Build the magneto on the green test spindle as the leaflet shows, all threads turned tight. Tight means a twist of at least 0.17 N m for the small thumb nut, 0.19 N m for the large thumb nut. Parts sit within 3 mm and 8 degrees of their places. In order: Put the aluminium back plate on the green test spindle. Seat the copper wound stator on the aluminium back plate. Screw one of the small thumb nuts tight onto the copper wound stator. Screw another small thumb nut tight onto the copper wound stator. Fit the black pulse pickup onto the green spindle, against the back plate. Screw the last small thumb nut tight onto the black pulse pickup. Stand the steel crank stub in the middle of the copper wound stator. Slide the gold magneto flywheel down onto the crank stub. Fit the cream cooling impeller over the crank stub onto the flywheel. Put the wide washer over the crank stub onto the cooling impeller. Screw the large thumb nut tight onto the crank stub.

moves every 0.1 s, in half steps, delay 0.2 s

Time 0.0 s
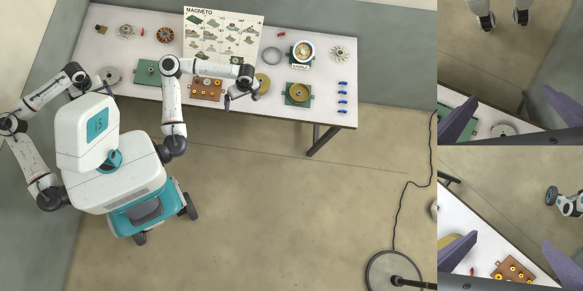C571 R536834413500600500410500457128e462772422 L373830410500600500410500457128e319772359

hold
B500500495
B500500482
R502500500 B500500465
B500500451
R503502497 L504500501 B500500441
B500500436
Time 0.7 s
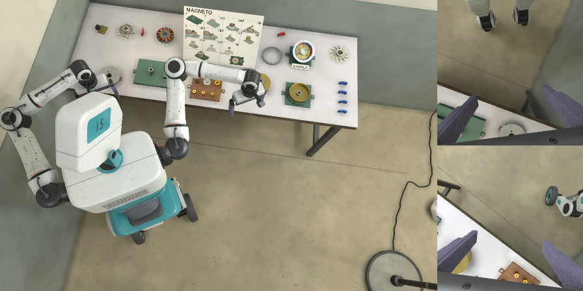C571 R546834401500600500406500466128e472772417 L383830414500600500406500466128e324772368

B500500436
B500500442
B500500452
B500500467
R499498503 B500500484
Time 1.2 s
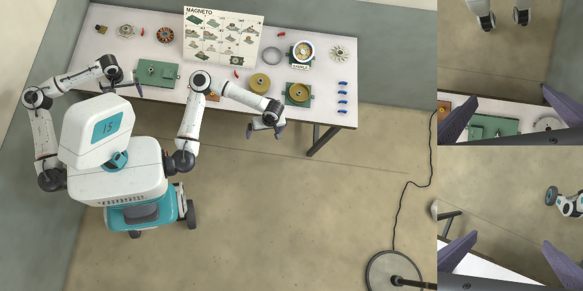C571 R563834369500600500401500488128e496771402 L408830419500600500401500488128e340772388

R498498504 L497500499 B504500492
L496500501 B513500486
B524499473
L503502505 B535499460
R503504500 B545498449
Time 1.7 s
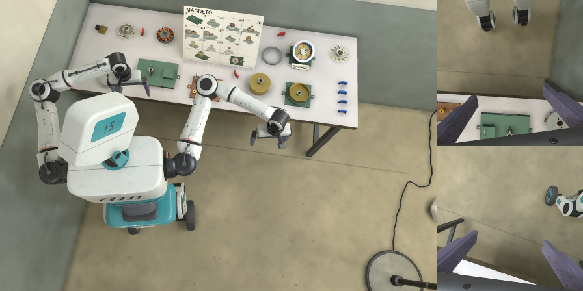C571 R566833364500600500400500494128e499771401 L413830423500600500400500494128e343772394

B553497440
B558496433
R503500500 B561496428
R501500499 B563496426
L501500498 B563496427
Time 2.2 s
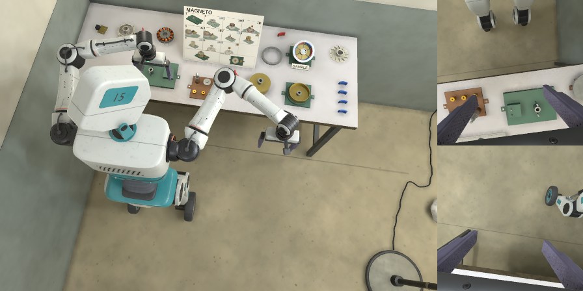C571 R576834357500600500402500519128e522771409 L443830452500600500402500519128e370772443

B560496430
B555496435
B549497443
B541498453
B531499464
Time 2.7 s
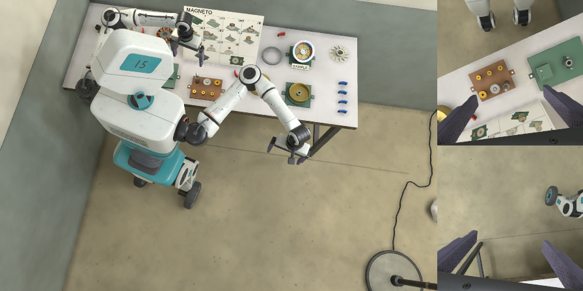C571 R584834347500600500410500544128e545771411 L481830473500600500410500544128e407772483

B520500476
R498500499 L496498499 B509500489
R499498502
hold
R500500500
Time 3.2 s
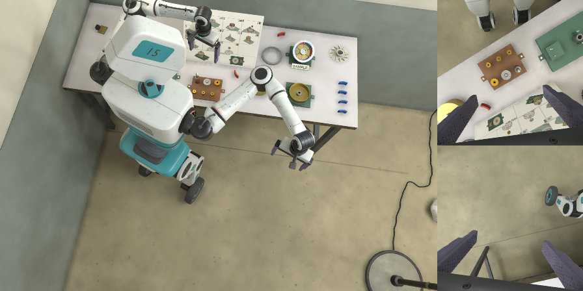C571 R586834344500600500414500551128e552771410 L493830478500600500414500551128e420772494

hold
hold
hold
L486504503500502500500
L467510509
L445518516500504500500
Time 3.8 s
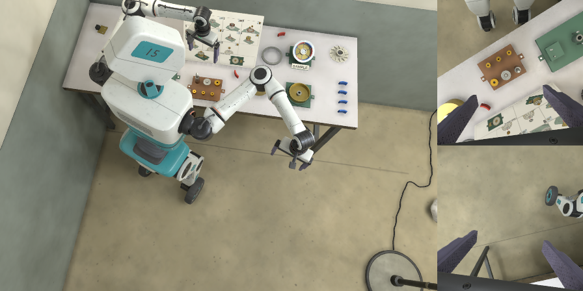C571 R586834344500600500414500551128e552772411 L493830477500600500414500551128e420772494

L427524520500506500500
L412528518500506500500
L403532519499506502500
L401532521499506502500e399516514
L401532519499504502500
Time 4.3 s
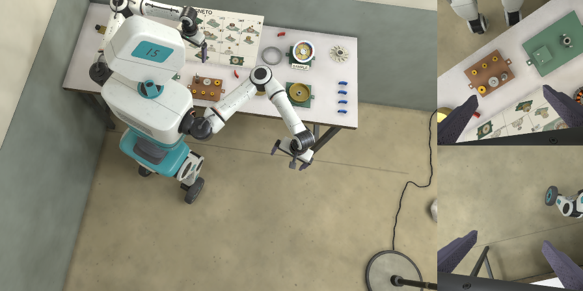C571 R586834344500600500414500551128e552772411 L473836482501600500416500555128e398777501

L401532514499504502500
L399534514499506502500
L399534514499506502500
L400534510499506502500
L401532508499506502500
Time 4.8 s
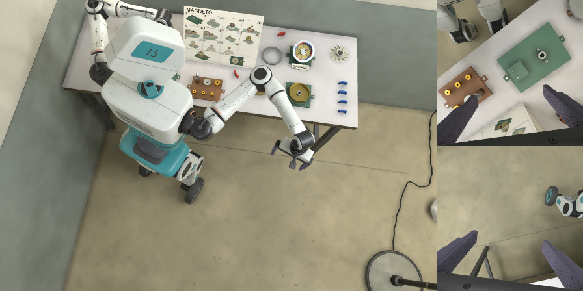C571 R586834344500600500414500551128e552772411 L446845487501600500419500559128e368784499

L400534505499504502500
L400534505500504500500
L401534504500506500500
L399536501501506503500
L400536499501506503500
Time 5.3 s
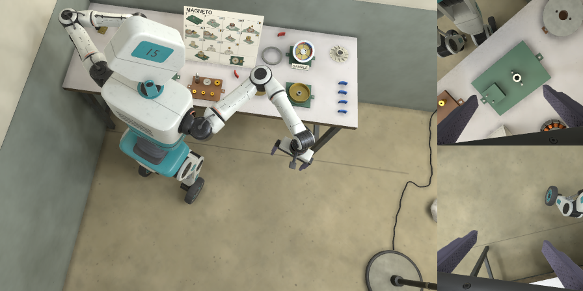C571 R586834344500600500414500551128e552772411 L420854488501600500422501563128e345789489

L401536497
L401536495499504502500
Re500500500 L402536493499506502500e443502396
L402536493500506500500e452502393
L403538492502506501500e462496396
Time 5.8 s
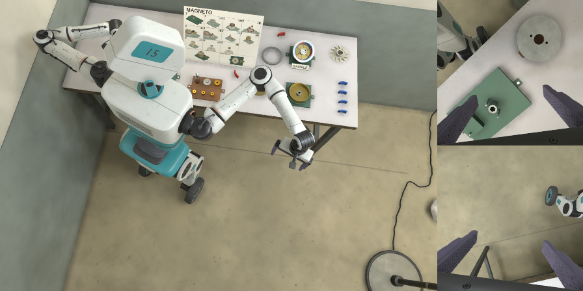C571 R586834344500600500414500551128e552772411 L390865488500600500426501567128e319792457

L402540487501506503500e474492403
L412540489e483494419
L427538490499502502500
L453534493
L478528496
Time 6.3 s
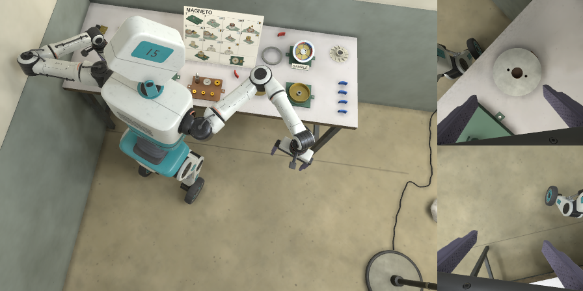C571 R586834344500600500414500551128e552772411 L366875485501600500429500571128e312791435

L492516499
hold
hold
hold
L500514500
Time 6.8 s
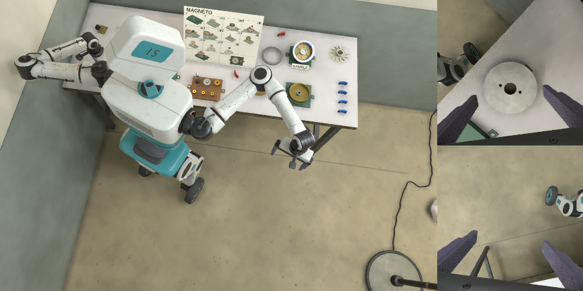C571 R586834344500600500414500551128e552772411 L360881484500600500430500571128e312790431

L500530500501500498500
L498538499
L498538499
L500532500
L500524500e501510509
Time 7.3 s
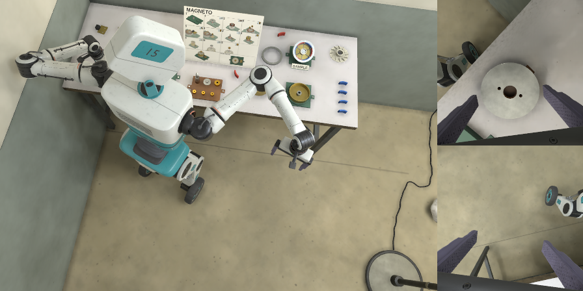C571 R586834344500600500414500551128e552772411 L359889484501600500430500571128e312789435

Le501508503
L500502500
hold
hold
L500500500500502500460
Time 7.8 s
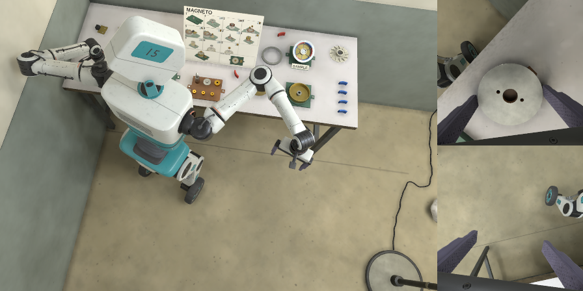C571 R586834344500600500414500551128e552772411 L359892484501600500430500571128e312790436

L500500500500502500460
L500500500500500500460
hold
L500500500500500500460
L500500500500500500490
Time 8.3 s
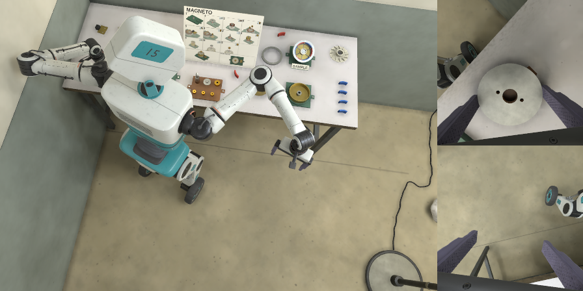C571 R586834344500600500414500551128e552772411 L359892484501600500430500571123e312790436

L500498500500500500490
L500488500500500500490
L500476500
L503460499500504500500
L510446502500508500500
L530436505500514500500
L553434507500518500500e505510527
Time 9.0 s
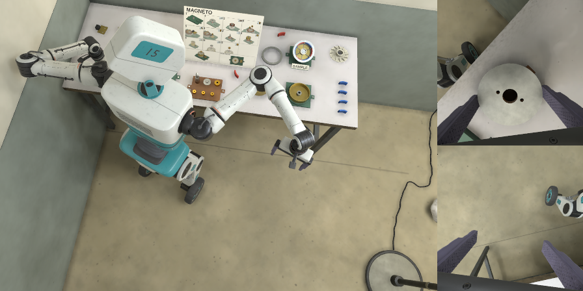C571 R586834344500600500414500551128e552772411 L360885484501600500431500573123e312789433

L574446508500518500500e509516555
L588460509500518500500
L596474510500518500500
L600484512500518500500
L603492511501518498500
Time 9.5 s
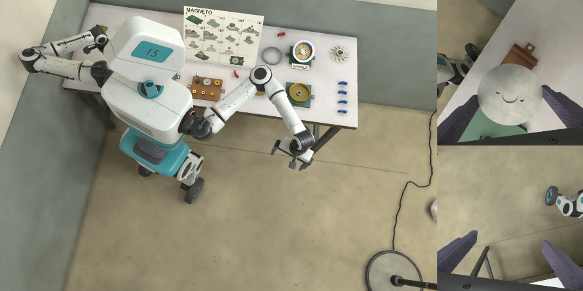C571 R586834344500600500414500551128e552772411 L375872486500600500443500582123e314791444

L601500510501518498500
L600508512501518498500
L598514511501518498500
L586520509500516500500
L568526506500512500500e568506557
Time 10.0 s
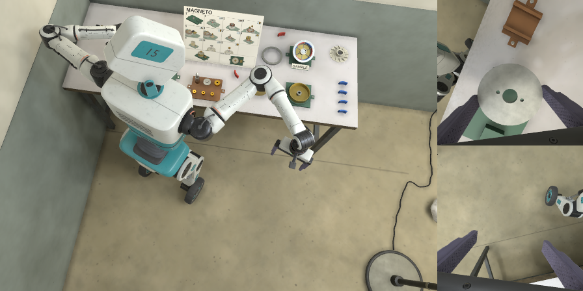C571 R586834344500600500414500551128e552772411 L406871489500600500460500591123e335794480

L541528505e539502532
L518524503
L504514500
hold
hold
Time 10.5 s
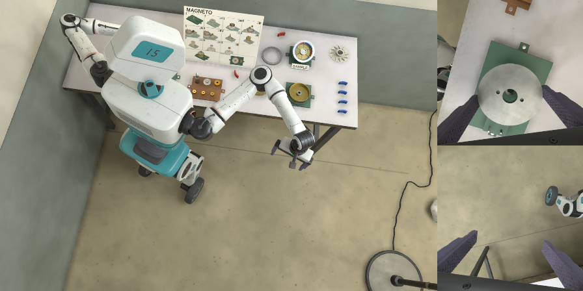C571 R586834344500600500414500551128e552772411 L419878490500600500466500594123e346795489

hold
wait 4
L496504500
L495508502498502499500
L495510502
L497508501500500500500
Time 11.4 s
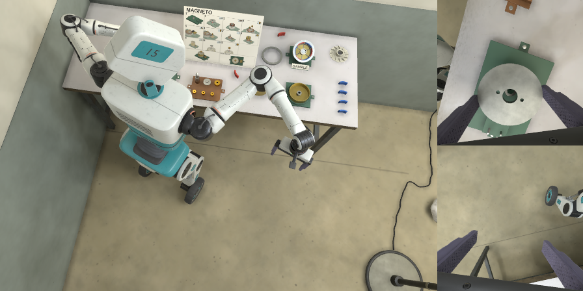C571 R586834344500600500414500551128e552772411 L419879490500600500466500594123e345795489

L500508500
L503508499
L500506500
L500502500
hold
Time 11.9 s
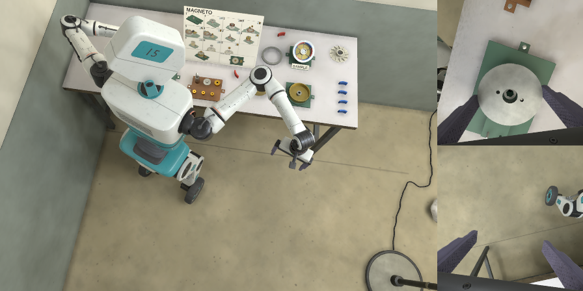C571 R586834344500600500414500551128e552772411 L418882491500600500467500594123e345796489

hold
L500510500
L500520500
L501524498
L500524500
L500524500
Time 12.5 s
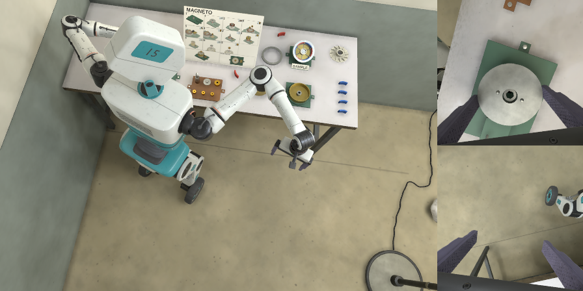C571 R586834344500600500414500551128e552772411 L418884491500600500467500594123e346797489

L500522500
L500516500
L500508500
L500502500
L500502500
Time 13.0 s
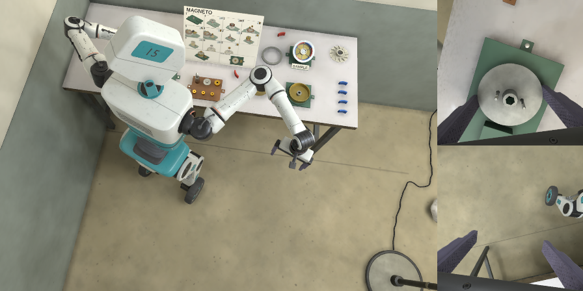C571 R586834344500600500414500551128e552772411 L418891491500600500467500594123e347800490

hold
hold
L500502500500500500510
hold
hold
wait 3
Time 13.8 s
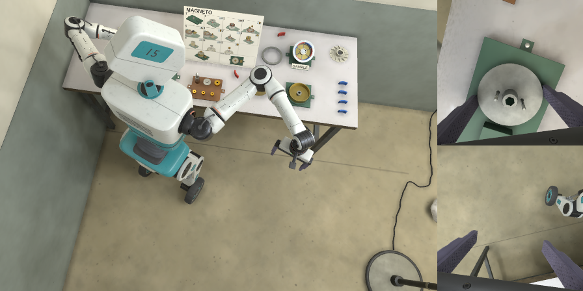C571 R586834344500600500414500551128e552772411 L418892491500600500467500594128e347800490

L500492500
L500480500
L500464500
L500446500500498500500
L500442504
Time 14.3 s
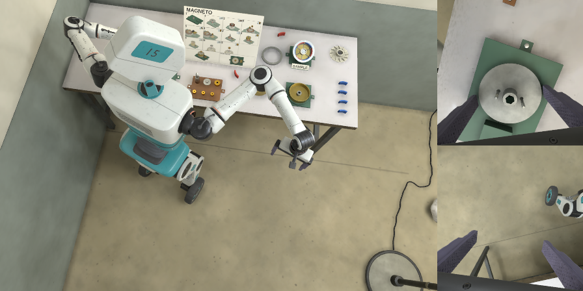C571 R586834344500600500414500551128e552772411 L418889491500600500467500594128e347799489

L502450511500496500500
L508460531500496500500
L514470559500494500500e515482512
L519480580
L523488594500496500500
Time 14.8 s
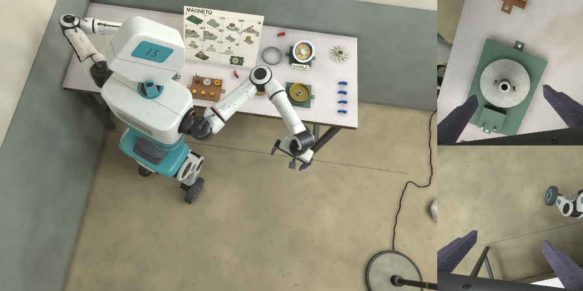C571 R586834344500600500414500551128e552772411 L420874498501600500463500593128e346794490

L525492599500496500500
L526496602500494500500
L526500602502494501500
L526504603502496501500
L526508603502496501500e566498524
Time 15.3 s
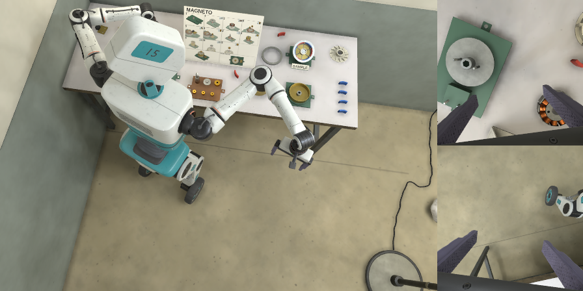C571 R586834344500600500414500551128e552772411 L427872525500600499459501591128e358794496

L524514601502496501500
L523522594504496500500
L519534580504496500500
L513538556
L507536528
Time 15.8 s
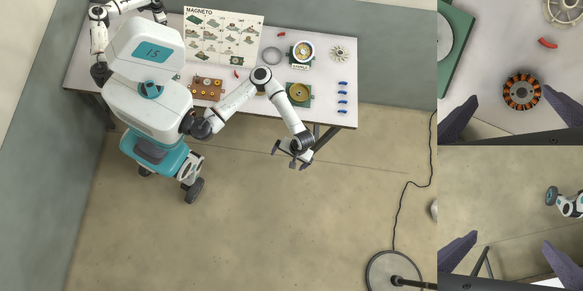C571 R586834344500600500414500551128e552772411 L433877551500600499455501590128e378797502

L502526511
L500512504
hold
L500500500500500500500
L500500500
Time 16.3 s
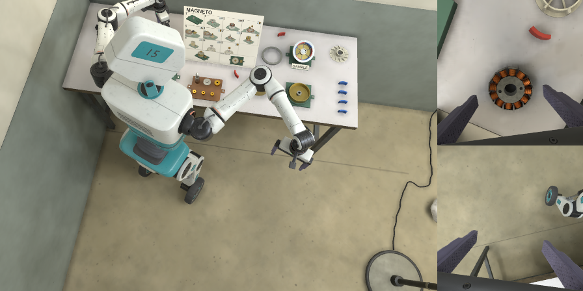C571 R586834344500600500414500551128e552772411 L434883555500600500455500589128e383800502

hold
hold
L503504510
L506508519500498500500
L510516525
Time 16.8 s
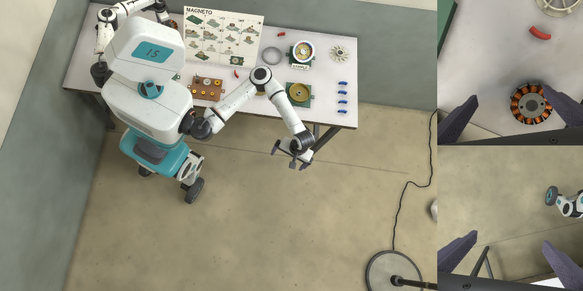C571 R586834344500600500414500551128e552772411 L434883556500600500455500589128e384800502

L508526529
L506536519
L504542508
L500534504502498501500
L500530500
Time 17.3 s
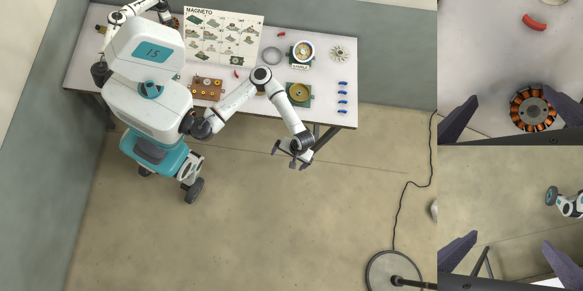C571 R586834344500600500414500551128e552772411 L436890561500600499455501589128e393804502

L499530497
L497530497
L497528497
hold
L497526497
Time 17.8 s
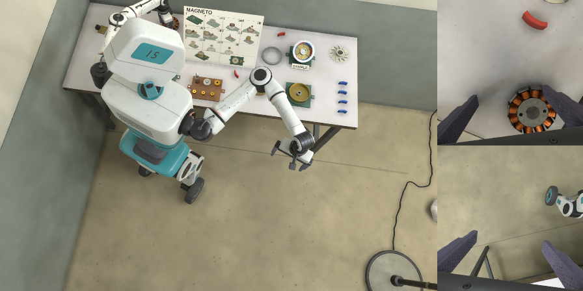C571 R586834343500600500414500551128e552772411 L437891561498600504453496588127e394806501

L498516495
L498502495
L497482497
L497464497e492476504
L501458496
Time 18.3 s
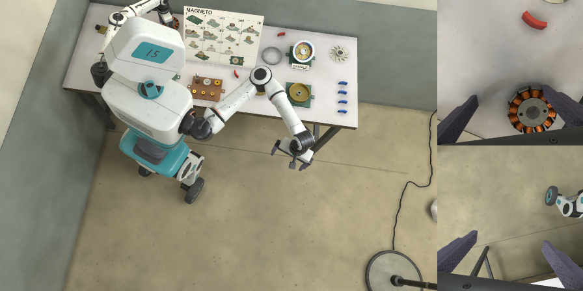C571 R586834344500600500414500551128e552772411 L436890562499600502453498588128e393805502

L501470498
L498486499
hold
hold
hold
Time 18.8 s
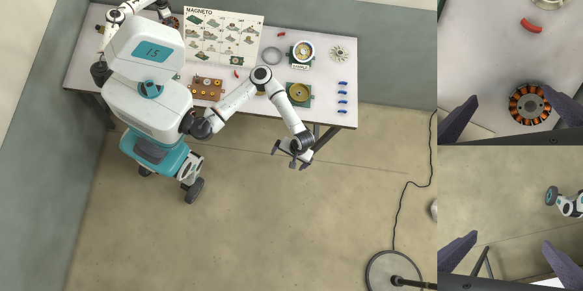C571 R586834344500600500414500551128e552772411 L436883561500600500454500589128e392801502

L495490496500492500494
L487476489500484500500
L470466478500476500500
L453466465500468500500
L438466455498466499500
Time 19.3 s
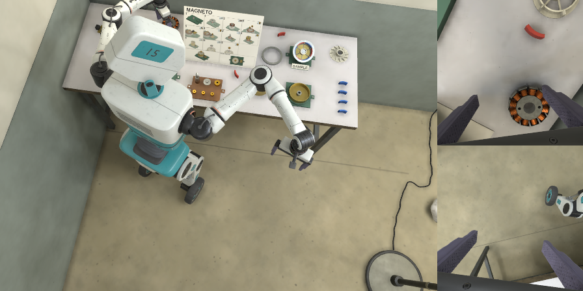C571 R586834344500600500414500551128e552772411 L434879559500600500447500584122e388799502

L426468447498466499500
L423472444498466499500e398476471
L424476442498466499500
L422478441497466501500
L421480443497466501500
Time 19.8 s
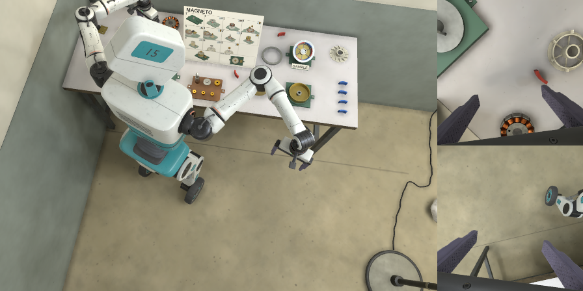C571 R586834344500600500414500551128e552772411 L413870544501600501420500560122e356793495

L422484441498466499500
L422484441498464499500
L419484442497464501500
L419488442497466501500
L421490443497466501500
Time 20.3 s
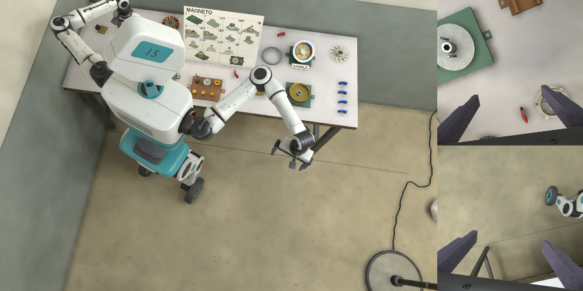C571 R586834344500600500414500551128e552772411 L394865530501600501406500533122e338792483

L423490444497466501500
L430494448498466499500
L438498454498468499500
L455502466497474501500
L474504479499480502500
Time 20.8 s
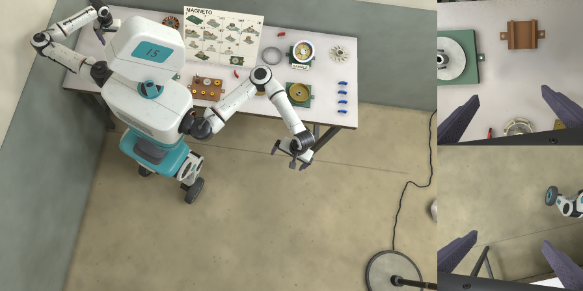C571 R586834344500600500414500551128e552772411 L373863514501600501400501500122e321792462

L488504491
L496502499498496499500
hold
L500500500500500500500
hold
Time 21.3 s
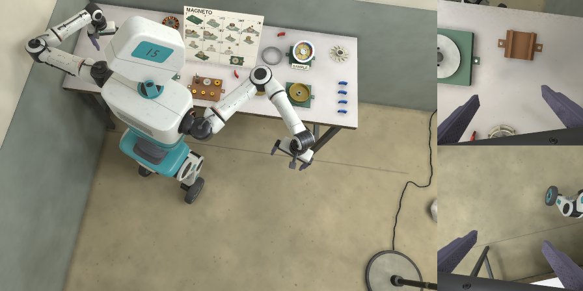C571 R586834344500600500414500551128e552772411 L367864511500600500401500488122e317792455

hold
hold
B500500494
B500500483
B500500470
R501500498 L502500501 B500500459
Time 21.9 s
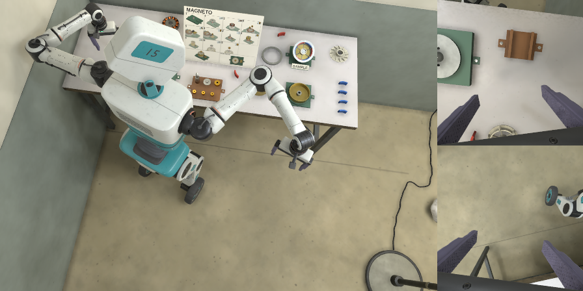C571 R586834342500600500414500552128e552772408 L369864511500600500401500489122e319792457

R499500497 L504500501 B500500449
R499500498 B500500441
L500500500500502500500 B500500434
L500500500 B500500429
B500500426
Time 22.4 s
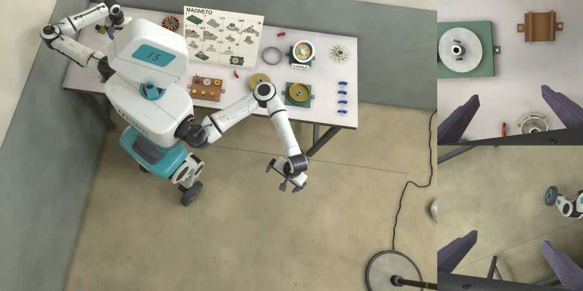C571 R575834314500600500426500567128e555772383 L394864522500600500400500508122e337792480

R500500498 B500500425
B500500427
B500500430
B500500435
R500500502 B500500441
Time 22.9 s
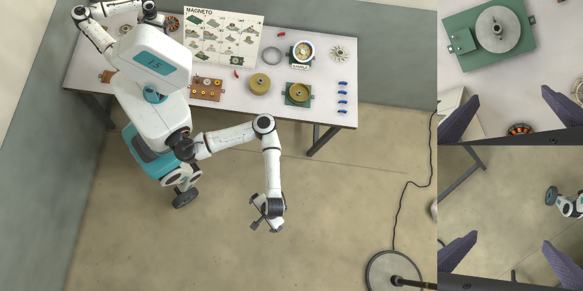C571 R550834277500600500447500585128e550771349 L435864527500600500407500537122e368792503

B500500450
B500500460
L498500501 B500500471
R503500501 B500500483
R503500503 L498500501500498500500
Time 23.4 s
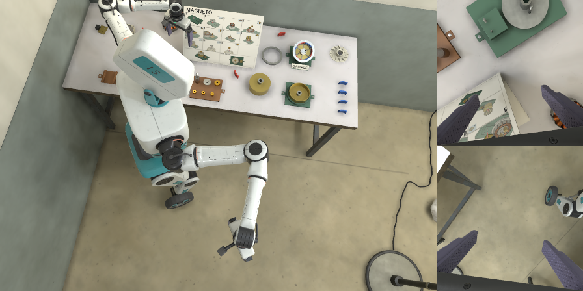C571 R528834258500600500464500593128e543771331 L462864525500600500415500553122e388792513

hold
hold
hold
hold
L489492504
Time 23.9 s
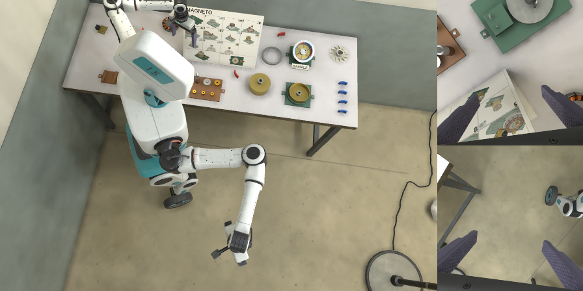C571 R525834256500600500467500594128e542772329 L465864524500600500416500555122e391792514

L472486510
L447490519
L429498532
L419506546500498500500
L419512559e454502468
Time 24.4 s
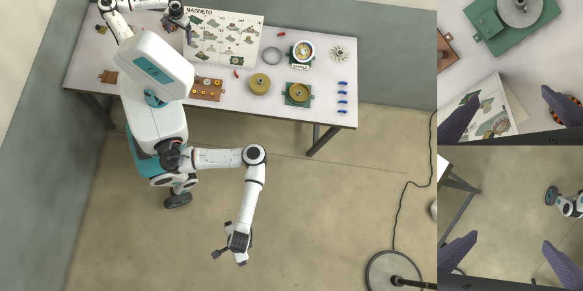C571 R525834256500600500467500594128e542772329 L457862527500600500416500555122e386791511

L428518571e473504478
L442524582e494500496
L459528591e513500512
L477532595e531502527
L495536598e550502539
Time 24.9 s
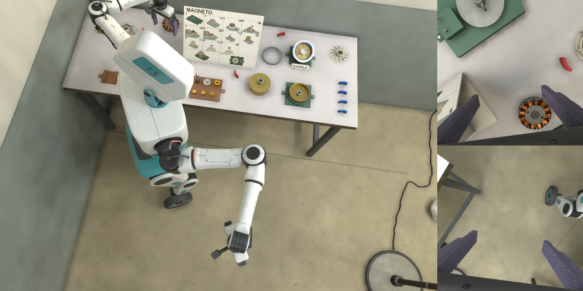C571 R525834256500600500467500594128e542772329 L437867549500600499416501554122e377791505

L507540597503498501500e564504543
L516544586
L519546570
L515542541
L509534518
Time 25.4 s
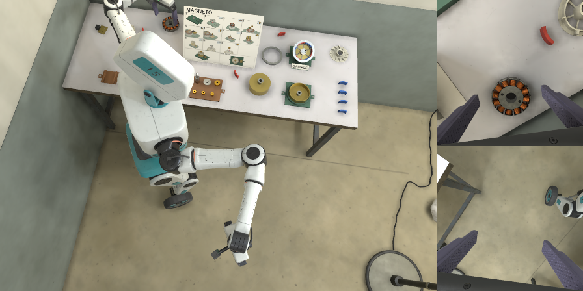C571 R525834256500600500467500594128e542772329 L437877571500600499416501553122e390792513

L504518505
hold
hold
hold
hold
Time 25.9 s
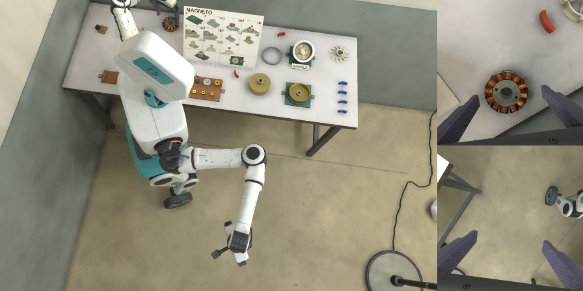C571 R525834256500600500467500594128e542772329 L439883575500600500416500554122e398793517

hold
L502502499
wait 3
L506510500500502500500
L511524500
L511536500500502500500
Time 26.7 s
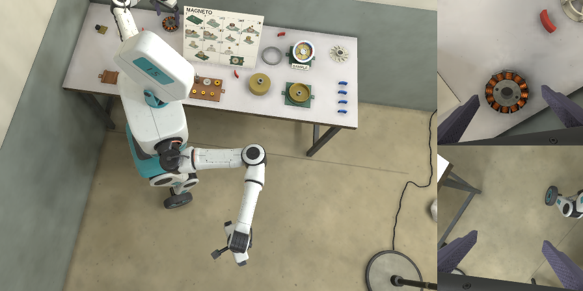C571 R525834256500600500467500594128e542772329 L439883575500600500416500554122e398793517

L509542501
L506538500
L502528499
L500514500
hold
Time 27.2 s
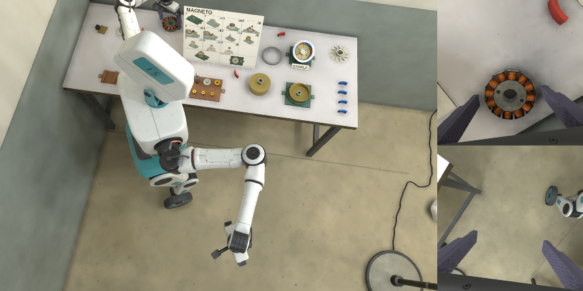C571 R525834256500600500467500594128e542772329 L441893575500600500416500555122e404794519

hold
L500500500500500500460
L500500500500500500460
L500500500500500500460
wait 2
L500500500500500500460
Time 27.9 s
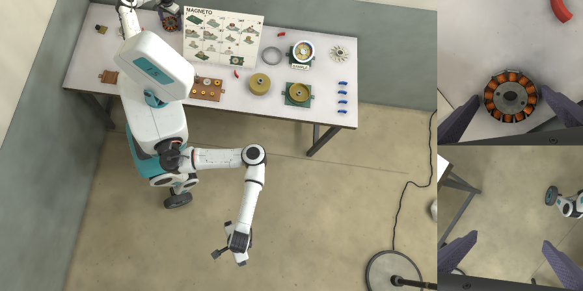C571 R525834256500600500467500594128e542772329 L441894575500600500416500555104e404794519

L500498500500500500490
L500486500500500500490
L500470500500500500490
L501446497500502500500
L500424489501504497500
L494418466501506497500
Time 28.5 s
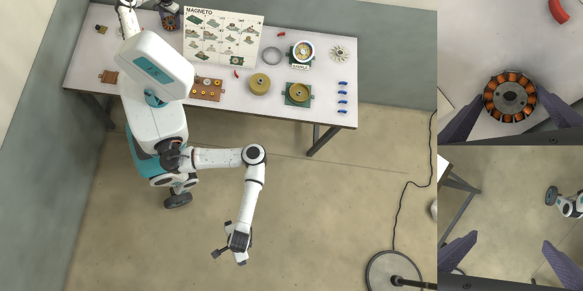C571 R525834256500600500467500594128e542772329 L441892575500600500416500555104e402794518

Re502500499 L487422441500506500500e428496466
L487434417498508501500
L493448405497508499500
L499460398498508501500
L509466395498508501500
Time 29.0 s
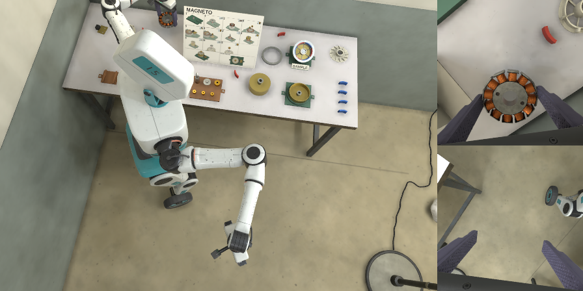C571 R525833256500600500467500594128e542772329 L439873563500600501420500559104e386792511

L522472394497508499500e467502474
L535476396497508499500e482506485
L550480401497508499500e503502503
L560484406498508501500e521500518
L571488413498510501500
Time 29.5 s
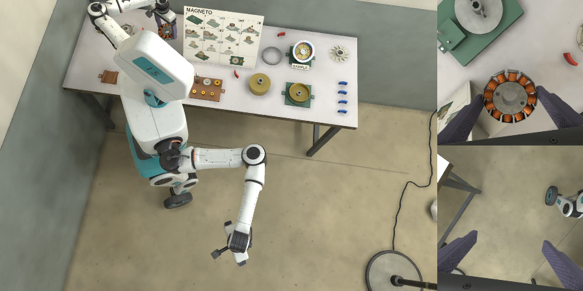C571 R525834256500600500467500594128e542772329 L443864535500600501424499565104e375792503

L578490421497510499500
L580492433497508499500
L575494448499508498500
L557494463499506498500
L539494478497504499500
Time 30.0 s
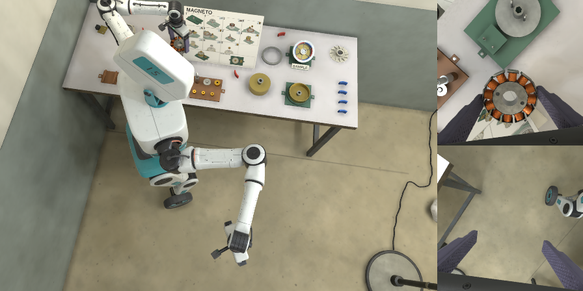C571 R525834256500600500467500594128e542772329 L464862512500600501430499572104e391792514

L519496489
L505496496500502500500
hold
hold
B499500500
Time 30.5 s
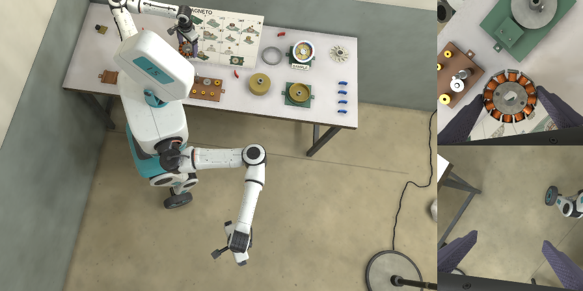C571 R525834256500600500467500594128e542772329 L471862507500600500432500574104e396792516

B493500495
B480500487
B466501479
L497492497 B454501472
R495500498 B446502466
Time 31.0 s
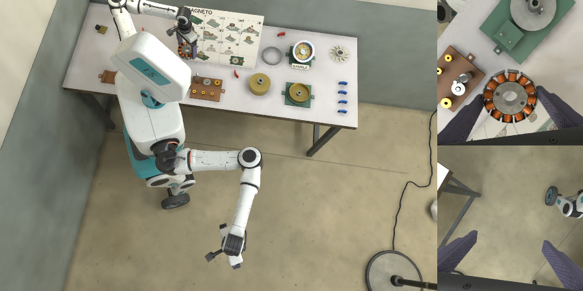C571 R517834252500600500469500595128e537772326 L469862505500600500434500576104e395792516

B442502463
B441502462
B444502464
B450502468
B459501473
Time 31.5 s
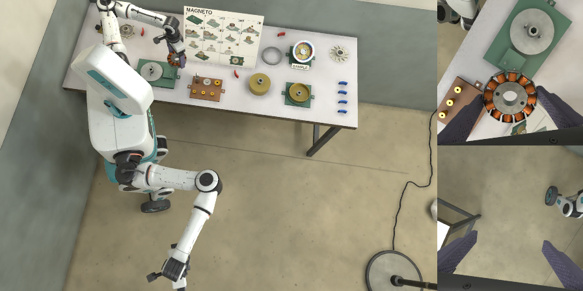C571 R463834232500600500484500599128e492772301 L454862489500600500446500584104e382792511

B471500481
R504500500 B485500490
L501498502 B497500502
B502500516
B501500532
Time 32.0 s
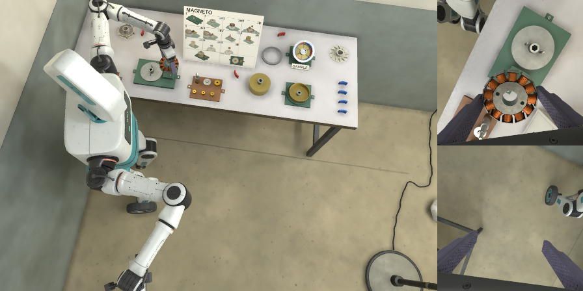C571 R440834226501600500490500600128e474772293 L447862484500600500452500588104e377792510

R498500501 B500500547
R498500501 L496494500 B499500558
R503500501 L498496501500498500500 B499500565
B500500566
B500500563
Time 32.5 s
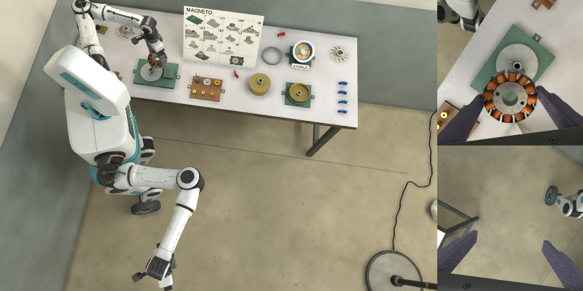C571 R468834240500600500471500596128e488772313 L425862494500600500435500576104e350792506

B500500555
B500500544
B500500529
R500502498 L502494498 B500500512
R497502496 L504494497
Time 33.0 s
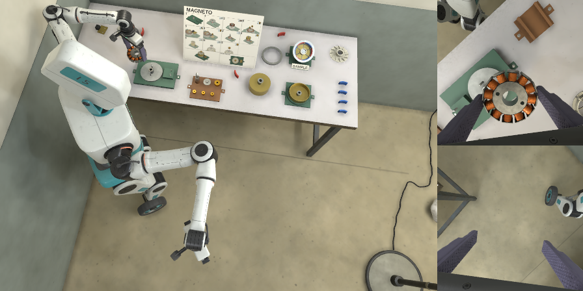C571 R491834259500600500454500589128e497772334 L401862500500600500422500562104e326792497

hold
R500500498
hold
hold
hold
L513500491500520500500
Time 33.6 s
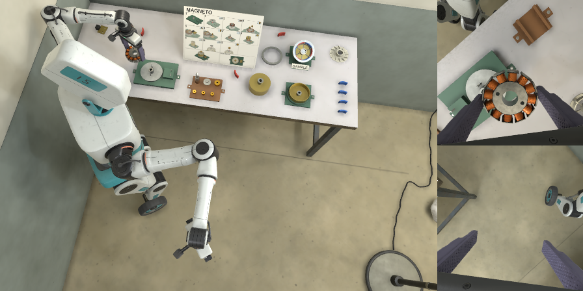C571 R491834259500600500453500588128e497772333 L401862500500600500422500562104e326792498

L527508484500538500500
L548520474500544500500
L561530467500544500500
L561540467500544500500
L553546471500540498500
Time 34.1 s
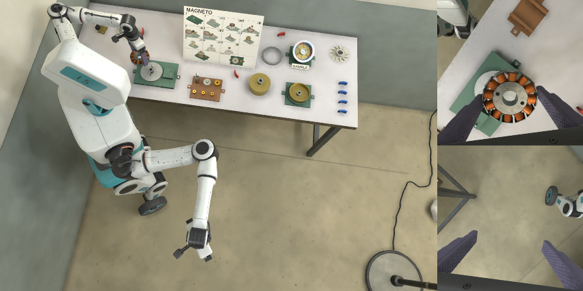C571 R491834259500600500453500588128e497772333 L411867495500600500445500584104e336792503

L531542482500524498500
L511530494500508500500
L502512500
hold
hold
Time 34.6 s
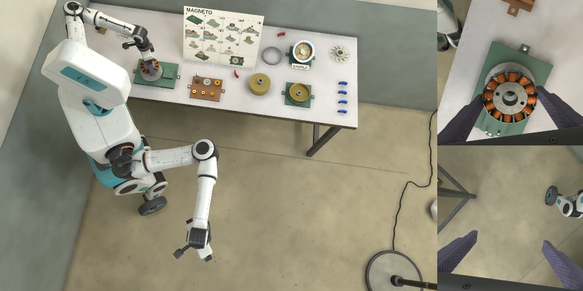C571 R491834259500600500453500588128e497772333 L418878491500600500463500593104e346795506

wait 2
L500500498
L500504498502502500500
L500506498
L500506500
L500506500
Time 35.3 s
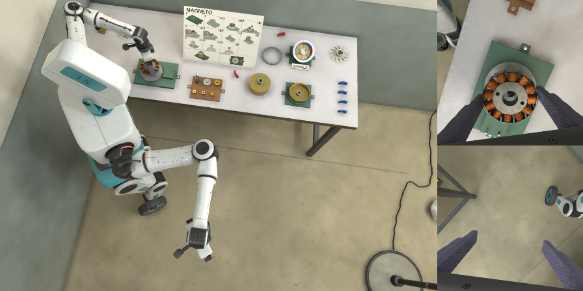C571 R491834259500600500453500588128e497772333 L418879491500600501463499593104e347795506

L500506500
hold
hold
hold
hold
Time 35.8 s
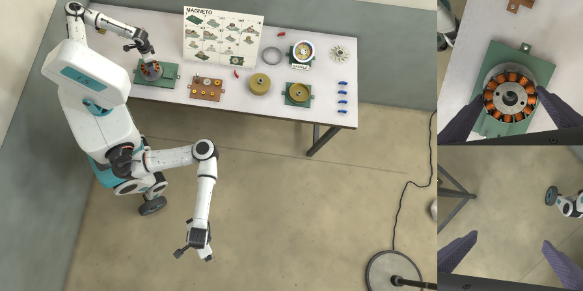C571 R491834259500600500453500588128e497772333 L418881491500600500463500593104e347796506

L500508500
L500520500
L498526498
L500524498
L500514500
L500504500
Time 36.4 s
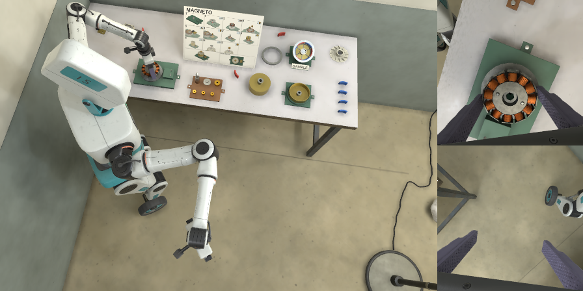C571 R491834259500600500453500588128e497772333 L418887491500600501463499593104e348797507

L500500500
hold
hold
L500502500500500500510
hold
hold
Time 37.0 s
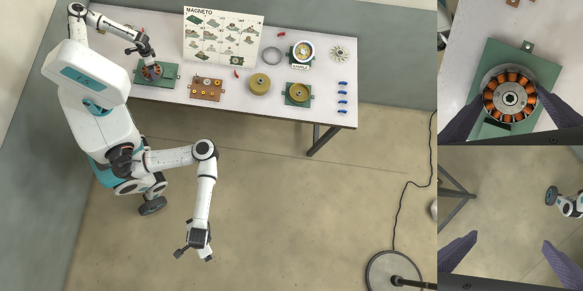C571 R491834259500600500453500588128e497772333 L418888491500600500463500593104e349797507

hold
hold
hold
L498492498
L500478498
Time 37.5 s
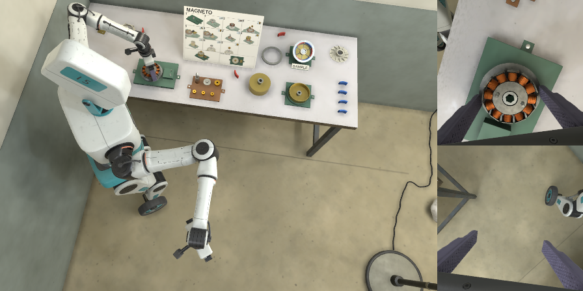C571 R491834259500600500453500588128e497772333 L418889491500600500463500593114e349798507

L500468500
L500466500
L500476500
L500490500
hold
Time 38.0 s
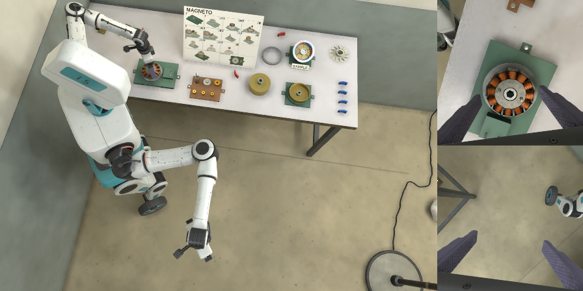C571 R491834259500600500453500588128e497772333 L418881490500600500463500593114e347796506

hold
L502484500500498500460
L507470496500496500460
L526466487500494500460
L548466476500492500460e551494512
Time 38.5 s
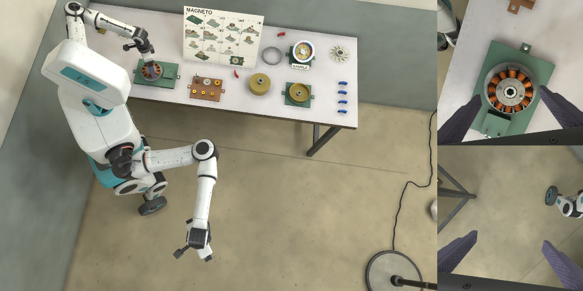C571 R491834259500600500453500588128e497772333 L419878490500600500462500593104e347795506

L571468465500492500460e578496513
L583472457500492500464e596496511
L590476451500490500500
L593476453500490500500
L594480452500492500500
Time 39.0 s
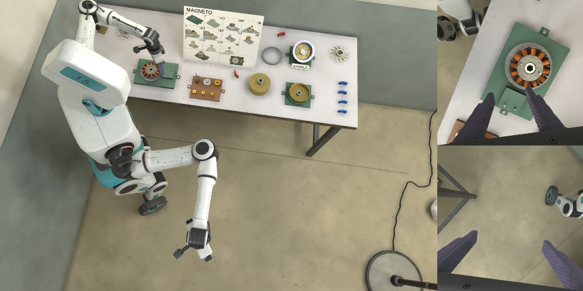C571 R491834259500600500453500588128e497772333 L436870482500600500456500590051e363795509

L595484452500492498500
L594488451500492498500
L593490453500492498500
L591496455500492498500
L584502459500492498500
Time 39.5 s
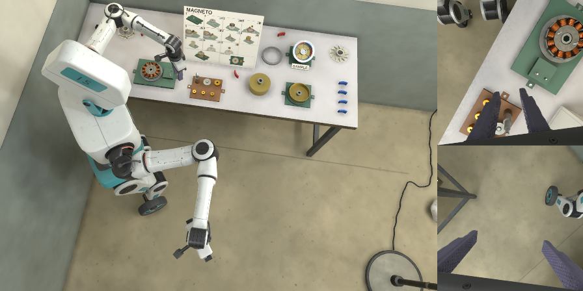C571 R491834259500600500453500588128e497773334 L462866468500600500448500586038e393795504

L563512467500492498500e558502464
L541524480502492498500
L521544492502494498500
L506560499500496498500
L500552502
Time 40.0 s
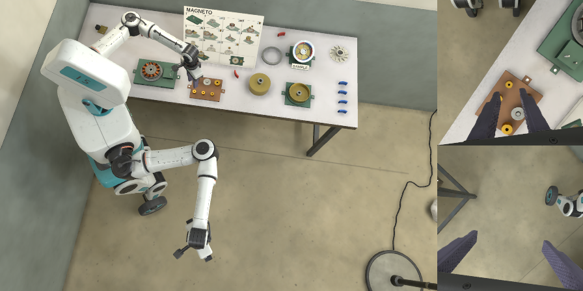C571 R491834259500600500453500588128e497772334 L479869459500600501442499581038e412796494

L500538500
L500520500
hold
hold
L498512500
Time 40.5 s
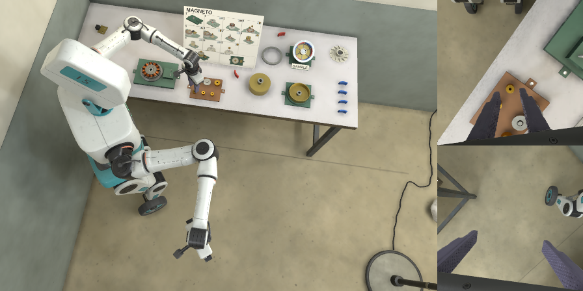C571 R491834259500600500453500588128e497772333 L480880459501600500441500580038e413802493

L498524500498500502500
L500538500
L500544500
L500540500e500510498
L500528500e502506498
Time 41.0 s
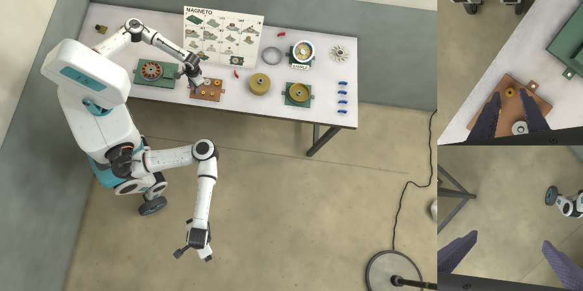C571 R491834259500600500453500588128e497772333 L479887459499600500441500581038e413806492

hold
L500502498
hold
L500502500
L500500500500500500462
L500500500
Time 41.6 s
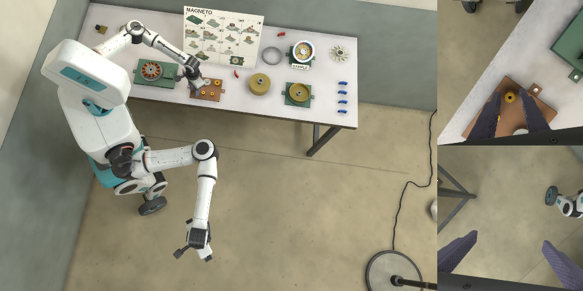C571 R491834259500600500453500588128e497772333 L479891459500600500441500580038e414807491

hold
hold
hold
hold
L500498500
L500488500
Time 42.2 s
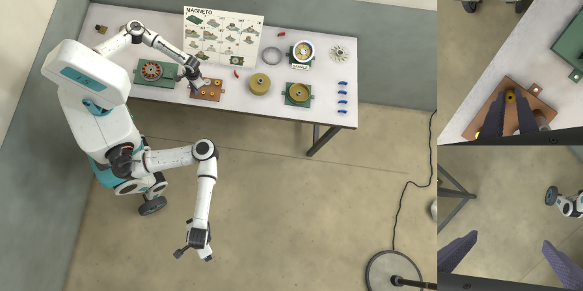C571 R491834259500600500453500588128e497772333 L479891459500600500441500580020e414807491

L500474500
L498454500
L495438503500496500500
L478430515500480500500
L460432526500460500500
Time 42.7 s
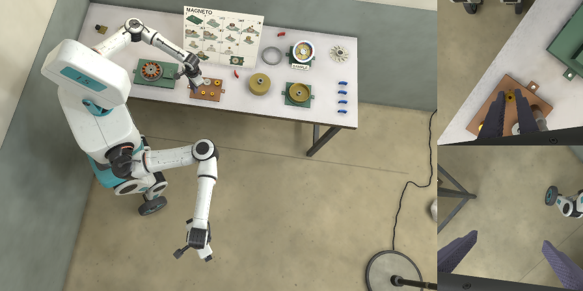C571 R491834259500600500453500588128e497772333 L479881459500600500440500580020e412802493

L440444538500438500500e441466540
L424460546500424502500
L416472551498418502500
L413482554498416502500
L411494553498416502500
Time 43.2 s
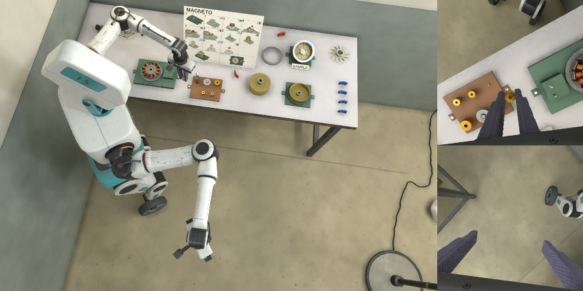C571 R491834259500600500453500588128e497772333 L462867470501600500405501532020e394796504

L413500552500416502500
L413504554500416502500
L413510554500416502500e400490508
L415516552500416500500
L418518551500420500500
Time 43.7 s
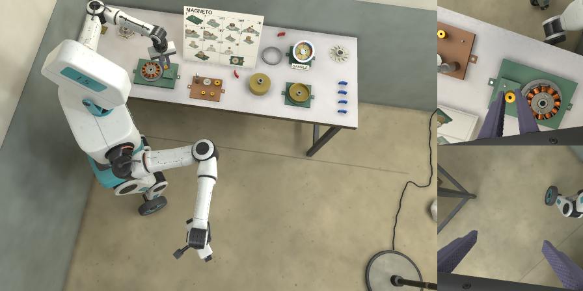C571 R491834259500600500453500588128e497773333 L437868485500600500412500453020e366795509

L425522546500434502500
L440528537500450502500
L464530524500472500500
L484526511500492500500
L495516503
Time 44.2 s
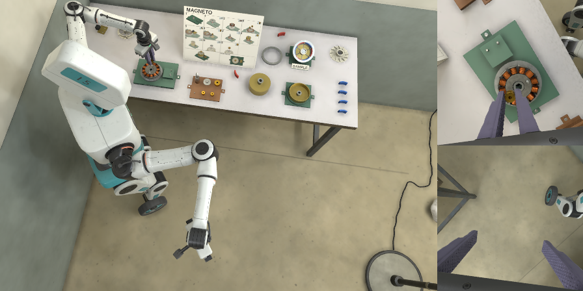C571 R491834259500600500453500588128e497773333 L419874496500600500449500414020e346795506

hold
hold
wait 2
L502502500
L502506502
L502510502
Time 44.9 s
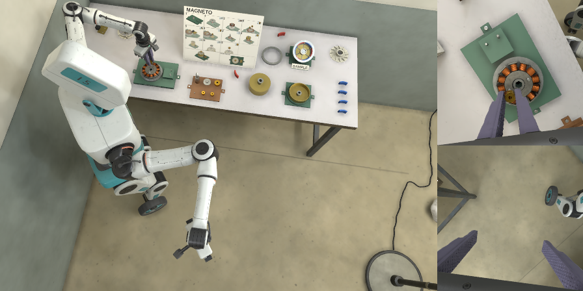C571 R491834259500600500453500588128e497773333 L419877496500600500449500414020e345795506

L502510500
L500508500
L500508500
L500508500
L500508500
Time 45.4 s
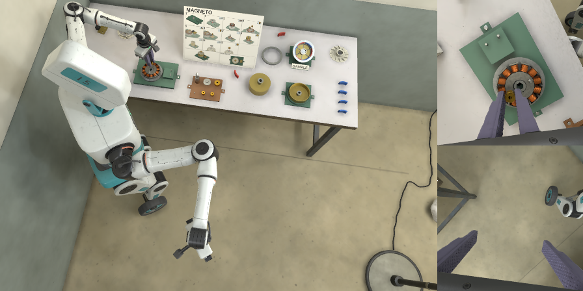C571 R491834259500600500453500588128e497773333 L419879497500600500449500414020e346796506

L500506500
L500506500
L500504500
hold
hold
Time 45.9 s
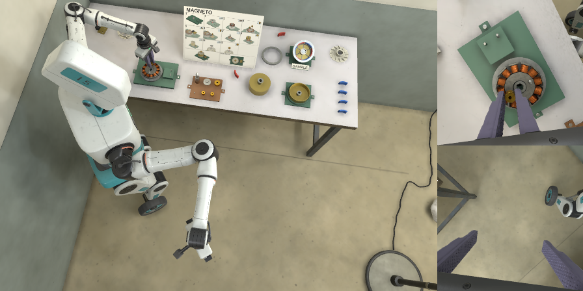C571 R491834259500600500453500588128e497773333 L419880497500600500449500414020e347796506

L500504500500546500500
L500504500500592500500
L500504500500608500500e500496500
L500504500500610500500
L500504500500610500500
L500504500500610500500
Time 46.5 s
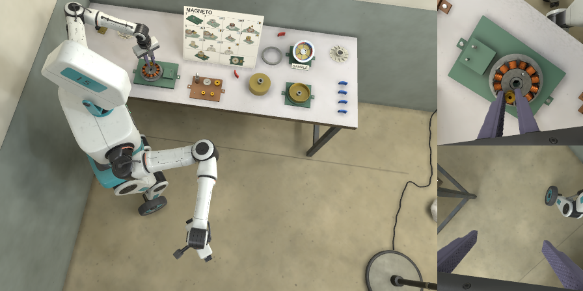C571 R491834259500600500453500588128e497772333 L419880497500600500407500463020e347796506

L500504500500610500500
L500504500500610500500
L500502500500610500500
L500502500500610500500e502494502
L500502500500610500500
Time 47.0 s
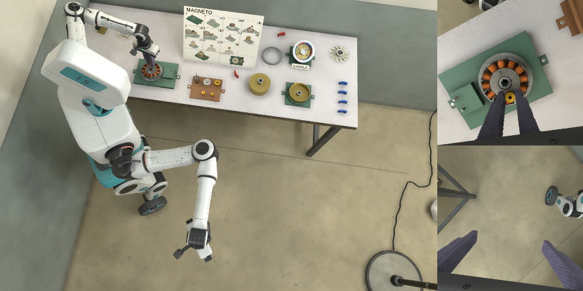C571 R491834259500600500453500588128e497772333 L419880497500600500421500561020e347796506

L500502500500610500500
L500502500500610500500
L500502500500610500500
L500502500500608500500
L500502500500608500500
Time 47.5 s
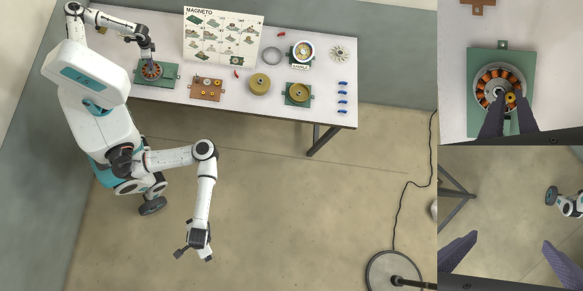C571 R491834259500600500453500588128e497772333 L419881497500600500514500599020e347795506

L500502500500610500500
L500502500500610500500e500496502
L500502500500608500500
L500500500500608500500
L500500500500610500500
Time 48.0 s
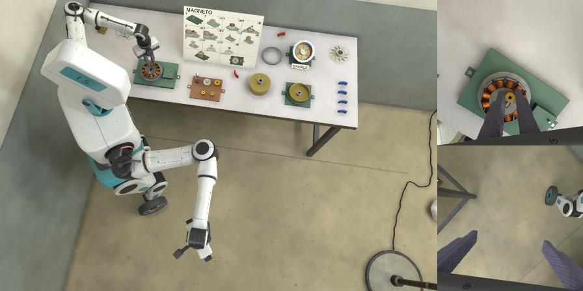C571 R491834259500600500453500588128e497772333 L419881497500600500593500538020e347795506

L500500500500610500500
L500500500500610500500
L500500500500608500500
L500500500500608500500e502496502
L500500500500602500500
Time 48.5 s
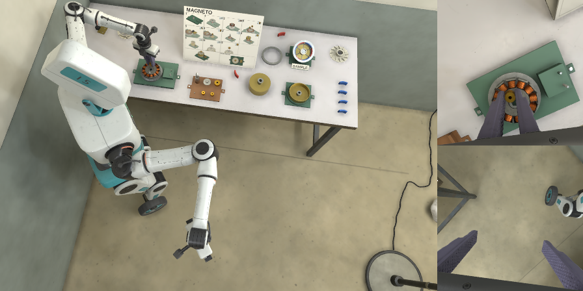C571 R491834259500600500453500588128e497772333 L419881497500600500585500447020e347795506

L500500500500564500500
hold
hold
L500500500500500500500
hold
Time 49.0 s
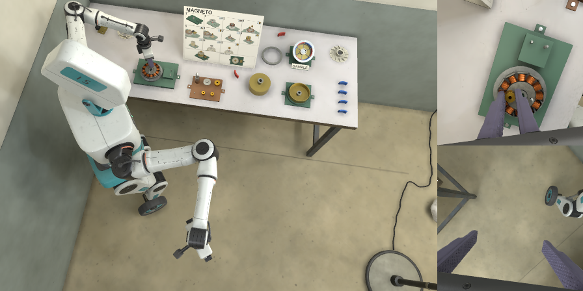C571 R491834259500600500453500588128e497772333 L419881497500600500531500405020e347795506

L500500500500500500510
hold
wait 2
L500500500500494500500
L500500500500456500500
L500500500500416500500
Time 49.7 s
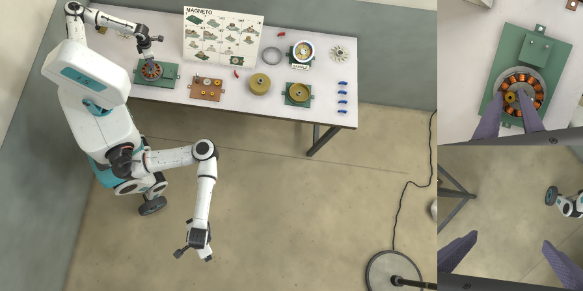C571 R491834259500600500453500588128e497772333 L419881497500600500532500405030e347795506

L500500500500400500500
L500500500500398500500
L500500500500398502500e503494504
L500500502500398500500
L500498502500396500500
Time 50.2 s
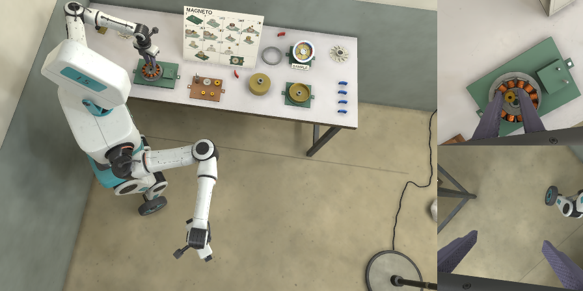C571 R491834259500600500453500588128e497772333 L419881496500600500594500467030e347795506

L498500498500396500500
L500500500500398500500
L500500500500398500500
L500500500500398502500
L500500500500398502500
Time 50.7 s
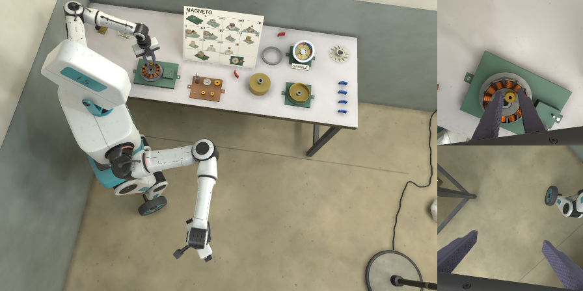C571 R491834259500600500453500588128e497772333 L419881497500600500585500552030e346795506

L500502500500396500500
L502500500500396500500
L500500500500398500500e500494502
L500500500500398500500
L500500500500396500500
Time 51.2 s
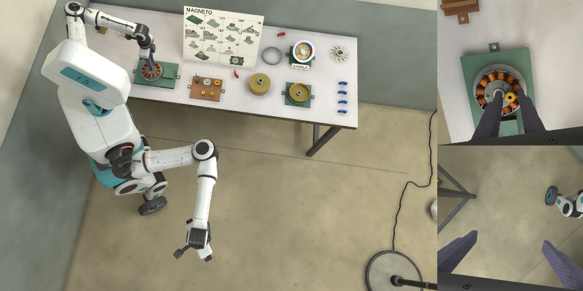C571 R491834259500600500453500588128e497772333 L419881497500600500494500600030e347795506

L500500500500396500500
L500500500500398500500
L500500500500398500500
L500500500500398500500
L500500500500398500500
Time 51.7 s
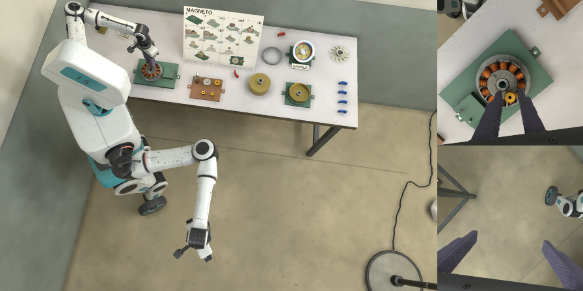C571 R491834259500600500453500588128e497772333 L419881497500600500413500550030e347796506

L500500500500396500500
L500500500500396500500e500494502
L500500500500398500500
L502498500500406500500
L498502498500440500500
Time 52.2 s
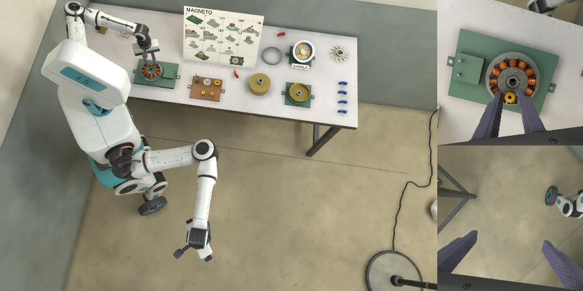C571 R491834259500600500453500588128e497772333 L419881497500600500407500464030e347796506

L500500500
hold
hold
L500500500500500500470
hold
hold
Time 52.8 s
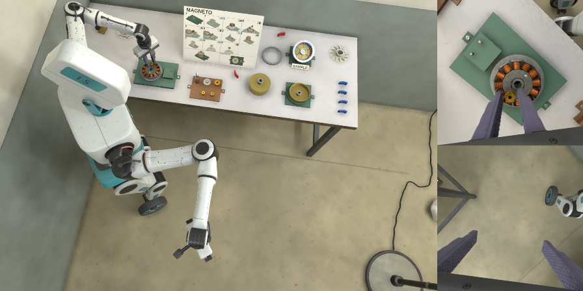C571 R491834259500600500453500588128e497772333 L419880497500600500425500433030e347796506

hold
L500500500500508500500
L500500500500546500500
L500500500500588500500
L500500500500606500500
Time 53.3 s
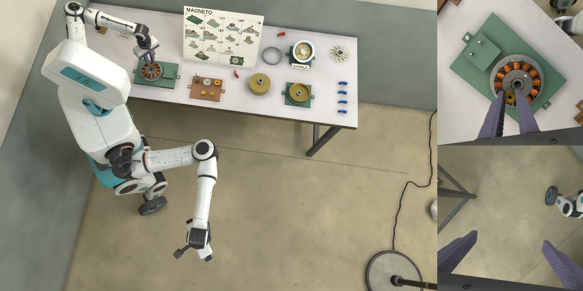C571 R491834259500600500453500588128e497772333 L419880497500600500421500439020e347796506

L500500500500608500500
L500500500500610500500
L500500500500610500500
L500500500500608500500e502494502
L500500500500608500500
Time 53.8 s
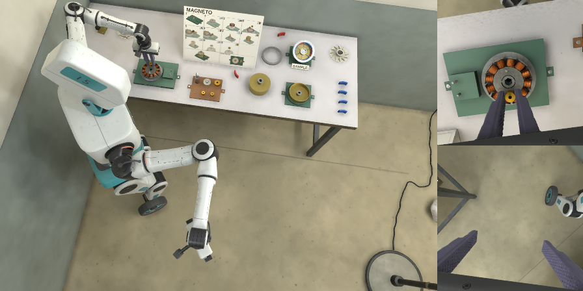C571 R491834259500600500453500588128e497772333 L419881497500600500406500534020e346796506

L500500500500610500500
L500500500500610500500
L500500500500610500500
L500500500500610500500
L500500500500608500500
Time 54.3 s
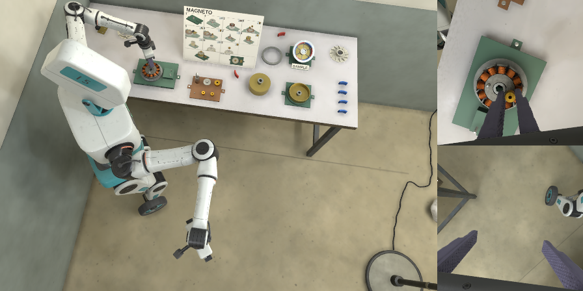C571 R491834259500600500453500588128e497772333 L419881497500600500482500598020e347796506

L500500500500608500500
L500500500500610500500e500496502
L500500500500610500500
L500500500500608500500
L500500500500608500500
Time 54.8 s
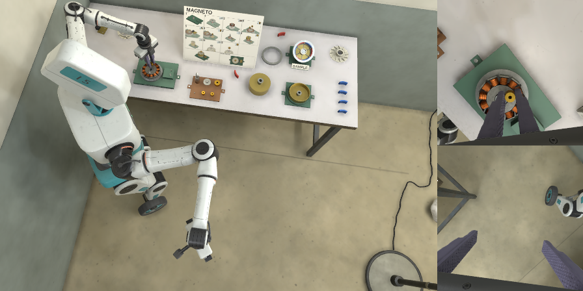C571 R491834259500600500453500588128e497772333 L419881497500600500569500572020e347795506

L500500500500610500500
L500500500500610500500
L500500500500610500500e502494502
L500500500500610500500
L500500500500608500500
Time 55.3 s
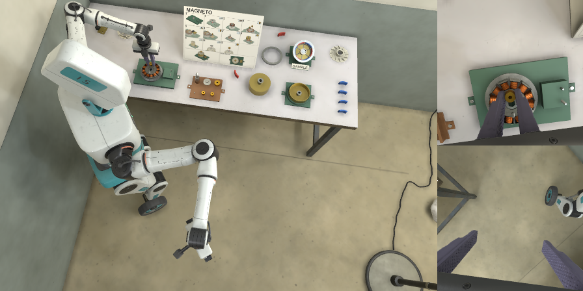C571 R491834259500600500453500588128e497772333 L419881497500600500594500466020e347795506

L500500500500608500500
L500500500500610500500
L500500500500602500500
L500500500500562500500
L500500500500522500500
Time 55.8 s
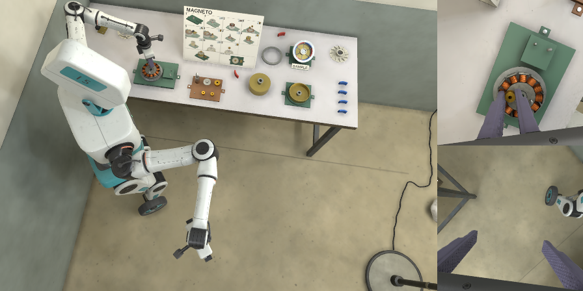C571 R491834259500600500453500588128e497772333 L419881497500600500528500404020e347795506

hold
hold
L500500500500500500510
hold
hold
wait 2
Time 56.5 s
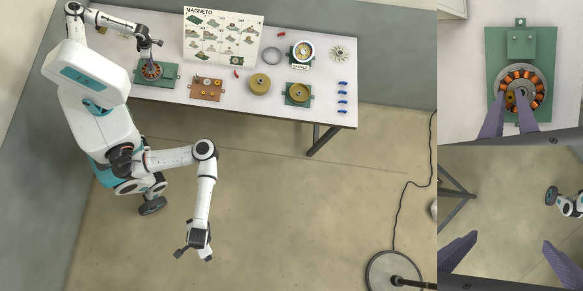C571 R491834259500600500453500588128e497772333 L419881497500600500500500400020e347795506

hold
L500500500500492500500
L500500500500452500500
L500500500500412500500
L500500500500396500500
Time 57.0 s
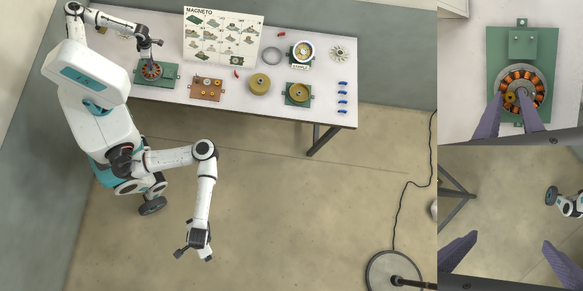C571 R491834259500600500453500588128e497772333 L419881497500600500508500400030e347795506

L500500502500392500500e502496502
L500502500500390500500
L500500500500390500500
L500500500500390500500
L500500500500390500500
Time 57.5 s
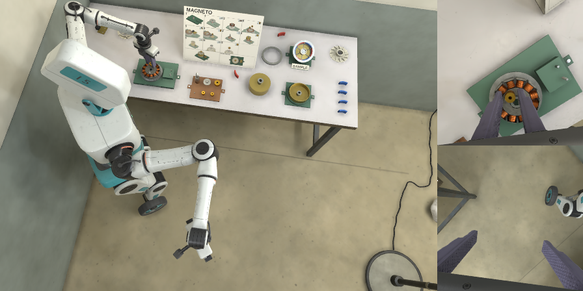C571 R491834259500600500453500588128e497772333 L419881497500600500593500463030e347795506

L500500500500392500500
L500500500500392500500
L500500500500392502500e505496503
L500500500500390502500
L500500500500390500500
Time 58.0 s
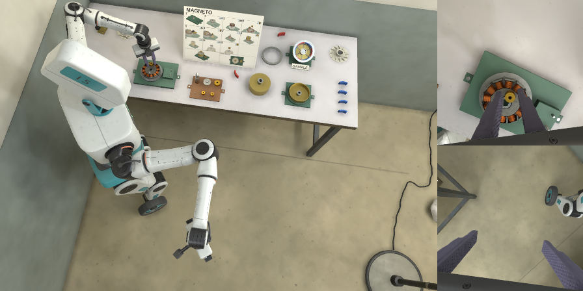C571 R491834259500600500453500588128e497772333 L419881497500600500585500553030e346796506

L500500500500392500500
L500500500500392500500
L500500500500390500500
L500500500500390500500
L500500500500392500500
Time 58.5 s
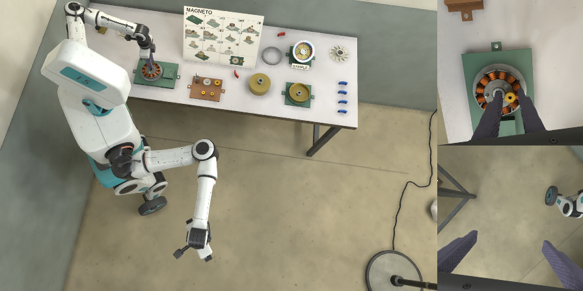C571 R491834259500600500453500588128e497772333 L419881497500600500486500599030e347796506

L500500500500392500500e500494502
L500500500500390500500
L502498500500390500500
L500500500500392500500
L500502500500392500500
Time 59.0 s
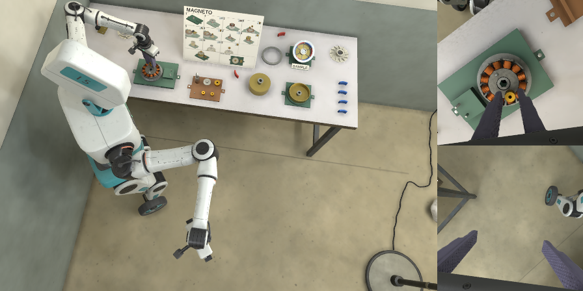C571 R491834259500600500453500588128e497772333 L419881497500600500412500547030e347795506

L500500500500390500500
L500500500500390500500
L500500500500398500500
L498500500500438500500
L500500500500478500500
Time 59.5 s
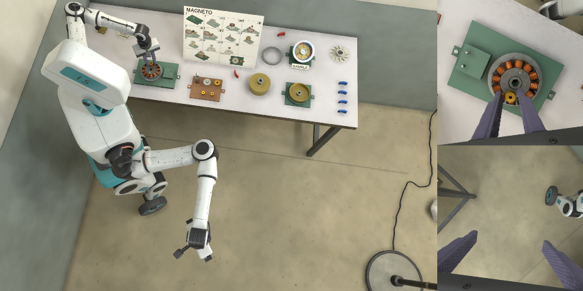C571 R491834259500600500453500588128e497772333 L419881497500600500419500441030e347796506

hold
hold
L500500500500502500470
hold
hold
hold
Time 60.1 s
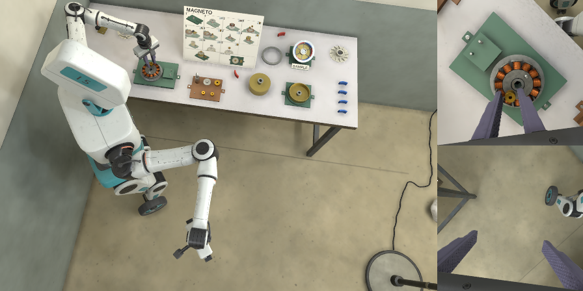C571 R491834259500600500453500588128e497772333 L419881497500600500425500433030e347796506

hold
hold
L500500500500508500500
L500500500500546500500
L500500500500586500500e500494502
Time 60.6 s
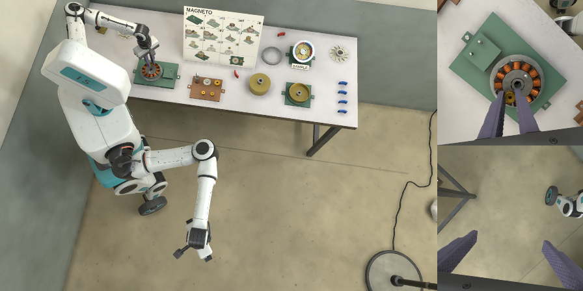C571 R491834259500600500453500588128e497772333 L419881497500600500424499435020e347796506

L500500500500606500500
L500500500500610500500
L500500500500610500500
L500500500500608500500
L500500500500608500500
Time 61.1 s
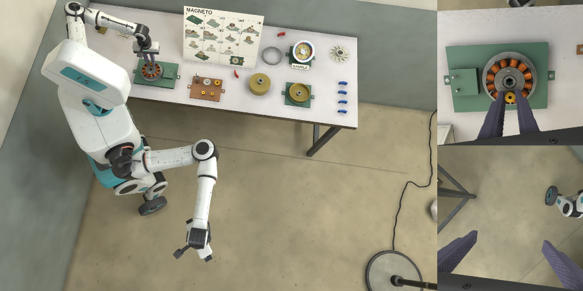C571 R491834259500600500453500588128e497772333 L419881497500600500403500525020e347796506

L500500500500610500500
L500500500500610500500e500494502
L500500500498608500500
L500500500498608500500
L500500500500610500500
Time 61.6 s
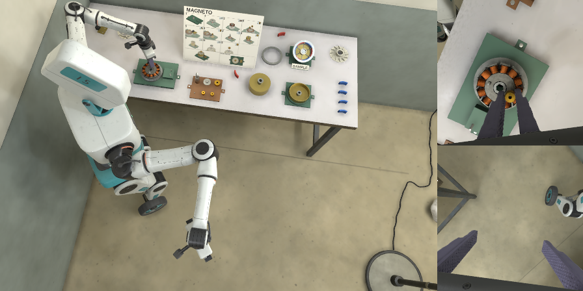C571 R491834259500600500453500588128e497772333 L419881497500600500462500593020e347795506

L500500500500610500500
L500500500500610500500
L500500500500610500500
L500500500500608500500
L500500500500608500500e500492502
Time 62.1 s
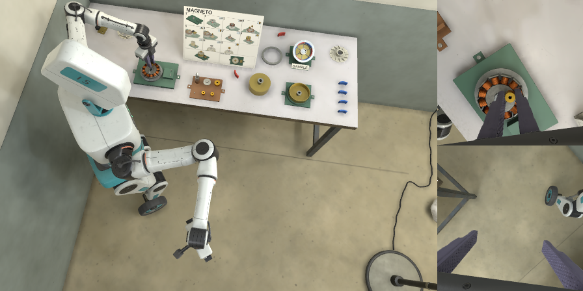C571 R491834259500600500453500588128e497772333 L419881497500600500569500572020e347796506

L500500500500610500500
L500500500498610500500
L500500500498608500500
L500500500500608500500
L500500500500610500500
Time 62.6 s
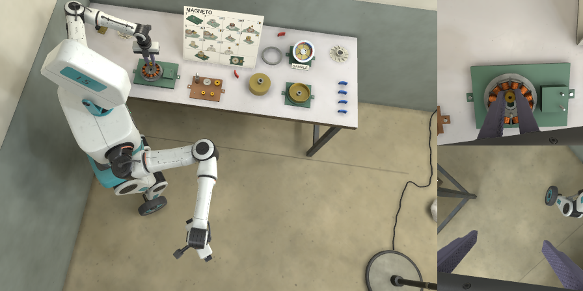C571 R491834259500600500453500588128e497772333 L419881496500600500599500487020e347795507

L500500500500610500500
L500500500500610500500
L500500500500610500500
L500500500500602500500
L500500500500562500500
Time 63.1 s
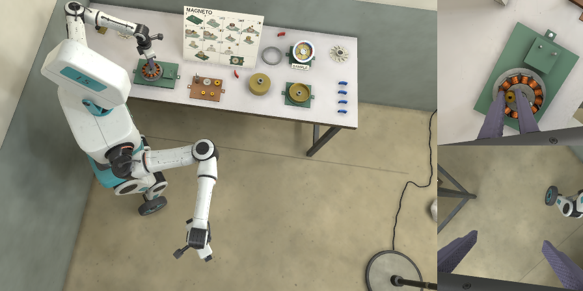C571 R491834259500600500453500588128e497772333 L419881497500600500528500404020e347795506

L500500500500520500500
hold
L500500500500500500500
L500500500500500500510
hold
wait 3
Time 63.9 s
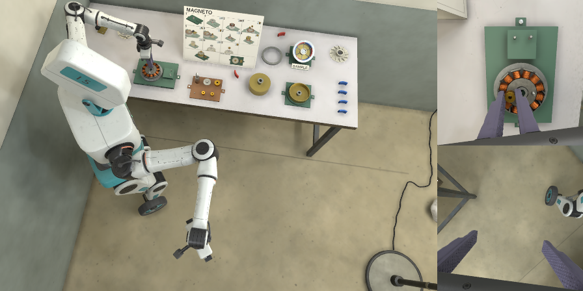C571 R491834259500600500453500588128e497772333 L419881497500600500501500400020e347796506

hold
L500500500500492500500
L500500500500454500500e505492503
L500500500500414500500
L500498502500394500500
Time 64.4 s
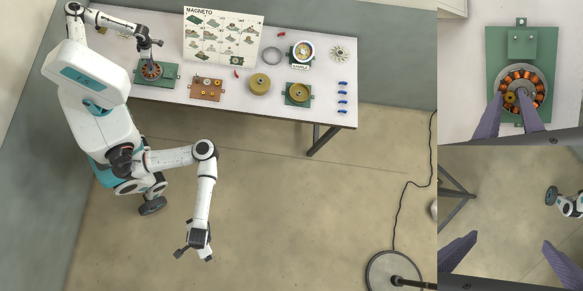C571 R491834259500600500453500588128e497772333 L419881496500600500508500400030e347795507

L500500500500390500500
L500500500500390500500
L500500500500392500500
L500500500500392500500
L500500500500390500500
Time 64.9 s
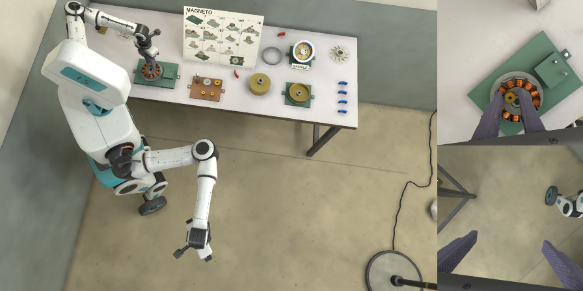C571 R491834259500600500453500588128e497772333 L419881497500600500583500444030e347795507

L500500500500390500500
L498500500500392500500
L500500500500392500500e502494502
L500500500500390500500
L502500500500390500500
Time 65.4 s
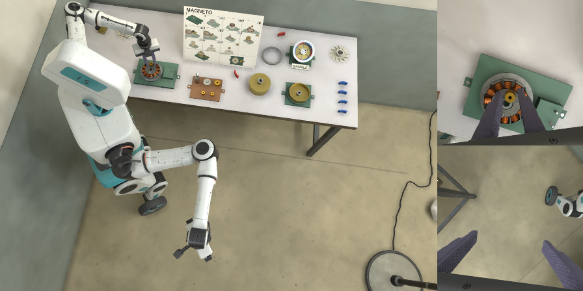C571 R491834259500600500453500588128e497772333 L419881497500600500585500553030e347795506

L500502500500392502500
L500500500500392500500
L500500500500390500500
L500500500500390500500
L500500500500392500500
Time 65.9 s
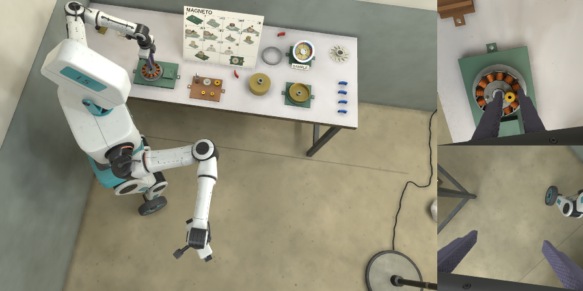C571 R491834259500600500453500588128e497772333 L419881497500600500497500600030e347796506

L500500500500392500500
L500500500500390500500
L500500500500390500500e500496502
L500500500500392500500
L500500500500392500500
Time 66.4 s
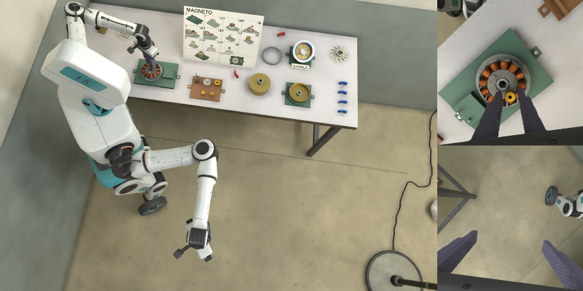C571 R491834259500600500453500588128e497772333 L419881497500600500412500547030e347796506

L500500500500392500500
L500500500500390500500
L500500500500398500500
L500500500500438500500
L500500500500478500500
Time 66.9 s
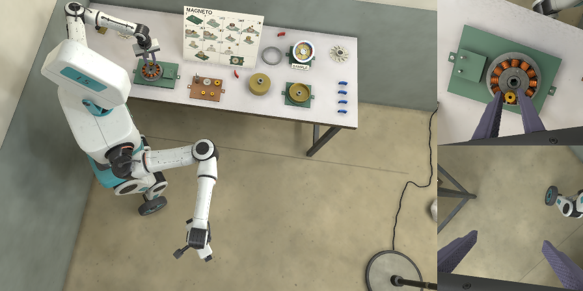C571 R491834259500600500453500588128e497772333 L419881497500600500414500448030e347796506

hold
hold
L500500500500502500470
hold
hold
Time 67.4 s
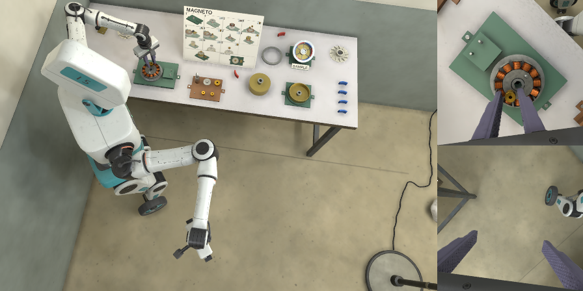C571 R491834259500600500453500588128e497772333 L419881497499600500425500433030e347796506

hold
hold
hold
L500500500500508498500
L500500500500546498500
L500500500500586500500e500494502
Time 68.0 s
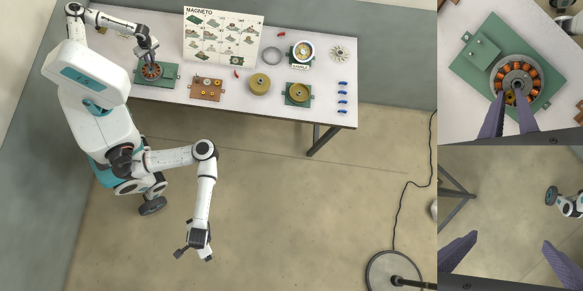C571 R491834259500600500453500588128e497772333 L419881497499600500425499434020e347796506

L500500500500606500500
L500500500500610500500
L500500500500608500500
L500500500500608500500
L500500500500610500500
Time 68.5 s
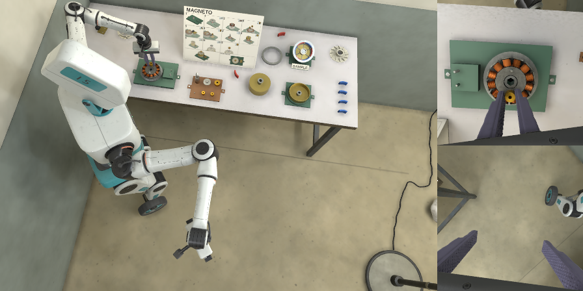C571 R491834259500600500453500588128e497772333 L419881497500600500401500514020e347796506

L500500500500610500500
L500500500500610500500e500494502
L500500500500608500500
L500500500500608500500
L500500500500610500500
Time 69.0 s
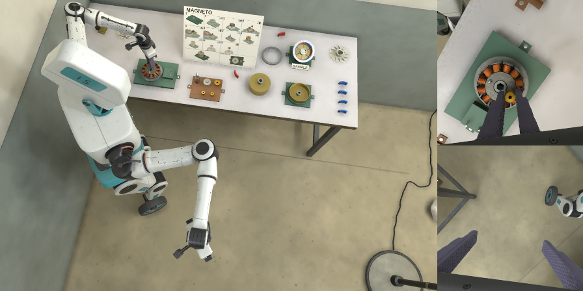C571 R491834259500600500453500588128e497772333 L419881497500600500463500593020e347795507

L500500500500610500500
L500500500500608500500
L500500500500608500500
L500500500500610500500
L500500500500610500500e502494502
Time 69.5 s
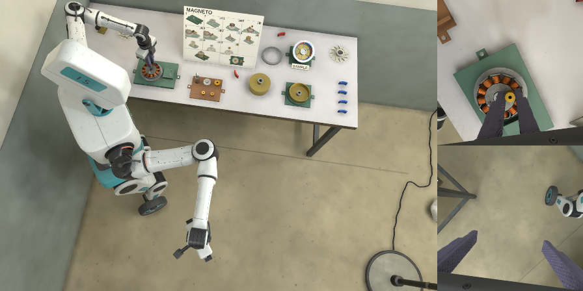C571 R491834259500600500453500588128e497772333 L419881496500600500553500585020e347796506

L500500500500610500500
L500500500500610500500
L500500502500608500500
L500500502500608500500
L500500502500610500500
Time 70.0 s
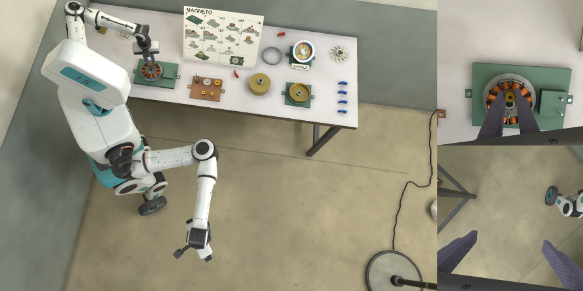C571 R491834259500600500453500588128e497772333 L419881496500600500599500486020e347795506

L500500502500610500500
L500500500500608500500
L500500500500608500500e507494503
L500500500500602500500
L500500500500564500500
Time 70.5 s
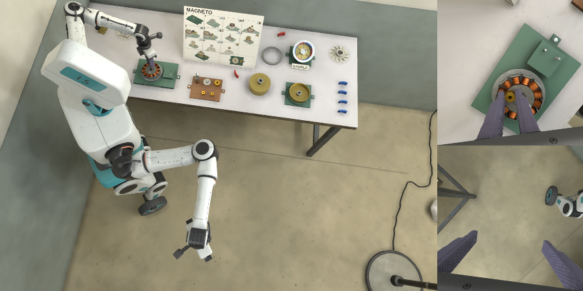C571 R491834259500600500453500588128e497772333 L419881496500600500538500408020e347795506

L500500500500522500500
hold
hold
L500500500500500500510
L500500500500500500509
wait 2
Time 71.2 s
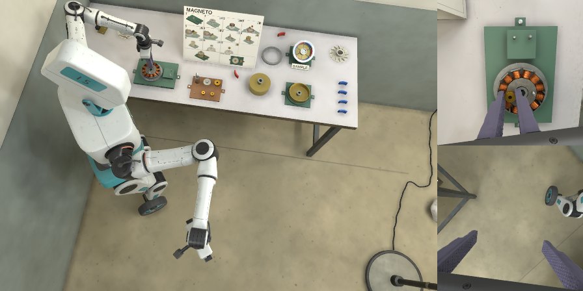C571 R491834259500600500453500588128e497772333 L419881497500600500500500400020e347795506

hold
hold
L500500500500474500500
L500500500500432500500
L500500500500402500500
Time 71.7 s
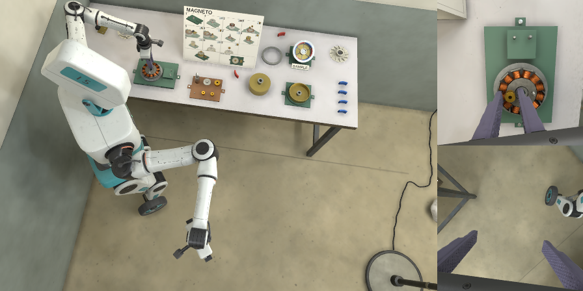C571 R491834259500600500453500588128e497772333 L419881497500600500503500400029e347795506

L500500500500394500500
L500500500500394500500
L500500500500392502500
L500500500500392502500
L500500500500392500500
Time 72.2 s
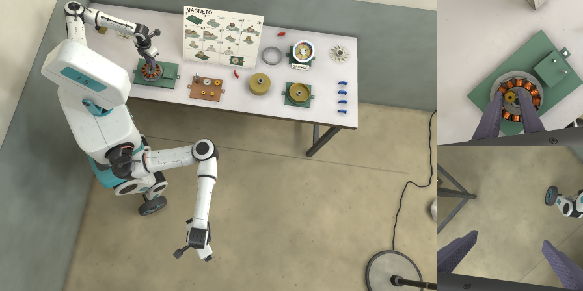C571 R491834259500600500453500588128e497772333 L419881497500600500587500451029e347795506

L500500500500392500500e500494502
L500500500500392500500
L500500502502394500500
L500500500500394500500
L500500500500392500500
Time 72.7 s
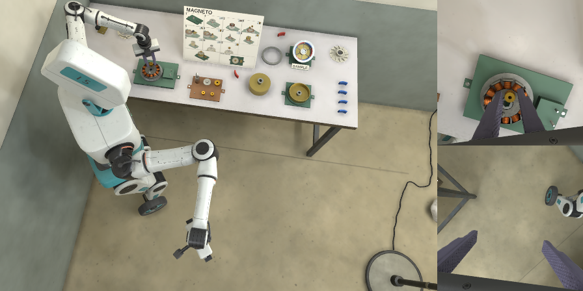C571 R491834259500600500453500588128e497772333 L419881497500600500591500541029e347795506

L500500500500392500500
L500500500500392500500
L500500500500392500500
L500500500500392500500
L500500500500394500500e502496502
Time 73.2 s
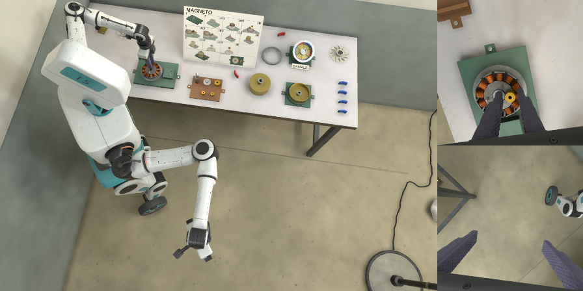C571 R491834259500600500453500588128e497772333 L419881497500600500502500600029e347796506

L500500500500394500500
L500500500498392500500
L500500500498392500500
L500500500500392500500
L500500500500392500500
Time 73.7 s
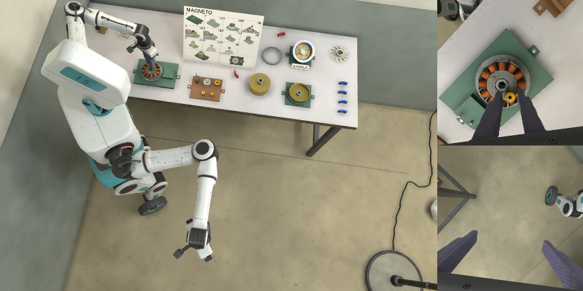C571 R491834259500600500453500588128e497772333 L419881497500600500415500553029e347796506

L500500500500392500500
L500500500500418500500
L500500500500462500500
hold
hold
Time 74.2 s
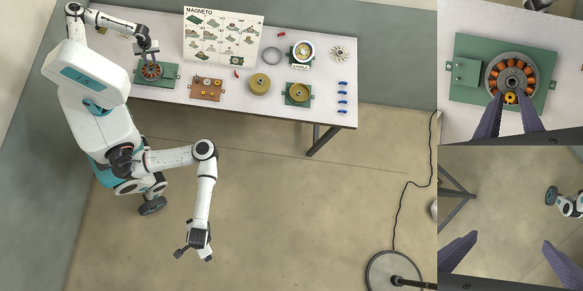C571 R491834259500600500453500588128e497772333 L419881497500600500403500477029e347796506

L500500500500500500471
hold
hold
hold
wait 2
L500500500500508500500
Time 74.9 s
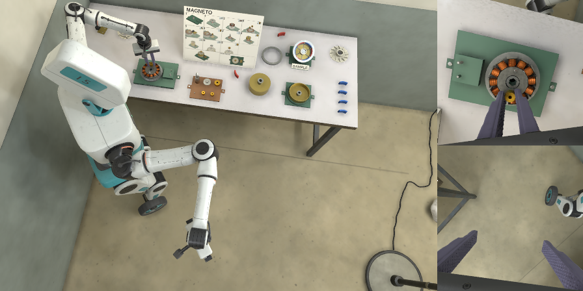C571 R491834259500600500453500588128e497772333 L419881497500600500403500477020e347796506

L500500500500544500500e500494502
L500500500500584500500
L500500500500602500500
L500500500500604500500
L500500500500604500500
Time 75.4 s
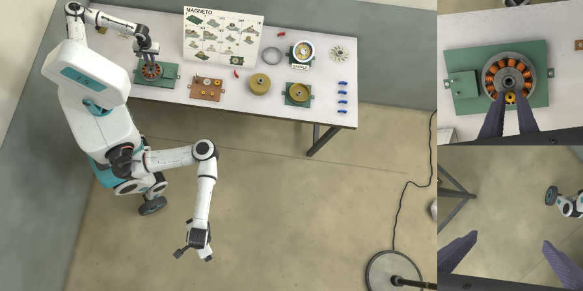C571 R491834259500600500453500588128e497772333 L419881497500600500405500530020e347796506

L500500500500606500500
L500500500500606500500
L500500500500604500500e500494502
L500500500500604500500
L500500500500606500500
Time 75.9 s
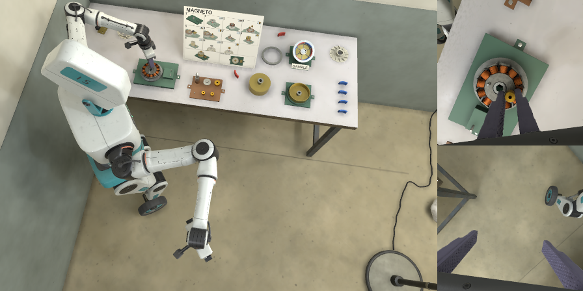C571 R491834259500600500453500588128e497772333 L419881497500600500474500596020e347796506

L500500500500606500500
L500500500500604500500
L500500500500604500500
L500500500500604500500
L500500500500604500500
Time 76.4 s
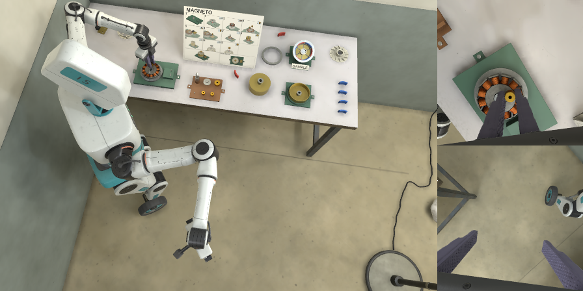C571 R491834259500600500453500588128e497772333 L419881496500600500559500580020e347796506

L500500500500606500500e502494502
L500500502500606500500
L500500502500604500500
L500500502500596500500
L500500500500590500500
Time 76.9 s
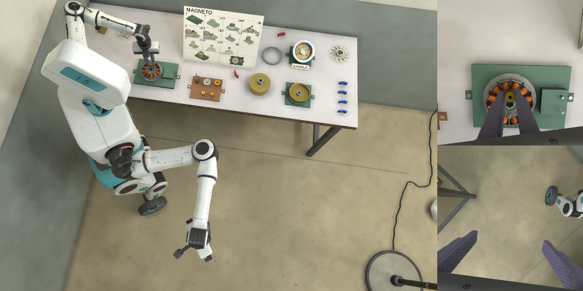C571 R491834259500600500453500588128e497772333 L419881496500600500600500493020e347795506

L500500498500584500500
L500500498500576500500
L500500500500570500500
L500500500500566500500
L500500500500560500500
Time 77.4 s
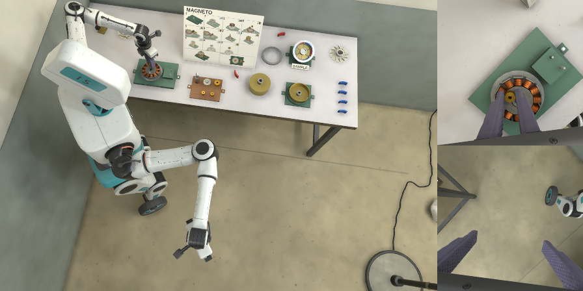C571 R491834259500600500453500588128e497772333 L419881497500600500565500424021e347795506

L500500500500550500500
L500500500500530500500
hold
hold
L500500500500502500518
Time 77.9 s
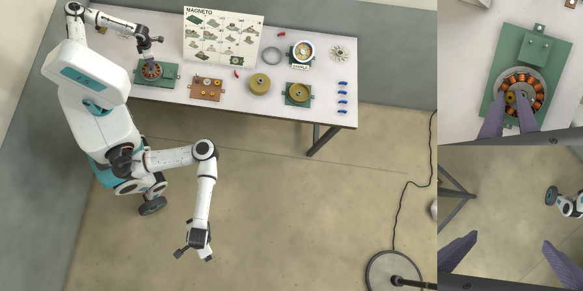C571 R491834259500600500453500588128e497772333 L419881497500600500528500404020e347796506

hold
hold
hold
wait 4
L500498500
L500488500
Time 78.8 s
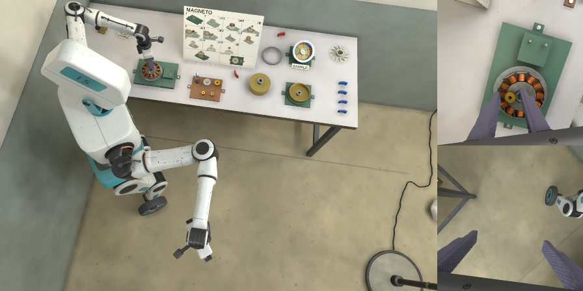C571 R491834259500600500453500588128e497772333 L419881497500600500528500404038e347796506

L500476500500496500500
L507468496500478500500
L520466488500456500500e518490507
L544472475500434500500e547492511
L568480464500418500500e576500513
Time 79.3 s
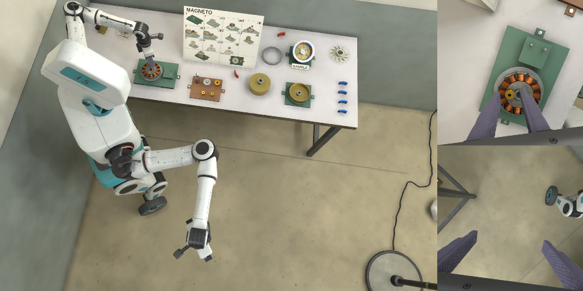C571 R491834259500600500453500588128e497772333 L421875495500600500544500410038e348794507

L585488454500410500500e596504511
L592492451500408500500e607502505
L596496448500408500500e611506496
L596500448500408500500e608504489
L596502448500408498500
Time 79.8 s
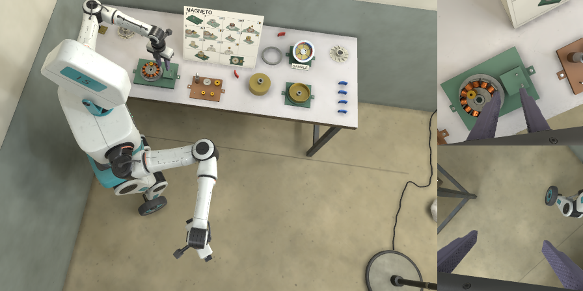C571 R491834259500600500453500588128e497772334 L444871483499600500596501472038e374795509

L596502450500408498500
L594506449500410498500
L596508448500410500500
L596510448500408500500e592510449
L592514449502410498500e585506444
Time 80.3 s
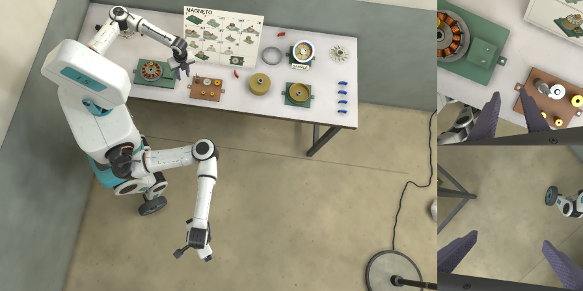C571 R491834259500600500453500588128e497772334 L471873469499600500583501556038e403798500

L583518455502426498500
L570520463502446498500
L545524479500470498500
L523526491
L508516498
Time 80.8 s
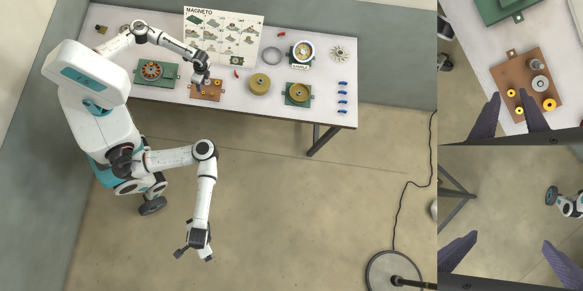C571 R491834259500600500453500588128e497772334 L490877458499600500538500592038e420800487

hold
L500500500
hold
L498502500
L498512502
L500524502502500500500
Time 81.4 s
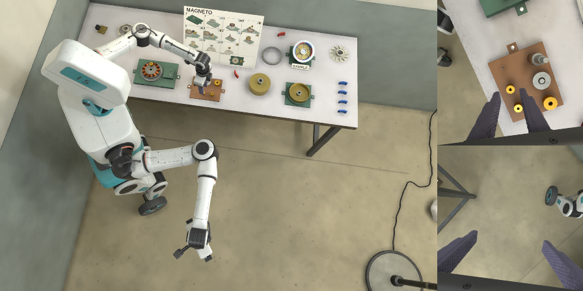C571 R491834259500600500453500588128e497772333 L492880457500600500537500593038e422802484

L500536500
L500544500
L500538500
L500528500
L500514500500500498500
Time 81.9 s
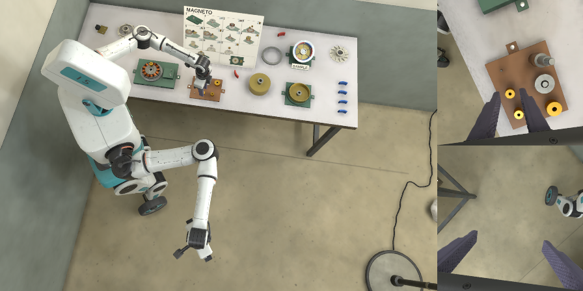C571 R491834259500600500453500588128e497772333 L492887457500600500537500593038e423806483

hold
hold
hold
L500500500500500500462
hold
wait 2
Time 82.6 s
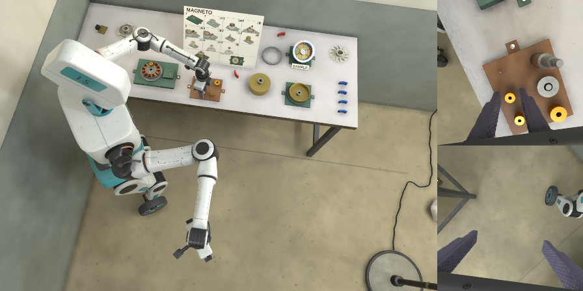C571 R491834259500600500453500588128e497772333 L492891458501600500536500593038e422808483

hold
hold
L500494500
L500482500
L500464500
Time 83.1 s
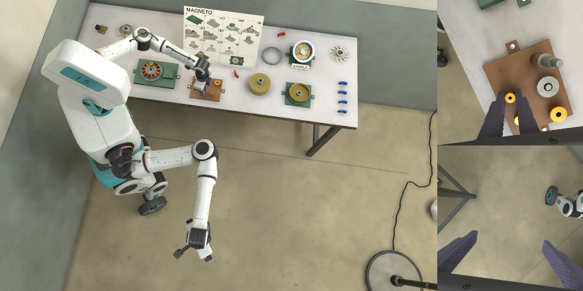C571 R491834259500600500453500588128e497772333 L492891458501600500536500593020e422808483

L498446500e498466511
L487434505500488500500
L468434513500470502500
L451442518498448502500
L435456523498428500500
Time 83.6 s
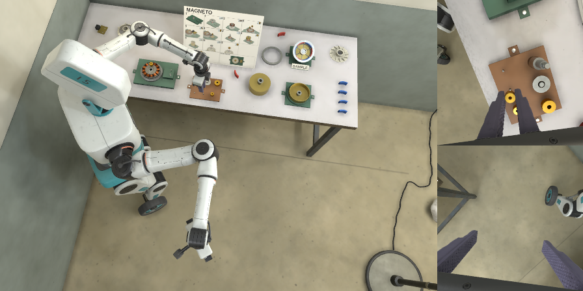C571 R491834259500600500453500588128e497772333 L488876459501600501526499597020e419800488

L428468527500416500500e435482550
L424478527498412502500e435486544
L422486528498412502500e431492540
L420492528498414500500
L420494528498414500500
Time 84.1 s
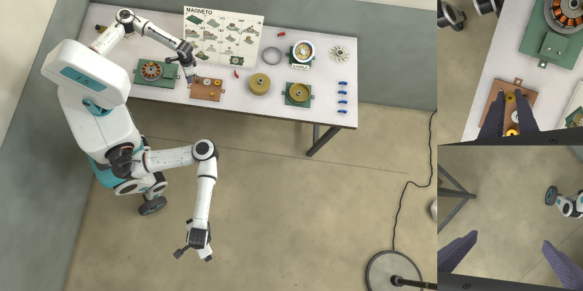C571 R491834259500600500453500588128e497772333 L471868465501600500459500591020e405796498

L422498528498412502500
L422502528500412502500
L420506528500412502500e420498518
L420508528498412500500e417496513
L422508528498414500500e412494509
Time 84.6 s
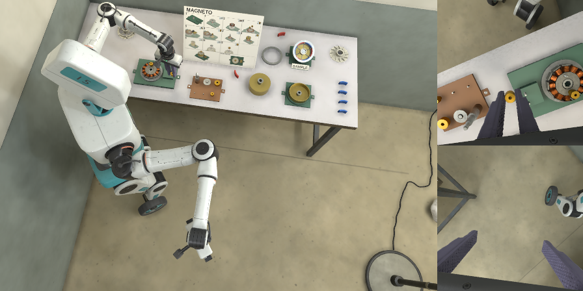C571 R491834259500600500453500588128e497772333 L446867474501600501402501522020e379796508

L422512528498414502500
L422516530498412502500
L426520527500422500500
L431524524500438500500
L449526518500460502500
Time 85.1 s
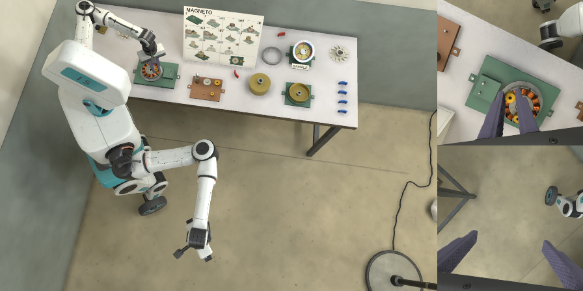C571 R491834259500600500453500588128e497773333 L427871481501600500413500450020e359796509

L472528512500484502500
L489522504
L498510502500500500500
hold
hold
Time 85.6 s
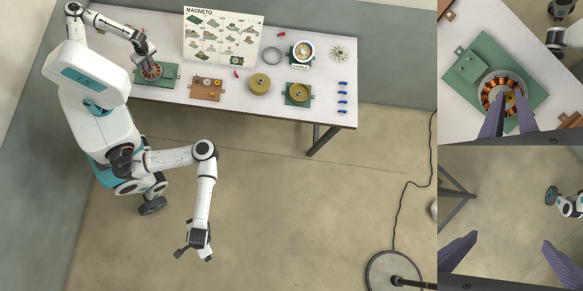C571 R491834259500600500453500588128e497773333 L417877485500600500428500430020e347796506

hold
L500500500
L500502500
L500506500
L500508500
L500508500
L500508500
L500508500
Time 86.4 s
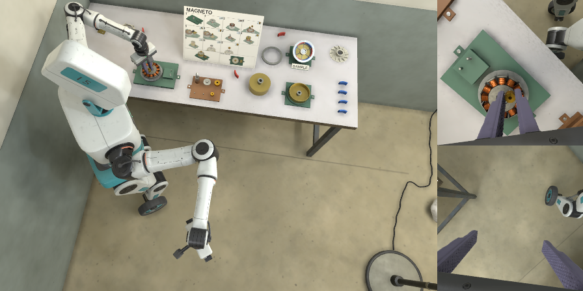C571 R491834259500600500453500588128e497773333 L417878485500600500428500430020e347796506

L500508500
L500508500
L500508500
hold
hold
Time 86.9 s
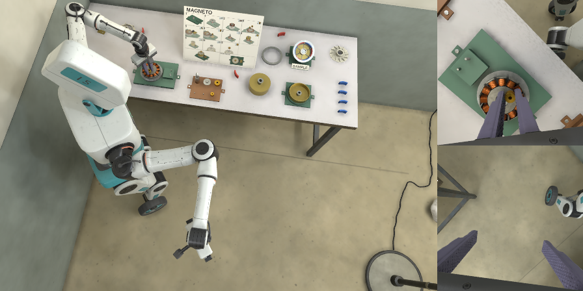C571 R491834259500600500453500588128e497773333 L417880485500600500428500430020e347797507

hold
L500504500500546500500
L500504500500592500500
L500504500500608500500e502492502
L500504500500610500500
L500504500500610500500
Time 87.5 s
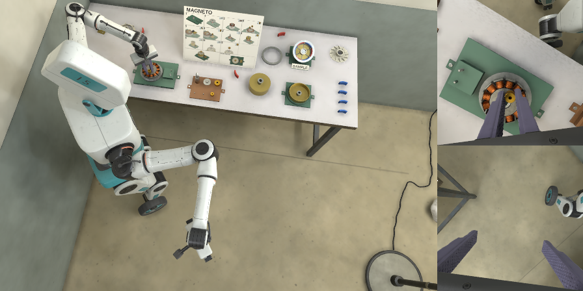C571 R491834259500600500453500588128e497773333 L417881485500600500409500458020e347797507

L500504500500610500500
L500504500500610500500
L500504500500610500500
L500502500500610500500
L500502500500610500500
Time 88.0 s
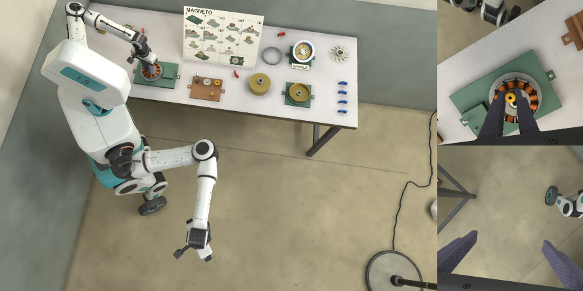C571 R491834259500600500453500588128e497772333 L417881485500600500418500558020e347796507

L502502500500610500500
L502502500500610500500
L502502500500612500500e500496502
L502502500500612500500
L502502500500610500500
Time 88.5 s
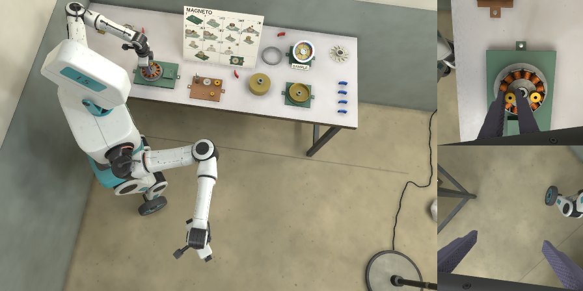C571 R491834259500600500453500588128e497772333 L417881485500600500519500598020e348796507

L502502498500608500500
L502502498500610500500
L500502498500610498500
L500502498500610498500e500494500
L500500498500610500500
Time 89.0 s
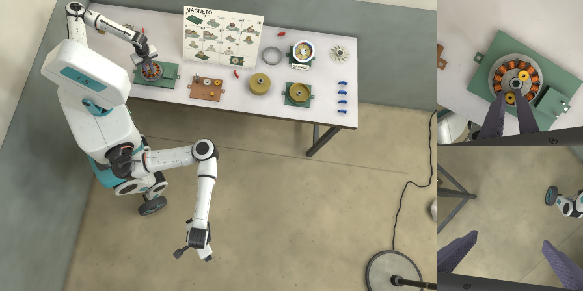C571 R491834259500600500453500588128e497772333 L417881485500600500595500532020e347796507

L500500498500610500500
L500500498500610500500
L500500498500610500500
L500500498500608500500
L500500498500608500500
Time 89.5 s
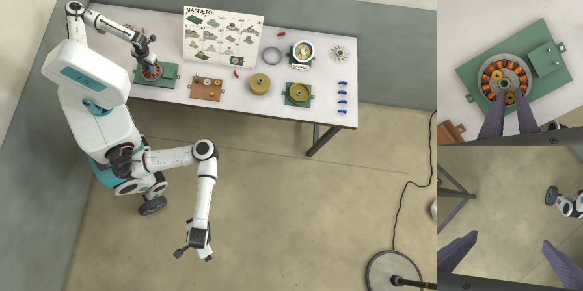C571 R491834259500600500453500588128e497772333 L417881485500600500575500434020e347796507

L500500498500602500500
L500500498500564500500
hold
hold
L500500500500500500500
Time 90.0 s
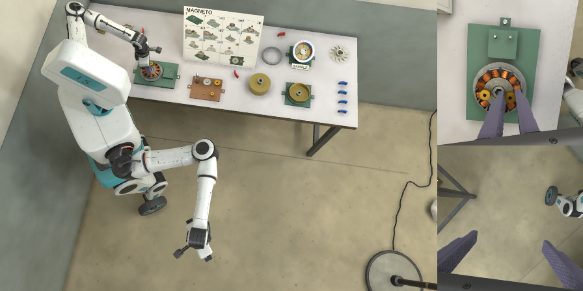C571 R491834259500600500453500588128e497772333 L417881485500600500505500400020e347796507

hold
hold
L500500500500500500510
hold
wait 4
L500500500500492500500
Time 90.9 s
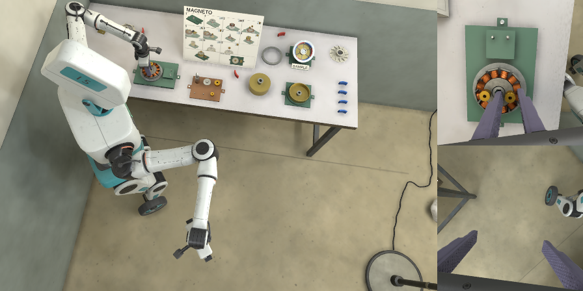C571 R491834259500600500453500588128e497772333 L417881485500600500505500400030e347796507

L500500500500454500500e502494502
L500498500500416500500
L500498500500400500500
L498500500500396500500
L498502500500394500500
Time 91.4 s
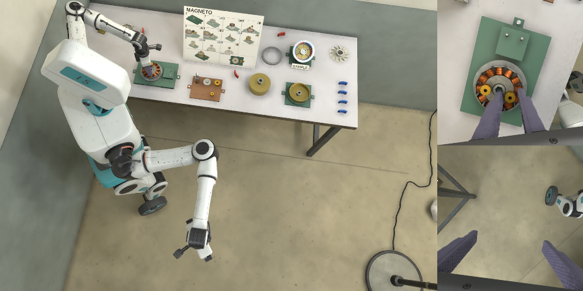C571 R491834259500600500453500588128e497772333 L418881485501600500537500407030e348795507

L500500500500394500500
L500500500500394500500
L502500500500396500500
L500500500500396500500e502496502
L500500500500394500500
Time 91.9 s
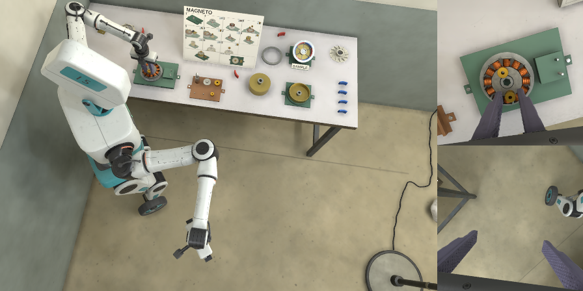C571 R491834259500600500453500588128e497772333 L417881485500600500600500492030e347796507

L500500500500394500500
L500500500500396500500
L500500500500396500500
L500500498498396500500
L500500500500394500500
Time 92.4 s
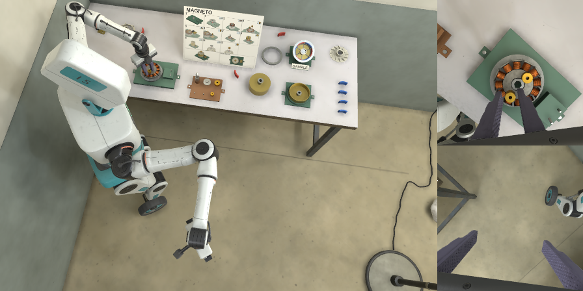C571 R491834259500600500453500588128e497772333 L417881485500600501560499580030e348796507

L500500500500394500500
L500500500500396500500e500496502
L500500500500396500500
L500500500500394500500
L500500500500394500500
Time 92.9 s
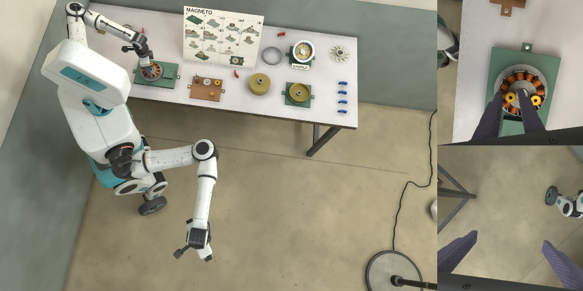C571 R491834259500600500453500588128e497772333 L417881485500600500465500594030e348796507

L500500500500396500500
L500500500500396498500
L500500500500396498500
L500500500500394500500e500494502
L500500500500394500500
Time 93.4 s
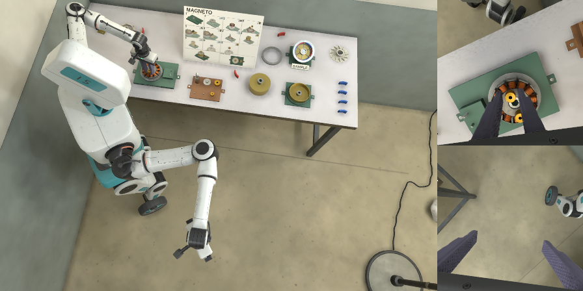C571 R491834259500600500453500588128e497772333 L417881485500600500402500521030e347797506

L500500500500402500500
L500502500500440500500
hold
L500500500
hold
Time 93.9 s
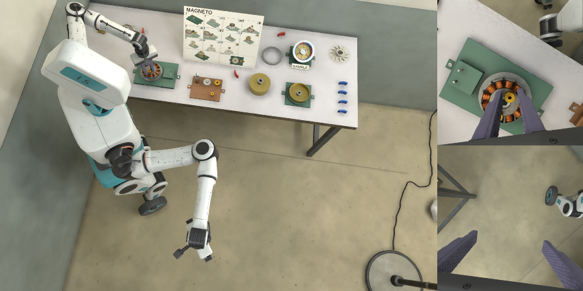C571 R491834259500600500453500588128e497772333 L417881485500600501416500446030e348796507

L500500500500500500470
L500500500
hold
hold
hold
hold
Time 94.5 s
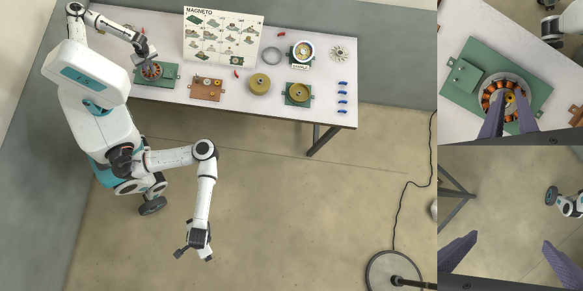C571 R491834259500600500453500588128e497772333 L417881485500600501416500446020e348796507

L500500500500508500500
L500500500500546500500
L500500500500588500500
L500500500500606500500
L500500500500608500500
L500500500500608500500
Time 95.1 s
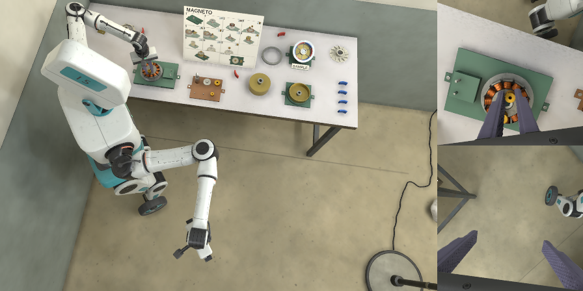C571 R491834259500600500453500588128e497772333 L417881485500600500401500489020e347797506

L500500500500610500500
L500500500500610500500e504494501
L500500500500608502500
L500500500500608502500
L500500500500610500500
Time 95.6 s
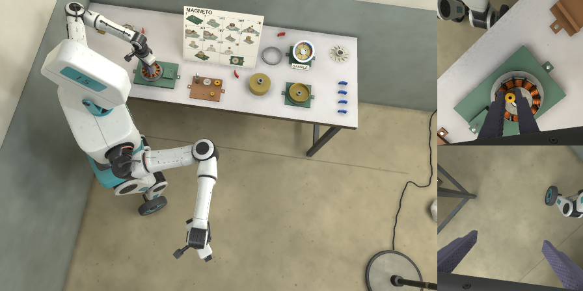C571 R491834259500600500453500588128e497772333 L417881485500600500440500580020e347796507

L500500500500610500500
L502500500500610500500
L502500500500610500500
L502500500500608500500
L500500500500608500500e502494502
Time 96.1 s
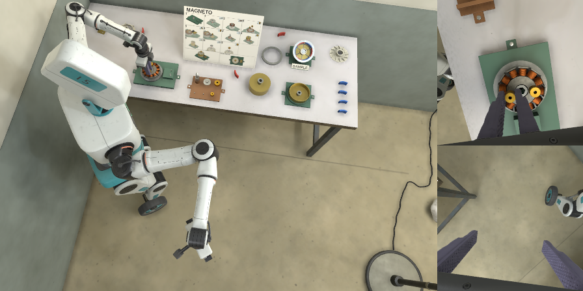C571 R491834259500600500453500588128e497772333 L417881485500600500540500592020e347796507

L500500498500610500500
L500500498500610500500
L500500498500610500500
L500500498500610500500
L500500498500608500500
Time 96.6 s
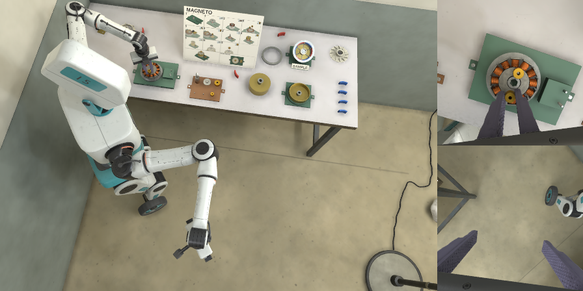C571 R491834259500600500453500588128e497772333 L417881485500600500597500522020e348796507

L500500498500608500500
L500500498500610500500
L500500498500610500500e502494502
L500500498500610500500
L500500498500610500500
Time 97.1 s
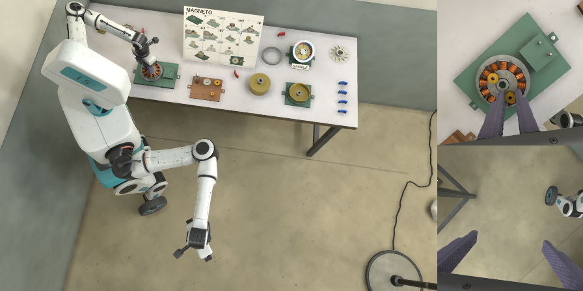C571 R491834259500600500453500588128e497772333 L417881485500600500560500420020e348795507

L500500498500602500500
L500500500500562500500
L500500500500520500500
hold
L500500500500500500500
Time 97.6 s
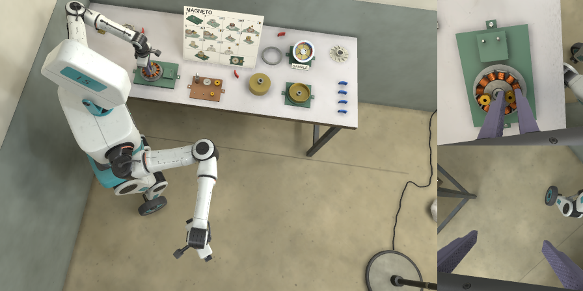C571 R491834259500600500453500588128e497772333 L417881485500600500485500401020e348795507

L500500500500500500510
hold
hold
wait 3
L500500500500492500500
L500500500500454500500
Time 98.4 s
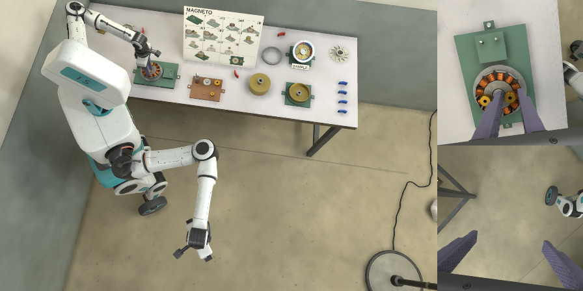C571 R491834259500600500453500588128e497772333 L417881485500600500485500401030e348795507

L498500500500414500500
L498500500500396500500
L500500500500392500500
L500500500500390500500e504496501
L502500500500390500500
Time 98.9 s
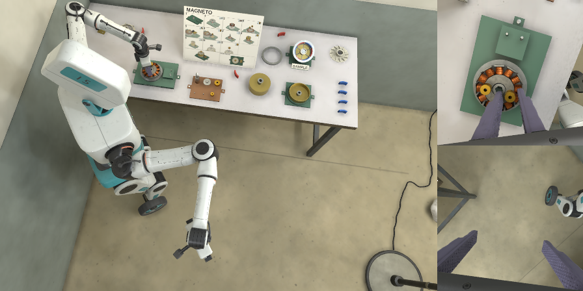C571 R491834259500600500453500588128e497772333 L417881485500600500538500408030e347796507

L502500500500390500500
L498500500500392500500
L500500500500392500500
L500500500500390500500
L500500500500390500500
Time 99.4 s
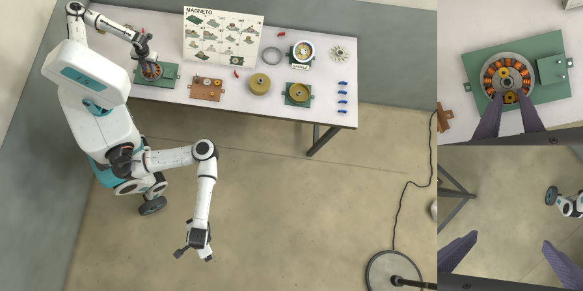C571 R491834259500600500453500588128e497772333 L417881485500600500600500497030e348796507

L500500500500392500500
L500500500500392500500e504496501
L500500500500392500500
L500500500500390500500
L500500500500390500500
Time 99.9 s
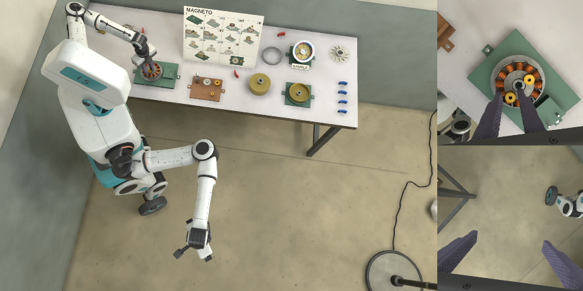C571 R491834259500600500453500588128e497772333 L417881485500600500553500585030e348796507

L502500500500392500500
L500500498500392500500
L500500500500392500500
L500500500500390500500
L500500500500390500500e498494502
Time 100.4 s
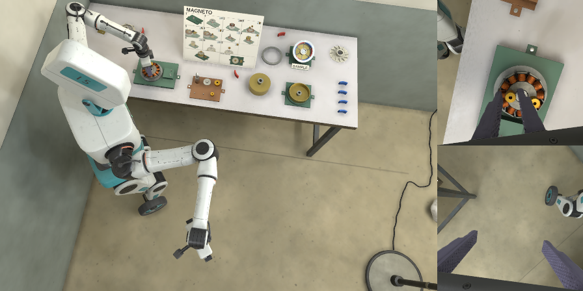C571 R491834259500600500453500588128e497772333 L417881484500600500453500588030e348797507

L500500500500392498500
L500500500500392498500
L498500500500390500500
L500500500500390500500
L502500500500400500500
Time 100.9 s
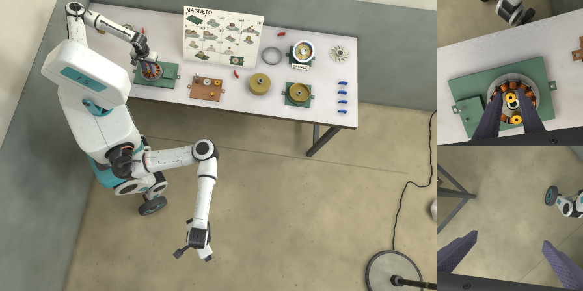C571 R491834259500600500453500588128e497772333 L417881484500600500401500514030e347796507

L500500500500438500500
hold
hold
L500500500500500500500
hold
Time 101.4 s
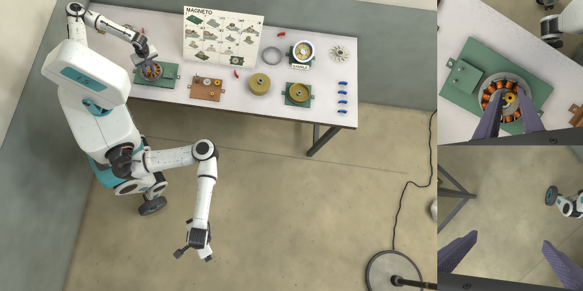C571 R491834259500600500453500588128e497772333 L417881484500600501415500447030e348797507

L500500500500500500470
hold
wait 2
L500500500500508500500
L500500500500546500500
L500500500500588500500
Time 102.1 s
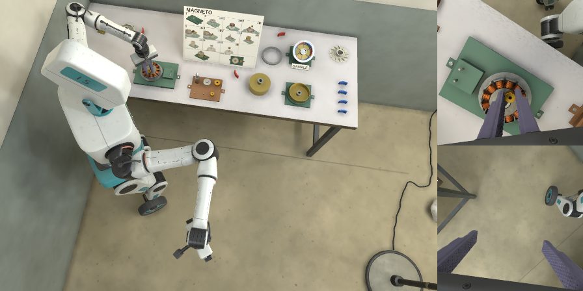C571 R491834259500600500453500588128e497772333 L417881485500600501415500447020e348797507

L500500500500606500500e502492502
L500500500500608500500
L500500500500608500500
L500500500500610500500
L500500500500610500500
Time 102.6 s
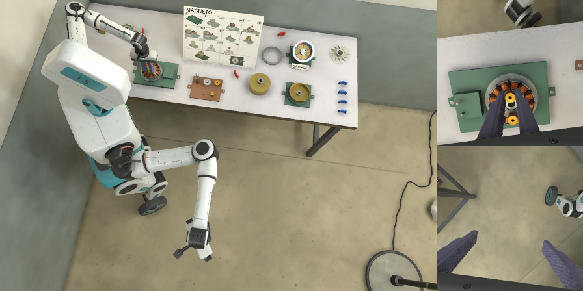C571 R491834259500600500453500588128e497772333 L417881484500600500405500531020e347796507

L500500500500610500500
L500500500500608500500
L502500500500608500500
L502500500500610500500
L502500500502610500500
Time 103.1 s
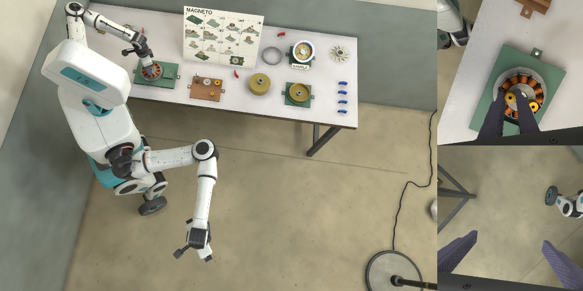C571 R491834259500600500453500588128e497772333 L417881485501600500469500595020e347796506

L502500500502610500500e502496502
L502500500500610500500
L502500498500608500500
L502500498500608500500
L502500498500610500500
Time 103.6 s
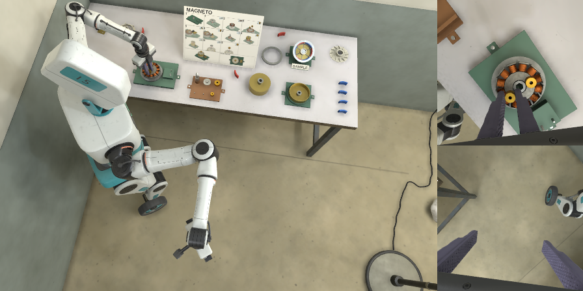C571 R491834259500600500453500588128e497772333 L417881485500600500574500567020e347796507

L500500498500610500500e502494502
L500500498500610500500
L500500498500610500500
L500500498500610500500
L500500498500610500500
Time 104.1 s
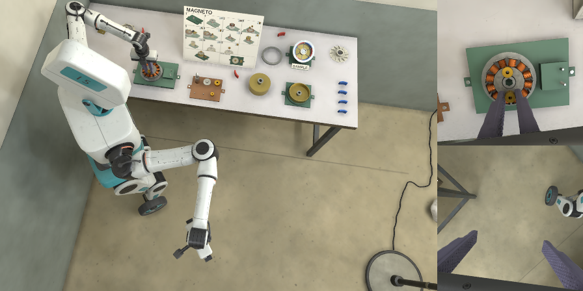C571 R491834259500600500453500588128e497772333 L417881485500600500595500470020e348795507

L500500498500608500500
L500500498500608500500
L500500498500610500500
L500500498500602500500e502494502
L498500498500562500500
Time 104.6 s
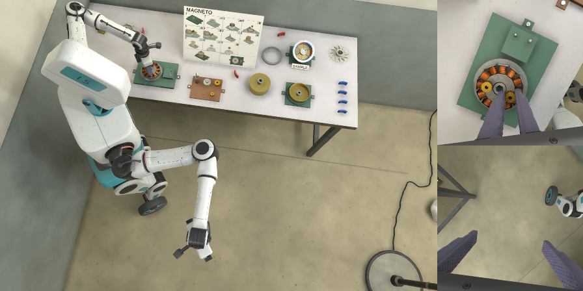C571 R491834259500600500453500588128e497772333 L417881485500600500522500402020e348796507

L498500500500522500500
hold
hold
L500500500500500500510
L500500500500500500509
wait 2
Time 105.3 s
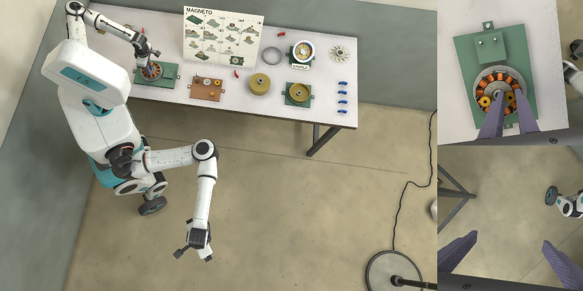C571 R491834259500600500453500588128e497772333 L417881485501600500483500401020e348795507

hold
hold
L500500500500492500500
L500500500500452500500
L500500500500412500500
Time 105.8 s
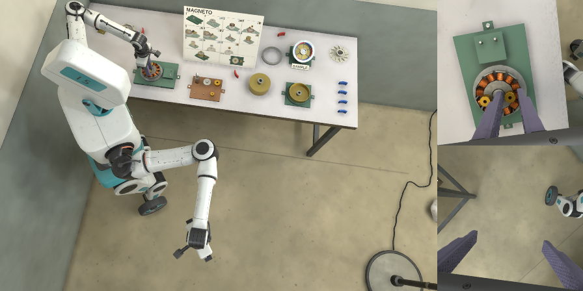C571 R491834259500600500453500588128e497772333 L417881485501600500484500401029e348795507

L500500500500394500500
L500500500500392500500
L500500500500392500500
L500500500500390500500
L500500500500390500500
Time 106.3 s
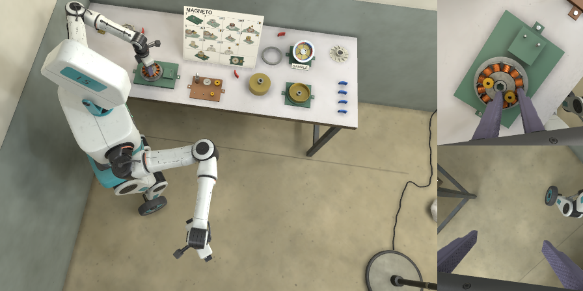C571 R491834259500600500453500588128e497772333 L417881485500600500572500431029e348796507

L500500500500392500500e502496502
L500500500500392500500
L502500500500390500500
L500500500500390500500
L500500500500392500500
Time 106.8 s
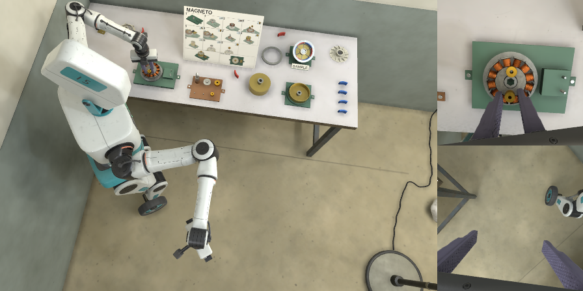C571 R491834259500600500453500588128e497772333 L417881484500600500596500528029e348796507

L498500500500392500500
L500500500500390500500
L500500500500390500500e502496502
L500500500500392500500
L500500500500392498500
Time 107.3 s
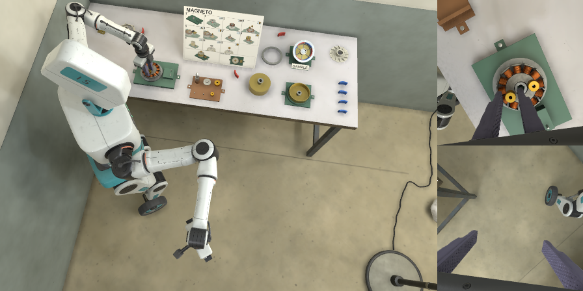C571 R491834259500600500453500588128e497772333 L417881485500600500524500597029e348796507

L500500500500390500500
L500500500500390500500
L500500500498390500500
L500500500500392498500
L500500500500392500500
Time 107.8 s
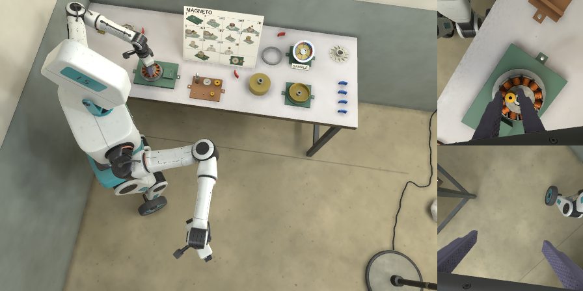C571 R491834259500600500453500588128e497772333 L417881485500600500428500570029e348797507

L500500500500390500500e504496501
L500500500500390500500
L500500500500392498500
L500500500500400498500
L500500500500436500500
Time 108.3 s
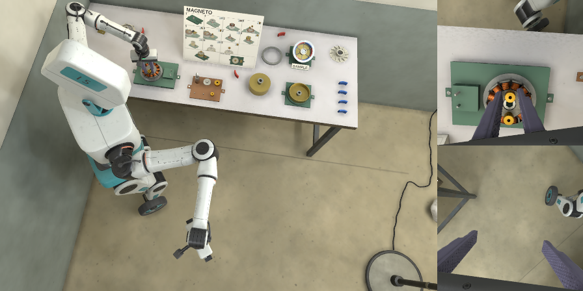C571 R491834259500600500453500588128e497772333 L417881485500600500401500483029e348796507

hold
hold
hold
L500500500500500500471
hold
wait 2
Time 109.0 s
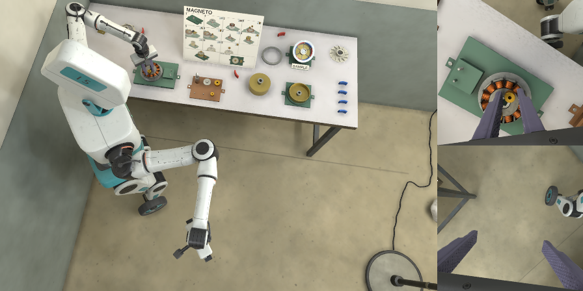C571 R491834259500600500453500588128e497772333 L417881485500600500415500447029e347797507

hold
hold
L500500500500526500500
L500500500500570500500
L500500500500598500500
L500500500500608500500
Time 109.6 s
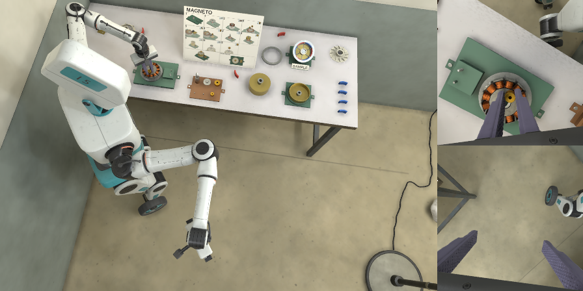C571 R491834259500600500453500588128e497772333 L417881485500600500408500461020e347797507

L500500500500610500500e500492502
L500500500500608500500
L500500500500608500500
L500500500500610500500
L500500500500610500500
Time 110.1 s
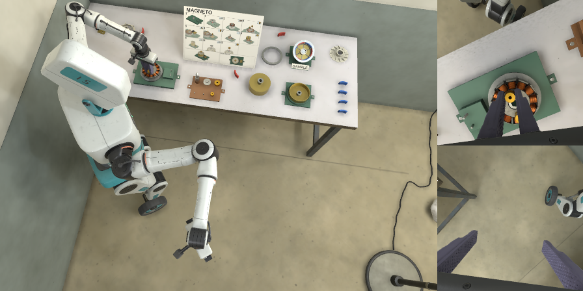C571 R491834259500600500453500588128e497772333 L417881485500600500419500558020e347796507

L500500500500608500500
L500500500500608500500
L500500500502610500500
L500500500502610500500
L500500500500610500500e506496501
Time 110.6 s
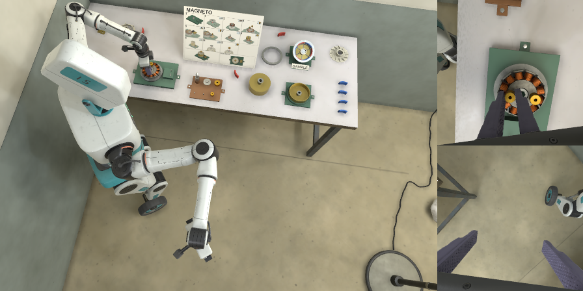C571 R491834259500600500453500588128e497772333 L417881485500600500510500600020e347796506

L500500500500610500500
L500500500500610500500
L500500500502608500500
L500500500502608500500
L500500500500610500500
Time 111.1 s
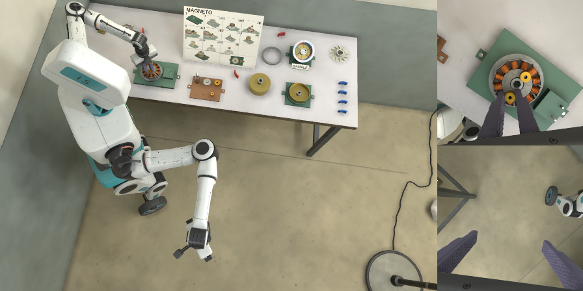C571 R491834259500600500453500588128e497772333 L417881485500600500591500541020e348796507

L500500500500610500500
L500500500500608500500e502494502
L500500500500608500500
L500500500500610500500
L500500500500610500500
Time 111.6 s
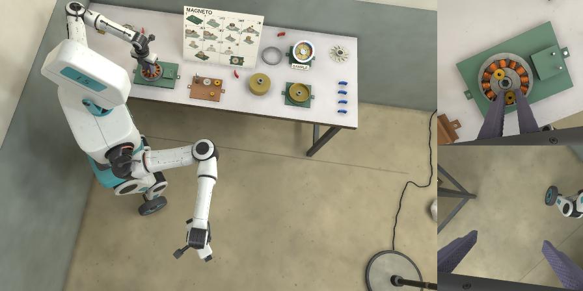C571 R491834259500600500453500588128e497772333 L417881485500600500587500451020e348796507

L500500500500610500500
L500500500500610500500
L500500500500584500500
L500500500500540500500
hold
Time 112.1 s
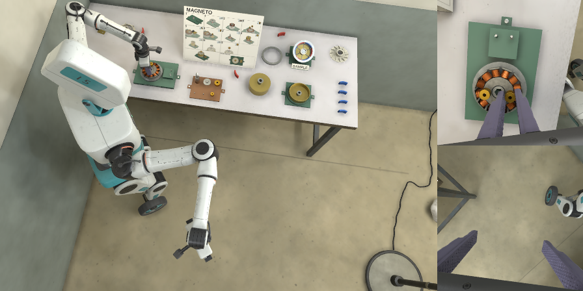C571 R491834259500600500453500588128e497772333 L417881485500600500493500400020e348796507

hold
L500500500500500500510
L500500500500500500509
hold
hold
L500500500500492500500
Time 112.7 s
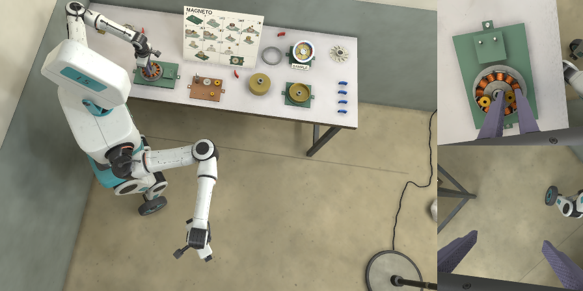C571 R491834259500600500453500588128e497772333 L417881485500600500483500401030e348796507

L500500500500454500500
L500500500500412500500e502494502
L500500500500396500500
L500498500500394500500
L500500498500392500500
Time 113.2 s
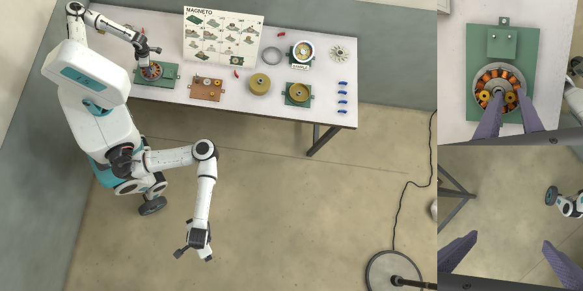C571 R491834259500600500453500588128e497772333 L417881485500600500527500404029e348795507

L500500500500392500500
L500500500500392500500
L500500500500392500500
L500500500500392500500
L500500500500392500500
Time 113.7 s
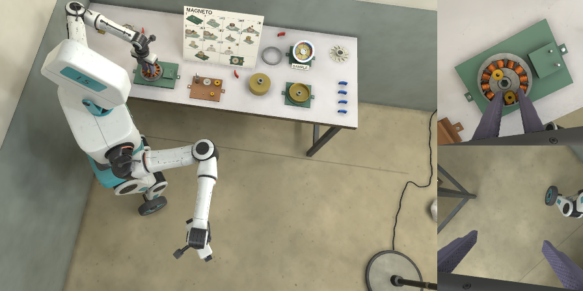C571 R491834259500600500453500588128e497772333 L417881484500600500597500474029e348796507

L500500500500392500500e502496502
L500500500500392500500
L500500500500394500500
L498500500500394500500
L500500500500392500500
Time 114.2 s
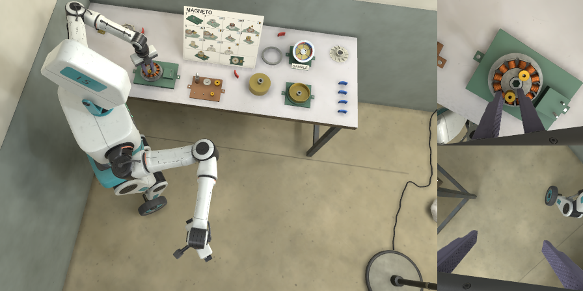C571 R491834259500600500453500588128e497772333 L417881484500600500572499570029e348796507

L500500500500392500500
L500500500498392500500
L502500500498392500500
L500502500500392500500e502496502
L500500500500392500500
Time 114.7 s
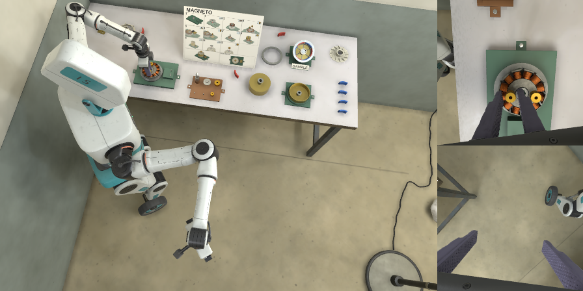C571 R491834259500600500453500588128e497772333 L417881485500600500477500597029e348797507

L500498500500392500500
L500500500500392500500
L500500500500394500500
L500500500500402500500
L500500500500438500500
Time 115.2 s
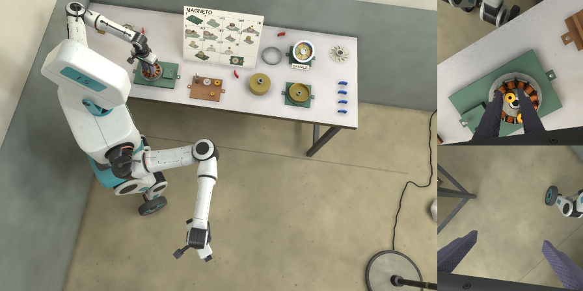C571 R491834259500600500453500588128e497772333 L417881485500600500405500530029e348797507

L500500500500478498500
hold
hold
L500500500500500500471
hold
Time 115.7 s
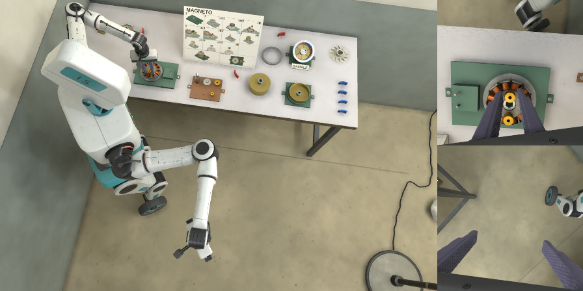C571 R491834259500600500453500588128e497772333 L417881485501600500400501493029e347797506

hold
hold
hold
hold
L500500500500508502500
L500500500500546502500
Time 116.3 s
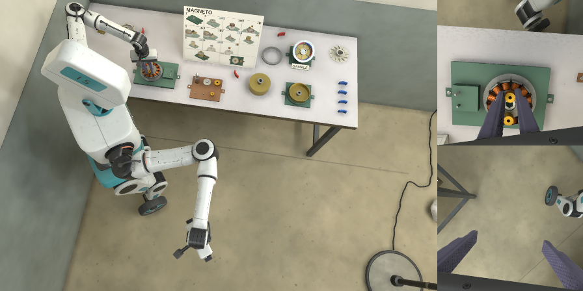C571 R491834259500600500453500588128e497772333 L417881485501600500400501493020e347797506

L500500500500584500500
L500500500500600500500e498492502
L500500500500604500500
L500500500500606500500
L500500500500606500500
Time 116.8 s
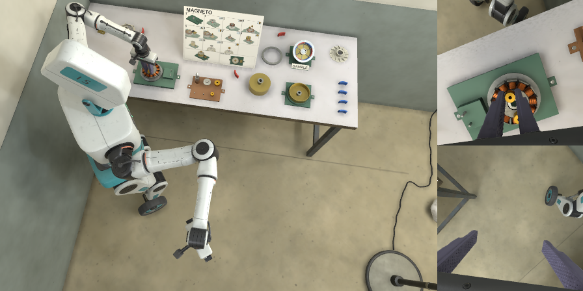C571 R491834259500600500453500588128e497772333 L417881485500600500410500545020e348796507

L500500500500604500500
L500500500500604500500
L500500500500606500500
L502500500500606500500
L502500500500604500500e500496502
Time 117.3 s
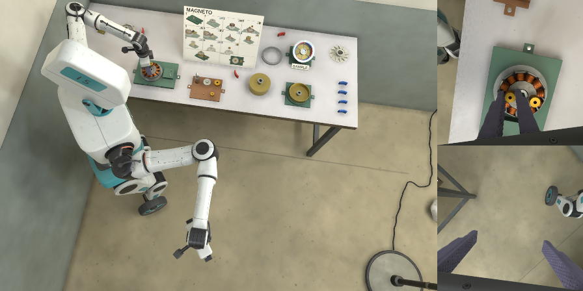C571 R491834259500600500453500588128e497772333 L417881485500600500500500600020e347796507

L502500500500604500500
L500500500500606500500
L500500498500606500500
L500500498500604500500
L500500498500604500500
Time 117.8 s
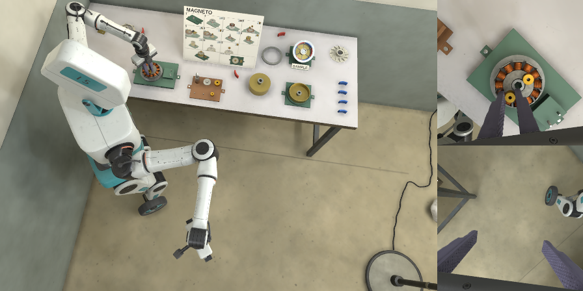C571 R491834259500600500453500588128e497772333 L417881485500600500579500562020e348796507

L500500498500606500500e502494502
L500500498500604500500
L500500500500596500500
L500500500500590500500
L500500502500584500500
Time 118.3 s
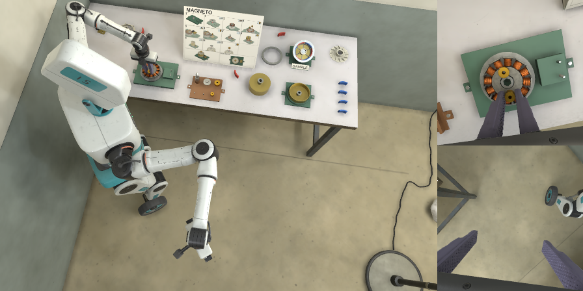C571 R491834259500600500453500588128e497772333 L417881484500600500595500468020e348795507

L500500500500576500500
L502500500500568500500
L500500500500566500500
L502500500500560500500
L500500500500552500500
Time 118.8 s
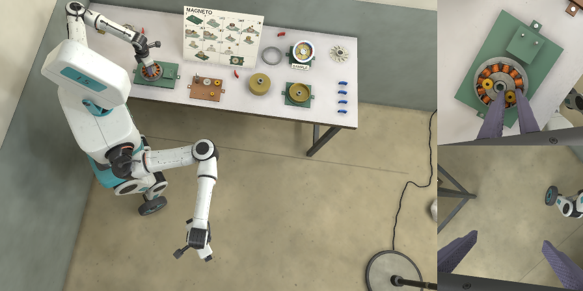C571 R491834259500600500453500588128e497772333 L417881485500600500541500409021e348796507

L500500500500530500500
L500500500500510500500
hold
hold
L500500500500502500522
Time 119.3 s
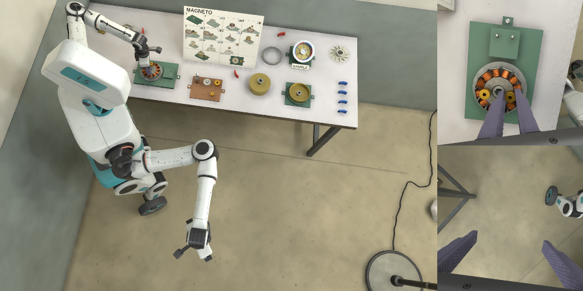C571 R491834259500600500453500588128e497772333 L417881485500600500512500401020e348796507

hold
hold
hold
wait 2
L500494500
L500482500
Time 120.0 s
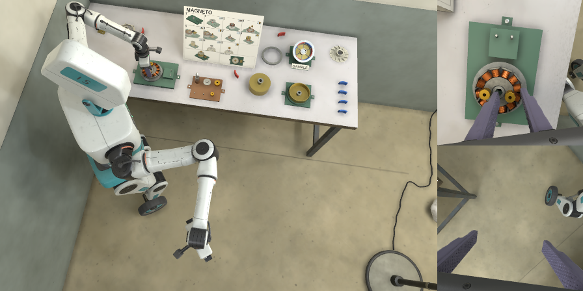C571 R491834259500600500453500588128e497772333 L417881485500600500511500401042e348796507

L498472502500488500500
L496468509500468500500
L493470524500446500500
L484478542498426500500
L478486555500416500500
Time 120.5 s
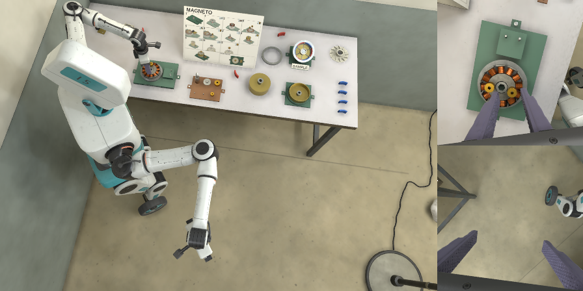C571 R491834259500600500453500588128e497772333 L417875486500600500528500404042e346795506

L475492560500414500500
L475494558500412500500
L475496556500412500500
L473496556500412500500
L471496557500412500500
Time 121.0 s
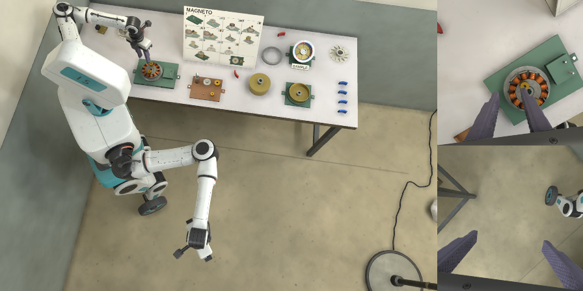C571 R491834259500600500453500588128e497772333 L410872503500600500593500462042e335793503

L468496555500412500500
L466496556500412500500
L466498554500412502500
Re500498500 L466500552500412502500e484506491
L464500552502412500500
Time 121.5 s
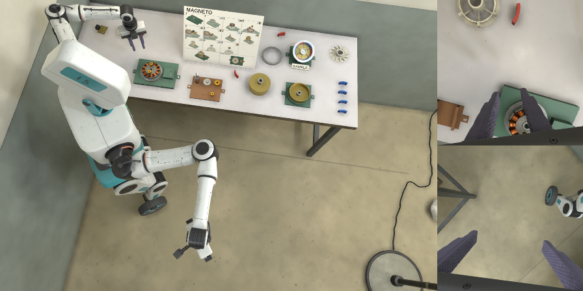C571 R491834259500600500453500588128e497772333 L402871517501600499593499537042e330791500

L461498551502414500500
L459500549500414502500
L458500547500412500500
L456502546500412500500
L454502546500412500500
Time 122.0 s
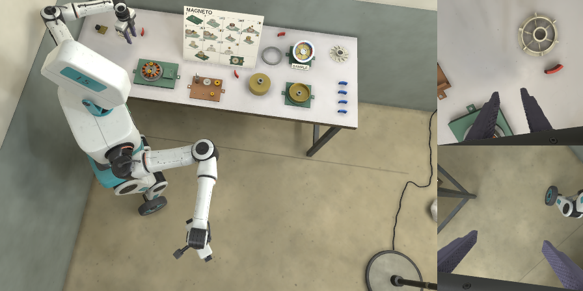C571 R491834259500600500453500588128e497772333 L390871532500600500525500597042e324792497

L454502544500412500500
L453502542500412500500e491502496
L451502540500412502500e491504496
L451502540500412502500e493502495
L451504538500412500500e491500494
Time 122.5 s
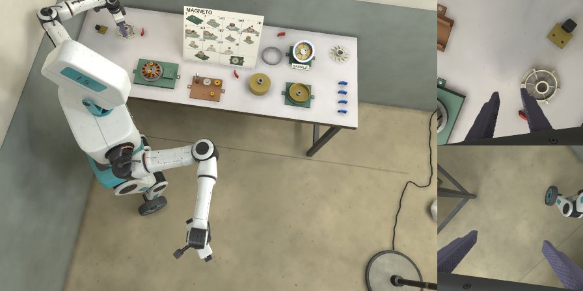C571 R491834259500600500453500588128e497772333 L377871544500600500444500583042e321792495

L448504537500412500500e491500494
L445504533500412500500e491500496
L445506533500412500500e495500497
L445506533500414502500e496500499
L445508529500414502500e498500500
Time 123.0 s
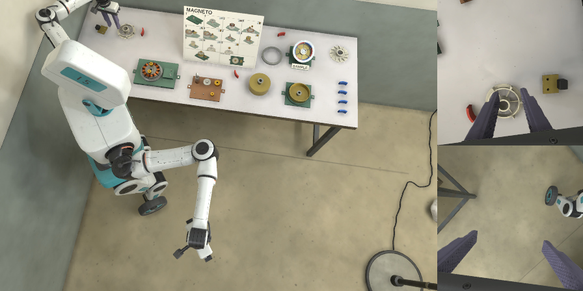C571 R491834259500600500453500588128e497772333 L364872553501600500402501520042e320792494

L444508527502412500500e496500499
L444508527502412500500e498500500
L444510526500412500500e503500504
L444514524500412500500e505500505
L443516522500422500500e505502505
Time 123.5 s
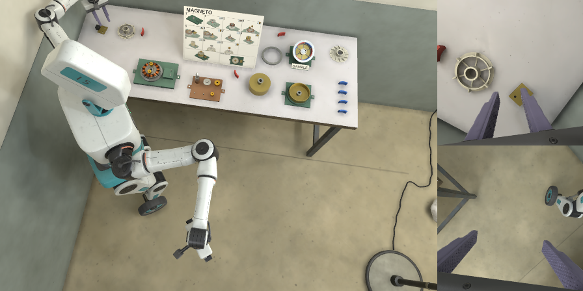C571 R491834259500600500453500588128e497772333 L346875562501600500425500433042e320792494

L445520519500438502500e507502507
L456526515500460502500e511504506
L475528509500484500500
L491522504
L496510503
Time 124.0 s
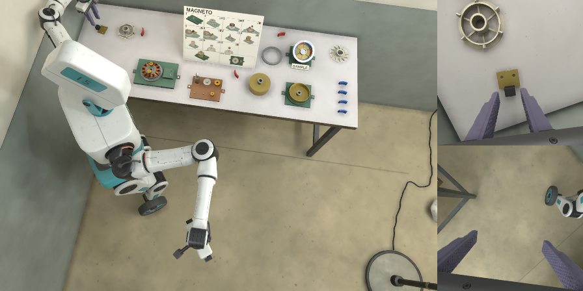C571 R491834259500600500453500588128e497772333 L334881567500600500466500406042e323793496

hold
hold
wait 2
L500512500
L498526500
L498538500
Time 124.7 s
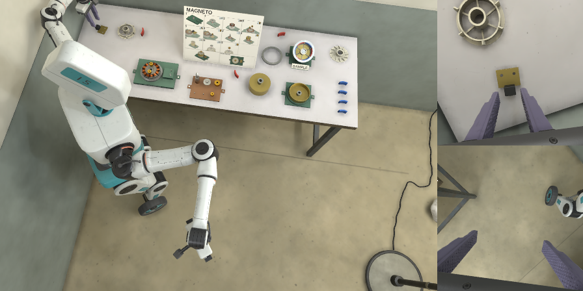C571 R491834259500600500453500588128e497772333 L334882567500600500466500406042e323793496

L498542502
L498538502
L500528500
L500514500502500502500
hold
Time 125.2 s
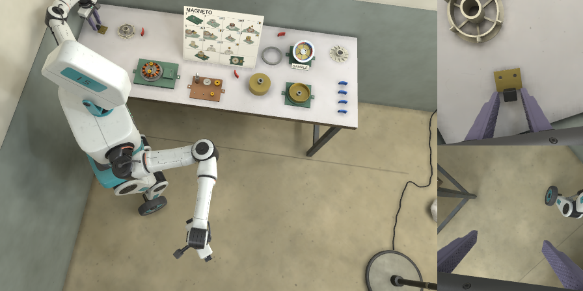C571 R491834259500600500453500588128e497772333 L333892567500600500466500406042e328794499

hold
hold
L500500500500500500460
L500500500500500500460
L500500500500500500460
L500500500500500500468
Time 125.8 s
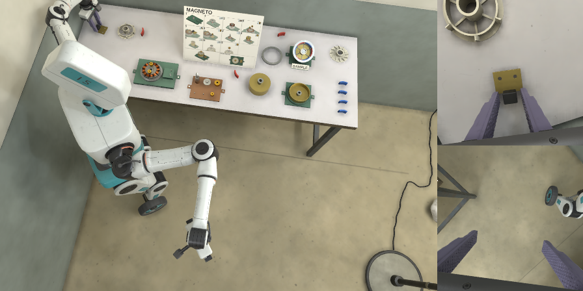C571 R491834259500600500453500588128e497772333 L333894567500600501466501406032e328794499

hold
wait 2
Re490464502
Re480432502
Re471422500
Re467426496
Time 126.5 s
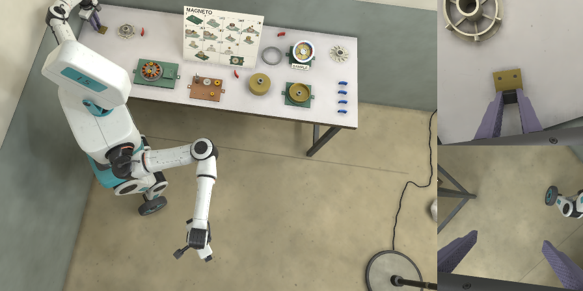C571 R491834259500600500453500588128e495765334 L333894567500600501466501406026e329794499

Re464430491
Re463432487
Re460436484
Re457440480
Re454446476
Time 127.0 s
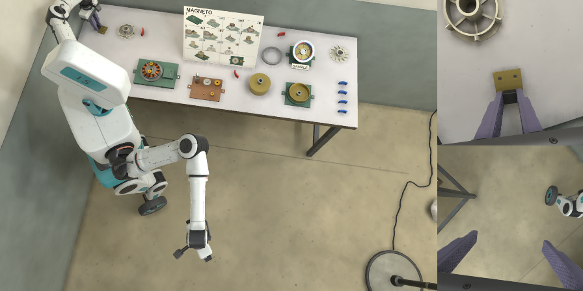C571 R491834259500600500453500588128e485745331 L333894567500600501466501406026e329794499

Re454450473
Re453454471
R499500504e458460474 L500498500
R497502517e473476495 L500486500
R496502533e486488523 L502470500
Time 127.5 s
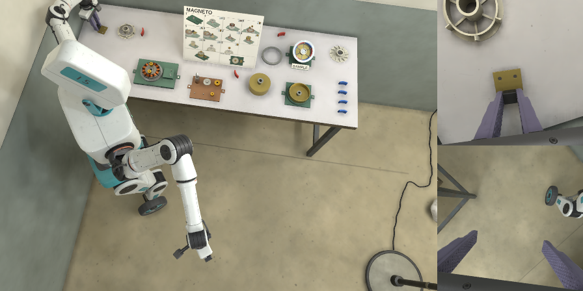C571 R491834259500600500453500588128e472732323 L333894567500600501466501406026e329794499

R493502556e487492549 L504448499500502498500e472498483
R491504577e483492567 L513432493498504498500e467498480
R490504592e475494578 L534428485498506500500
R487504600e468496584 L556430476500508500500
R488506602e462500587 L573438467500508500500
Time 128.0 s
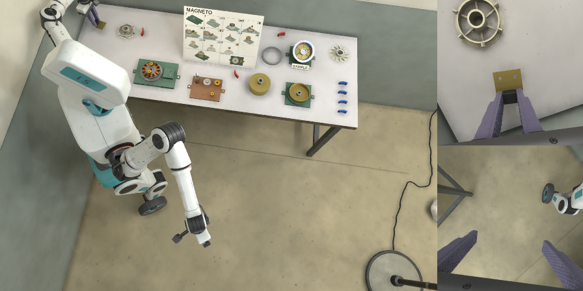C571 R490834274500600500453501588128e469730333 L335881566500600500464500407026e323793496

R488506600e454498577 L583452457498508500500
R488504592e452500567 L588464450498508500500
R491502579e456506558 L589472443500508498500
R495502558e467506539 L587478438500508498500
R495502538e477498517 L584482432498508498500
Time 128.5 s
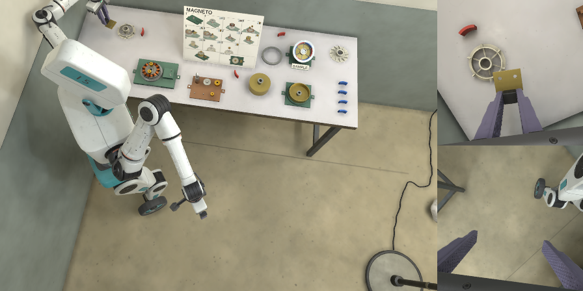C571 R486836302500600499453501589128e455730359 L359866554499600501456501410026e317791491

Re488494502 L581484427498508498500
R501500504 L576488422498508498500
L571492418498508498500
R500500500 L567494417498510500500
L559496419498510500500
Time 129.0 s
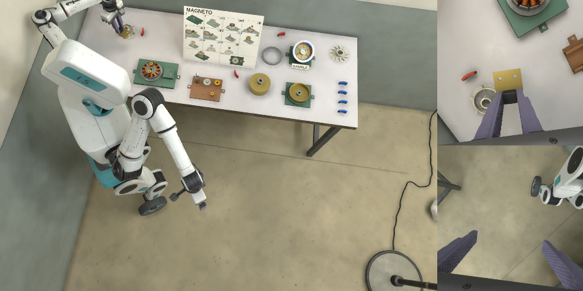C571 R486836307500600500453500589128e451730362 L379862535500600501450501414026e317791492

L547498427498508500500
L532500445498506498500
L522500465498504498500
L509500484
L501500496
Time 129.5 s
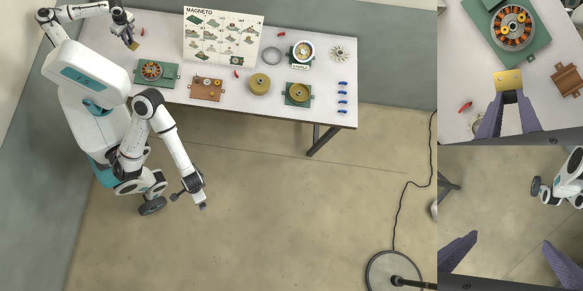C571 R486836307500600500453500588128e451730362 L392862517500600501443500418026e320791494

hold
hold
hold
Re488484480
Re478472464
Re478472460
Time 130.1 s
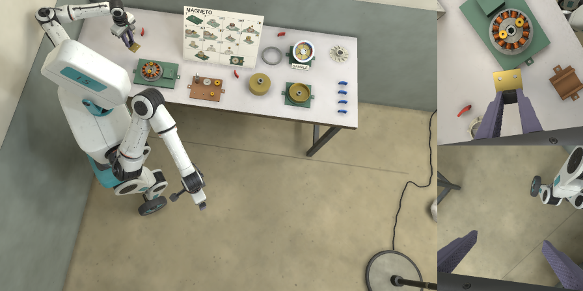C571 R486836307500600500453500588128e450728360 L393862515500600500443500418026e321791494

Re486480472
hold
hold
hold
hold
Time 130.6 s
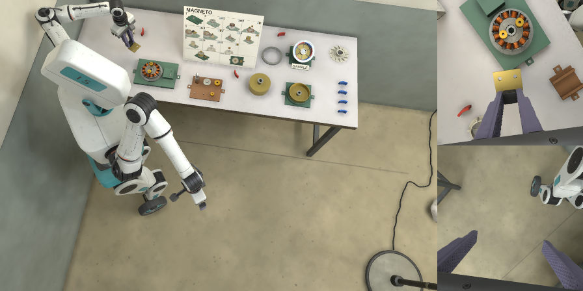C571 R486836307500600500453500588128e447724354 L393862515500600500443500418026e321791494

B500500497
B500500489
B500500478
L502500500 B500500466
B500500456
R499500498 L502498499 B500500447
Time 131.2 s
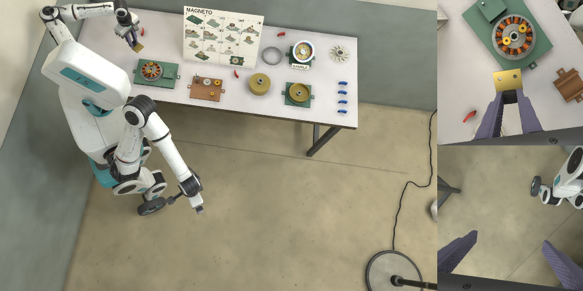C571 R482836302500600500458500591128e447724352 L400862515500600500439500421026e325791496

L502498499 B500500439
L502498499502502499500 B500500432
B500500428
B500500425
B500500424
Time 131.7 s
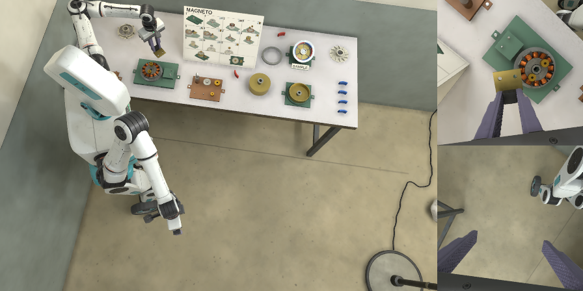C571 R461836279500600500482500598128e439724335 L436862506500600501420500440026e361791508

L502500499 B500500425
B500500427
B500500431
B500500437
L497500500 B500500445
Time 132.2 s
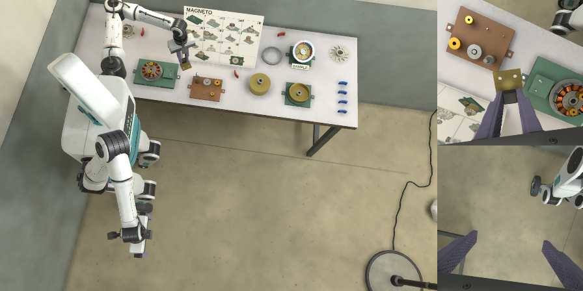C571 R434836262500600500508500600128e429724324 L469862488500600501407500462026e393791509

B500500454
L499500502 B500500464
B500500475
L499498502 B500500486
R502500501 L498498503 B501500496
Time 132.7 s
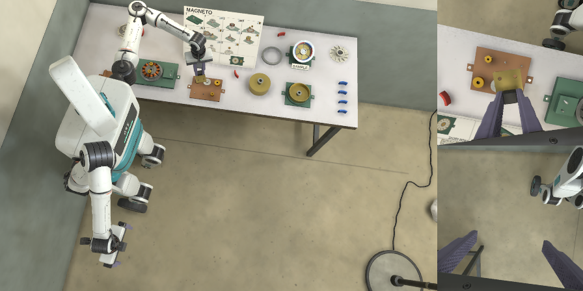C571 R413836255500600500526500596128e418724315 L488862470500600501402500480026e420791504

B506500501
B513500501
L504502498499498502500 B521500500
B529500499
L500500500 B535500499
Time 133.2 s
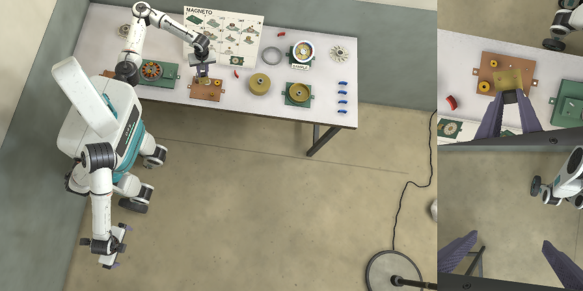C571 R417836253500600500528500596128e422724314 L494862468500600500402500480026e428791502

B541500500
B547500500
B552500500
B557500500
B561500500
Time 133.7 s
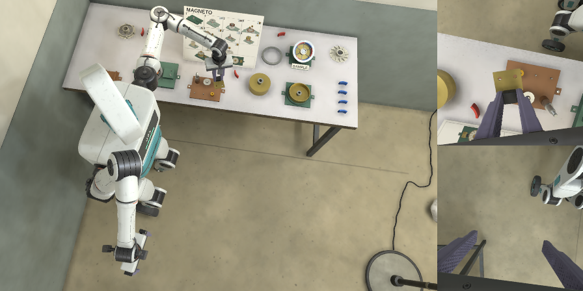C571 R440836247500600500528500596128e445724307 L517862461500600500402500480026e451791496

B564500499
B566500499
B569500500
B570500500
B570500500
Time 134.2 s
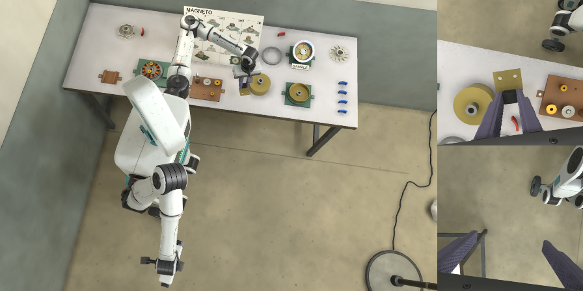C571 R475836236500600500528500596128e480724297 L552862451500600500402500480026e486791485

B569500500
B568500500
B566500499
B564500499
B560500500
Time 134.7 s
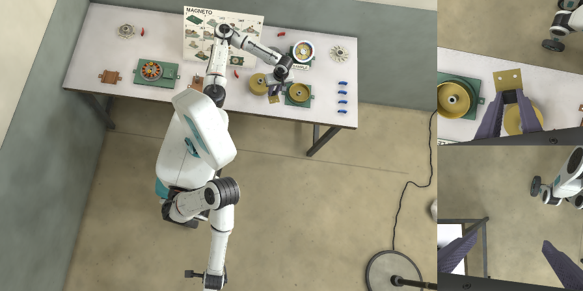C571 R511836226500600500528500596128e517724286 L589862440500600500402500480026e523791475

B556500500
B551500500
B546500500
B540500500
B533500500
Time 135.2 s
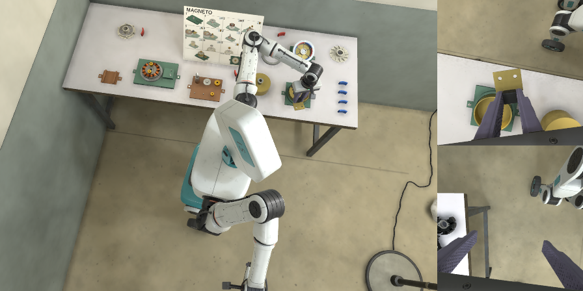C571 R541836217500600500528500596128e546724278 L619862431500600500402500480026e552791466

B526500500
B519500500
B512500500
B505500500
B501500503
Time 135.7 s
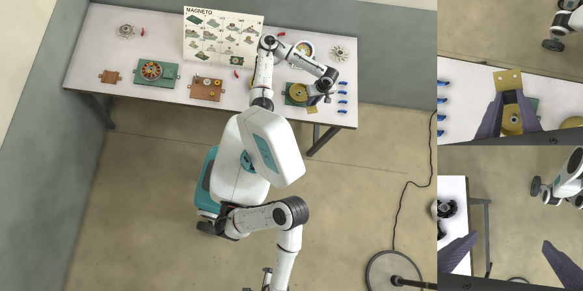C571 R554836213500600500528500596128e559724274 L632862428500600500402500481026e565791462

B500500510
B500500519
B500500527
R502500501 B500500535
B500500542
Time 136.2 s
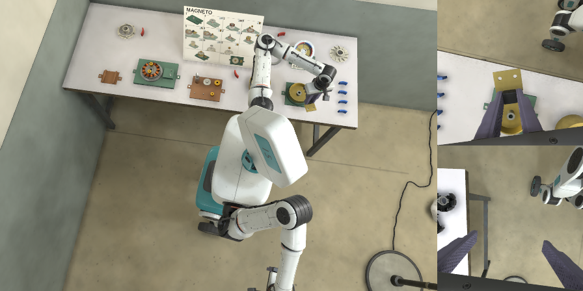C571 R560836215500600500523500597128e562724276 L626862433500600500403500475026e558791464

L499500502 B500500549
B501500555
B501500561
R503500500 B500500566
B499500571
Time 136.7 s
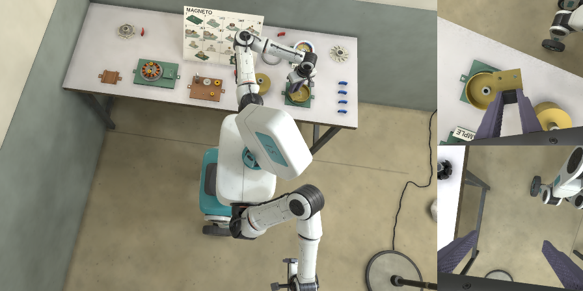C571 R579836223500600500506500600128e570724282 L607862449500600500409500459026e538791468

B500500574
L498498501 B500500577
B500500579
B500500580
B500500580
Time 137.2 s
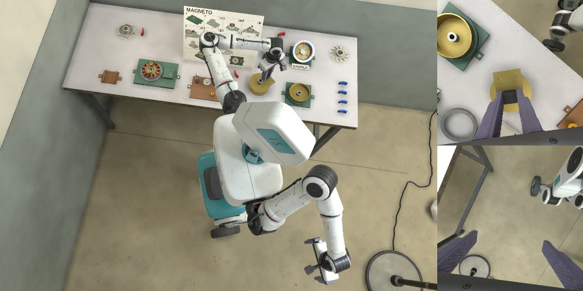C571 R608836243500600500477500597128e582724296 L570862467500600500424500435026e499791466

B500500580
B500500579
B500500577
B500500574
B500500570
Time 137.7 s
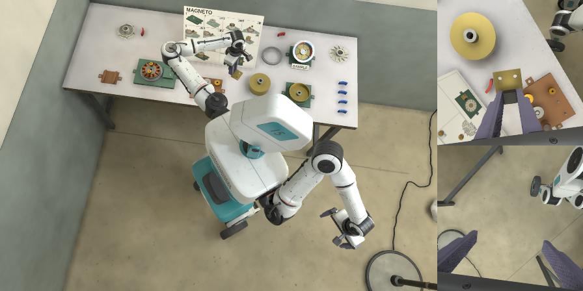C571 R631836272500600500449500586128e590724315 L526862475500600500448500415026e459791451

B500500565
B500500560
B500500555
L502500500 B500500549
R500500498 B500500542
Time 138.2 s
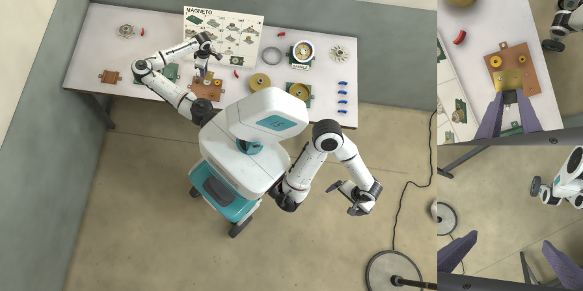C571 R643836303500600500427500569128e592724335 L487862470500600500473500404026e426791426

B500500534
B500500526
B500500518
L502500500 B500500510
R499500498
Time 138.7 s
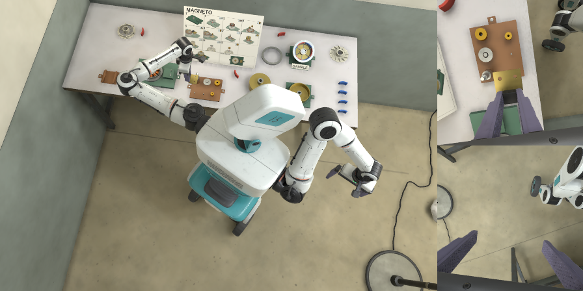C571 R646836317500600500420500560128e591724342 L471862464500600500484500401026e416791414

hold
hold
hold
L490502508
L478504519
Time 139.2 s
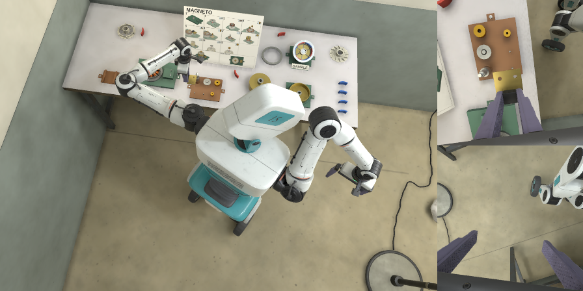C571 R646836318500600500419500559128e590724343 L470862464500600500485500401026e415791413

L463506531
L452508541
L439512550
L433516559
L430520560
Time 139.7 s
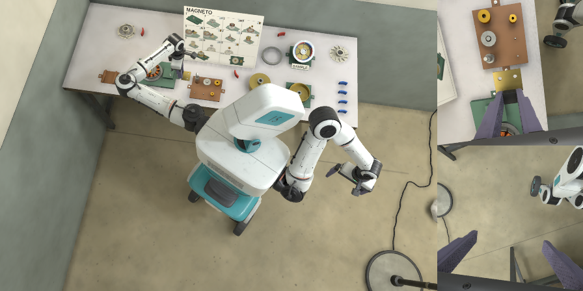C571 R646836318500600500419500559128e591724343 L459864473500600500485500401026e415790413

L431522558
L436524555
L443528549502502501500
L462536533
L478540519
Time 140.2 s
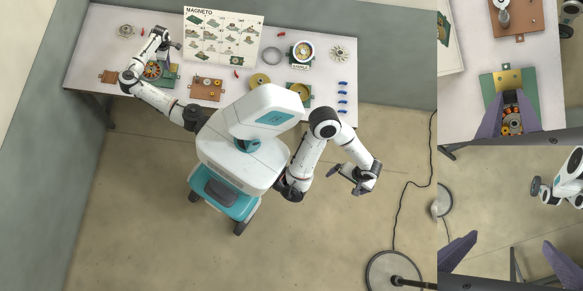C571 R646836318500600500419500559128e591724343 L442870487500600499485499401026e417790417

L492534508
L499526502
L502516501
hold
hold
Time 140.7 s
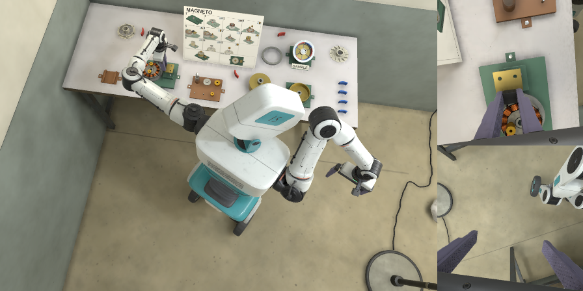C571 R646836318500600500419500559128e591724343 L438879491500600500484500401026e420791421

L500498500
hold
L497500495
L497500489500498500500
L496500484
L495500486
L496502491
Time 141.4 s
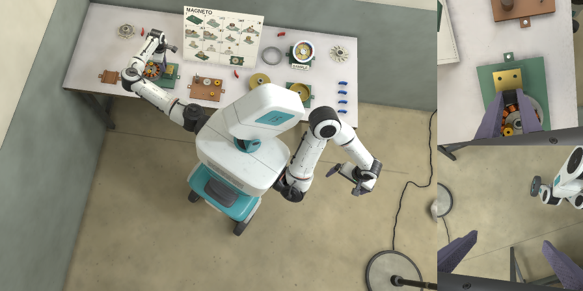C571 R646836318500600500419500559128e590724343 L437879489500600500485500401026e419791419

L499504498
L500506500
L502506501
L500506500
L500508500
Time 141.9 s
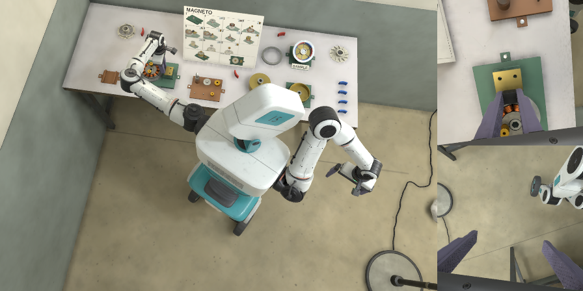C571 R646836318500600500419500559128e590724343 L437881488500600500485500401026e418791419

L500508500
L500508500
L500508500
L500508500
hold
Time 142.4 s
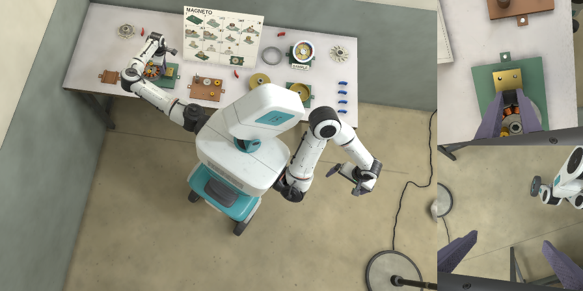C571 R646836318500600500419500559128e590724343 L437883488500600500485500401026e419791419

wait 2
L500502500
L500504500
L500506500
L500506500
L500504500
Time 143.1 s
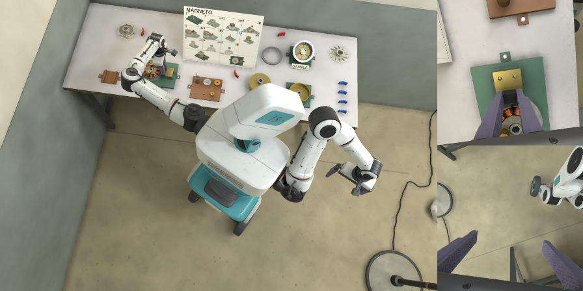C571 R646836318500600500419500559128e591724343 L437884488500600500485500401026e419791420

L500504500
hold
hold
L500502500500500500513
hold
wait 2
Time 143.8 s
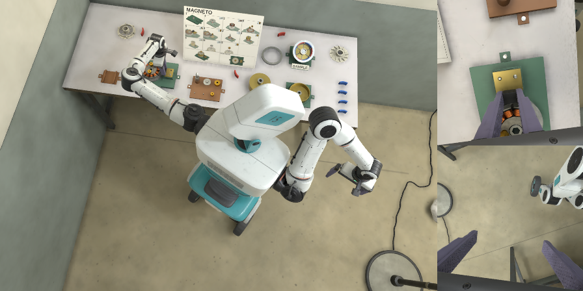C571 R646836318500600500419500559128e591724343 L437885488500600500485500401026e419791420

hold
L500488500
L500476500
L502466499
L507460496
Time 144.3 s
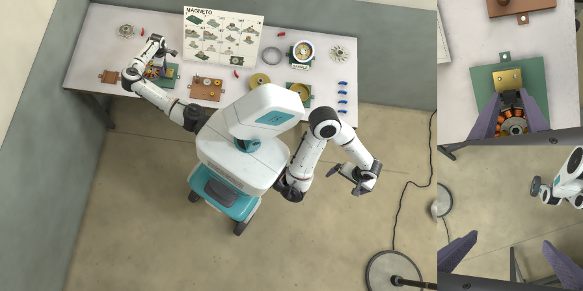C571 R646836318500600500419500559128e591724343 L437885488500600500485500401039e419791420

L526464486e492502492
L550474476e494502492
L571480465e495500495
L587484459e498500499
L592490456e504504507
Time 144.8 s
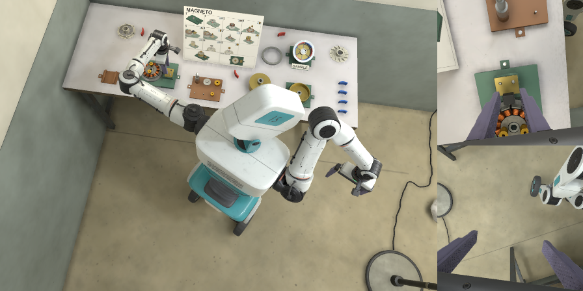C571 R646836318500600500419500559128e590724343 L445875484500600501485500401039e417791416

L595494455498500499500
L593496454
L593498454
L595500455
L595502455
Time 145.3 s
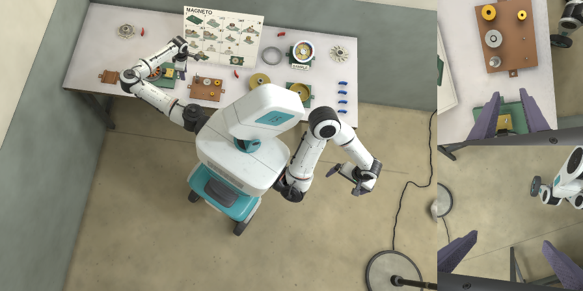C571 R646836318500600500419500559128e590724343 L471873472499600500486500401039e420791420

L593506454
L590510456
L581514462
L566518470e537506539
L541522480
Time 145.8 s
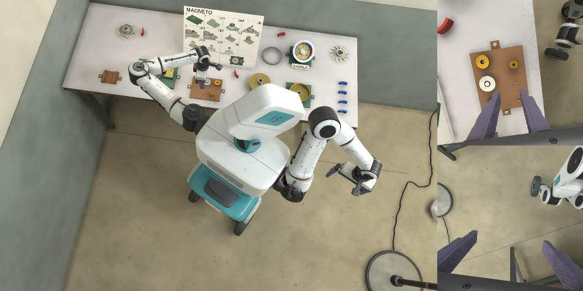C571 R646836318500600500419500559128e590724343 L496874459499600500485500401039e429794432

L519522493
L505516497
hold
hold
L500500500
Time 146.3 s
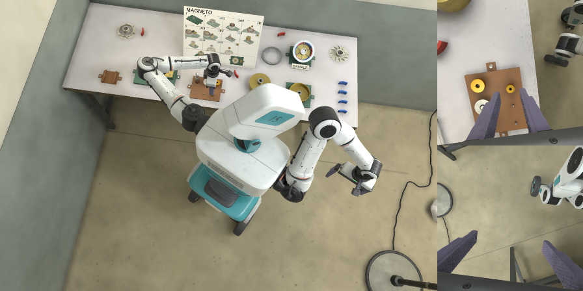C571 R646836318500600500419500559128e591724343 L504879456500600500486500401039e434795436

L500502500
L500512500
L500524500
L500536500
L501544498
L501540498
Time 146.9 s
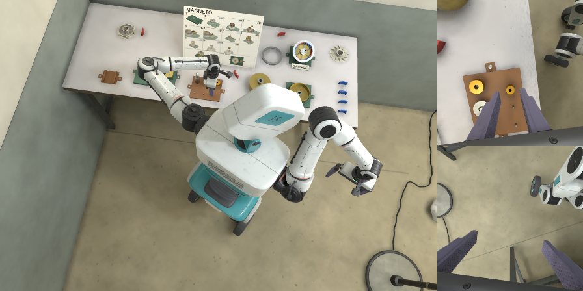C571 R646836318500600500419500559128e591724343 L504883456500600500485500401039e434796436

L500528500
L500514500
hold
hold
hold
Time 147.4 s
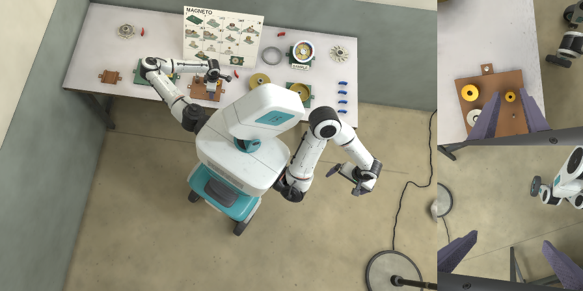C571 R646836318500600500419500559128e591724343 L504890456500600500486500401039e436798437

L500500500500500500462
hold
hold
hold
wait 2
L500498500
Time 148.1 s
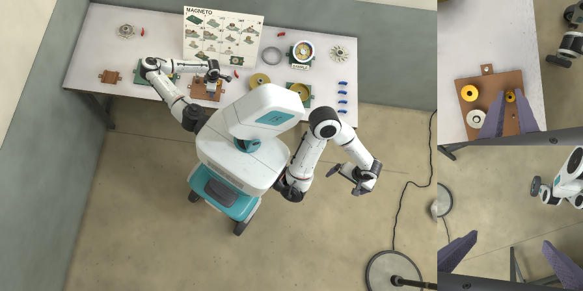C571 R646836318500600500419500559128e591724343 L504890456500600500486500401020e436798437

L500486500
L499472502
L498454501
L490438506500498500500
L467434514500488500500
L441440526500478500500
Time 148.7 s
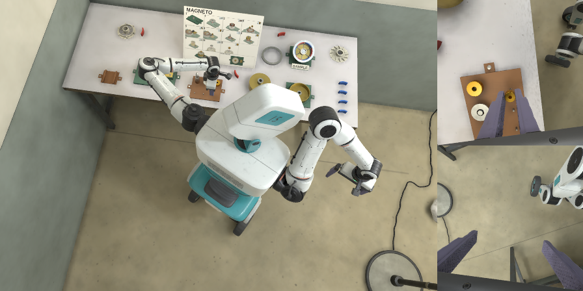C571 R646836318500600500419500559128e591724343 L503881456500600500486500401020e433796435

L422452535500466500500
L410466542499456502500
L406478543499454502500
L403484545499454502500
L403492545500454500500
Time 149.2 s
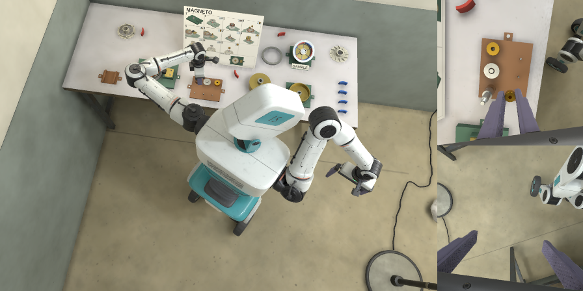C571 R646836318500600500419500559128e591724343 L484869465500600500515500401020e423792425

L403500545500454500500e479500470
L403508546501454502500e485502479
L405514545501454502500e491500487
L417526538502462501500e495500495
L434534530502472501500e500502500
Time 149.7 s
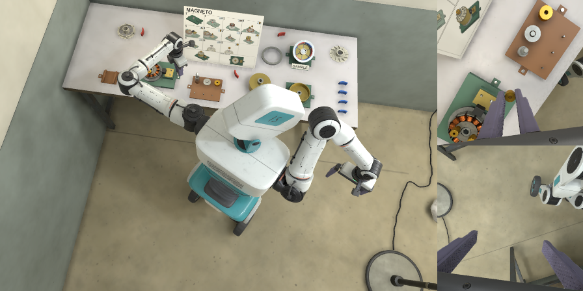C571 R646836318500600500419500559128e590724343 L455869478500600499560499420020e416791415

L460536518501486502500
L483532508
L497518503
L500506500
hold
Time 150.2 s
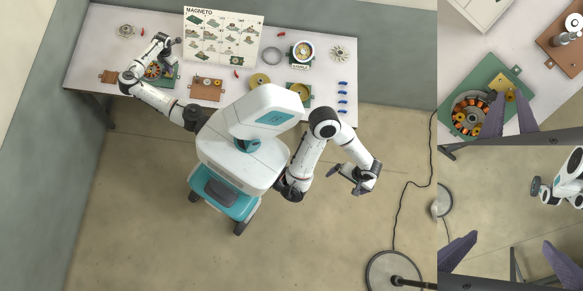C571 R646836318500600500419500559128e590724343 L445877483500600500570500429020e417791416

hold
L502504501
L502508501
L502510499
L501508498
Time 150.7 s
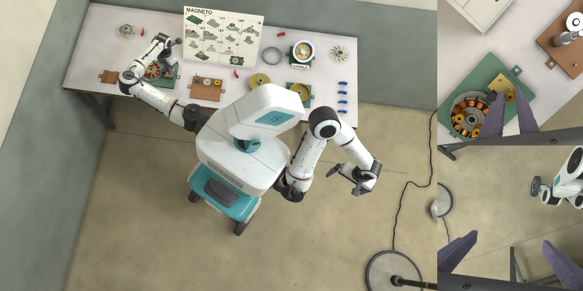C571 R646836318500600500419500559128e590724343 L445878483500600500570500429020e417791416

L500508500501500498500
L500508500
L500508500
L500508500
L500508500
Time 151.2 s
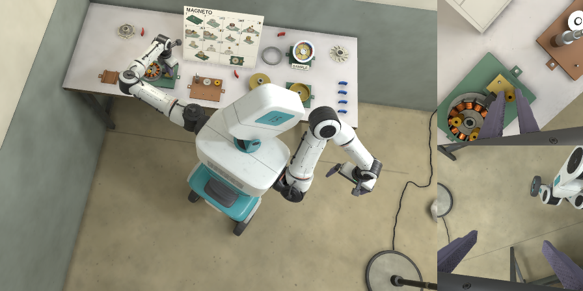C571 R646836318500600500419500559128e590724343 L445881483500600500570500429020e417791416

L500506500
L501504498
hold
hold
L501504498498546499500
L501504498498592499500
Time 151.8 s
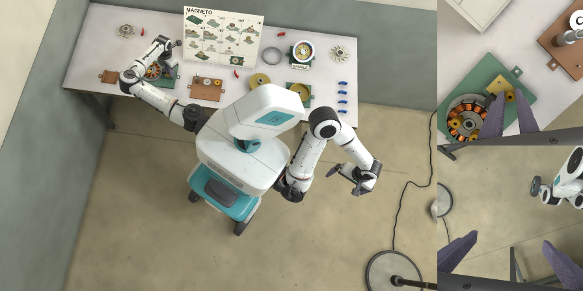C571 R646836318500600500419500559128e590724343 L445882483500600500570500429020e417791417

L501504498500608500500
L501504498500610500500
L501504498500612500500
L501504498500612500500
L501504498500610500500e500506500
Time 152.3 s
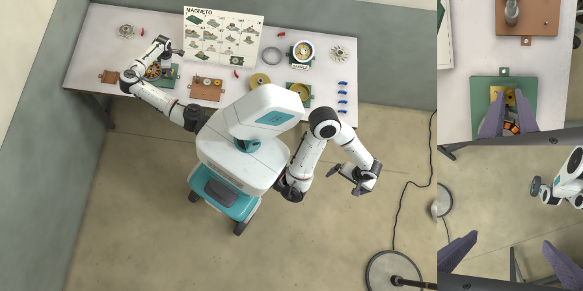C571 R646836318500600500419500559128e590724343 L445882483500600500481500402020e418791417

Re500500500 L501504498498610499500
L501504498498610499500e499502502
L501504498500610500500
L501504498500610500500
L501504498500610500500
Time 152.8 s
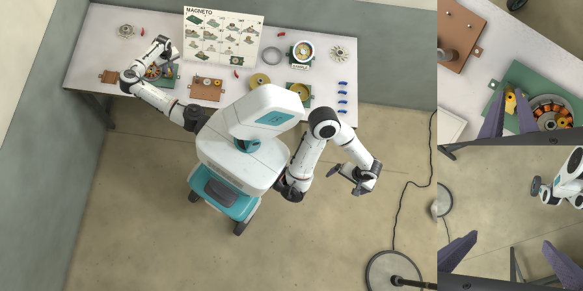C571 R646836318500600500419500559128e590725343 L445882483500600500406500467020e418791417

L501502498500610500500
L501502498500612500500
L501502498500612500500
Re500498500 L501502498500610500500e500506500
L501502498500610500500
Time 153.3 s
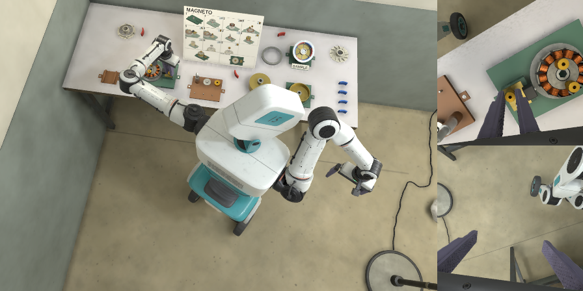C571 R646836318500600500419500559128e590725343 L445882483500600500424500566020e418791417

L501502498500610500500
L501502498500610500500
L501502498500610500500
L501502498500610500500
L501500498500610500500
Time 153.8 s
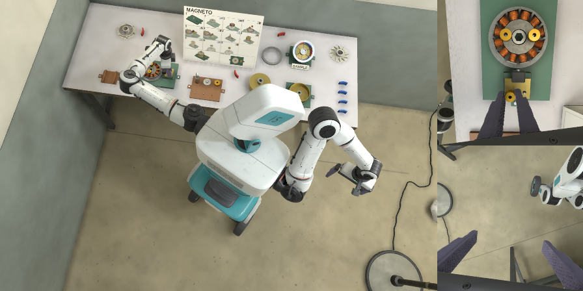C571 R646836318500600500419500559128e590724343 L445882483500600500519500598020e418791417

L501500498500608500500
L501500498500608500500
Re500498500 L501500498500610500500e499506498
L501500498498602499500
L501500498498564499500
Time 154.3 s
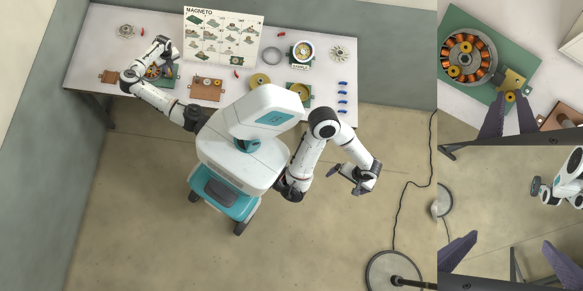C571 R646836318500600500419500559128e590725343 L445882483500600500590500543020e418791417

hold
hold
hold
L501500498500500500510
L501500498500500500509
hold
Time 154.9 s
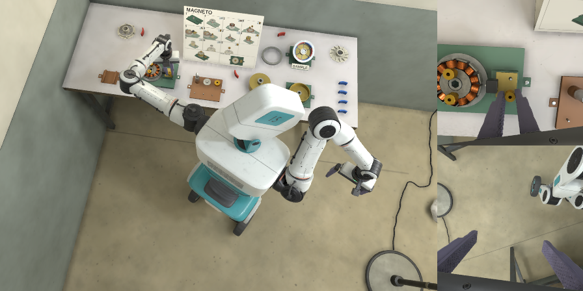C571 R646836318500600500419500559128e590724343 L445882483500600500600500505020e418791417

hold
hold
hold
L499500502500474500500
L499500502500434500500
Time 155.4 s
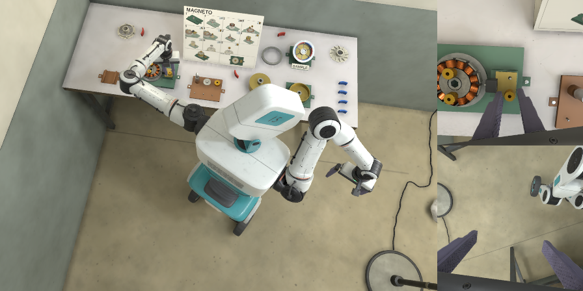C571 R646836318500600500419500559128e590724343 L445882483500600500600500505029e418791417

L500500500500406500500
L500498500500398500500
L500498500500398500500
L500498500500398500500
L500498500500396500500
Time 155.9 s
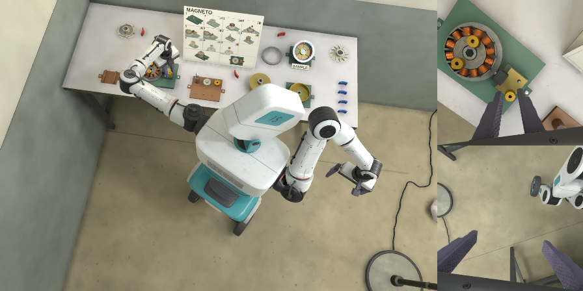C571 R646836318500600500419500559128e590724343 L445882483500600500571500570029e418791417

Re500498500 L500500500500396500500e499506498
L500500500500398500500
L499500502500398500500
L500502500498398501500
L502500501500398500500
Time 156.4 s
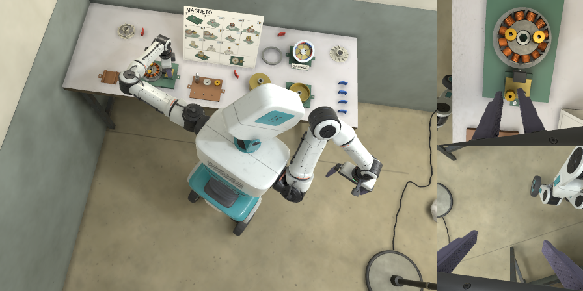C571 R646836318500600500419500559128e590724343 L445882483500600500472500596029e417791417

L500500500500396500500
L498500499500396500500
L500500500500398500500
L500500500500398500500
L500500500498398499500
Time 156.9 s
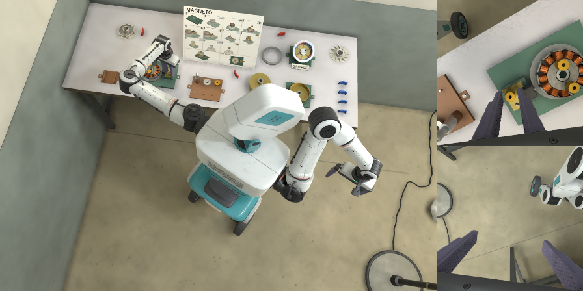C571 R646836318500600500419500559128e590724343 L445882483500600500404500529029e417791417

L501500498498398499500e500506500
Re500500500 L500500500500396500500
L500498500500396500500e498502499
L500500500500398500500
L500500500500398500500
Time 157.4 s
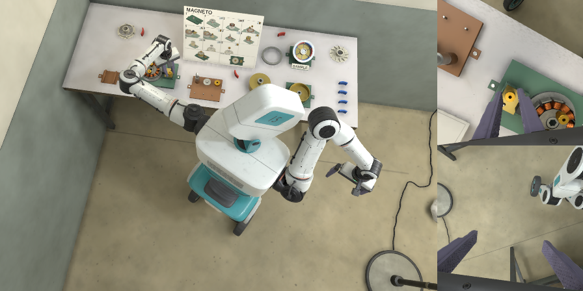C571 R646836318500600500419500559128e590724343 L445881483500600500423500436029e417791417

L500500500500398500500
L500500500498398499500
L502500501500396500500
L500500500499396502500
L498500499500422500500
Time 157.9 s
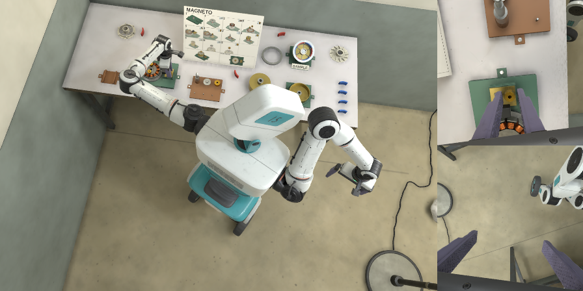C571 R646836318500600500419500559128e590725343 L446882483500600500510500401029e418791417

L500500500500464500500
L500500500500490500500
hold
hold
L500500500500502500471
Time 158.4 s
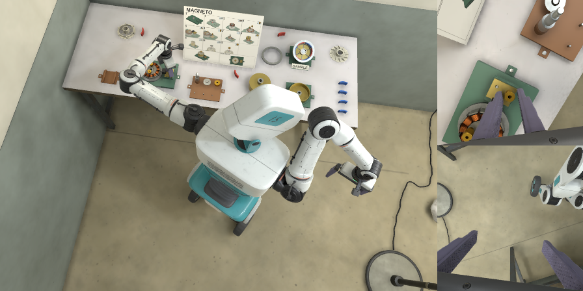C571 R646836318500600500419500559128e590725343 L445882483500600500545500411029e418790417

hold
L500500500500500500500
hold
hold
hold
L501500498500524500500
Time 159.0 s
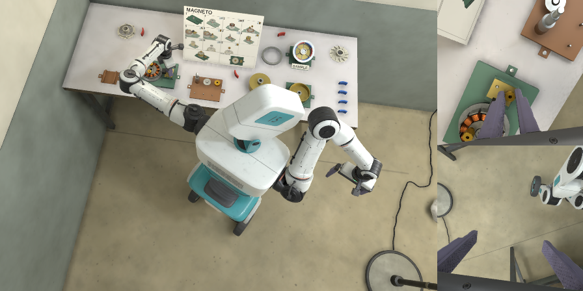C571 R646836318500600500419500559128e590725343 L445882483500600500545500411020e418790417

L501500498500570500500
L501500498500600500500
L501500498500608500500
L501500498500608500500
L501500498500610500500
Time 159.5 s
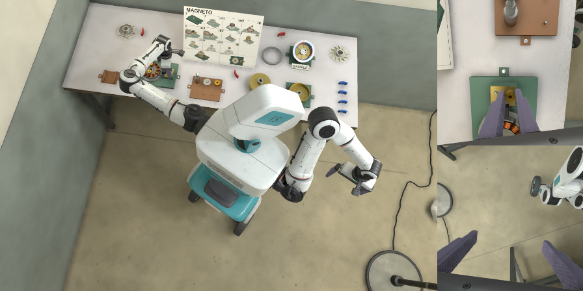C571 R646836318500600500419500559128e590725343 L445882483500600500481500402020e418790417

L501500498500610500500
L501500498500608500500
L501500498498608499500
L501500498498610499500
L501500498500610500500e496506499
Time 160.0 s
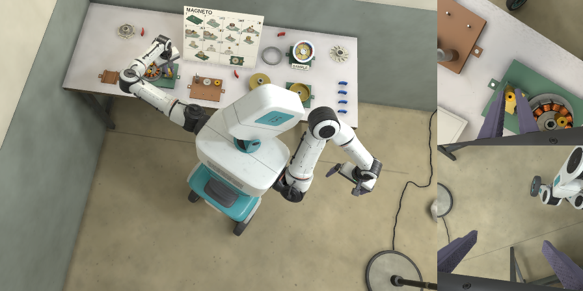C571 R646836318500600500419500559128e590725343 L445882483500600500406500467020e418790417

L501500498500610500500
L501500498500610500500
L501500498500608500500
L501500498500608500500
L501500498498610499500
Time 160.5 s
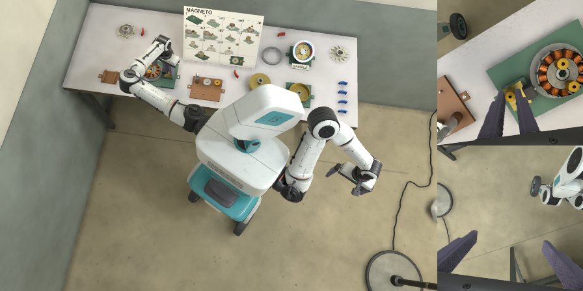C571 R646836318500600500419500559128e590725343 L445882483500600500424500565020e418790417

L501500498498610499500
L501500498500610500500
L501500498501610498500
L501500498500608500500
L501500498500608500500e498506499
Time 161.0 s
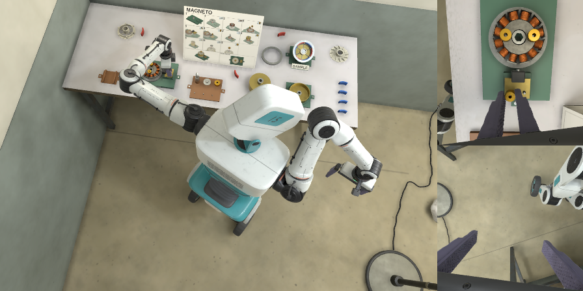C571 R646836318500600500419500559128e590725343 L445882483500600500509500600020e418790417

L501500498500610500500
L501500498500610500500
L501500498498608499500
L501500498498608499500
L501500498500610500500
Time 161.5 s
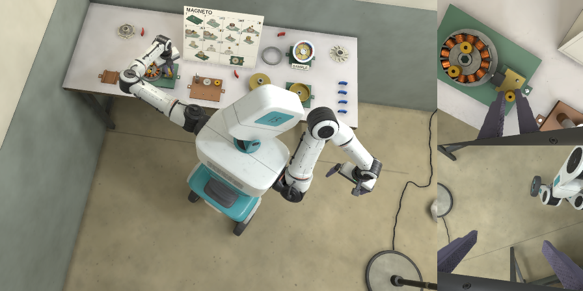C571 R646836318500600500419500559128e589725343 L445882483500600500594500533020e418790417

L501500498500586500500
L501500498498540499500
hold
hold
L501500498500500500510
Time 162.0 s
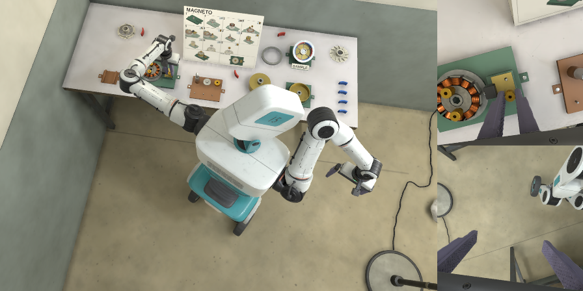C571 R646836318500600500419500559128e589725343 L445882483500600500597500474020e418790417

hold
hold
hold
hold
hold
L499500502500492500500
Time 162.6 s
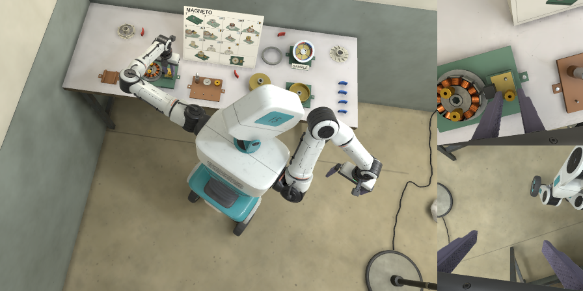C571 R646836318500600500419500559128e590725343 L445882483500600500597500474030e418790417

L499500502500452500500
L500500500500412500500
L500500500500394500500
L500498500500392500500
L500498500500390500500
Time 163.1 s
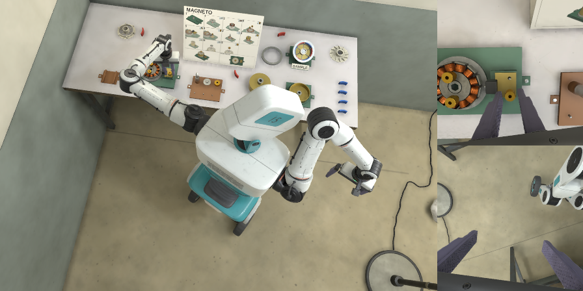C571 R646836318500600500419500559128e590725343 L445882483500600500598500519030e418790417

L500500500500390500500
L500500500500392500500
L500500500499392502500
L500500500499390502500
L502500501500390500500
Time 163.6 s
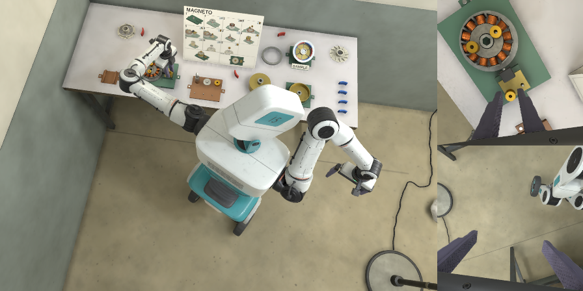C571 R646836318500600500419500559128e590725343 L445882483501600500542500591030e418789417

L500500500500392500500e498504499
L500500500500392500500
L499500502500390500500
L500500500500390500500
L500500500500392500500
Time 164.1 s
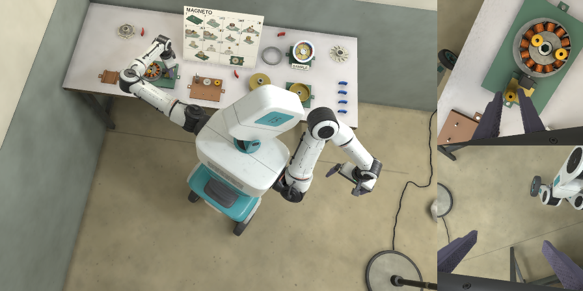C571 R646836318500600500419500559128e589725343 L445882483500600500435500576030e418789417

L500500500500392500500
L500500500498390499500
L500500500498390499500
L500500500500392500500e496506499
L500500500500392500500
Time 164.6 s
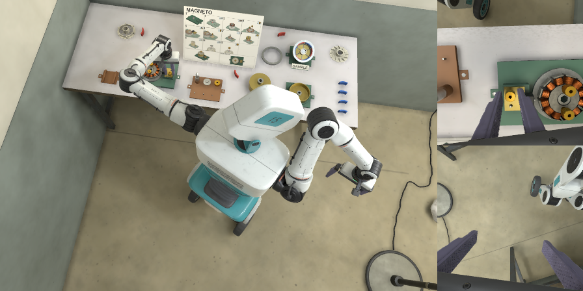C571 R646836318500600500419500559128e589725343 L445882483500600500400500492030e418789418

L500500500500390500500
L500500500500390500500
L500500500500392500500
L500500500500392500500
L500500500500390500500
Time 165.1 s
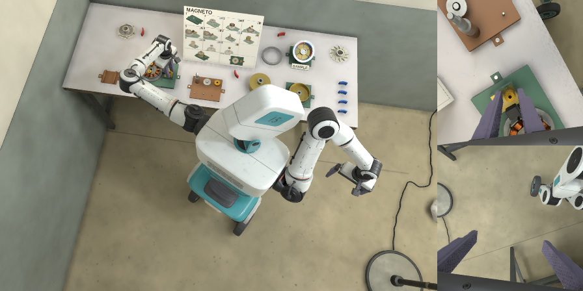C571 R646836318500600500419500559128e590725343 L445882483500600500467500406030e418789417

L500500500500398500500
L500500500500438500500
L500500500500478500500
hold
hold
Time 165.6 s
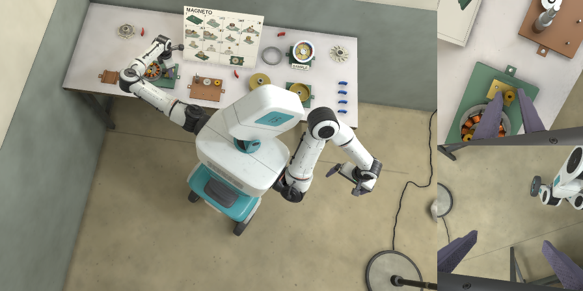C571 R646836318500600500419500559128e590725343 L445882483500600500543500410030e418789417

L500500500500502500470
hold
hold
hold
hold
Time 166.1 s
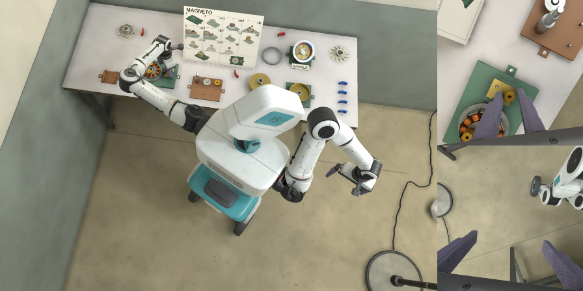C571 R646836318500600500419500559128e590725343 L445882483500600500545500410022e418789417

hold
L501500498500508500500
L501500498500546500500
L501500498500586500500
L501500498500606500500
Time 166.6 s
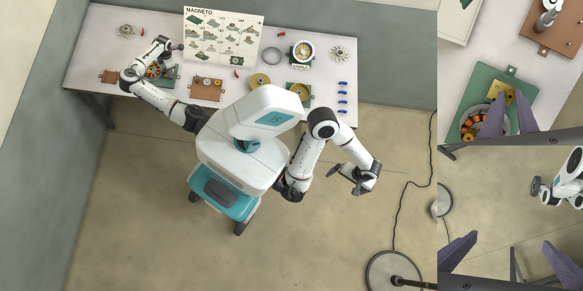C571 R646836318500600500419500559128e590725343 L445882483500600500531500405020e418789417

L501500498500610500500e499506502
L501500498500610500500
L501500498500610500500
L501500498500610500500
L501500498500610500500
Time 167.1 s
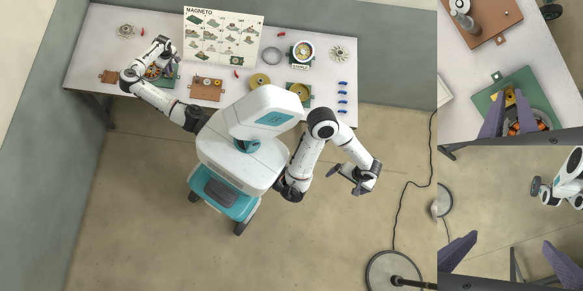C571 R646836318500600500419500559128e589725343 L445882483500600500442500418020e418789417

L501500498500608500500
L501500498500608500500
L501500498500610500500
L501500498498610499500
L501500498498610499500e498508501
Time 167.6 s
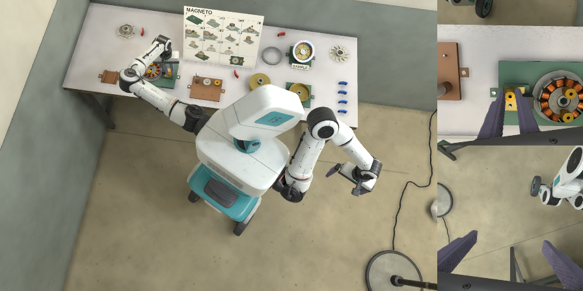C571 R646836318500600500419500559128e589725343 L445882483500600500402500519020e418789417

L501500498500610500500
L501500498500608500500
L501500498500608500500
L501500498500610500500
L501500498500610500500
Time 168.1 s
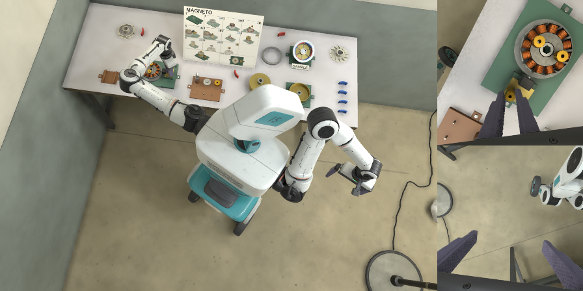C571 R646836318500600500419500559128e590725343 L445882483500600500467500594020e418790418

L501500498500608500500
L501500498501608498500
L501500498501610498500
L501500498500610500500
L500500500500610500500
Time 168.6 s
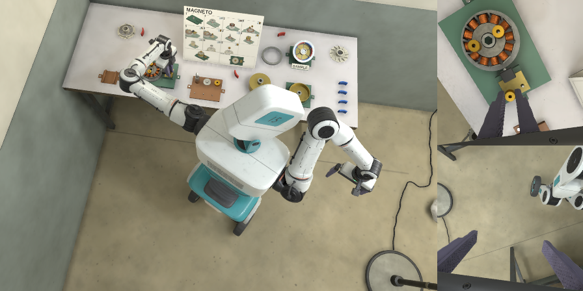C571 R646836318500600500419500559128e590725343 L445882483500600500565500576020e418789417

L500500500500610500500
L500500500500608500500e498504499
L500500500500600500500
L500500500500564500500
hold
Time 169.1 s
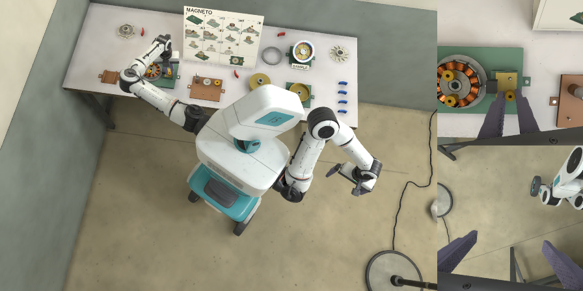C571 R646836318500600500419500559128e590725343 L445882483500600500600500493020e418790418

hold
hold
L500500500500500500510
L500500500500500500509
hold
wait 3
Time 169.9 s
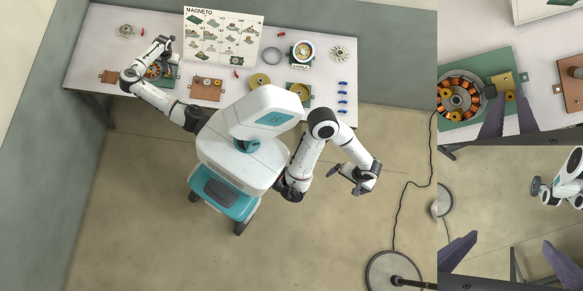C571 R646836318500600500419500559128e590725343 L445882483500600500597500474023e418790417

L500500500500476500500
L500500500500430500500
L500498500500400500500
L500498500500392500500
L500500500500392500500
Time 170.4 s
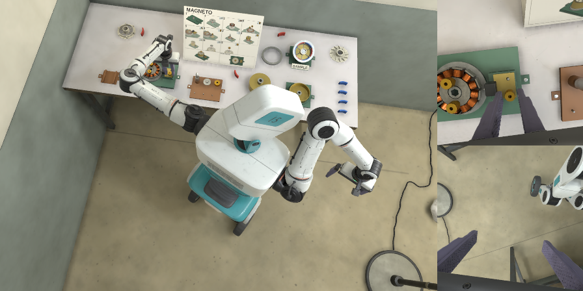C571 R646836318500600500419500559128e590725343 L445882483500600500600500509029e418789418

L500500500500392500500
L500500500500390500500e498504499
L500500500500390500500
L500500500500392500500
L500500500498392499500
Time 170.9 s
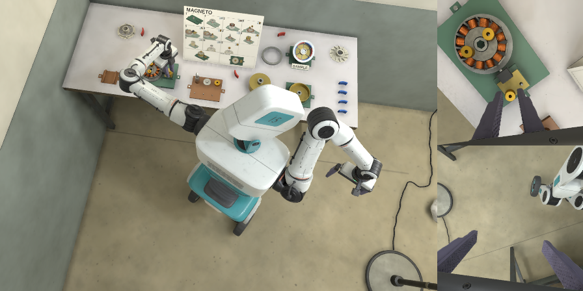C571 R646836318500600500419500559128e589725343 L445882483500600500542500591029e418790417

L500500500498390499500
L500500500499390502500
L500500500499392502500
L500500500500392500500
L500500500500390500500e496506499
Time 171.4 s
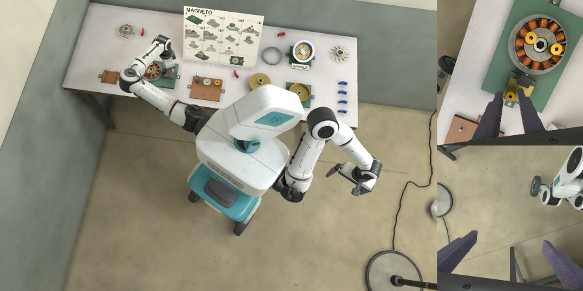C571 R646836318500600500419500559128e589725343 L445882483500600500443500582029e418789418

L500500500500390500500
L502500501500390500500
L501500498498392499500
L500500500500392500500
L500500500500390500500
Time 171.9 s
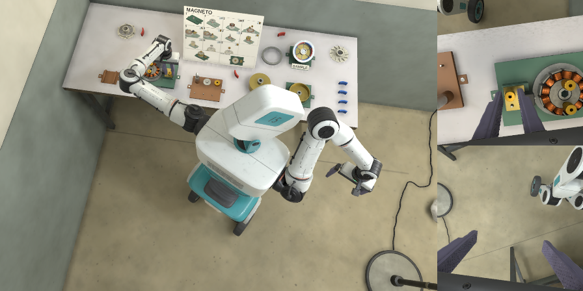C571 R646836318500600500419500559128e590725343 L445882483500600500400500502029e418790417

L500500500500390500500
L500500500500392500500
L500500500500392500500
L500500500500390500500
L500500500500390500500
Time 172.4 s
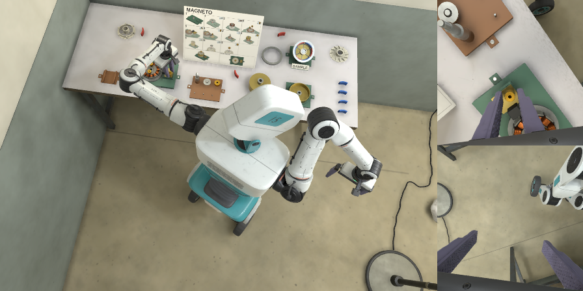C571 R646836318500600500419500559128e590725343 L445882483500600500457500410029e418789418

L500500500500392500500e497504497
L500500500500416500500
L500500500500460500500
L500500500
hold
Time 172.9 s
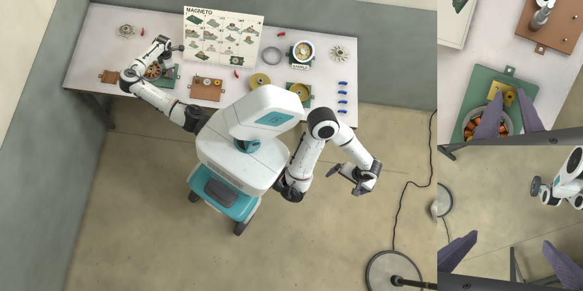C571 R646836318500600500419500559128e590725343 L445882483500600500544500410029e418789417

L500500500500500500500
hold
hold
L500500500500500500471
hold
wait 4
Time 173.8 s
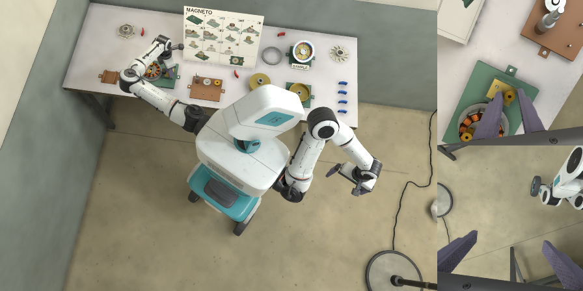C571 R646836318500600500419500559128e590725343 L445882483500600500545500411021e418789417

L501500498500526500500
L501500498500570500500
L501500498500600500500
L501500498500608500500
L501500498500610500500
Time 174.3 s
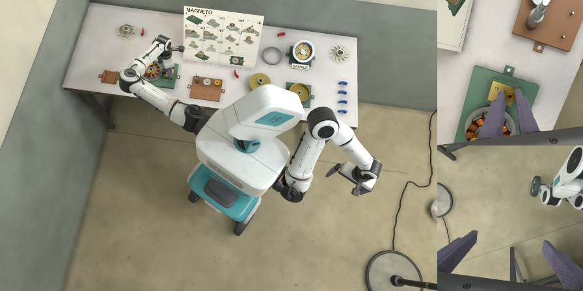C571 R646836318500600500419500559128e590725343 L445882483500600500522500402020e418789417

L501500498500610500500
L501500498500610500500
L501500498500610500500
L501500498498610499500
L501500498498610499500e498506499
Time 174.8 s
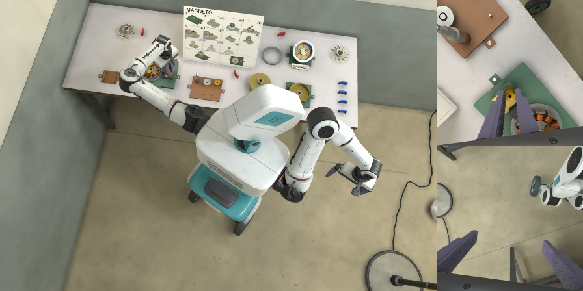C571 R646836318500600500419500559128e590725343 L445882483500600500420500440020e418789417

L501500498500608500500
L501500498500608500500
L501500498500610500500
L501500498500610500500
L501500498500610500500
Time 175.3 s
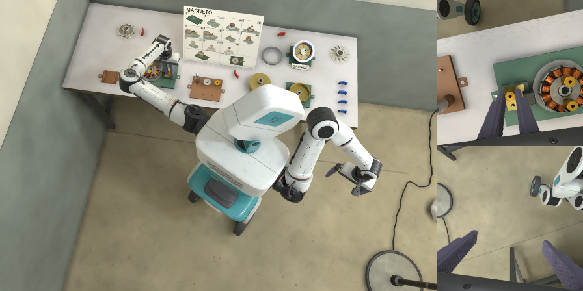C571 R646836318500600500419500559128e589725343 L445882483500600500408500539020e418789417

L501500498500608500500
L501500498500608500500
L501500498500610500500
L501500498500610500500e496506499
L501500498500610500500
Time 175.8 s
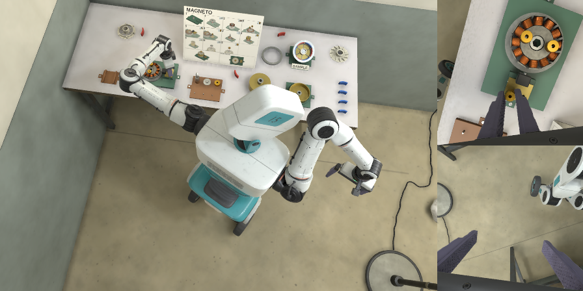C571 R646836318500600500419500559128e589725343 L445882483500600500487500599020e418789418

L501500498500610500500
L501500498500608500500
L501500498500608500500
L501500498498610499500
L501500498498610499500
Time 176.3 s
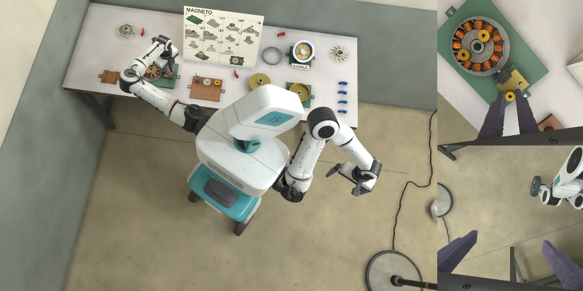C571 R646836318500600500419500559128e590725343 L445882483500600500579500561020e418790417

L501500498500608500500
L501500498501584498500
L501500498498540499500
L501500498498510499500
hold
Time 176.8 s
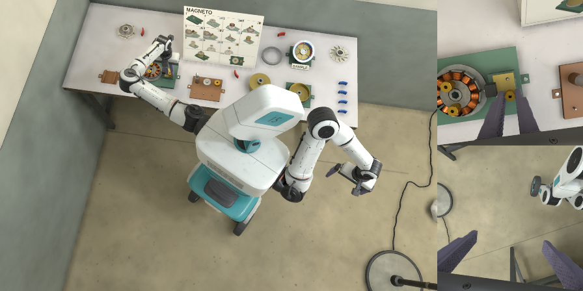C571 R646836318500600500419500559128e590725343 L445882483500600500598500479020e418789417

hold
L501500498500500500510
hold
hold
hold
L499498502500474500500
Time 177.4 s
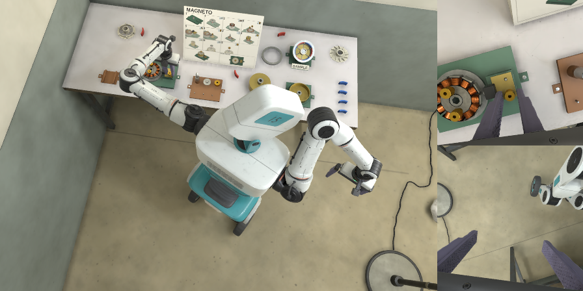C571 R646836318500600500419500559128e590725343 L445882483500600500597500474030e418789418

L499498502500430500500
L500500500500402500500
L500500500500394500500e498504499
L500500500500392500500
L499500502500392500500
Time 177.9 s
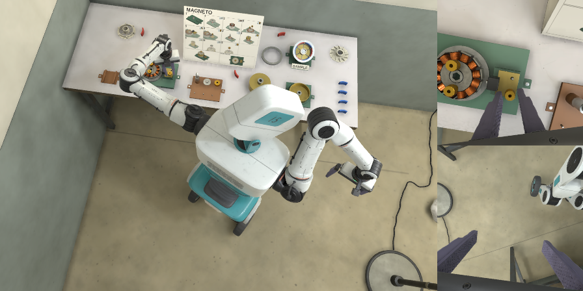C571 R646836318500600500419500559128e590725343 L445882483500600500596500528030e418789418

L500500500500394500500
L500500500500394500500
L500500500499392502500
L500500500499392502500
L500500500500392500500
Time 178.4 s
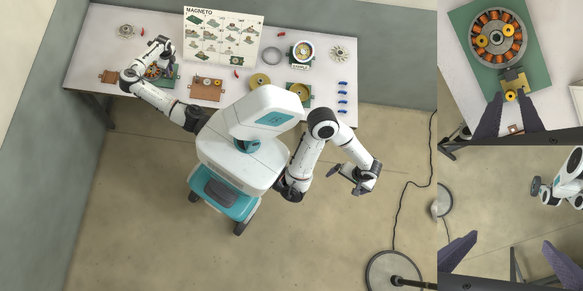C571 R646836318500600500419500559128e589725343 L445882483500600500525500597030e418789417

L500500500500392500500e498504499
L500500500500394500500
L502500501500394500500
L500500500498392499500
L500500500498392499500
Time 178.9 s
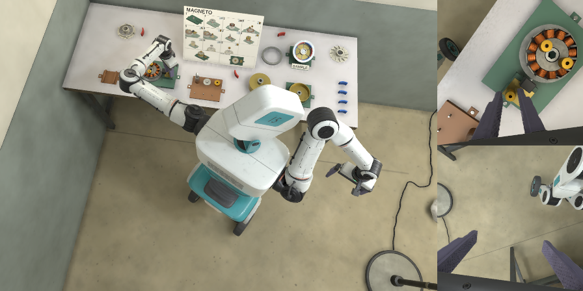C571 R646836318500600500419500559128e589725343 L445882483500600500430500572030e418790417

L500500500500392500500
L500500500500392500500
L498500499500392500500
L500500500500394500500e496506499
L500500500500394500500
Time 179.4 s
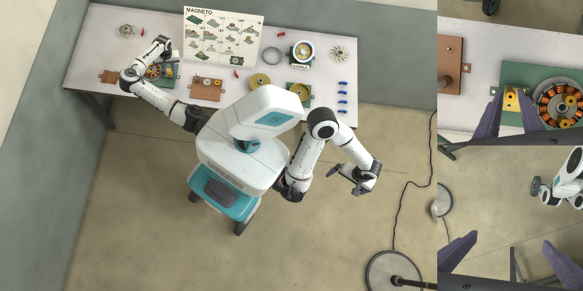C571 R646836318500600500419500559128e589725343 L445882483500600500406500467030e418789418

L502500501500392500500
L500500500500392500500
L500500500500392500500
L500500500498418499500
L500500500500462500500
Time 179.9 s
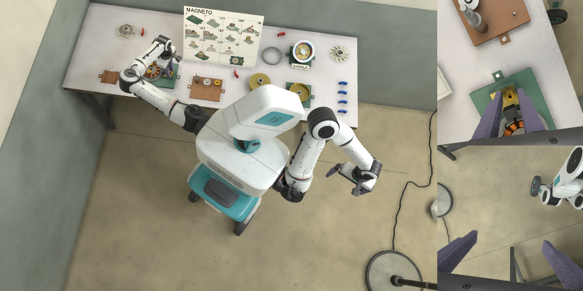C571 R646836318500600500419500559128e590725343 L445882483500600500480500402030e418789417

L500500500500490500500
hold
hold
L500500500500502500470
hold
hold
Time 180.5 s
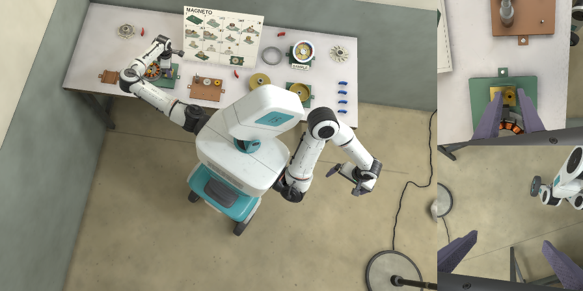C571 R646836318500600500419500559128e590725343 L445882483501600500497500400030e418789417

hold
hold
hold
L501500498500524500500
L501500498500566500500
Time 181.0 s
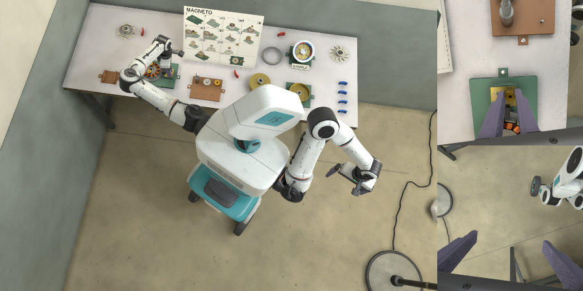C571 R646836318500600500419500559128e590725343 L445882483501600500496500400020e418789417

L501500498500594500500
L500500500500604500500
L500500500500606500500
L500500500500604500500
L500500500500604500500
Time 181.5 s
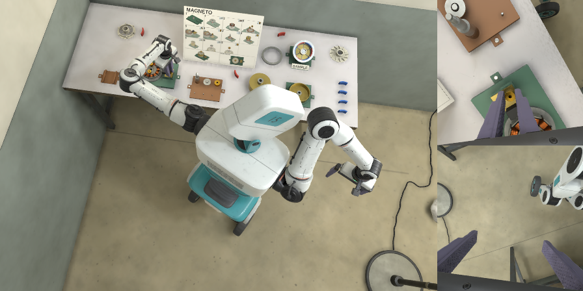C571 R646836318500600500419500559128e590725343 L445882483500600500431500428020e418789418

L500500500500606500500e497504497
L500500500501606498500
L500500500501604498500
L500500500500604500500
L500500500500604500500
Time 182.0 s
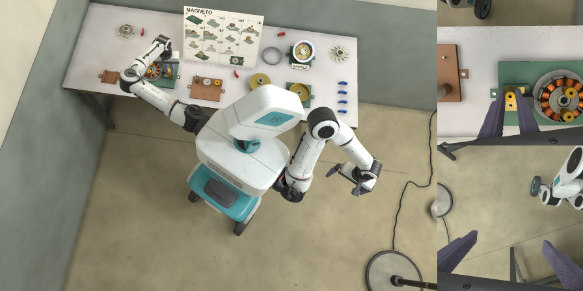C571 R646836318500600500419500559128e590725343 L445882483500600500402500520020e418790418

L500500500500604500500
L500500500500606500500
L501500498501606498500
L501500498501604498500
L501500498500604500500
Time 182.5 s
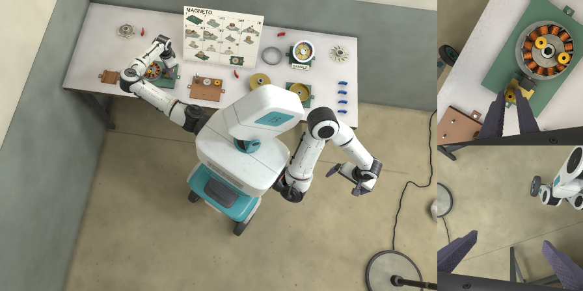C571 R646836318500600500419500559128e590725343 L445882483500600500464500593020e418789418

L501500498500606500500e497504497
L501500498500602500500
L501500498500594500500
L501500498500586500500
L500500500500578500500
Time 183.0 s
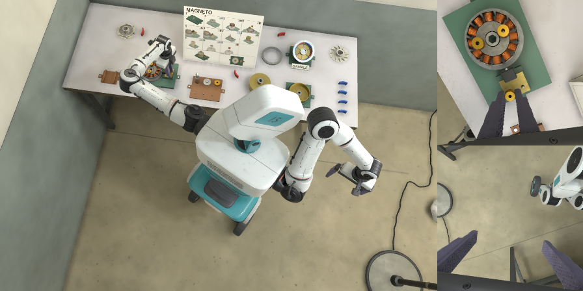C571 R646836318500600500419500559128e590725343 L445882483500600500557500582021e418790417

L500500500500572500500
L500500500500568500500
L500500500500564500500
L500500500500558500500
L500500500501542498500
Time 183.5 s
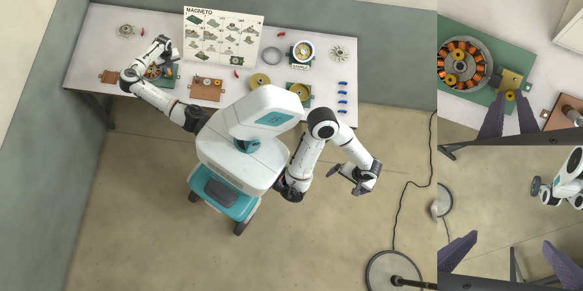C571 R646836318500600500419500559128e589725343 L445882483500600500597500526021e418789418

hold
L499500502500504500500
hold
hold
L500500500500502500514
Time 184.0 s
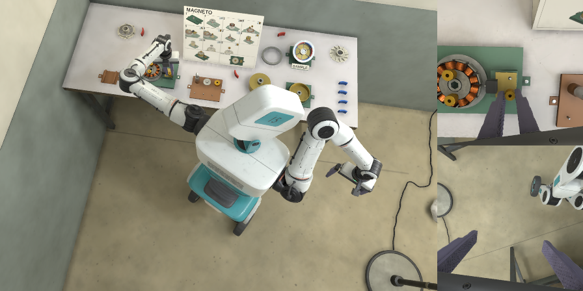C571 R646836318500600500419500559128e589725343 L445882483501600500600499502020e418789417

hold
hold
hold
hold
hold
L500494500
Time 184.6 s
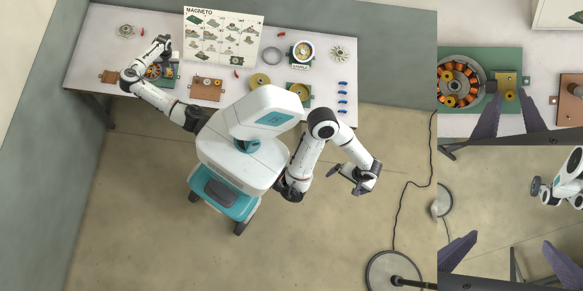C571 R646836318500600500419500559128e590725343 L445882483501600499600499501034e418789418

L500484500
L504472501500496500500
L513462499500490500500
L533454494500484500500e495504495
L556450492500480500500
L575450491500478500500
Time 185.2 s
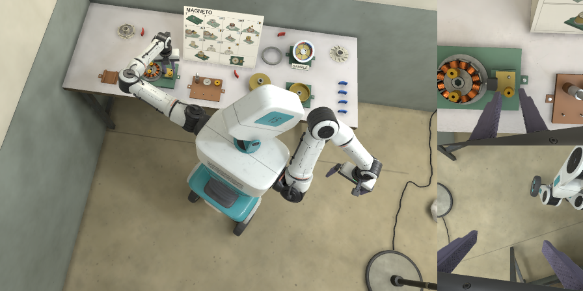C571 R646836318500600500419500559128e589725343 L447875483500600500600500507034e417789416

L584456487499476502500
L590460487498474499500
L592468487498474499500
L584478489500478500500
L569492489500482500500
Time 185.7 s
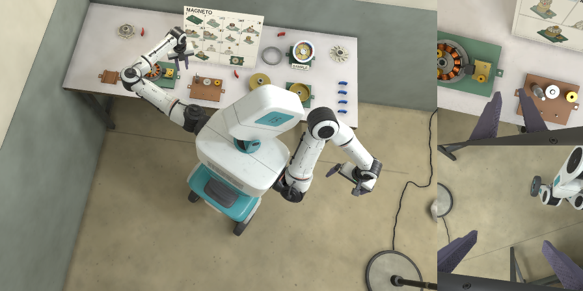C571 R646836318500600500419500559128e589725343 L469862479500600500596500529034e422792423

L548506492498488499500
L524518496
L509518498
hold
L500502500
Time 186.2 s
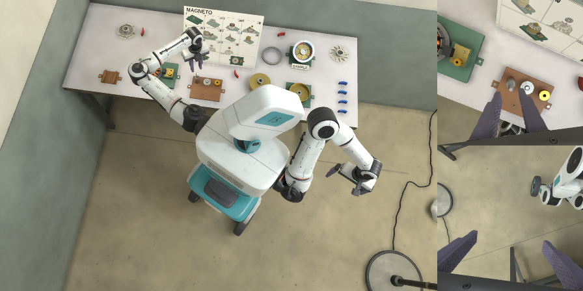C571 R646836318500600500419500559128e589725343 L483862477500600499592501540034e426794429

hold
hold
Re508488500 L500514500e499490498
L500528500502500499500
L499540502
L499546502
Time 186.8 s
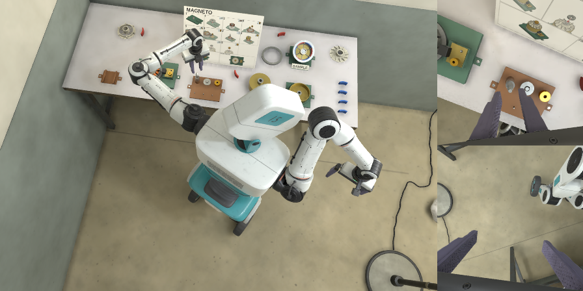C571 R646836318500600500419500559128e591724343 L483866477500600500592500540034e426793429

L500546500
L500546500
L500538500
L502530501
L500516500
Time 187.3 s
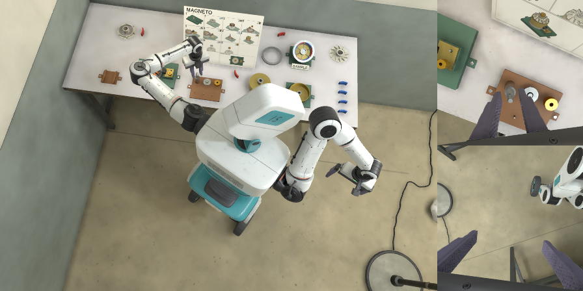C571 R646836318500600500419500559128e591724343 L483878478501600500592499540034e427795430

L500504500
hold
hold
L500500500500500500466
hold
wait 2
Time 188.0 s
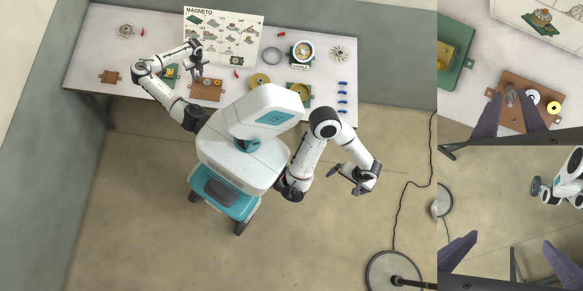C571 R646836318500600500419500559128e591724343 L483881478501600500592499540033e427795430

hold
hold
L500492500
L500480500
L499462502
L496446501
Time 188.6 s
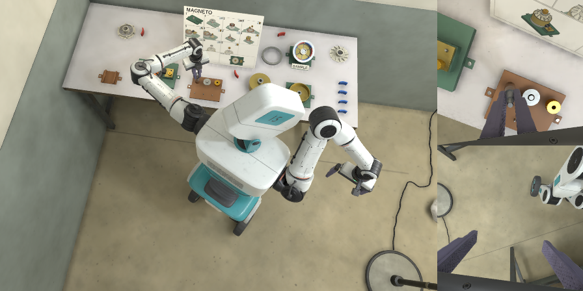C571 R646836318500600500419500559128e591724343 L483879478501600500592499540016e427795430

L481436503
L454434508
L430442514
L412454518
L404466518
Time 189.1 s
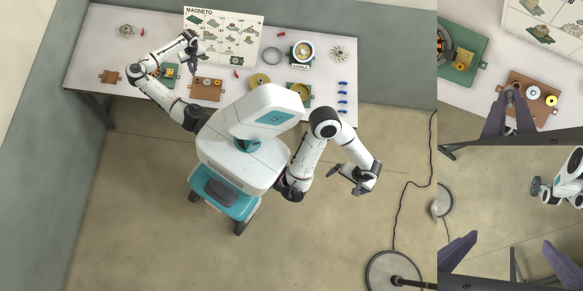C571 R646836318500600500419500559128e591724343 L474863480501600500592499540016e422790424

L402474519
L399482521e482496474
L397488520e487498478
L397494520
L397502520
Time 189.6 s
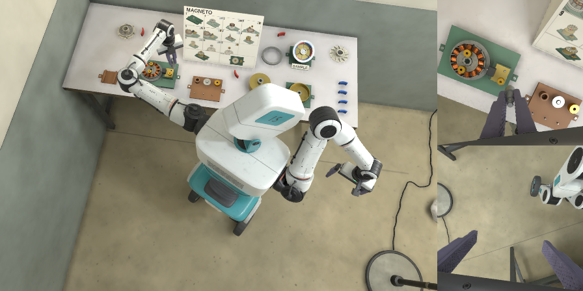C571 R646836318500600500419500559128e591724343 L446856485501600500592499540016e417787415

L401510521
L408520519
L428532514
L456542509
L480544505
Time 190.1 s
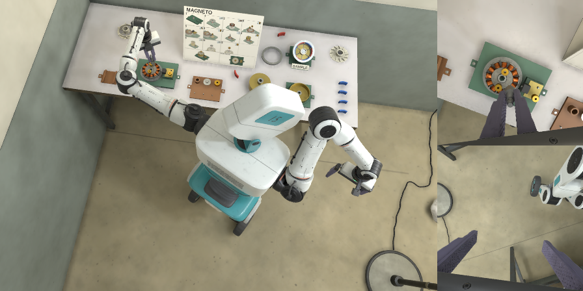C571 R646836318500600500419500559128e590724343 L421861490501600500592499540016e416787415

L493540502
L500526500
L502510501
hold
hold
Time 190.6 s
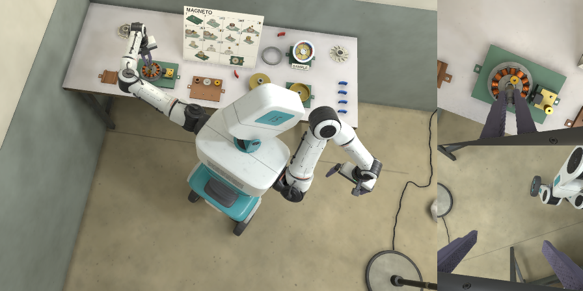C571 R646836318500600500419500559128e590724343 L418869491501600500592499540016e417788417

L502500501
L502502501498500501500
L502506501
L500508500
L499508498
L501506498
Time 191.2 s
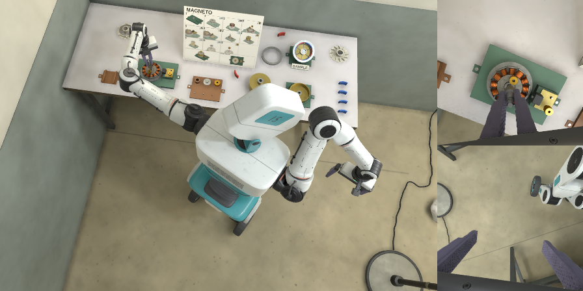C571 R646836318500600500419500559128e590724343 L418871491500600499592500540016e418788418

L500508500
L500508500
L500504500
hold
hold
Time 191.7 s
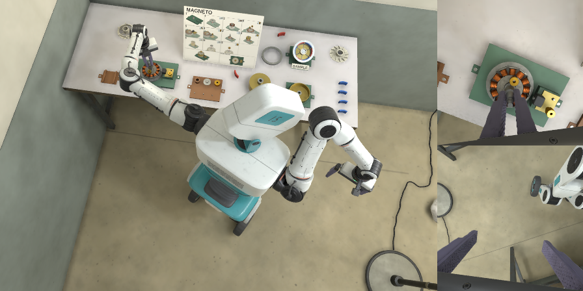C571 R646836318500600500419500559128e590724343 L418873491500600499592500540016e418788418

L500512500
L500522500
L500518500
L500508500
L500504500
hold
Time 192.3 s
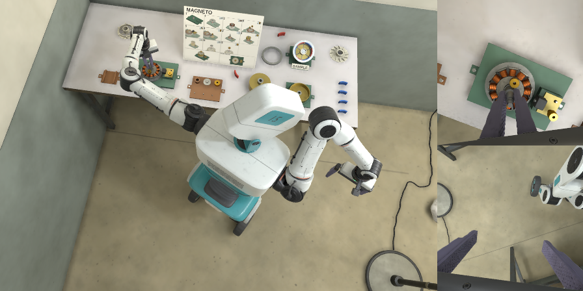C571 R646836318500600500419500559128e590724343 L418876491500600499592500540016e419789419

L500500500
hold
hold
L500502500500500500533
hold
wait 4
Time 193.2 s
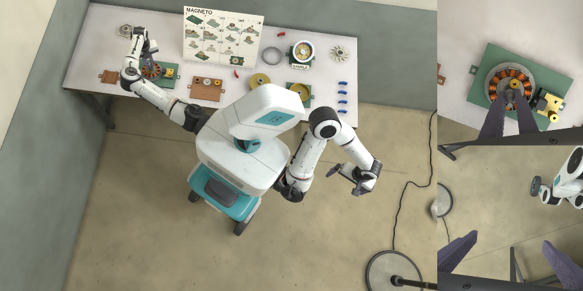C571 R646836318500600500419500559128e590724343 L418877491500600499592500540030e419789419

L500492500
L500480500
L500462500
L500446500
L504442499
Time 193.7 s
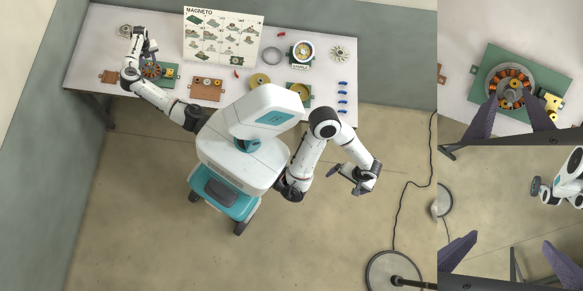C571 R646836318500600500419500559128e590724343 L418875491500600499592500540049e418789418

L513452497
L534468497
L562482494
L584490489
L599494487
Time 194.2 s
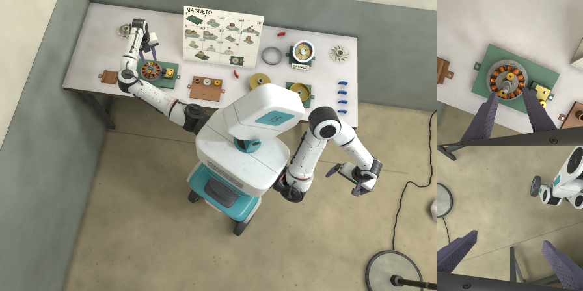C571 R646836318500600500419500559128e590724343 L424862490500600500592500540049e417787416

L604496489
L607498487
L607500487
L607502487
L607502487
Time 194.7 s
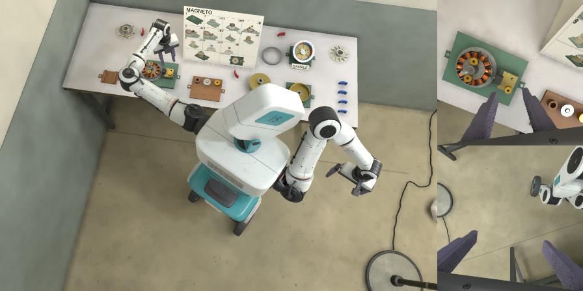C571 R646836318500600500419500559128e590724343 L452860487499600500592501540049e420789420

L607502487
L607502487
L607504487e541516546
L607504487
L607504487
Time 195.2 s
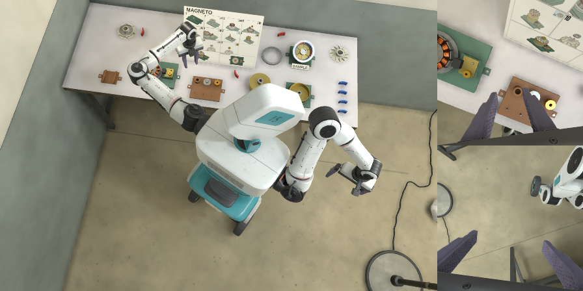C571 R646836318500600500419500559128e590724343 L478861483499600499592501540049e427794429

L607506487
L607504487
L605506487e572514542
L605508487
L606506489
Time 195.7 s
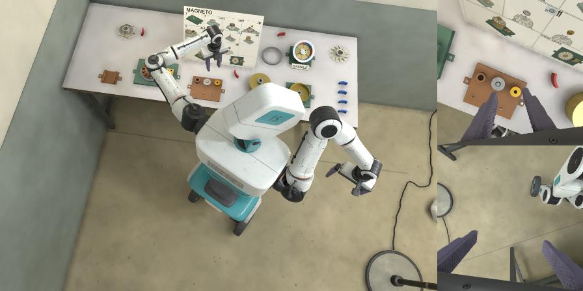C571 R646836318500600500419500559128e591724343 L511862479500600499592501540049e448800445

L607508487
L607510487
L607510487
L605510487
L605514487
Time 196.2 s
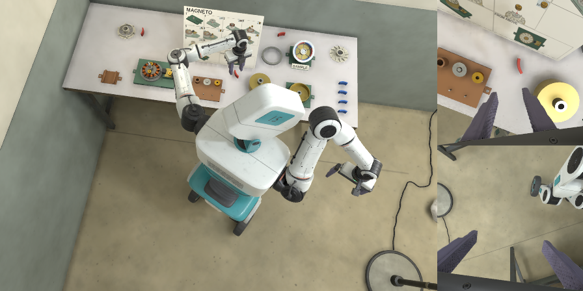C571 R646836318500600500419500559128e591724343 L541865476499600499592501540049e473804453

L598516489e589500499
L586518490
L564518492
L536524495
L515520500
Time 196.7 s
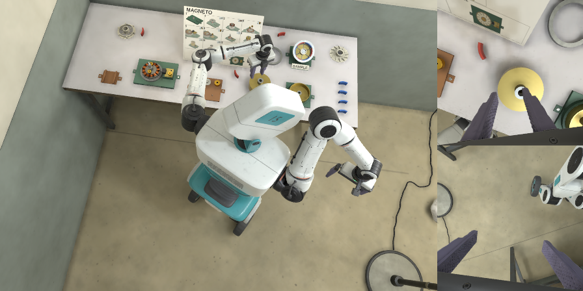C571 R646836318500600500419500559128e591724343 L567869472499600499592501540049e497805452

hold
hold
hold
L500512500502500499500
L501526498
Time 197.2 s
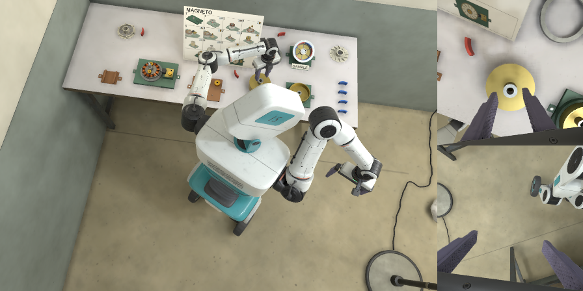C571 R646836318500600500419500559128e591724343 L570872472500600499592500540049e499806451

L501538498
L500544500
L500538500
L500528500
L500514500
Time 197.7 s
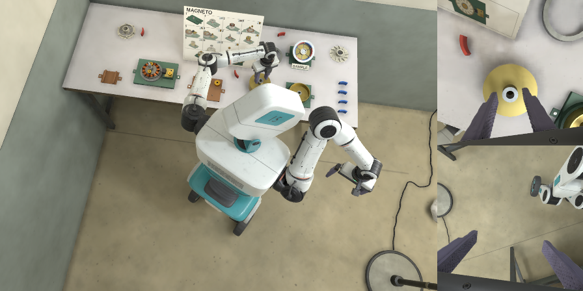C571 R646836318500600500419500559128e591724343 L571881472500600500592500540049e498811450

hold
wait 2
L500500500500500500460
L500500500500500500460
L500500500500500500460
hold
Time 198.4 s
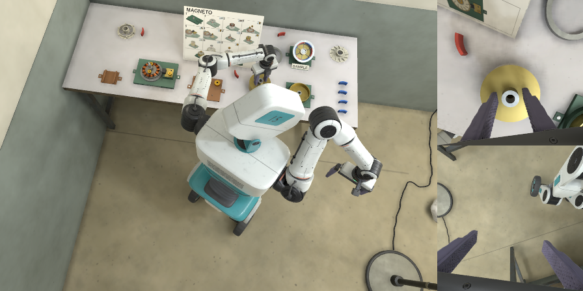C571 R646836318500600500419500559128e591724343 L571883472500600500592499540049e498812450

L500500500500500500460
L500500500500500500469
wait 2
L500494500
L500482500
L500460500
L502432501
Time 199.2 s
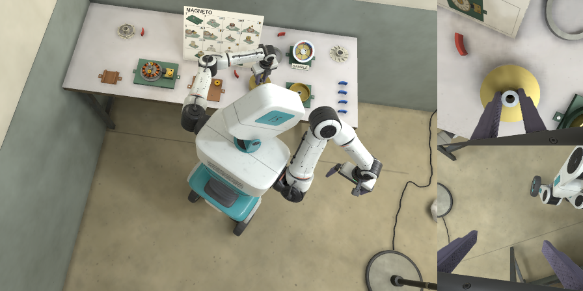C571 R646836318500600500419500559128e591724343 L571883472500600500592500540032e498812450

L485412502
L459410506
L436422508e436462514
L419436509
L408446511
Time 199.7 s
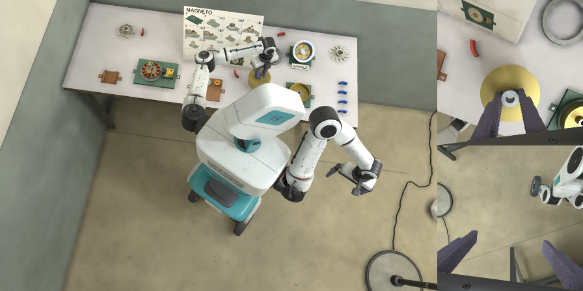C571 R646836318500600500419500559128e591724343 L564865473501600500592499540032e489803453

L404454512
L400462511499502502500
L399468512
L399472512
L397476512500500500500
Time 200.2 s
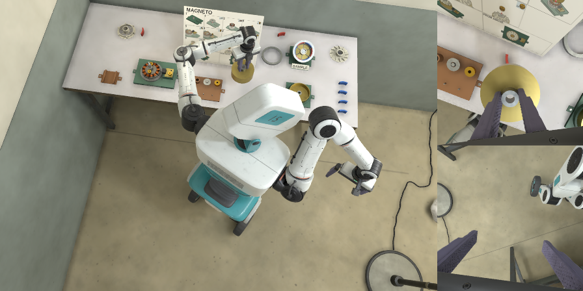C571 R646836318500600500419500559128e590724343 L538854476500600501592499539032e465799452

L397478512
L397478512
L399480512
L397484512
L397486512
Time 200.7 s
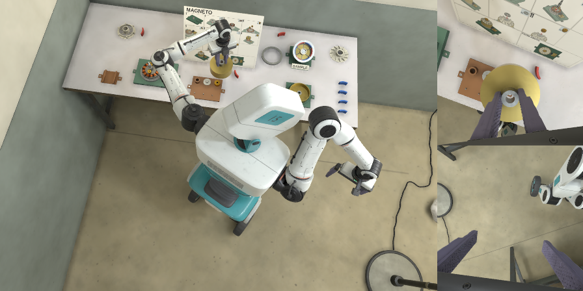C571 R646836318500600500419500559128e590724343 L510849480501600500592499539032e443796442

L398486510
L397486512
L396488511500502500500
L397490512
L397490512
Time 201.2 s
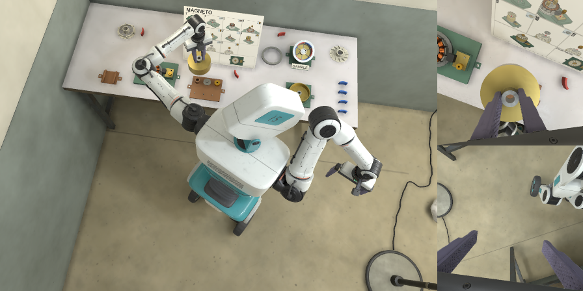C571 R646836318500600500419500559128e590724343 L481847483501600500592499538032e427792429

L397492512
L396494511
L397496512
L398496510
L398498510e486500482
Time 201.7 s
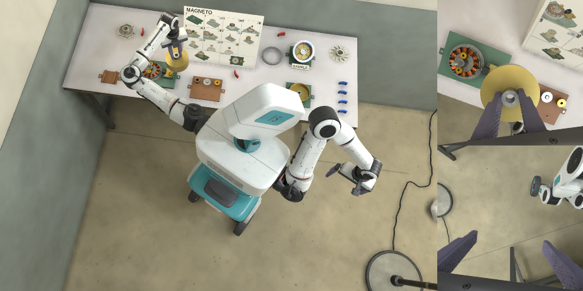C571 R645836318500600500419500559128e590724343 L452847487501600500593499538032e418788418

L397500512501500502500
L406504512
L419506509
L443510505
L468514502
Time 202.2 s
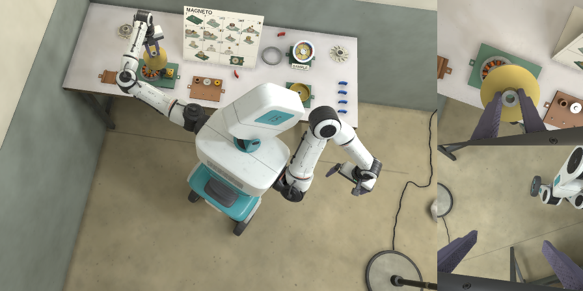C571 R645836318500600500419500559128e591724343 L424849490501600500593499537032e416788415

L487510501
L498500499
hold
hold
hold
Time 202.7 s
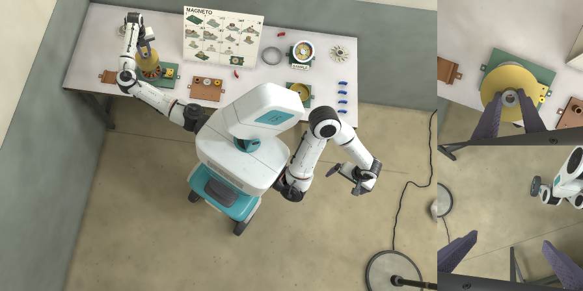C571 R645836318500600500419500559128e591724343 L418853491500600501593499537032e417788415

hold
hold
L503492497
hold
L502492499
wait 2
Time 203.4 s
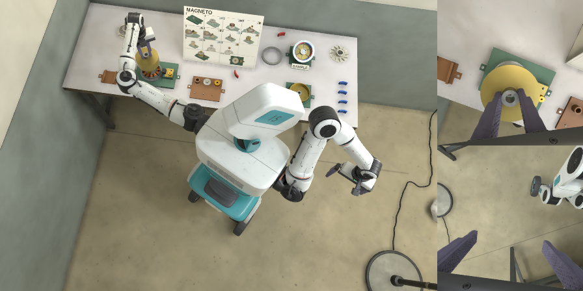C571 R645836318500600500419500559128e591724343 L418853491500600500593500538032e416788415

L501506498
L500522500498500499500
L499542498
L502552501
L501542498
L501526498
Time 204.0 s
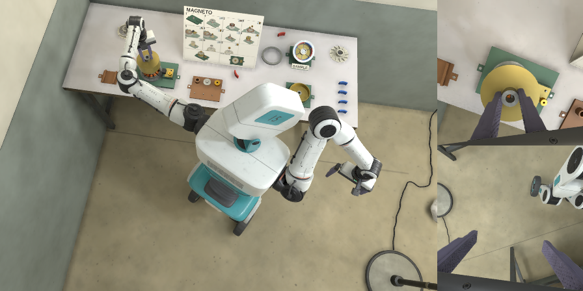C571 R645836318500600500419500559128e591724343 L418861491501600499593500538032e417788416

L501514498
L502508499
L502502501
L501502498
L501502498
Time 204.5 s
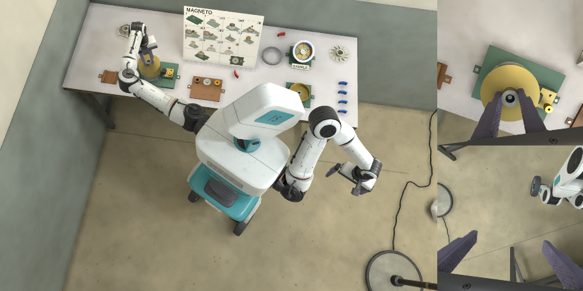C571 R645836318500600500419500559128e591724343 L418869491501600499593500538032e418788417

L501500498
L500500500
L500500500
L501498498
hold
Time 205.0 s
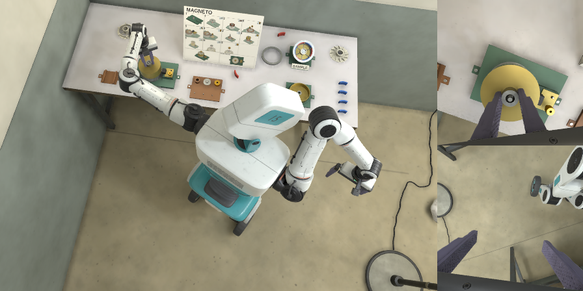C571 R645836318500600500419500559128e591724343 L418872491501600499593500538031e418789417

hold
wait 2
L500502500
L500512500
L501510498
L501502498
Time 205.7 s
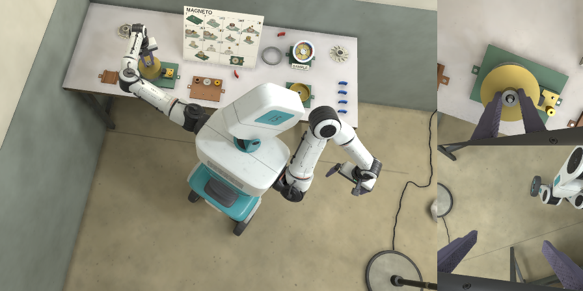C571 R645836318500600500419500559128e591724343 L418873491501600500593500538031e418789418

L502496501
L502496499
hold
hold
L501500498500500500527
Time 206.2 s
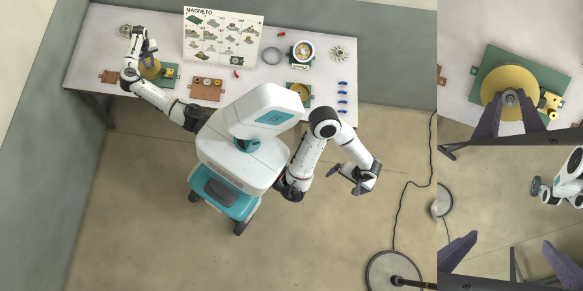C571 R646836318500600500419500559128e591724343 L418875491500600500593500538031e418789418

hold
hold
hold
L500500500
hold
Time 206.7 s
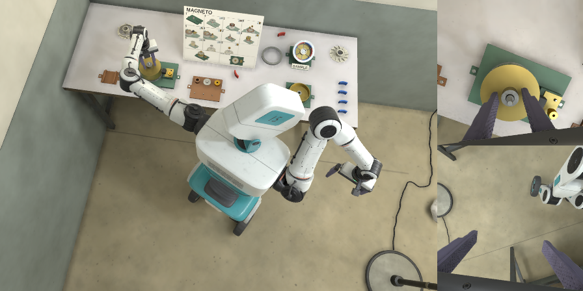C571 R646836318500600500419500559128e591724343 L418875491500600500593500538058e418789418

L500494500
L500480500
L500462500
L500446500
L507444498
L520456495
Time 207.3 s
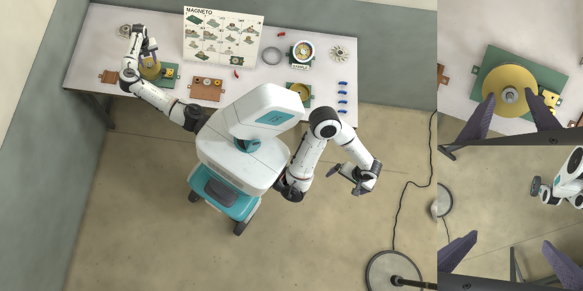C571 R646836318500600500419500559128e591724343 L418869491500600500593500538058e417788417

L542472490
L569484483
L589492476
L600498475e499506502
L602502475e504512509
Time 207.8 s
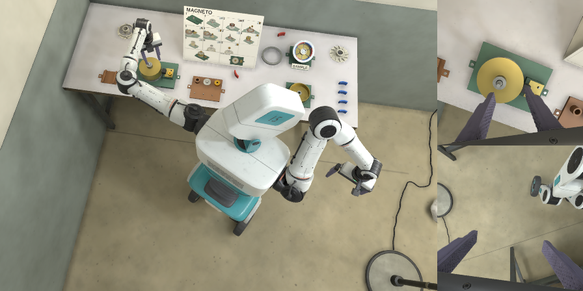C571 R646836318500600500419500559128e591724343 L428860488500600500593500538058e416787414

L604504474
L602506473
L602508473
L598508474
L589508478
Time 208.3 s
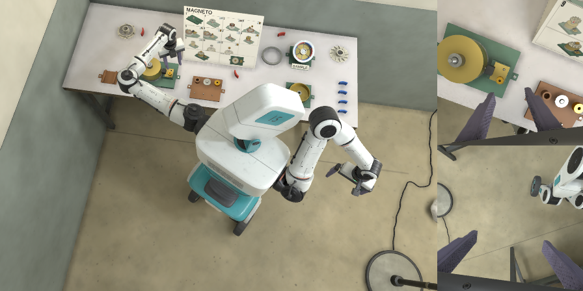C571 R646836318500600500419500559128e591724343 L459861481500600500593500538058e418789418

L571506482
L551504487
L529504493
hold
hold
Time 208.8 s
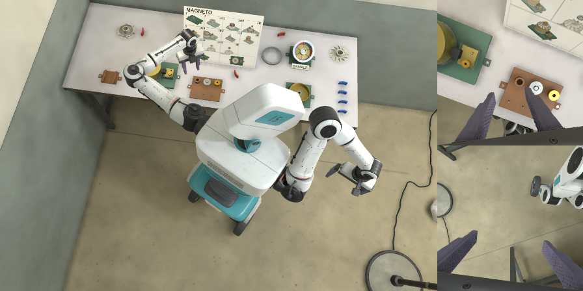C571 R646836318500600500419500559128e591724343 L478863475500600500593500538058e423791425

L500500500
hold
B501500497
B506500490
B512500480
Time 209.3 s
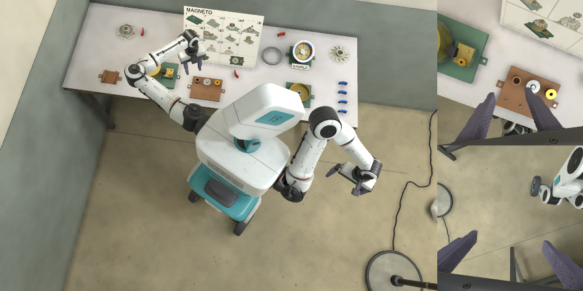C571 R646836318500600500419500559128e591724343 L479863475500600500593500538058e424791426

R502502500 B518499470
L504500501 B523499460
B528499451
R500500500 L502500500500502500500 B533499443
B537498436
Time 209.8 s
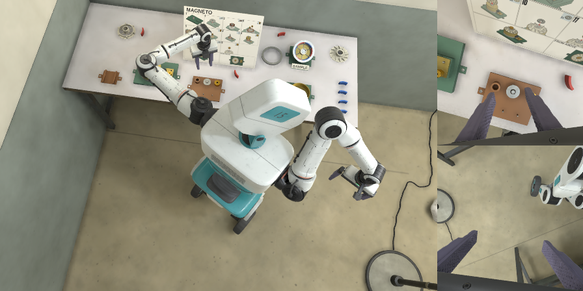C571 R649836312500600500426500567128e599724343 L501863487500600500596500527058e443791446

B540497431
R502500498 L502500500 B542497427
B543497424
B544497422
B544497422
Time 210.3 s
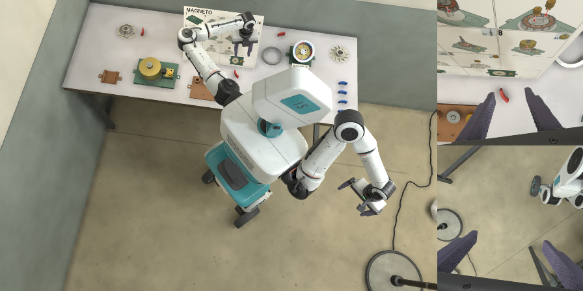C571 R655836296500600500446500584128e614724339 L557863503500600499600500500058e493791480

R500502498 B544497424
B542497427
B539497431
B536497437
B532498444
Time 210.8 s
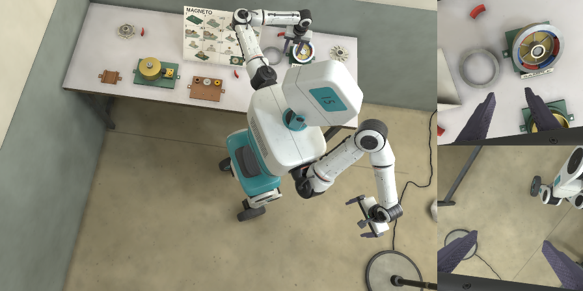C571 R656836277500600500473500596128e629724330 L623863504500600499596500471058e554791500

B528499452
R501498502 B523499461
B517500470
L498498501 B511500480
R498500501 L497498502 B505500491
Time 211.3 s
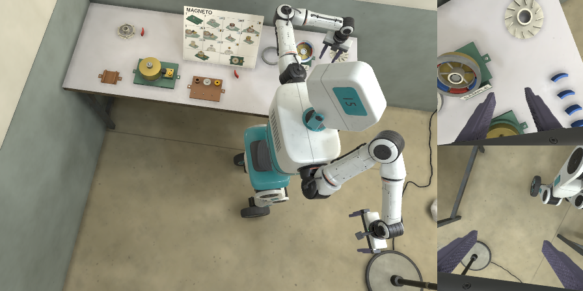C571 R654836265500600500492500600128e637724323 L665863494500600500589500454058e592791504

L497500502
hold
L497500500
hold
hold
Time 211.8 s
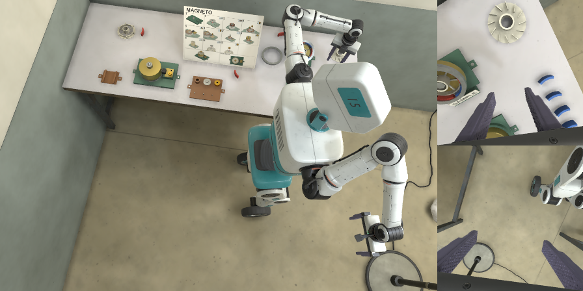C571 R653836264500600500494500600128e638724322 L669863492500600500587500451058e595791504

L507504513
L514508529
L525514549
L534518564
L542524578
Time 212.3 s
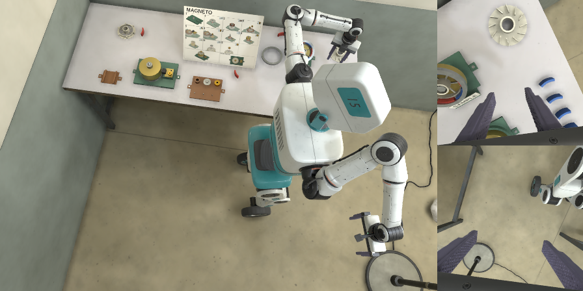C571 R653836264500600500494500600128e638724322 L671864497500600499587500451058e597792504

L545528586
L545530586
L544534584
L539538575
L533540563
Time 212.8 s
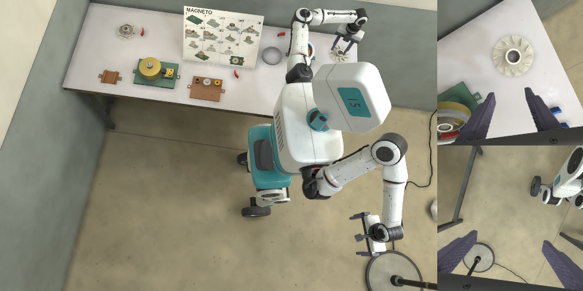C571 R653836264500600500494500600128e638724322 L683872519500600499587500451058e612797502

L521536539
L510530517
L504516505
hold
hold
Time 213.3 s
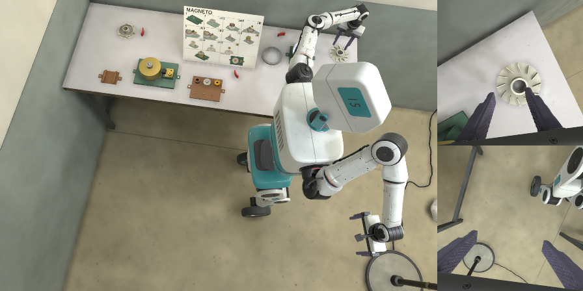C571 R653836264500600500494500600128e638724322 L689881530500600499587500451058e622802498

L501500502
hold
L505506496
L513514491
L519526489
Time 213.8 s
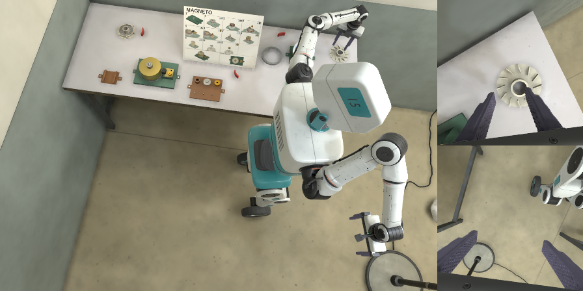C571 R653836264500600500494500600128e638724322 L689881530500600500587500451058e622802498

L523542488
L517546490503500500500
L508538494
L502522499
hold
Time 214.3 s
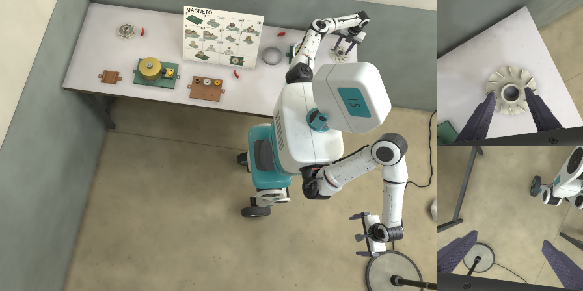C571 R653836264500600500494500600128e638724322 L694891527500600500587500451058e628807495

L502502499
hold
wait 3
L498500504
hold
hold
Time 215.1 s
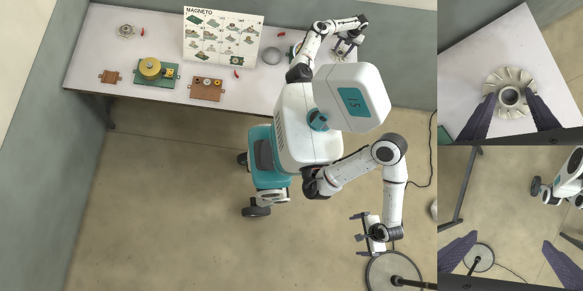C571 R653836264500600500494500600128e638724322 L694893527500600501587500451058e628807495

hold
L500500500500500500460
L500500500500500500460
L500500500500500500460
hold
L500500500500500500460
L500500500500500500490
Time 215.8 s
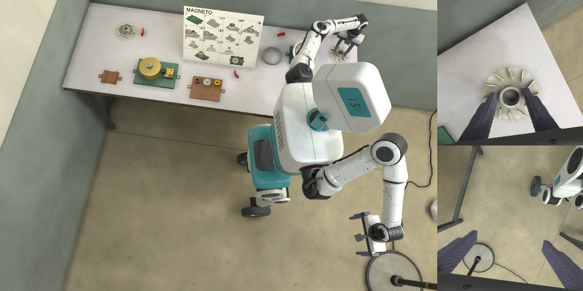C571 R653836264500600500494500600128e638724322 L693893528500600501587500451043e628807495

L500494500500500500490
L500482500500500500490e496482505
L500462497e491478509
L498444494500498500500e487480512
L494430485498494501500e475472513
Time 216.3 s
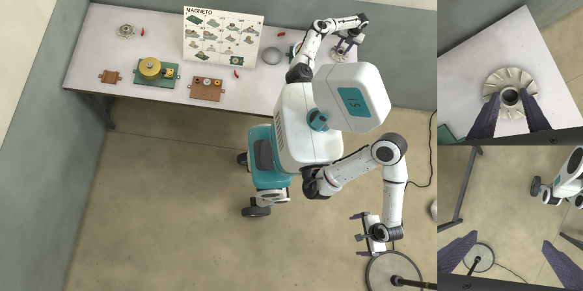C571 R653836264500600500494500600128e638724322 L693890528500600501587500451041e628806495

L490420465498492501500
L487414451500494500500
L485412444500494500500
L485412442498492501500
L486414439497492502500
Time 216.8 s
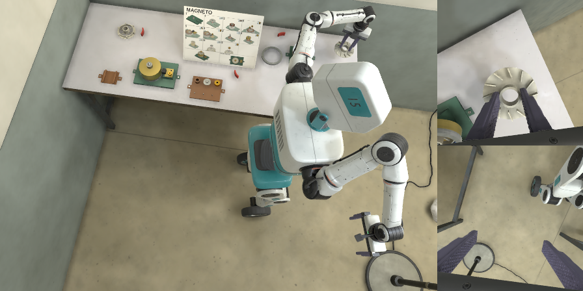C571 R653836264500600500494500600128e638724322 L691866518501600501590500457041e617797500

L486414439498492501500
L484416437498492501500
L484420440498492501500
L488426445498494501500
L489440454498494501500
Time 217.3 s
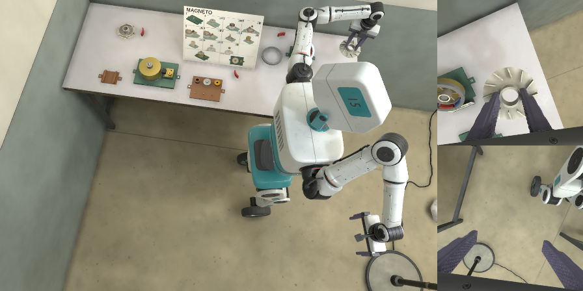C571 R653836264500600500494500600128e638724322 L687845503500600501593500463041e613793502

L493460466498494501500
L496478481
hold
L500498500
hold
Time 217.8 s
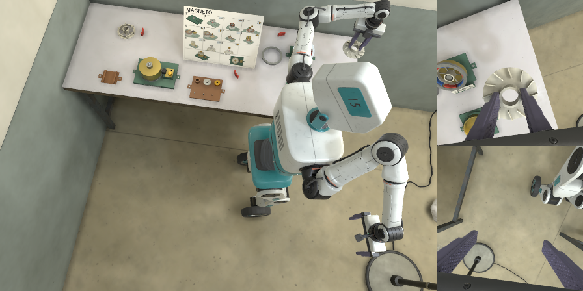C571 R653836264500600500494500600128e638724322 L685833493500600501595500467041e614791501

hold
B498500503
B492500510
B485500520
L496498501 B477499530
R498498501 B469499540
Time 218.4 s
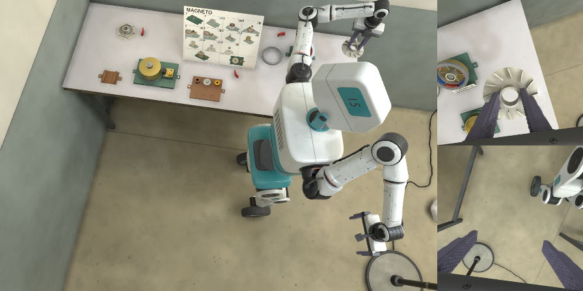C571 R654836265500600500492500600128e636724323 L680833495499600501595501469041e607791502

B462498549
R498500501 L497500502 B457498557
B452497564
R500500500 L498498501 B448497569
L497498499 B445496573
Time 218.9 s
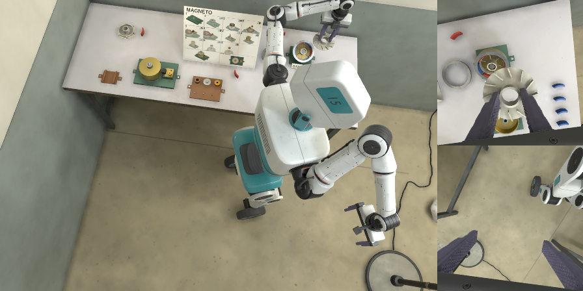C571 R651836274500600500476500597128e626724329 L641833506500600500599500484041e570791501

R500500500 L497498499 B443496576
B441496578
B441496577
B443496576
B445496573
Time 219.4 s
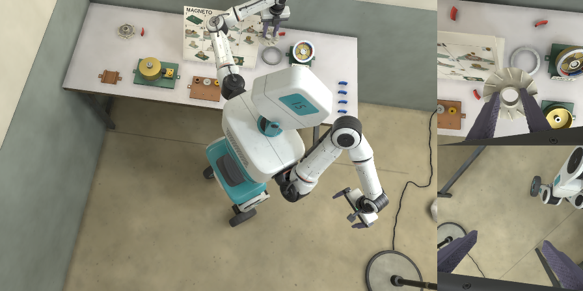C571 R643836292500600500447500585128e599724336 L560833509500600500599500516041e488791479

B448496569
B453497563
B458498556
R502500500 L504500500 B464498548
B470499539
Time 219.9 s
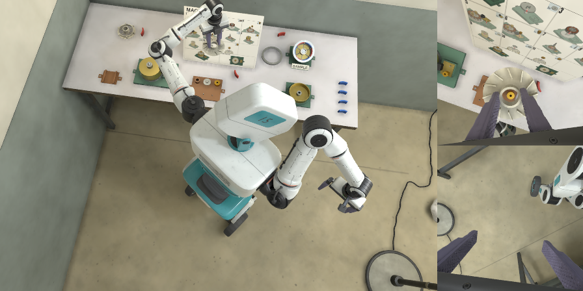C571 R632836303500600500427500568128e579724335 L495833491500600500591500542041e435791444

B478499530
R502502500 B485500520
R502502500 L503502503 B493500509
R501502498 L505500503
L504500501
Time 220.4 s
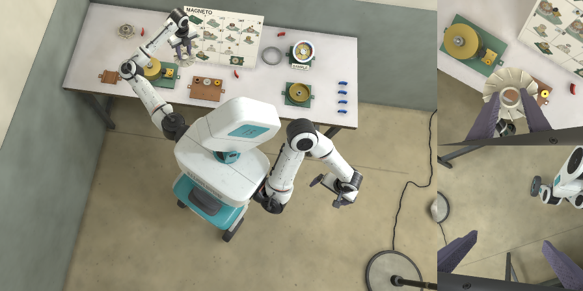C571 R626836307500600500419500559128e572724333 L468833477500600500585500552041e418791428

hold
hold
L485504502
L471512509
L448522515
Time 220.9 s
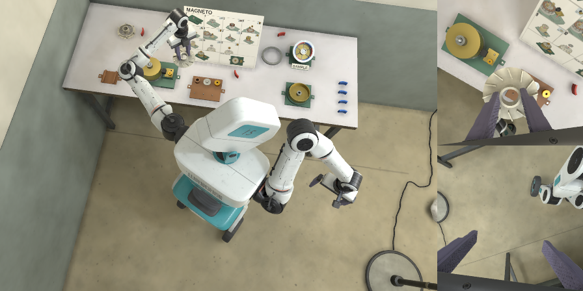C571 R626836307500600500419500559128e572724332 L468833477500600500585500552041e418791428

L431530519
L418536522
L409538523
L406540525500498500500
L408544525
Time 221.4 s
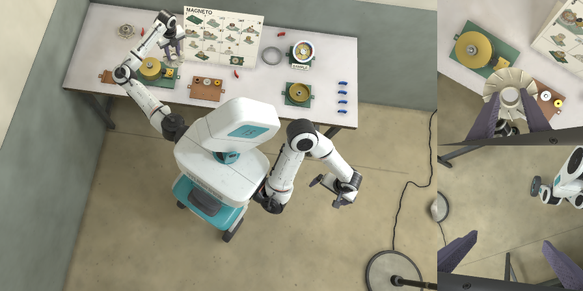C571 R626836307500600500419500559128e572724332 L450841482500600500585500552041e409791420

L411546524
L413546522
L422548521
L435548518
L460540512
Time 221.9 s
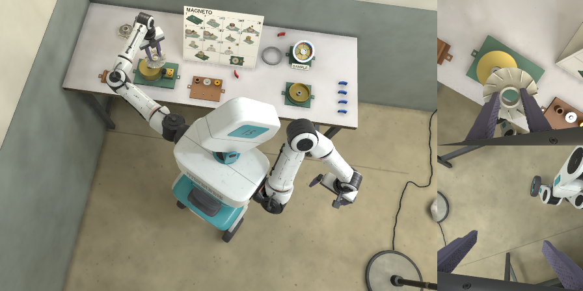C571 R626836307500600500419500559128e572724332 L425853489500600499585500553041e405791417

L484532506
L498518501
L500504500
hold
hold
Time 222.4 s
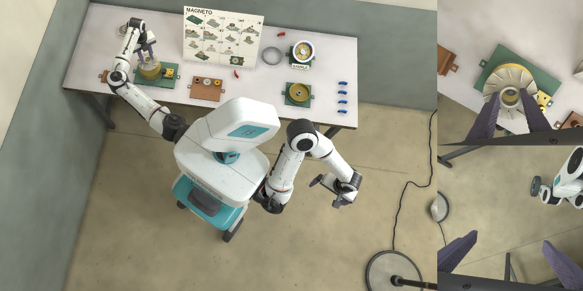C571 R626836307500600500419500559128e572724332 L418862491500600500585500553041e406792417

hold
hold
L502500501
hold
L502500501
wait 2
L502510501
L501520502
L500524500
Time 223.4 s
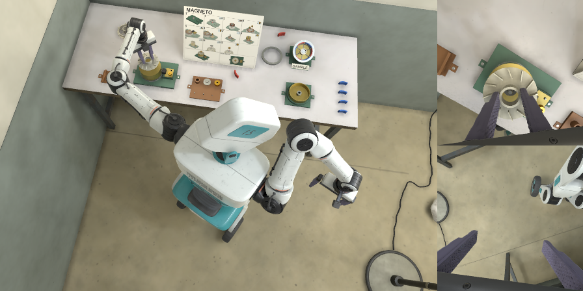C571 R626836307500600500419500559128e572724332 L418862491500600500585500553041e406792417

L498522499
L500518500
L500514500501500498500
L500514500
L500514500
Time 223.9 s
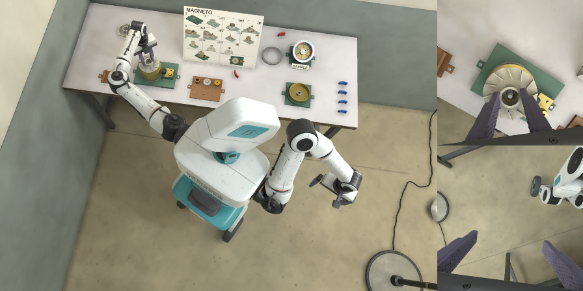C571 R626836307500600500419500559128e572724332 L418868491500600500585500553041e406793417

L500514500
L500514500
L500514500
L500514500
L500510500
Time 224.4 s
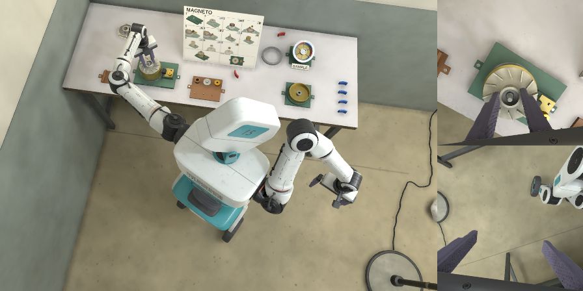C571 R626836307500600500419500559128e572724332 L418872491501600500585499553041e406793418

L500506500
hold
hold
L500502500500500500511
hold
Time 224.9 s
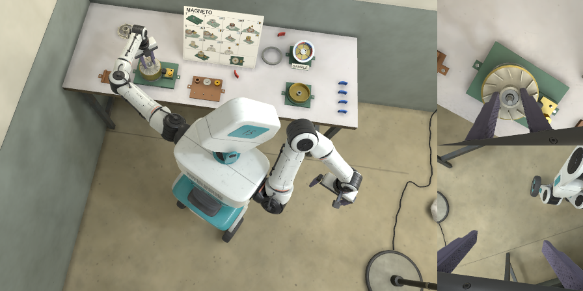C571 R626836307500600500419500559128e572724332 L418874491500600500585500553041e407793418

L500502500
hold
hold
hold
L500496500
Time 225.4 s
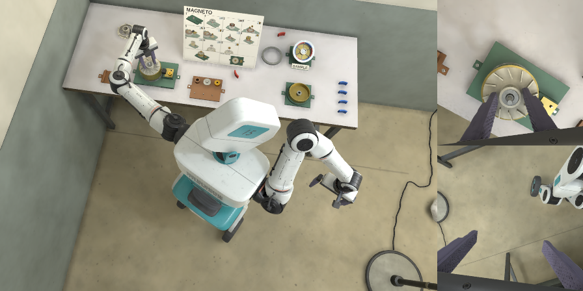C571 R626836307500600500419500559128e572724332 L418874491500600500585500553052e407793418

L500484500
L500468500
L500454500500498500500
L507454498
L519464497498498499500
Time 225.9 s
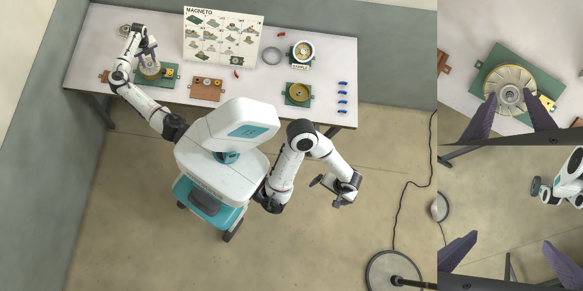C571 R626836307500600500419500559128e572724332 L418867491500600500584500554052e406792417

L541478492498496499500
L570490487500496500500
L588500482500496500500
L598508481500496500500
L602514482500496500500
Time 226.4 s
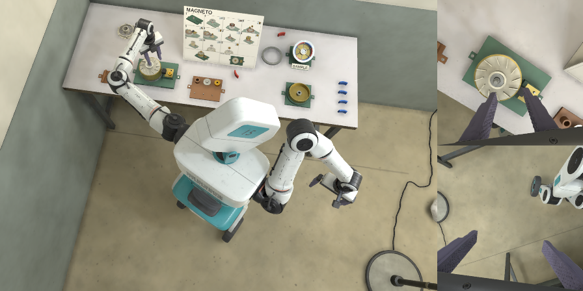C571 R626836307500600500419500559128e572724332 L430862489500600500583500556052e406792417

L603516480500496500500
L603518480499494498500e526508528
L603518480
L602518482500496500500
L601524479500496500500
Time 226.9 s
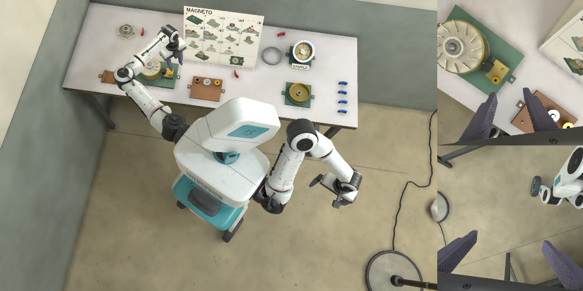C571 R626836307500600500419500559128e572724332 L461866483501600500580500560052e414795424

L601526479500496500500
L598528481500496500500
L592530481
L581532484501498498500e551512526
L559532489501498498500e540510519
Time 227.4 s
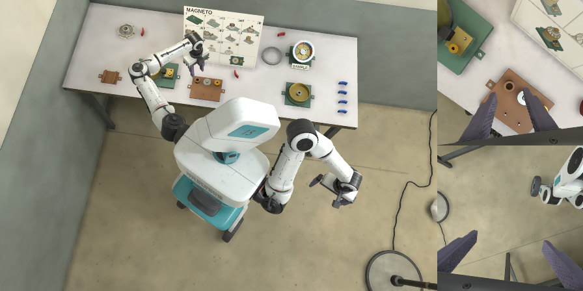C571 R626836307500600500419500559128e572724332 L489874477500600500578500563052e428801434

L533530494
L513522497
L502510501
hold
hold
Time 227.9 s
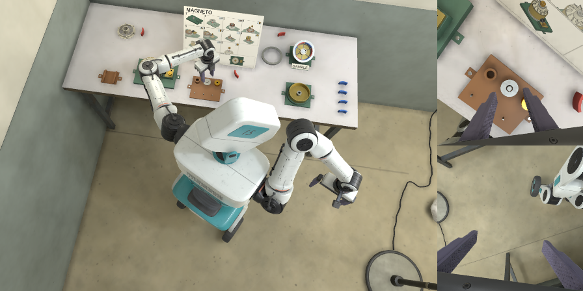C571 R626836307500600500419500559128e571724332 L497880476500600500577500563052e434804436

hold
L501510498
L501524498
L498540499
L498546501
L498540499
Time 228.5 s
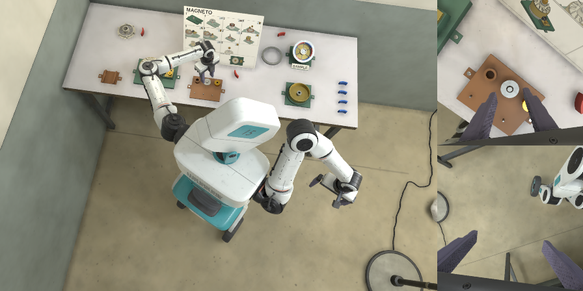C571 R626836307500600500419500559128e571724332 L497884475501600500577500563052e434805436

L500528500
L500514500
hold
hold
L500500500500498500460
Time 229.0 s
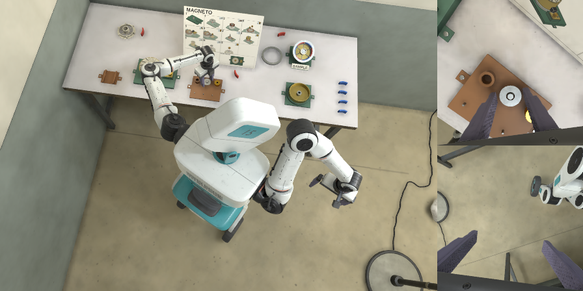C571 R626836307500600500419500559128e571724332 L497892475500600500578500563052e435808436

L500500500500498500460
L500500500500500500460
L500500500500502500460
L500500500500500500490
L500500500500500500490
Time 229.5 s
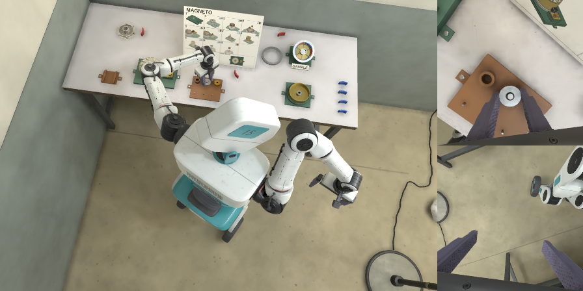C571 R626836307500600500419500559128e571724332 L497892475500600500577500563040e435808436

L500498500500500500490
L500488500
L500474500
L498458501
L493444502
L474438505498504501500
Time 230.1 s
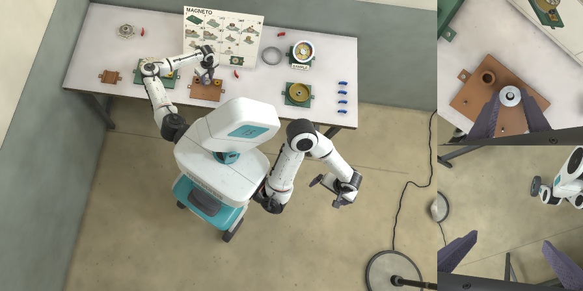C571 R626836307500600500419500559128e571724332 L497889475500600500577500564040e434807436

L449438511498508501500
L429448512498512499500
L415456515500514500500
L409462517500516500500
L408468519500516500500
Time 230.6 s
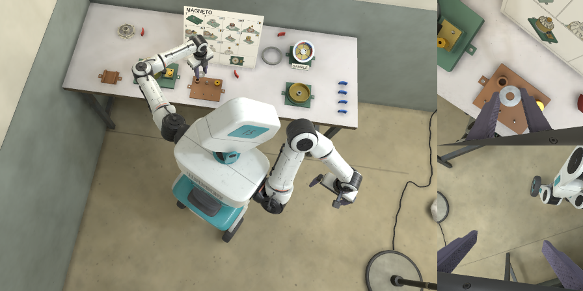C571 R626836307500600500419500559128e571724332 L484872478500600499581500558040e423800431

L406474518500516500500
L404478518499516502500
L404480518499514502500
L402484517500514500500
L402488517500516500500
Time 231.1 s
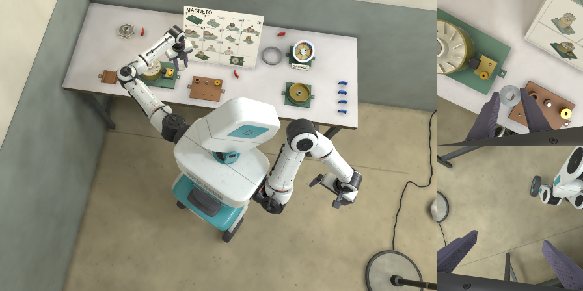C571 R626836307500600500419500559128e572724332 L458864483500600499589500545040e412795423

L402490517502516501500
L404492520501516502500
L406496518499516502500
L417504515500512500500
L435510512502510501500
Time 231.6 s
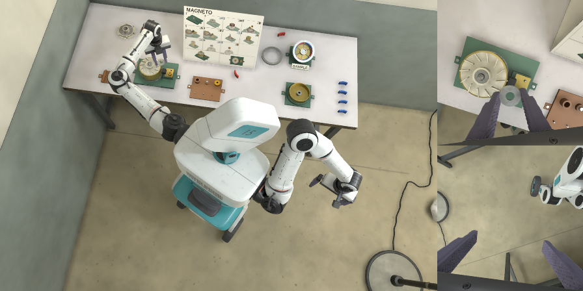C571 R626836307500600500419500559128e572724332 L433861487500600500595500532040e406792418

L461516508
L482520504
L494514500
hold
L500500500
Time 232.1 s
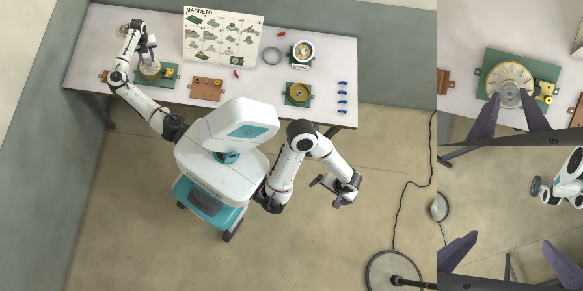C571 R626836307500600500419500559128e571724332 L418865490500600500597500525040e405792416

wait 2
L502502501
L501506502
L501508502498500499500
L502508501
L502510501
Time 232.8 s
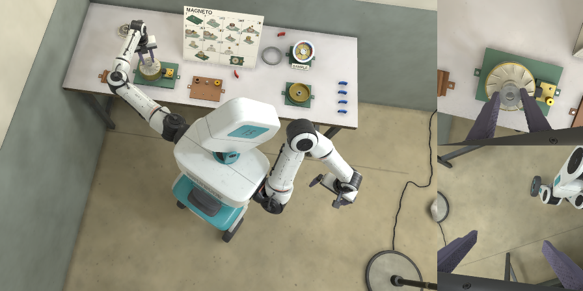C571 R626836307500600500419500559128e571724332 L418866491500600500597500525040e406793417

L500512500
L500514500
L500514500
L500514500
L500514500
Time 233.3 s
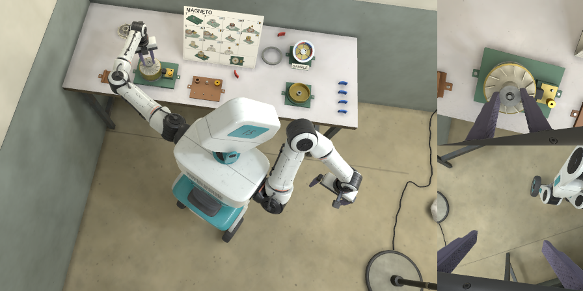C571 R626836307500600500419500559128e571724332 L419870491500600499597500525040e406793418

L500510500
L498506499
L500504500
hold
hold
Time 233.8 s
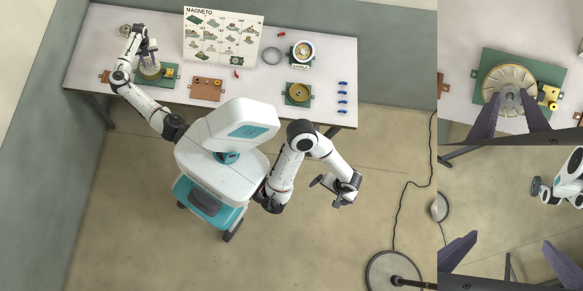C571 R626836307500600500419500559128e571724332 L419872491500600499597500525040e407793418

L500504500500500500510
hold
hold
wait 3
L500492500
L498482499
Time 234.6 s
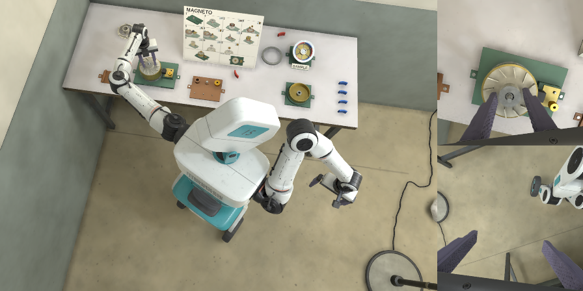C571 R626836307500600500419500559128e571724332 L419873491500600499597500525050e407793418

L498468499500494500500
L500456500500484500500
L513458497500470500500
L533472494500460500500
L556486490500454500500
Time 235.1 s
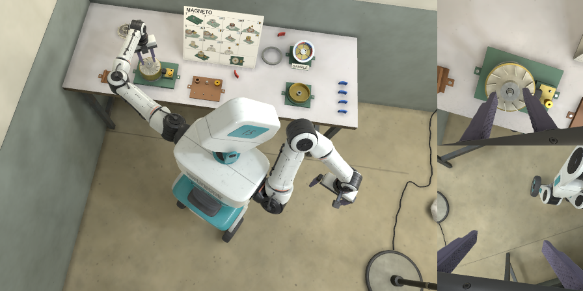C571 R626836307500600500419500559128e571724332 L419864490500600500593500537050e406792417

L580498486500452500500
L595504484498452499500
L600508481498450499500
L600510481500450500500e521506522
L603512480500452500500e526506528
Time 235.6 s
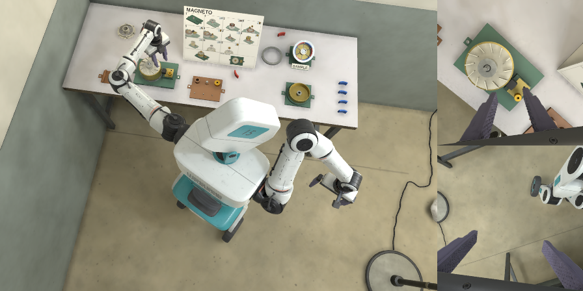C571 R626836307500600500419500559128e571724332 L441863486500600500567500574050e408793419

L605514480500452500500e531508531
L602516482500450500500
L600516483498450499500
L600518481499450498500
L600520481501452498500
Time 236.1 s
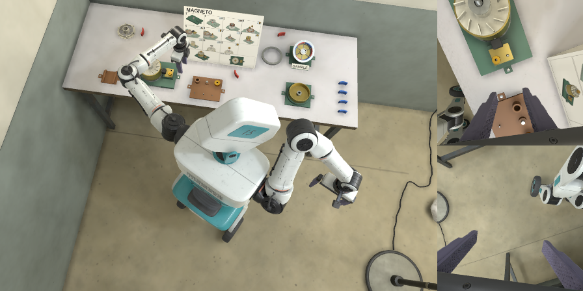C571 R626836307500600500419500559128e571724332 L470867481500600499526501597050e418796428

L600520481500452500500
L600522481500450500500
L600526483500450500500
L591528483500456500500
L581530484500466500500
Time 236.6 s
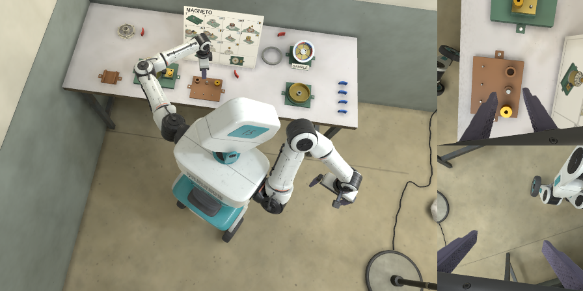C571 R626836307500600500419500559128e571724332 L495872477500600500484500599050e430801435

L559530489501478498500e544514512
L531528494501490498500e523506506
L511520497
hold
hold
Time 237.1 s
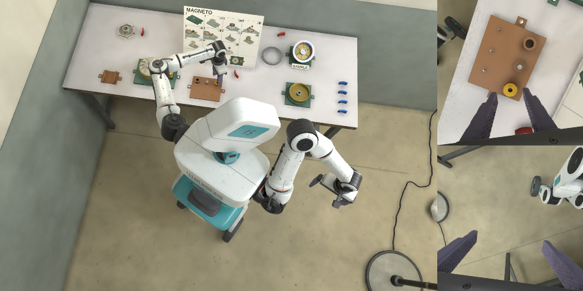C571 R626836307500600500419500559128e571724332 L511880473500600499462501593050e445806439

hold
hold
L499512502
L501526502
L501538502
L499544502
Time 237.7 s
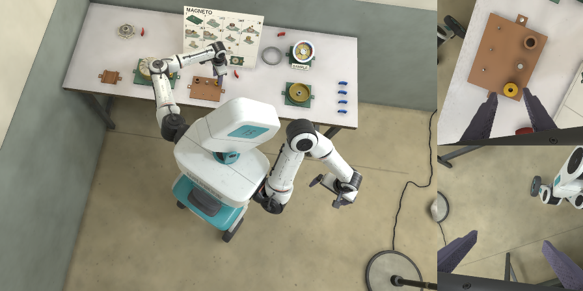C571 R626836307500600500419500559128e571724332 L511882473500600500462501593050e445807439

L500540500
L500530500
L500514500
hold
hold
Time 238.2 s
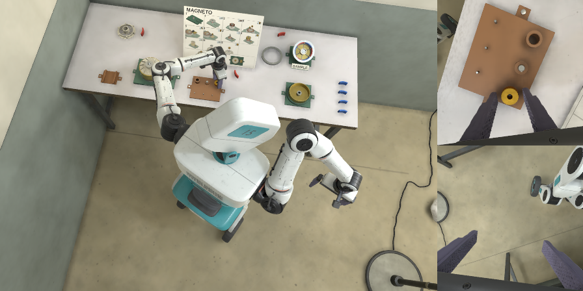C571 R626836307500600500419500559128e571724332 L511892474500600499462501593050e446811439

L500500500500500500460
L500500500500500500460
L500500500500500500460
L500500500500500500460
hold
hold
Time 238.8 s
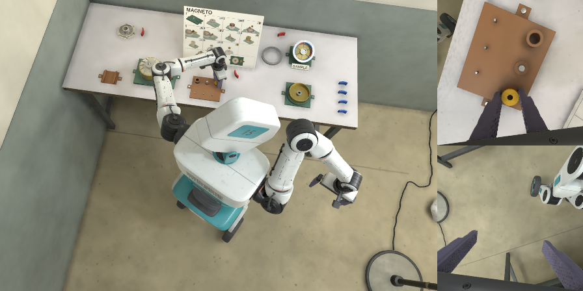C571 R626836307500600500419500559128e571724332 L511892474500600499462501593034e446811439

L500498500
L500488500
L500474500
L498454499
L496438501500496500500
L480434505500480500500
L463438507500460500500
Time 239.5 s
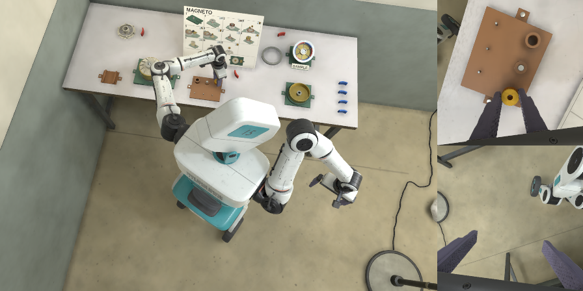C571 R626836307500600500419500559128e571724332 L511885474500600500462500592034e444807439

L450448509500438500500
L441456511499422502500e459474489
L437464512498416501500
L435468512498414499500
L430474513500414500500
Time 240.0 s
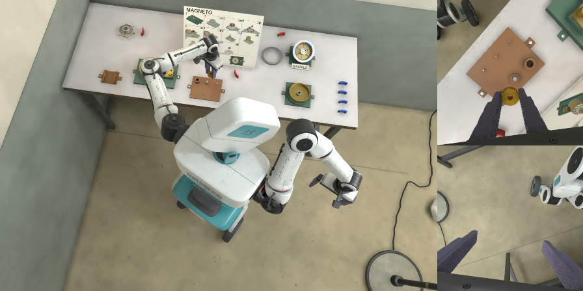C571 R626836307500600500419500559128e572723332 L499870476500600500420500560034e433801436

L429478512500416500500
L429480512500416500500
L429482512499414502500
L430484514499414502500
L428486514500416500500
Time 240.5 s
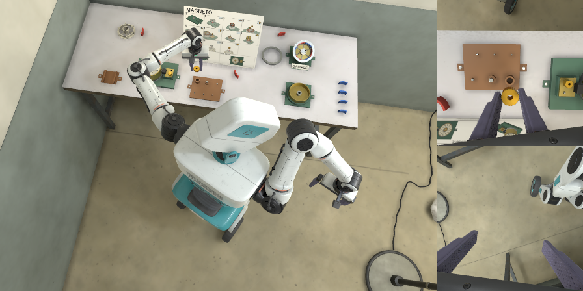C571 R626836307500600500419500559128e572724332 L479863480500600500402500482034e421798430

L426486513500416500500
L426488513500414500500
L428492514500414500500
L428492514500416500500
L428492514499416502500
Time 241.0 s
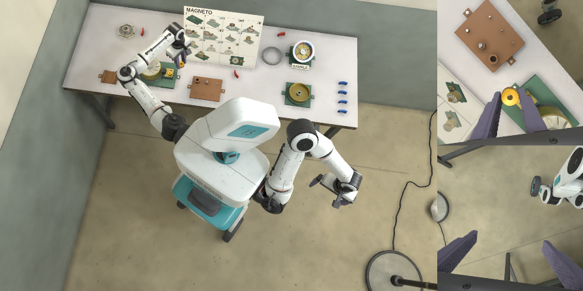C571 R626836307500600500419500559128e572723332 L459860483500600500446500416034e412795423

L426494513499414502500
L426496513500414500500
L426498513502416501500
L426500513501416502500
L428502514499418502500
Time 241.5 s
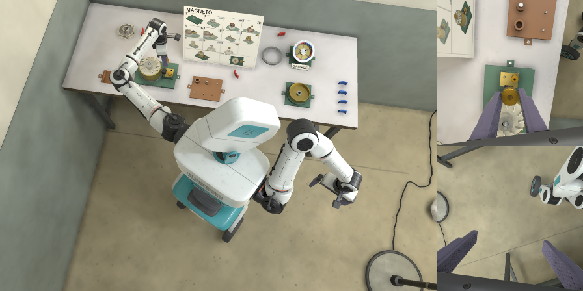C571 R626836307500600500419500559128e572723332 L438858487501600500525499403034e407792418

L430508513500432500500
L437512510502450501500
L457518507501472502500
L481520503
L495514503500500500500
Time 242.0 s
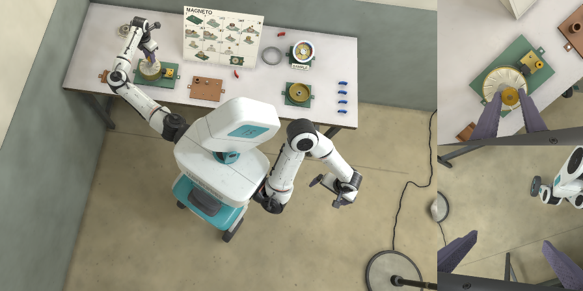C571 R626836307500600500419500559128e572723332 L421860490500600500576500435034e406792417

hold
hold
hold
L501502496
L499506496
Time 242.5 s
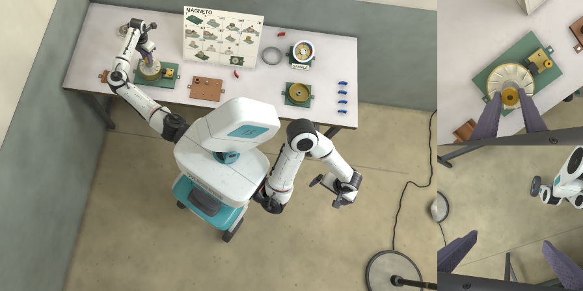C571 R626836307500600500419500559128e572724332 L418863491500600500578500438034e406792417

L499508498
L501508498
L500508500
L500508500
L500508500
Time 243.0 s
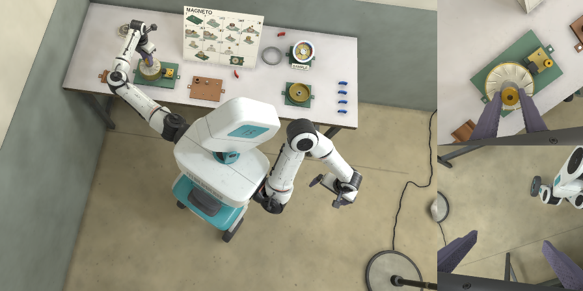C571 R626836307500600500419500559128e572724332 L418865490500600500578500438034e405792417

L500508500
L500508500
L500508500
hold
hold
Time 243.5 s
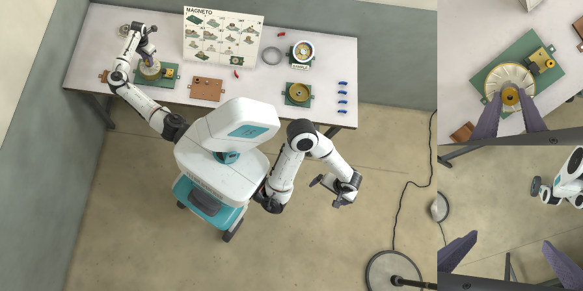C571 R626836307500600500419500559128e572723332 L418868490500600500578500438034e406792417

hold
L501504498498546499500
L501504498498592499500
L501504498499608498500
L501502498498610499500
L501502498498610499500
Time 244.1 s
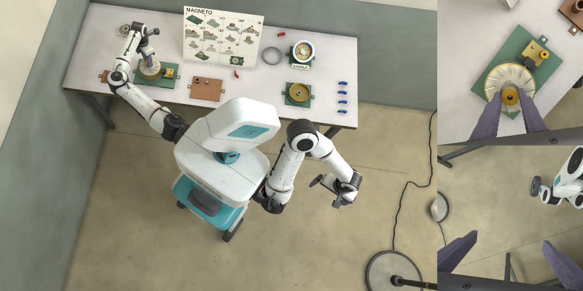C571 R626836307500600500419500559128e572724332 L418868491500600500544501410034e405792417

L501502498498610499500
L501502498498610499500
L501502498498610499500
L501502496498610499500
L501502496498610499500
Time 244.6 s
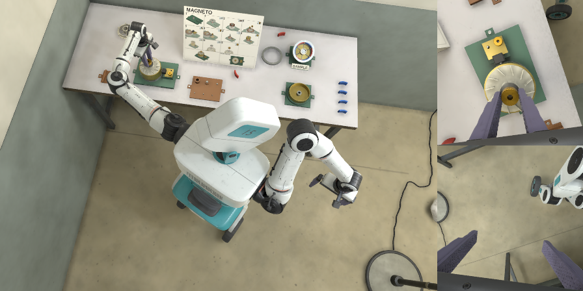C571 R626836307500600500419500559128e572724332 L418868491500600500453500412034e406792417

L501502496500610500500
L501502498499608502500
L499502498498608501500
L499502498498610499500
L499502498500610500500
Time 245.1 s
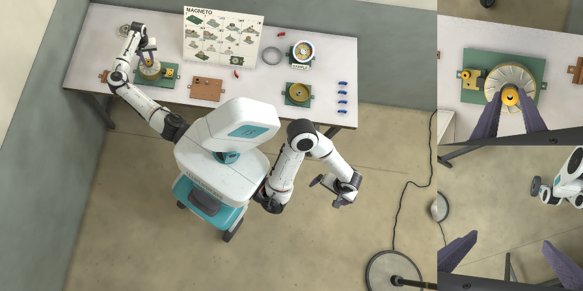C571 R626836307500600500419500559128e572724332 L418868491500600500400500506034e406793417

L499502498500610500500
L499500498500608500500
L499500498500608500500
L499500498500610500500
L499500498500610500500
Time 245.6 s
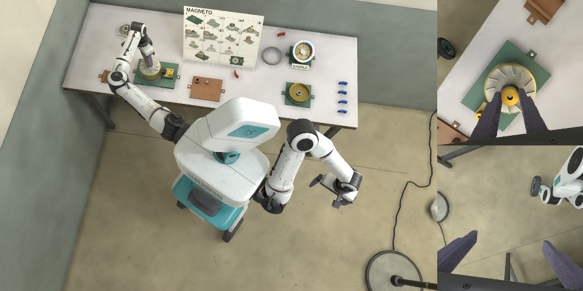C571 R626836307500600500419500559128e572724332 L418868491500600500455500589034e405792417

L498500499498608499500
L498500499498608499500
L499500498500610500500
L499500498500610500500
L500500500500610500500
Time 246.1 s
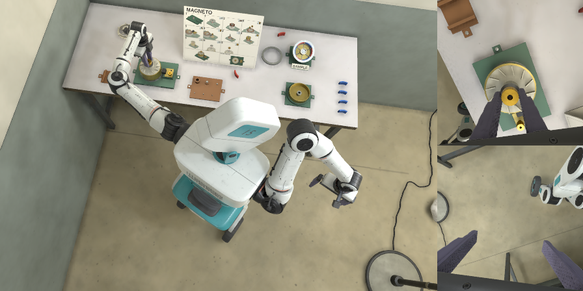C571 R626836307500600500419500559128e572724332 L418868490500600499546500589034e406793417

L500500500500602500500
L500500500500562500500
L500500500500522500500
hold
hold
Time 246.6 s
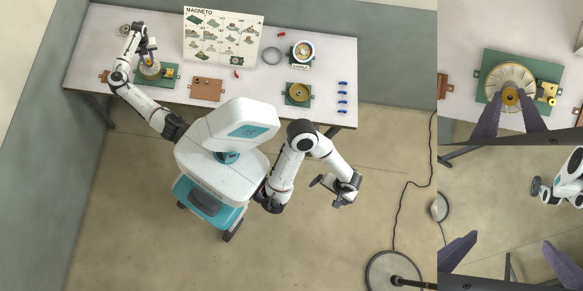C571 R626836307500600500419500559128e572724332 L418868490500600500598500518034e406793417

L500500500500498500510
L500500500500500500509
hold
hold
hold
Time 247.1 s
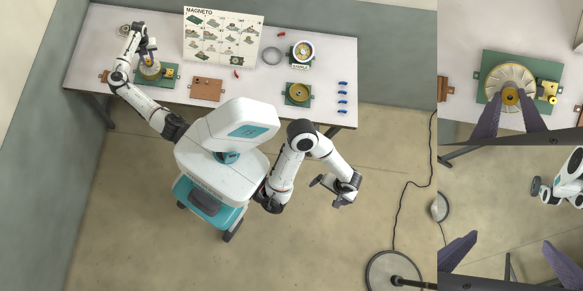C571 R626836307500600500419500559128e572724332 L418868490500600500598500518035e406793417

hold
L500500500500496500500
L500500500500484500500
L500500500500466500500
L502500501500436500500
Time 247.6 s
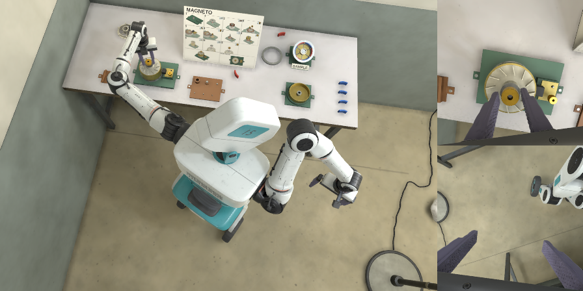C571 R626836307500600500419500559128e572724332 L418868490500600500598500520043e406793417

L502500501500410500500
L499500502500400500500
L499500502500398500500
L500500500500398500500
L500500500500398500500
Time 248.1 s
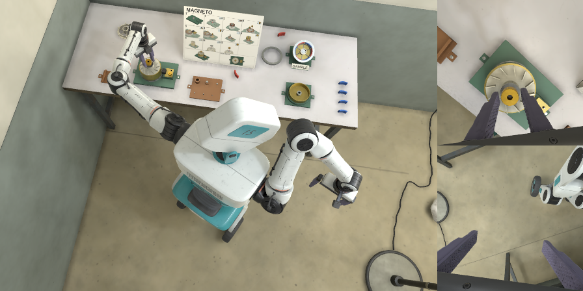C571 R626836307500600500419500559128e572724332 L418868491500600500559500581043e406793417

L500500500500398500500
L500500500500398500500
L500500500500398500500
L500500500500398500500
L500500500500398500500
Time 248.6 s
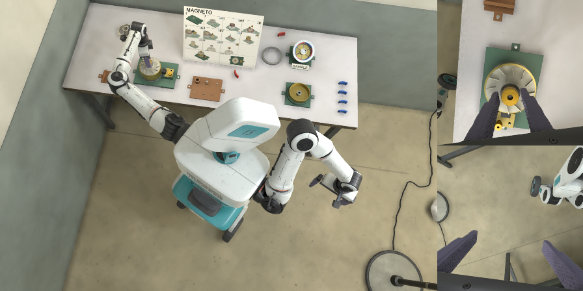C571 R626836307500600500419500559128e572724332 L418868491500600500466500594043e406793417

L500500500500398500500
L500500500498398499500
L501500498498398499500
L500500500499398502500
L500500500499398502500
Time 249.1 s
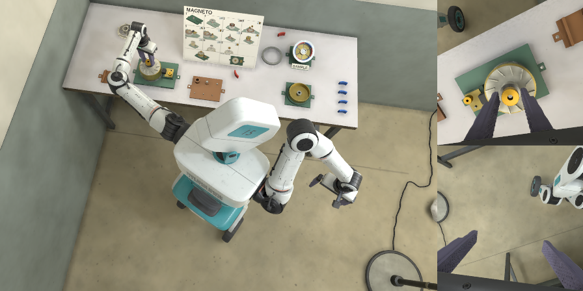C571 R626836307500600500419500559128e572724332 L418868491500600500403501524043e406793417

L500500500500398500500
L500500500500398500500
L500500500500398500500
L500500500500398500500
L500500500500398500500
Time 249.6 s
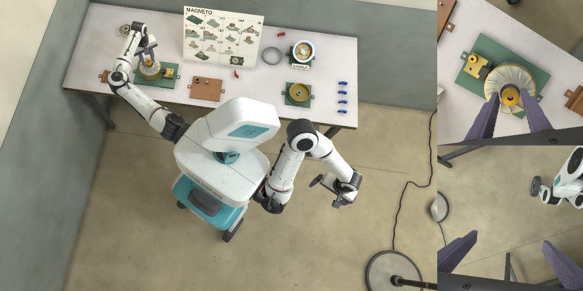C571 R626836307500600500419500559128e572724332 L418868490500600499426499433043e406793417

L500500500500398500500
L500500500500398500500
L500500500500398500500
L500500500500398500500
L500498500500406500500
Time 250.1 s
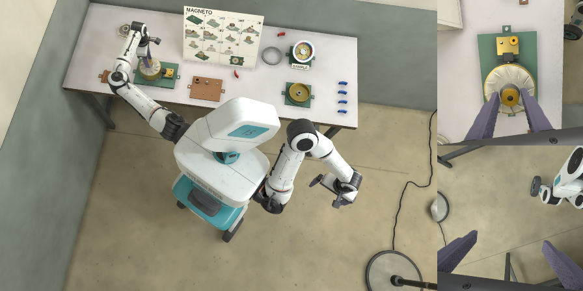C571 R626836307500600500419500559128e572724332 L418868490500600499505499400043e406793417

L500498500499442502500
L500500500
L500502500500498500500
hold
L500500500500500500460
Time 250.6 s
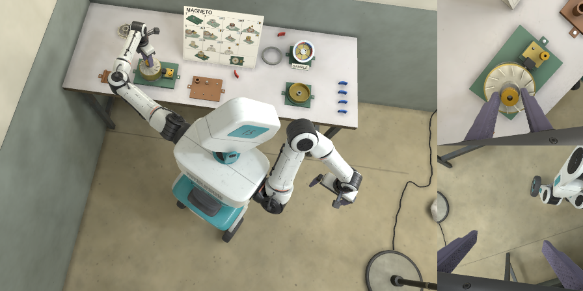C571 R626836307500600500419500559128e572724332 L418868490500600499564500423043e406794417

L500500500500500500460
L500500500500500500460
hold
L500500500500500500461
hold
L500500500500508500500
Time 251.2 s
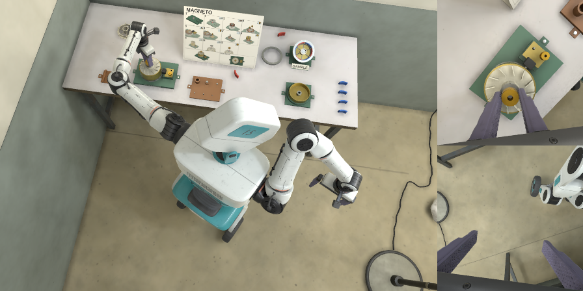C571 R626836307500600500419500559128e572724332 L418868490500600499564500423034e406794417

L500500500500546500500
L500500500500588500500
L500500500501606498500
L500500500501608498500
L500500500500610500500
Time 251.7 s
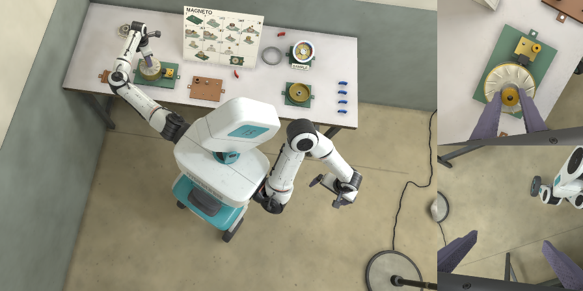C571 R626836307500600500419500559128e572724332 L418868491500600499524499403034e406794417

L500500500500610500500
L500500500501610498500
L500500500501610498500
L500500500500608500500
L502500501500608500500
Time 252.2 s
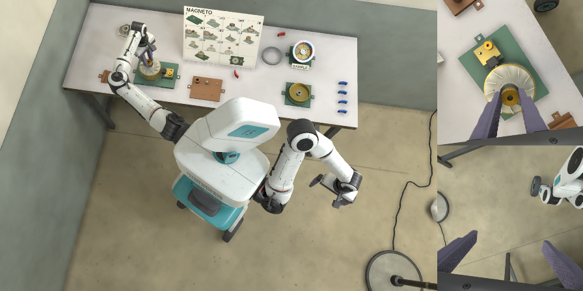C571 R626836307500600500419500559128e572724332 L418868490500600500428500430034e406794417

L500500500501610498500
L500500500501610498500
L502500501500608500500
L502500501500608500500
L500500500499610498500
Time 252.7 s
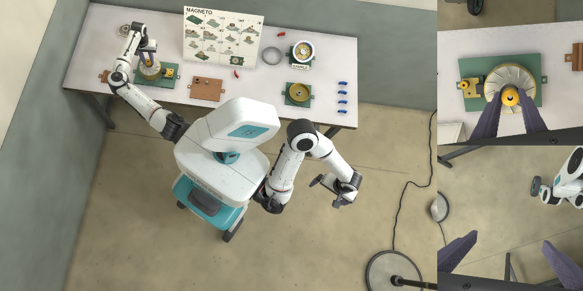C571 R626836307500600500419500559128e572724332 L418868490500600500404500527034e406794417

L500500500499610498500
L501500498501610498500
L502500499500610500500
L500500500498608499500
L500500500498608499500
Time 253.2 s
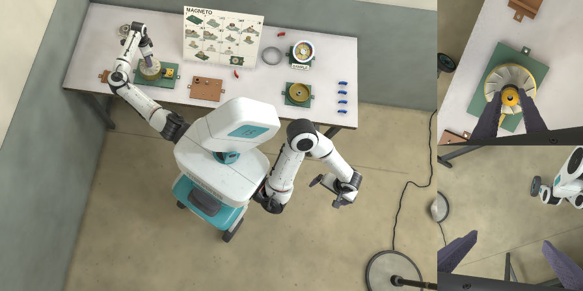C571 R626836307500600500419500559128e572724332 L418868491500600500475500597034e406793417

L501500498500610500500
L501500498500610500500
L501500498498610499500
L501500498498610499500
L501500498500608500500
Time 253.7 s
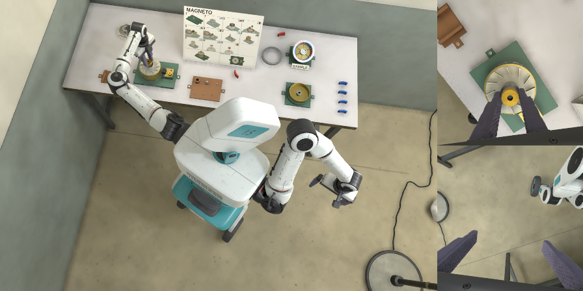C571 R626836307500600500419500559128e572724332 L418868491500600500563500577034e406793417

L501500498500600500500
L500500500498564499500
hold
hold
L501500498500500500500
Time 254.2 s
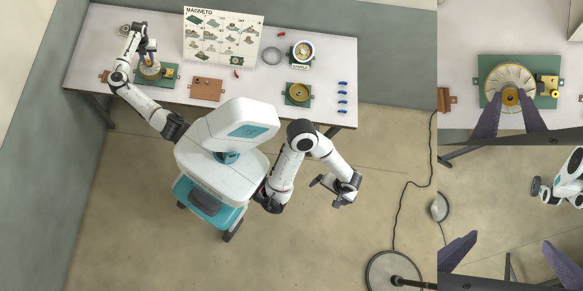C571 R626836307500600500419500559128e572724332 L418868491500600499600500498034e406794417

hold
hold
L500500500500500500510
L500500500500500500509
hold
hold
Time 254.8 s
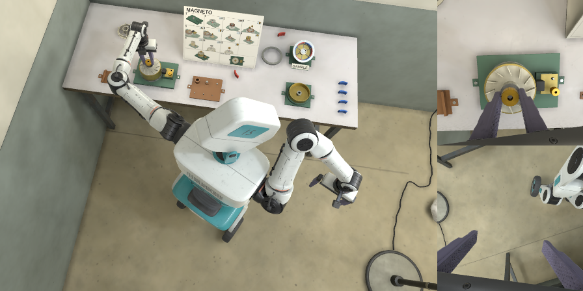C571 R626836307500600500419500559128e572724332 L418868491500600500600500497034e406794417

L500500500500492500500
L500500500500454500500
L500500500500412500500
L500498500500394500500
L500498500500392500500
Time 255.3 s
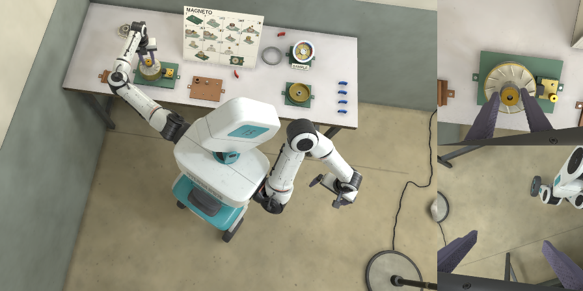C571 R626836307500600500419500559128e572724332 L418868490500600500595500532043e406794417

L500500500499392502500
L500502500499390502500
L500502500500390500500
L500500500500392500500
L500498500500392500500
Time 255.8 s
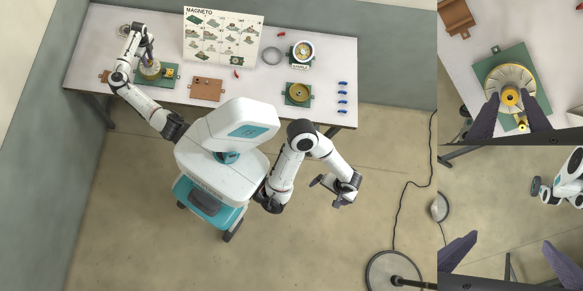C571 R626836307500600500419500559128e572724332 L418868490500600500530500595043e406794417

L500500500500390500500
L500500500500390500500
L500500500500392500500
L500500500500392500500
L500500500500390500500
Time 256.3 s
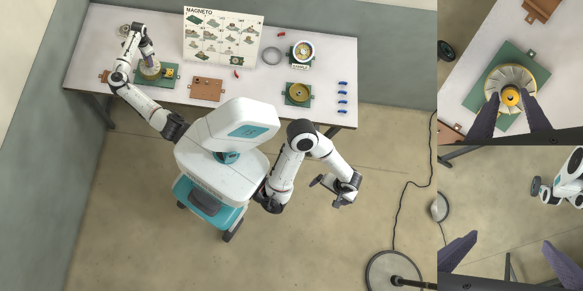C571 R626836307500600500419500559128e572724332 L418868490500600500426500567043e406794417

L500500500500390500500
L500500500498392499500
L500500500498392499500
L500500500500390500500
L501500498499390502500
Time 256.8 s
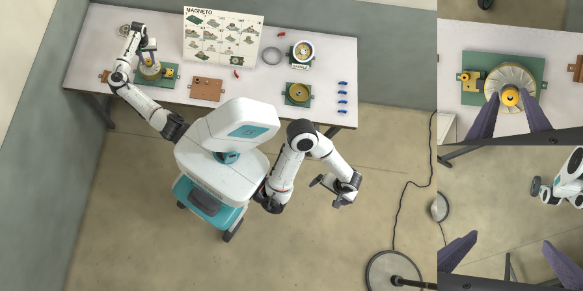C571 R626836307500600500419500559128e572724332 L418868491500600500402500479043e406794417

L500500500500392500500
L500500500500392500500
L500500500500390500500
L500500500500390500500
L500500500500392500500
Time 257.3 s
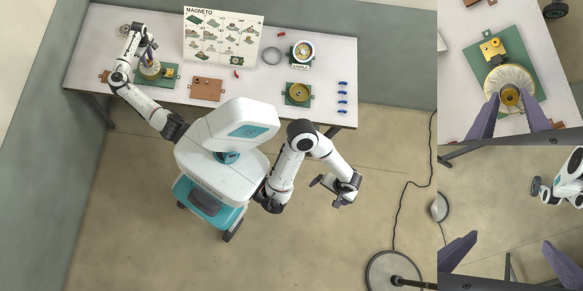C571 R626836307500600500419500559128e572724332 L418868490500600500479500402043e406794417

L500500500500392500500
L500500500500398500500
L500500500500436500500
hold
hold
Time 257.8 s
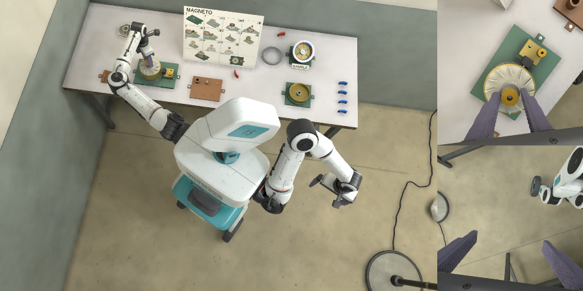C571 R626836307500600500419500559128e572724332 L418868490500600500563499423043e406794417

L500500500500500500500
hold
L500500500500500500460
L500500500500500500460
L500500500500500500460
L500500500500500500466
L500500500500508500500
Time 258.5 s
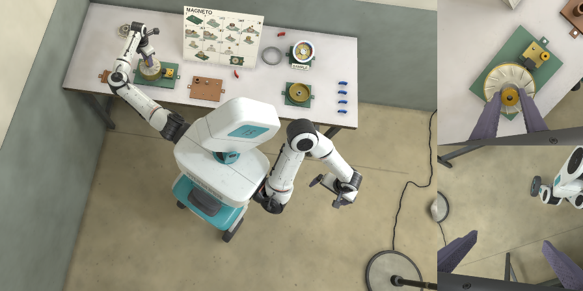C571 R626836307500600500419500559128e572724332 L418868490500600500564500424033e406794417

L500500500500548500500
L500500500500588500500
L500500500500606500500
L500500500500608500500
L500500500500608500500
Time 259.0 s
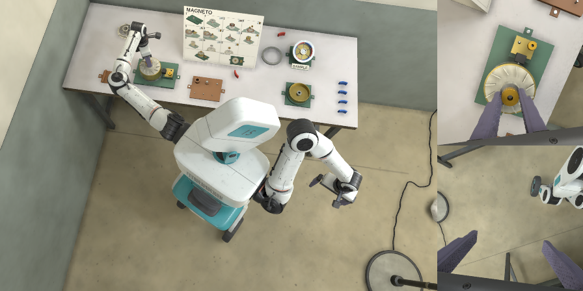C571 R626836307500600500419500559128e572724332 L418868491500600499514499401033e406795417

L500500500500610500500
L500500500501610498500
L500500500501610498500
L500500500500610500500
L502500501500608500500
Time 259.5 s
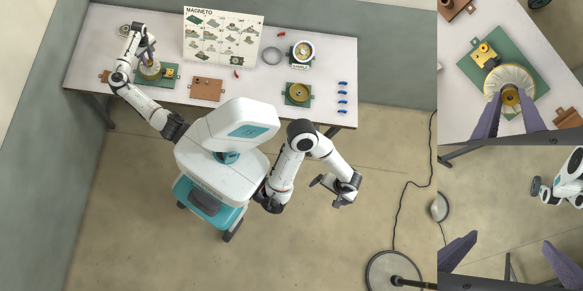C571 R626836307500600500419500559128e572724332 L418868490500600500421500438033e406794417

L500500500501608498500
L500500500501610498500
L500500500500610500500
L502500499500610500500
L501500498499608498500
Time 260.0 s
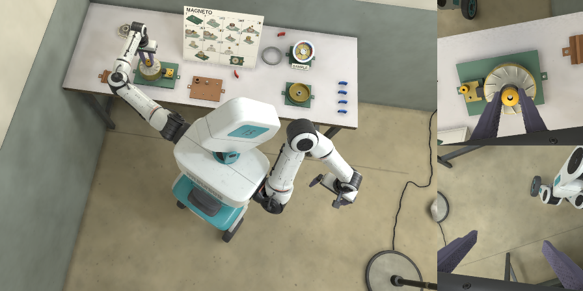C571 R626836307500600500419500559128e572724332 L418868491500600500407500537033e406794417

L500500500499608498500
L500500500500610500500
L500500500500610500500
L500500500500610500500
L500500500500610500500
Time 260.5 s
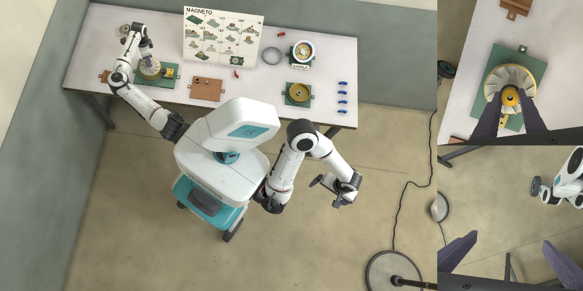C571 R626836307500600500419500559128e572724332 L418868491500600500485500599033e406794417

L500500500500608500500
L500500500500608500500
L500500500500610500500
L500500500500610500500
L500500500500610500500
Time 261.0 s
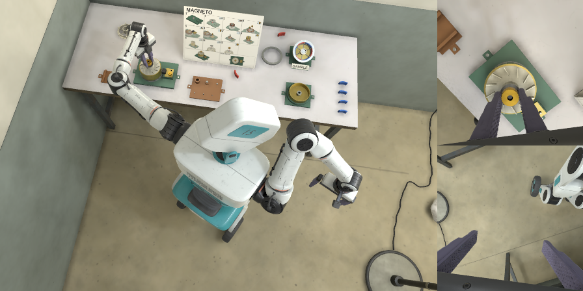C571 R626836307500600500419500559128e572724332 L418868491500600500578500562033e406794417

L500500500500602500500
L500500500500562500500
L500500500500520500500
hold
hold
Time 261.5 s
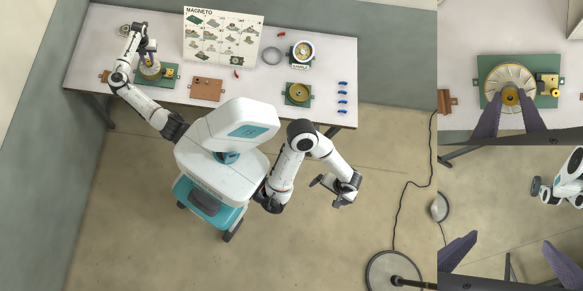C571 R626836307500600500419500559128e572724332 L418868491500600500600500498033e406794417

L500500500500500500510
hold
hold
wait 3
L500500500500476500500
L500500500500432500500
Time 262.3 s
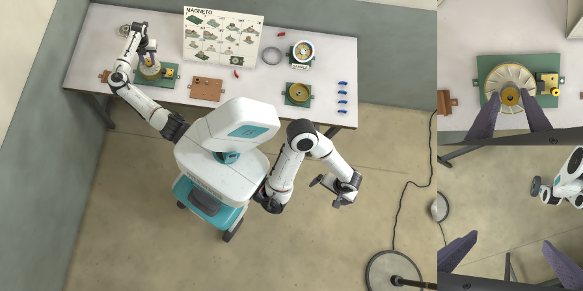C571 R626836307500600500419500559128e572724332 L418868491500600500600500498043e406794417

L500500500500400500500
L500500500500392500500
L501500498500392500500
L501500498500390500500
L500500500500390500500
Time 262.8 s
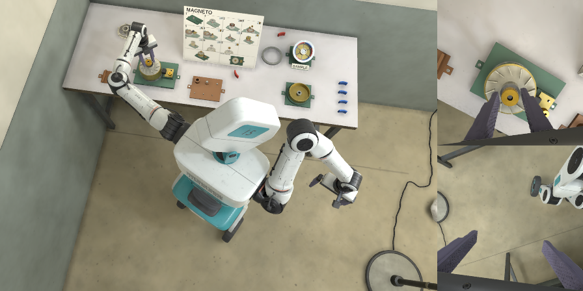C571 R626836307500600500419500559128e572724332 L418868490500600500574500567043e406794417

L500500500500392500500
L500500500500392500500
L500500500500390500500
L500500500498390499500
L500500500498392499500
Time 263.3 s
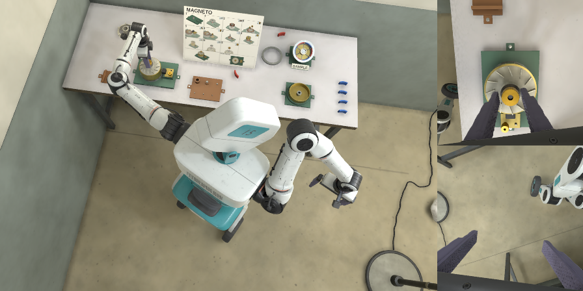C571 R626836307500600500419500559128e572724332 L418868490500600500489500599043e406794417

L500500500500392500500
L500500500499390502500
L500500500499390502500
L500500500500392500500
L500500500500392500500
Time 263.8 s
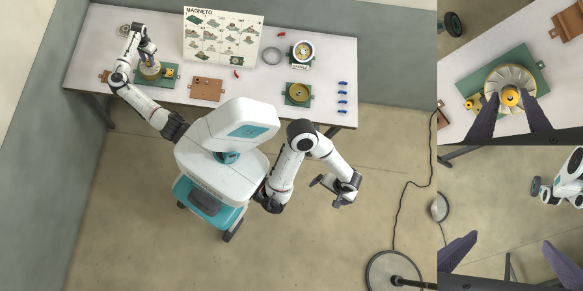C571 R626836307500600500419500559128e572724332 L418868491500600500405500531043e406795417

L500500500500390500500
L500500500500390500500
L500500500500392500500
L500500500500392500500
L500500500500390500500
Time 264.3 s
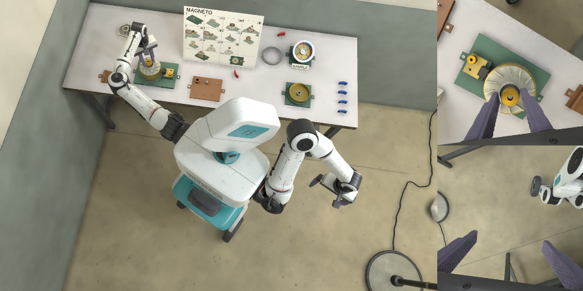C571 R626836307500600500419500559128e572724332 L418868491500600500419500441043e406795417

L500500500500390500500
L502500501500392500500
L502500501500392500500
L500500500500390500500
L500500500500416500500
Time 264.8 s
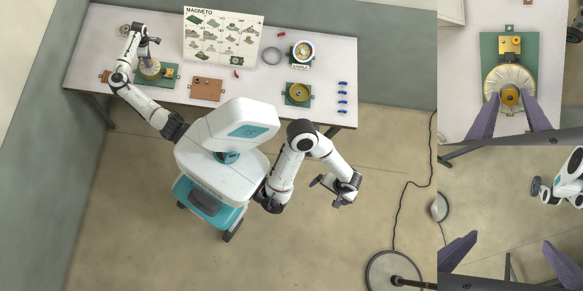C571 R626836307500600500419500559128e572724332 L418868490500600500510500401043e406795417

L500500500500460500500
hold
hold
L500500500500502500460
L500500500500500500460
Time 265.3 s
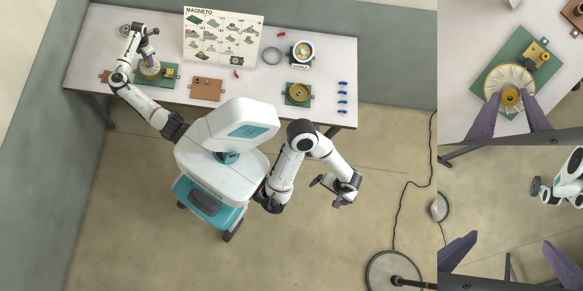C571 R626836307500600500419500559128e572724332 L418868490500600499564499423043e406795417

L500500500500500500460
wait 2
L500500500500500500467
L500500500500508500500
L500500500500546500500
L500500500500588500500
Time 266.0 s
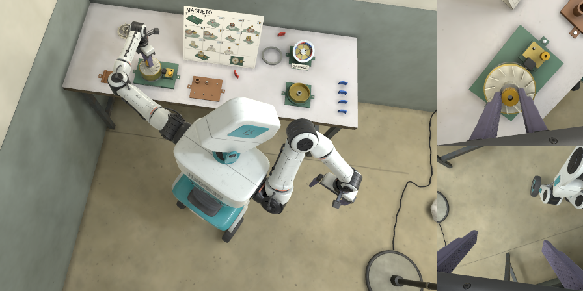C571 R626836307500600500419500559128e572724332 L418868491500600499564499423033e406795417

L500500500500606500500
L500500500500608500500
L500500500501610498500
L500500500501610498500
L500500500500608500500
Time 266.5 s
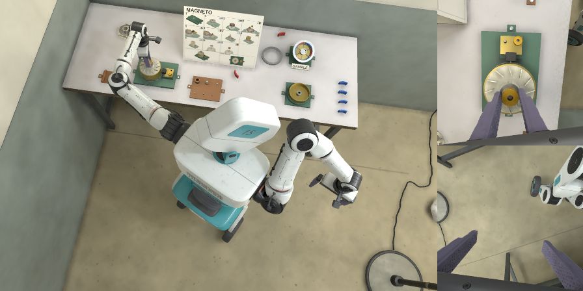C571 R626836307500600500419500559128e572724332 L418868490500600499493499400033e406796417

L500500500500608500500
L500500500501610498500
L500500500501610498500
L500500500500610500500
L502500501500610500500
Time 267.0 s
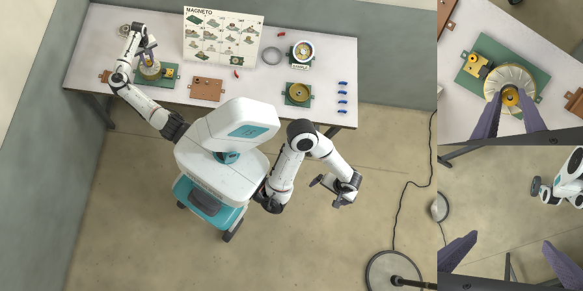C571 R626836307500600500419500559128e572724332 L418869490500600499406500465033e406795417

L502500501501608498500
L500500500501608498500
L500500500501610498500
L502500501501610498500
L502500501500610500500
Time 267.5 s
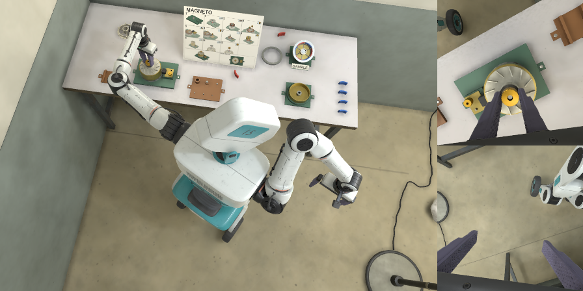C571 R626836307500600500419500559128e572724332 L418869490500600500423500564033e406795417

L502500501498608499500
L500500500498608499500
L501500498501610498500
L501500498501610498500
L502500499500610500500
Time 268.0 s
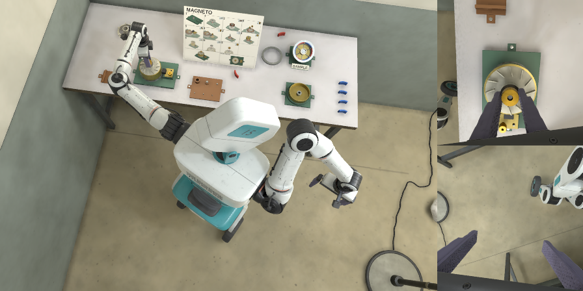C571 R626836307500600500419500559128e572724332 L418869491500600500516500599033e406795417

L502500499498610499500
L501500498498608499500
L501500498500608500500
L501500498500602500500
L500500500498564499500
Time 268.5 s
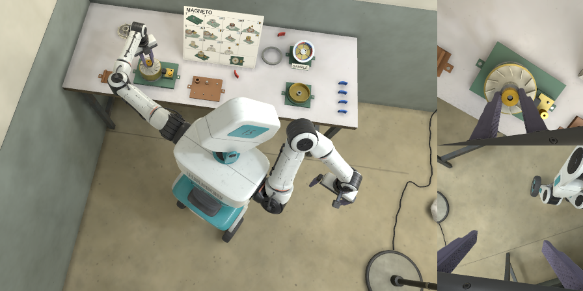C571 R626836307500600500419500559128e572724332 L418869491500600500589500545033e406795417

L500500500498522499500
hold
hold
L501500498500500500510
L501500498500500500509
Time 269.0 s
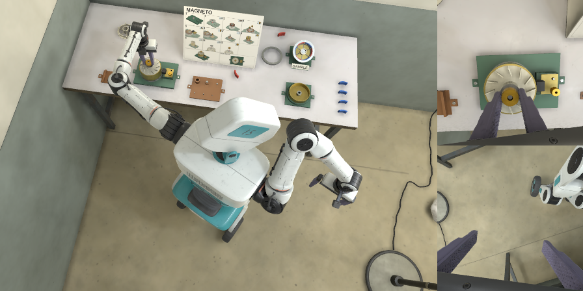C571 R626836307500600500419500559128e572724332 L418869491500600500600500497033e406796417

hold
hold
L500500500
hold
L499500502500476500500
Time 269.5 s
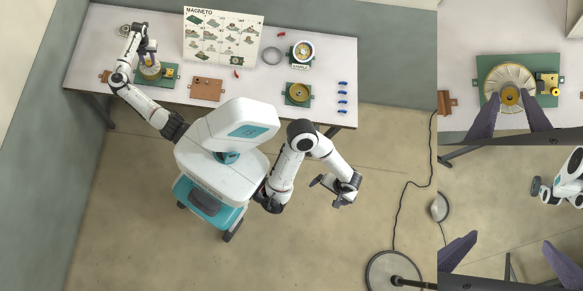C571 R626836307500600500419500559128e572724332 L418869490500600500600500497042e406795417

L500500500500434500500
L500500500500406500500
L500500500500398500500
L500500500500398500500
L500500500499398502500
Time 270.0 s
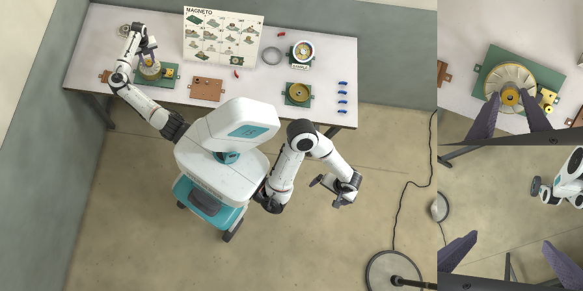C571 R626836307500600500419500559128e572724332 L418869490500600500588500548042e406796417

L500500500499396502500
L500500500500396500500
L500500500500396500500
L500500500500396500500
L500500500500398500500
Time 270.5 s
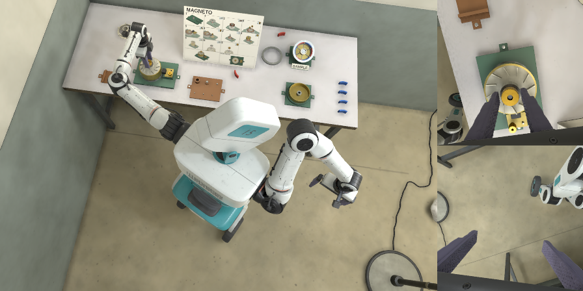C571 R626836307500600500419500559128e572724332 L418869490500600500508500600042e406796417

L500500500499398502500
L500500500499396502500
L500500500500396500500
L498500499500398500500
L500500500500398500500
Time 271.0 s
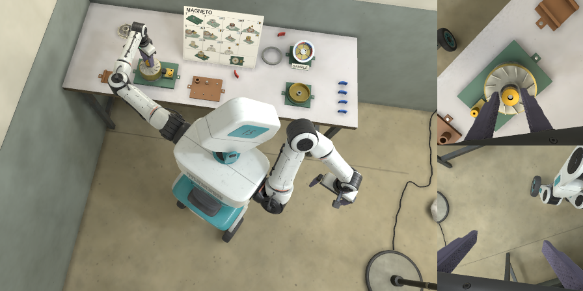C571 R626836307500600500419500559128e572724332 L418869491500600500415500553042e406796417

L500500500500396500500
L500500500500396500500
L500500500500398500500
L500500500500398500500
L500500500500396500500
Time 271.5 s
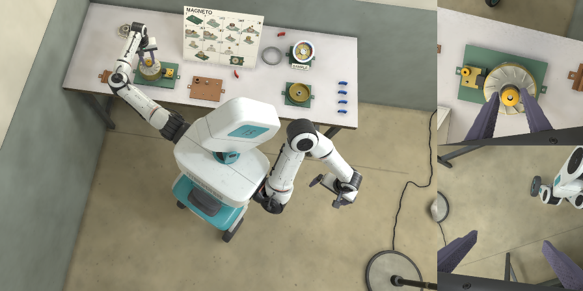C571 R626836307500600500419500559128e572724332 L418869490500600500409500459042e406796417

L500500500500396500500
L500500500500398500500
L500500500500398500500
L500500500500396500500
L500500500500396500500
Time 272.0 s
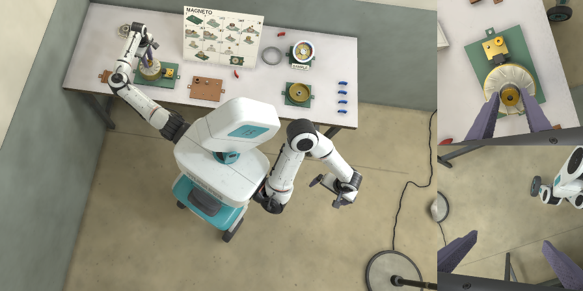C571 R626836307500600500419500559128e572724332 L418869491500600500474500403042e406796417

L500500500500420500500
L500500500500462500500
hold
hold
L500500500500502500460
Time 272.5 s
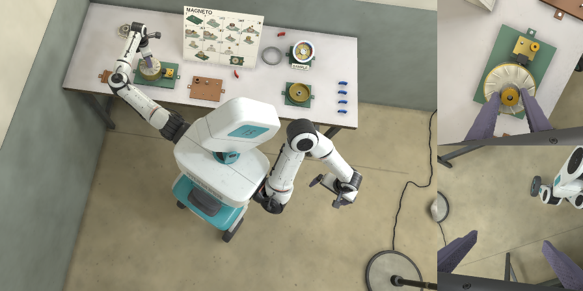C571 R626836307500600500419500559128e572724332 L418869490500600500540500408042e406796417

L500500500500502500460
L500500500500500500460
hold
hold
L500500500500500500490
L500500500500508500490
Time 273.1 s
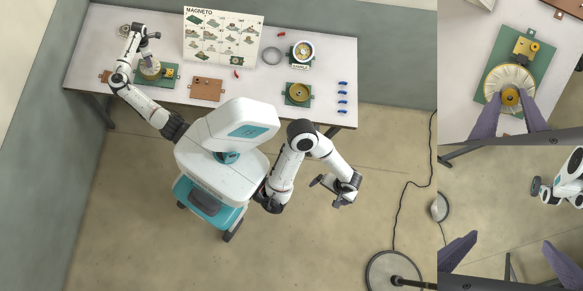C571 R626836307500600500419500559128e572724332 L418869491500600500539500408033e406796417

L500500500500542500490
L500500500500580500500
L500500500500596500500
L500500500500600500500
L500500500500600500500
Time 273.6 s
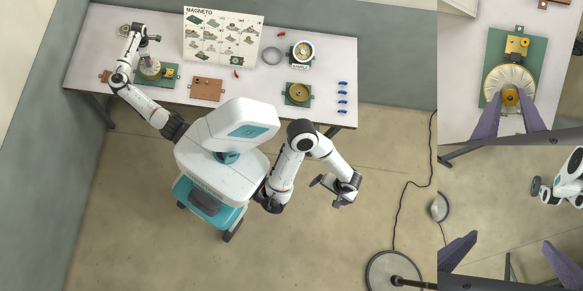C571 R626836307500600500419500559128e572724332 L418869491500600500508500400033e406796417

L500500500500600500500
L500500500501600498500
L500500500501600498500
L500500500500598500500
L500500500500598500500
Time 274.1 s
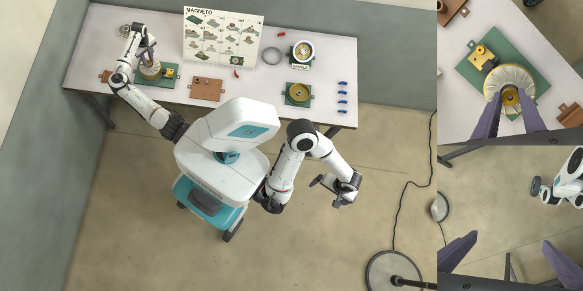C571 R626836307500600500419500559128e572724332 L418869491500600500418500443033e406796417

L500500500500600500500
L500500500500600500500e498492499
L500500500501600498500
L500500500501600498500
L501500498500600500500
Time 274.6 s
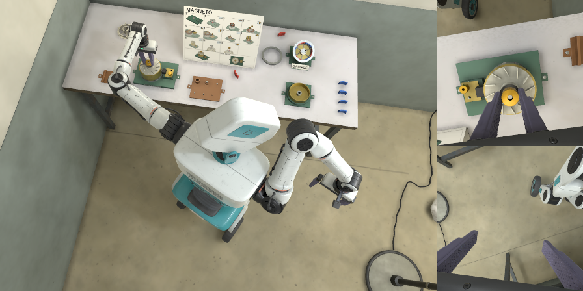C571 R626836307500600500419500559128e572724332 L418869491500600500403500525033e406796417

L502500499500600500500
L500500500498600499500
L500500500499600498500
L501500498501600498500
L501500498500600500500
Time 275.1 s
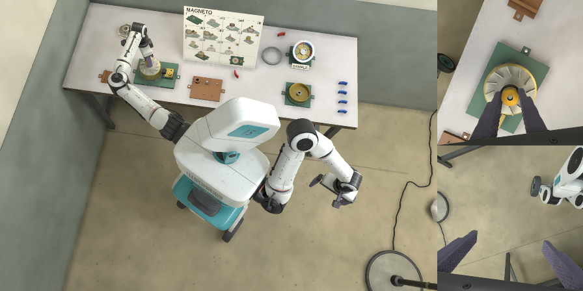C571 R626836307500600500419500559128e572724332 L418869491500600500473500596033e406796417

L501500498500596500500
L502500499500590500490
L500500500500584500490
L500500500500576500490
L500500500500570500490
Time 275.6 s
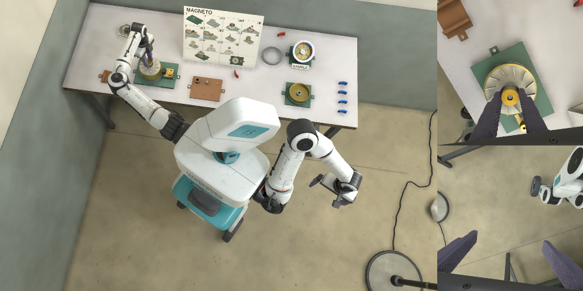C571 R626836307500600500419500559128e572724332 L418869490500600500551500586033e406795417

L500500500500566500490
L500500500500560500500
L500500500500552500500
L500500500500534500500
hold
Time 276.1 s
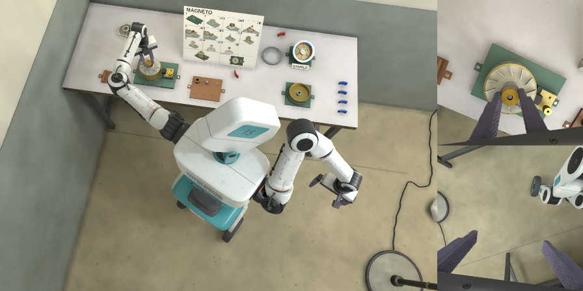C571 R626836307500600500419500559128e572724332 L418869490500600500594500535034e406795417

hold
hold
hold
L500500500500486500500
L500500500500474500500
L500500500500480500500
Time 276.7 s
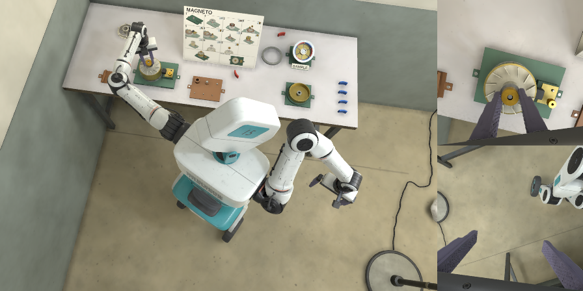C571 R626836307500600500419500559128e572724332 L418869490500600500596500527034e406795417

hold
hold
L500500500500498500515
hold
hold
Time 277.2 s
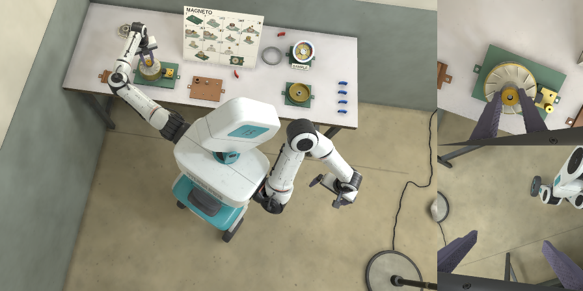C571 R626836307500600500419500559128e572724332 L418869490500600500592500538034e406795417

hold
hold
hold
L500498500
L500488500
L500476500
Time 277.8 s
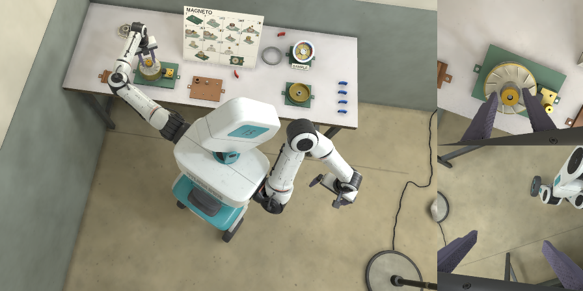C571 R626836307500600500419500559128e572724332 L418869490500600500592500538049e406795417

L503460495
L509448488
L521442468
L537440448e478422465
L545442431e480420457
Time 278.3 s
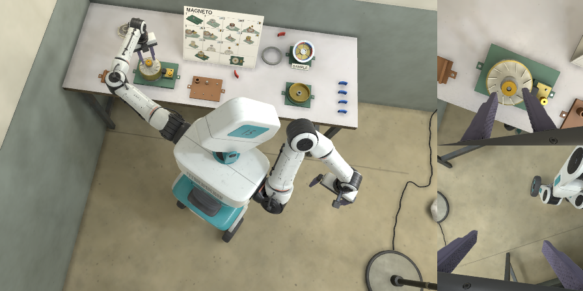C571 R626836307500600500419500559128e572724332 L421857487500600500592500538049e403787414

L549448426e485424455
L548456428e490438458
L542462437
L531472452
L521484468
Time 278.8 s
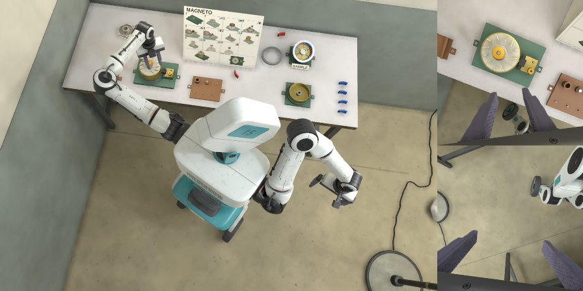C571 R626836307500600500419500559128e572724332 L433844469499600501592500538049e399768402

L510494484
hold
L502500501
hold
L500500500
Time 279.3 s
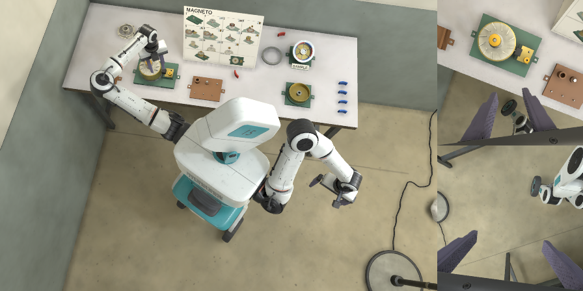C571 R626836307500600500419500559128e572724332 L436841464500600500592500538049e399765399

hold
hold
hold
hold
hold
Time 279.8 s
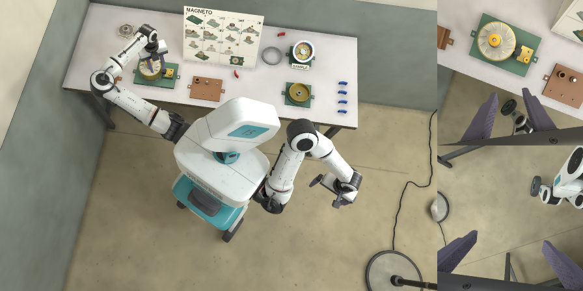C571 R626836307500600500419500559128e572724332 L436841464500600500592500538049e399766399

hold
hold
hold
hold
hold
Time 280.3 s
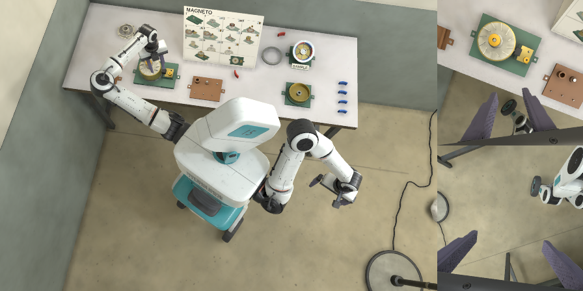C571 R626836307500600500419500559128e572724332 L436841464500600500592500538049e399766399

done
